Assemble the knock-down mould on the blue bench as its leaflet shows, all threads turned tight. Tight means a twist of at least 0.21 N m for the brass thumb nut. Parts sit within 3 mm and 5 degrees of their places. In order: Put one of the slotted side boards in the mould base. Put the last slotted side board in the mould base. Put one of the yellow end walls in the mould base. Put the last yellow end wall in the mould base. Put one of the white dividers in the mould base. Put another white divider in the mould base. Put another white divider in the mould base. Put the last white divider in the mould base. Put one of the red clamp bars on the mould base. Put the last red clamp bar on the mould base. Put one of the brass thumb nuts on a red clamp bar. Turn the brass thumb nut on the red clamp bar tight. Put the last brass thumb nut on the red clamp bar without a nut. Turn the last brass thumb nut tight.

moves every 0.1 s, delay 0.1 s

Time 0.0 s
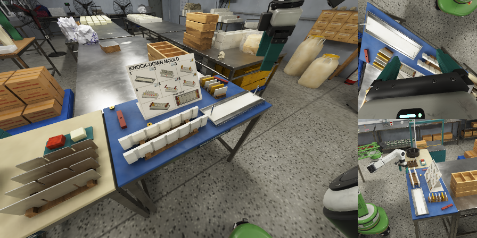C545 R568536352510599505471508405094e626495294 E450545

hold
R500498500
R500494500e500494500
R500488500e500487500
R500482500e500481500
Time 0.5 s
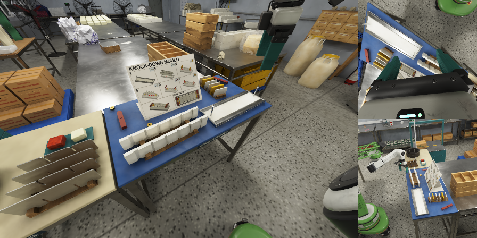C545 R568536352510599505471508405094e626496294 E450545

R500477500e500479500
R500472499e499477500
R500475499e499478500
R500478500e500479500
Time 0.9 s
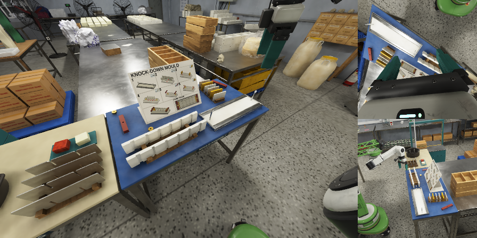C545 R568534352510599505471508405094e626494294 E450545

R500479500e500479500
R500479500e500479500
R500480500e500480500
R500480500e500480500
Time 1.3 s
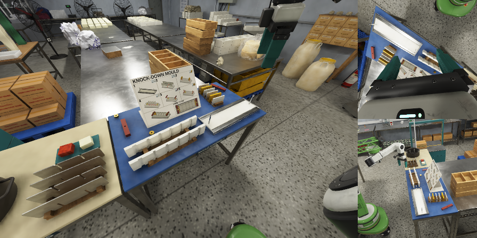C545 R568534352510599505471508405094e626495294 E450545

R500481500e500480500
R500480500e500480500
R500480500e500480500
R500480500e500480500
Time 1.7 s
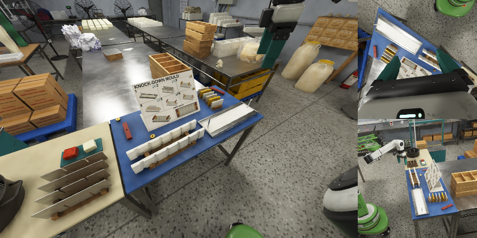C545 R568534352510599505471508405094e626495294 E450545

R500480500e500480500
R500480500e500480500
R500480500e500480500
R500481500e501481500
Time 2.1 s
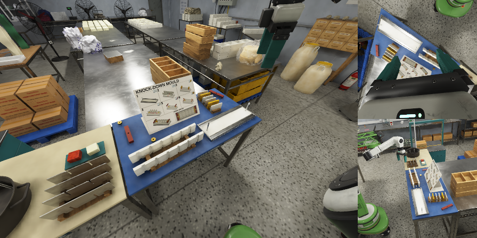C545 R568534353510599505471508405094e626495294 E450545

R500485499e502482500
R500491499e501488500
hold
hold
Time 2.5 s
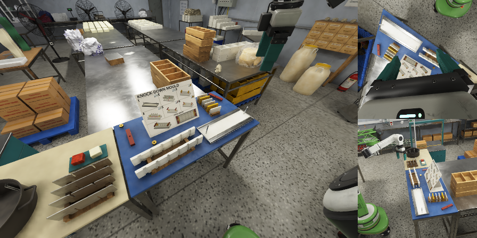C545 R568536352510599505471508405094e626495294 E450545

hold
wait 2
B501501497
B505505487
B512511471
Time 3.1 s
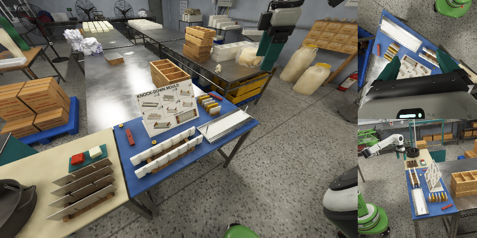C545 R568536352510599505471508405094e626495294 E450545

B518517456
B523521445
B526523438
B526524437
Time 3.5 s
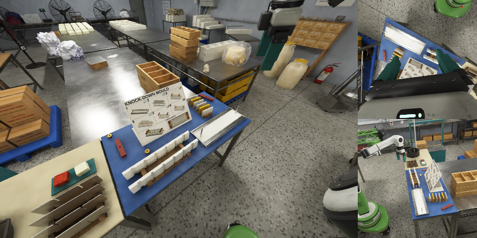C545 R568536352510599505471508405094e626495294 E450545

B525523441
B521519449
B515514462
B509508478
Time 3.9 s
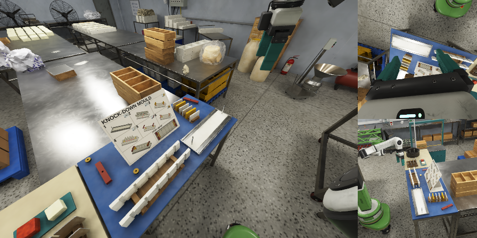C545 R568536352510599505471508405094e627495294 E450545

hold
hold
hold
hold
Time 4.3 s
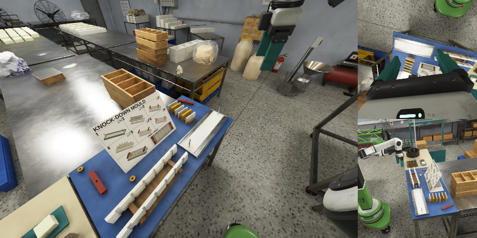C545 R568536352510599505471508405094e626495294 E450545

hold
hold
E501502
E512518
E528543
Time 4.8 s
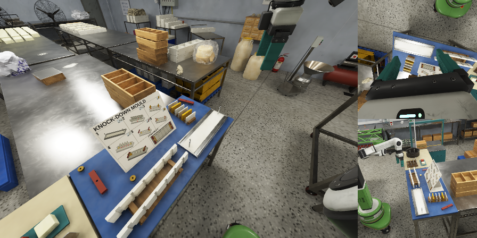C546 R570536352510599505470508405094e627494293 E451546

E540562
E540562
E527542
hold
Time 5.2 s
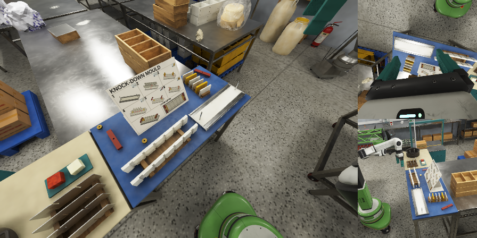C559 R587532343511599504456508410094e635490277 E459559

hold
hold
hold
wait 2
R496504499500502500500
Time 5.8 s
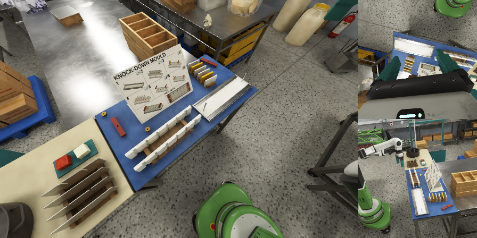C562 R590531342511599503454508412094e636490273 E461562

R492509497499505499460
R484517495499509499460
R477524493498513498460
R472530491498516498500
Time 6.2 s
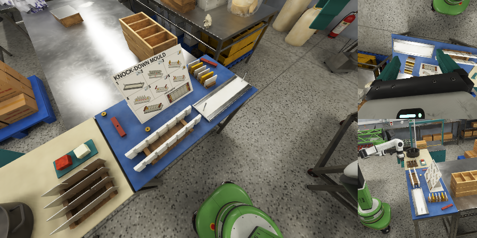C562 R584538340513599500443507418094e634489277 E461562

R468533490497518498500e488494520
R468534489497518498460e488505527
R467534489497518498462e490517532
R467534489497518499500e489517531
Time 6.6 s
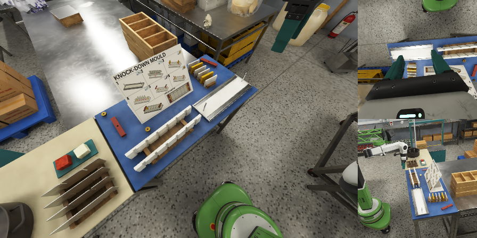C562 R570553335515598492423507436060e629491288 E461562

R467534489496519499500
R468534488496519499500
R468534488496518499500
R467534488496518499500
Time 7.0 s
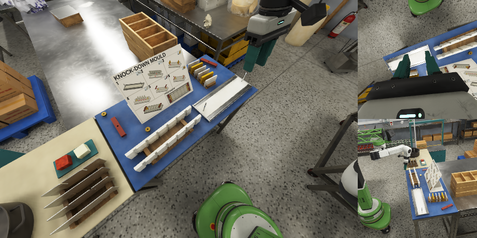C562 R558566331514598483410505456040e624495298 E461562

R467534487496518500500
R467533486496518500500e483516523
R467533485495519501500e482518522
R467534485495519501500
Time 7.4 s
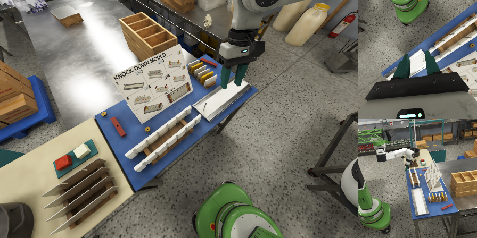C562 R543580325509596473402504481040e616502310 E461562

R467534484496518501500
R467534483497518501500
R467533483496518502500
R467533483496519502500
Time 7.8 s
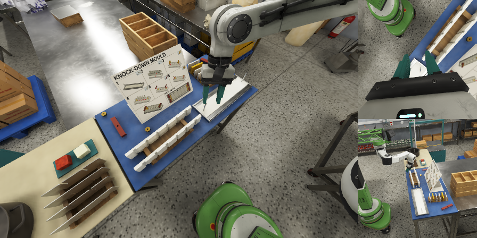C562 R529596319500594466400503509040e609512318 E461562

R467533483497519502500
R467534482497518502500e488530509
R467533482497518503500e488531507
R467533481497519503500
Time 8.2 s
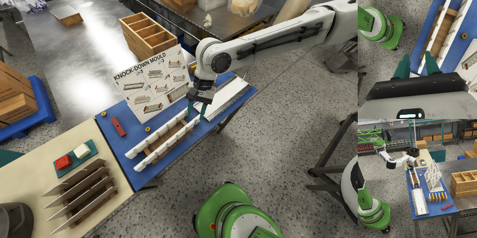C562 R513612310486591462408502538040e602529324 E461562

R468533481497519503500
R468533482498519503500
R468533483499518503500
R469530484500517502500
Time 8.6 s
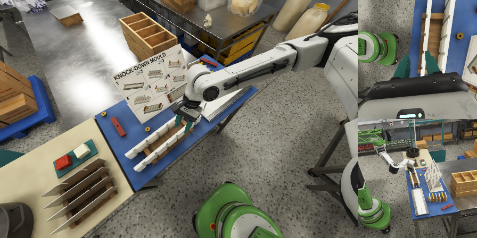C562 R499626302472589464422501562040e597547324 E461562

R473527486500516501500
R481519490500512501500
R489512494500507501500
R495506498
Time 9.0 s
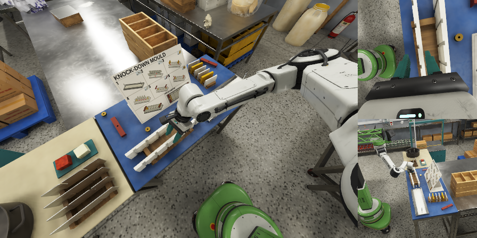C562 R491635298466589469433501574040e594559321 E461562

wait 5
R501499500
hold
hold
R500500501
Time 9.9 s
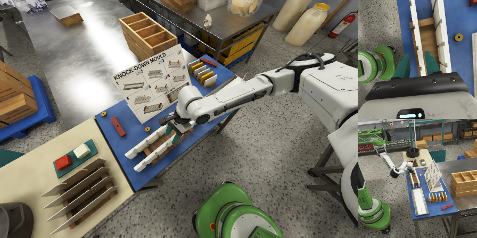C562 R490636297465589469434500575040e593561320 E461562

hold
R500501500
R499507501e498502500
R498514503500501500500e496506499
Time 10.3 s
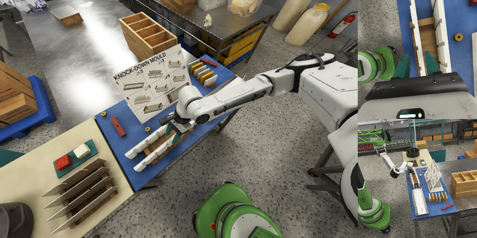C562 R490636298465589469434500575040e593561321 E461562

R497520503
R498524503e498520491
R499522502501500500500e501525486
R500517501e501520488
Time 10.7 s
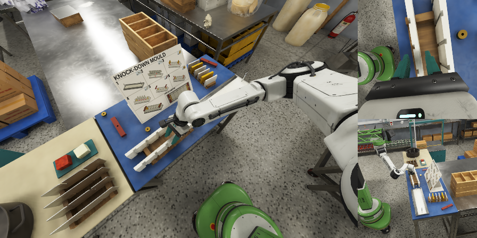C562 R489645299465589469435500576040e592566319 E461562

R500509500
hold
R500500500
R500500500500500500467
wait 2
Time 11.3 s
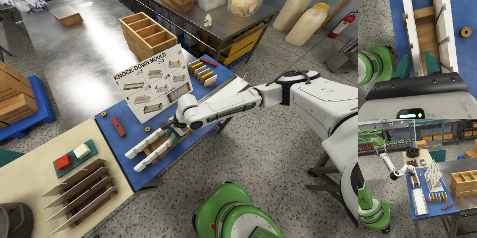C562 R489649299465589470435500576040e592571316 E461562

hold
hold
hold
hold
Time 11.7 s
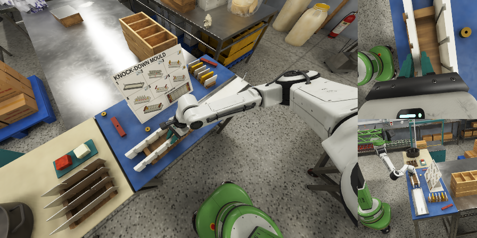C562 R489649299465589470435500576018e592571316 E461562

hold
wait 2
R500494500
R500488500
R500481500
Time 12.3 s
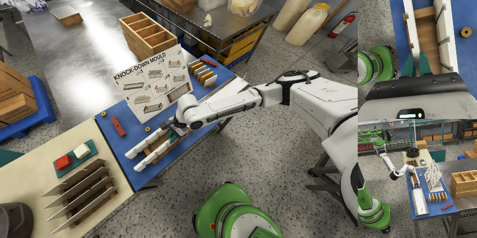C562 R489648299465589470435500576016e592571316 E461562

R502476500500499501500
R510476501500493500500
R518479503500487500500e506469513
R523482505500483500500
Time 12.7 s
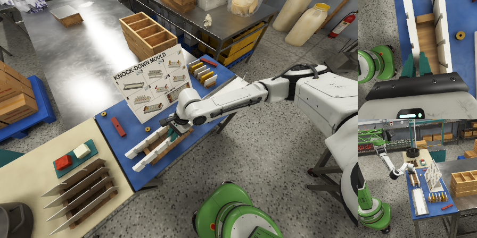C562 R491640299466589469432500573016e594566318 E461562

R526483506500481500500
R527485507500480500500
R526486507500480500500
R526487508500481499500
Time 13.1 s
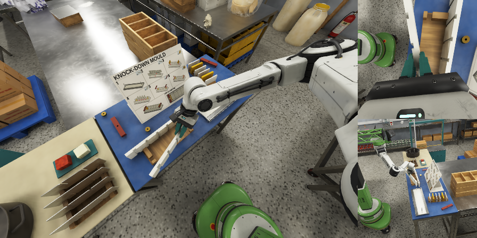C562 R501633301476589461414499551016e597552323 E461562

R526488509500481500500
R525490509500481500500
R525492510500481500500
R524493511500480499500
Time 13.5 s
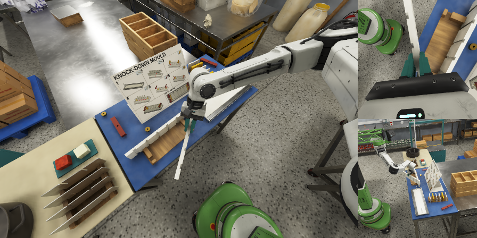C562 R512628305488589455403499524016e598543324 E461562

R524495512500480499500e497485504
R523496513500481500500e498486503
R523498513500481500500e499489502
R522499515500481500500e498492502
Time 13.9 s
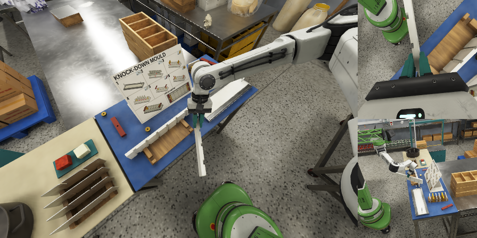C562 R524626311504589454400500491016e598536326 E461562

R521500515500481500500e498492502
R521500516500481500500e498492502
R522500516501481500500e497491502
R522500516501481500500
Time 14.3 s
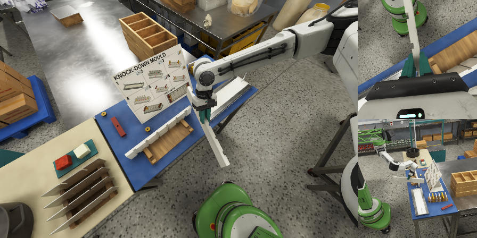C562 R532627316516589456406499465016e597534326 E461562

R522499516500481500500
R522497515500481499500
R523496515500481499500
R523495514500480500500
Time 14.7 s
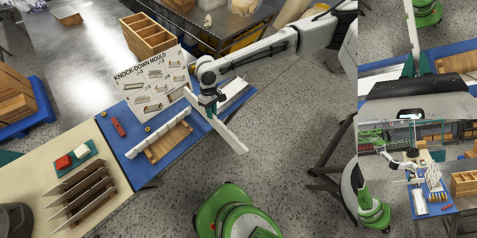C562 R543627324529589465423500437016e597529326 E461562

R523494514500481500500
R523493514500481500500
R524493514500481500500e505484497
R524493514500481500500
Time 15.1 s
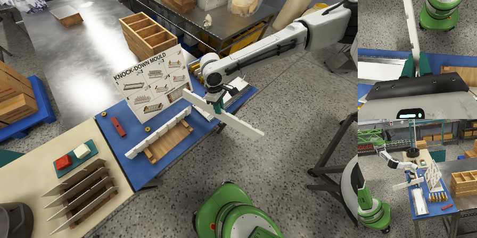C562 R553625330538589475445500416016e600524325 E461562

R523493514500481499500
R522494514500481499500
R522495515500481500500
R521496515500481500500
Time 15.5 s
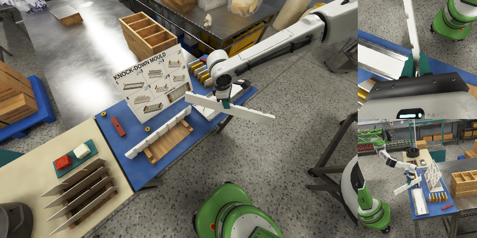C562 R562623335544589485468500405016e603520323 E461562

R521498515500481500500
R520501517500481500500
R519504518500481500500e515508490
R517508520500481500500e519517488
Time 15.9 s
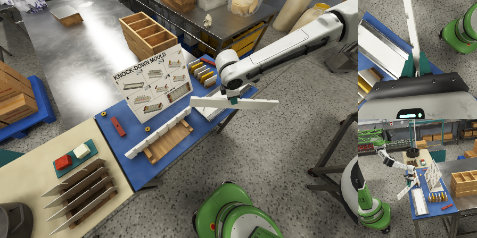C562 R571623342546589499497500400016e607516320 E461562

R516512521500481500500
R514515524501481500500e518529486
R513518526501481500500e518533485
R514522528500481500500e513532487
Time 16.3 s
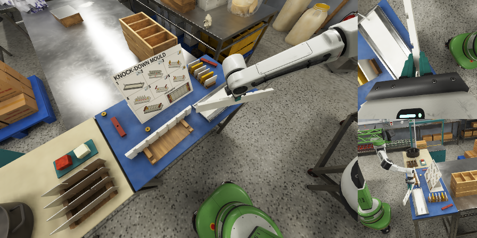C562 R579630353544589514530500405016e617529313 E461562

R513522531500481500500e510533487
R512521531501482500500e509534486
R511519528501484500500e507532486
R509514521500489500500e503521492
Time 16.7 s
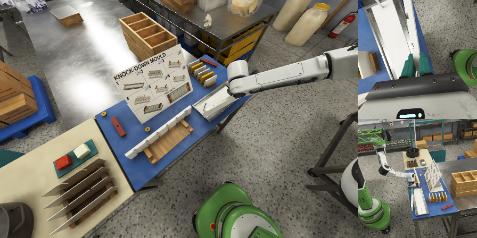C562 R584638364539589524553500415016e620539309 E461562

R505508513500494500500e500508498
R502503506501497500500
hold
hold
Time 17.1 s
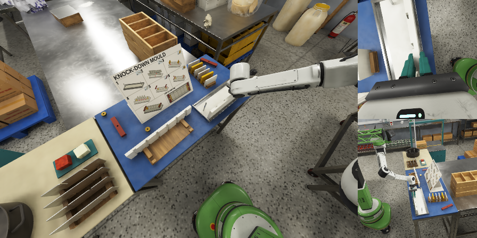C562 R586642371536589529563500423016e621545307 E461562

hold
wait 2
R499500501
R499502502e500509497
R499504502e501514494
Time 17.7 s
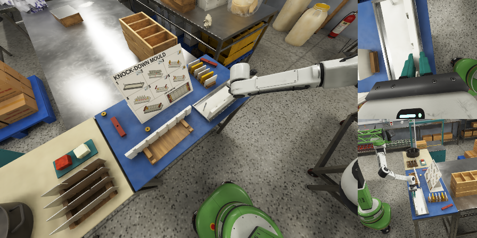C562 R586643371536589529563500423016e620546306 E461562

R500504501e501513494
R500504500
R500505500
R500504500
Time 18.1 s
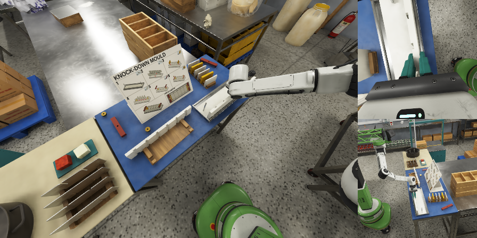C562 R586645372536589529563500423016e620551305 E461562

R499504499
R499505499
R499505499
R499503499
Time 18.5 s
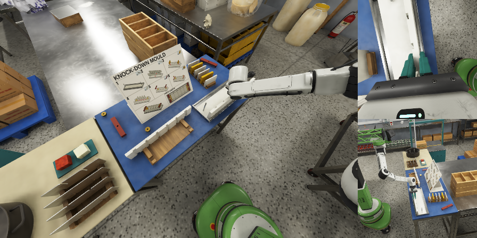C562 R586648372537588530563500423016e619552305 E461562

R500499500500500500500
R499499499500500501500
hold
hold
hold
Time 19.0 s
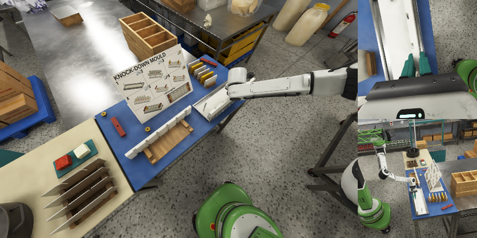C562 R586648372536588530563500423016e620552305 E461562

hold
R500500499499500501511
R499500499
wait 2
R500499500499500501500
hold
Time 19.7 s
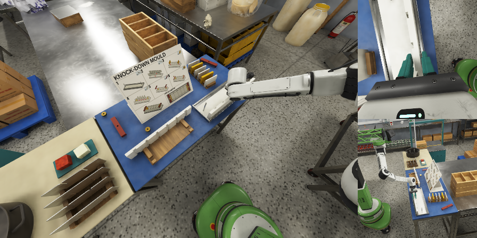C562 R586648372536589530563500423027e620552305 E461562

R501498500
R500488499
R499476499
R489476494
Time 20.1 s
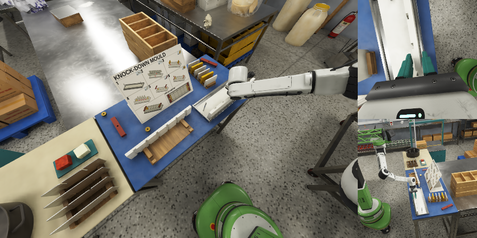C562 R586646372535589529563500423027e620551305 E461562

R475483488
R463488482
R457489479500500499513
R454490477
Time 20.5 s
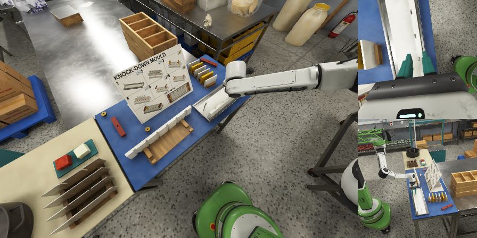C562 R575637366535589529563500423027e618548308 E461562

R452492477
R453493477500500500500
R453494477
R452496476500499499500
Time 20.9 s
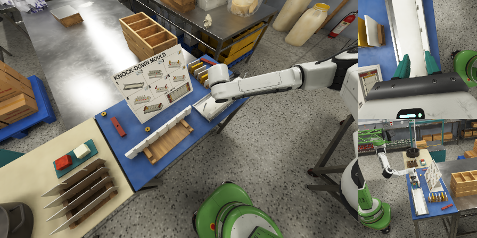C562 R557634357536589530563500423040e611552313 E461562

R452498476501499499500e465513518
R453500476e462513517
R453501476e460516514
R452503476e457517512
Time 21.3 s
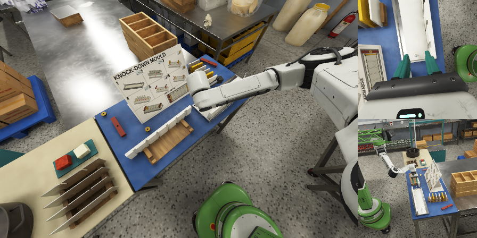C562 R534633346536588531564500423040e592559322 E461562

R453503475500500499500e452504517
R454503476e446489521
R454503476e443485519
R453504475500499500500e443489513
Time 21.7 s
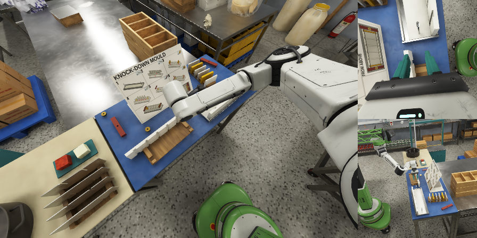C562 R516634337537587531564500423040e576559328 E461562

R453505474500499500500e442494507
R454504475e443496502
R454505475500500500500e447503496
R457506476e451505492
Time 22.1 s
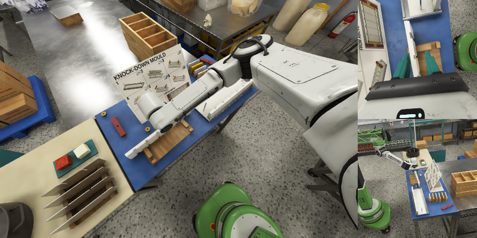C562 R496636326538587532565500424040e551556331 E461562

R462506478e454498492
R473503485e465494494
R483502491
R492501496
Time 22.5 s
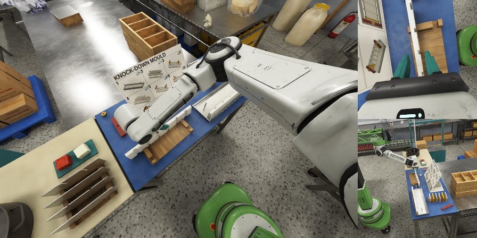C562 R480639317538587532565500424040e532556328 E461562

R498500498
hold
hold
R501505500
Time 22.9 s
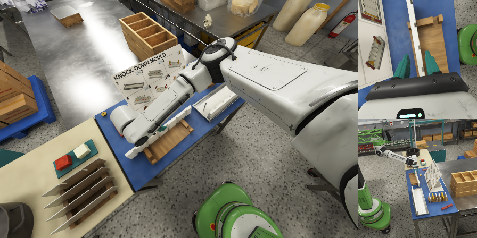C562 R478639316538587532565500424040e530556328 E461562

R501510499501499500500
R501516499
R500518500
R500517500
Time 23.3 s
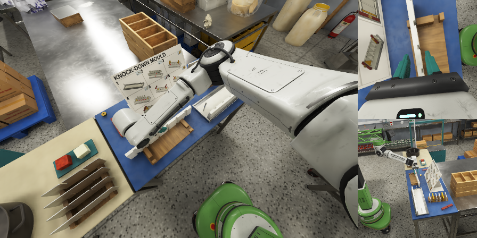C562 R478643316537587533565500424040e530558327 E461562

R500513500
hold
R501502499
hold
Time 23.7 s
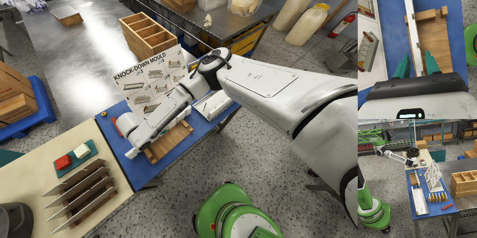C562 R478648316537587533565500424040e529562325 E461562

R500500500500500500468
hold
hold
hold
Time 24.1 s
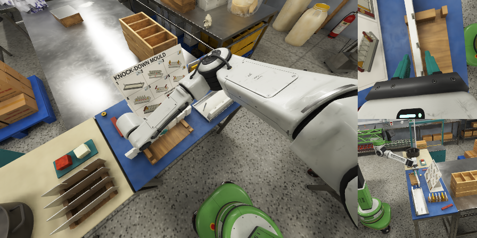C562 R478649316537587533565500424040e529562325 E461562

hold
hold
hold
hold
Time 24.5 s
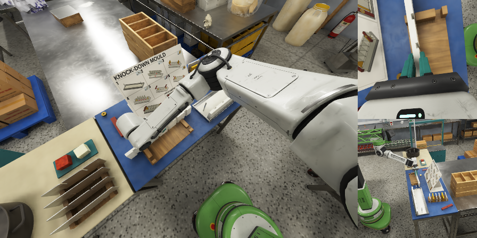C562 R478649316537587533565500424016e529562325 E461562

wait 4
R500499499
hold
hold
R500494500
R500487500
R500481500
R501478501e502486506
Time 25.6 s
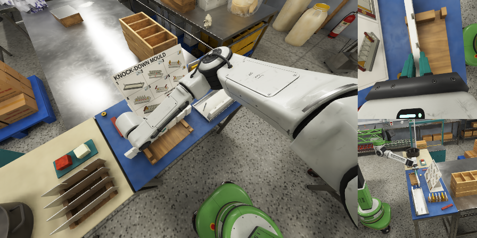C562 R478646316537587533565500424016e529561326 E461562

R509480508e510485509
R519486516e521486511
R531491526
R538493533500501499500
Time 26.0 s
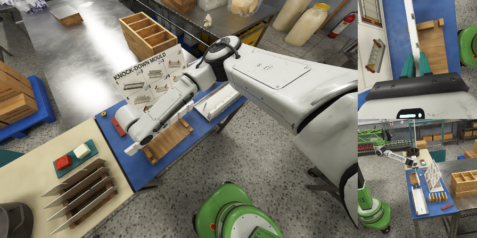C562 R482639319537587533566501424016e534555329 E461562

R543494537
R544495537e545484508
R545497537e544484505
R544498537500501500500e541483503
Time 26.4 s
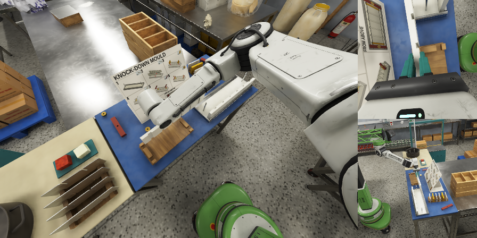C562 R500637334538587532565500424016e553549334 E461562

R543499537
R543499538
R544499538501501499500
R544500537
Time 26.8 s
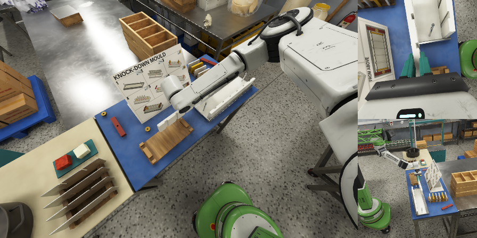C562 R518637350538587532565500424016e571543334 E461562

R544500537e530489494
R543500537e531497491
R543501537500501500500e532505488
R544502537e528502489
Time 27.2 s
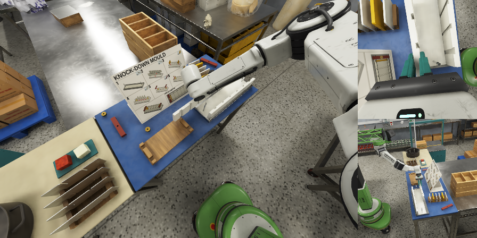C562 R537638367538587532564500423016e585540331 E461562

R544502537e524505489
R543503537e521511488
R540505534e515508491
R535505531501501500500
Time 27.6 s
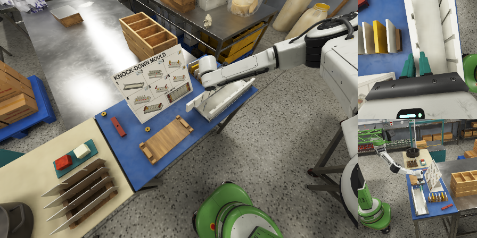C562 R556640383538587531564500423016e596543325 E461562

R525503522
R515501514e503506497
R507500506e502508497
Re502503498
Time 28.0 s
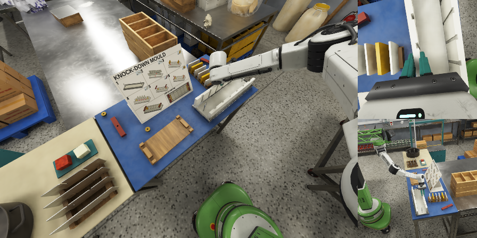C562 R569642393538587531563500422016e598546323 E461562

hold
hold
hold
hold
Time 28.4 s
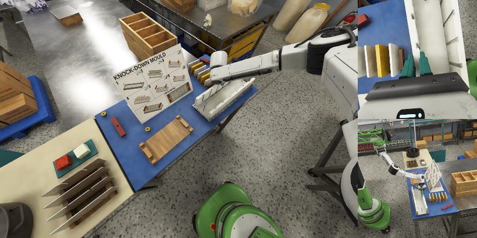C562 R569642393538587532563500422016e599546323 E461562

R499500500
R499502500
R499503500
R500504500
R500504500
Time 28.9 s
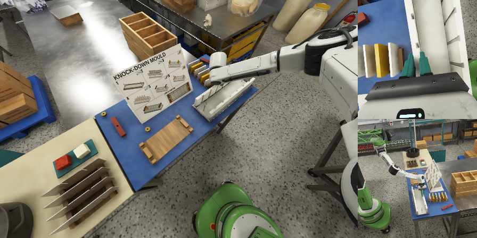C562 R568643393538587532563500422016e598547323 E461562

R500504500
R500504499
R500505499
R499505499
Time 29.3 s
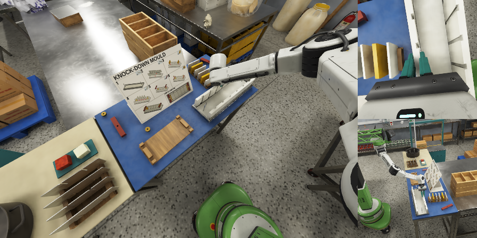C562 R569646394538587531563500423016e597549323 E461562

R498506499e498509498
Re499510497
hold
R499499499500500500500
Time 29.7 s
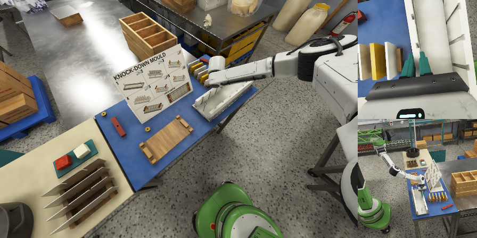C562 R569648394539586532564500423016e597552323 E461562

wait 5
R499500499499500501511
R498500499
hold
hold
hold
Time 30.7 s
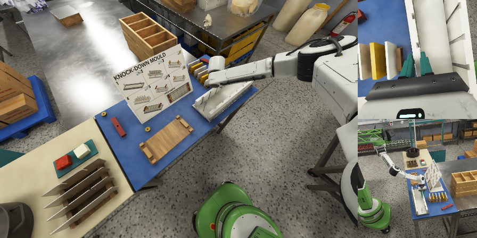C562 R568648393539586532564500423024e597552323 E461562

hold
R501494499
R501482499
R499475502500501500506e505481503
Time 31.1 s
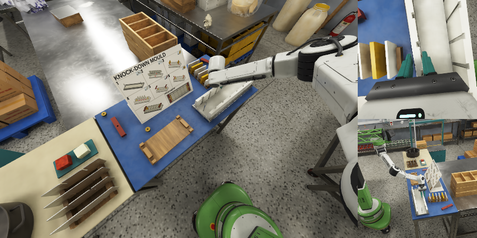C562 R568647393539587531564500423027e597551322 E461562

R493478508500502500500
R485486517501503499500
R476493530502505498500
R469500537502506497500
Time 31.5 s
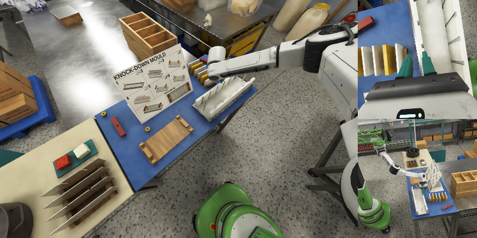C562 R565638397540586531561500421027e595546325 E461562

R466505539502505497500
R470507534501504498500
R479506524
R488504514501501500500
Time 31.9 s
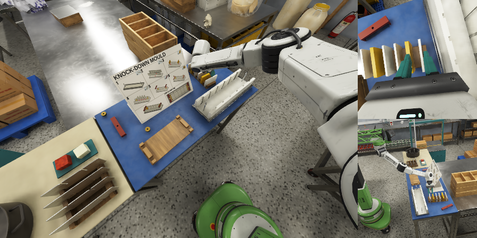C562 R551640414545584529555499416033e565554332 E461562

R496502506
hold
hold
hold
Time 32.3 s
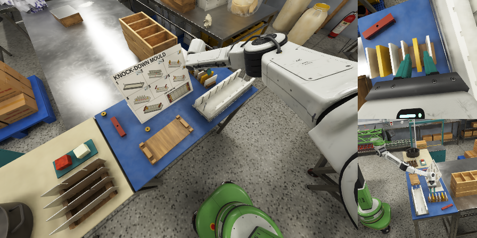C562 R549641416546584529554500416033e562555332 E461562

R500504501
R500510502
R500516502
R501518501
R500516501
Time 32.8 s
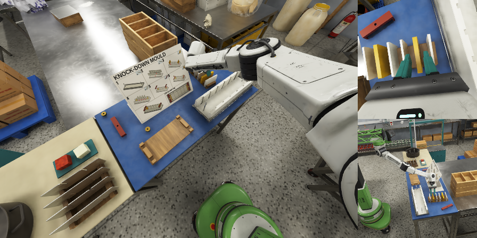C562 R550645417546584529554500416033e558558331 E461562

R500511500
R500506500
hold
hold
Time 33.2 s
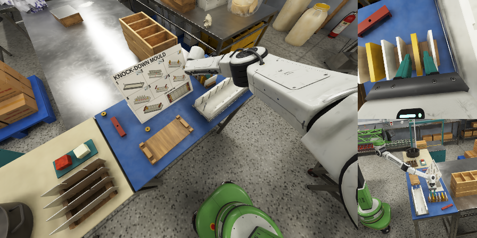C562 R550650417546584529554500416033e553563329 E461562

R500499500500500500474
hold
hold
hold
hold
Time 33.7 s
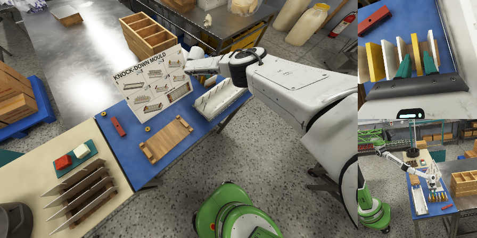C562 R550650417546584529554500416030e553563329 E461562

hold
hold
hold
hold
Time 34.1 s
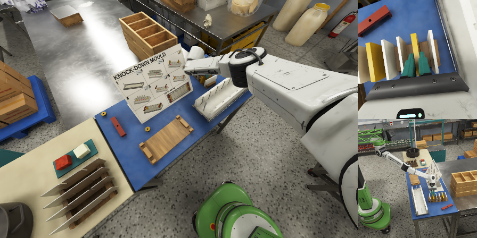C562 R550650417546584529554500416013e553563329 E461562

hold
R500494500e505492503
R500488500
R501482500
R500478498500501500500
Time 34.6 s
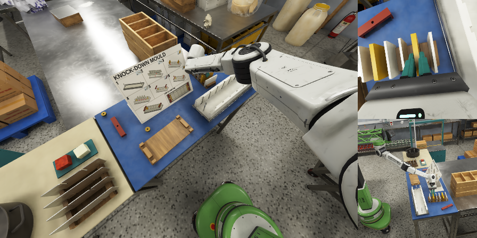C562 R550646417546584530555500416013e557559330 E461562

R502470495500506500500
R504465491500511500500
R505470488500516500500
R506479486500519500500e499487504
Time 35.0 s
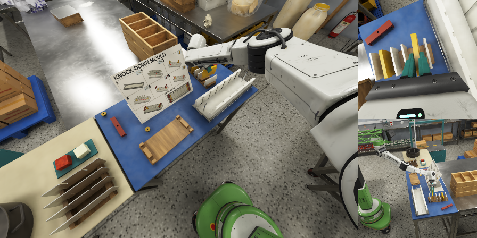C562 R551634415548584525545501411013e563552332 E461562

R506485485500520499500
R506488485500520500500
R506491484499520500500
R507492484499519500500
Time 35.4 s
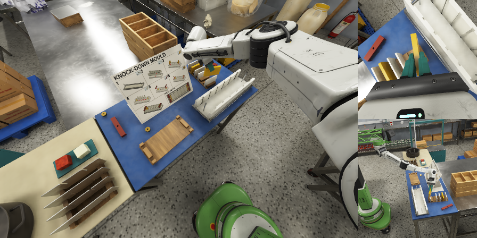C562 R553629408553584510517501402013e563549333 E461562

R506493485500519500500
R507494485500519500500
R507495484500520500500
R507496484500520500500
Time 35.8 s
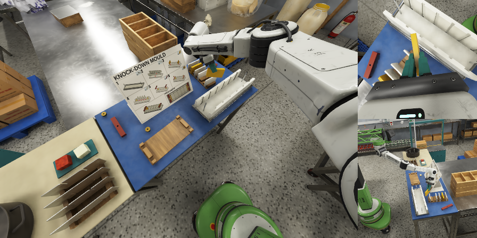C562 R556626402554584494489500401013e563549333 E461562

R507497484500519500500e502498502
R508497484499519500500
R508497484499519500500
R508498485500520500500
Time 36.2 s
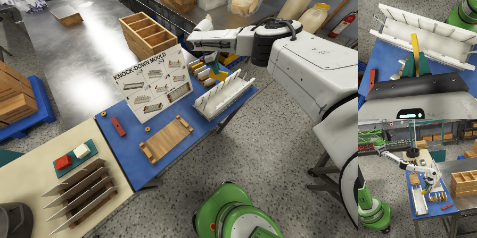C562 R559624395550584479461500408013e564548333 E461562

R508498485500520500500
R508499485500519500500
R508499485500519500500
R508500485500519500500
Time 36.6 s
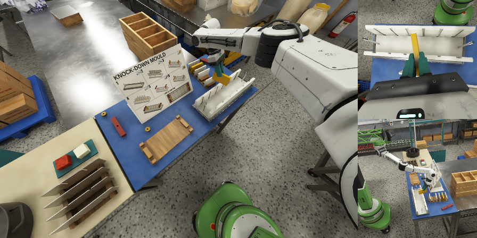C562 R562624389542584466436500423013e568549333 E461562

R510499486500519500500
R509500487499519500500e511499498
R509500488499520500500
R508500489500520500500
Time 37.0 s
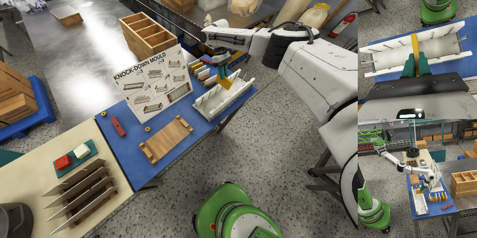C562 R566624383530584455417500444013e574550331 E461562

R509500490500519500500
R508501491500519500500
R508501492500519500500
R508500493500519500500
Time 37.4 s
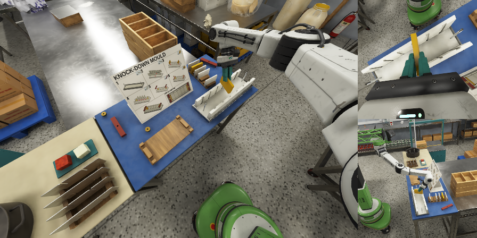C562 R570625379516584448404500471013e580551329 E461562

R507499494500519500500
R507500495500520500500e514499496
R507500497500520500500
R506499498500519500500
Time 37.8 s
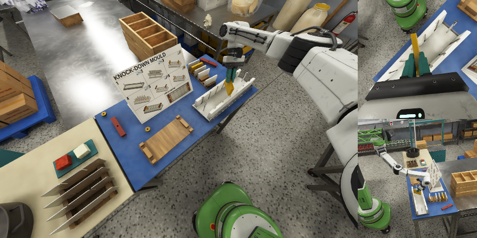C562 R573625376501584446400500500013e587551327 E461562

R506499499500519501500
R506499500500519501500
R506499501500519500500
R505499502500519500500
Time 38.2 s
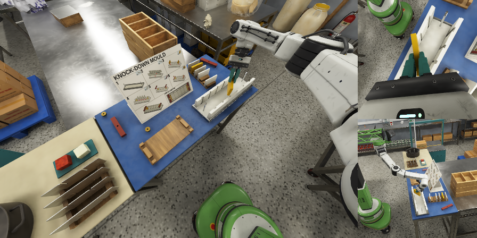C562 R575625376485584448404500528013e592552325 E461562

R506499503500520500500
R506499504500520500500
R505498505500519500500e513498493
R506499505500519500500e514498493
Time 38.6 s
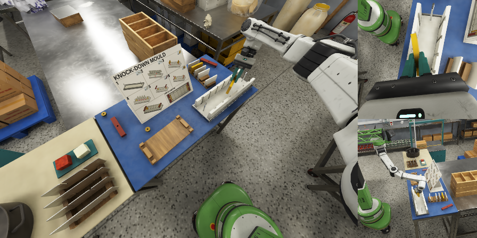C562 R577625378470584454416500554013e598553322 E461562

R507498506500519500500e513500492
R507498507500519501500e513501490
R506499507500519500500e513500491
R507500508500520500500
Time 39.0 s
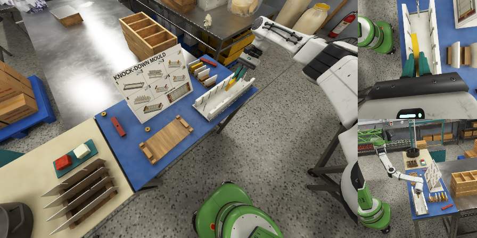C562 R580624380459584464435500576013e603553319 E461562

R507499508501519500500
R508499508501519500500
R509499509500519500500
R509499510500520501500
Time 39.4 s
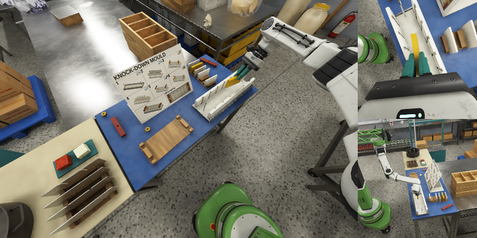C562 R584624384451584478459500591013e609554314 E461562

R509500510500520500500
R511500510500519500500
R511500511500519500500
R512500511501519500500e512501489
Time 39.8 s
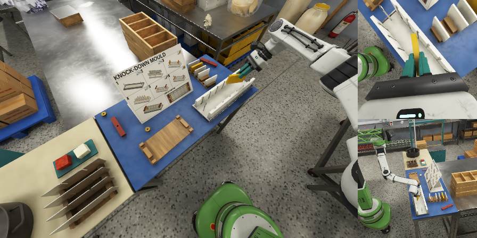C562 R588624389446584493487500599013e614556309 E461562

R512501511501519500500e512500489
R513501511500519500500
R514502511500520500500
R514502512500520500500
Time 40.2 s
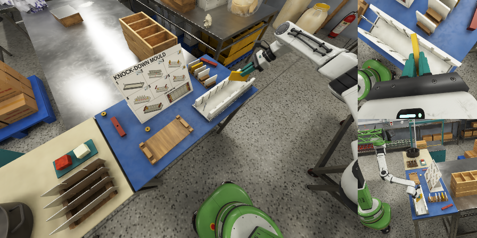C562 R594625394447584510520500598013e619556304 E461562

R515502512500519500500
R514503513501519500500
R515503513501520500500
R516504512500520500500e505501494
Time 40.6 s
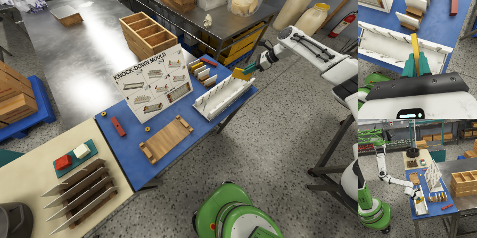C562 R600626399452584526547500588013e621559301 E461562

R516504513500519500500
R516504513501519500500
R515504512501518500500
R513504510500516500500
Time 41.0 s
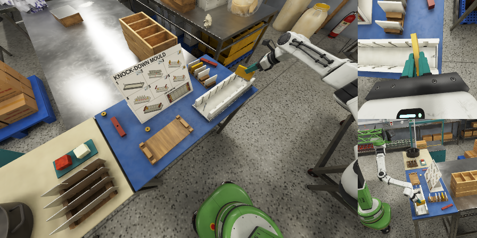C562 R606628404460584537567500574013e622559299 E461562

R509504508500512500500
R506502505500507500500
R503501502500503500500
hold
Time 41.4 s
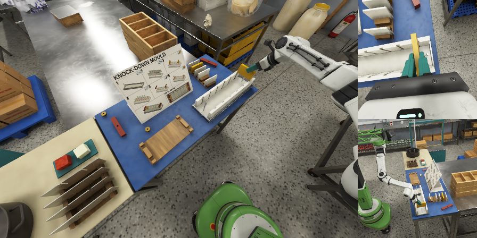C562 R610630407466584542578500563013e621560299 E461562

hold
hold
R500500500
R500502500
R499504499500499500500
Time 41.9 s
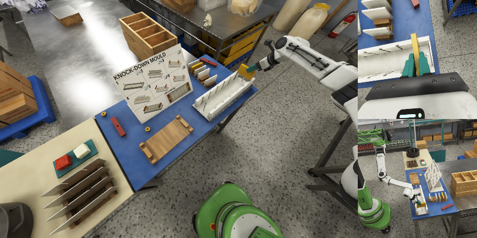C562 R610630407466584542578500563013e621560299 E461562

R499505499
R500505500
R500505500
R500505500
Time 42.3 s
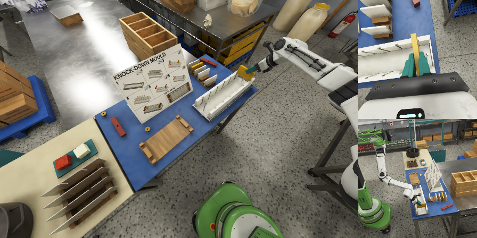C562 R610632407465584542577500563013e620561300 E461562

R500505500
R500505500e499499502
R500505500
R500505500
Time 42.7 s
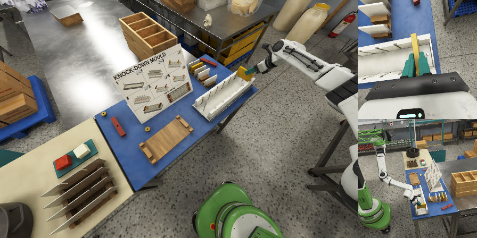C562 R610635407465584542577500563013e619562300 E461562

R500505500
R500505499
R500505499
R500505500
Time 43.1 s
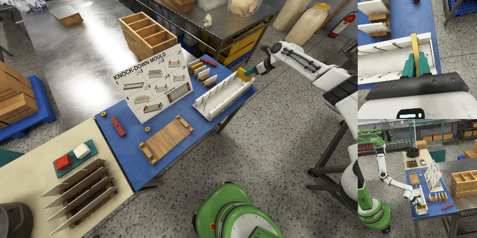C562 R610637407465584542577500563013e618563301 E461562

R500505500
R500505500
R500505500
R500505500
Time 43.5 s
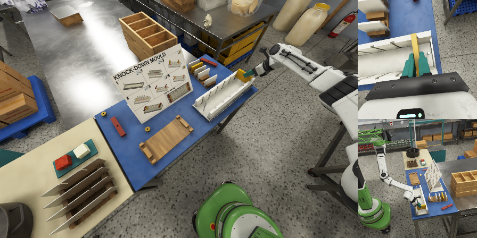C562 R610640407465584542577500563013e617564302 E461562

R500505500
R500505499
R500505499
R501505500
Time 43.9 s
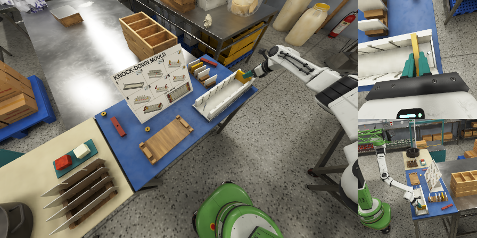C562 R610642407465584542577500563013e616565302 E461562

R500505500
R500505500
R500505500
R500505500
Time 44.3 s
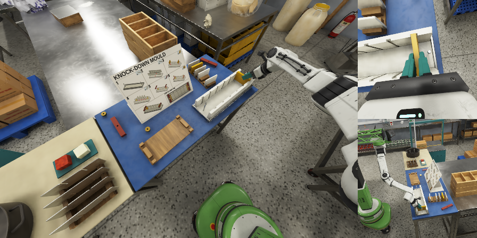C562 R610644407465584542577500563013e614566303 E461562

R500505500
R500505500
R500505500
R500503500
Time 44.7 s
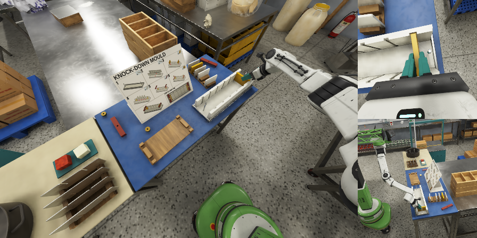C562 R610647407465584542577500563013e613567304 E461562

hold
hold
R500500500
hold
hold
hold
R500500500500500500512
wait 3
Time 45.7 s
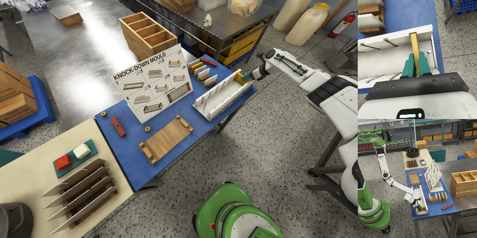C562 R610647407465584542577500563013e612567304 E461562

hold
hold
R500497499
R500491499
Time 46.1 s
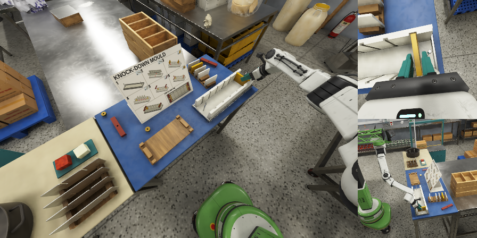C562 R610647407465584542577500563025e612567304 E461562

R501483499
R500476500
R495475497500498499500
R481483489500494500500e515495486
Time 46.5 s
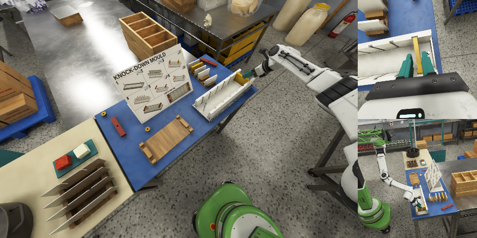C562 R610639407465584542577500564025e616565302 E461562

R467492481500490500500e514500484
R457497475500487500500e512504483
R452499472500485500508e509505485
R451500472499485500500
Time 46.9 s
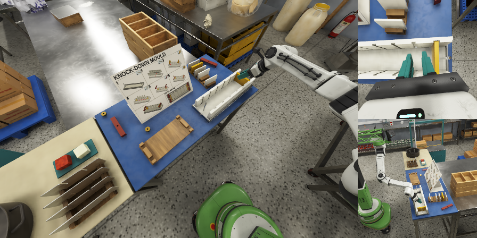C562 R595636399460584536566499575025e622565295 E461562

R451501472499485500500
R451501472500484500500e501506494
R452501471500484500500e500503497
R452500472499485500500e498502500
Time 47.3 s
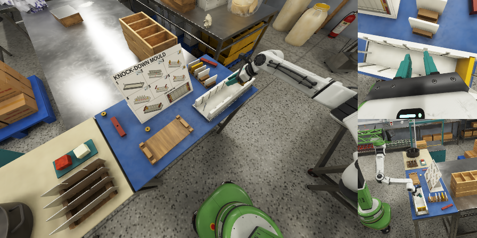C562 R571636385453585525545499589033e624568290 E461562

R451500472499485500500e496503503
R451500471499484500500e495503505
R453499471499484500500e494502507
R453499471500484499500e492502509
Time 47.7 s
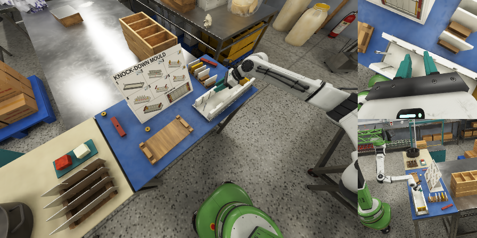C562 R553636375449585514526500596033e622569291 E461562

R452499471500484499500e490502511
R452500471500485500500e488503513
R453500471500485500500e486503514
R453500471500485500500e484503516
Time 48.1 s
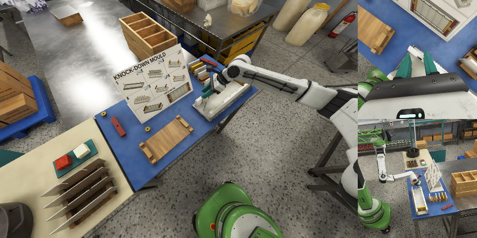C562 R533636363448586502504499600033e618569296 E461562

R453500470499485500500e481503517
R454501470499484499500e479503518
R455501470500484499500e476503519
R454501471500485500500e474503519
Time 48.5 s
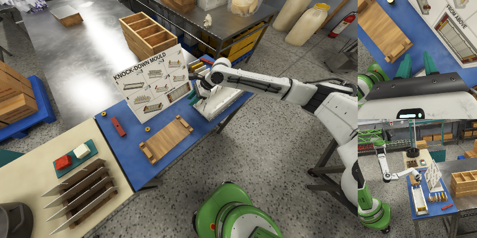C562 R510637348451586489478500597033e608571305 E461562

R454500470500485500500e472502520
R455500470500485500500e469502520
R457500471500485500500e467503519
R460500473500486500500e467502517
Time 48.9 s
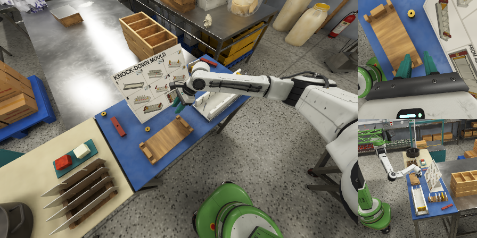C562 R493637337454586479459500591033e598572312 E461562

R466501477501488500500e470502513
R476500484501492500500e479501509
R487500491500496500500
R495499497
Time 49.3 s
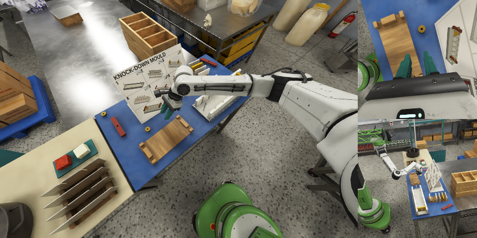C562 R480637329458587473445500584033e586572318 E461562

hold
hold
hold
B500498500
B501492500
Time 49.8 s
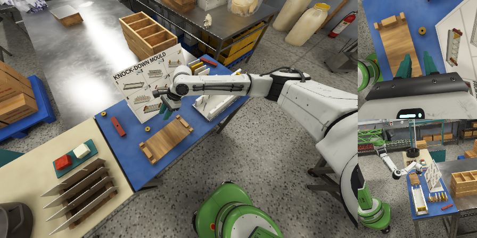C562 R479637328458587473445500584033e585572318 E461562

B502486500
B502480500
B503474500
B504468499
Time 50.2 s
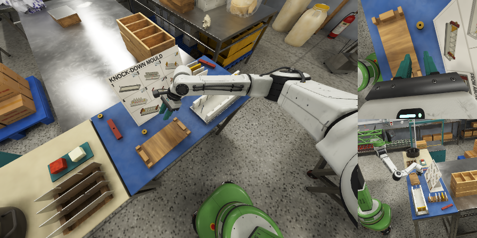C562 R479637328458587473445500584033e584572317 E461562

B504462499
B505457500
B506453500
B506448499
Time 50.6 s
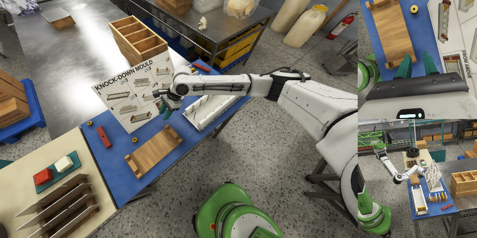C562 R479637328458587473445500584033e583573316 E461562

B506444499
B506442500
B507439500
B508437499
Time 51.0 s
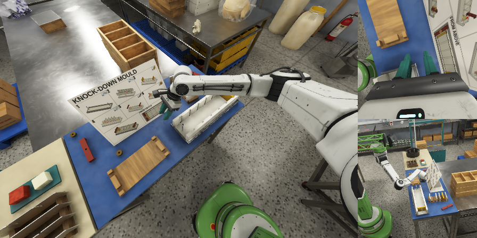C562 R479637328458587473445500584033e583572316 E461562

B507436499
B507436500
B508436500
B508437499
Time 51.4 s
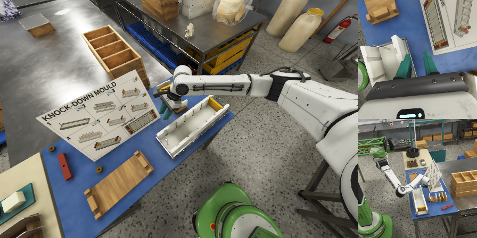C562 R479637328458587473445500584033e582573316 E461562

B507438499
B506440499
B506443499
B507446500
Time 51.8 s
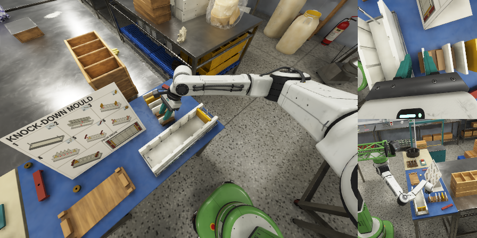C562 R479637328458587473445500584033e585572318 E461562

B506450500
B505455499
B505460499
B504465500
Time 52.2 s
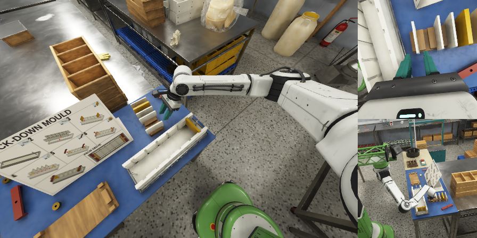C562 R479637328458587473445500584033e585573318 E461562

B503470500
B503476500
B502482500
B501489500
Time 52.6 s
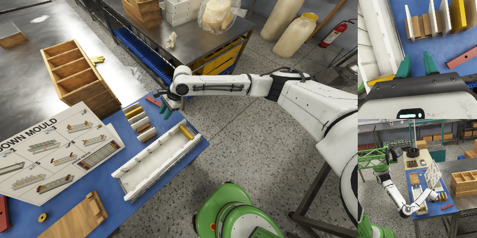C562 R479637328458587473445500584033e585572318 E461562

hold
hold
hold
hold
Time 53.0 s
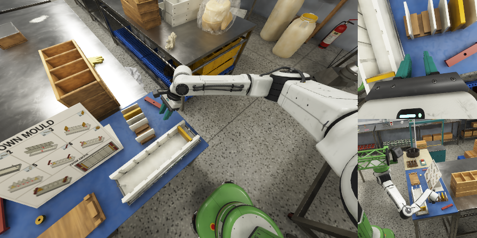C562 R479637328458587473445500584033e585572318 E461562

R494500501
R487500503
R475500507
R465501510
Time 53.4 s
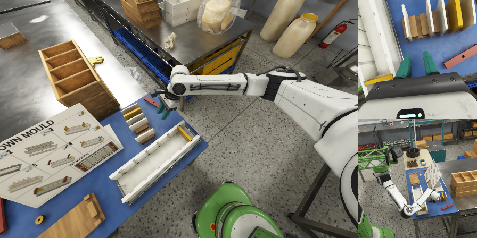C562 R474637330458587473445500584033e579573320 E461562

R456501513e455497512
R451501514e450494512
R449502515e446494509
R449503514e445494504
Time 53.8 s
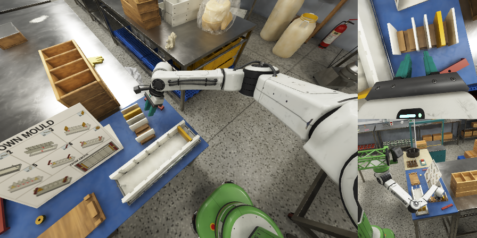C562 R456638335459587472445501583033e564571324 E461562

R453504513e448494500
R460505512e453494498
R471504509
R482502506
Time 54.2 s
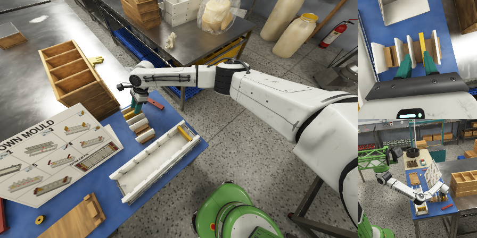C562 R437640341459587472445501583033e538568324 E461562

R492501503
hold
hold
hold
hold
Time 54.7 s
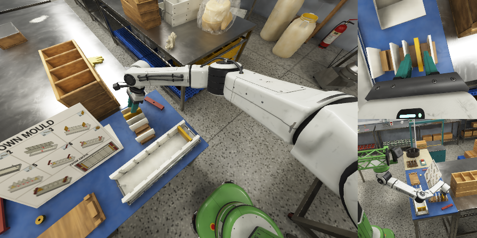C562 R434640341458587473445500584033e535568324 E461562

hold
R501500500
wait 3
R500504501
R499510502
R499516502
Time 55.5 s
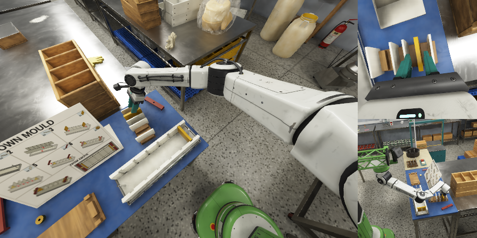C562 R435642342458587473445500584033e535569324 E461562

R499518501
R499516500
R500512500
R500506500
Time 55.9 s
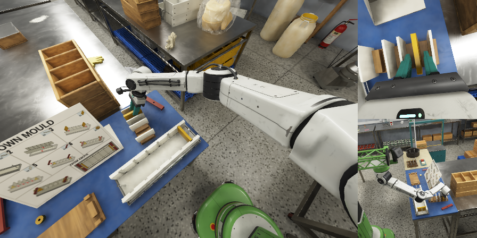C562 R434649342458587472445500584033e532571321 E461562

R500502500
hold
R501500500500500500473
hold
hold
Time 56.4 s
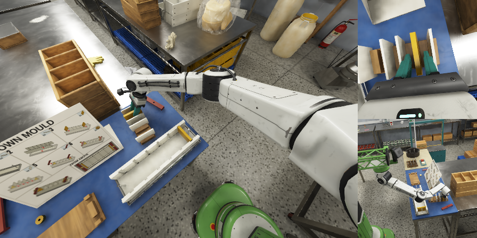C562 R434650342458587473445500584033e531572320 E461562

hold
hold
hold
hold
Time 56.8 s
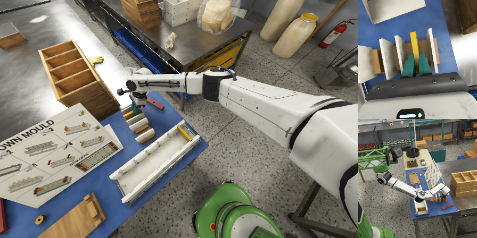C562 R434650342458587473445500584014e532572320 E461562

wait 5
R499499499
hold
hold
hold
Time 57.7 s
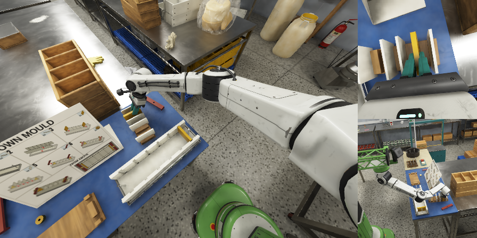C562 R434650342458587473445500584013e531572320 E461562

R500494500
R501487500
R501481500e507491507
R500477499500499501500e507489509
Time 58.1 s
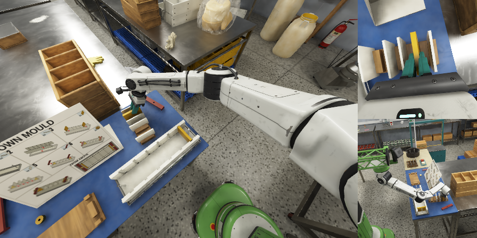C562 R434647342458587473445500584013e532572321 E461562

R500471496500494501500e505486509
R502468491500488500500e501484509
R502472487499483500500
R503480485499481500500
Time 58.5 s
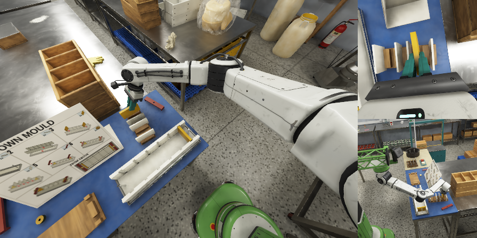C562 R435635340461587468436499577013e535566325 E461562

R503485485500480500500
R503487485500480500500
R503490486500480500500
R503492485500480499500
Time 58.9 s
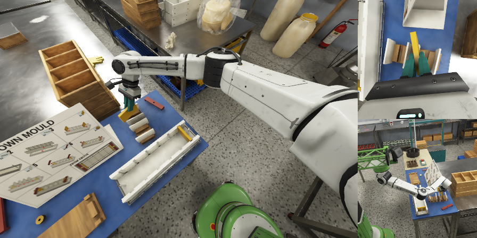C562 R436628332474586457414499551013e530561326 E461562

R504493486500481499500
R504493486500481500500e486491500
R504494486500480500500
R504495486500480500500
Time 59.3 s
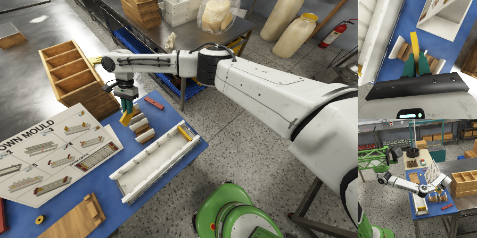C562 R437626327486587452404499528013e526558325 E461562

R504495486500481500500
R504496486500481500500
R504496486500480500500
R504497486500480500500
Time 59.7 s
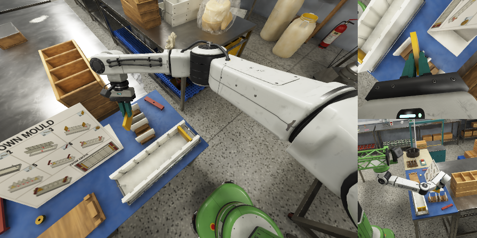C562 R439624321500587450400499499013e520556324 E461562

R504497487500481500500
R504498487500481499500e485493495
R504498487500480499500
R504498487500480500500
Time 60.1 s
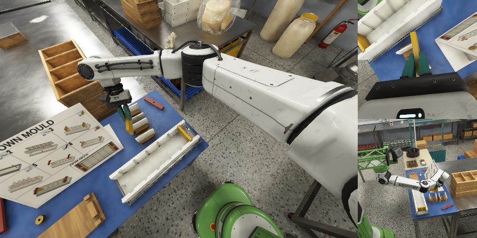C562 R441623315515587452405500470013e514555322 E461562

R504499487500480500500
R504499487500481500500
R503499487500481500500
R504499488500481500500
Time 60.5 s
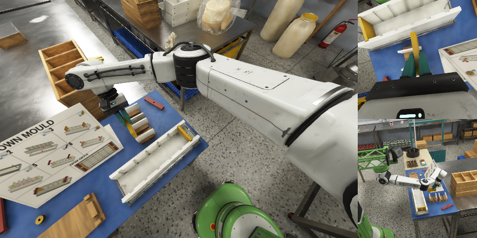C562 R442623310528587459417500444013e509554319 E461562

R504499487500480500500e490496495
R503500487500480500500e490495495
R503500488500480499500
R503500488500481499500
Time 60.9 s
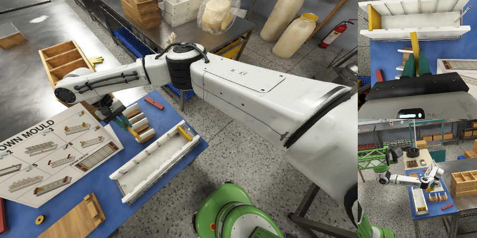C562 R444623305538587469437499422013e505553317 E461562

R503500488500481500500e492495496
R503501487500480500500e489488496
R503501487500480500500e490488496
R502500488500481500500
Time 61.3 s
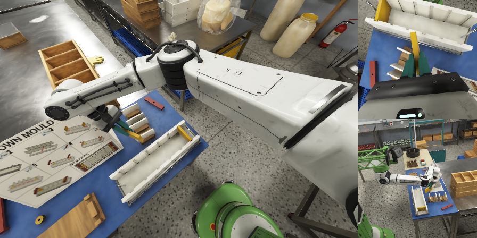C562 R445624299546587481463500407013e501550315 E461562

R502501488500481500500
R502501488500481500500
R502501488500480500500e491488496
R501502488500480500500e488484495
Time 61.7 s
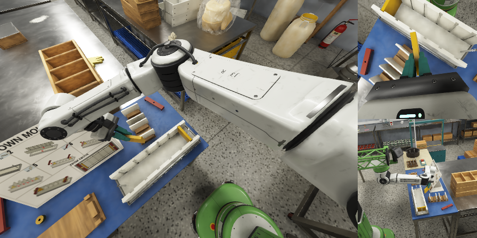C562 R446624294549587495491500400013e498549313 E461562

R501502488500481500500e489490494
R501502488500481500500
R501501488500481500500
R501501487500481500500
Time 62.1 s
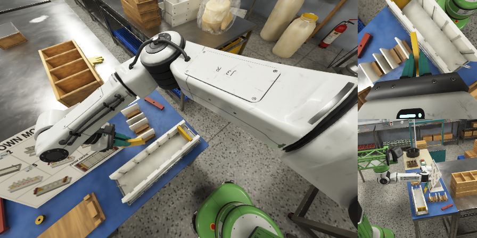C562 R446625289549587510520500402013e494544311 E461562

R500501488500480500500
R500501489500480500500
R500501488500481500500e494496495
R500501487500481500500e494495495
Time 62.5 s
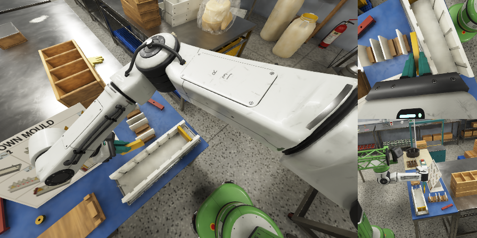C562 R446626284544587523548500412013e491544309 E461562

R499501488500480500500e493496494
R499501488500480500500
R499501488500481500500
R499500488500481500500
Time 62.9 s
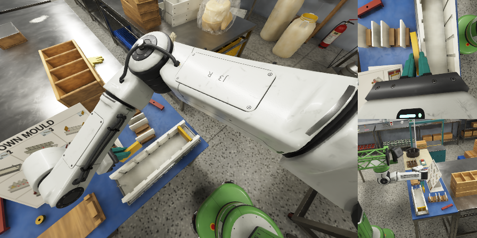C562 R446627279535587535571500430013e489543306 E461562

R499500488500481500500
R498500488500480500500
R498500488500480500500e494493495
R498499489500481500500
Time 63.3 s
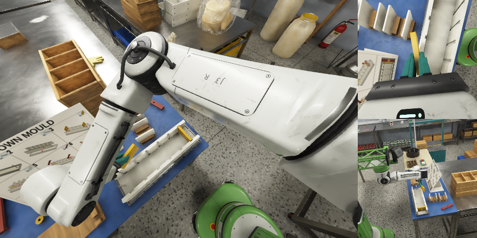C562 R445627274523587544588500453013e487542305 E461562

R498498489500481500500
R498498488500480500500
R497498488500480500500
R498498489500481500500
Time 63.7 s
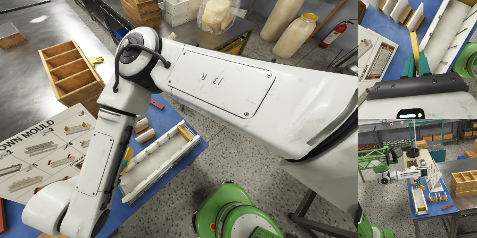C562 R443626268508587549599500485013e484539303 E461562

R498498489500481500500e500500500
R498498489500481500500
R498498489500481500500
R497498488500480501500
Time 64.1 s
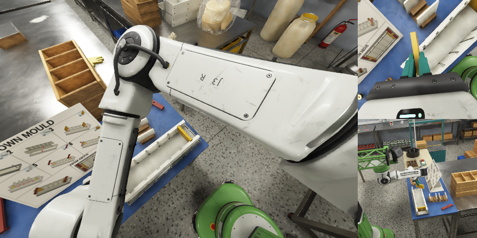C562 R443626264495587549600500510013e484539303 E461562

R498499488500480501500
R499499488500480500500
R500500488500481500500
R502502487500481500500e497494497
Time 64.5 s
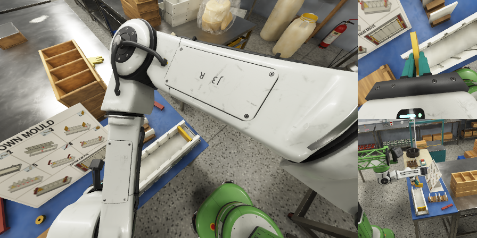C562 R442625259481587546592500539013e484536302 E461562

R504505487500482500500
R505507487500484500500
R505508490500488500500
R504507493500492500500
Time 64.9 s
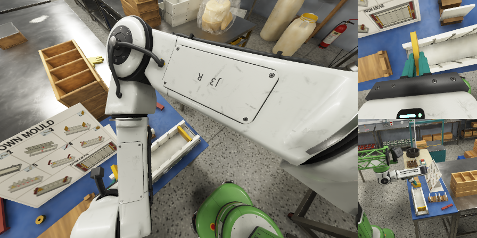C562 R443628253470587540580500560013e483535302 E461562

R503504496
hold
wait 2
R500500500
R500502499
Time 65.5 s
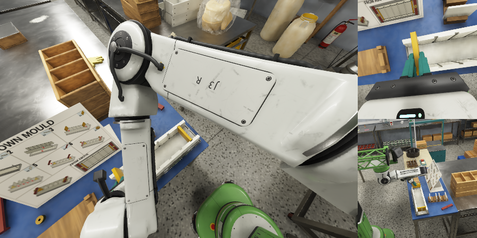C562 R444630252468587538577500564013e483536301 E461562

R500504498
R500505498
R501505499
R501505500
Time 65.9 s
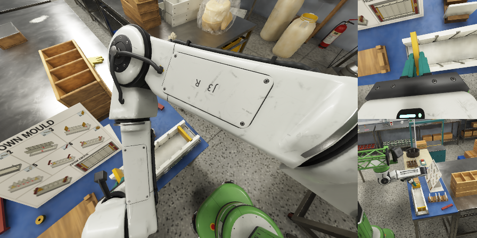C562 R444631252468587538577500564013e483538301 E461562

R500505500
R500505500
R500505499
R500505500
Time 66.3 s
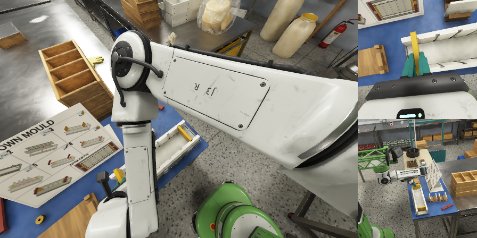C562 R444634252468587538577500564013e483540300 E461562

R500505500
R501505500
R501505499
R500505500
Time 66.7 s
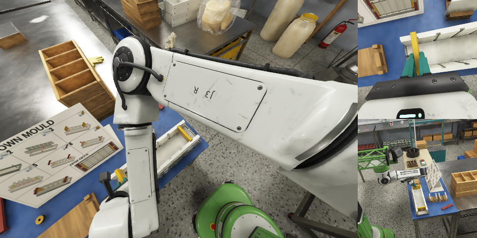C562 R444636251468587538577500564013e483541300 E461562

R500505500
R500505500e502508500
R500506500e504512501
R500506500e506514503
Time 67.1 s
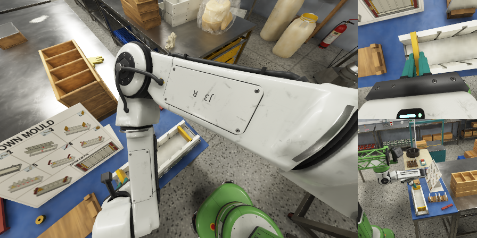C562 R444638251468587538577500564013e483544300 E461562

R500505500e505511502
R500505500
R500505500
R500505500
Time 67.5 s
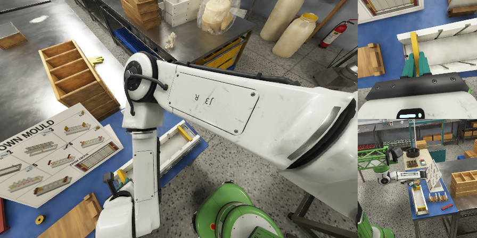C562 R444641251468587538577500564013e485548300 E461562

R500505500
R501505499
R501505499
R500505500
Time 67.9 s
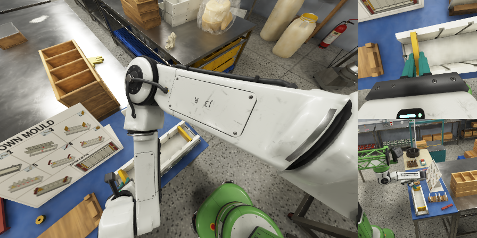C562 R444644251468587538577500564013e485550300 E461562

R500505500
R500505500
R500505500
R500505500e504509501
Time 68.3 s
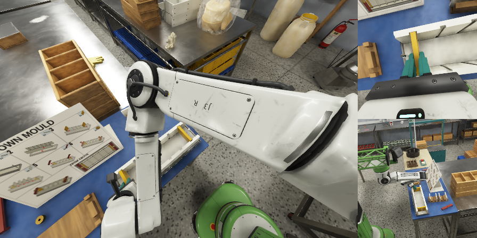C562 R444646251468587538577500564013e485552299 E461562

R501503499e505510502
hold
hold
hold
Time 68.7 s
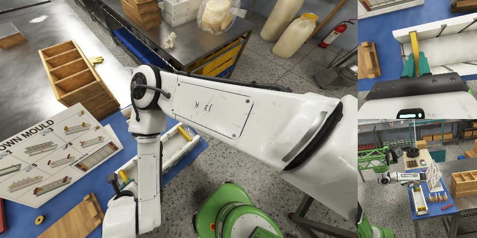C562 R444647251468587538577500564013e486554299 E461562

R500499500
hold
hold
hold
R500500500500500500512
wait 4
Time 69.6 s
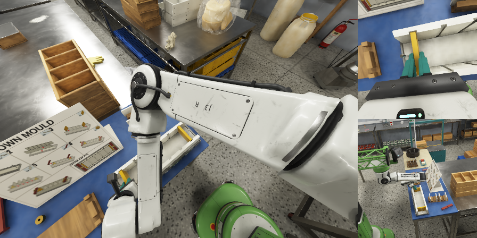C562 R444647251468587538577500564018e486554299 E461562

hold
hold
hold
R500497500
R500491500
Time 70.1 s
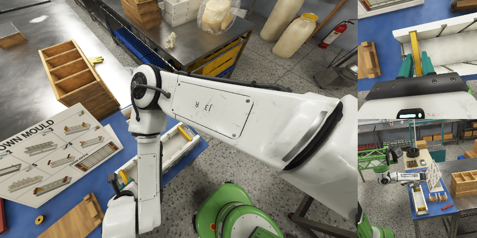C562 R444647251468587538577500564025e486554300 E461562

R501483500
R501476500
R501474500500502500500
R501479502500509500500
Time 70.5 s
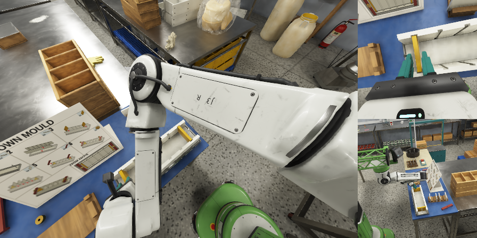C562 R444637251468587538577500563025e486549302 E461562

R502486503500515500500
R503492503500518500500
R504495504500520500500e498506495
R504496504500520500500
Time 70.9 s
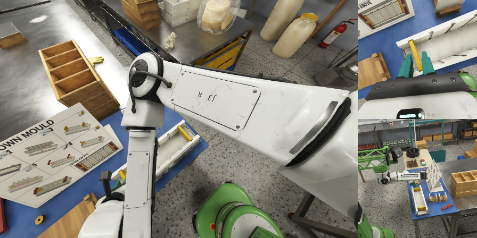C562 R446633253479587545591501542025e486550301 E461562

R503497505501520500500
R503499504501519500500
R503499505500519500500
R503499505500520500500e497499497
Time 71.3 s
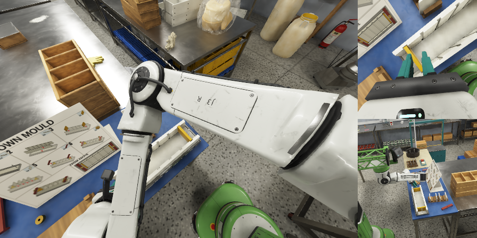C562 R447633255493587549599500514025e486554299 E461562

R503499506500520500500e493491496
R503499505500519500500e495493497
R504500506500519500500e495490498
R503500507500520500500e496491499
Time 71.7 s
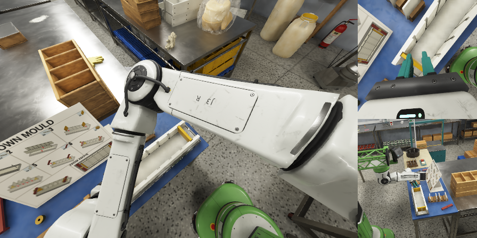C562 R448632257505587550599500488025e485552298 E461562

R502499507500520500500e500498501
R502499508500519500500e503503502
R502500509500519500500e500494502
R502501510500520500500e499490503
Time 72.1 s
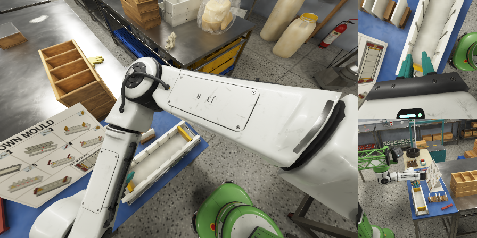C562 R449633260519587546592501460025e484551299 E461562

R501500511500520500500e502495505
R501500511499519500500
R500500512500519500500
R500501514500519500500
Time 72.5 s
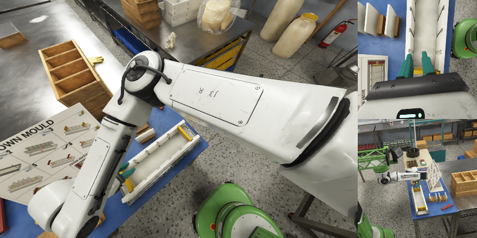C562 R450633265532587538576500435025e485548300 E461562

R500501515500520500500
R500501516500520500500
R499500516500519500500
R498501517500519500500e507500507
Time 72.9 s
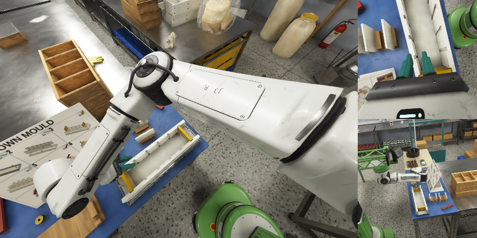C562 R449633273543587526551500414025e490551305 E461562

R498501518500519500500
R498501518500519500500
R498501517500520500500
R497501517500520500500
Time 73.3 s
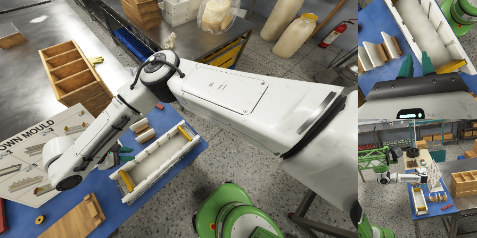C562 R449634279548587514528500404025e492552307 E461562

R497501517500519500500
R497501517500519500500e507501506
R497501516500519500500e507499506
R496501515500519500500
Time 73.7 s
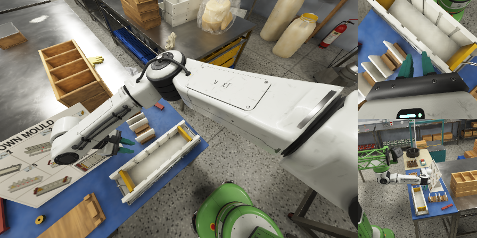C562 R447635287550587500499500400025e495553309 E461562

R496501515500520500500
R497502514500520500500
R497501513500519500500
R496501512500519500500
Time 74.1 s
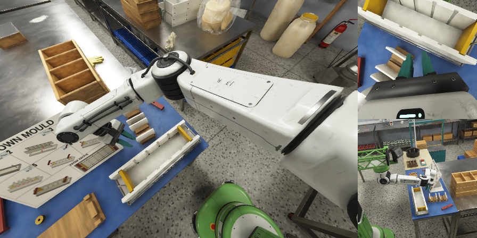C562 R446635293548586485470500405025e498554311 E461562

R496501513500520501500
R496501513500519501500e506499506
R496501512500519500500
R495501512500520500500
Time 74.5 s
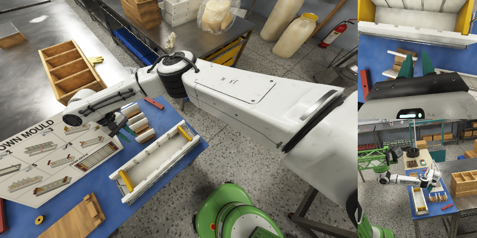C562 R444636298541587472444500417025e500555313 E461562

R495501512500520500500
R495501513500519500500
R495501513500519500500
R495501513500519500500
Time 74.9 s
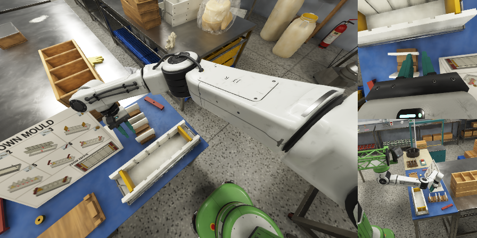C562 R442636304530586460420500440025e504557315 E461562

R494500513500520501500
R494501513500520501500
R495501514500519500500
R494501514500519500500
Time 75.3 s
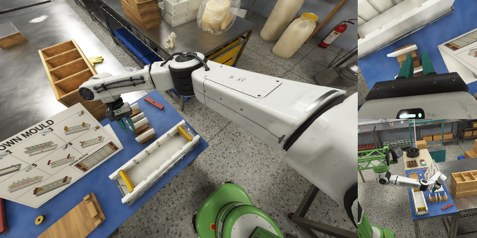C562 R439637310517586453406500465025e508558317 E461562

R493501516500520500500
R493500516500520500500
R493500516500519500500
R493501518500519500500
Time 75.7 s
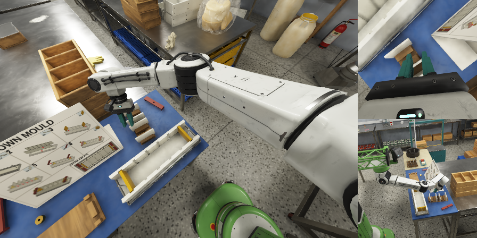C562 R436637316505586450400500490025e510559318 E461562

R493501518500519501500
R493501518500520501500
R493501519500520500500e507499504
R493501520500519500500
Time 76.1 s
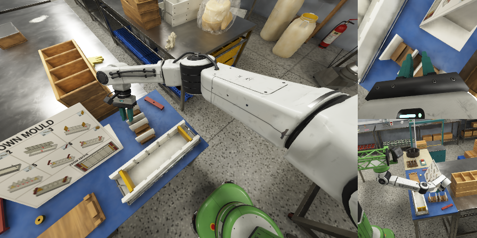C562 R433638325488586451403500523025e514560320 E461562

R492501520500519500500
R493501520500520500500
R493501521501520500500
R493501521501519500500
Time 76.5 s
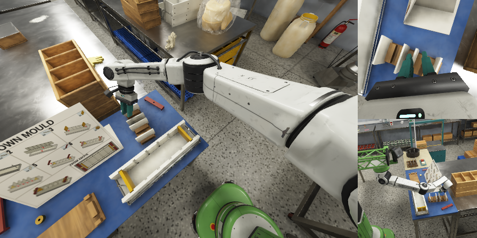C562 R430639333477586455412500547025e516561320 E461562

R493502520500519501500
R494502520500520501500e508500504
R495502520500519500500e508498503
R495502518500518500500
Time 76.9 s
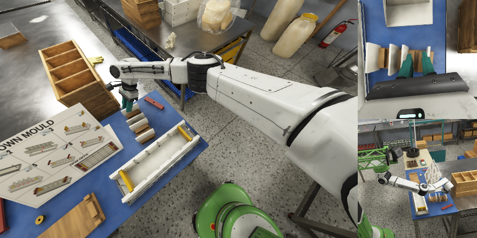C562 R428640342464586464429500570025e519561321 E461562

R496502514500514500500
R499500508500507500500
hold
hold
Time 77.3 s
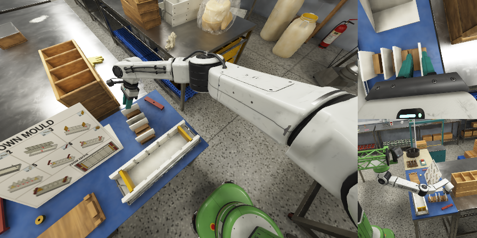C562 R426640347459586470441501581025e520561322 E461562

hold
R499500502501503500500
R499500504501505500500
hold
R500500501
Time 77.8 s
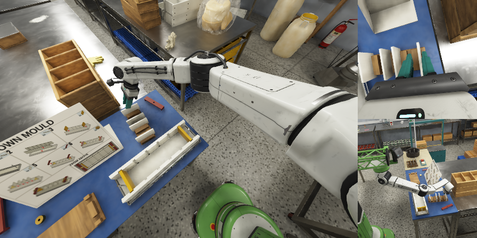C562 R426640348458586472444500583025e521562322 E461562

hold
hold
R499505500
R499511500
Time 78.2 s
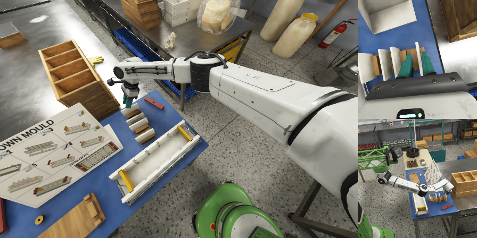C562 R426640348458587472445500583025e520562322 E461562

R499516500500501500500
R499518501
R499516501
R500512500
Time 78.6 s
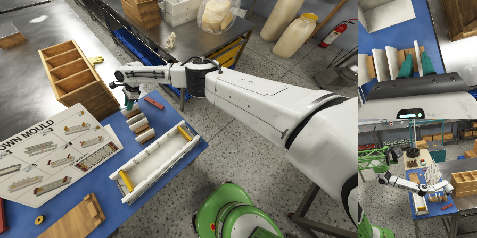C562 R426646348458586473445500584025e517564319 E461562

R500507500
R500502500
hold
R500499500500500500475
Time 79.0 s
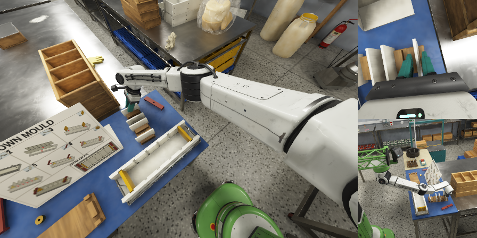C562 R426650348458586473445500584025e514566317 E461562

R500499500
hold
hold
R500500500
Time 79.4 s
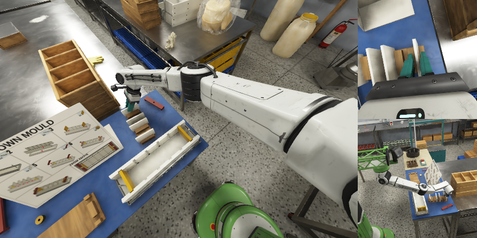C562 R426650348458586473445500584015e514566317 E461562

hold
hold
hold
R500494500
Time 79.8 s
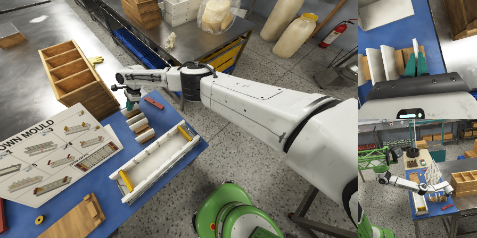C562 R426650348458586473445500584007e514566317 E461562

R500488500
R501482500e512491511
R501479498500499500500e513489512
R503479494500493500500
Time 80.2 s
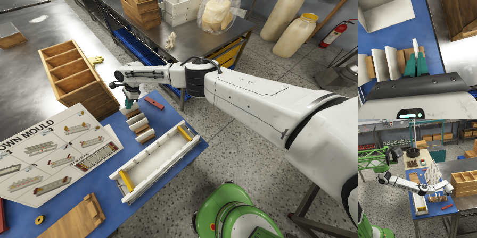C562 R426645348458587473445500584007e517564319 E461562

R505481489499486500500
R506483485499482500500
R506484485500481500500
R507486485500480500500
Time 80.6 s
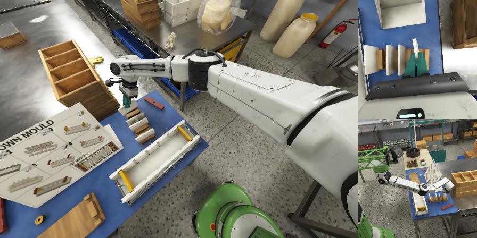C562 R428636343466587464427500568007e519559322 E461562

R507487484500480500500
R506488485500480500500
R507489485500480500500e490490500
R507490485499481500500
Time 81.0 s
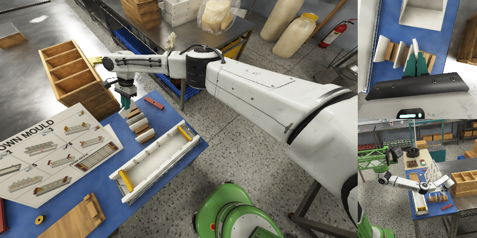C562 R431631336477586455410499544007e516556322 E461562

R508490486500481499500
R507491486500480499500
R507491486500480500500
R507493486500481500500
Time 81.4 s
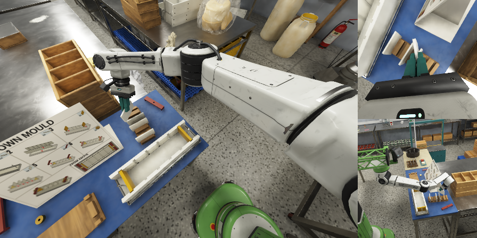C562 R433628331490586451402500519007e514554322 E461562

R507494487500481500500
R507495487500480500500
R507495487500480500500
R507497487500480499500
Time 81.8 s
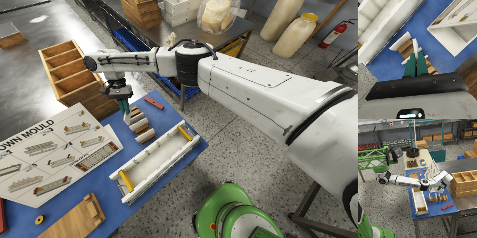C562 R437625325506587450401499487007e510553320 E461562

R507498488500481499500e490496495
R507499488500481500500e492495497
R507500488500481500500
R506501488500480500500
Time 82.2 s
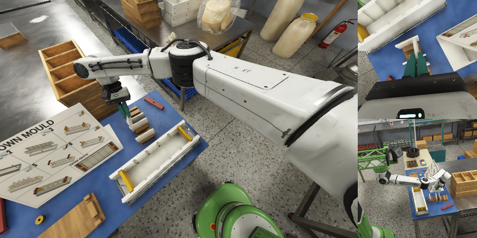C562 R439625320518587454407499462007e507552319 E461562

R506502489500480499500
R506502489500481499500
R506503489500481500500
R506503489500480500500
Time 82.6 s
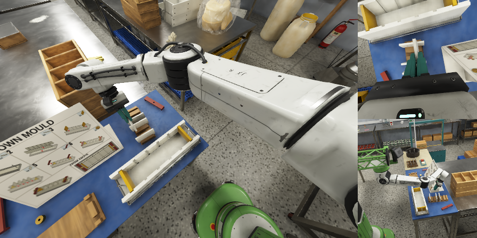C562 R442626315532586461422500437007e504552316 E461562

R505504490500480500500e494499496
R505504490500481500500e494498497
R505503491500481500500
R504503491500480500500
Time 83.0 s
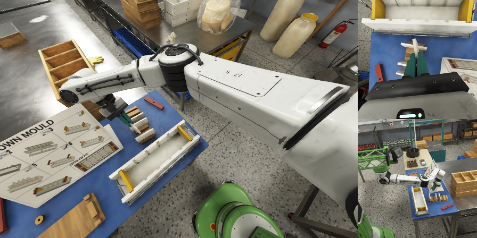C562 R444628311542587473447500415007e501552315 E461562

R504504491500480500500
R503504492500481500500
R503503492500481500500
R503502492500481500500e496497498
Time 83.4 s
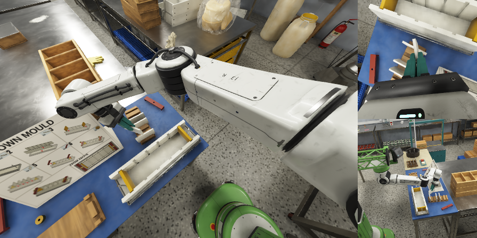C562 R445629307548587486474500404007e500553313 E461562

R503502492500481500500
R502502493500480500500
R501501493500480500500
R501500493500481500500
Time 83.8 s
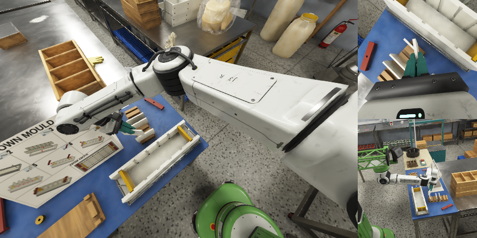C562 R446631304550587501503500400007e498552312 E461562

R501499493501481500500
R501499493501481500500e497494500
R500499493500480500500
R500499493500480500500
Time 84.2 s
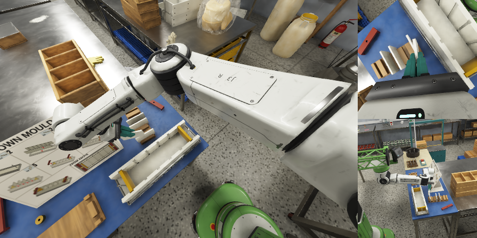C562 R446630301547587516531500405007e497550312 E461562

R500498493500481500500
R500497493500481500500
R501498492500481500500
R501498491500481500500e498493501
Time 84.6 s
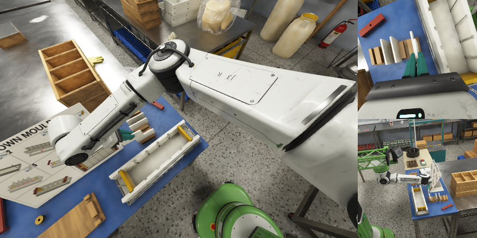C562 R447630298541587529557500418007e497549312 E461562

R501497491500481499500
R500497491500480500500
R501497490500480500500
R501497490500481500500
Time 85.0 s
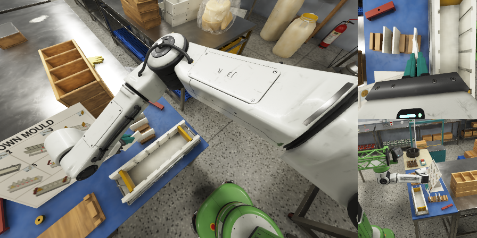C562 R447629294532587538576500435007e497546313 E461562

R502497489500481500500
R502496488500481500500e498490501
R503496488500481500500
R503497486500480500500
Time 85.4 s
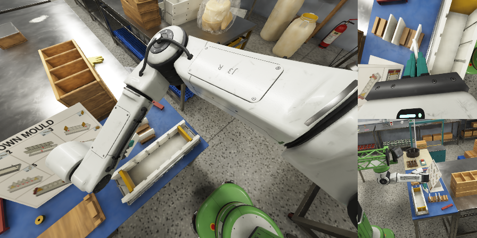C562 R447627290520586546592501460007e496544314 E461562

R504497486500480500500
R504497485500481500500
R505498484500481500500
R505498483500481500500
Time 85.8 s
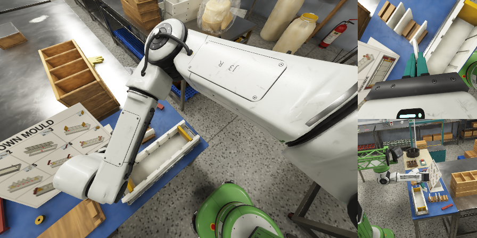C562 R449626283506586550599501488007e496541314 E461562

R505498484500480500500
R506499484500480500500e497491499
R506500483500481500500e497492499
R506501483500481500500
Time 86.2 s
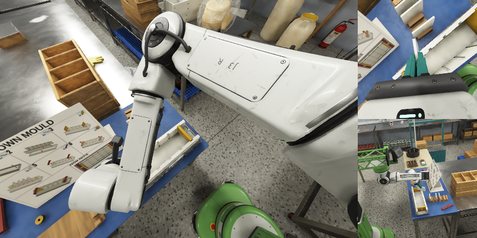C562 R451626276491586550598501518007e496538314 E461562

R506502484500481500500
R506503485500480500500
R505504486500481500500
R505506488500482500500
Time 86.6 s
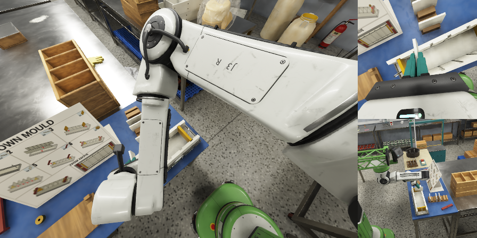C562 R454627269477586545589500545007e495537314 E461562

R504506490500484499500
R503504493500488500500
R501503495500492500500e504505503
hold
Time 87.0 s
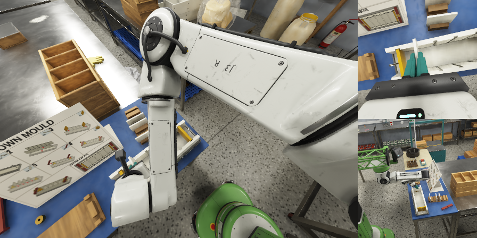C562 R455629265468586539577500564007e495537314 E461562

hold
hold
hold
R500501500
R500503501
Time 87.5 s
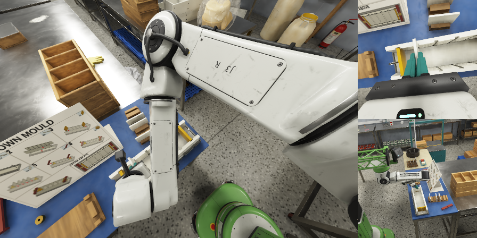C562 R455630265468586539577500564007e496538314 E461562

R500504501
R500505500
R500505500
R501505500
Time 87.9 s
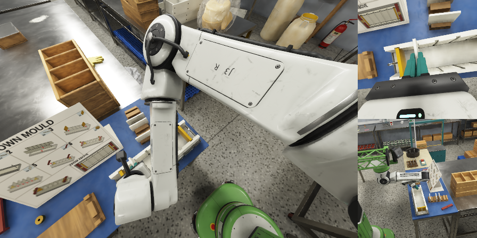C562 R455632265468586539577500564007e496539314 E461562

R501505500
R500506500e505511502
R500506500e508515503
R500505500e508514503
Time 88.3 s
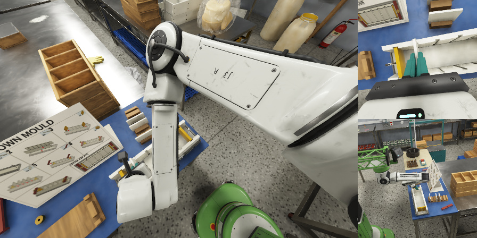C562 R455634266468586539577500564007e498544314 E461562

R500505499e505511501
R500505499
R500505500
R501505500
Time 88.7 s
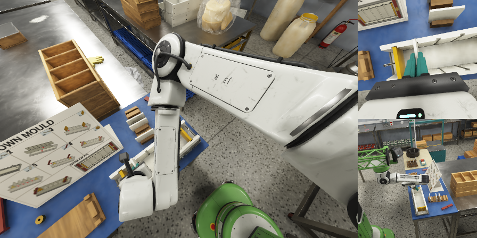C562 R455637265468586539577500564007e499547314 E461562

R501505500
R500505500
R500505500
R500505500
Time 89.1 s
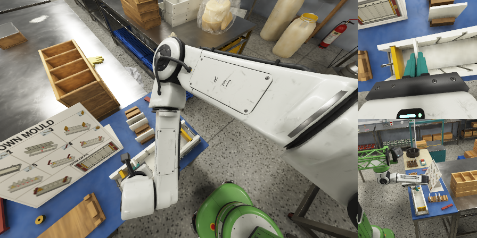C562 R455639266468586539577500564007e499549314 E461562

R500505499
R500505499
R500505500
R500506500
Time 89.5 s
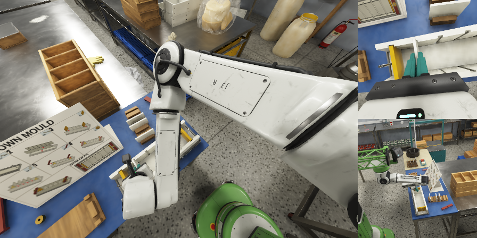C562 R455641265468586539577500564007e499550313 E461562

R501506500
R501505500e505509501
R500505500e508512502
R500505500e509514501
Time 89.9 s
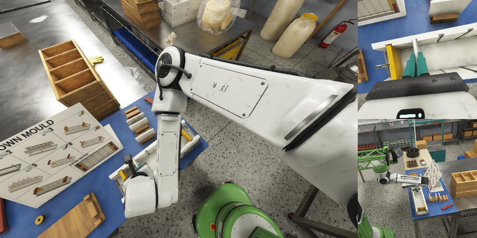C562 R455644265468586539577500564007e500553313 E461562

R500505500e507510501
R500505500
R500505500
R500505499
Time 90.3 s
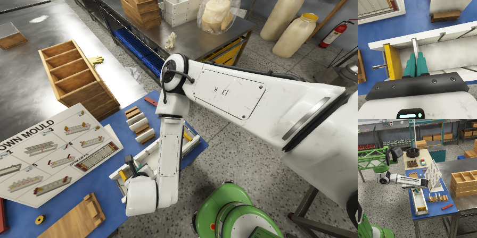C562 R455646266468586539577500564007e502557313 E461562

hold
hold
R500500500
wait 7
R500500500500500500512
hold
hold
hold
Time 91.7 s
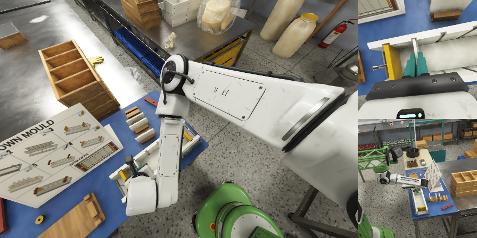C562 R455647266468586539577500564007e502558313 E461562

hold
hold
hold
R500492500
R501481499
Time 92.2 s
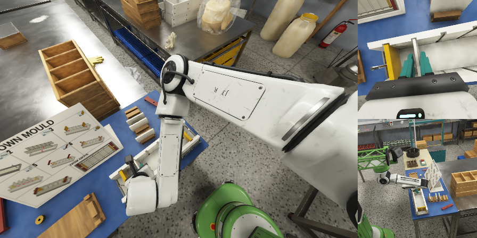C562 R455647266468586539577500564019e502558313 E461562

R501479501500504500500
R501486503500511500500
R501493506500517500500
R501496506500519500500
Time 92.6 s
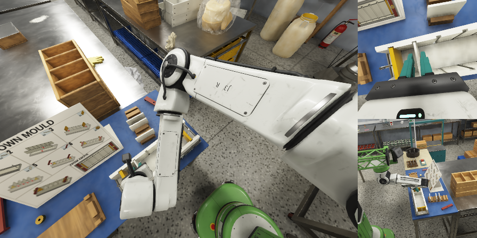C562 R455640266471586541581500558019e502555314 E461562

R500496506500519500500
R501497506500520500500
R501497507500520500500
R501498506500519500508
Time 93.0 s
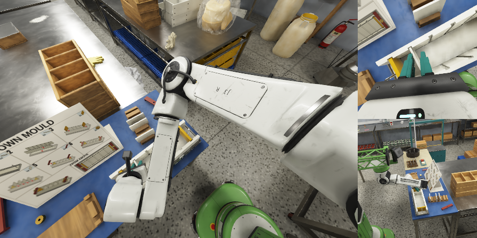C562 R455639269483587547594500533019e503560313 E461562

R500498506500519500500
R501498506500520500500e497504496
R501498506500520500500e490491497
R501498506500519500500e486483498
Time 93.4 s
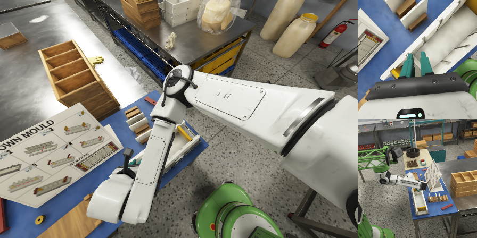C562 R456638271498587550600500504024e503564311 E461562

R500498507500519500500e489486498
R501499507500520500500e490486499
R501499507500520500500e492487499
R500498506500519500500e491485499
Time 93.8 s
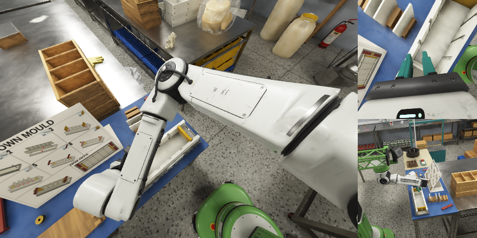C562 R456637275514587548596500471027e498556310 E461562

R500498507500519500500e494488500
R500499508500520500500e499496501
R500499508499520500500
R500499508499519500500e503501502
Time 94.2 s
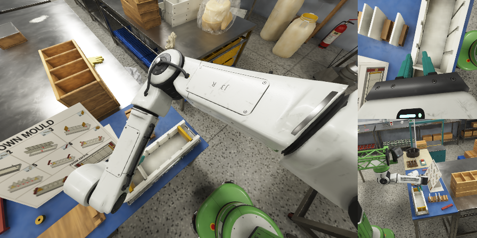C562 R456637278525587543586501448027e496553310 E461562

R499500509500519500500e499492502
R498499510500519500500e498491502
R499499510500520500500e502498503
R499500510500520500500e505503503
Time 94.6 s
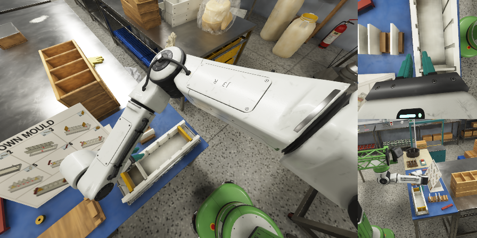C562 R456637281536587533567500426027e496552311 E461562

R499500510500519500500e506504503
R498500510500519500500e506504503
R498500511500519500500e507504504
R498501511500520500500e507503504
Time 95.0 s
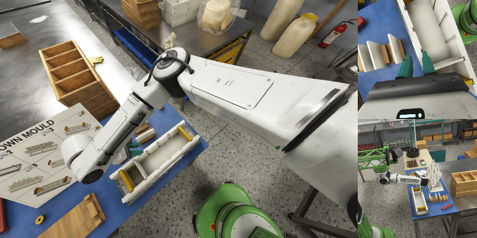C562 R455637286545587520539500408027e499554312 E461562

R498500510500520500500
R497500510500519500500
R497501511500519501500
R497501511500519501500
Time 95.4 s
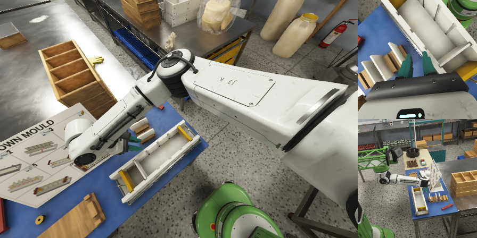C562 R454637290549587507515500401027e501555313 E461562

R497500510500519500500
R497500509500520500500e505501503
R497501509500520500500e507499504
R497500509500519500500
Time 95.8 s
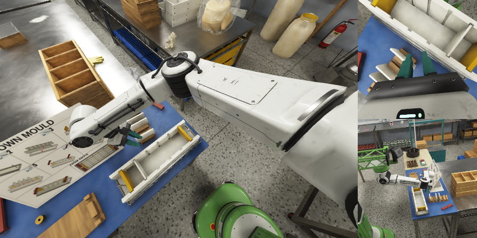C562 R453638295548587491482500402027e504556315 E461562

R497500508500519500500
R497500508500519501500
R497501509500520501500
R496500508500520500500
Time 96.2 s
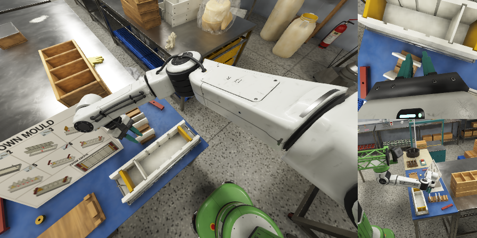C562 R451638298544587479458500409027e506558316 E461562

R496500508500519500500
R496500508500519500500
R496500509500520500500e508500505
R496500508500520500500e509499506
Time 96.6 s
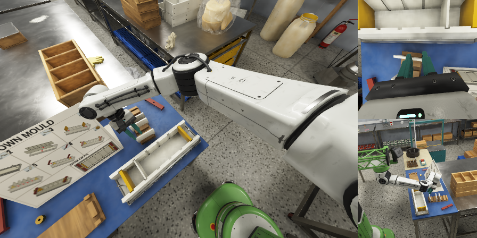C562 R450638302537587468434500425027e510560317 E461562

R496500509500519501500e511501506
R495500508500519501500e513508503
R495500509500519500500
R496500509500520500500
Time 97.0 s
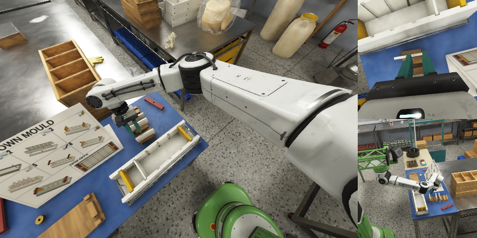C562 R447638306524587457413500451027e515562320 E461562

R496500510500520500500
R496500510500519500500
R495500509500519500500
R495500510500519501500
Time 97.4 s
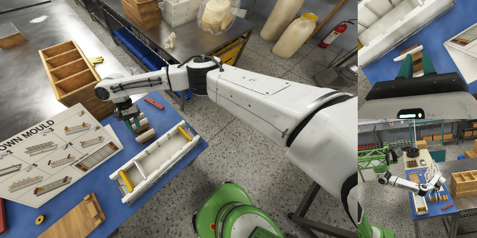C562 R446639310511587452402500478027e521564321 E461562

R495500511501520501500
R495500511501520500500e513500506
R495500511500519500500
R495500512500519500500
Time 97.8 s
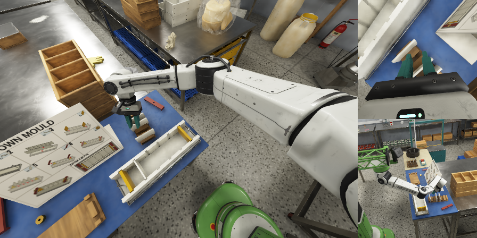C562 R444639314498588452400500504027e525564323 E461562

R495500512500520500500
R495500512500520500500
R495500512500519501500
R495500512500519501500
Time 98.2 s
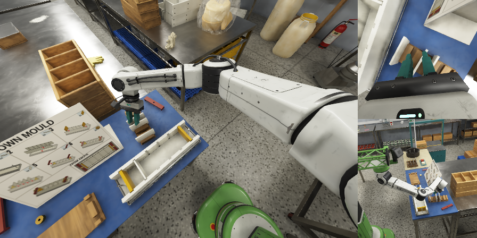C562 R441639320485588454405500532027e531566324 E461562

R496501512500520500500
R496502512500520500500e513503502
R496502511500519500500
R496501512500519500500
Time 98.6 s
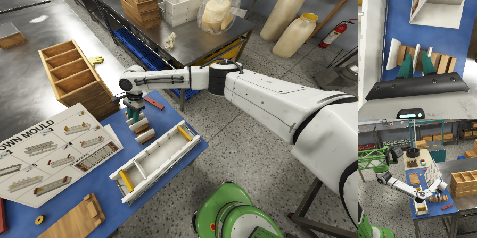C562 R439639325472587461419500558027e536568324 E461562

R496502510500519500500
R497502510500518500500
R497501508500513501500
R498501505501509501500
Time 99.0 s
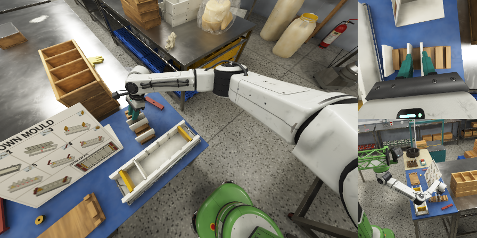C562 R438640330462587470440500580027e541571323 E461562

R499500503501505500500
hold
hold
hold
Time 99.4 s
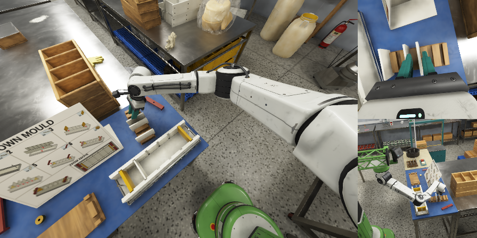C562 R437640331460588474445500583027e542572323 E461562

R500505500
R499511501e496501498
R499516501
R500518501
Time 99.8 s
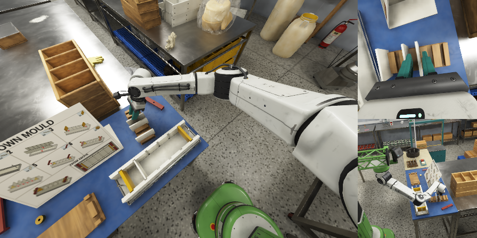C562 R437645332460588474445500583027e541573322 E461562

R500517500
R500513500
R501507500
hold
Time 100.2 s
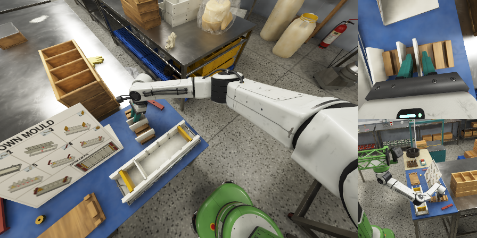C562 R437650332460588473445500583027e539575321 E461562

hold
R500500500500500500473
hold
hold
hold
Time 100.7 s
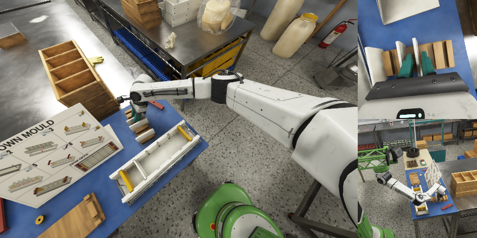C562 R437650332460588474445500583020e539576320 E461562

hold
hold
hold
hold
R500494500
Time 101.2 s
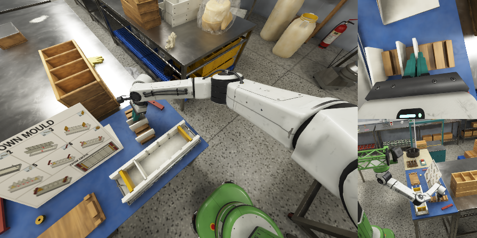C562 R437650332460588474445500583007e539576320 E461562

R500487500
R500481500e504491507
R500478499500499500500e504489508
R500476499500493500500e500486508
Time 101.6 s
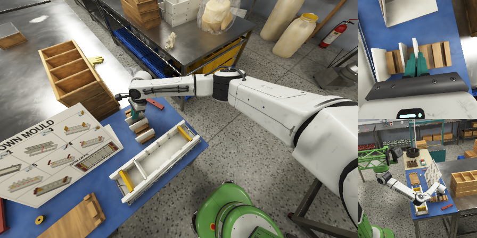C562 R437643332460588474444499583007e541572323 E461562

R501476498499487500500
R502479498499483500500
R502484497500481500500
R502488496500480500500
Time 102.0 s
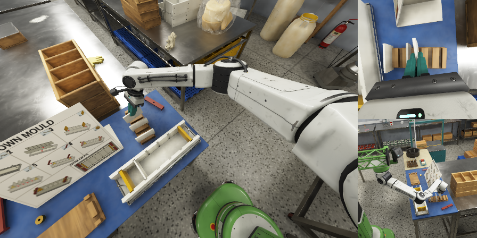C562 R437635331465587466429500571007e539568325 E461562

R502489497500480500500
R502490497500480500500
R502491496500480499500
R503493496500481499500e481487500
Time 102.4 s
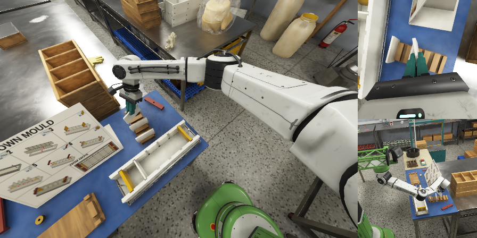C562 R438631329477587457412500547007e532563325 E461562

R503493497500481500500
R504494497500481500500
R504494496500480500500
R503495495500480500500
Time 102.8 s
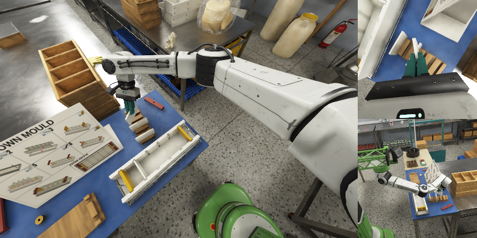C562 R440629328490587452402500520007e525559325 E461562

R503495495500481500500
R504497495500481500500
R505497495500480500500
R505498494500480499500e485492494
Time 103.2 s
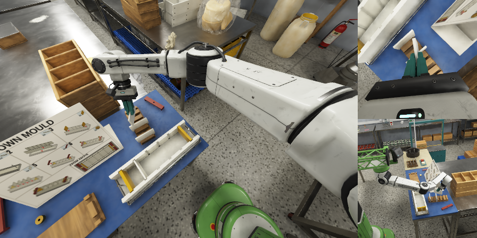C562 R441627326504587451400499491007e517556323 E461562

R505499494501481499500
R505499494501481500500
R506500494500480500500
R506500494500480500500
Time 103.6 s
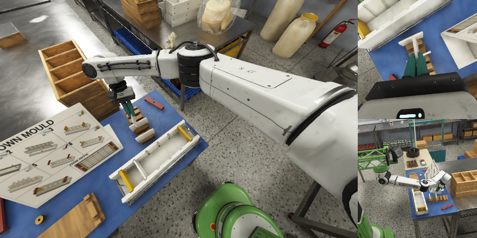C562 R443627323518588455407500462007e512554321 E461562

R505501493500481500500
R505501493500481500500
R506502493500480499500e492498495
R506503494500480499500e493498495
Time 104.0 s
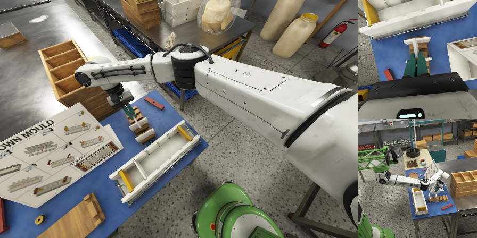C562 R446627321530588462422500437007e508554319 E461562

R505503494500481500500e494498497
R505503494500481500500
R504502494500481500500
R504503495500480500500
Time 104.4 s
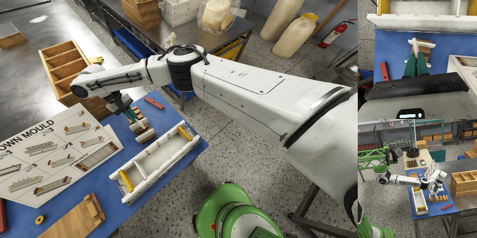C562 R448629318540588473444500417007e506554317 E461562

R504503495500480500500
R504503496500481500500
R503502497500481500500
R502502497500481500500e497496499
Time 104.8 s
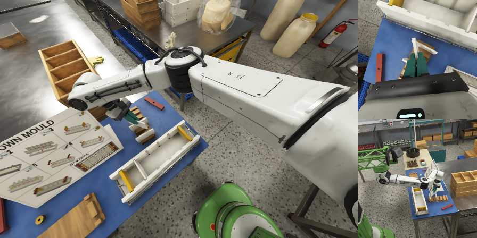C562 R450630316546588487473500404007e505555316 E461562

R502502497500480500500
R502502498500480500500
R502502497500481500500
R501501497500481500500
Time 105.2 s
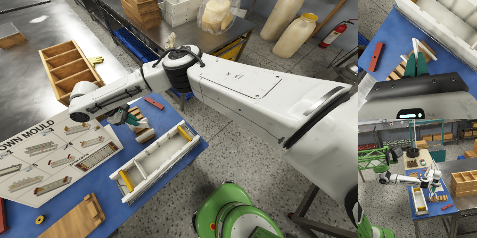C562 R450632315548588501502500400007e504554316 E461562

R501501498500481500500
R501501498500480500500e500495502
R501500498500480500500
R501500498500481500500
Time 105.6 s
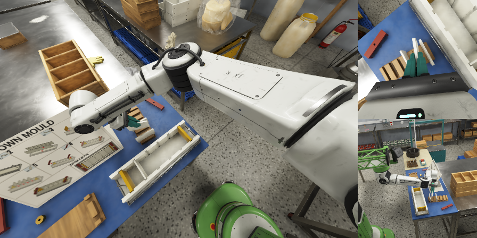C562 R451632314546588513528500404007e504553316 E461562

R501500498500481500500
R501499497500481500500
R501499496500481500500
R501498495500481500500e504492505
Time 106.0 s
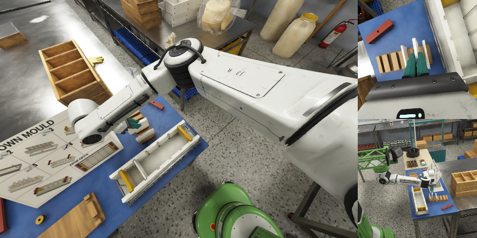C562 R451632313541588526554500416007e505551318 E461562

R502498495500480500500e503491505
R502497494500480500500e504492505
R502497493500481500500e505493505
R503496492500481500500e504492505
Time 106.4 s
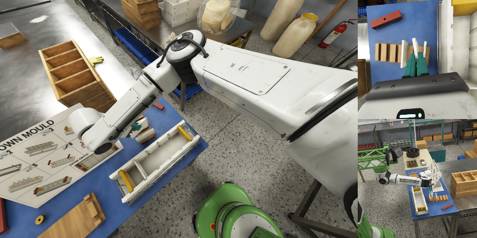C562 R452631310530588538578500438007e507547320 E461562

R503495491500481500500
R504495490500481500500
R504494489500480500500
R505494487500480500500
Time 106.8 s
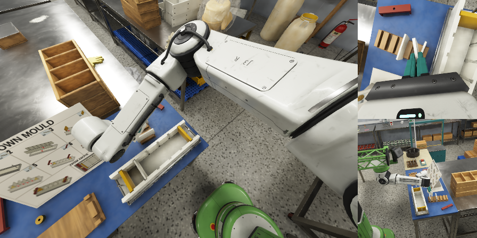C562 R453629307519588544592500460007e509545322 E461562

R506494486500481500500
R506495485500481500500
R507495484500481500500e502490503
R508495482500481500500e502489503
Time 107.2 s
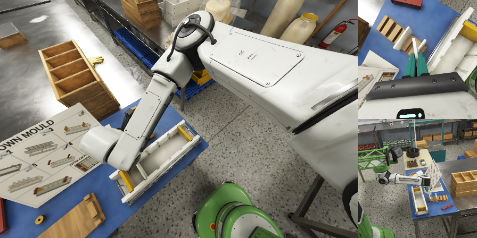C562 R456627300504588548600500491007e511540324 E461562

R508496481500480500500e501491502
R509497481500480500500
R510498480500481500500
R511500480500481500500
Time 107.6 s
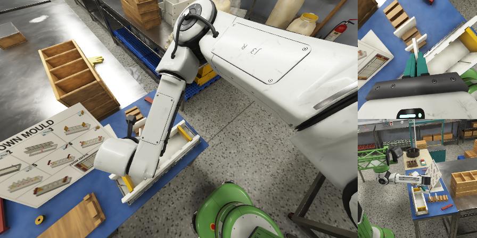C562 R459625291490587547598500521007e512537325 E461562

R511502479500481500500
R511504478499481500500
R512506478499481500500
R512507480500482500500e503509500
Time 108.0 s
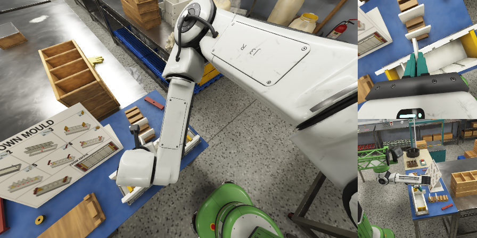C562 R463627283478588543590500544007e512537325 E461562

R511507481500483500500e509518501
R508506486500488500500e511519502
R505504492500493500500e508513501
R502502496500496500500e504507500
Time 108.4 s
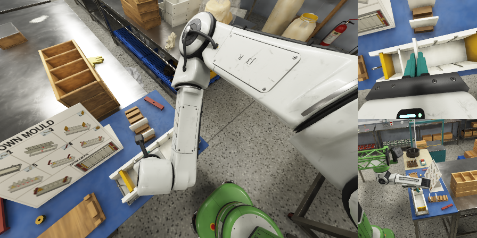C562 R467630276470588538578500562007e515543326 E461562

Re501502500
hold
hold
R500500500
R500502500
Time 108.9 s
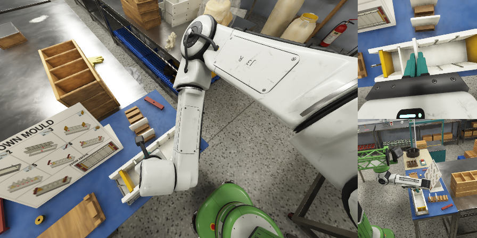C562 R468630276469588537577500564007e516544326 E461562

R500504500
R500505500
R500505500
R500505500
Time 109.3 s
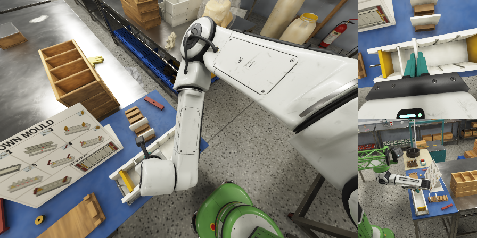C562 R468631276469588537577500564007e516545326 E461562

R500505500
R501505500e503507499
R501505500e506511499
R500506500e508515499
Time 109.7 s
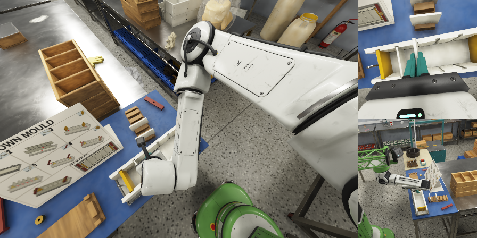C562 R468634276469588537577500564007e516547325 E461562

R500506500e508514499
R500505500e505510499
R500504500
R500505500
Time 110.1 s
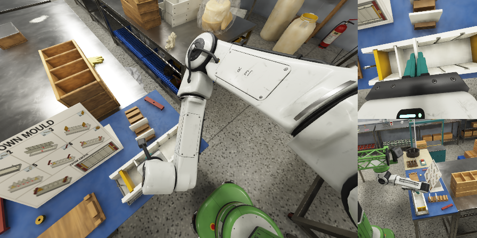C562 R468636276469588537577500564007e520553325 E461562

R500505499
R500506499
R500506500
R500505500
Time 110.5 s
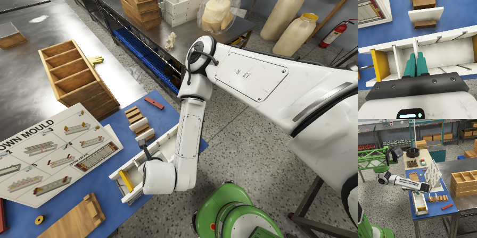C562 R468639276469588537577500564007e519554325 E461562

R500505500
R500505500
R500505500
R500505499
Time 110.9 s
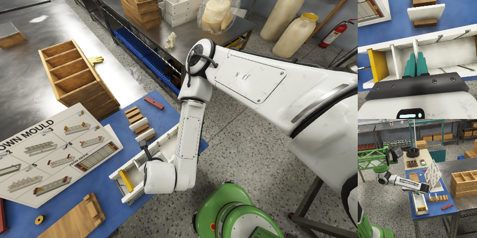C562 R468641276469588537577500564007e520555324 E461562

R501505499
R500505499
R500505500
R500505500
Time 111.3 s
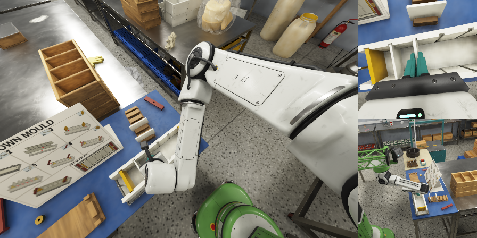C562 R468643276469588537577500564007e519557324 E461562

R500506500
R500506500
R500505500
R500504500
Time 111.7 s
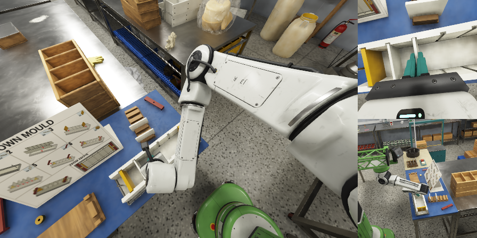C562 R468646276469588537577500564007e520558323 E461562

R500504500
hold
hold
R500500500
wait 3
R500500500500500500512
hold
hold
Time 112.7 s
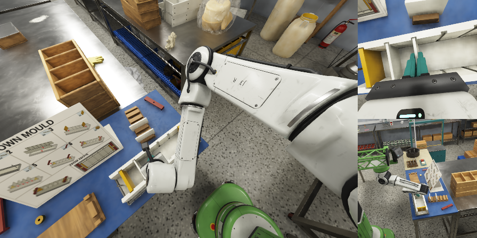C562 R468647276469588537577500564007e520559323 E461562

hold
hold
hold
R500495500
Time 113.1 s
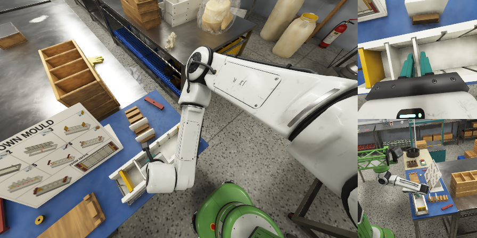C562 R467647276469588537577500564019e520559323 E461562

R501483499
R502475503500502500500
R504477511500507500500
R507482520500512500508
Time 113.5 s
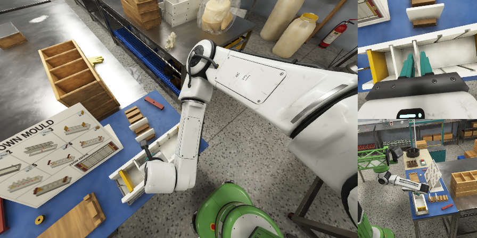C562 R468640277470588538578500562019e520556324 E461562

R510484527500516500500
R513486533500519500500
R517489537500520500500
R521492540500520500500
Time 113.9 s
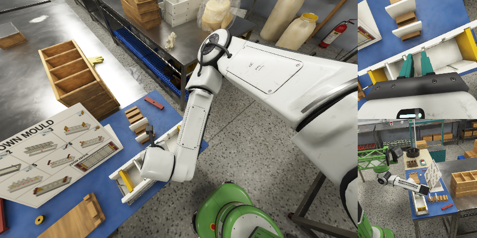C562 R473634289480588544591501541027e528552329 E461562

R525495543500520499500
R527498544500520499500
R528500543501519500500
R528501540501519500500
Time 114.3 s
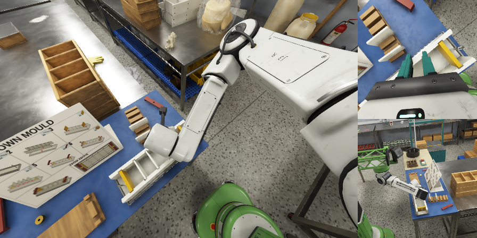C562 R484632307494588547599500513027e544549333 E461562

R527501538500518500500
R523502532500515500500
R516501522500510500500e516494501
R509501512500506500500
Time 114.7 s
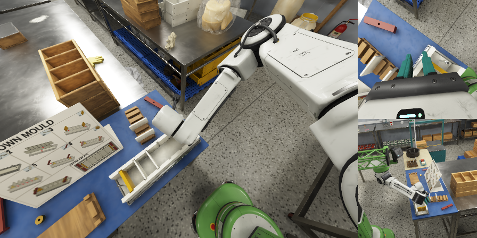C562 R494633322505588548599500489027e558547334 E461562

R504500505
hold
hold
hold
B500503500
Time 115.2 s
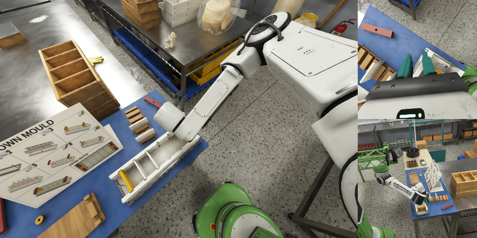C562 R496633324507588547599500485027e560546334 E461562

B499509500
B498517500
B498525501
B498531501
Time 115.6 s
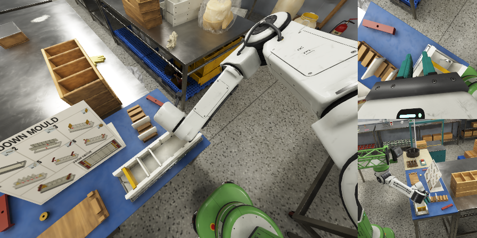C562 R496633324507588547599500486027e561546335 E461562

B497537500
B497543500
B496548501
R499500500 B496552501
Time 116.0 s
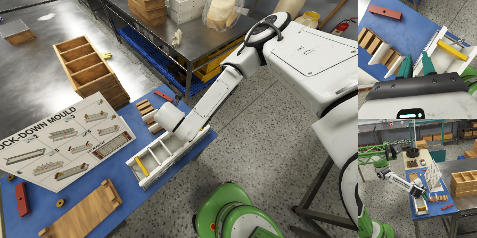C562 R496633324507588547599500486027e562546336 E461562

B496555501
B495557501
B495558501
B495557501
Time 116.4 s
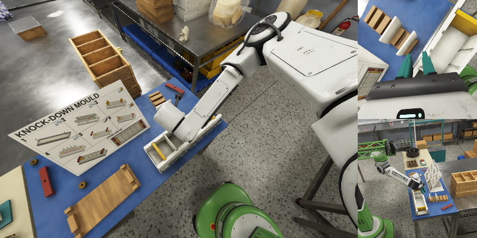C562 R496633324507588547599500486027e562546337 E461562

B496555500
B496553500
B496549501
B496544501
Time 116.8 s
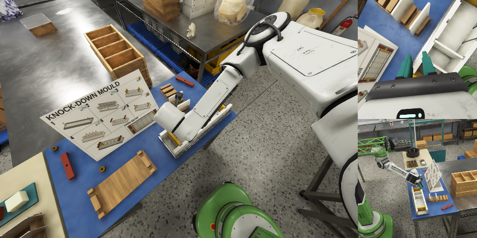C562 R496633325507588547599500486027e560546334 E461562

B497539501
B498533501
B498526500
B498518500
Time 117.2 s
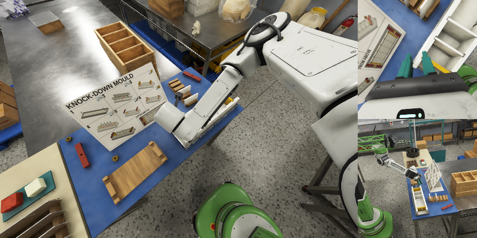C562 R496633324507588547599500486027e561546335 E461562

B499510500
hold
hold
hold
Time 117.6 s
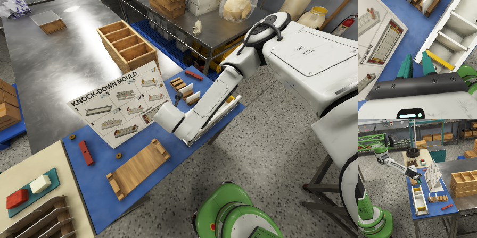C562 R496633324507588547599500485027e560546334 E461562

hold
hold
R503500504500502500500
R506501509500505500500
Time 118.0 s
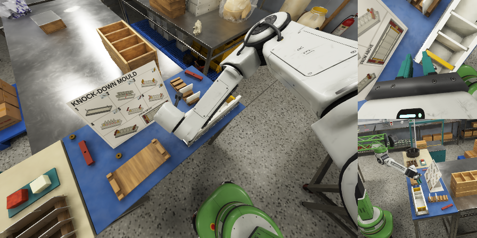C562 R496633325507588547599500485027e560546334 E461562

R511502518500509500500
R515503526500513500500
R519503532500516500500
R521503535500518500500
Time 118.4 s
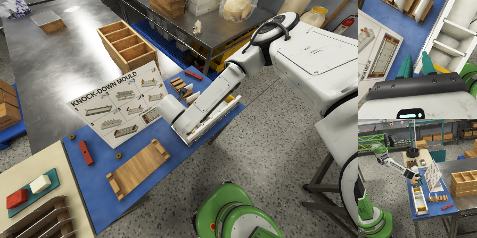C562 R502634335516588545594500467027e566546334 E461562

R522504537500519500500
R522504537500519500500
R522504536500518500500
R522504535500518500500
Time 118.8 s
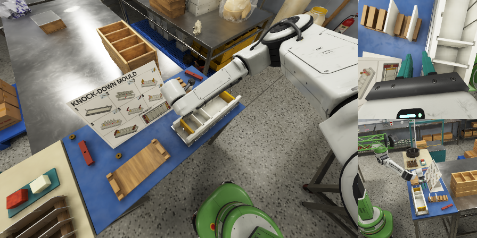C562 R512636351527588539582500442027e572546333 E461562

R521504535500518500500e505500499
R520505535501518500500e500500500
R519505532501517500500e500504499
R517506528500515500500e498506499
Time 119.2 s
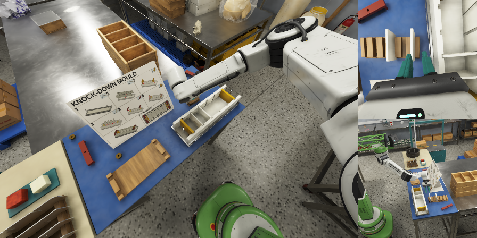C562 R520638364536588532566500425027e574547332 E461562

R513505521500511500500
R507503513500506500500
R503501505500503500500
hold
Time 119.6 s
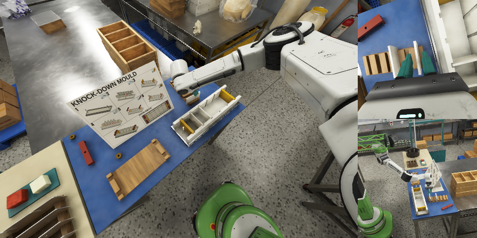C562 R524640372540588526554500416027e573549332 E461562

hold
hold
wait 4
R500505500
R500511501
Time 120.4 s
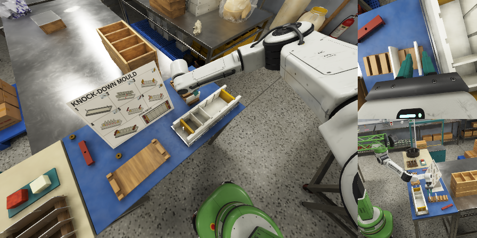C562 R524640372540588526554500416027e573549332 E461562

R499516502
R500518501
R500517500
R500512500501499500500
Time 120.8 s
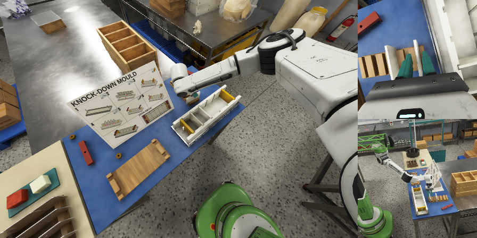C562 R524647373540588526554500416027e571553331 E461562

R500507500
hold
hold
R500499500500500500473
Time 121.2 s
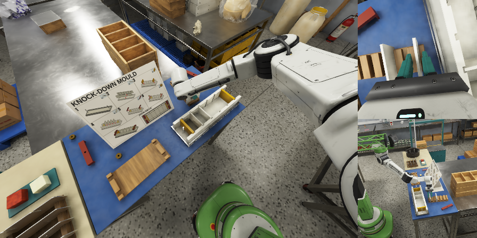C562 R524650373540588527555500416027e570555330 E461562

hold
hold
hold
hold
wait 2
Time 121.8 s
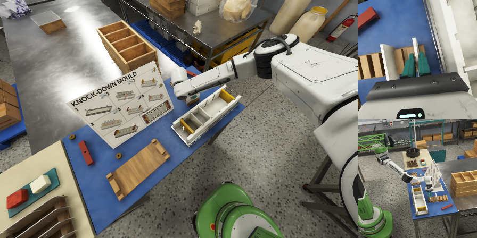C562 R524650373540588527555500416009e570555330 E461562

hold
hold
hold
R500494499
R500488499
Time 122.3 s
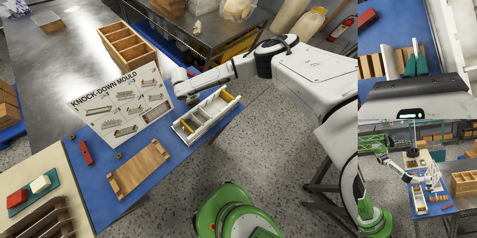C562 R524649373540588527555500416007e570555331 E461562

R500482500
R500479500500499500500
R501478499500494500500e508482504
R503479499500487500500
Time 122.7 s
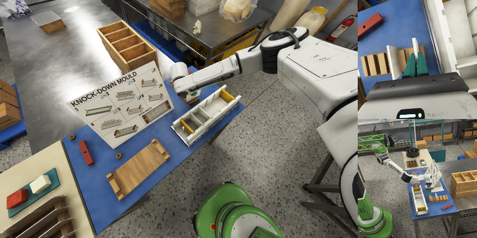C562 R524641372539588528558501418007e573549332 E461562

R504482498499483500500
R504484497499482500500
R505485496500482499500
R506486495500481500500
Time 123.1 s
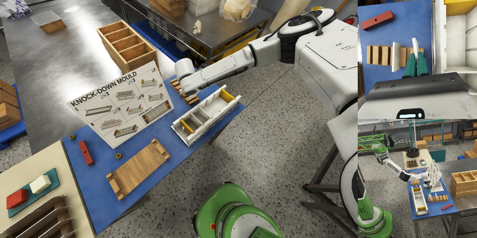C562 R526635372532588536575500434007e579543332 E461562

R507487494500481500500
R509488493500481500500
R510489491500481500500
R512490490500482500500
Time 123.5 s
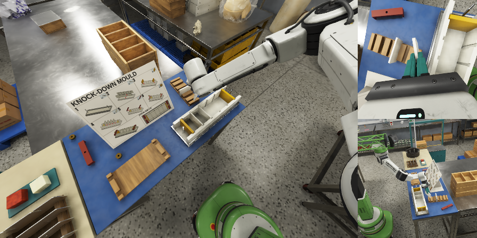C562 R530629368519587544592500461007e591534329 E461562

R513492488500482500500
R513494488499481500500e532496484
R513496487499481500500e537504479
R513497487500481501500e537508476
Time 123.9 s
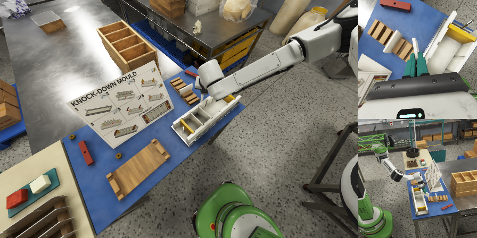C562 R535626364508588547599499484007e600531325 E461562

R513498487500481500500e532501478
R513500487500482500500e530503477
R513501488500482500500e530504475
R513502487500481501500e526501476
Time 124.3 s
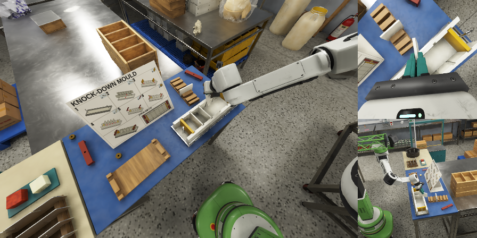C562 R540626358495588548599500512007e614532315 E461562

R512502488500481500500e524501476
R511503489500481500500e522499477
R509504490500481501500e516496482
R509504491500482500500e516496482
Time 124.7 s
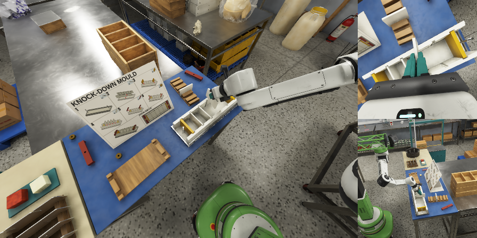C562 R545627353480588544591500542007e626532303 E461562

R508505492500483500500e511498486
R506505494500485500500
R504504497500489500500
R502503498500493500500
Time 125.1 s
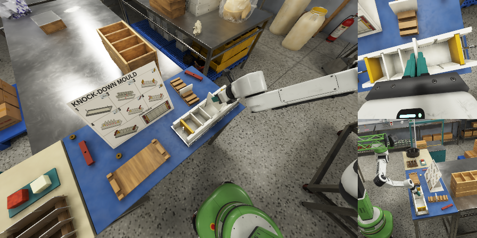C562 R548630350471588538579500561007e630531299 E461562

hold
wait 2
R500501500
R501503501
R501504501500499500500
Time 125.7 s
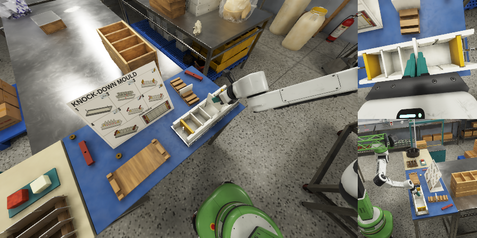C562 R548630350470588538578499563007e629530299 E461562

R500505500
R500505500
R500505500
R500505500
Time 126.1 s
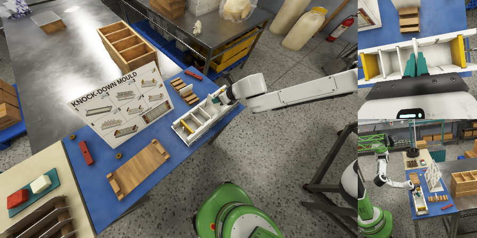C562 R548633350470588537577499564007e629532299 E461562

R500505500
R500505500
R500505500
R500505500
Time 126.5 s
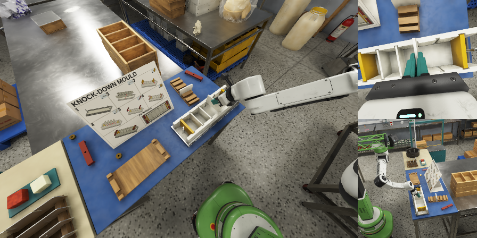C562 R548635350470588537577500564007e629534299 E461562

R500505500
R500505499
R500506499
R501506500
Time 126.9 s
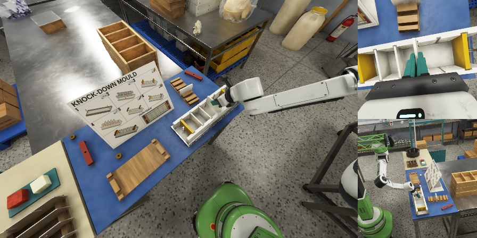C562 R548638350470588537577499564007e629537299 E461562

R501505500
R500505500
R500505500
R500505500
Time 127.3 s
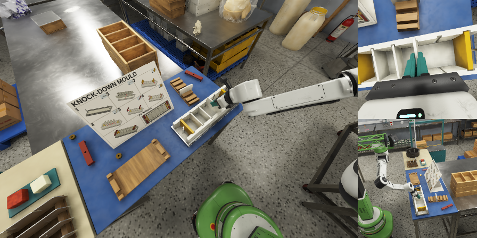C562 R549640350470588537577500564007e629539299 E461562

R500505500
R500505500
R500505500
R500505500
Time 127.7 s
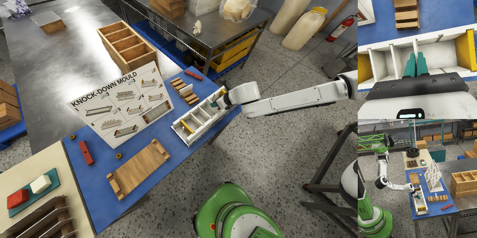C562 R549643350470588537577499564007e628541299 E461562

R500506499
R500506499
R500505500
R500505500
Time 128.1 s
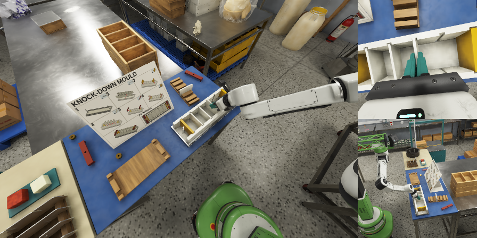C562 R549645350470588537577499564007e628543299 E461562

R500505500
R500505500
R500505500
hold
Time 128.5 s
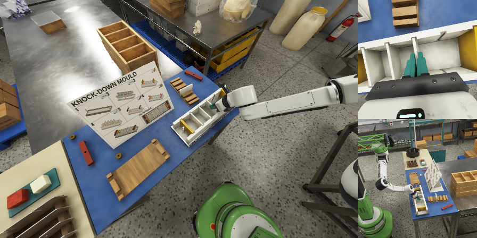C562 R549647350470588537577499564007e628546298 E461562

R501502499
Re501504498
hold
hold
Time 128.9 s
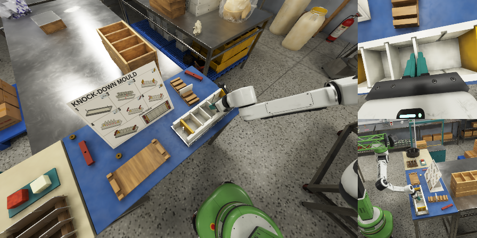C562 R548647350470587538577499564007e628546298 E461562

hold
R500500500500500500500
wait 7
R500500500500500500512
hold
hold
hold
hold
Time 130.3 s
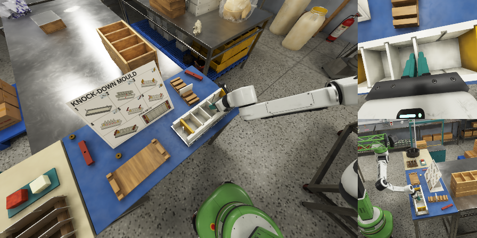C562 R549647350470588538577500564019e628546298 E461562

hold
R500496500
R500486499
R500477499499502500500
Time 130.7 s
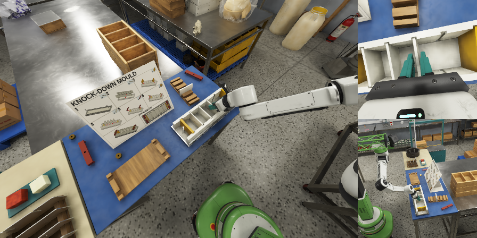C562 R549646350470588538577499564019e628545298 E461562

R500479501499508500500
R499487502500513500508
R499493503500517500500
R498495505501519500500
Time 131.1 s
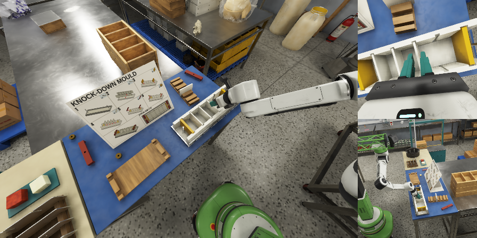C562 R548638351475588541585500553019e629541298 E461562

R496497507501519500500
R494497509500519500500e491523503
R491498511500519500500e486522508
R488498514501519500500e481521513
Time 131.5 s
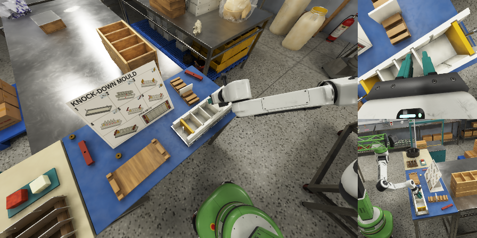C562 R546637354487588546596500527027e627549298 E461562

R484499518501519500500e476521517
R481500520500519500500e471521520
R479500522500518500500e467520522
R478500523501518499500
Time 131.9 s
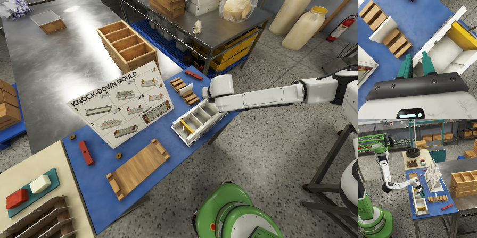C562 R538637363502587549600500495027e614560307 E461562

R478500522501519499500
R479500521501519500500
R481501519501519500500
R483501518501519500500
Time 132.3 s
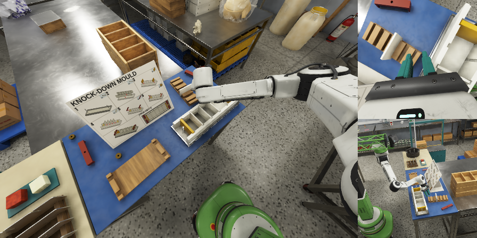C562 R530637372514587547596500471027e602565314 E461562

R484501517500519500500
R484501516500518500500
R484501515501518499500
R485500515501519499500
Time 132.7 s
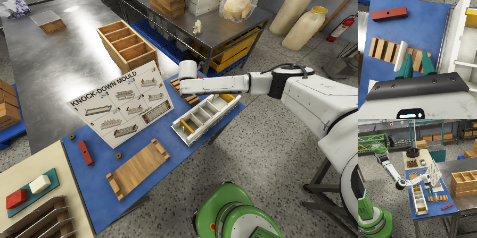C562 R523638379527587541584500446027e586570319 E461562

R484501515501519500500
R484502515501518500500
R485503514500517500500
R487503511500515500500
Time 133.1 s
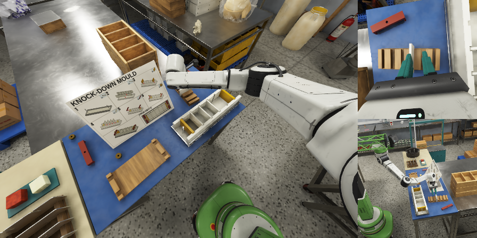C562 R516639386539586531563500423027e565571324 E461562

R491503507501510500500
R495502504501506500500
R498501502
hold
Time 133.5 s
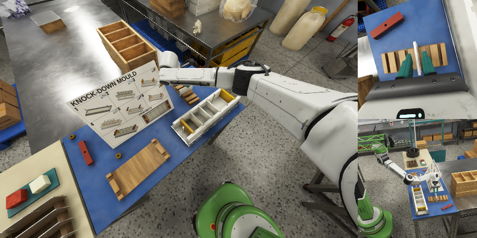C562 R514640388543586527554500416027e558571325 E461562

hold
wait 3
R501499501
hold
hold
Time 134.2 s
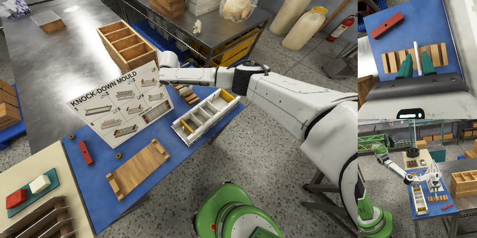C562 R514640389542586528555500416027e557571325 E461562

R500500500
hold
R500501500
R500505501
R500510502
R500516501
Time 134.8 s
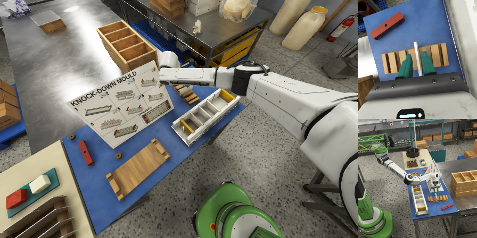C562 R514641389542586528555500416027e556572324 E461562

R500518501
R501516501
R500511500
R500506499
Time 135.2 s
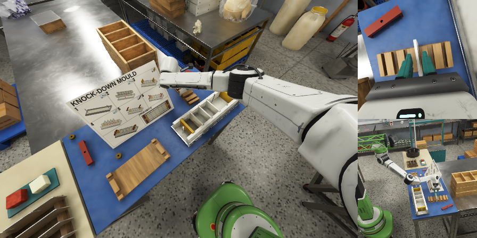C562 R514648389543586528555500416027e554574323 E461562

hold
hold
R500500500500500500473
hold
hold
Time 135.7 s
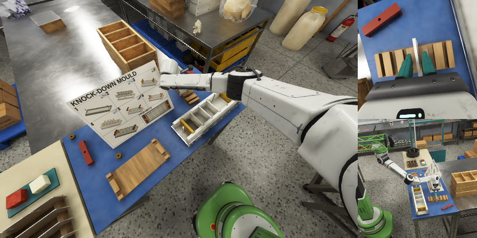C562 R514650389542586528555500416027e553574323 E461562

R500499500
hold
hold
hold
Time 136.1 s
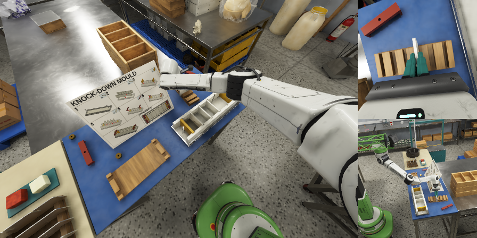C562 R514650389542586528555500416007e553574323 E461562

hold
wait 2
R500494500e503494503
R500487500
R501482500
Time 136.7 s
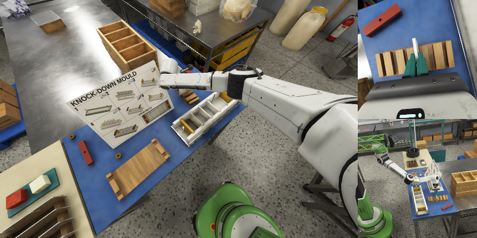C562 R514647389542586528555500416007e554573324 E461562

R501480499499499500500
R504481498500495500500
R507485497500490500500
R510489495500486500500
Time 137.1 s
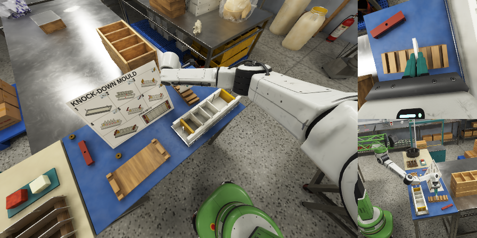C562 R515640389540586531561500421007e561571325 E461562

R512489494500483500500
R514489493500481500500
R515489492500481500500
R516490490499481500500
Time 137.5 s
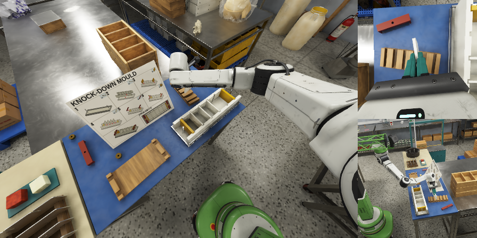C562 R520636386532586539578500437007e573570323 E461562

R518489489499481500500
R520489489500481500500e542486490
R522489487500481500500
R523489486500481500500
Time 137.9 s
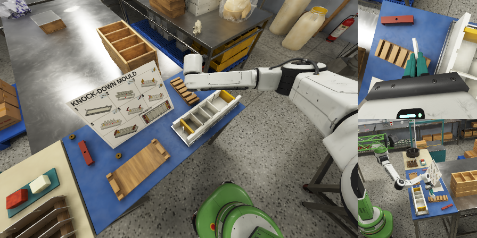C562 R528631382519586547592500462007e590566320 E461562

R524490486500481500500
R524492485499481500500
R524493485499481500500
R524495486500481500500
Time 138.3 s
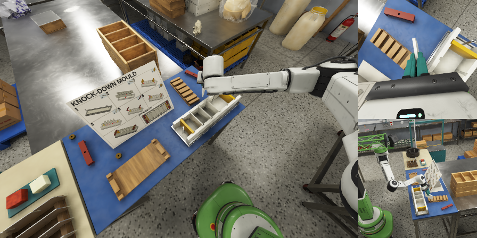C562 R538627375506586550599500489007e608559312 E461562

R523497486500481500500
R523498486500481500500
R523498486500481500500
R522499486500481501500
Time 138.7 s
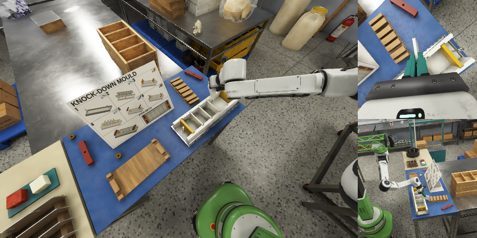C562 R548626369492586550598499518007e623551302 E461562

R521500486499481501500
R520502488499481500500
R518504490500481500500
R515506492500482500500
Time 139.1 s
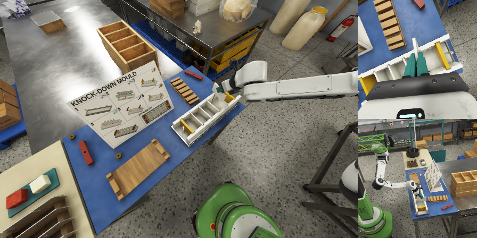C562 R556627364477586545589500545007e632541294 E461562

R512506493500484500500
R508505496500489500500
R504504498500493500500
R502502499
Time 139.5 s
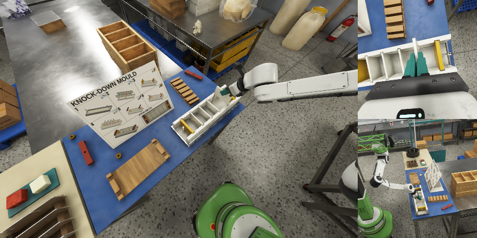C562 R561629361469586540579500562007e634532292 E461562

hold
hold
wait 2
R499501500
R499504500
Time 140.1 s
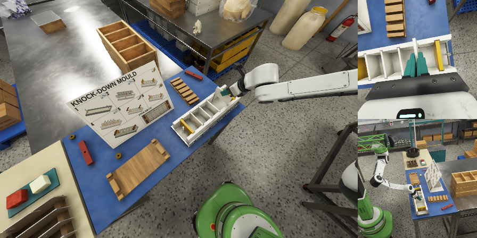C562 R561630361468586539577500563007e634532292 E461562

R500505500
R500505500
R500505500
R500505500
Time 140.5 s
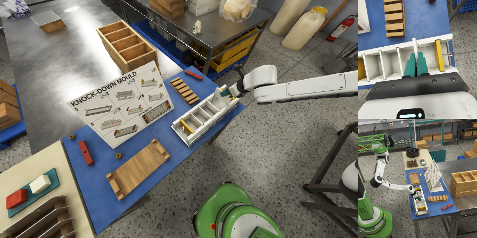C562 R561632361468586539578500563007e634533292 E461562

R500505500
R500505500
R500506500
R500505499
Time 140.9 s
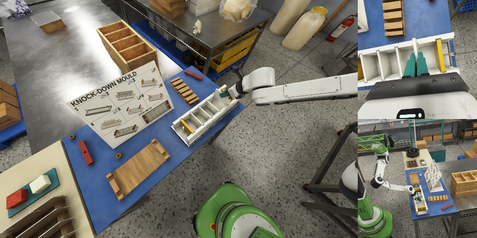C562 R561634361468586539578500563007e634536292 E461562

R500505499
R500505500
R500506500
R500505500
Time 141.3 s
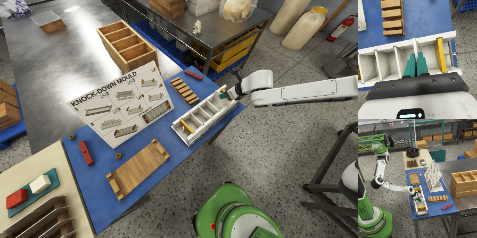C562 R561637361468586539577500563007e633538292 E461562

R500505500
R500505500
R500506499
R501505499
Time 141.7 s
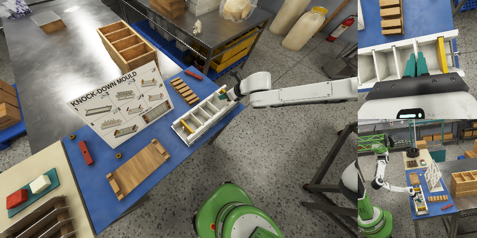C562 R561639361468586539577500563007e633541292 E461562

R500505500e500506498
R500505500e499507499
R500505500e499507499
R500505500e499505500
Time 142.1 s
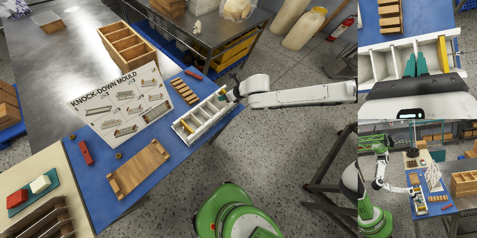C562 R561641361468586539577500563007e633543292 E461562

R500505500e499505500
R500506500e499504500
R500505500e499506499
R500505500e499506499
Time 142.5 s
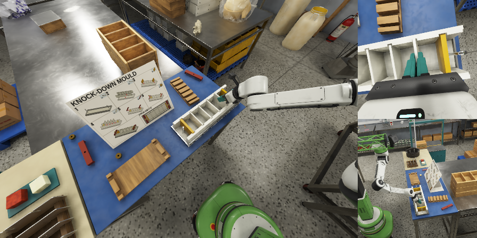C562 R561644361468586539578500563007e633545292 E461562

R500505499e499506499
R500505499e499504500
R500505500e499504500
R500504500e499504500
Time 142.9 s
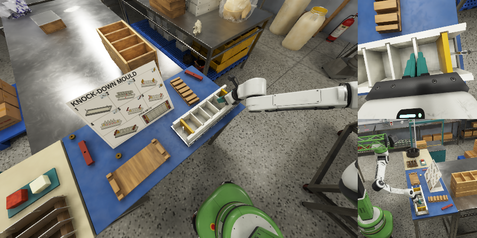C562 R561646361468586539577500563007e632547291 E461562

Re500502499
hold
hold
hold
R500500500500500500500
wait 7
R500500500500500500512
hold
hold
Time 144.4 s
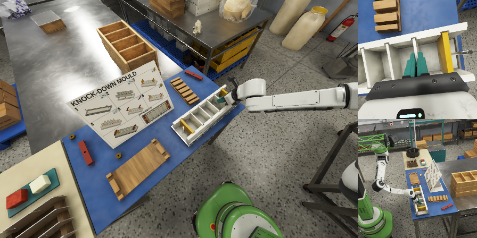C562 R561647361468586539577500563007e632548291 E461562

hold
hold
hold
R500497500
R500486500
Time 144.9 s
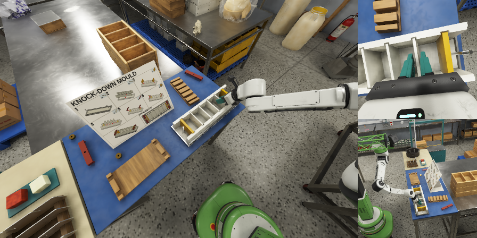C562 R561647361468586539577500563019e632548291 E461562

R498477500
R491479502499499500500
R480486506499498500528
R467491511500497500500
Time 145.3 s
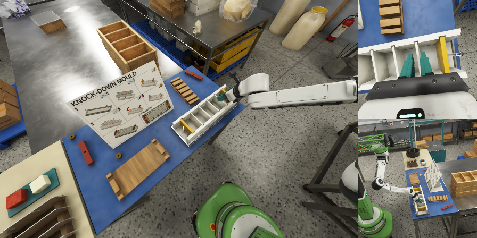C562 R558639362468586539577500564019e631540295 E461562

R457493514500496500500
R451498516500495500500e470506534
R449504516499494499500e465508535
R448509516499494499500e461511534
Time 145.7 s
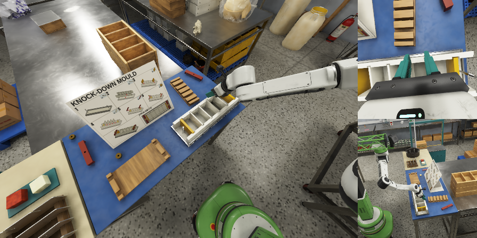C562 R540637368465586536573500569045e619542309 E461562

R449512516500494500500e459512531
R450515515500494500500e457513528
R452517514500494500500
R456516514500495500500
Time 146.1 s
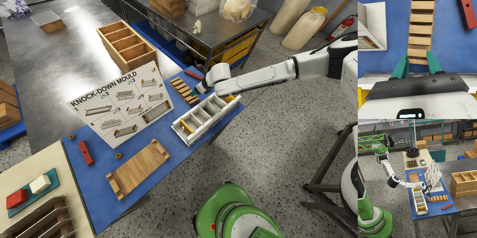C562 R521642374463587532567501574047e605546319 E461562

R462514512501497500500
R473509509501498500500
R484506505
R494501503
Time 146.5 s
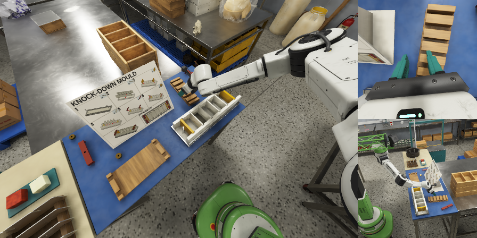C562 R504649380461587531562500578047e588551327 E461562

R498500500
hold
hold
B500499500
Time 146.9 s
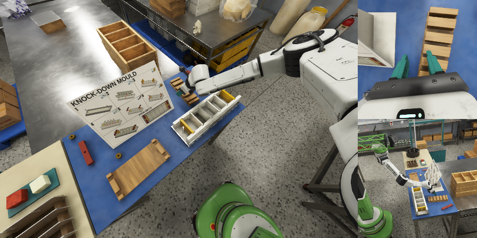C562 R503649380461587531562500578047e588551327 E461562

B501493500
B502483500
B504472500
B505463499
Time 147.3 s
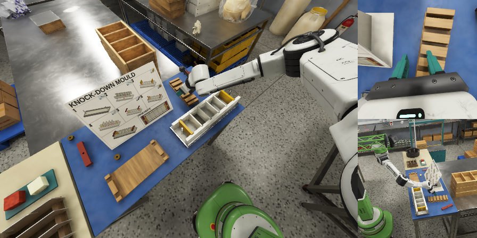C562 R503649380461587531562500578047e588551327 E461562

B506455499
B507449500
B507446500
B507445499
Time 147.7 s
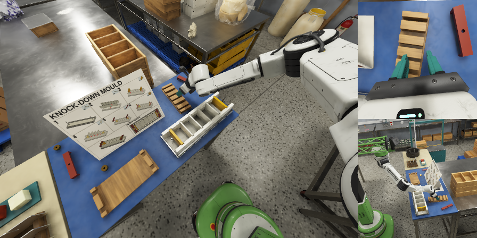C562 R503649380461587531562500578047e590551329 E461562

B507446499
B506449499
B506455500
B505464500
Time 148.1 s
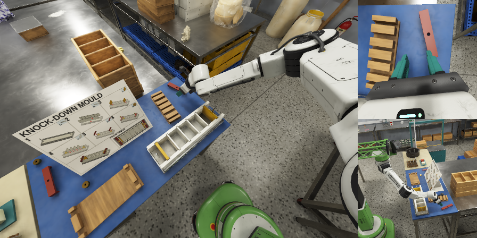C562 R503649380461587531562500578047e588551327 E461562

B503474499
B502485500
hold
hold
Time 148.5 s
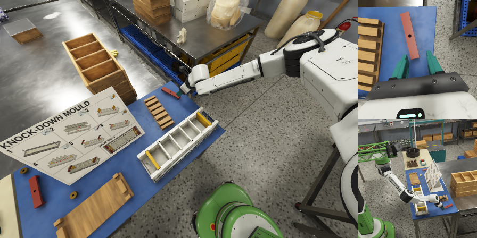C562 R503649380461587531562500578047e587551327 E461562

hold
hold
hold
hold
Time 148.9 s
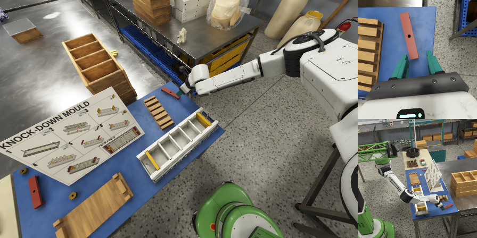C562 R503649380461587531562500578047e588551327 E461562

hold
R496500502
R490500504500499500500
R480501508
R473502512500498499500
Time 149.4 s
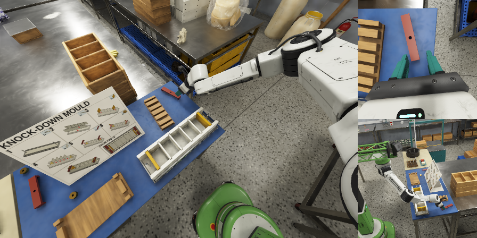C562 R500649381461587530562500579047e583551329 E461562

R469504513500497499500
R471505512500496500500
R478504509500497500500e474503504
R486502506500498500500e485505501
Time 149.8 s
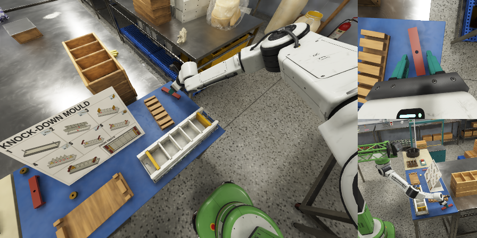C562 R489651386460587528559500581047e571550332 E461562

R493501502e493504500
Re498501500
hold
hold
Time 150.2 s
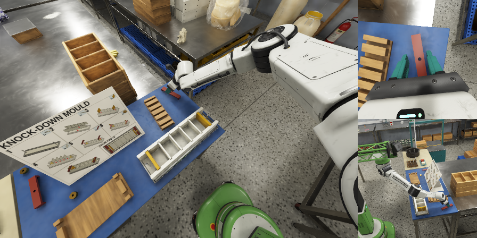C562 R485652388460587528557500582047e567551332 E461562

hold
hold
R501501499
hold
R501500500
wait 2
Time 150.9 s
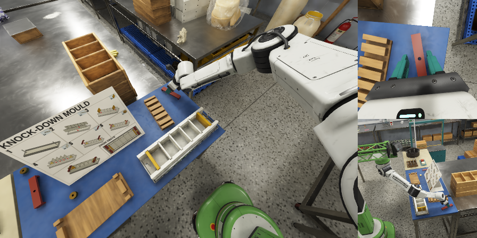C562 R485652388460587528557500582047e567551332 E461562

R500505502
R499511503
R499514502
R500512502
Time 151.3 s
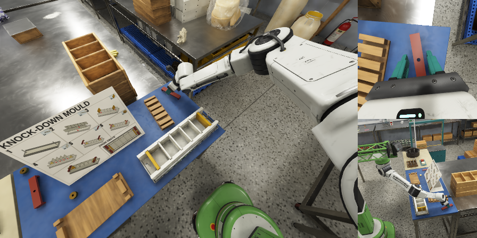C562 R485655388460587528557500582047e565553332 E461562

R500507501
hold
hold
R500499500501500500470
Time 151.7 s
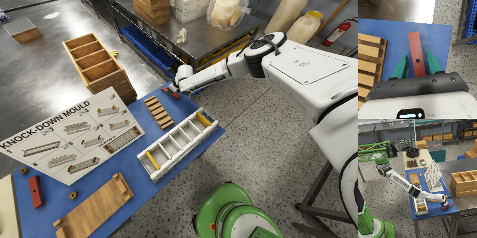C562 R485658389460587528557500582047e563555331 E461562

hold
hold
hold
hold
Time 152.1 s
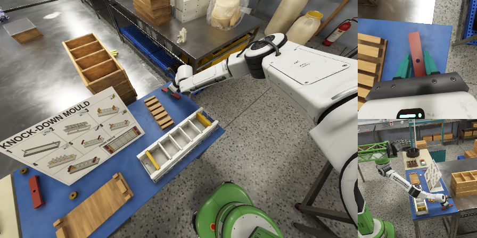C562 R485658389460587528557500582030e564556331 E461562

hold
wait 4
R500499501
hold
hold
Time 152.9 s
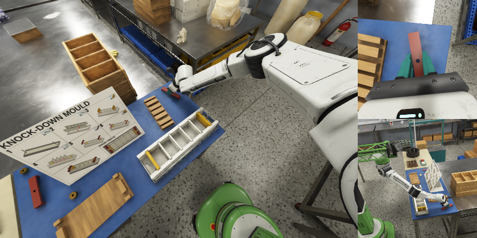C562 R485658389460587528557500582027e564555331 E461562

hold
R500495500
R501491499
R506487494
R513484487499501500500
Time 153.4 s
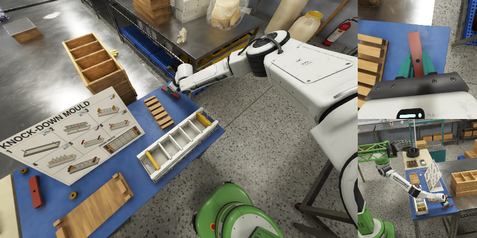C562 R485655389460587529557499582027e565554332 E461562

R522479479499503500500
R529476472500504500500
R532476469500504500500
R533476468500504500500
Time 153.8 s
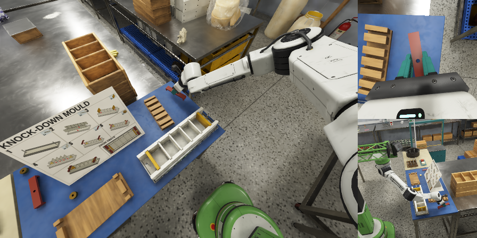C562 R497645377462587530561500579027e586550328 E461562

R534475467500505500500
R534475467499505500500
R534477467499505500500
R535478467500505500500e542493474
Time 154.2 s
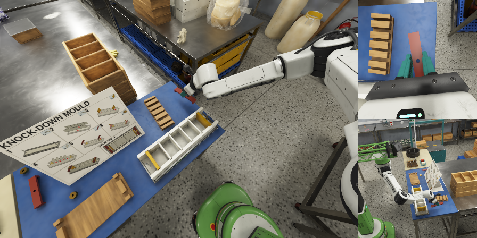C562 R509636365464587533566500575027e601547322 E461562

R535480465500505500500e541496470
R535484463499505500500
R534492463499506500500
R533500464500506500500
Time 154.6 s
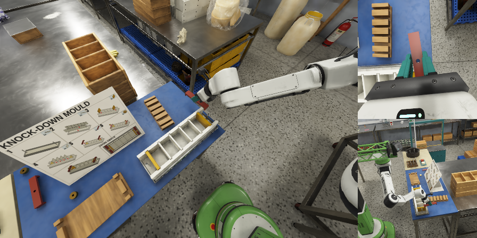C562 R526628348466587536573500568027e622545306 E461562

R531509467500504500500
R527514471499503500500
R518512479499502500500e515513473
R511508488e509510482
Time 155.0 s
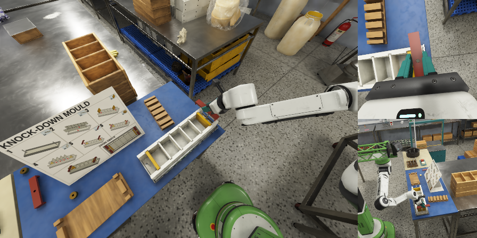C562 R537632336468587537576500564027e631550292 E461562

R505504494500501500500e503504493
Re500500499
hold
hold
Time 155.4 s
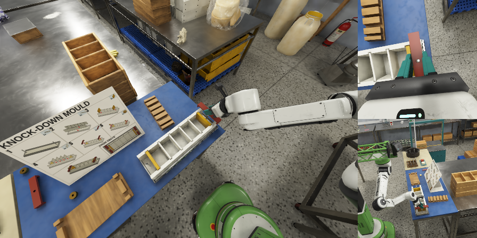C562 R538633335469587538577500564027e632551290 E461562

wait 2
R501500500
R501502500
R501504500
R500505500
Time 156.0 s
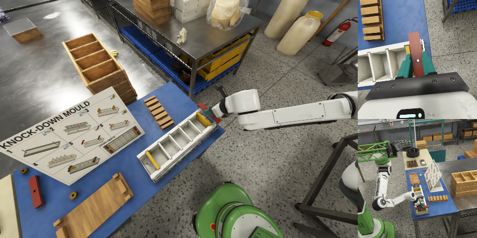C562 R538634335468587538577500564027e632551289 E461562

R500505500
R500505500
R500505500
R500505500
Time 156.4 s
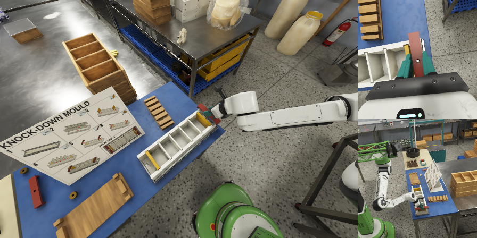C562 R539637335469587538577500564027e632552289 E461562

R500505500
R500505500
R500505500
R500505500
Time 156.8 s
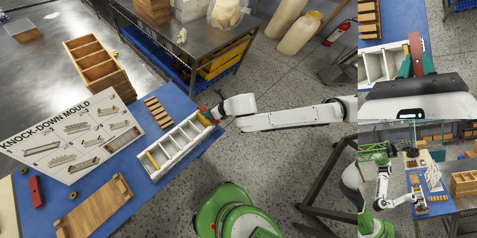C562 R538639335468587538577500564027e631554289 E461562

R500505500
R500505499
R500503500
hold
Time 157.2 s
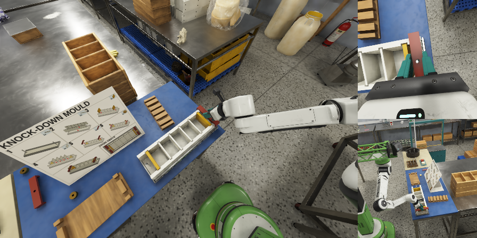C562 R538641335469587538577500564027e631556289 E461562

R500501500
hold
hold
R500499500
hold
hold
hold
R500500500500500500512
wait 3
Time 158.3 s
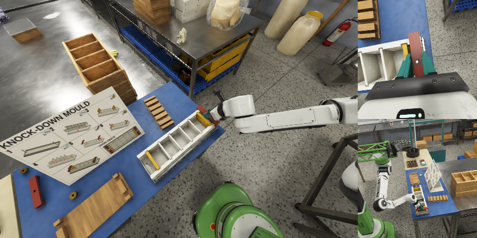C562 R538641335468587538577500564032e631556289 E461562

hold
hold
R500495500
R501483500
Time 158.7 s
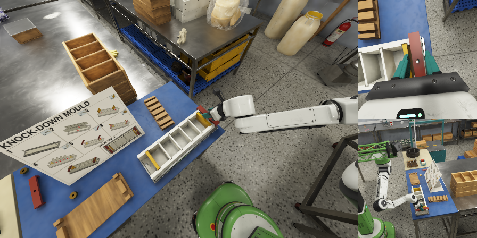C562 R538641335468587538577500564039e631556289 E461562

R498476500
R489481501
R477488502500500499508
R465493502e477512526
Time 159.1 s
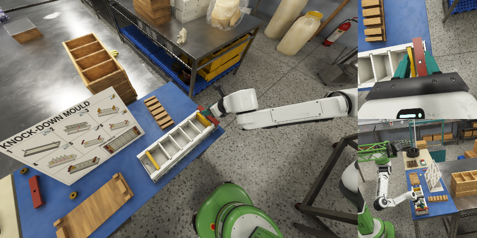C562 R535633335469587538577500564039e631550292 E461562

R456495500e470519529
R451499495499500500500e463524529
R450501490e459525528
R450504485e457529523
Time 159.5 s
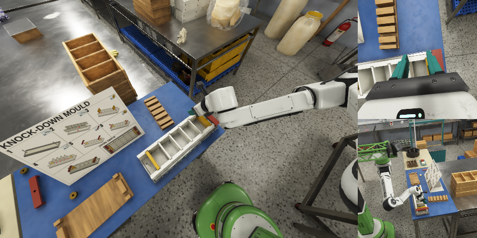C562 R516632334469588537577500564047e618558304 E461562

R452508481500501499500e455532518
R454510477
R457511476
R462511477500500500500
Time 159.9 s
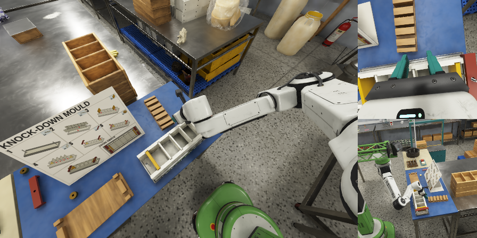C562 R496635326470588537577500563047e599570312 E461562

R469511479
R479508485
R489504492e488510497
R496501497
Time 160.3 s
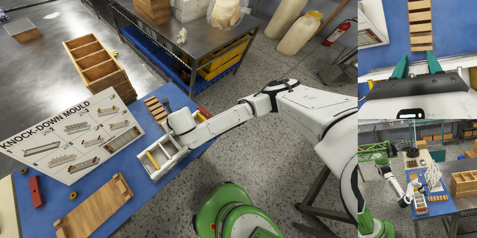C562 R484640318471588537578500563047e585579314 E461562

R499500499
hold
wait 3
B500503500
B501510500
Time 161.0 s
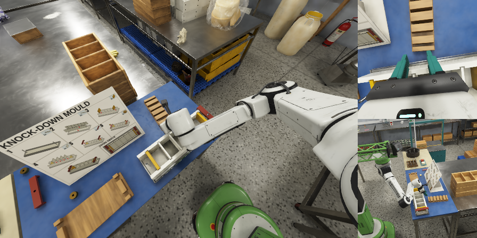C562 R484640318470588537578500563047e584580313 E461562

B503519499
B504527499
B504533500
B505540499
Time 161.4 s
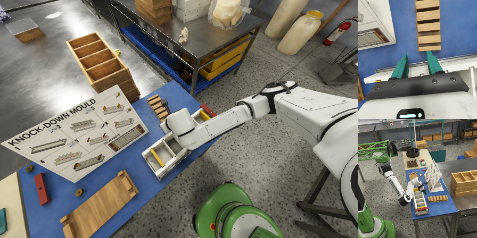C562 R484640318470588537578500563047e584580313 E461562

B507548499
B508553499
B508557499
B508561499
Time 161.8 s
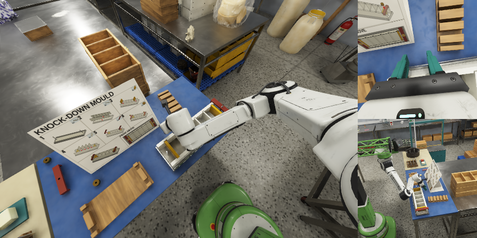C562 R484640318470588537578500563047e584580313 E461562

B508564499
B509565499
B509565498
B508564498
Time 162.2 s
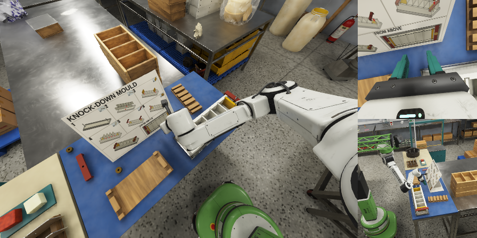C562 R484640318470588537578500563047e584580313 E461562

B508562499
B508559499
B508555499
B507549499
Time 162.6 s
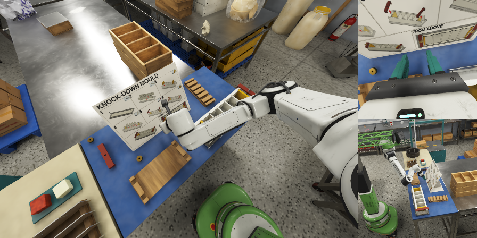C562 R484640318471588537578500563047e581580312 E461562

B505543499
B505536500
B504529500
B503521499
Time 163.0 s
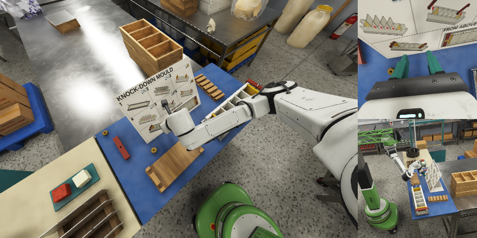C562 R484640318471588537578500563047e584580314 E461562

B502512500
hold
hold
R495499496
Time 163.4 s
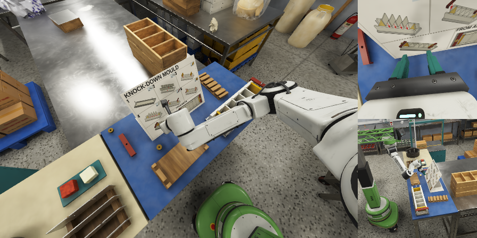C562 R484640318471588537578500563047e584580313 E461562

R487500490
R477500480
R467500473
R459500468e452521493
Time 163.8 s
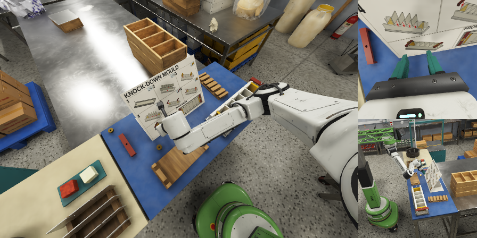C562 R476640312470588536578500563047e573585313 E461562

R455501468e448521489
R452504470e446518487
R449507475
R448513485
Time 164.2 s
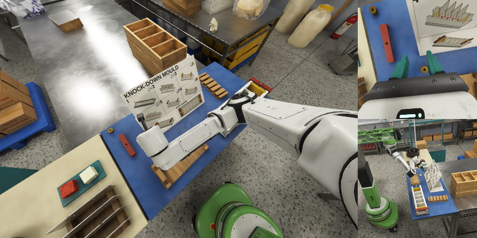C562 R459641300471588537578500563047e556591310 E461562

R448517495
R451519503500499501500
R456518506
R468514507
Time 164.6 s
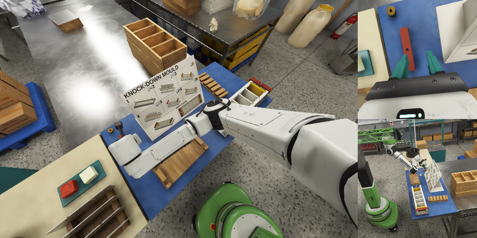C562 R438648297471588537578499563047e534592305 E461562

R480508505
R491503504
hold
hold
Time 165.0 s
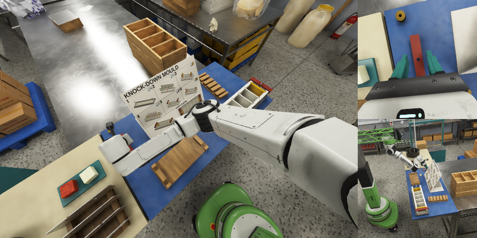C562 R428652299470588536577500564047e526591303 E461562

hold
R500506500
R499512500
R499514499
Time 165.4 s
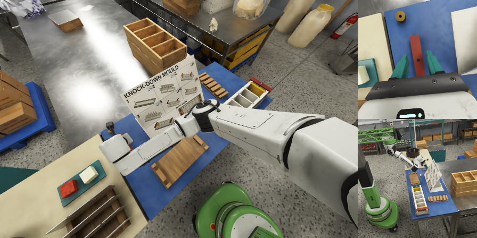C562 R428653299470588536577500564047e526591303 E461562

R500512500
R501507500
hold
R500500500
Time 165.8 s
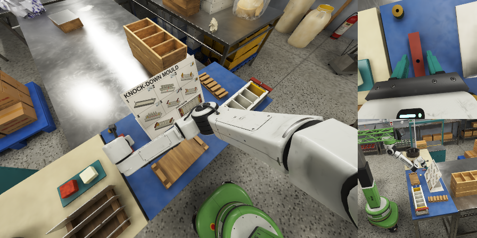C562 R428658299470588536577500564047e526593301 E461562

R500500499499500500470
hold
R500499500500500500500
hold
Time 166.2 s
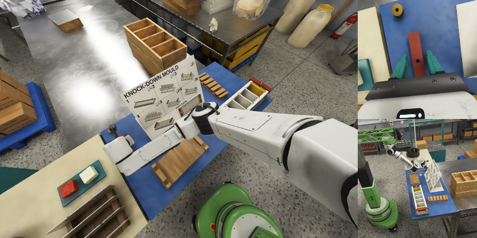C562 R428658299470589536577500564047e526593301 E461562

hold
hold
hold
hold
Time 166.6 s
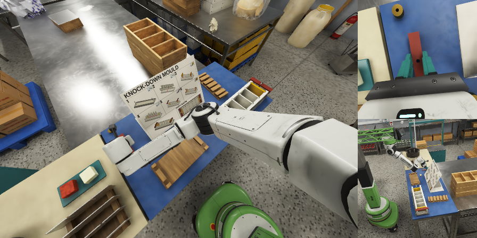C562 R428658299470588536577500564028e526593301 E461562

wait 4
R499500499
hold
hold
hold
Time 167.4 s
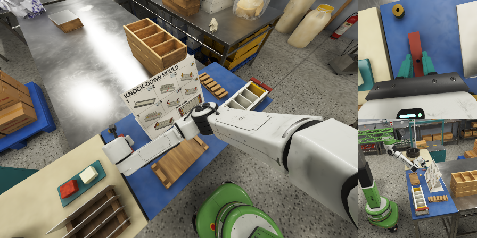C562 R427658299470588536577500564027e525593301 E461562

R500496500
R502491499
R509486497
R518483494
R530478491
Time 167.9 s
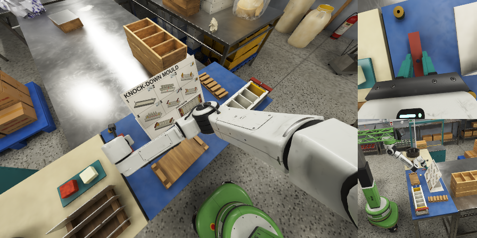C562 R430654298470588536577500564027e529593303 E461562

R539474488
R544472486
R546472487500499499500
R547474490
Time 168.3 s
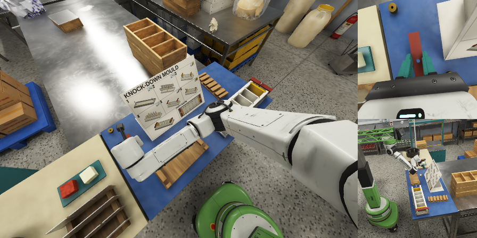C562 R446643292469588536577501564027e544594306 E461562

R548476495
R546481505
R543487515
R542494525
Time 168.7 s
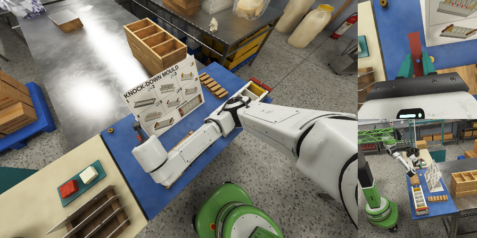C562 R466634292469588536576500565027e562591310 E461562

R542498532
R542501536e555476506
R543502536e555475501
R543501535e554472499
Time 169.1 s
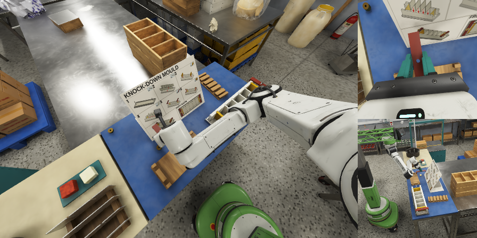C562 R484634306470588536576500565027e585580313 E461562

R544500534e552470496
R545499532e550468492
R546499529e548467488
R548498525e547467484
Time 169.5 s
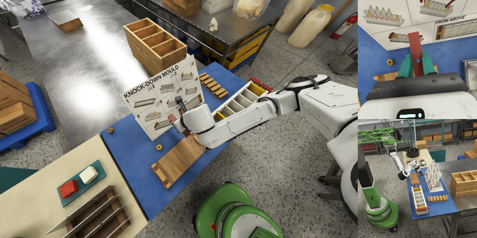C562 R501634318470588536576500565027e601570311 E461562

R551498520e546467479
R553497514e545468473
R554498509e543468468
R554500504
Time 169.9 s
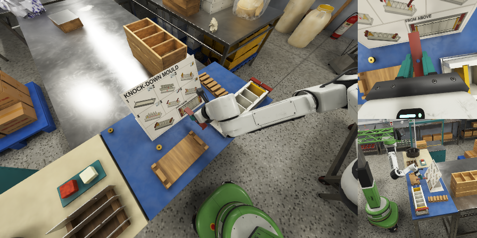C562 R525633328470588536576500565027e625553298 E461562

R554501501
R551502499
R545502498e524478465
R532501498e516488472
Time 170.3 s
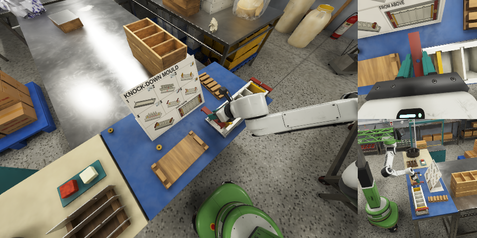C562 R545633328470588536576500565027e636544287 E461562

R520500499e509495481
R509500500
hold
hold
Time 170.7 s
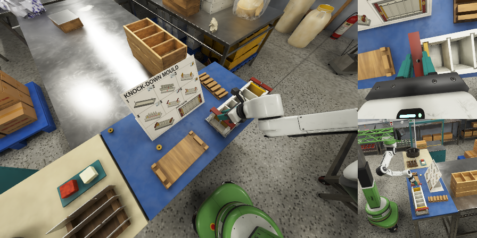C562 R555634327470588536576500565027e641540278 E461562

R500499500
hold
R500501499
R500504499e501507495
R501505499e500511493
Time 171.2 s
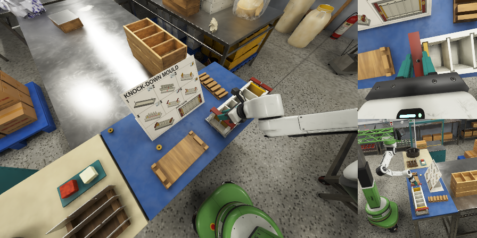C562 R555634327470588536576500565027e641541277 E461562

R501505499e501508494
R500505500e500508496
R500505500e500508496
R500505500e499509496
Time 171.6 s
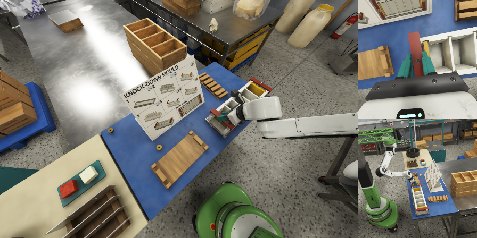C562 R555637327470588536576500565027e641545275 E461562

R500505500e500507496
R500505500e500507496
R500505499e500508495
R500505499e500508495
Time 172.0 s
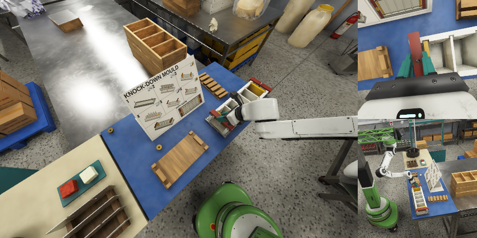C562 R555639327470588536576500565027e640548273 E461562

R500505500e499507496
R500505500e499506497
R500504500e499506497
hold
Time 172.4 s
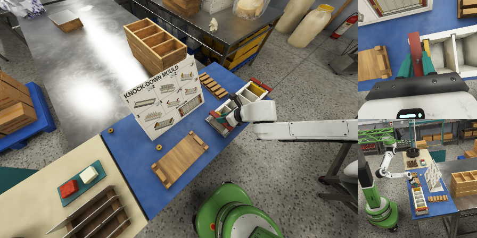C562 R555641327470588536576500565027e640551272 E461562

hold
R500500500
hold
hold
hold
R500500500500500500512
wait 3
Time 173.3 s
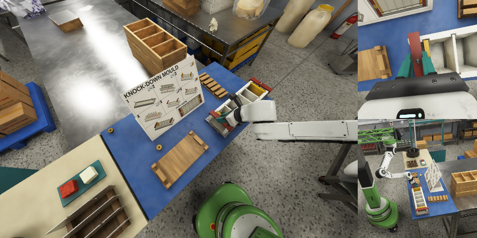C562 R555641327470588536576500565027e640551271 E461562

hold
hold
R500499500
R500490500
R499479500
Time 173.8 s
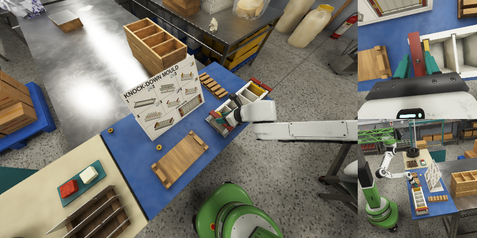C562 R555641327470588536576500565039e640551271 E461562

R489479502
R476487506500500500509
R462494510500501500500e481521530
R452497512500502500500e473529537
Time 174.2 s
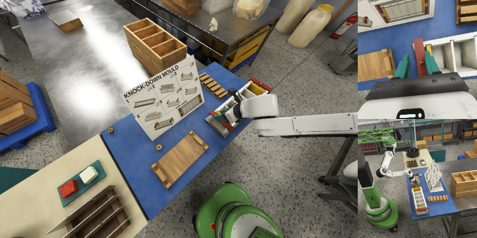C562 R550634328470588536576500565039e639548277 E461562

R447499510500503500500e465533540
R446501507500504499500e461535538
R446502502500505500500
R446503496500506500500
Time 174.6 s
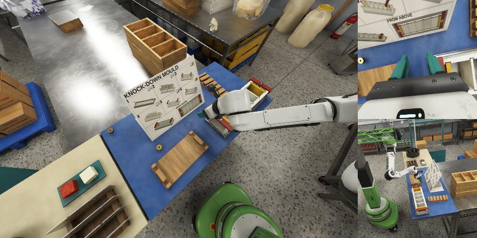C562 R529634333472589537579500561048e626561293 E461562

R448505489500507500500
R449507482500508500500e449541513
R452509476500508500500e448543505
R455511472500508500500e448540500
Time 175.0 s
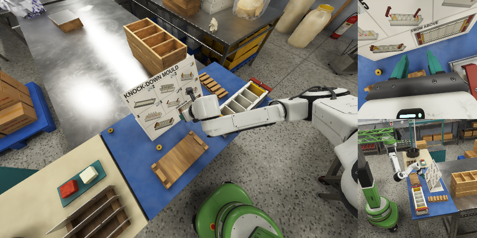C562 R503637327476589539586500552048e599582303 E461562

R459515468500508500500e449536495
R461517466500508500500e451534489
R465519463500507500500e454532484
R468521462500506500500e458529480
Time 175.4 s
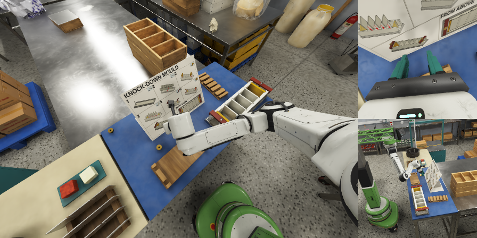C562 R488642315480589541591500542048e583593301 E461562

R472521463500505500500e463524479
R476520465500503500500e469519479
R483516473
R489510483
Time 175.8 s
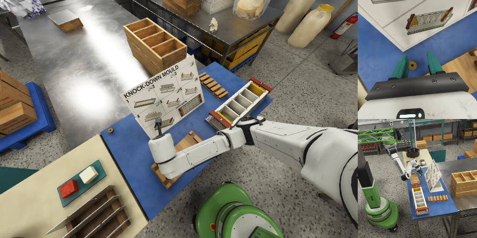C562 R475651300484589542593500535048e567604292 E461562

R495505492
R498501497
hold
hold
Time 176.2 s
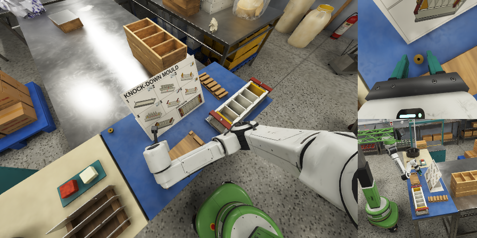C562 R472654295484589542593500536048e564606290 E461562

R500507501
R500514501500501500500
R501517501
R501515500
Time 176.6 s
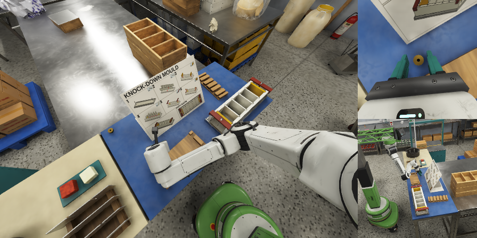C562 R472658295484589542594500535048e564606289 E461562

R501510500
hold
hold
R500499500500500500470
hold
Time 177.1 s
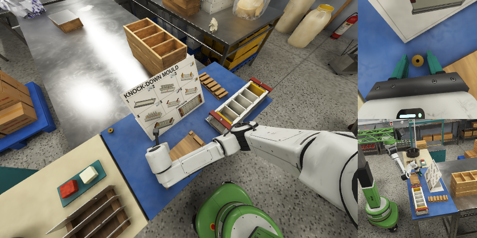C562 R472661295484589542594500535048e564606289 E461562

hold
hold
hold
hold
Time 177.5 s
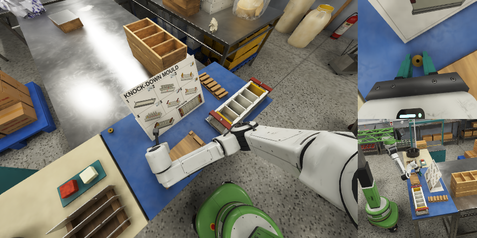C562 R472661295484589542594500535029e564606289 E461562

hold
hold
Re499496506
Re494488520
Re490481531
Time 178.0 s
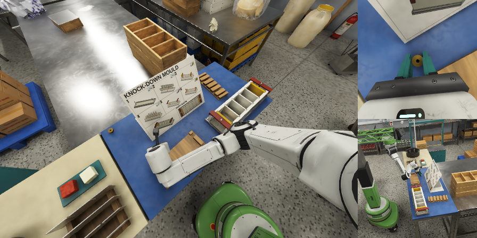C562 R473661295484589542594500535029e564606290 E461562

Re486477535
Re484474534
Re482473532
Re480472529
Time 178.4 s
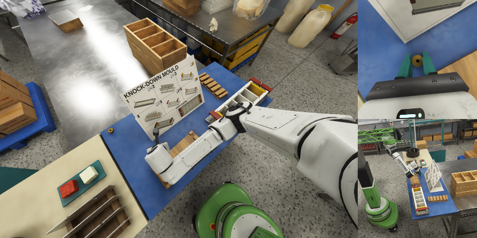C562 R472661295484589543594500535029e558596304 E461562

Re478471527
Re475470525
Re473469522
Re475472517
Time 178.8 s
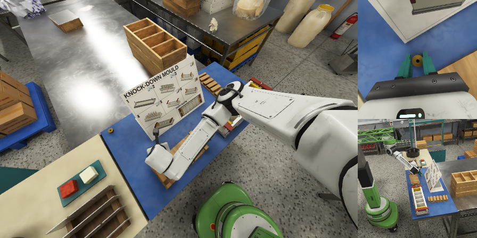C562 R472661295484589543594500535029e546581318 E461562

hold
hold
R500496500
R501492501
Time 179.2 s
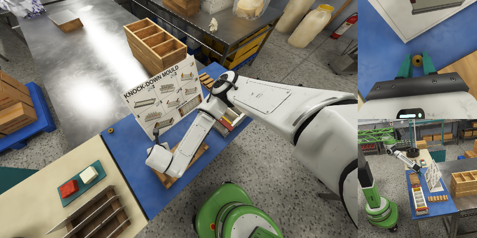C562 R472661295484589542594500535029e543577320 E461562

R507487506500503500500
R514484513500507500500
R524479522500512500500
R532477528500515500500
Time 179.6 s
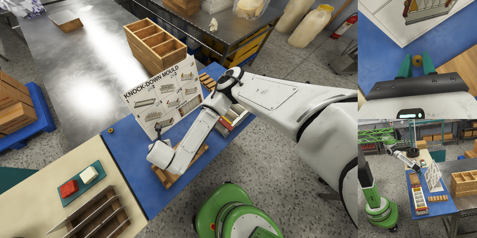C562 R477656299487589543596500528029e546575322 E461562

R536476530500517500500
R538476531501518499500
R540478530501518499500
R542479529500518500500
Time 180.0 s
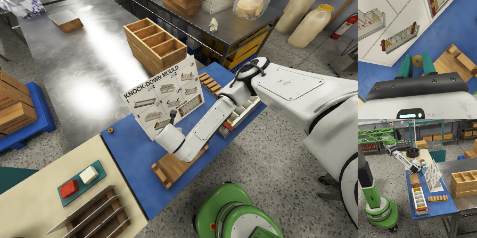C562 R495644314500589545600500500029e566567326 E461562

R544481527500517500500
R546483523500516500500
R549485520500516499500
R551486516500516499500
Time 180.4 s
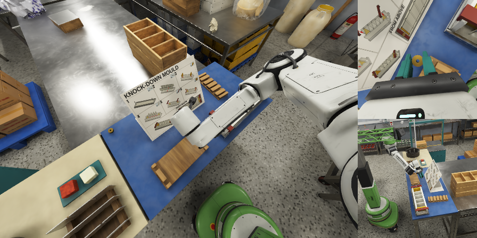C562 R512638323509589544598501478029e581562325 E461562

R552489512500516500500
R553492508500515500500
R554496504500514500500
R554498502500513499500
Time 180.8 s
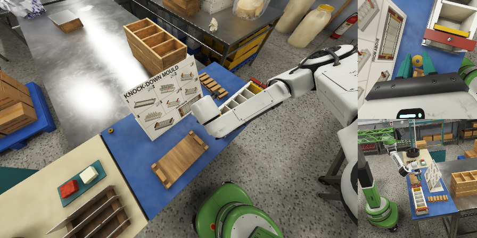C562 R534634327519589541590500457029e601556319 E461562

R550500499500511499500
R544501498500510500500
R531501498500507500500
R519501499500504500500
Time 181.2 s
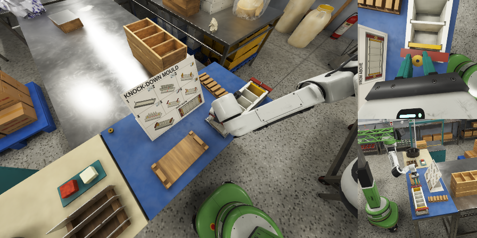C562 R555634327526589537582500443029e617550308 E461562

R509501499
hold
hold
hold
R500500500
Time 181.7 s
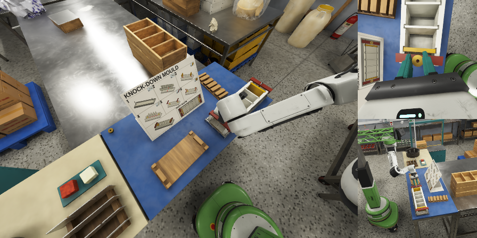C562 R558634327526589537581500441029e621549305 E461562

R500502501
R500504501
R500505500
R500505500
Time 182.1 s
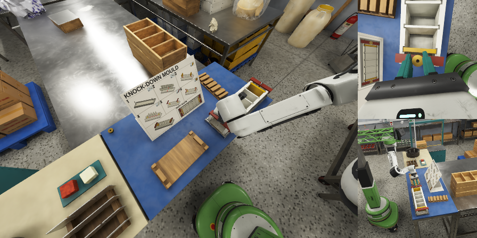C562 R558636327526589536581500441029e621549305 E461562

R500505500
R500505500
R500504500
R500503500
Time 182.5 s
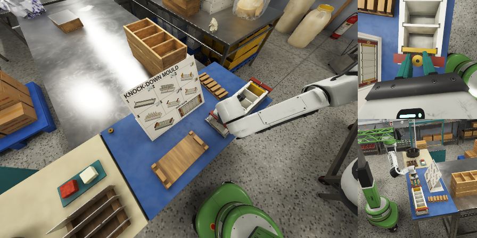C562 R558638327527589536581500441029e620550305 E461562

hold
hold
R500500500
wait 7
R500500500500500500512
hold
hold
hold
hold
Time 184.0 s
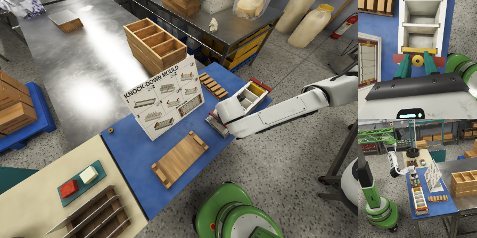C562 R558638327527589536581500441039e620551305 E461562

hold
R500500500499500501500
R499501499496500503500e507505490
R499502499493500505500e512509482
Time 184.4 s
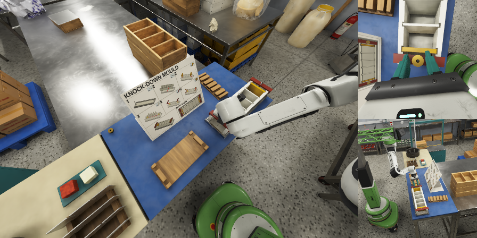C562 R558638327526590535581500441041e621550305 E461562

R499502499489500508500
R499502498486500510500
R499501498485500510500
R499500497485500510500
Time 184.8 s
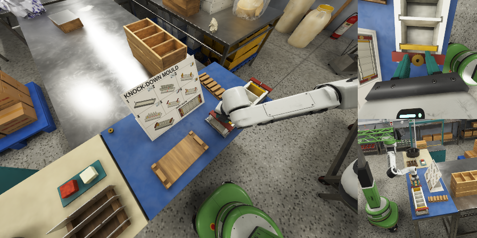C562 R558639326514597519581500441041e626550299 E461562

R499499497486500510500
R498499498488495509500
R499499500493476505500
R500499500497456502500
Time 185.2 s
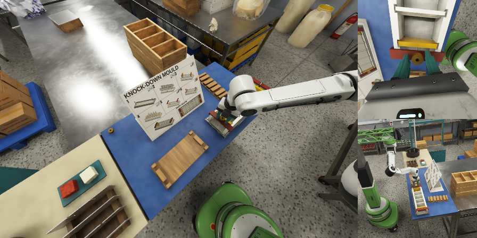C562 R557639325500600501589500454041e628541299 E461562

R500500499499447500500e492478515
R500500500500446500500e495489508
R500500500500446500500e499497502
R501499500500451500500e503504496
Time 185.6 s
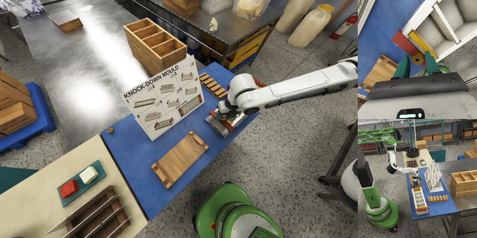C562 R557639325500600500595500531041e626534303 E461562

R500499500500470500500
Re502504497
hold
R500500500500500500477
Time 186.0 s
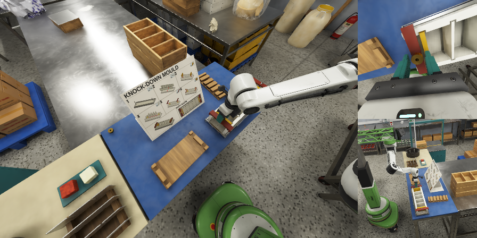C562 R557639325500600500584500555041e627536302 E461562

R500500500
hold
hold
hold
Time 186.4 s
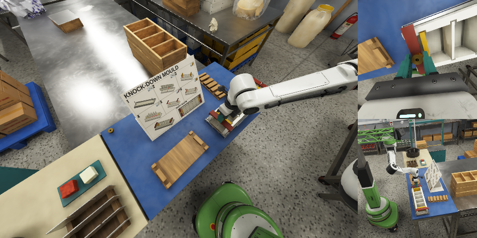C562 R557639325500600500584500555030e627536302 E461562

hold
R501500500500506500500
R501500500500525500500
R501500500500545500500
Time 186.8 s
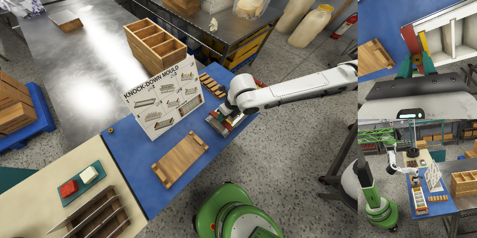C562 R557639325500600500591500541029e628539300 E461562

R500500500500554500500
R500500500500555500500
R500500500501555500500
R500500500501555500500e502537475
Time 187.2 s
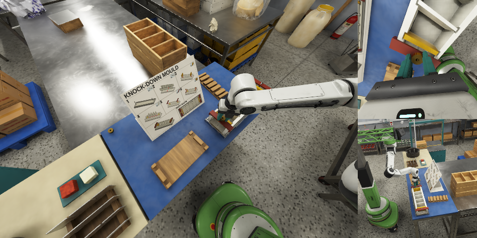C562 R557639325500600500596500472029e630549294 E461562

R500500500500556500500
R500500500500556500500
R500500500500555500500
R499500501500555500500
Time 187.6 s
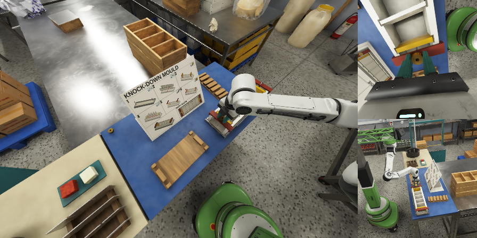C562 R557639325500600500535500406029e629567281 E461562

R499500501500555500500
R499500501501555500500e485538475
R499500501501555500500
R499500501501556501500
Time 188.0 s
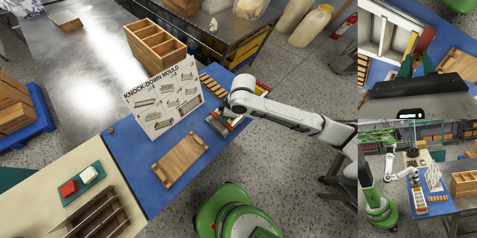C562 R557639325501600500465500406029e625579274 E461562

R499500501501556501500e483525483
R499500502501555500500e489515490
R500500502501555500500e495506497
R500500502501555500500e500501500
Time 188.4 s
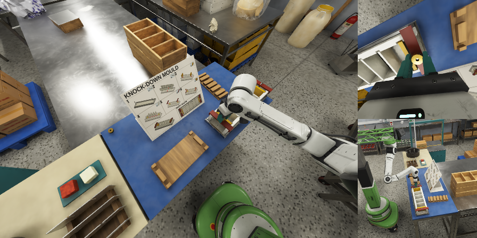C562 R557639325500600499408500462029e618590266 E461562

R500500502501555500500e502498502
R500500502501555500500e502497502
R500500502501556500500e499501499
R500500502501556500500e498502499
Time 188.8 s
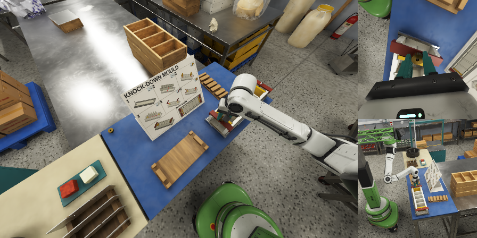C562 R557639325500600499414500551029e618590266 E461562

R500500502501555499500e500500500
R501500502501555499500e500499501
R501500502501555500500e491511493
R501500502501550500500
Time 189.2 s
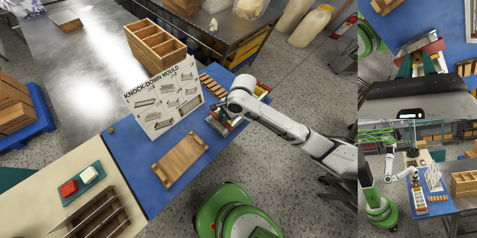C562 R557639325500600500468500595029e617591266 E461562

R501500501500531500500
hold
hold
R500500500500500500500
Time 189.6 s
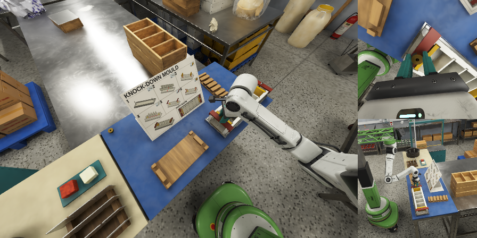C562 R557639325499600500506500600029e612597262 E461562

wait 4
R500500500500500500500
hold
hold
hold
R500500500500500500510
R500500500500500500507
hold
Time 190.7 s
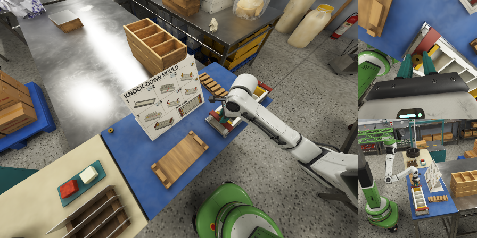C562 R557639325499600500506500600029e611597261 E461562

hold
hold
hold
R500499500500493500500
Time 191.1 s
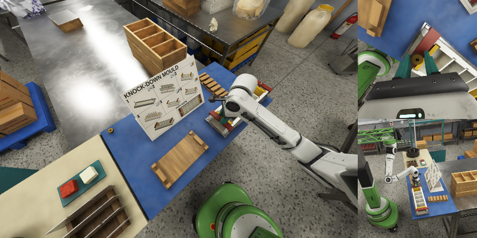C562 R557639325499600500506500600036e611597261 E461562

R500499501501472499500
R501500501501454499500
R501500500500447500500e528466522
R500500499499446500500
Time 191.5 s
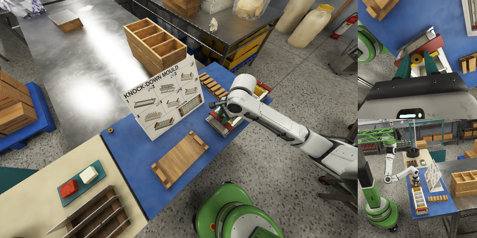C562 R557639325500600500451500587036e620587268 E461562

R500499500499446500500
R500499500500446501500
R500499500500446501500e515463522
R500500500500446500500
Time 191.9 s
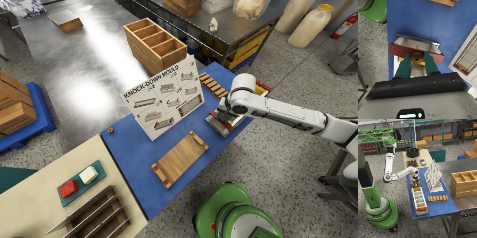C562 R557639325500600500403500526036e628572278 E461562

R500500500500446500500
R500500500500446500500
R500499500499446500500
R500499500499446500500
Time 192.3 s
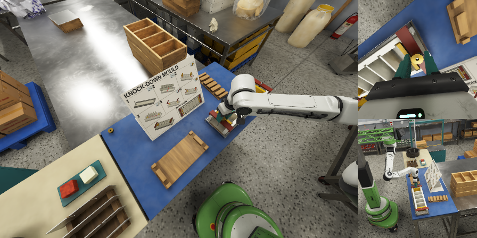C562 R557639325500600500415500448036e630558288 E461562

R501500500500446500500
R501500499500447500500e497465522
R500499499500446500500
R500499500500446500500
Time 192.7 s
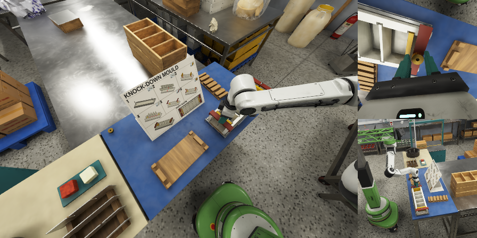C562 R557639325500600500478500402036e629543297 E461562

R500500500499446500500
R500500500499446500500e494482512
R500499500500446501500e499497501
R500499500500446501500e500501499
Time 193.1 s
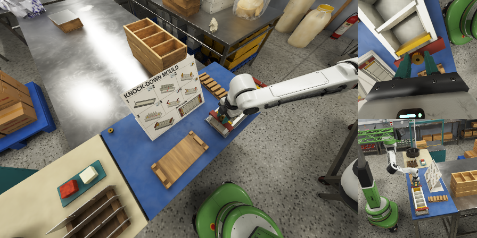C562 R557639325500600500555500416036e627536302 E461562

R500500500500446500500e498496503
R500500500500446500500e498499502
R500499500500446500500e502501498
R500499500500446500500e502504497
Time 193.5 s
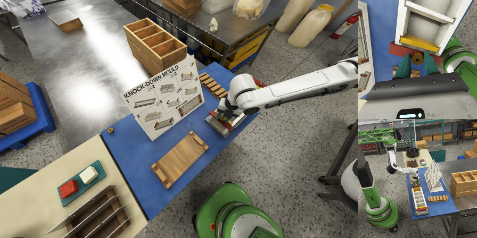C562 R557639325500600500596500472036e626535303 E461562

R500500500500446500500e501501499
R500500500500453500500e499497502
R500500500500472500500
hold
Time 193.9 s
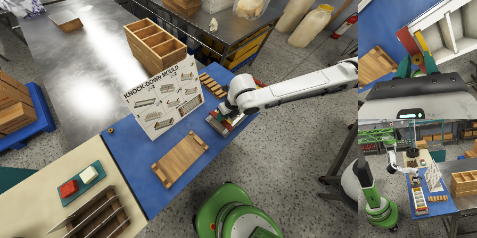C562 R557639325500600500590500543036e626534303 E461562

hold
R500499500500500500482
hold
R500500500
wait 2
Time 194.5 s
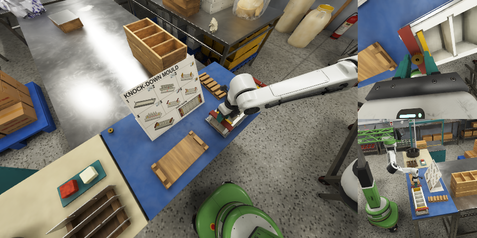C562 R557639325500600500590500545035e626534304 E461562

hold
hold
hold
R500500500500507500500
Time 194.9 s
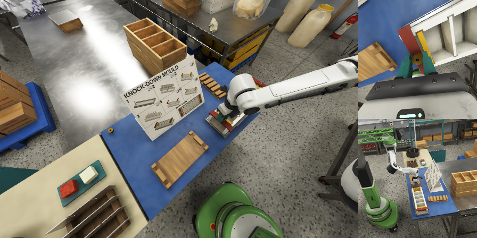C562 R557639325500600500590500544029e626534304 E461562

R500500500500528500500e508519487
R500500500501546500500
R500500500501554500500
R500500500500555500500
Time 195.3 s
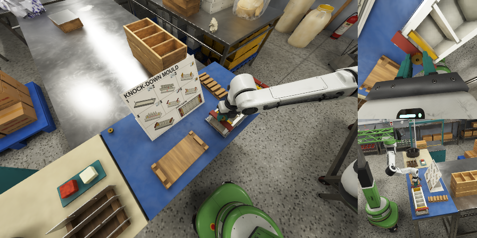C562 R557639325500600500599500489029e629544296 E461562

R500500500500556500500
R500500500500556500500
R500500500500555500500
R499500500500555500500e497538475
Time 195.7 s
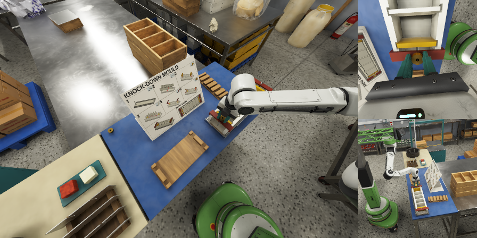C562 R557639325500600500567500426029e631555289 E461562

R499500500501555500500
R499500501501555500500
R499500501500555500500
R499500501501556501500
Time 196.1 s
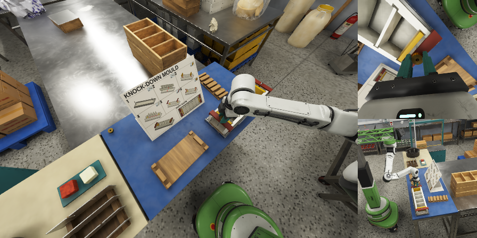C562 R557639325501600500492500400029e628571279 E461562

R499500501501556501500
R499500501501555500500
R499500502501555500500
R499500502501555500500e485521486
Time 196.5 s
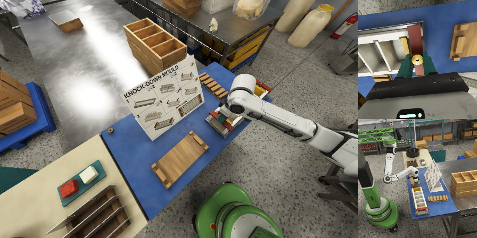C562 R557639325501600499416500447029e619589267 E461562

R499500502501556500500e495506496
R500500502501556500500e501499500
R500500502501555500500e503498501
R500500502501555500500e501500500
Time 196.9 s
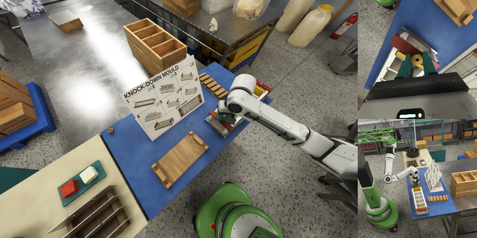C562 R557639325500600499401500516029e618591266 E461562

R500500502501555500500e499502499
R500500502501555500500e500501499
R500500502501556500500e501498501
R500500502501556499500e493508495
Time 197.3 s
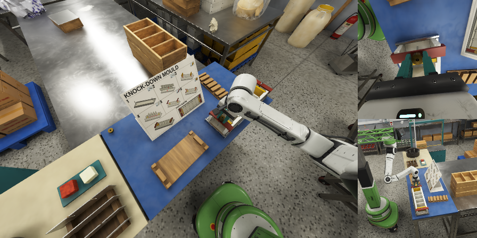C562 R557639325500600499453501588029e618591266 E461562

R501500502501555499500
R501500501501548500500
R501500501501528500500e485515490
hold
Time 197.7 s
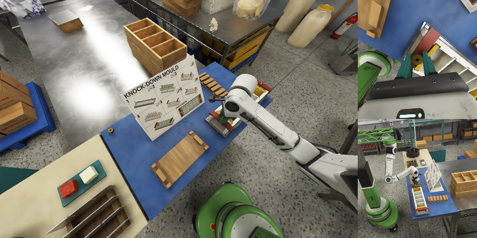C562 R557639325500600500516500599029e609599260 E461562

hold
hold
R500500500500500500500
hold
hold
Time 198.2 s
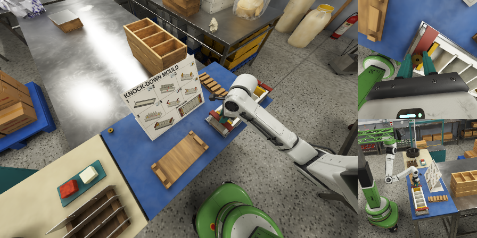C562 R557639325500600500517500598029e609599260 E461562

hold
R500500500500500500500
hold
hold
hold
R500500500500500500510
R500500500500500500507
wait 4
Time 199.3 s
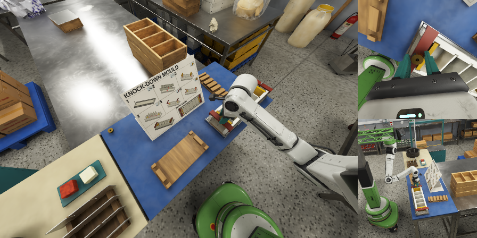C562 R557639325500600500517500598036e609599260 E461562

R500499500500498500500
R500499500501481500500
R500500501501460500500
R501500501500448499500
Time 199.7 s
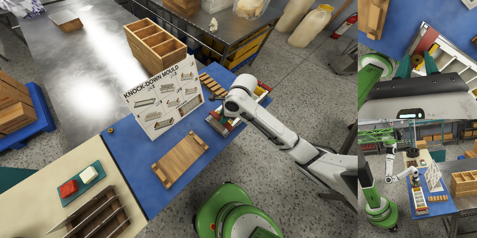C562 R557639325500600500507500600036e611598261 E461562

R501499500500445500500e528464524
R500499499499445500500
R500499500499445500500
R499500500500445501500
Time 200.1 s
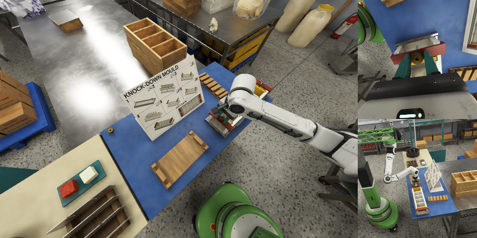C562 R557639325501600500434500575036e623584271 E461562

R500500500500446501500e515463522
R501500499500446500500
R501499500500445500500
R500499500499445500500
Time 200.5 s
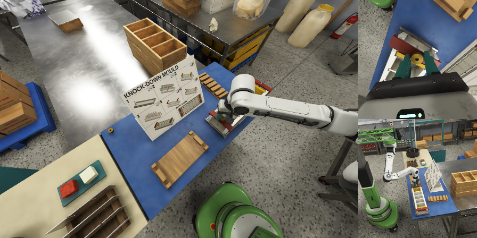C562 R557640325500600500400500503036e629568281 E461562

R500500500499445500500
R500500500500445500500
R500499500500445500500
R500499500500445500500e497464523
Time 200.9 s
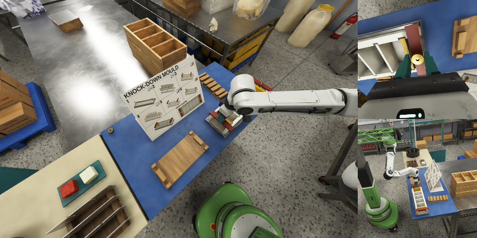C562 R557640325501600500430500429036e630554290 E461562

R500500500500445501500
R500500500499446500500
R500499500499446500500
R500499500500445500500e492478514
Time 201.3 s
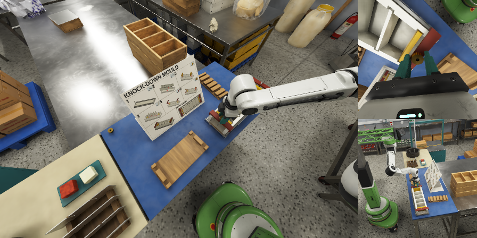C562 R557639325500600500513500401036e626536303 E461562

R501499500500445500500e496490506
R500500500500445500500e499493503
R500500500500445500500e499496502
R500500499500445500500e501501499
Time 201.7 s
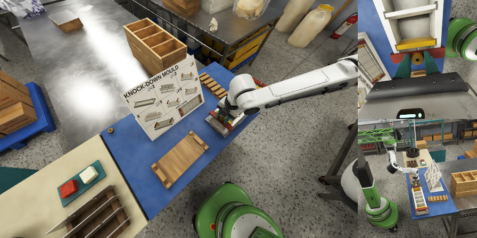C562 R557639325500600500575500434036e625533304 E461562

R500499499500445500500e501503498
R500500500500445500500e499499501
R500500500500446500500e500500500
R500500500500463500500e501501499
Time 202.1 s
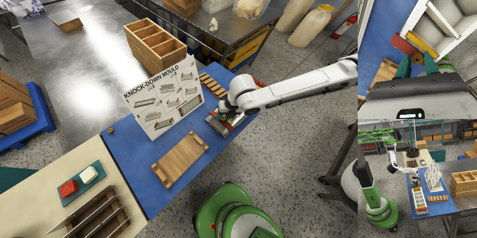C562 R557639325500600500600500509036e625533305 E461562

R500499500500485500500
hold
R500500500500500500482
hold
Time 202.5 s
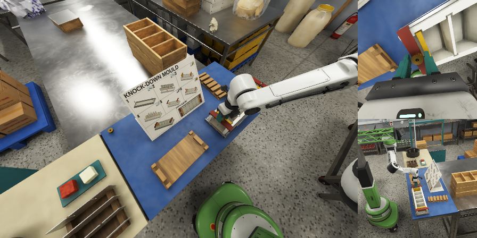C562 R557639325500600500591500541036e625532305 E461562

hold
hold
hold
hold
R501500500500502500500
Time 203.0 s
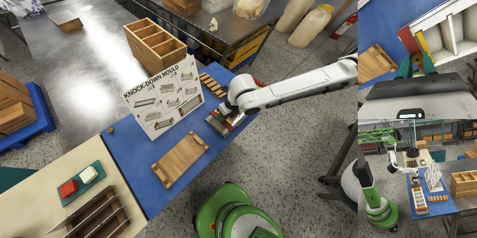C562 R557639325500600500591500541029e625533305 E461562

R501500500500519500500
R500500500500540500500e510526483
R500500500500552500500
R500500500500555500500
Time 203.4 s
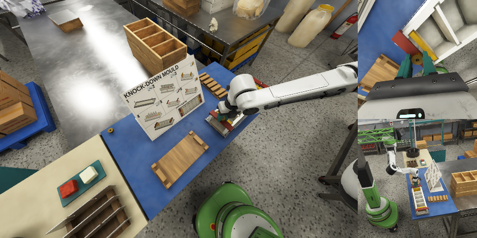C562 R557639325500600500600500494029e628541299 E461562

R500500500500556500500
R500500500500556500500
R500500500500555500500
R499500500500555500500
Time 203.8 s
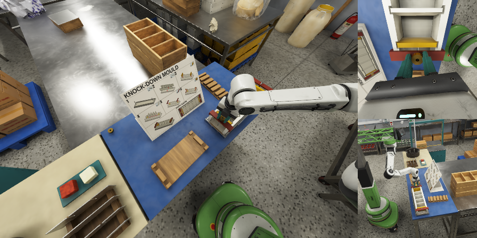C562 R557639325500600500571500429029e630552292 E461562

R499500500500555500500
R499500500501555500500e494538475
R499500501501555500500
R499500501501556501500
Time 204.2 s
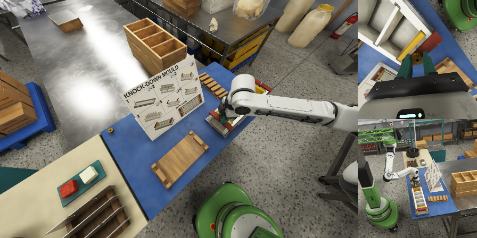C562 R557639325501600500486500401029e628571279 E461562

R499500501501556501500
R499500501501555501500
R499500502501555500500
R499500502501555500500e480531481
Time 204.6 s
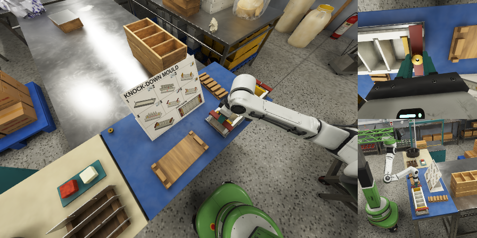C562 R557639325500600499418500443029e621586269 E461562

R499500502501556500500e489516490
R499500502501556500500e494508495
R500500502501555500500e497504497
R500500502501555500500e499501499
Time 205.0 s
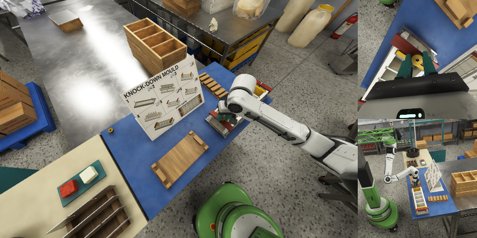C562 R557639325500600499401500511029e618591266 E461562

R500500502501555500500e501498501
R500500502501555500500e502497502
R501500502501556499500e501499501
R501500502501556499500e499502500
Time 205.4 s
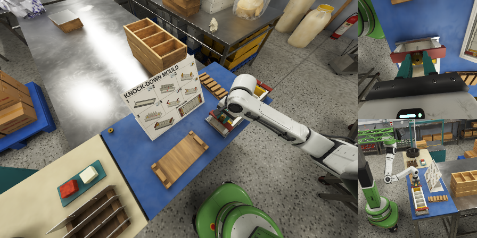C562 R557639325500600499440500580029e618591266 E461562

R501500502501555499500e491511494
R501500502501554500500
R501500501501537500500e482518488
R501500501500515500500
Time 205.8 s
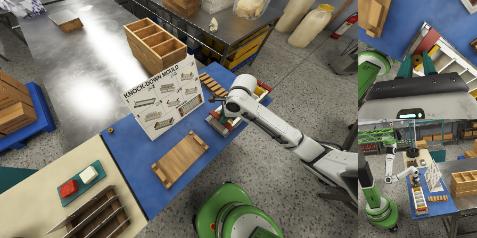C562 R557639325500600500514500599029e613596263 E461562

hold
hold
R500500500500500500500
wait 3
R500500500500499500510
R500500500500499500507
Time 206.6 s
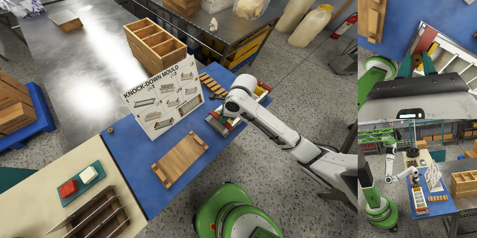C562 R557639325500600500521500598029e611598261 E461562

hold
R500500500500500500500
hold
hold
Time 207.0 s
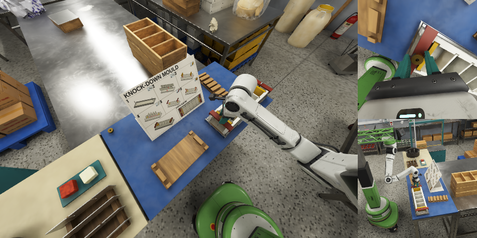C562 R557639325500600500520500598036e611598261 E461562

R500500500500495500500
R501500500500475499500
R501500501501455500500
R501499501500446500500e529465522
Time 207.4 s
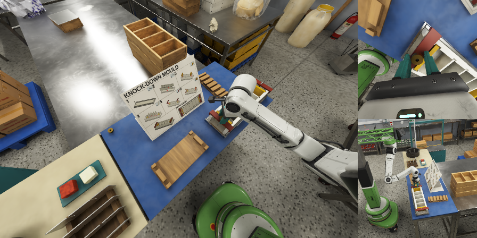C562 R557640325500600500486500599036e617592265 E461562

R500499500500444500500
R500499500500444500500
R500500499500445500500
R500499500499445500500e516463524
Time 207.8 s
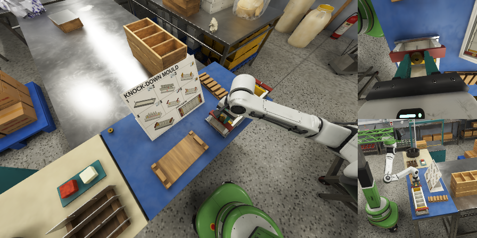C562 R557639325501600501418500557036e626577275 E461562

R500500499499444500500
R500499500500444501500
R500500500500445501500
R500500500500445500500e503463525
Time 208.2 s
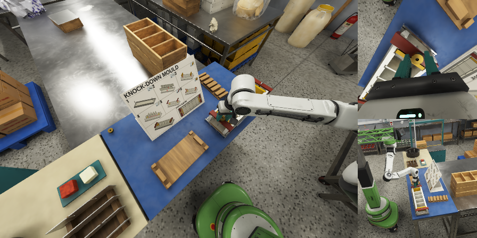C562 R557639325500600500401500488036e630565283 E461562

R500500500500445500500
R500499500499444500500
R500499500499444500500
R500499500500445500500
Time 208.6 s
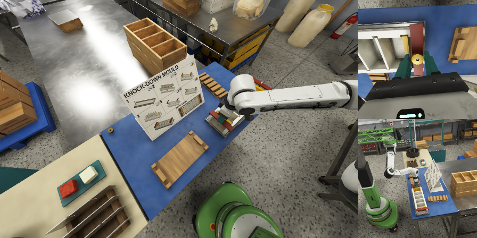C562 R557639325500600500442500419036e630550293 E461562

R501499500500445500500
R501500500500445500500
R500500500500444500500e487465522
R500499499500444500500e490476515
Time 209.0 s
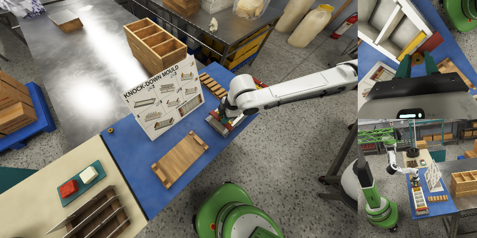C562 R557640325500600500520500402036e627537302 E461562

R500499500500445500500e494487508
R500500500499445500500e499496502
R500500500499444500500e499499501
R500500499500444500500e501500499
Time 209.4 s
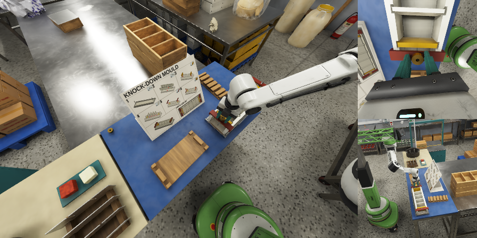C562 R557639325500600500586500448036e623529307 E461562

R500500500500444500500e500501500
R500500500500445500500e500501500
R500499500500450500500e502501498
R500499500500469500500
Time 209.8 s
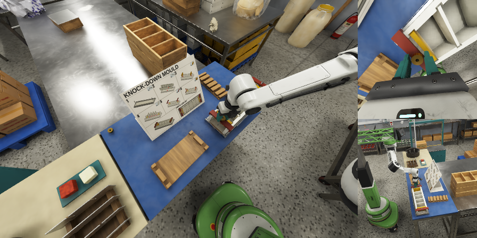C562 R557639325500600500596500527036e623529307 E461562

hold
hold
R500499499500500501482
hold
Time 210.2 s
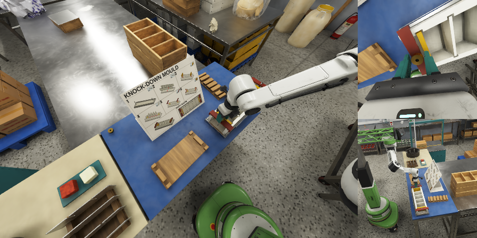C562 R557640325500600500590500544036e623530307 E461562

hold
R500500500
hold
hold
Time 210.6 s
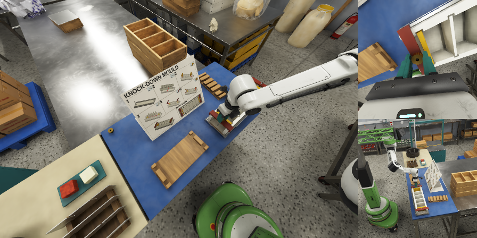C562 R557640325500600500590500544029e623530307 E461562

R500500500500506499500e504510495
R500500500500525499500e515530480
R500500500500545500500
R500500500501554500500
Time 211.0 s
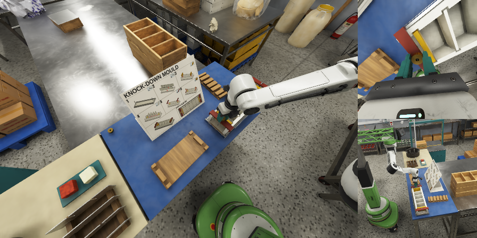C562 R557639325500600500598500521029e626535303 E461562

R500500500501556500500
R500500500500556500500e507537475
R500500501500555500500
R500500501500555500500
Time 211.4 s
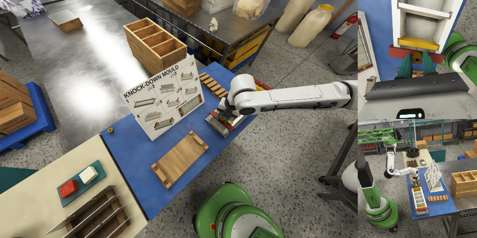C562 R557639325500600500582500442029e630550293 E461562

R500500501501555500500
R500500501501555500500
R500500501501556500500
R500500501501556500500
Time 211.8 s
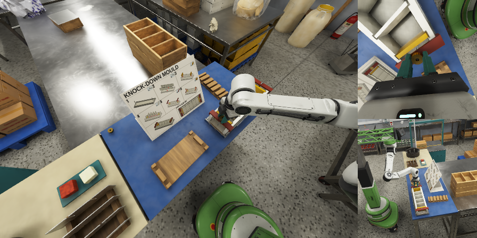C562 R557639325501600500503500400029e629568281 E461562

R500500501501555500500
R500500501501555500500e488530479
R500500501501555500500
R500500501501555500500
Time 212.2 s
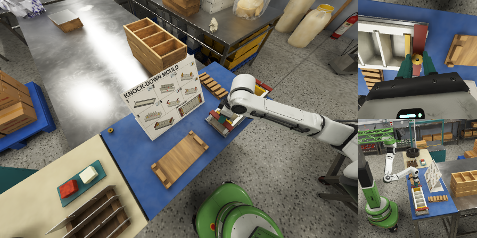C562 R557639325500600499429500429029e623582272 E461562

R500500501501556500500e480531480
R500500501501556500500e488518488
R500500501501555500500e496505497
R500500501501555500500e501498501
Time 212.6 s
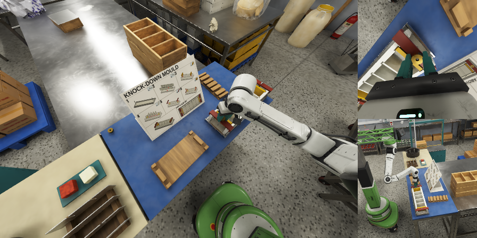C562 R557639325500600499400500504029e618590266 E461562

R500500501501555500500e498502499
R500500501501555500500e497503498
R500500501500556500500e499500500
R500500501500556500500e501498502
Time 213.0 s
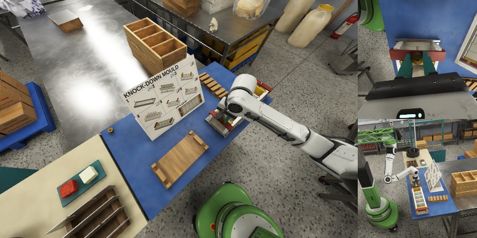C562 R557639325500600500427500569029e617591265 E461562

R500500501500555499500e498503499
R500500501500555499500e486516491
R500500501501550500500
R500500501501530500500
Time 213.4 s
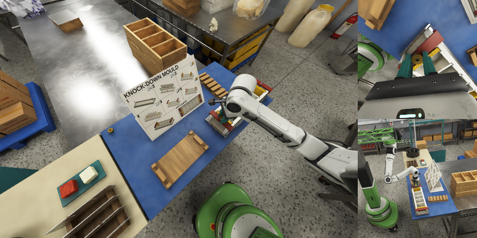C562 R557639325500600500500500600029e615594264 E461562

R500500501500511500500
hold
hold
R500500500500500500500
hold
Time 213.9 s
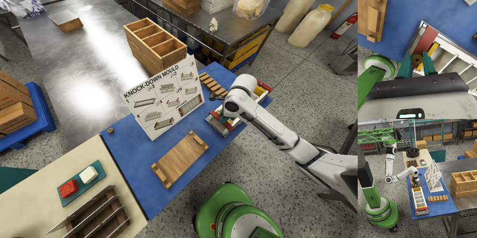C562 R557640325500600500519500598029e610599261 E461562

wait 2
R500500500500499500510
R500500500500499500507
hold
R500500500500500500500
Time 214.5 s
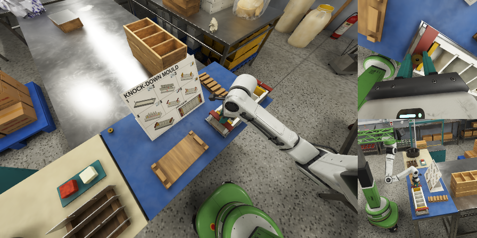C562 R557639325500600500519500598029e610599261 E461562

hold
hold
R500500500500497500500
R500500500500478500500
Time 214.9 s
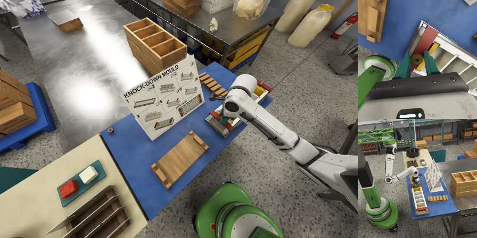C562 R557640325500600500518500598036e610599261 E461562

R500500501500457500500
R500500501501446500500e530466522
R500499500500444500500
R501499500500444500500
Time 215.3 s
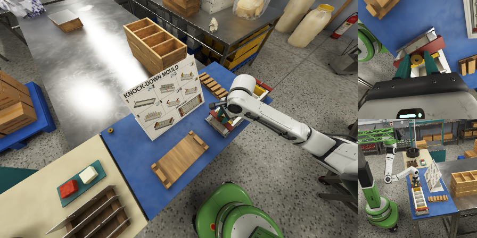C562 R557640325501600500457500590036e618590267 E461562

R500499500500444501500
R500500499499444501500
R500500499499443500500e513461526
R500500500500443500500
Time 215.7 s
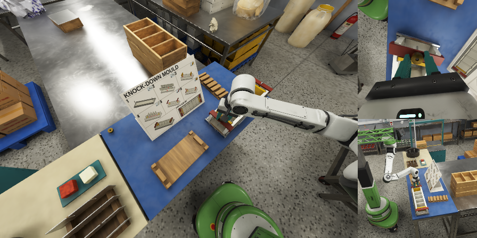C562 R557640325500600500404500529036e627575276 E461562

R500499500500444500500
R500499500500444500500
R500499500500444500500
R500500500500444500500
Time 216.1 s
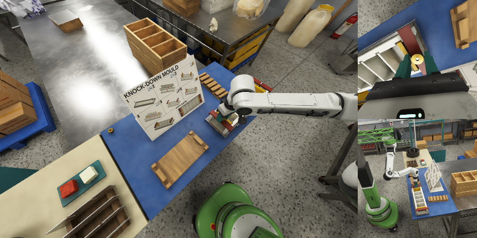C562 R557640325501600500415501448036e630559287 E461562

R500500500499444500500e498463524
R500499500499444500500
R500499500500444500500
R500500500500444501500
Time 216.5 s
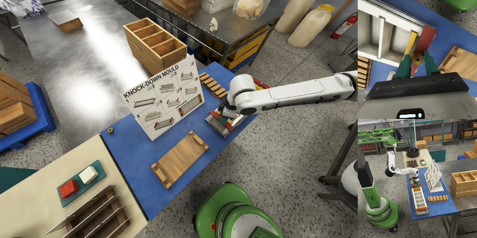C562 R557640325500600500492500400036e628541300 E461562

R501500500500444500500
R501499500500444500500e483466523
R500499499499444500500e484472520
R500499500500444500500e492487509
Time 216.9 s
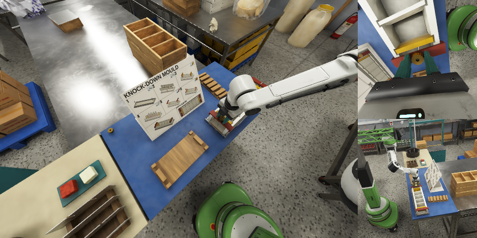C562 R557640325500600500560500420036e624530307 E461562

R500500500500444500500e500501500
R500500500500444500500e501501500
R500500500500443500500e499499501
R500499500500443500500e499498501
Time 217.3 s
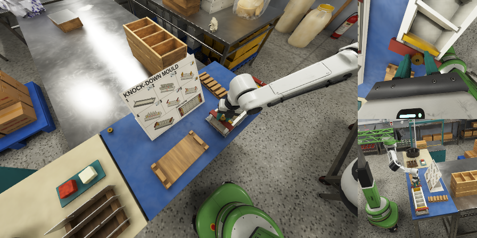C562 R557639325500600500600500491036e622526309 E461562

R501499500500446500500e501501499
R500501499500465500500e502504498
R500499500500486500500
hold
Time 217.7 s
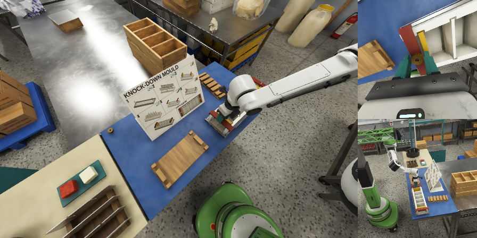C562 R557639325500600500585500552036e622527309 E461562

R500500500500500500482
hold
hold
hold
hold
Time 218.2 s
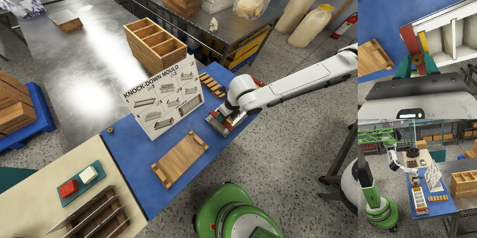C562 R557640325500600500585500552036e622527309 E461562

hold
R500499500500503500500e503504497
R500500500500519500500e514525483
R500500500500539500500
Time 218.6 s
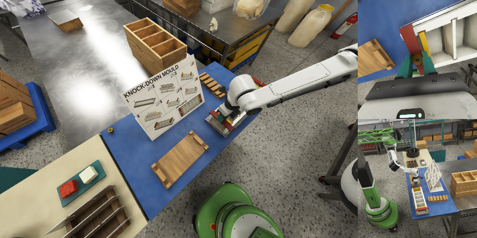C562 R557639325500600500586500551029e622527308 E461562

R500500501500549500500e515536476
R500500501500551500500
R500500501500551500500
R500500501501551500500
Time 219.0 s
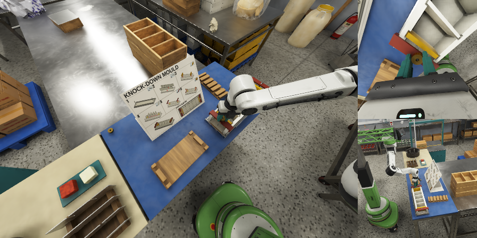C562 R557640325500600500599500488029e628542298 E461562

R500500501501551500500
R500500501501551500500
R500500501500551500500
R500500501500551500500
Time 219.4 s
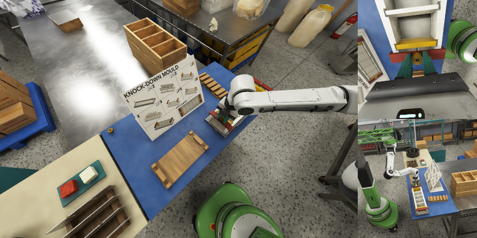C562 R557640325500600500557500418029e630559287 E461562

R500500501501551500500
R500500501501551500500
R500500501501551500500
R500500501501551500500
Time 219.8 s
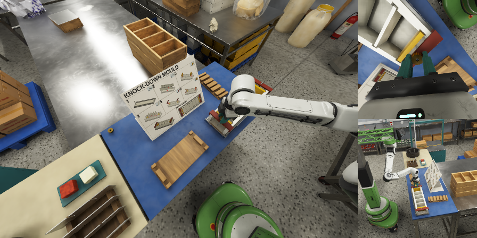C562 R557640325500600500494500400029e629569280 E461562

R500500501501551500500e489528481
R500500501501551500500
R500500501501551500500
R500500501501551500500
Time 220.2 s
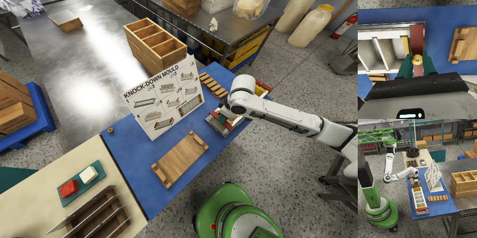C562 R557640325500600500427500432029e624581272 E461562

R500500501501551500500e484522486
R500500501501550500500e493509495
R500500501501538500500e500500501
R500500501501525500500e503496503
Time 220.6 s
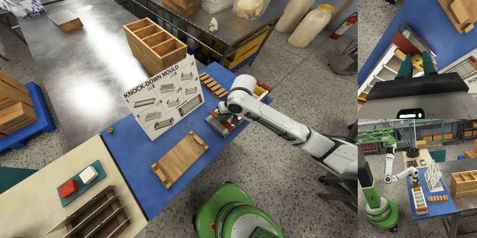C562 R557640325500600500400500507029e618590266 E461562

R500500501500518500500
R500500501500516500500e496504498
R500500501501516500500e498501500
R500500501501516500500e503496503
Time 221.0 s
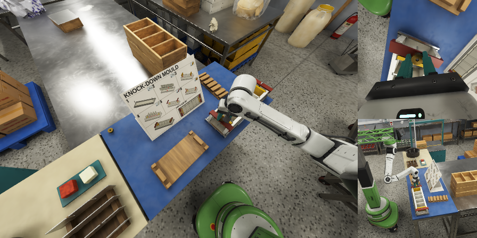C562 R557640325500600499405500531029e618591266 E461562

R500500501500513500500
R500500501500509500500
R500499501501506500500
R500499501501506500500e500499500
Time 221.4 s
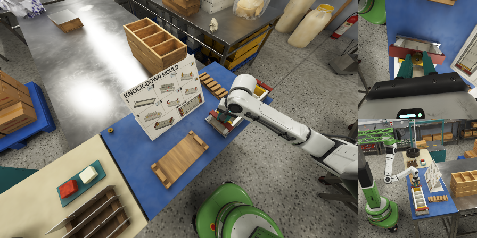C562 R557640325500600499412500548029e618591266 E461562

R500500500500500500500e500500500
hold
hold
hold
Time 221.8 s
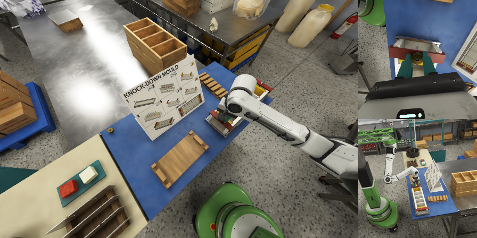C562 R557640325500600500414500551029e617591265 E461562

hold
R500500500500498500514
hold
R500500500500499500500
hold
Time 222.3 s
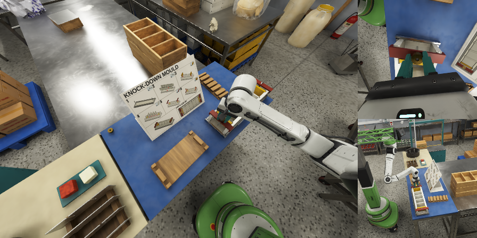C562 R557640325500600500413500550029e617591266 E461562

hold
hold
R500499500
R500492500e505493505
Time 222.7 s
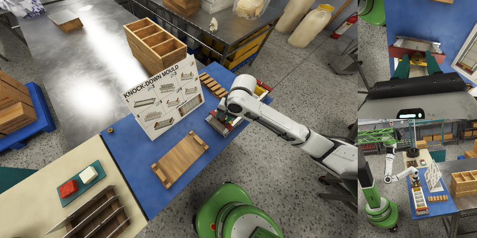C562 R557640325500600500413500550043e618591266 E461562

R500482499e512484512
R495480499499495500500e514477521
R487485500499488501500e511474528
R482490500498483501500e504479529
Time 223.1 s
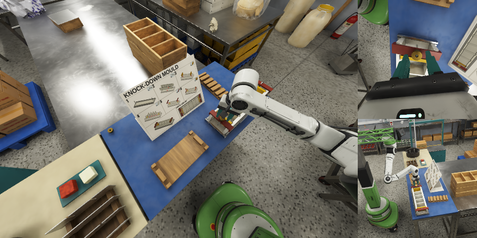C562 R555633325500600499411500545043e621585271 E461562

R480492499498481501500e497487526
R479494498498481501500
R479494498498481501506
R479495498498481500500
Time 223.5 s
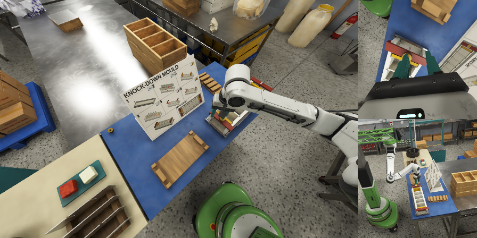C562 R547630325499600496402500519043e621579282 E461562

R479496498498480500500
R480496498498480500500
R480497497497481500500
R479498496497481500500e486491525
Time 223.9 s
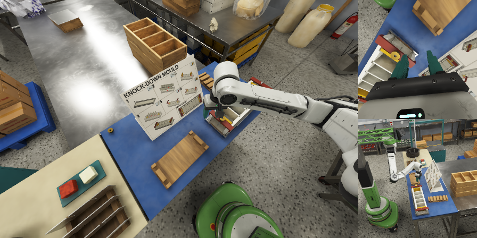C562 R537628324501600493401500486049e615576294 E461562

R478498495498481500500e487480531
R479498495498481500500e485478531
R479499494498481499500e481486526
R478500493498481499500
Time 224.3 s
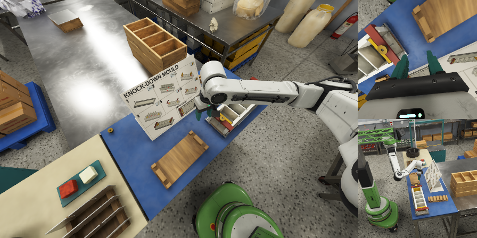C562 R529628322504599490408500462049e610569304 E461562

R477501492497480499500
R477502492497480499500
R477502491498481498500
R477503490498481498500
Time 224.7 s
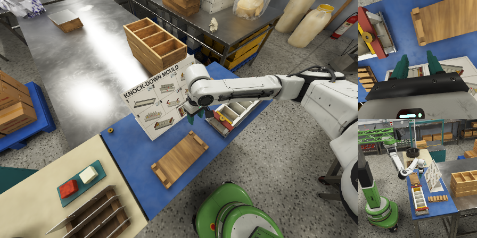C562 R519629318509599489423500436049e600568313 E461562

R477504490498481498500
R476504489498481498500
R476504488498481498500
R476504487499481498500
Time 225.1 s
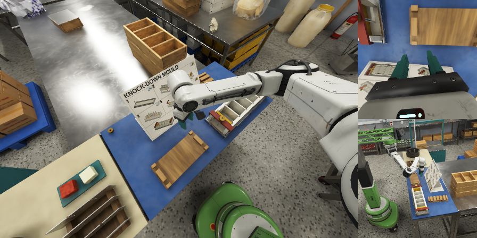C562 R509631314516598489444500417049e587567320 E461562

R476504487499481498500
R476505488499481497500
R476504488499480497500
R477503488499480498500e463495508
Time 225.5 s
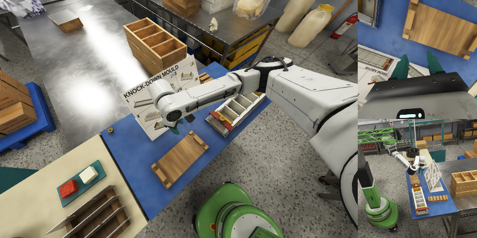C562 R497633308524597494474500404049e568567326 E461562

R477503489499481498500e464494507
R477502490500481497500e461486508
R477501489500481497500e458479508
R477501491500481498500e461484504
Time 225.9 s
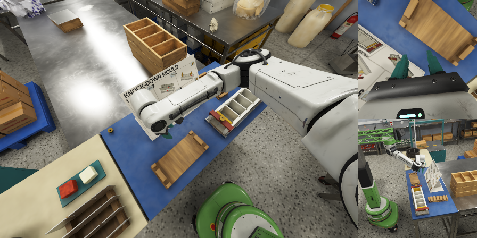C562 R488634304528596500499500400049e555563329 E461562

R477501491500481498500e465492500
R477500492500481498500e466495497
R477499493501480498500
R477500494501480498500
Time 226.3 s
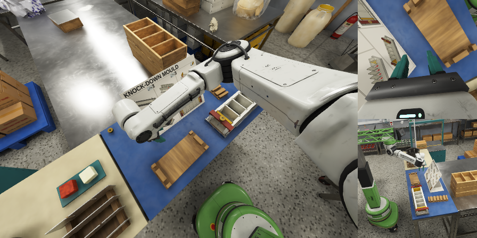C562 R478634300530595508527500404049e539558329 E461562

R477501495501481498500
R477501496501481498500
R477500497502481498500
R476501497502481498500
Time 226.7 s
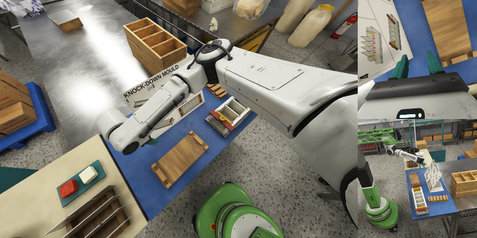C562 R468634298530594518554500416049e526556326 E461562

R475501498501481499500
R475502500501480499500e475491491
R475503501502480499500
R474504502503481499500
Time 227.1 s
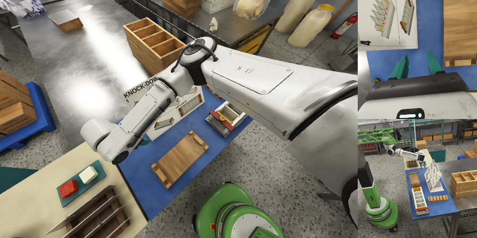C562 R458635298525593528576500435049e515553323 E461562

R474505503502481499500
R473505505502481499500e483501489
R472506507503481499500e485503489
R471508507503480500500e485501489
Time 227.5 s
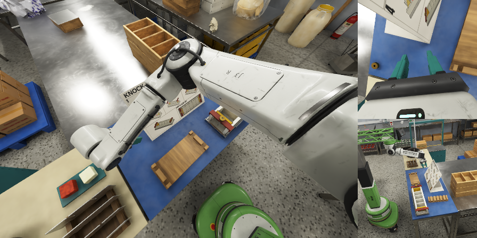C562 R444638300517591539592500462049e504552317 E461562

R471509509502480500500
R471509510502481500500
R471510511502481500500
R471511511502480500500
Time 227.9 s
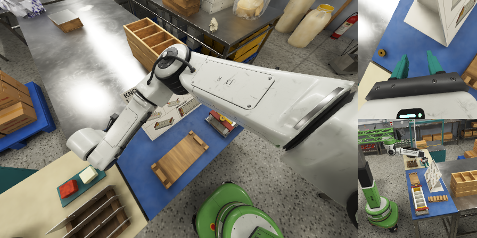C562 R433642304507589544599499486049e500552313 E461562

R471511512502480501500
R471511512502480501500
R471511513502481501500e491500492
R472510512502481501500
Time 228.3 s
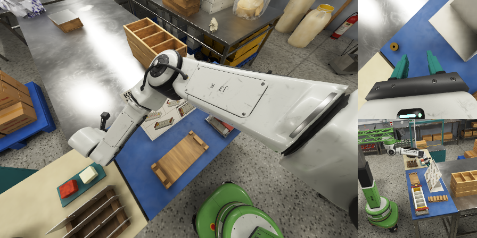C562 R419647310491588547598499519049e494553308 E461562

R472509512501480501500
R473509511501480501500
R474508510500480501500e500513495
R477507508500481501500e504513497
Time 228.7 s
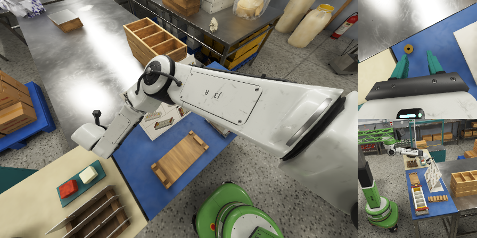C562 R409651314479587545590499544049e492554306 E461562

R480506508500483501500
R484505506500487501500
R489503504500491501500
R495501502
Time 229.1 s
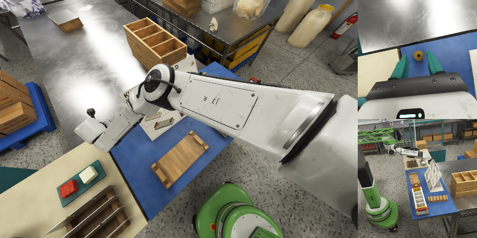C562 R401653317469587539578500563049e492558304 E461562

hold
R500499500
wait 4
R501500500
hold
hold
R500506504
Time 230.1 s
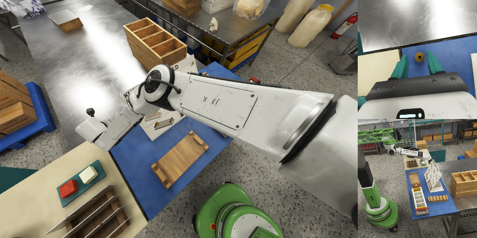C562 R400653318468587538577500564049e492558304 E461562

R499513507
R499517505
R499515502e501519489
R500509501
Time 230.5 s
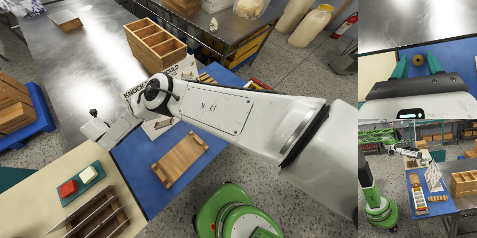C562 R400659320468587538577500564049e491562301 E461562

hold
R500500500
R500500500500501500469
hold
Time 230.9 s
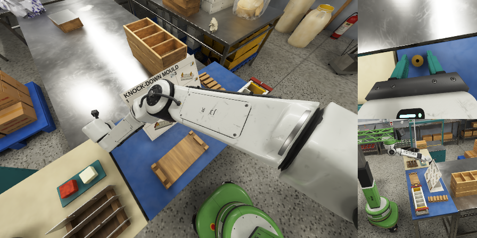C562 R400661320468587538577500564049e492566299 E461562

R500499500500500500500
hold
hold
hold
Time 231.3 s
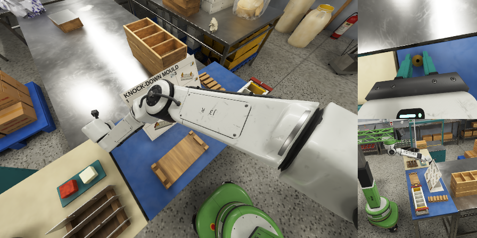C562 R400661320468587538577500564030e492566299 E461562

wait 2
R500496500
R502491499
R508487494500502500500
R517484488500505500500
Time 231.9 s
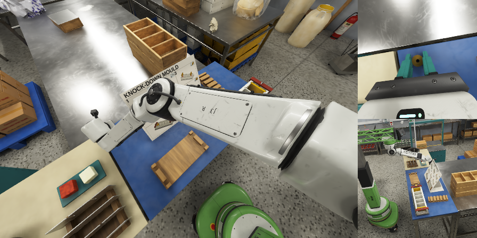C562 R400659320468587538577500564029e493564300 E461562

R529480482500507500500
R538476478500509500500
R544476477500511500500
R546477478500512499500e521490521
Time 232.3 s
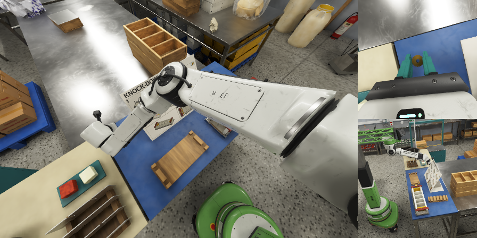C562 R411651313472586541583500556029e501560310 E461562

R549478481500513499500e521491519
R551479484500513499500
R553481489500513499500
R554483494500513499500
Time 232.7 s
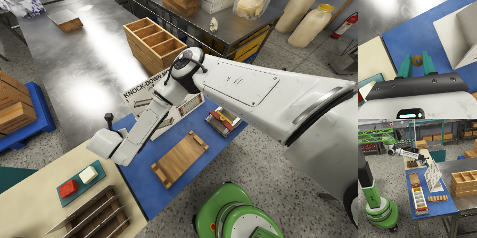C562 R434640304480587546592501539029e514557321 E461562

R556486502500514499500
R556489509500514499500
R555492514500513500500e541496516
R554494519500512500500
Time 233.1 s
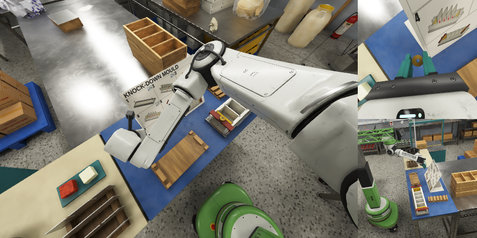C562 R455635304489587548597500522029e526557326 E461562

R554496523500511499500
R553497525500511499500
R551498526500511499500
R550499527500511499500
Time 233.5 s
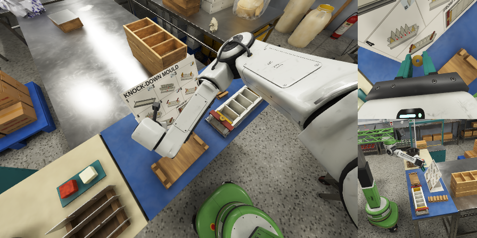C562 R480633315498587550600500504029e551554332 E461562

R550499528500510500500
R550499528500510500500
R550499527500510500500
R550499527500510499500
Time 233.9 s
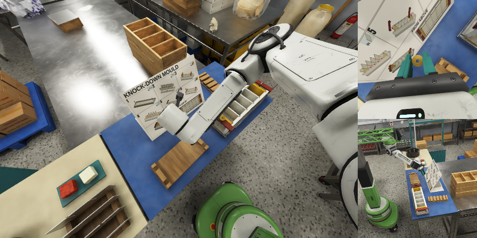C562 R502632327506587549599500488029e573549332 E461562

R550499526500509499500
R550498526500509500500
R550498526500510500500e551495481
R550499526500510500500e551498477
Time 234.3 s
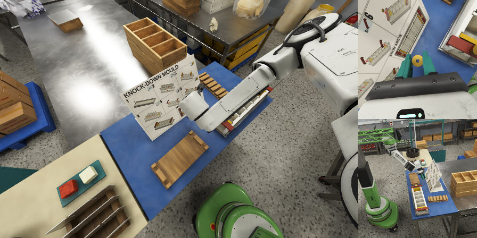C562 R521632337512587548597500476029e588544329 E461562

R551499525501510500500e543491479
R551499525501509500500e540494476
R551499525500509500500e540499472
R550499525500510500500e535496474
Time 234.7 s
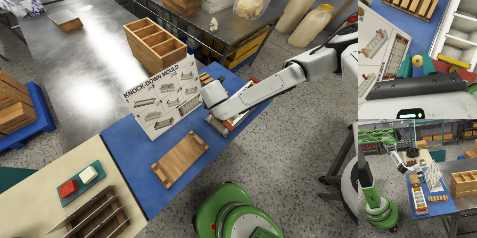C562 R543632348519587546593500463029e608542319 E461562

R551498525500510500500
R551498524500509500500
R551499524500510500500e524503475
R550499524501510499500e521507476
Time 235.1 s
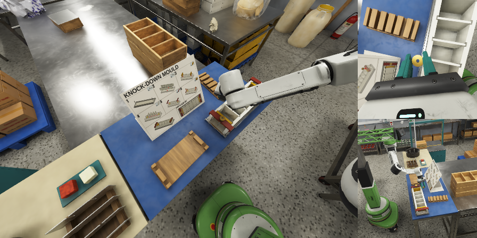C562 R567631360526587542586500448029e623539306 E461562

R550500524501510500500
R551499524500509500500
R552499524500509500500
R551499524500509500500
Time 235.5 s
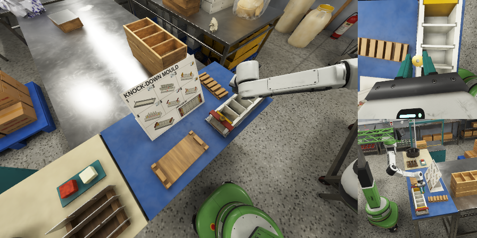C562 R589632370532587538577500436029e628538300 E461562

R550500524500510500500
R550501523500510500500
R550501523501509499500
R550501524501508499500
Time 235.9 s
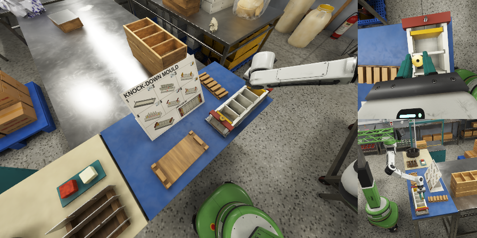C562 R609632379536587534568500427029e629537299 E461562

R546502523500508500500
R540502520500507500500
R529501514500505500500e496514502
R518500509e498513500
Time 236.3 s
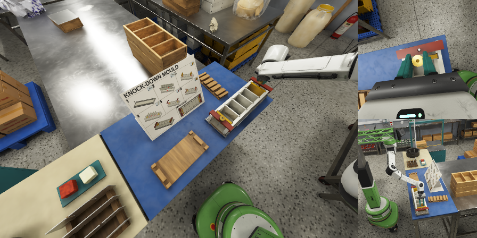C562 R629633388540587529559500419029e628539300 E461562

R508500504
R502499501501500499500
hold
hold
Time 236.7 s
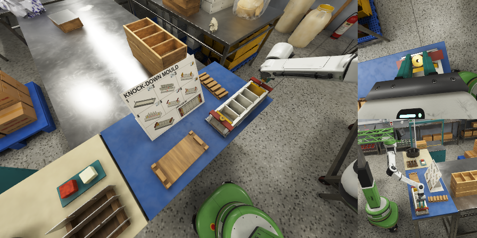C562 R634633391541587529558500418029e627542300 E461562

R500500500
R500502500
R499504500
R499505500
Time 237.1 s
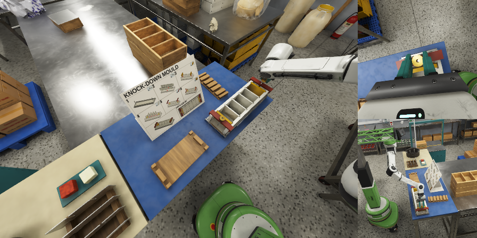C562 R634634391541586529558500418029e627543300 E461562

R500505500
R500505499
R500508499
R500500500
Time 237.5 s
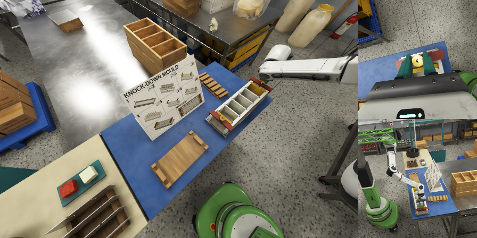C562 R633635391541586529558500418029e627544300 E461562

hold
hold
hold
hold
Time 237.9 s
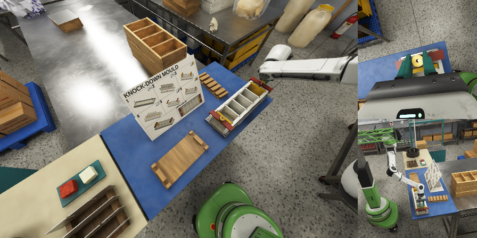C562 R633635391541586529558500418029e627544300 E461562

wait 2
R500498499
hold
R500500500
R500503500
R500505500
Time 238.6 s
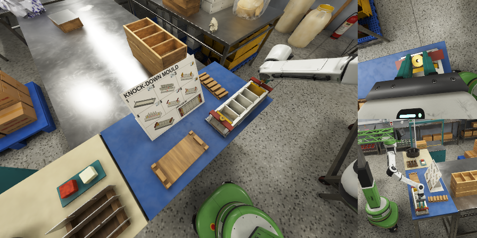C562 R633635391541586529558500418029e627543300 E461562

R500505500
R500505500
R499504500
hold
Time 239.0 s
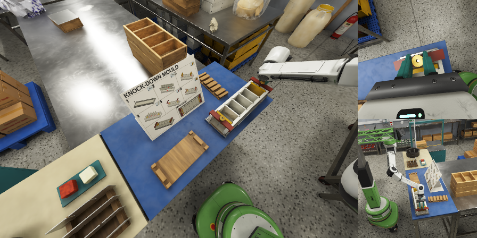C562 R634637391541586529558500418029e626545300 E461562

R499501501500500501500
hold
hold
R500500500500500500500
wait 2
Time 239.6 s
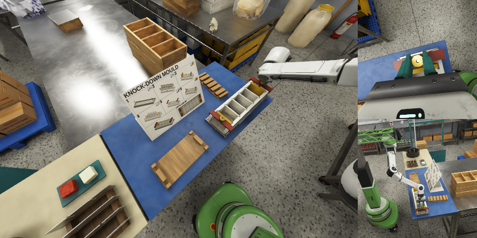C562 R634637390541587529557500418029e626545300 E461562

hold
R500500500500500500511
hold
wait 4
R500500500499500501500
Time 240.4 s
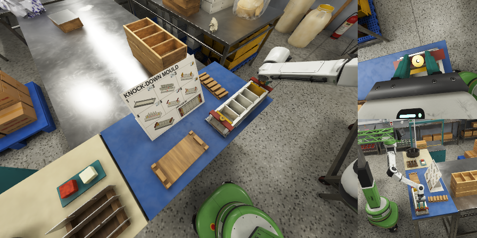C562 R634637390541587529557500418040e626545300 E461562

R499501500498500503500
R499501500496500506500
R499501499493500510500
R499500499491500512500
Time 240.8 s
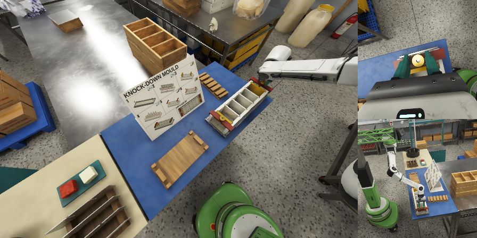C562 R633638390537589526557500418040e626545301 E461562

R498500499490500513500
R498500499490500514500
R498500499491500514500
R497500499491500513500
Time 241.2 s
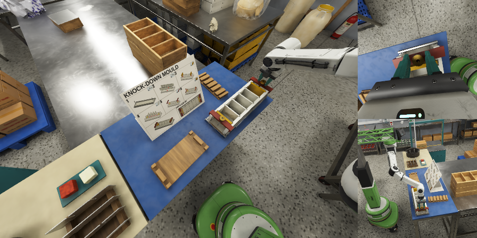C562 R633638390519597513557500418040e623544305 E461562

R498500498491500512500
R498499499493500510500
R499499499496500505500
hold
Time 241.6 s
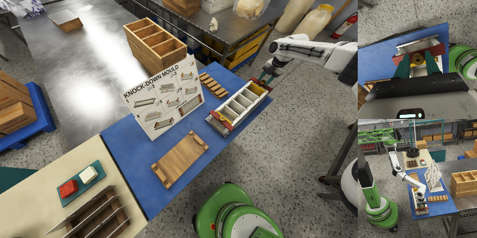C562 R632638390500600500557500418040e615548311 E461562

hold
R501500500500500500478
R500500500
hold
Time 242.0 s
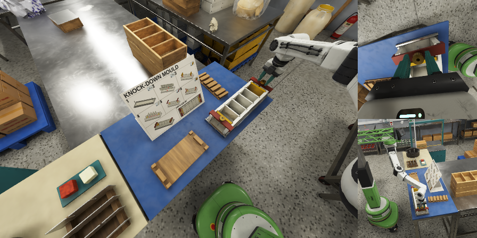C562 R632638390500600500558500418040e615548311 E461562

hold
hold
hold
R499499501501506500500
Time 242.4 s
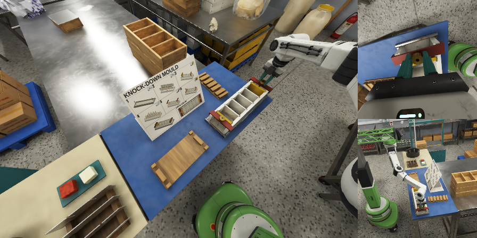C562 R632638389500600499557500418029e615548311 E461562

R499499501501526500500e501497502
R499499501500545500500
R499499501500553500500
R499499502500554500500e498498501
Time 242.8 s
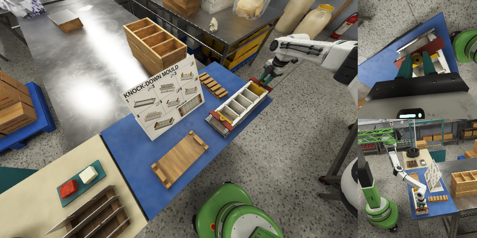C562 R632638389500600499526499403029e615547311 E461562

R499499502500554500500
R499499502500554500500e498497502
R499499502501554499500
R499499503500554499500
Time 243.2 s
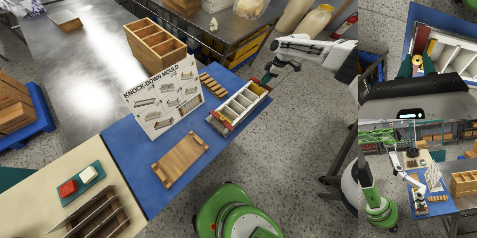C562 R632638389500600499449499414029e615546312 E461562

R499499503501554500500e498498503
R499500503501554500500
R499500503501555500500
R500500503501555499500e498497503
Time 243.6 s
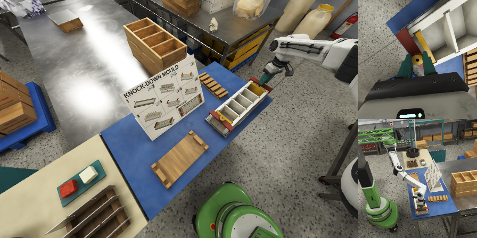C562 R632638389500600499403499476029e615546312 E461562

R500500503501554499500
R500500503501554499500
R501500503501554499500e499497500
R501500503501554499500
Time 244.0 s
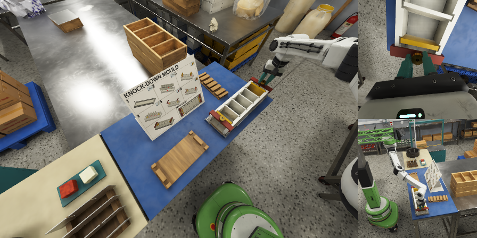C562 R631638389499600499421500561029e614545313 E461562

R501500503501555499500
R501500503501555499500e498496503
R501500502501554499500
R501500502501554498500
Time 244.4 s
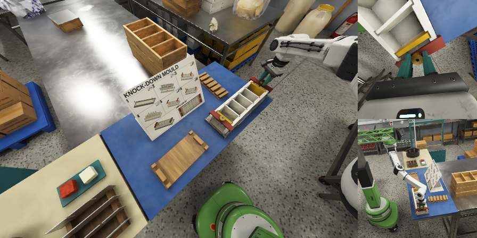C562 R631638389499600499489501599029e614543313 E461562

R502500502500555499500
R502500502500555499500e496496503
R501500501500554499500
R501500501500547499500
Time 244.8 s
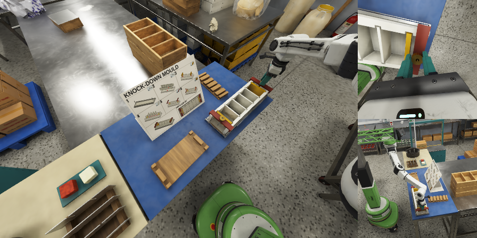C562 R631638389499600499556501583029e614543314 E461562

R501499501500528499500
hold
hold
R501499501501500500510
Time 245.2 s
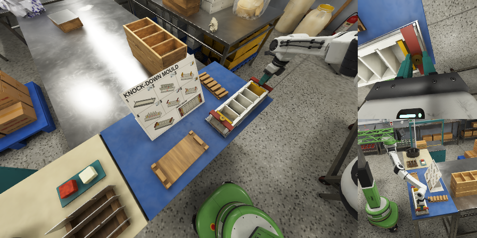C562 R631638389500600499586501552029e613542314 E461562

R501499501501500500508
hold
R501499501500500499500
hold
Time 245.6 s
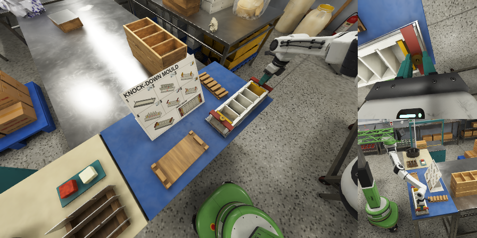C562 R632638390500600500586500551036e613542314 E461562

hold
hold
R500500500500484500500e498499502
R500500500500461500500
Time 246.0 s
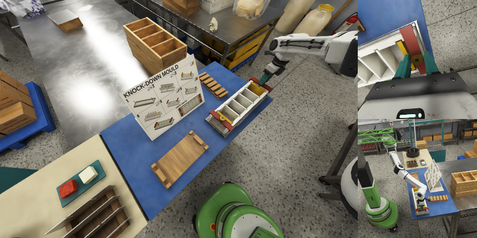C562 R632638390500600500584500554037e613542314 E461562

R500500500500447500500
R500501499500444501500
R500500500500444501500e500501498
R501499500500444500500
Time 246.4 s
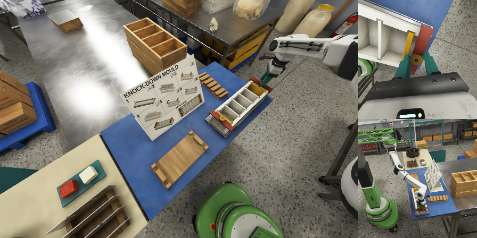C562 R632639390500600500514500599037e614544314 E461562

R500499500500444500500
R500500499500444500500
R500500499500444500500e501501499
R500500500500444500500
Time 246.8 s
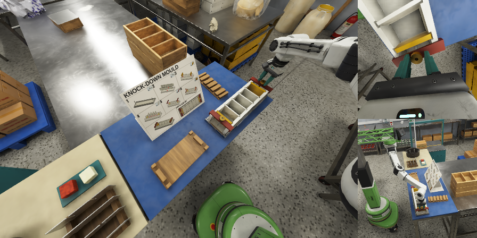C562 R632639389500600500445500583037e614545313 E461562

R500499500500444500500
R500500499500444500500e502502498
R500499500500444500500
R499499501500444500500
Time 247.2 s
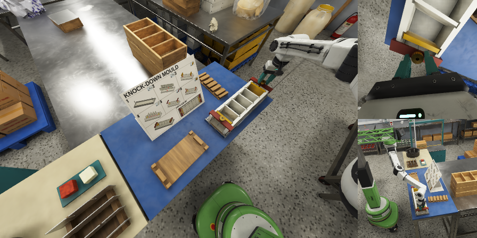C562 R632638389500600500401500515037e615545312 E461562

R500500500500444500500e500501499
R500500499500444500500
R500500500500444500500
R500500500500444500500e499501501
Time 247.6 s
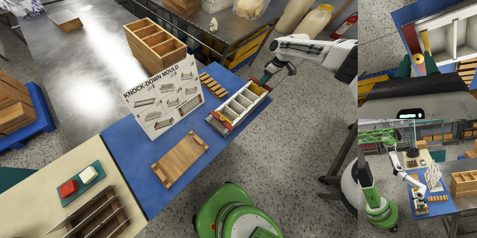C562 R632638390500600500422500437037e615546312 E461562

R500500500500444500500
R500499500500444500500
R500500499500444500500e501501501
R500499500500443500500
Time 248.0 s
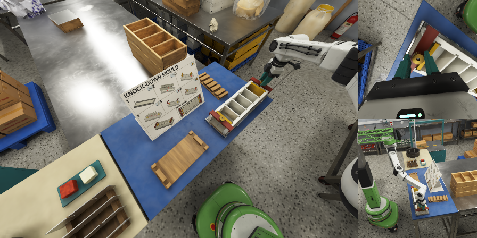C562 R632639389500600500494500400037e615548312 E461562

R500499500500443500500
R500500500500444500500e500501500
R501500500500444500500
R500499500500445500500
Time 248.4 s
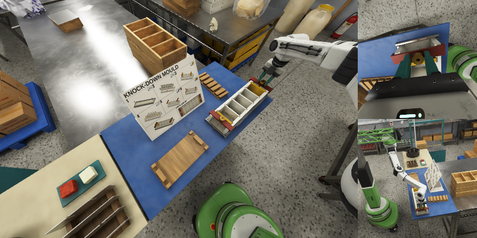C562 R632638390500600500570500429037e615548311 E461562

R500500500500461500500e500499499
R500500500500483500500
R500499500500496500500
R500499500500500500481
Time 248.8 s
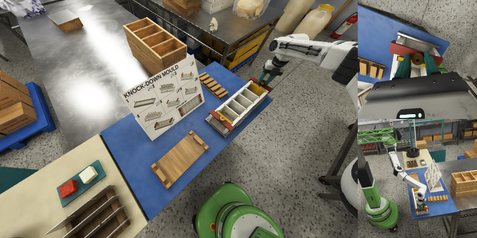C562 R632638390500600500594500467037e615548312 E461562

hold
R500500500
hold
hold
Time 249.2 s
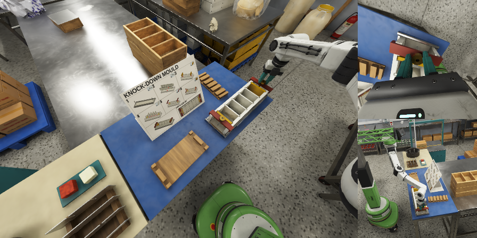C562 R632638390500600500594500467030e615547312 E461562

hold
hold
R500500500500515500500
R500500500500536500500
R499500500501549500500e502499499
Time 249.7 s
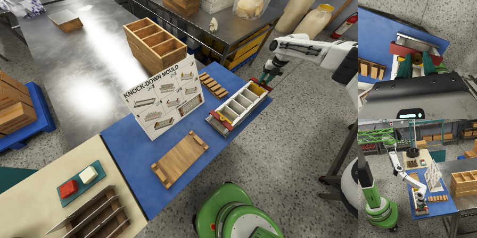C562 R632638390500600499591499459029e615548312 E461562

R499500500501552500500
R499500500500553500500e499498501
R499500501500553500500
R498500501500553500500
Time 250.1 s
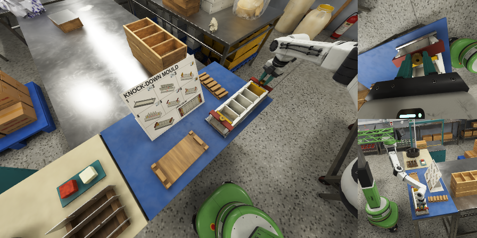C562 R632638389500600499530499405029e615547312 E461562

R498500501501552500500e500498502
R498500502501552500500
R498500502501553500500
R498500503501553500500e499498502
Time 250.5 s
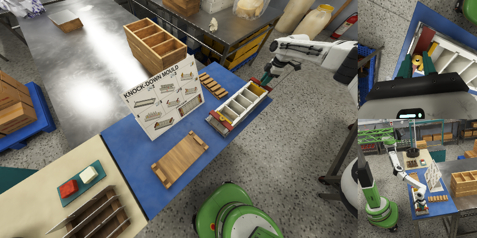C562 R632639389500600499455499411029e615547311 E461562

R498500503501553500500
R498500504501552500500
R499500504501552500500e497498502
R499500504502553500500e499497504
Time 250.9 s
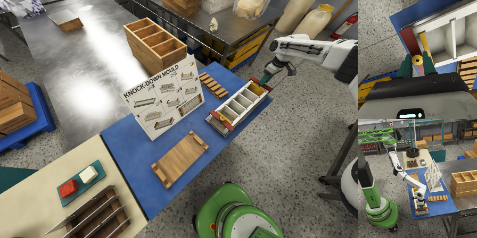C562 R632638389500600499409499459029e615546312 E461562

R500500503501553500500e498497502
R500500502501553499500
R500500502501553499500
R500500502501553499500e500499501
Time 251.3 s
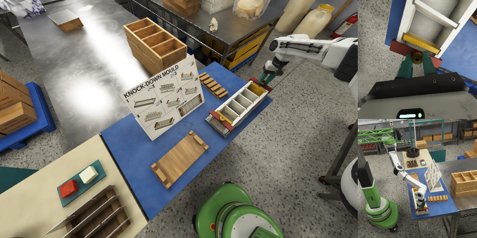C562 R632639389500600499410500544029e614545312 E461562

R500500502501552499500
R500500502501552499500e499497504
R500500502501553499500
R500500502500553499500
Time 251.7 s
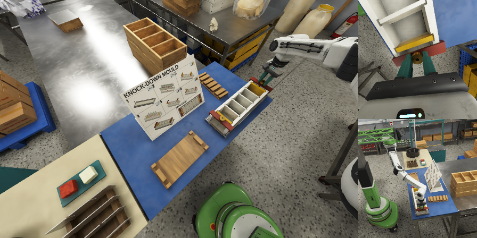C562 R632639389500600499457500590029e614545313 E461562

R500500502500553500500e496497503
R500500502501553499500
R500500502501552499500
R500500502500552500500e496497503
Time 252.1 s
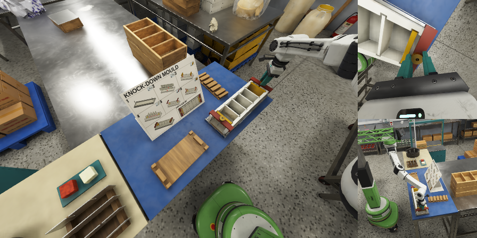C562 R632639389500600499533501594029e614543314 E461562

R500500502500552500500
R500500502501538499500
R500500502501517499500
hold
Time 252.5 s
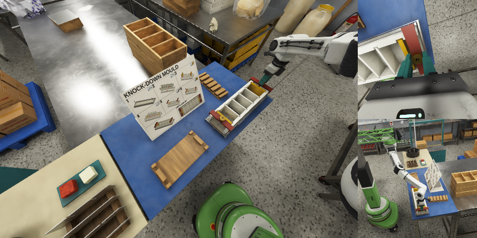C562 R632639389500600499586501551029e613542314 E461562

hold
R500500500500500500500
hold
hold
hold
R500500500500500500510
R500500500500500500508
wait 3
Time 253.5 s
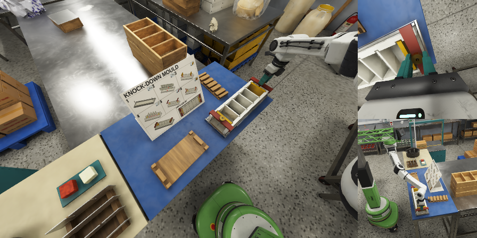C562 R632639389500600499588501548029e613542314 E461562

hold
R500499500500496500500
R500500501501478500500
R500500501501459500500
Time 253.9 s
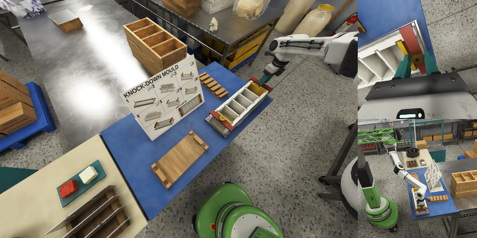C562 R632638389500600499587501550037e613542314 E461562

R501500500500449500500e500503499
R501499500500448500500
R500500500500448500500
R500500500500448500500e501503498
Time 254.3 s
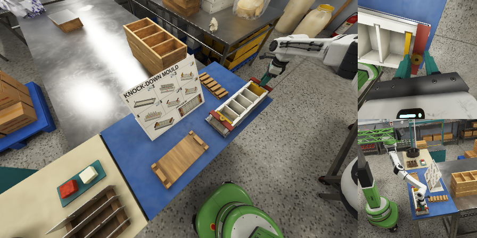C562 R632639390500600500536500593037e614544313 E461562

R500500500500447500500
R500499500500447500500
R500500500500448500500e500501499
R500500500500448500500
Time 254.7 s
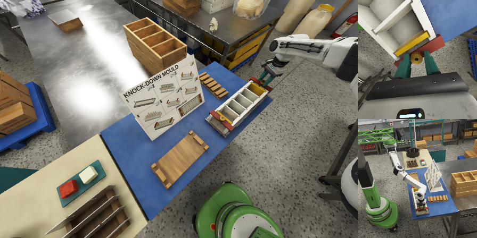C562 R632639390500600500460500592037e615545312 E461562

R500499500500447500500
R500500499500447500500e500502501
R500500500500448500500
R500500500500448500500
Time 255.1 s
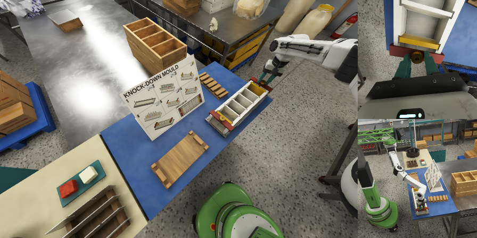C562 R632639389500600500407500537037e615546312 E461562

R500500500500447500500e500501500
R500499500500447500500
R500499500500448500500
R500500499500448500500
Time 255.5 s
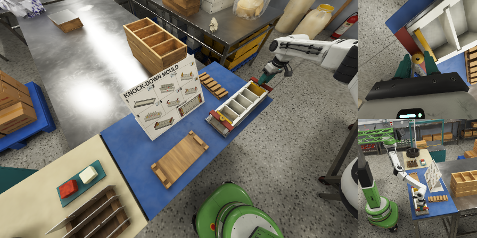C562 R632639390500600500408500461037e615546312 E461562

R500500500500448500500e499500501
R500499500500448500500
R500499500500447500500
R500500499500447500500e501501499
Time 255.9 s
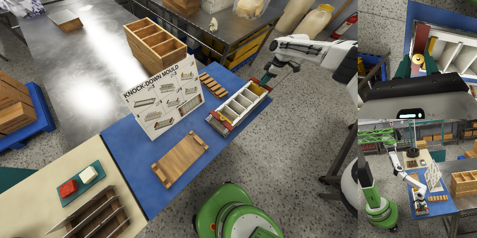C562 R632639389500600500470500404037e615548312 E461562

R500500500500448500500
R500499500500448500500
R500500500500447500500e500500500
R501500500500447500500
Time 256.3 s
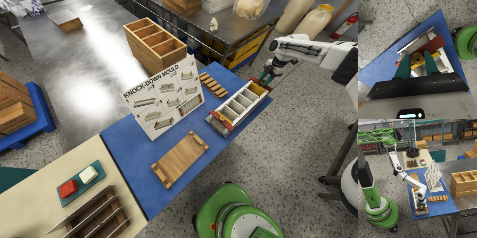C562 R632638389500600500546500411037e615548311 E461562

R500499500500448500500
R500500500500452500500e500500499
R500500500500469500500
hold
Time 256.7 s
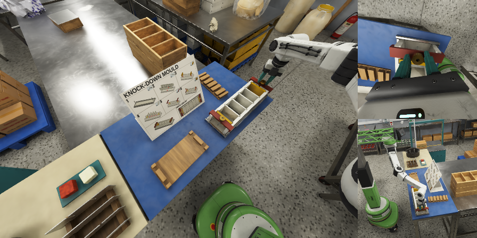C562 R632639389500600500593500464037e615548312 E461562

hold
R500500500500500501481
hold
hold
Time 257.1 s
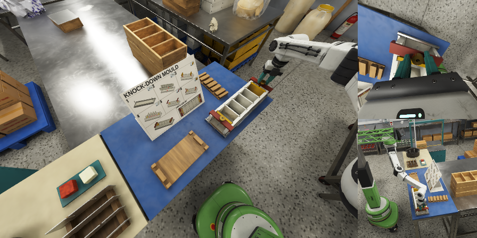C562 R632639390500600500595500468037e614548312 E461562

hold
hold
hold
R500499500500504500500
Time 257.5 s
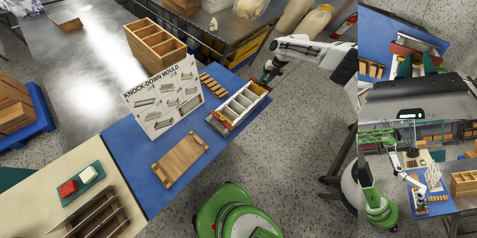C562 R632639390500600500595500468029e614548312 E461562

R500499500500522499500
R500499500500541499500e501497498
R499499500500550500500
R499499500500552500500
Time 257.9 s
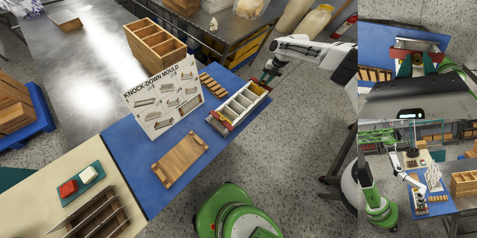C562 R632639390500600500580500440029e615548311 E461562

R499499500500552500500e500497501
R499499501500552500500
R498499501500553500500
R498499501500553500500e499498502
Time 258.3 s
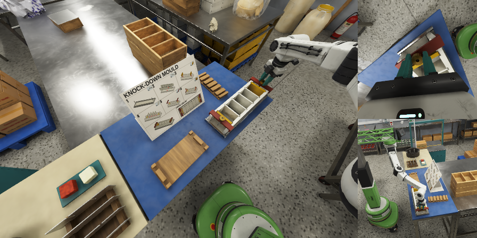C562 R632639389500600500516500401029e615548311 E461562

R498500502500552500500
R498500502500552500500
R498500503501552500500e499498502
R498500503501553500500
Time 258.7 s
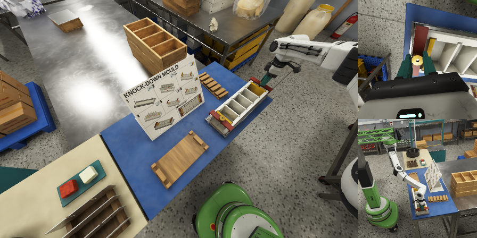C562 R632639389500600499442499418029e615548311 E461562

R499500504501553500500
R499500504501552500500e497498503
R499500504501552499500e497496503
R500500504501552499500e498497501
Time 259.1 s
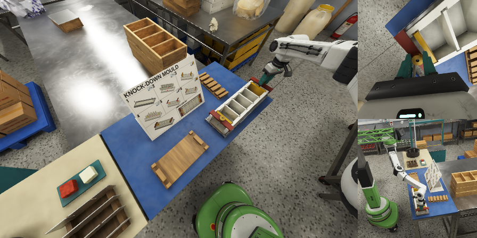C562 R632639389500600498400500492029e614546313 E461562

R500500504502552500500e500499501
R501500503502553500500e500498501
R501500502501553499500
R500500502500552499500
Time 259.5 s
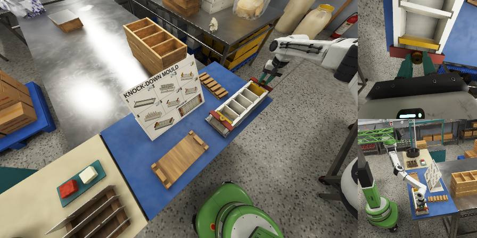C562 R632639389499600499423500564029e614546313 E461562

R500500502500552499500
R500500502501553499500e500497502
R500500502501553499500
R500500502500552499500e497495502
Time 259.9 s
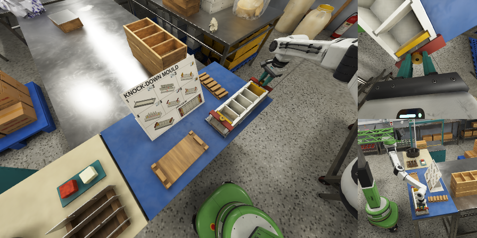C562 R632639389500600499481501598029e614545313 E461562

R500500502500552500500
R500500502501553500500
R500500502501553499500e498495504
R500500502500549499500
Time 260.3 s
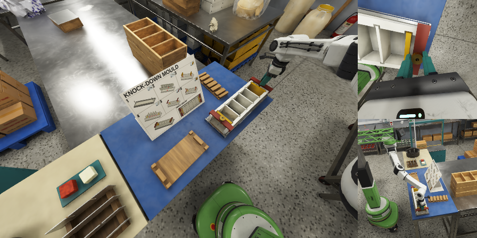C562 R632639389499600499563501577029e614543314 E461562

R500500502500531499500
R500500502501511500500
hold
hold
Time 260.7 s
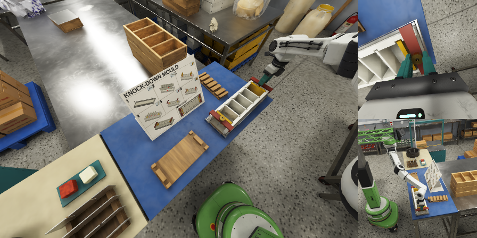C562 R632639389500600499587501549029e613543314 E461562

R500500500500500500500
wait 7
R500500500500500500510
R500500500500500500508
hold
hold
hold
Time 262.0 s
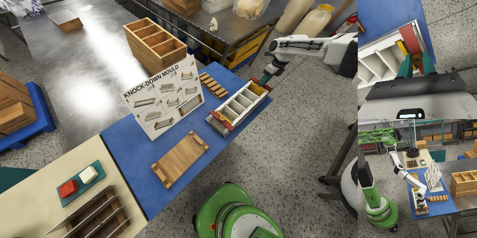C562 R632639389500600499587501549032e613543314 E461562

hold
hold
R500499500501485500500
R500499501501463500500
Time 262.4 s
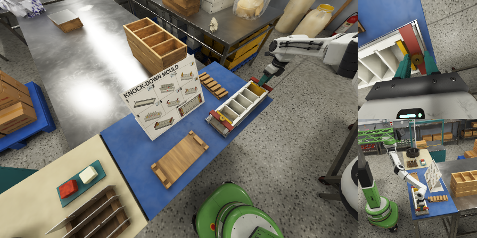C562 R632639389500600499587501549037e613543314 E461562

R501499502500448500500
R500500501500444500500e499503501
R500500500500444500500
R500500500500444500500
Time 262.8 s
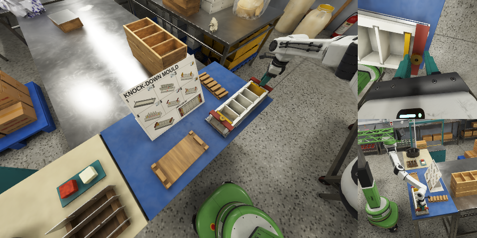C562 R632639390500600500528500596037e614544313 E461562

R500500500500444500500e501504499
R500500499500443500500
R500499499500443500500e501501501
R500500500500444500500
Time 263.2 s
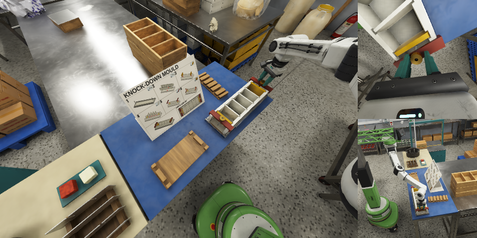C562 R632639390500600500457500590037e614545312 E461562

R500499501500444500500
R500500499499444500500e499502500
R500500500500443500500
R500500500500443500500
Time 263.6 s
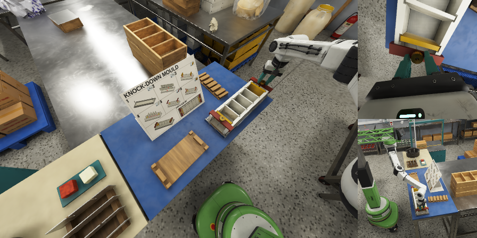C562 R632639389500600500404500529037e614546312 E461562

R500500499500444500500e501501501
R500499500500444500500
R500499501500444500500
R500500500500444500500e500502500
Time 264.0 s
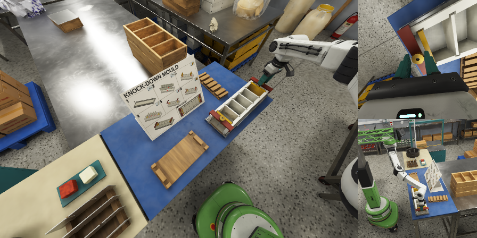C562 R632639390500600500415500448037e615547312 E461562

R500500500500443500500
R500499500500443500500
R500500499500444500500e501500499
R501500500500444500500
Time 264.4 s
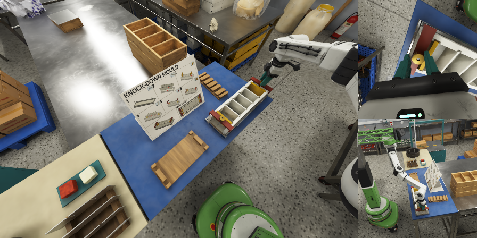C562 R632639390500600500481500402037e615548311 E461562

R501499500500444500500
R500499500500443500500e500500500
R500500500500443500500
R500500500500444500500
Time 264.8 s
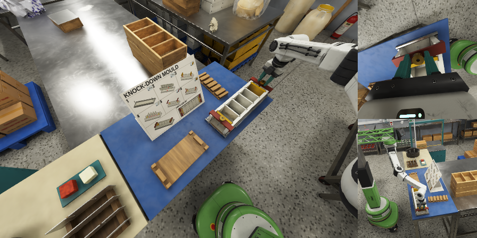C562 R632639390500600500569500427037e614548312 E461562

R499500499500458500500e502499499
R500499499500481500500
R500499500500496500500
R500500500500500500481
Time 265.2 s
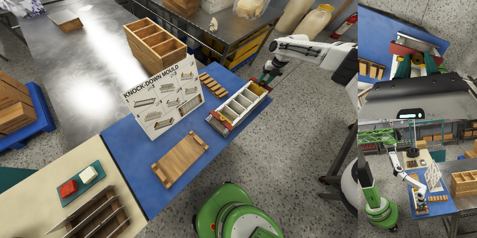C562 R632639389500600500594500467037e615548311 E461562

hold
hold
hold
hold
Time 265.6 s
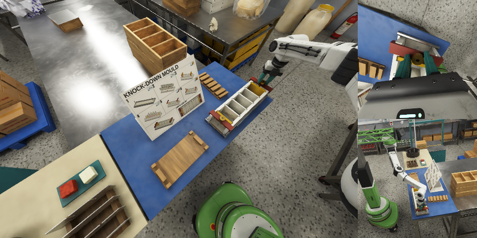C562 R632639389500600500594500467031e615548311 E461562

hold
hold
R500500500500513500500
R500500500500534500500
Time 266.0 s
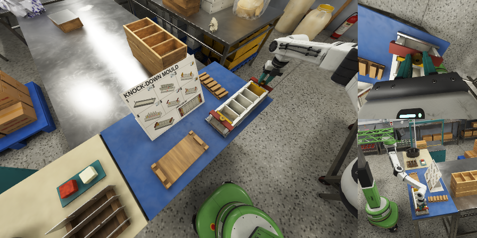C562 R632639389500600500594500465029e615548311 E461562

R500500500500548500500e499499501
R500500500500552500500
R499500501500552500500
R499500501500553500500e499498500
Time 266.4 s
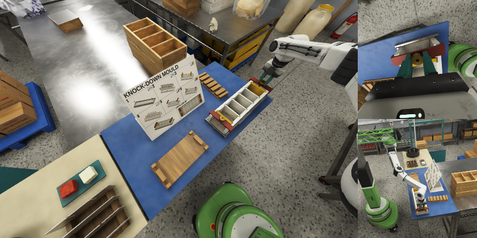C562 R632639389500600500550500413029e615548311 E461562

R499500501500553500500
R499500501500552500500
R499500502500552500500e498498501
R499500502500552499500
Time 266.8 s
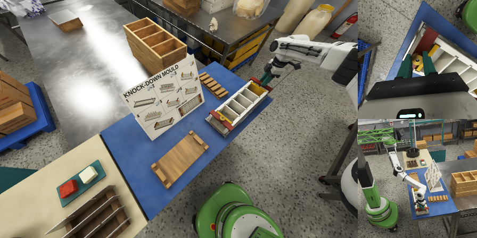C562 R632639389500600499466499406029e615547312 E461562

R499500502500552499500
R499500503501553500500e498498502
R499500503501553500500
R499500503501552500500
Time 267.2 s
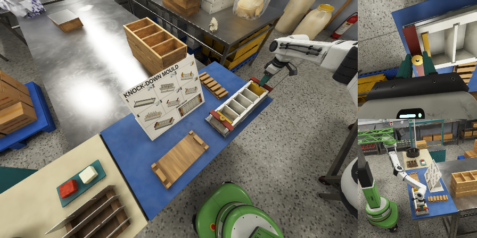C562 R632639389500600499414499449029e615547312 E461562

R499500503501552499500e499498501
R500500503501552499500
R500500504501553499500
R501500503501553499500e498497503
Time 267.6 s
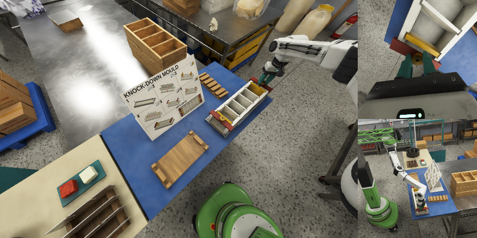C562 R632639389500600499403500523029e614547312 E461562

R501500503501552499500
R501500502501552499500
R500500502501552499500
R500500502501552499500e499496501
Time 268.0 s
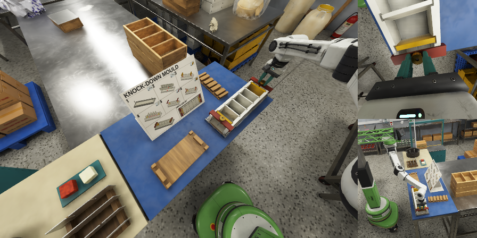C562 R632639389500600499447501585029e614546313 E461562

R500500501501553500500
R500500502501553500500
R500500502501552499500e499496502
R500500502501552499500
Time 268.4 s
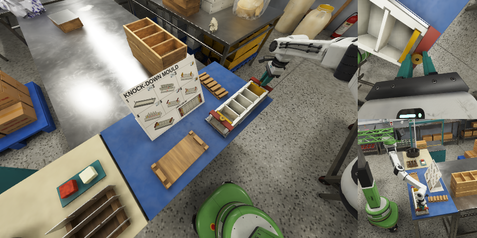C562 R632639389500600499531501595029e614545314 E461562

R500500502501552500500
R500500502501552500500e499497501
R500500502501539500500
R500500502501519499500
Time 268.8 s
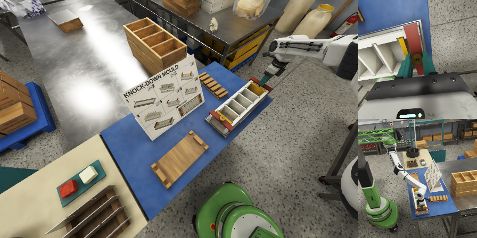C562 R632639389499600499583501556029e614544314 E461562

hold
hold
R500500500500500500500
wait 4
R500500500500500500500
hold
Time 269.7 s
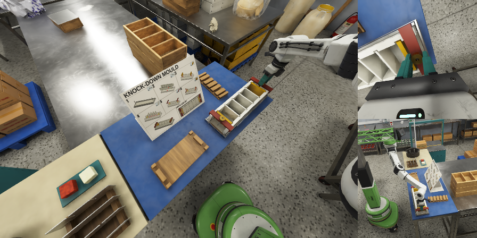C562 R632639389500600499588500548029e614543314 E461562

hold
hold
R500500500500500500510
R500500500500500500508
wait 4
R500499500500493500500
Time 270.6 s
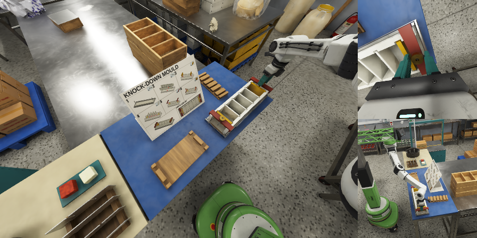C562 R632639389500600499588500548037e614543314 E461562

R500499501500473500500
R500500502500456500500
R500500501500449500500e499502500
R500500500500448501500
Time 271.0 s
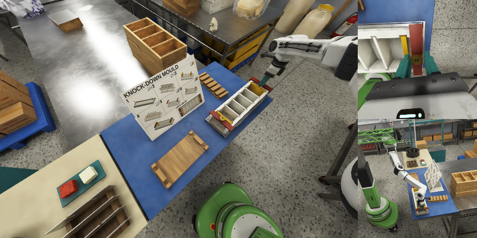C562 R632639389500600499558500581037e613545314 E461562

R500500500500447500500
R500501500500447500500
R500499500500447500500e501500499
R500499499500448500500
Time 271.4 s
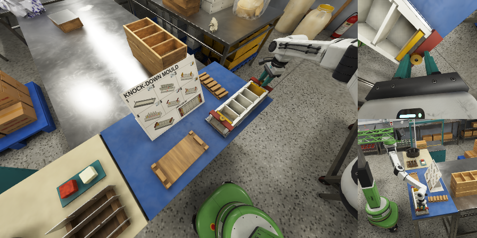C562 R632639390500600500484500599037e614546313 E461562

R500499500500448501500
R500500500500448501500e499502500
R500500500500447500500
R499500500500447500500
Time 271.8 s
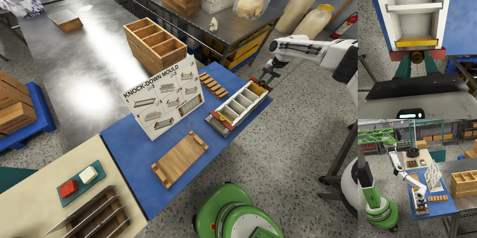C562 R632639390500600500419500559037e614547312 E461562

R500500500500448500500e500501499
R500500500500448500500
R500499500500447500500
R500500499500447500500e501501499
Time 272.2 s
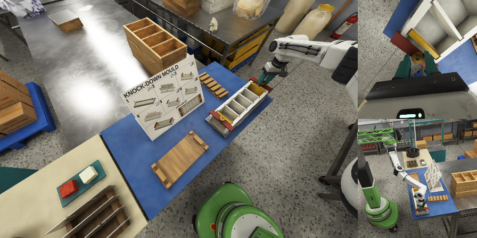C562 R632639390500600500401500485037e614547312 E461562

R500499500500448500500
R500499500500448500500
R500500500500447500500e500500500
R500500500500447500500
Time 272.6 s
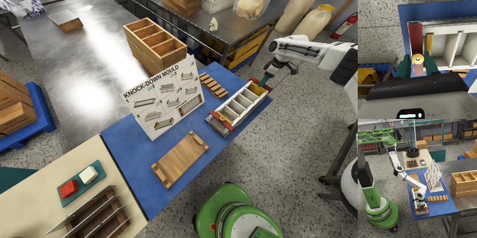C562 R632640389500600500448500414037e614548312 E461562

R500500500500448500500
R500500500500448500500e500500500
R500500500500448500500
R500499500500447500500
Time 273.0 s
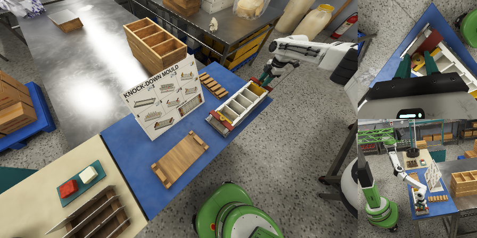C562 R632639390500600500513500401037e614548312 E461562

R500500499500447500500e502500498
R500500499500448500500
R500499500500448500500
R501499500500454501500
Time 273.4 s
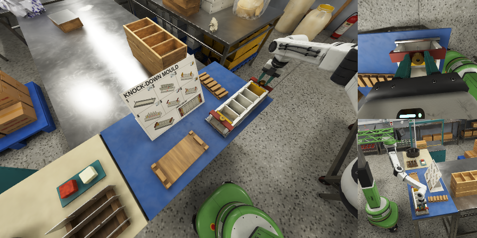C562 R632639389500600500579500439037e615548311 E461562

R500500500500473501500e499499501
hold
hold
R500500500500500500481
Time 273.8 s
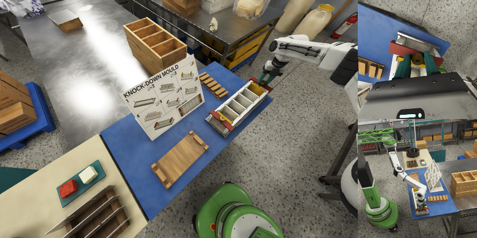C562 R632639390500600500595500469037e614548311 E461562

hold
hold
hold
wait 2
R500499500
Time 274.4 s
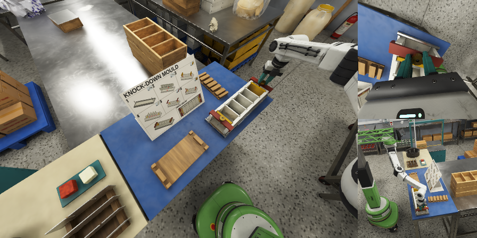C562 R632639390500600500595500469030e614548312 E461562

hold
R500499500500507500500
R500499500500527500500
R500499500500546500500
R500499500500553500500e500497501
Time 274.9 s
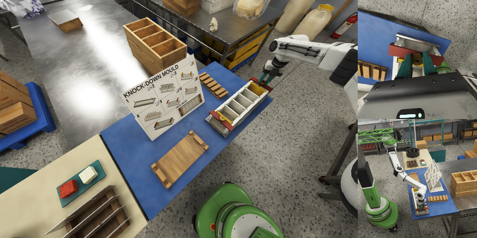C562 R632639389500600500583500445029e614549311 E461562

R499499500500554499500
R499499500500555499500
R499499501500555500500e498499502
R499499501500554500500
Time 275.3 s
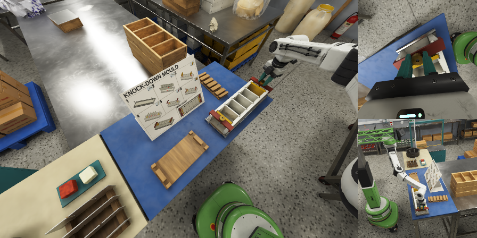C562 R632639389500600500518500402029e615548311 E461562

R499499502500554500500
R498499502500555500500e498498502
R498499502501555500500
R499499503501554500500e499497502
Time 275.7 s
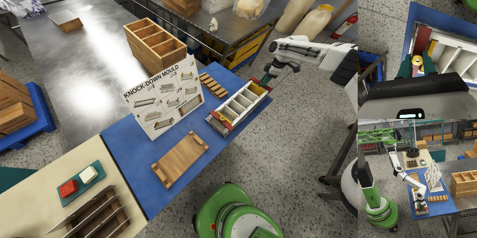C562 R632639389500600499441499419029e615548311 E461562

R499499503501554500500
R499500504501555500500
R499500504501555500500e497498503
R500500504501554499500e497496502
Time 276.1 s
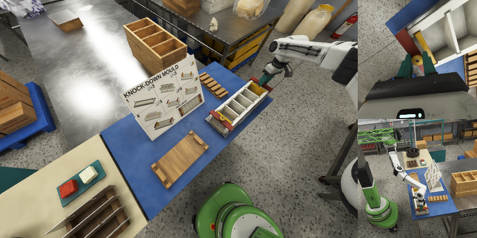C562 R632640389500600499403499477029e614548312 E461562

R500500504501554499500e498498502
R500499504501555499500e499498500
R501499503502555499500e501498502
R501499503502554499500
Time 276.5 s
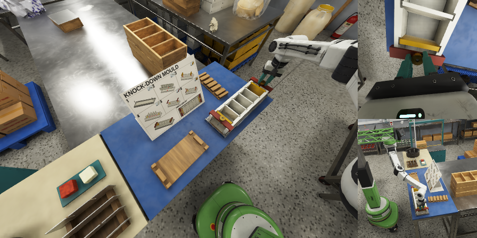C562 R632639389500600498416501554029e614547313 E461562

R501499503501550499500
R501499503501536500500
R501499502501523500500e500498502
R501499502501517499500
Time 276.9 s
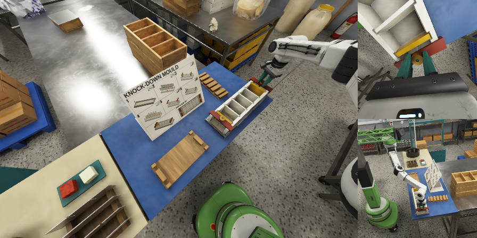C562 R631640389499600499470501595029e614547313 E461562

R502499502501516499500
R502499502501516500500
R502499502501516500500
R502499502501516499500
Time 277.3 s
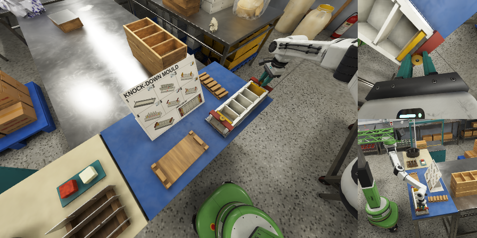C562 R631640389499600499495501600029e614546313 E461562

R501499502501517499500e499497503
R501499502500517499500
R502499502500516500500
R502499502501516500500
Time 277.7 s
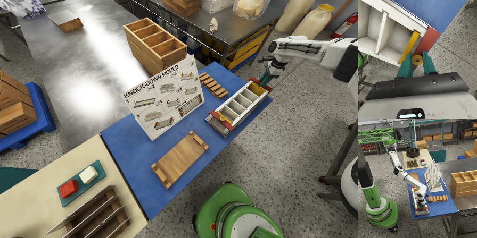C562 R631640389500600499519501598029e613546313 E461562

R502499501501516499500
R502499501501516499500
R501499501500516499500
R501499501500517500500
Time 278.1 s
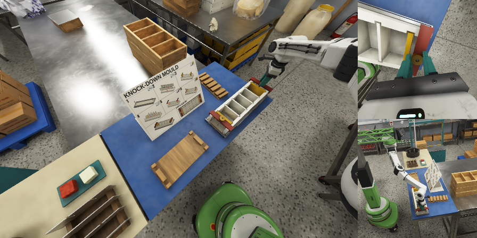C562 R631640389500600499545501590029e614546313 E461562

R501499501501517500500e500497503
R501499501501517500500
R501499501500517499500
R501499502500518500500
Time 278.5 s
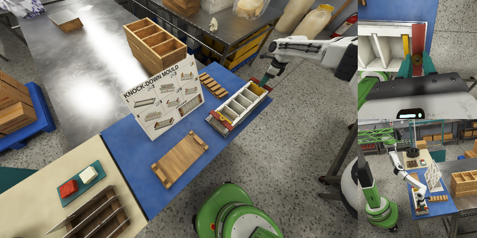C562 R632640389500600500563501578029e614545313 E461562

R501499502500517500500
R501499502501510500500
R501499502501504500500
hold
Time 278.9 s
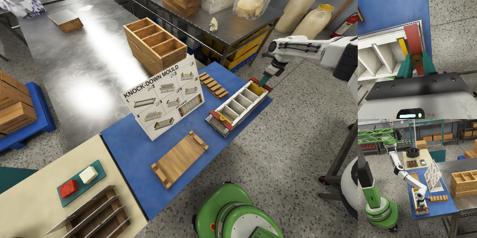C562 R632640389500600499578501563029e613545314 E461562

hold
R500500500500500500500
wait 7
R500500500500500500510
R500500500500500500508
hold
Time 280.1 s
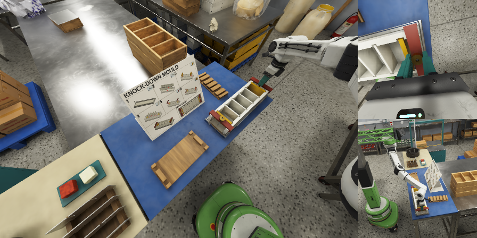C562 R632640389500600499578501562029e613545314 E461562

hold
R500500500500499500500
R500499500501486500500
R500499501501470500500
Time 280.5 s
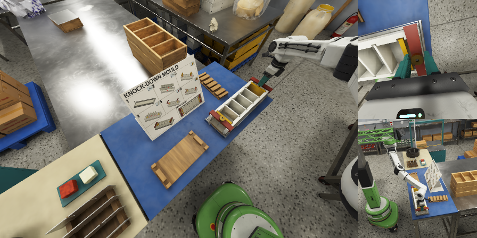C562 R632640389500600499577501564037e613545314 E461562

R501499501500461500500
R501500500500458500500e499501501
R500499500500458500500
R500499500500459500500
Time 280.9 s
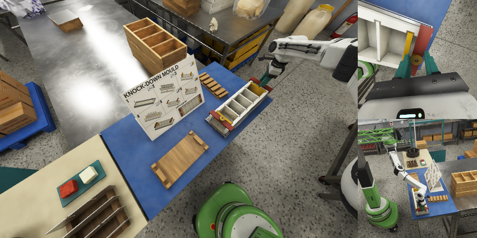C562 R632640389500600500529500596037e613546313 E461562

R500500500500472500500
R500500499500488500500
hold
R500500500500500500481
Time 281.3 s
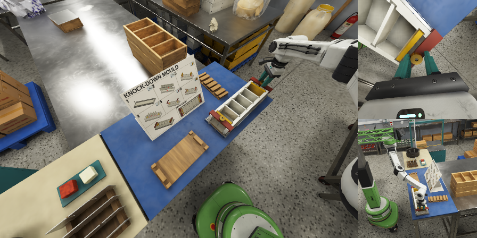C562 R632640389500600500496500600037e614546313 E461562

hold
hold
hold
hold
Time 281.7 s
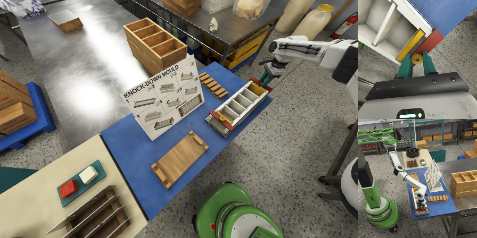C562 R632640389500600499496501600029e614547313 E461562

hold
R499499502501501500500
R499499502501506500500
R499499502501512500500
R499499502500513500500
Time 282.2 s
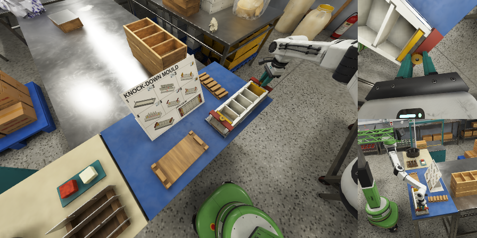C562 R632640389500600500501500600029e614546313 E461562

R499499502500510500500
R499499502501508500500
R499499502501507500500
R499499502501506500500
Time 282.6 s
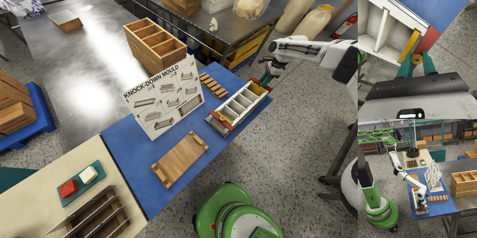C562 R632640389500600499514501599029e614547313 E461562

R499499502501506500500e499497503
R500499502501506500500
R500499502500506500500
R500499502500507500500
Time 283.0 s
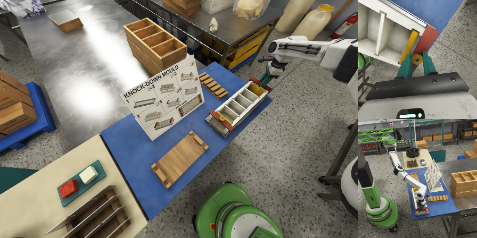C562 R632640389500600499523501597029e613546313 E461562

R499499502501506500500
R499499502501506500500
R500499502501507500500
R500499502501510500500
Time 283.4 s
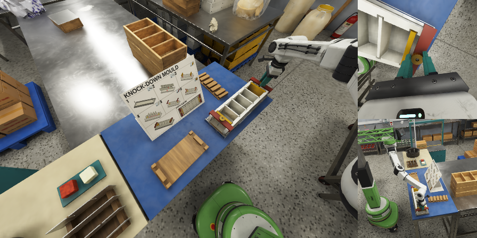C562 R632640389500600499530501595029e614546313 E461562

R500499502501514500500
R500499502501516500500
R500499502500517500500
R500500500500499500500
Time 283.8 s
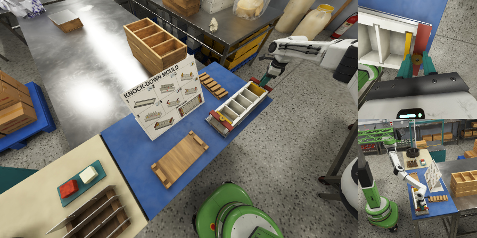C562 R632640389500600500547501588029e614546313 E461562

hold
hold
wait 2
R500500500500499500514
hold
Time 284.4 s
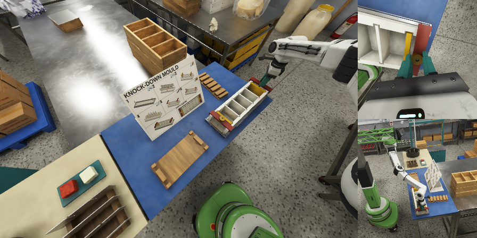C562 R632640389500600500545500589029e614546313 E461562

hold
hold
hold
hold
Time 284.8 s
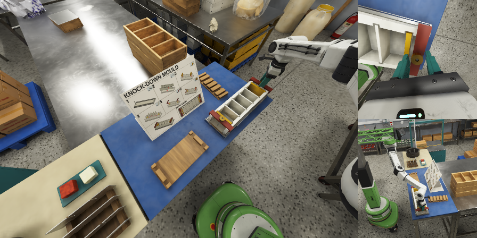C562 R632640389500600499544501590043e614546313 E461562

R500499500
R500491499
R501480500500500500528
R506473500503500498500
R510472500507500497500e525473482
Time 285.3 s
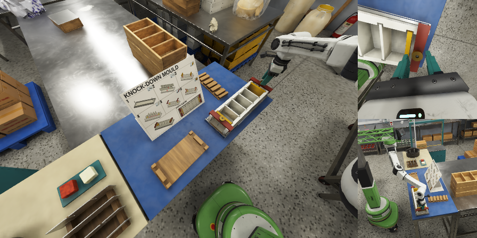C562 R632635389500600500544500590043e616544312 E461562

R519468500511500495500e529469476
R526465500514500493500e530468470
R532464501515500493500e527473470
R535465501515500493500e524477470
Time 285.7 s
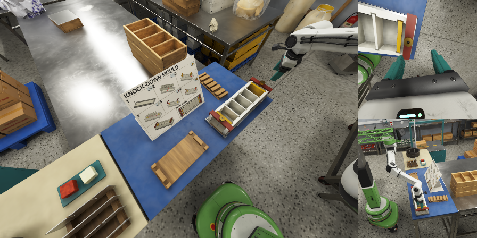C562 R641621389509598517543481588071e628531302 E461562

R535468503514500493500e518482473
R532474503512500494500e513488479
R524483503508500496500
R516489502505500498500
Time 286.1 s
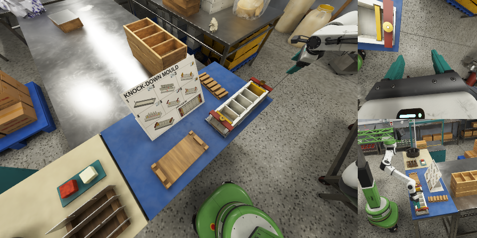C562 R656608390519591536540460582071e636523290 E461562

R508494501503500499500
hold
R500499500
hold
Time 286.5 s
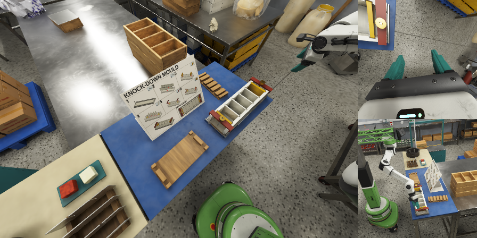C562 R658606391519590538540457581071e637522288 E461562

hold
R500500500
hold
hold
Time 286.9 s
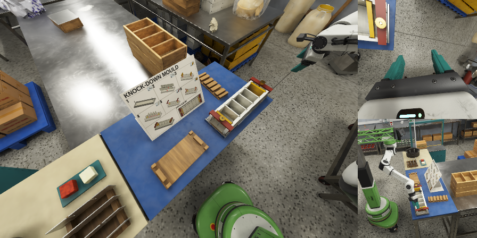C562 R658606391520590538540457581071e637522288 E461562

hold
hold
hold
hold
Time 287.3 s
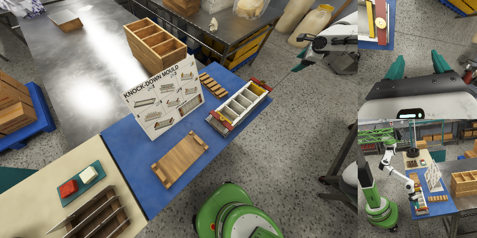C562 R658606391520590538540457581071e637522288 E461562

done
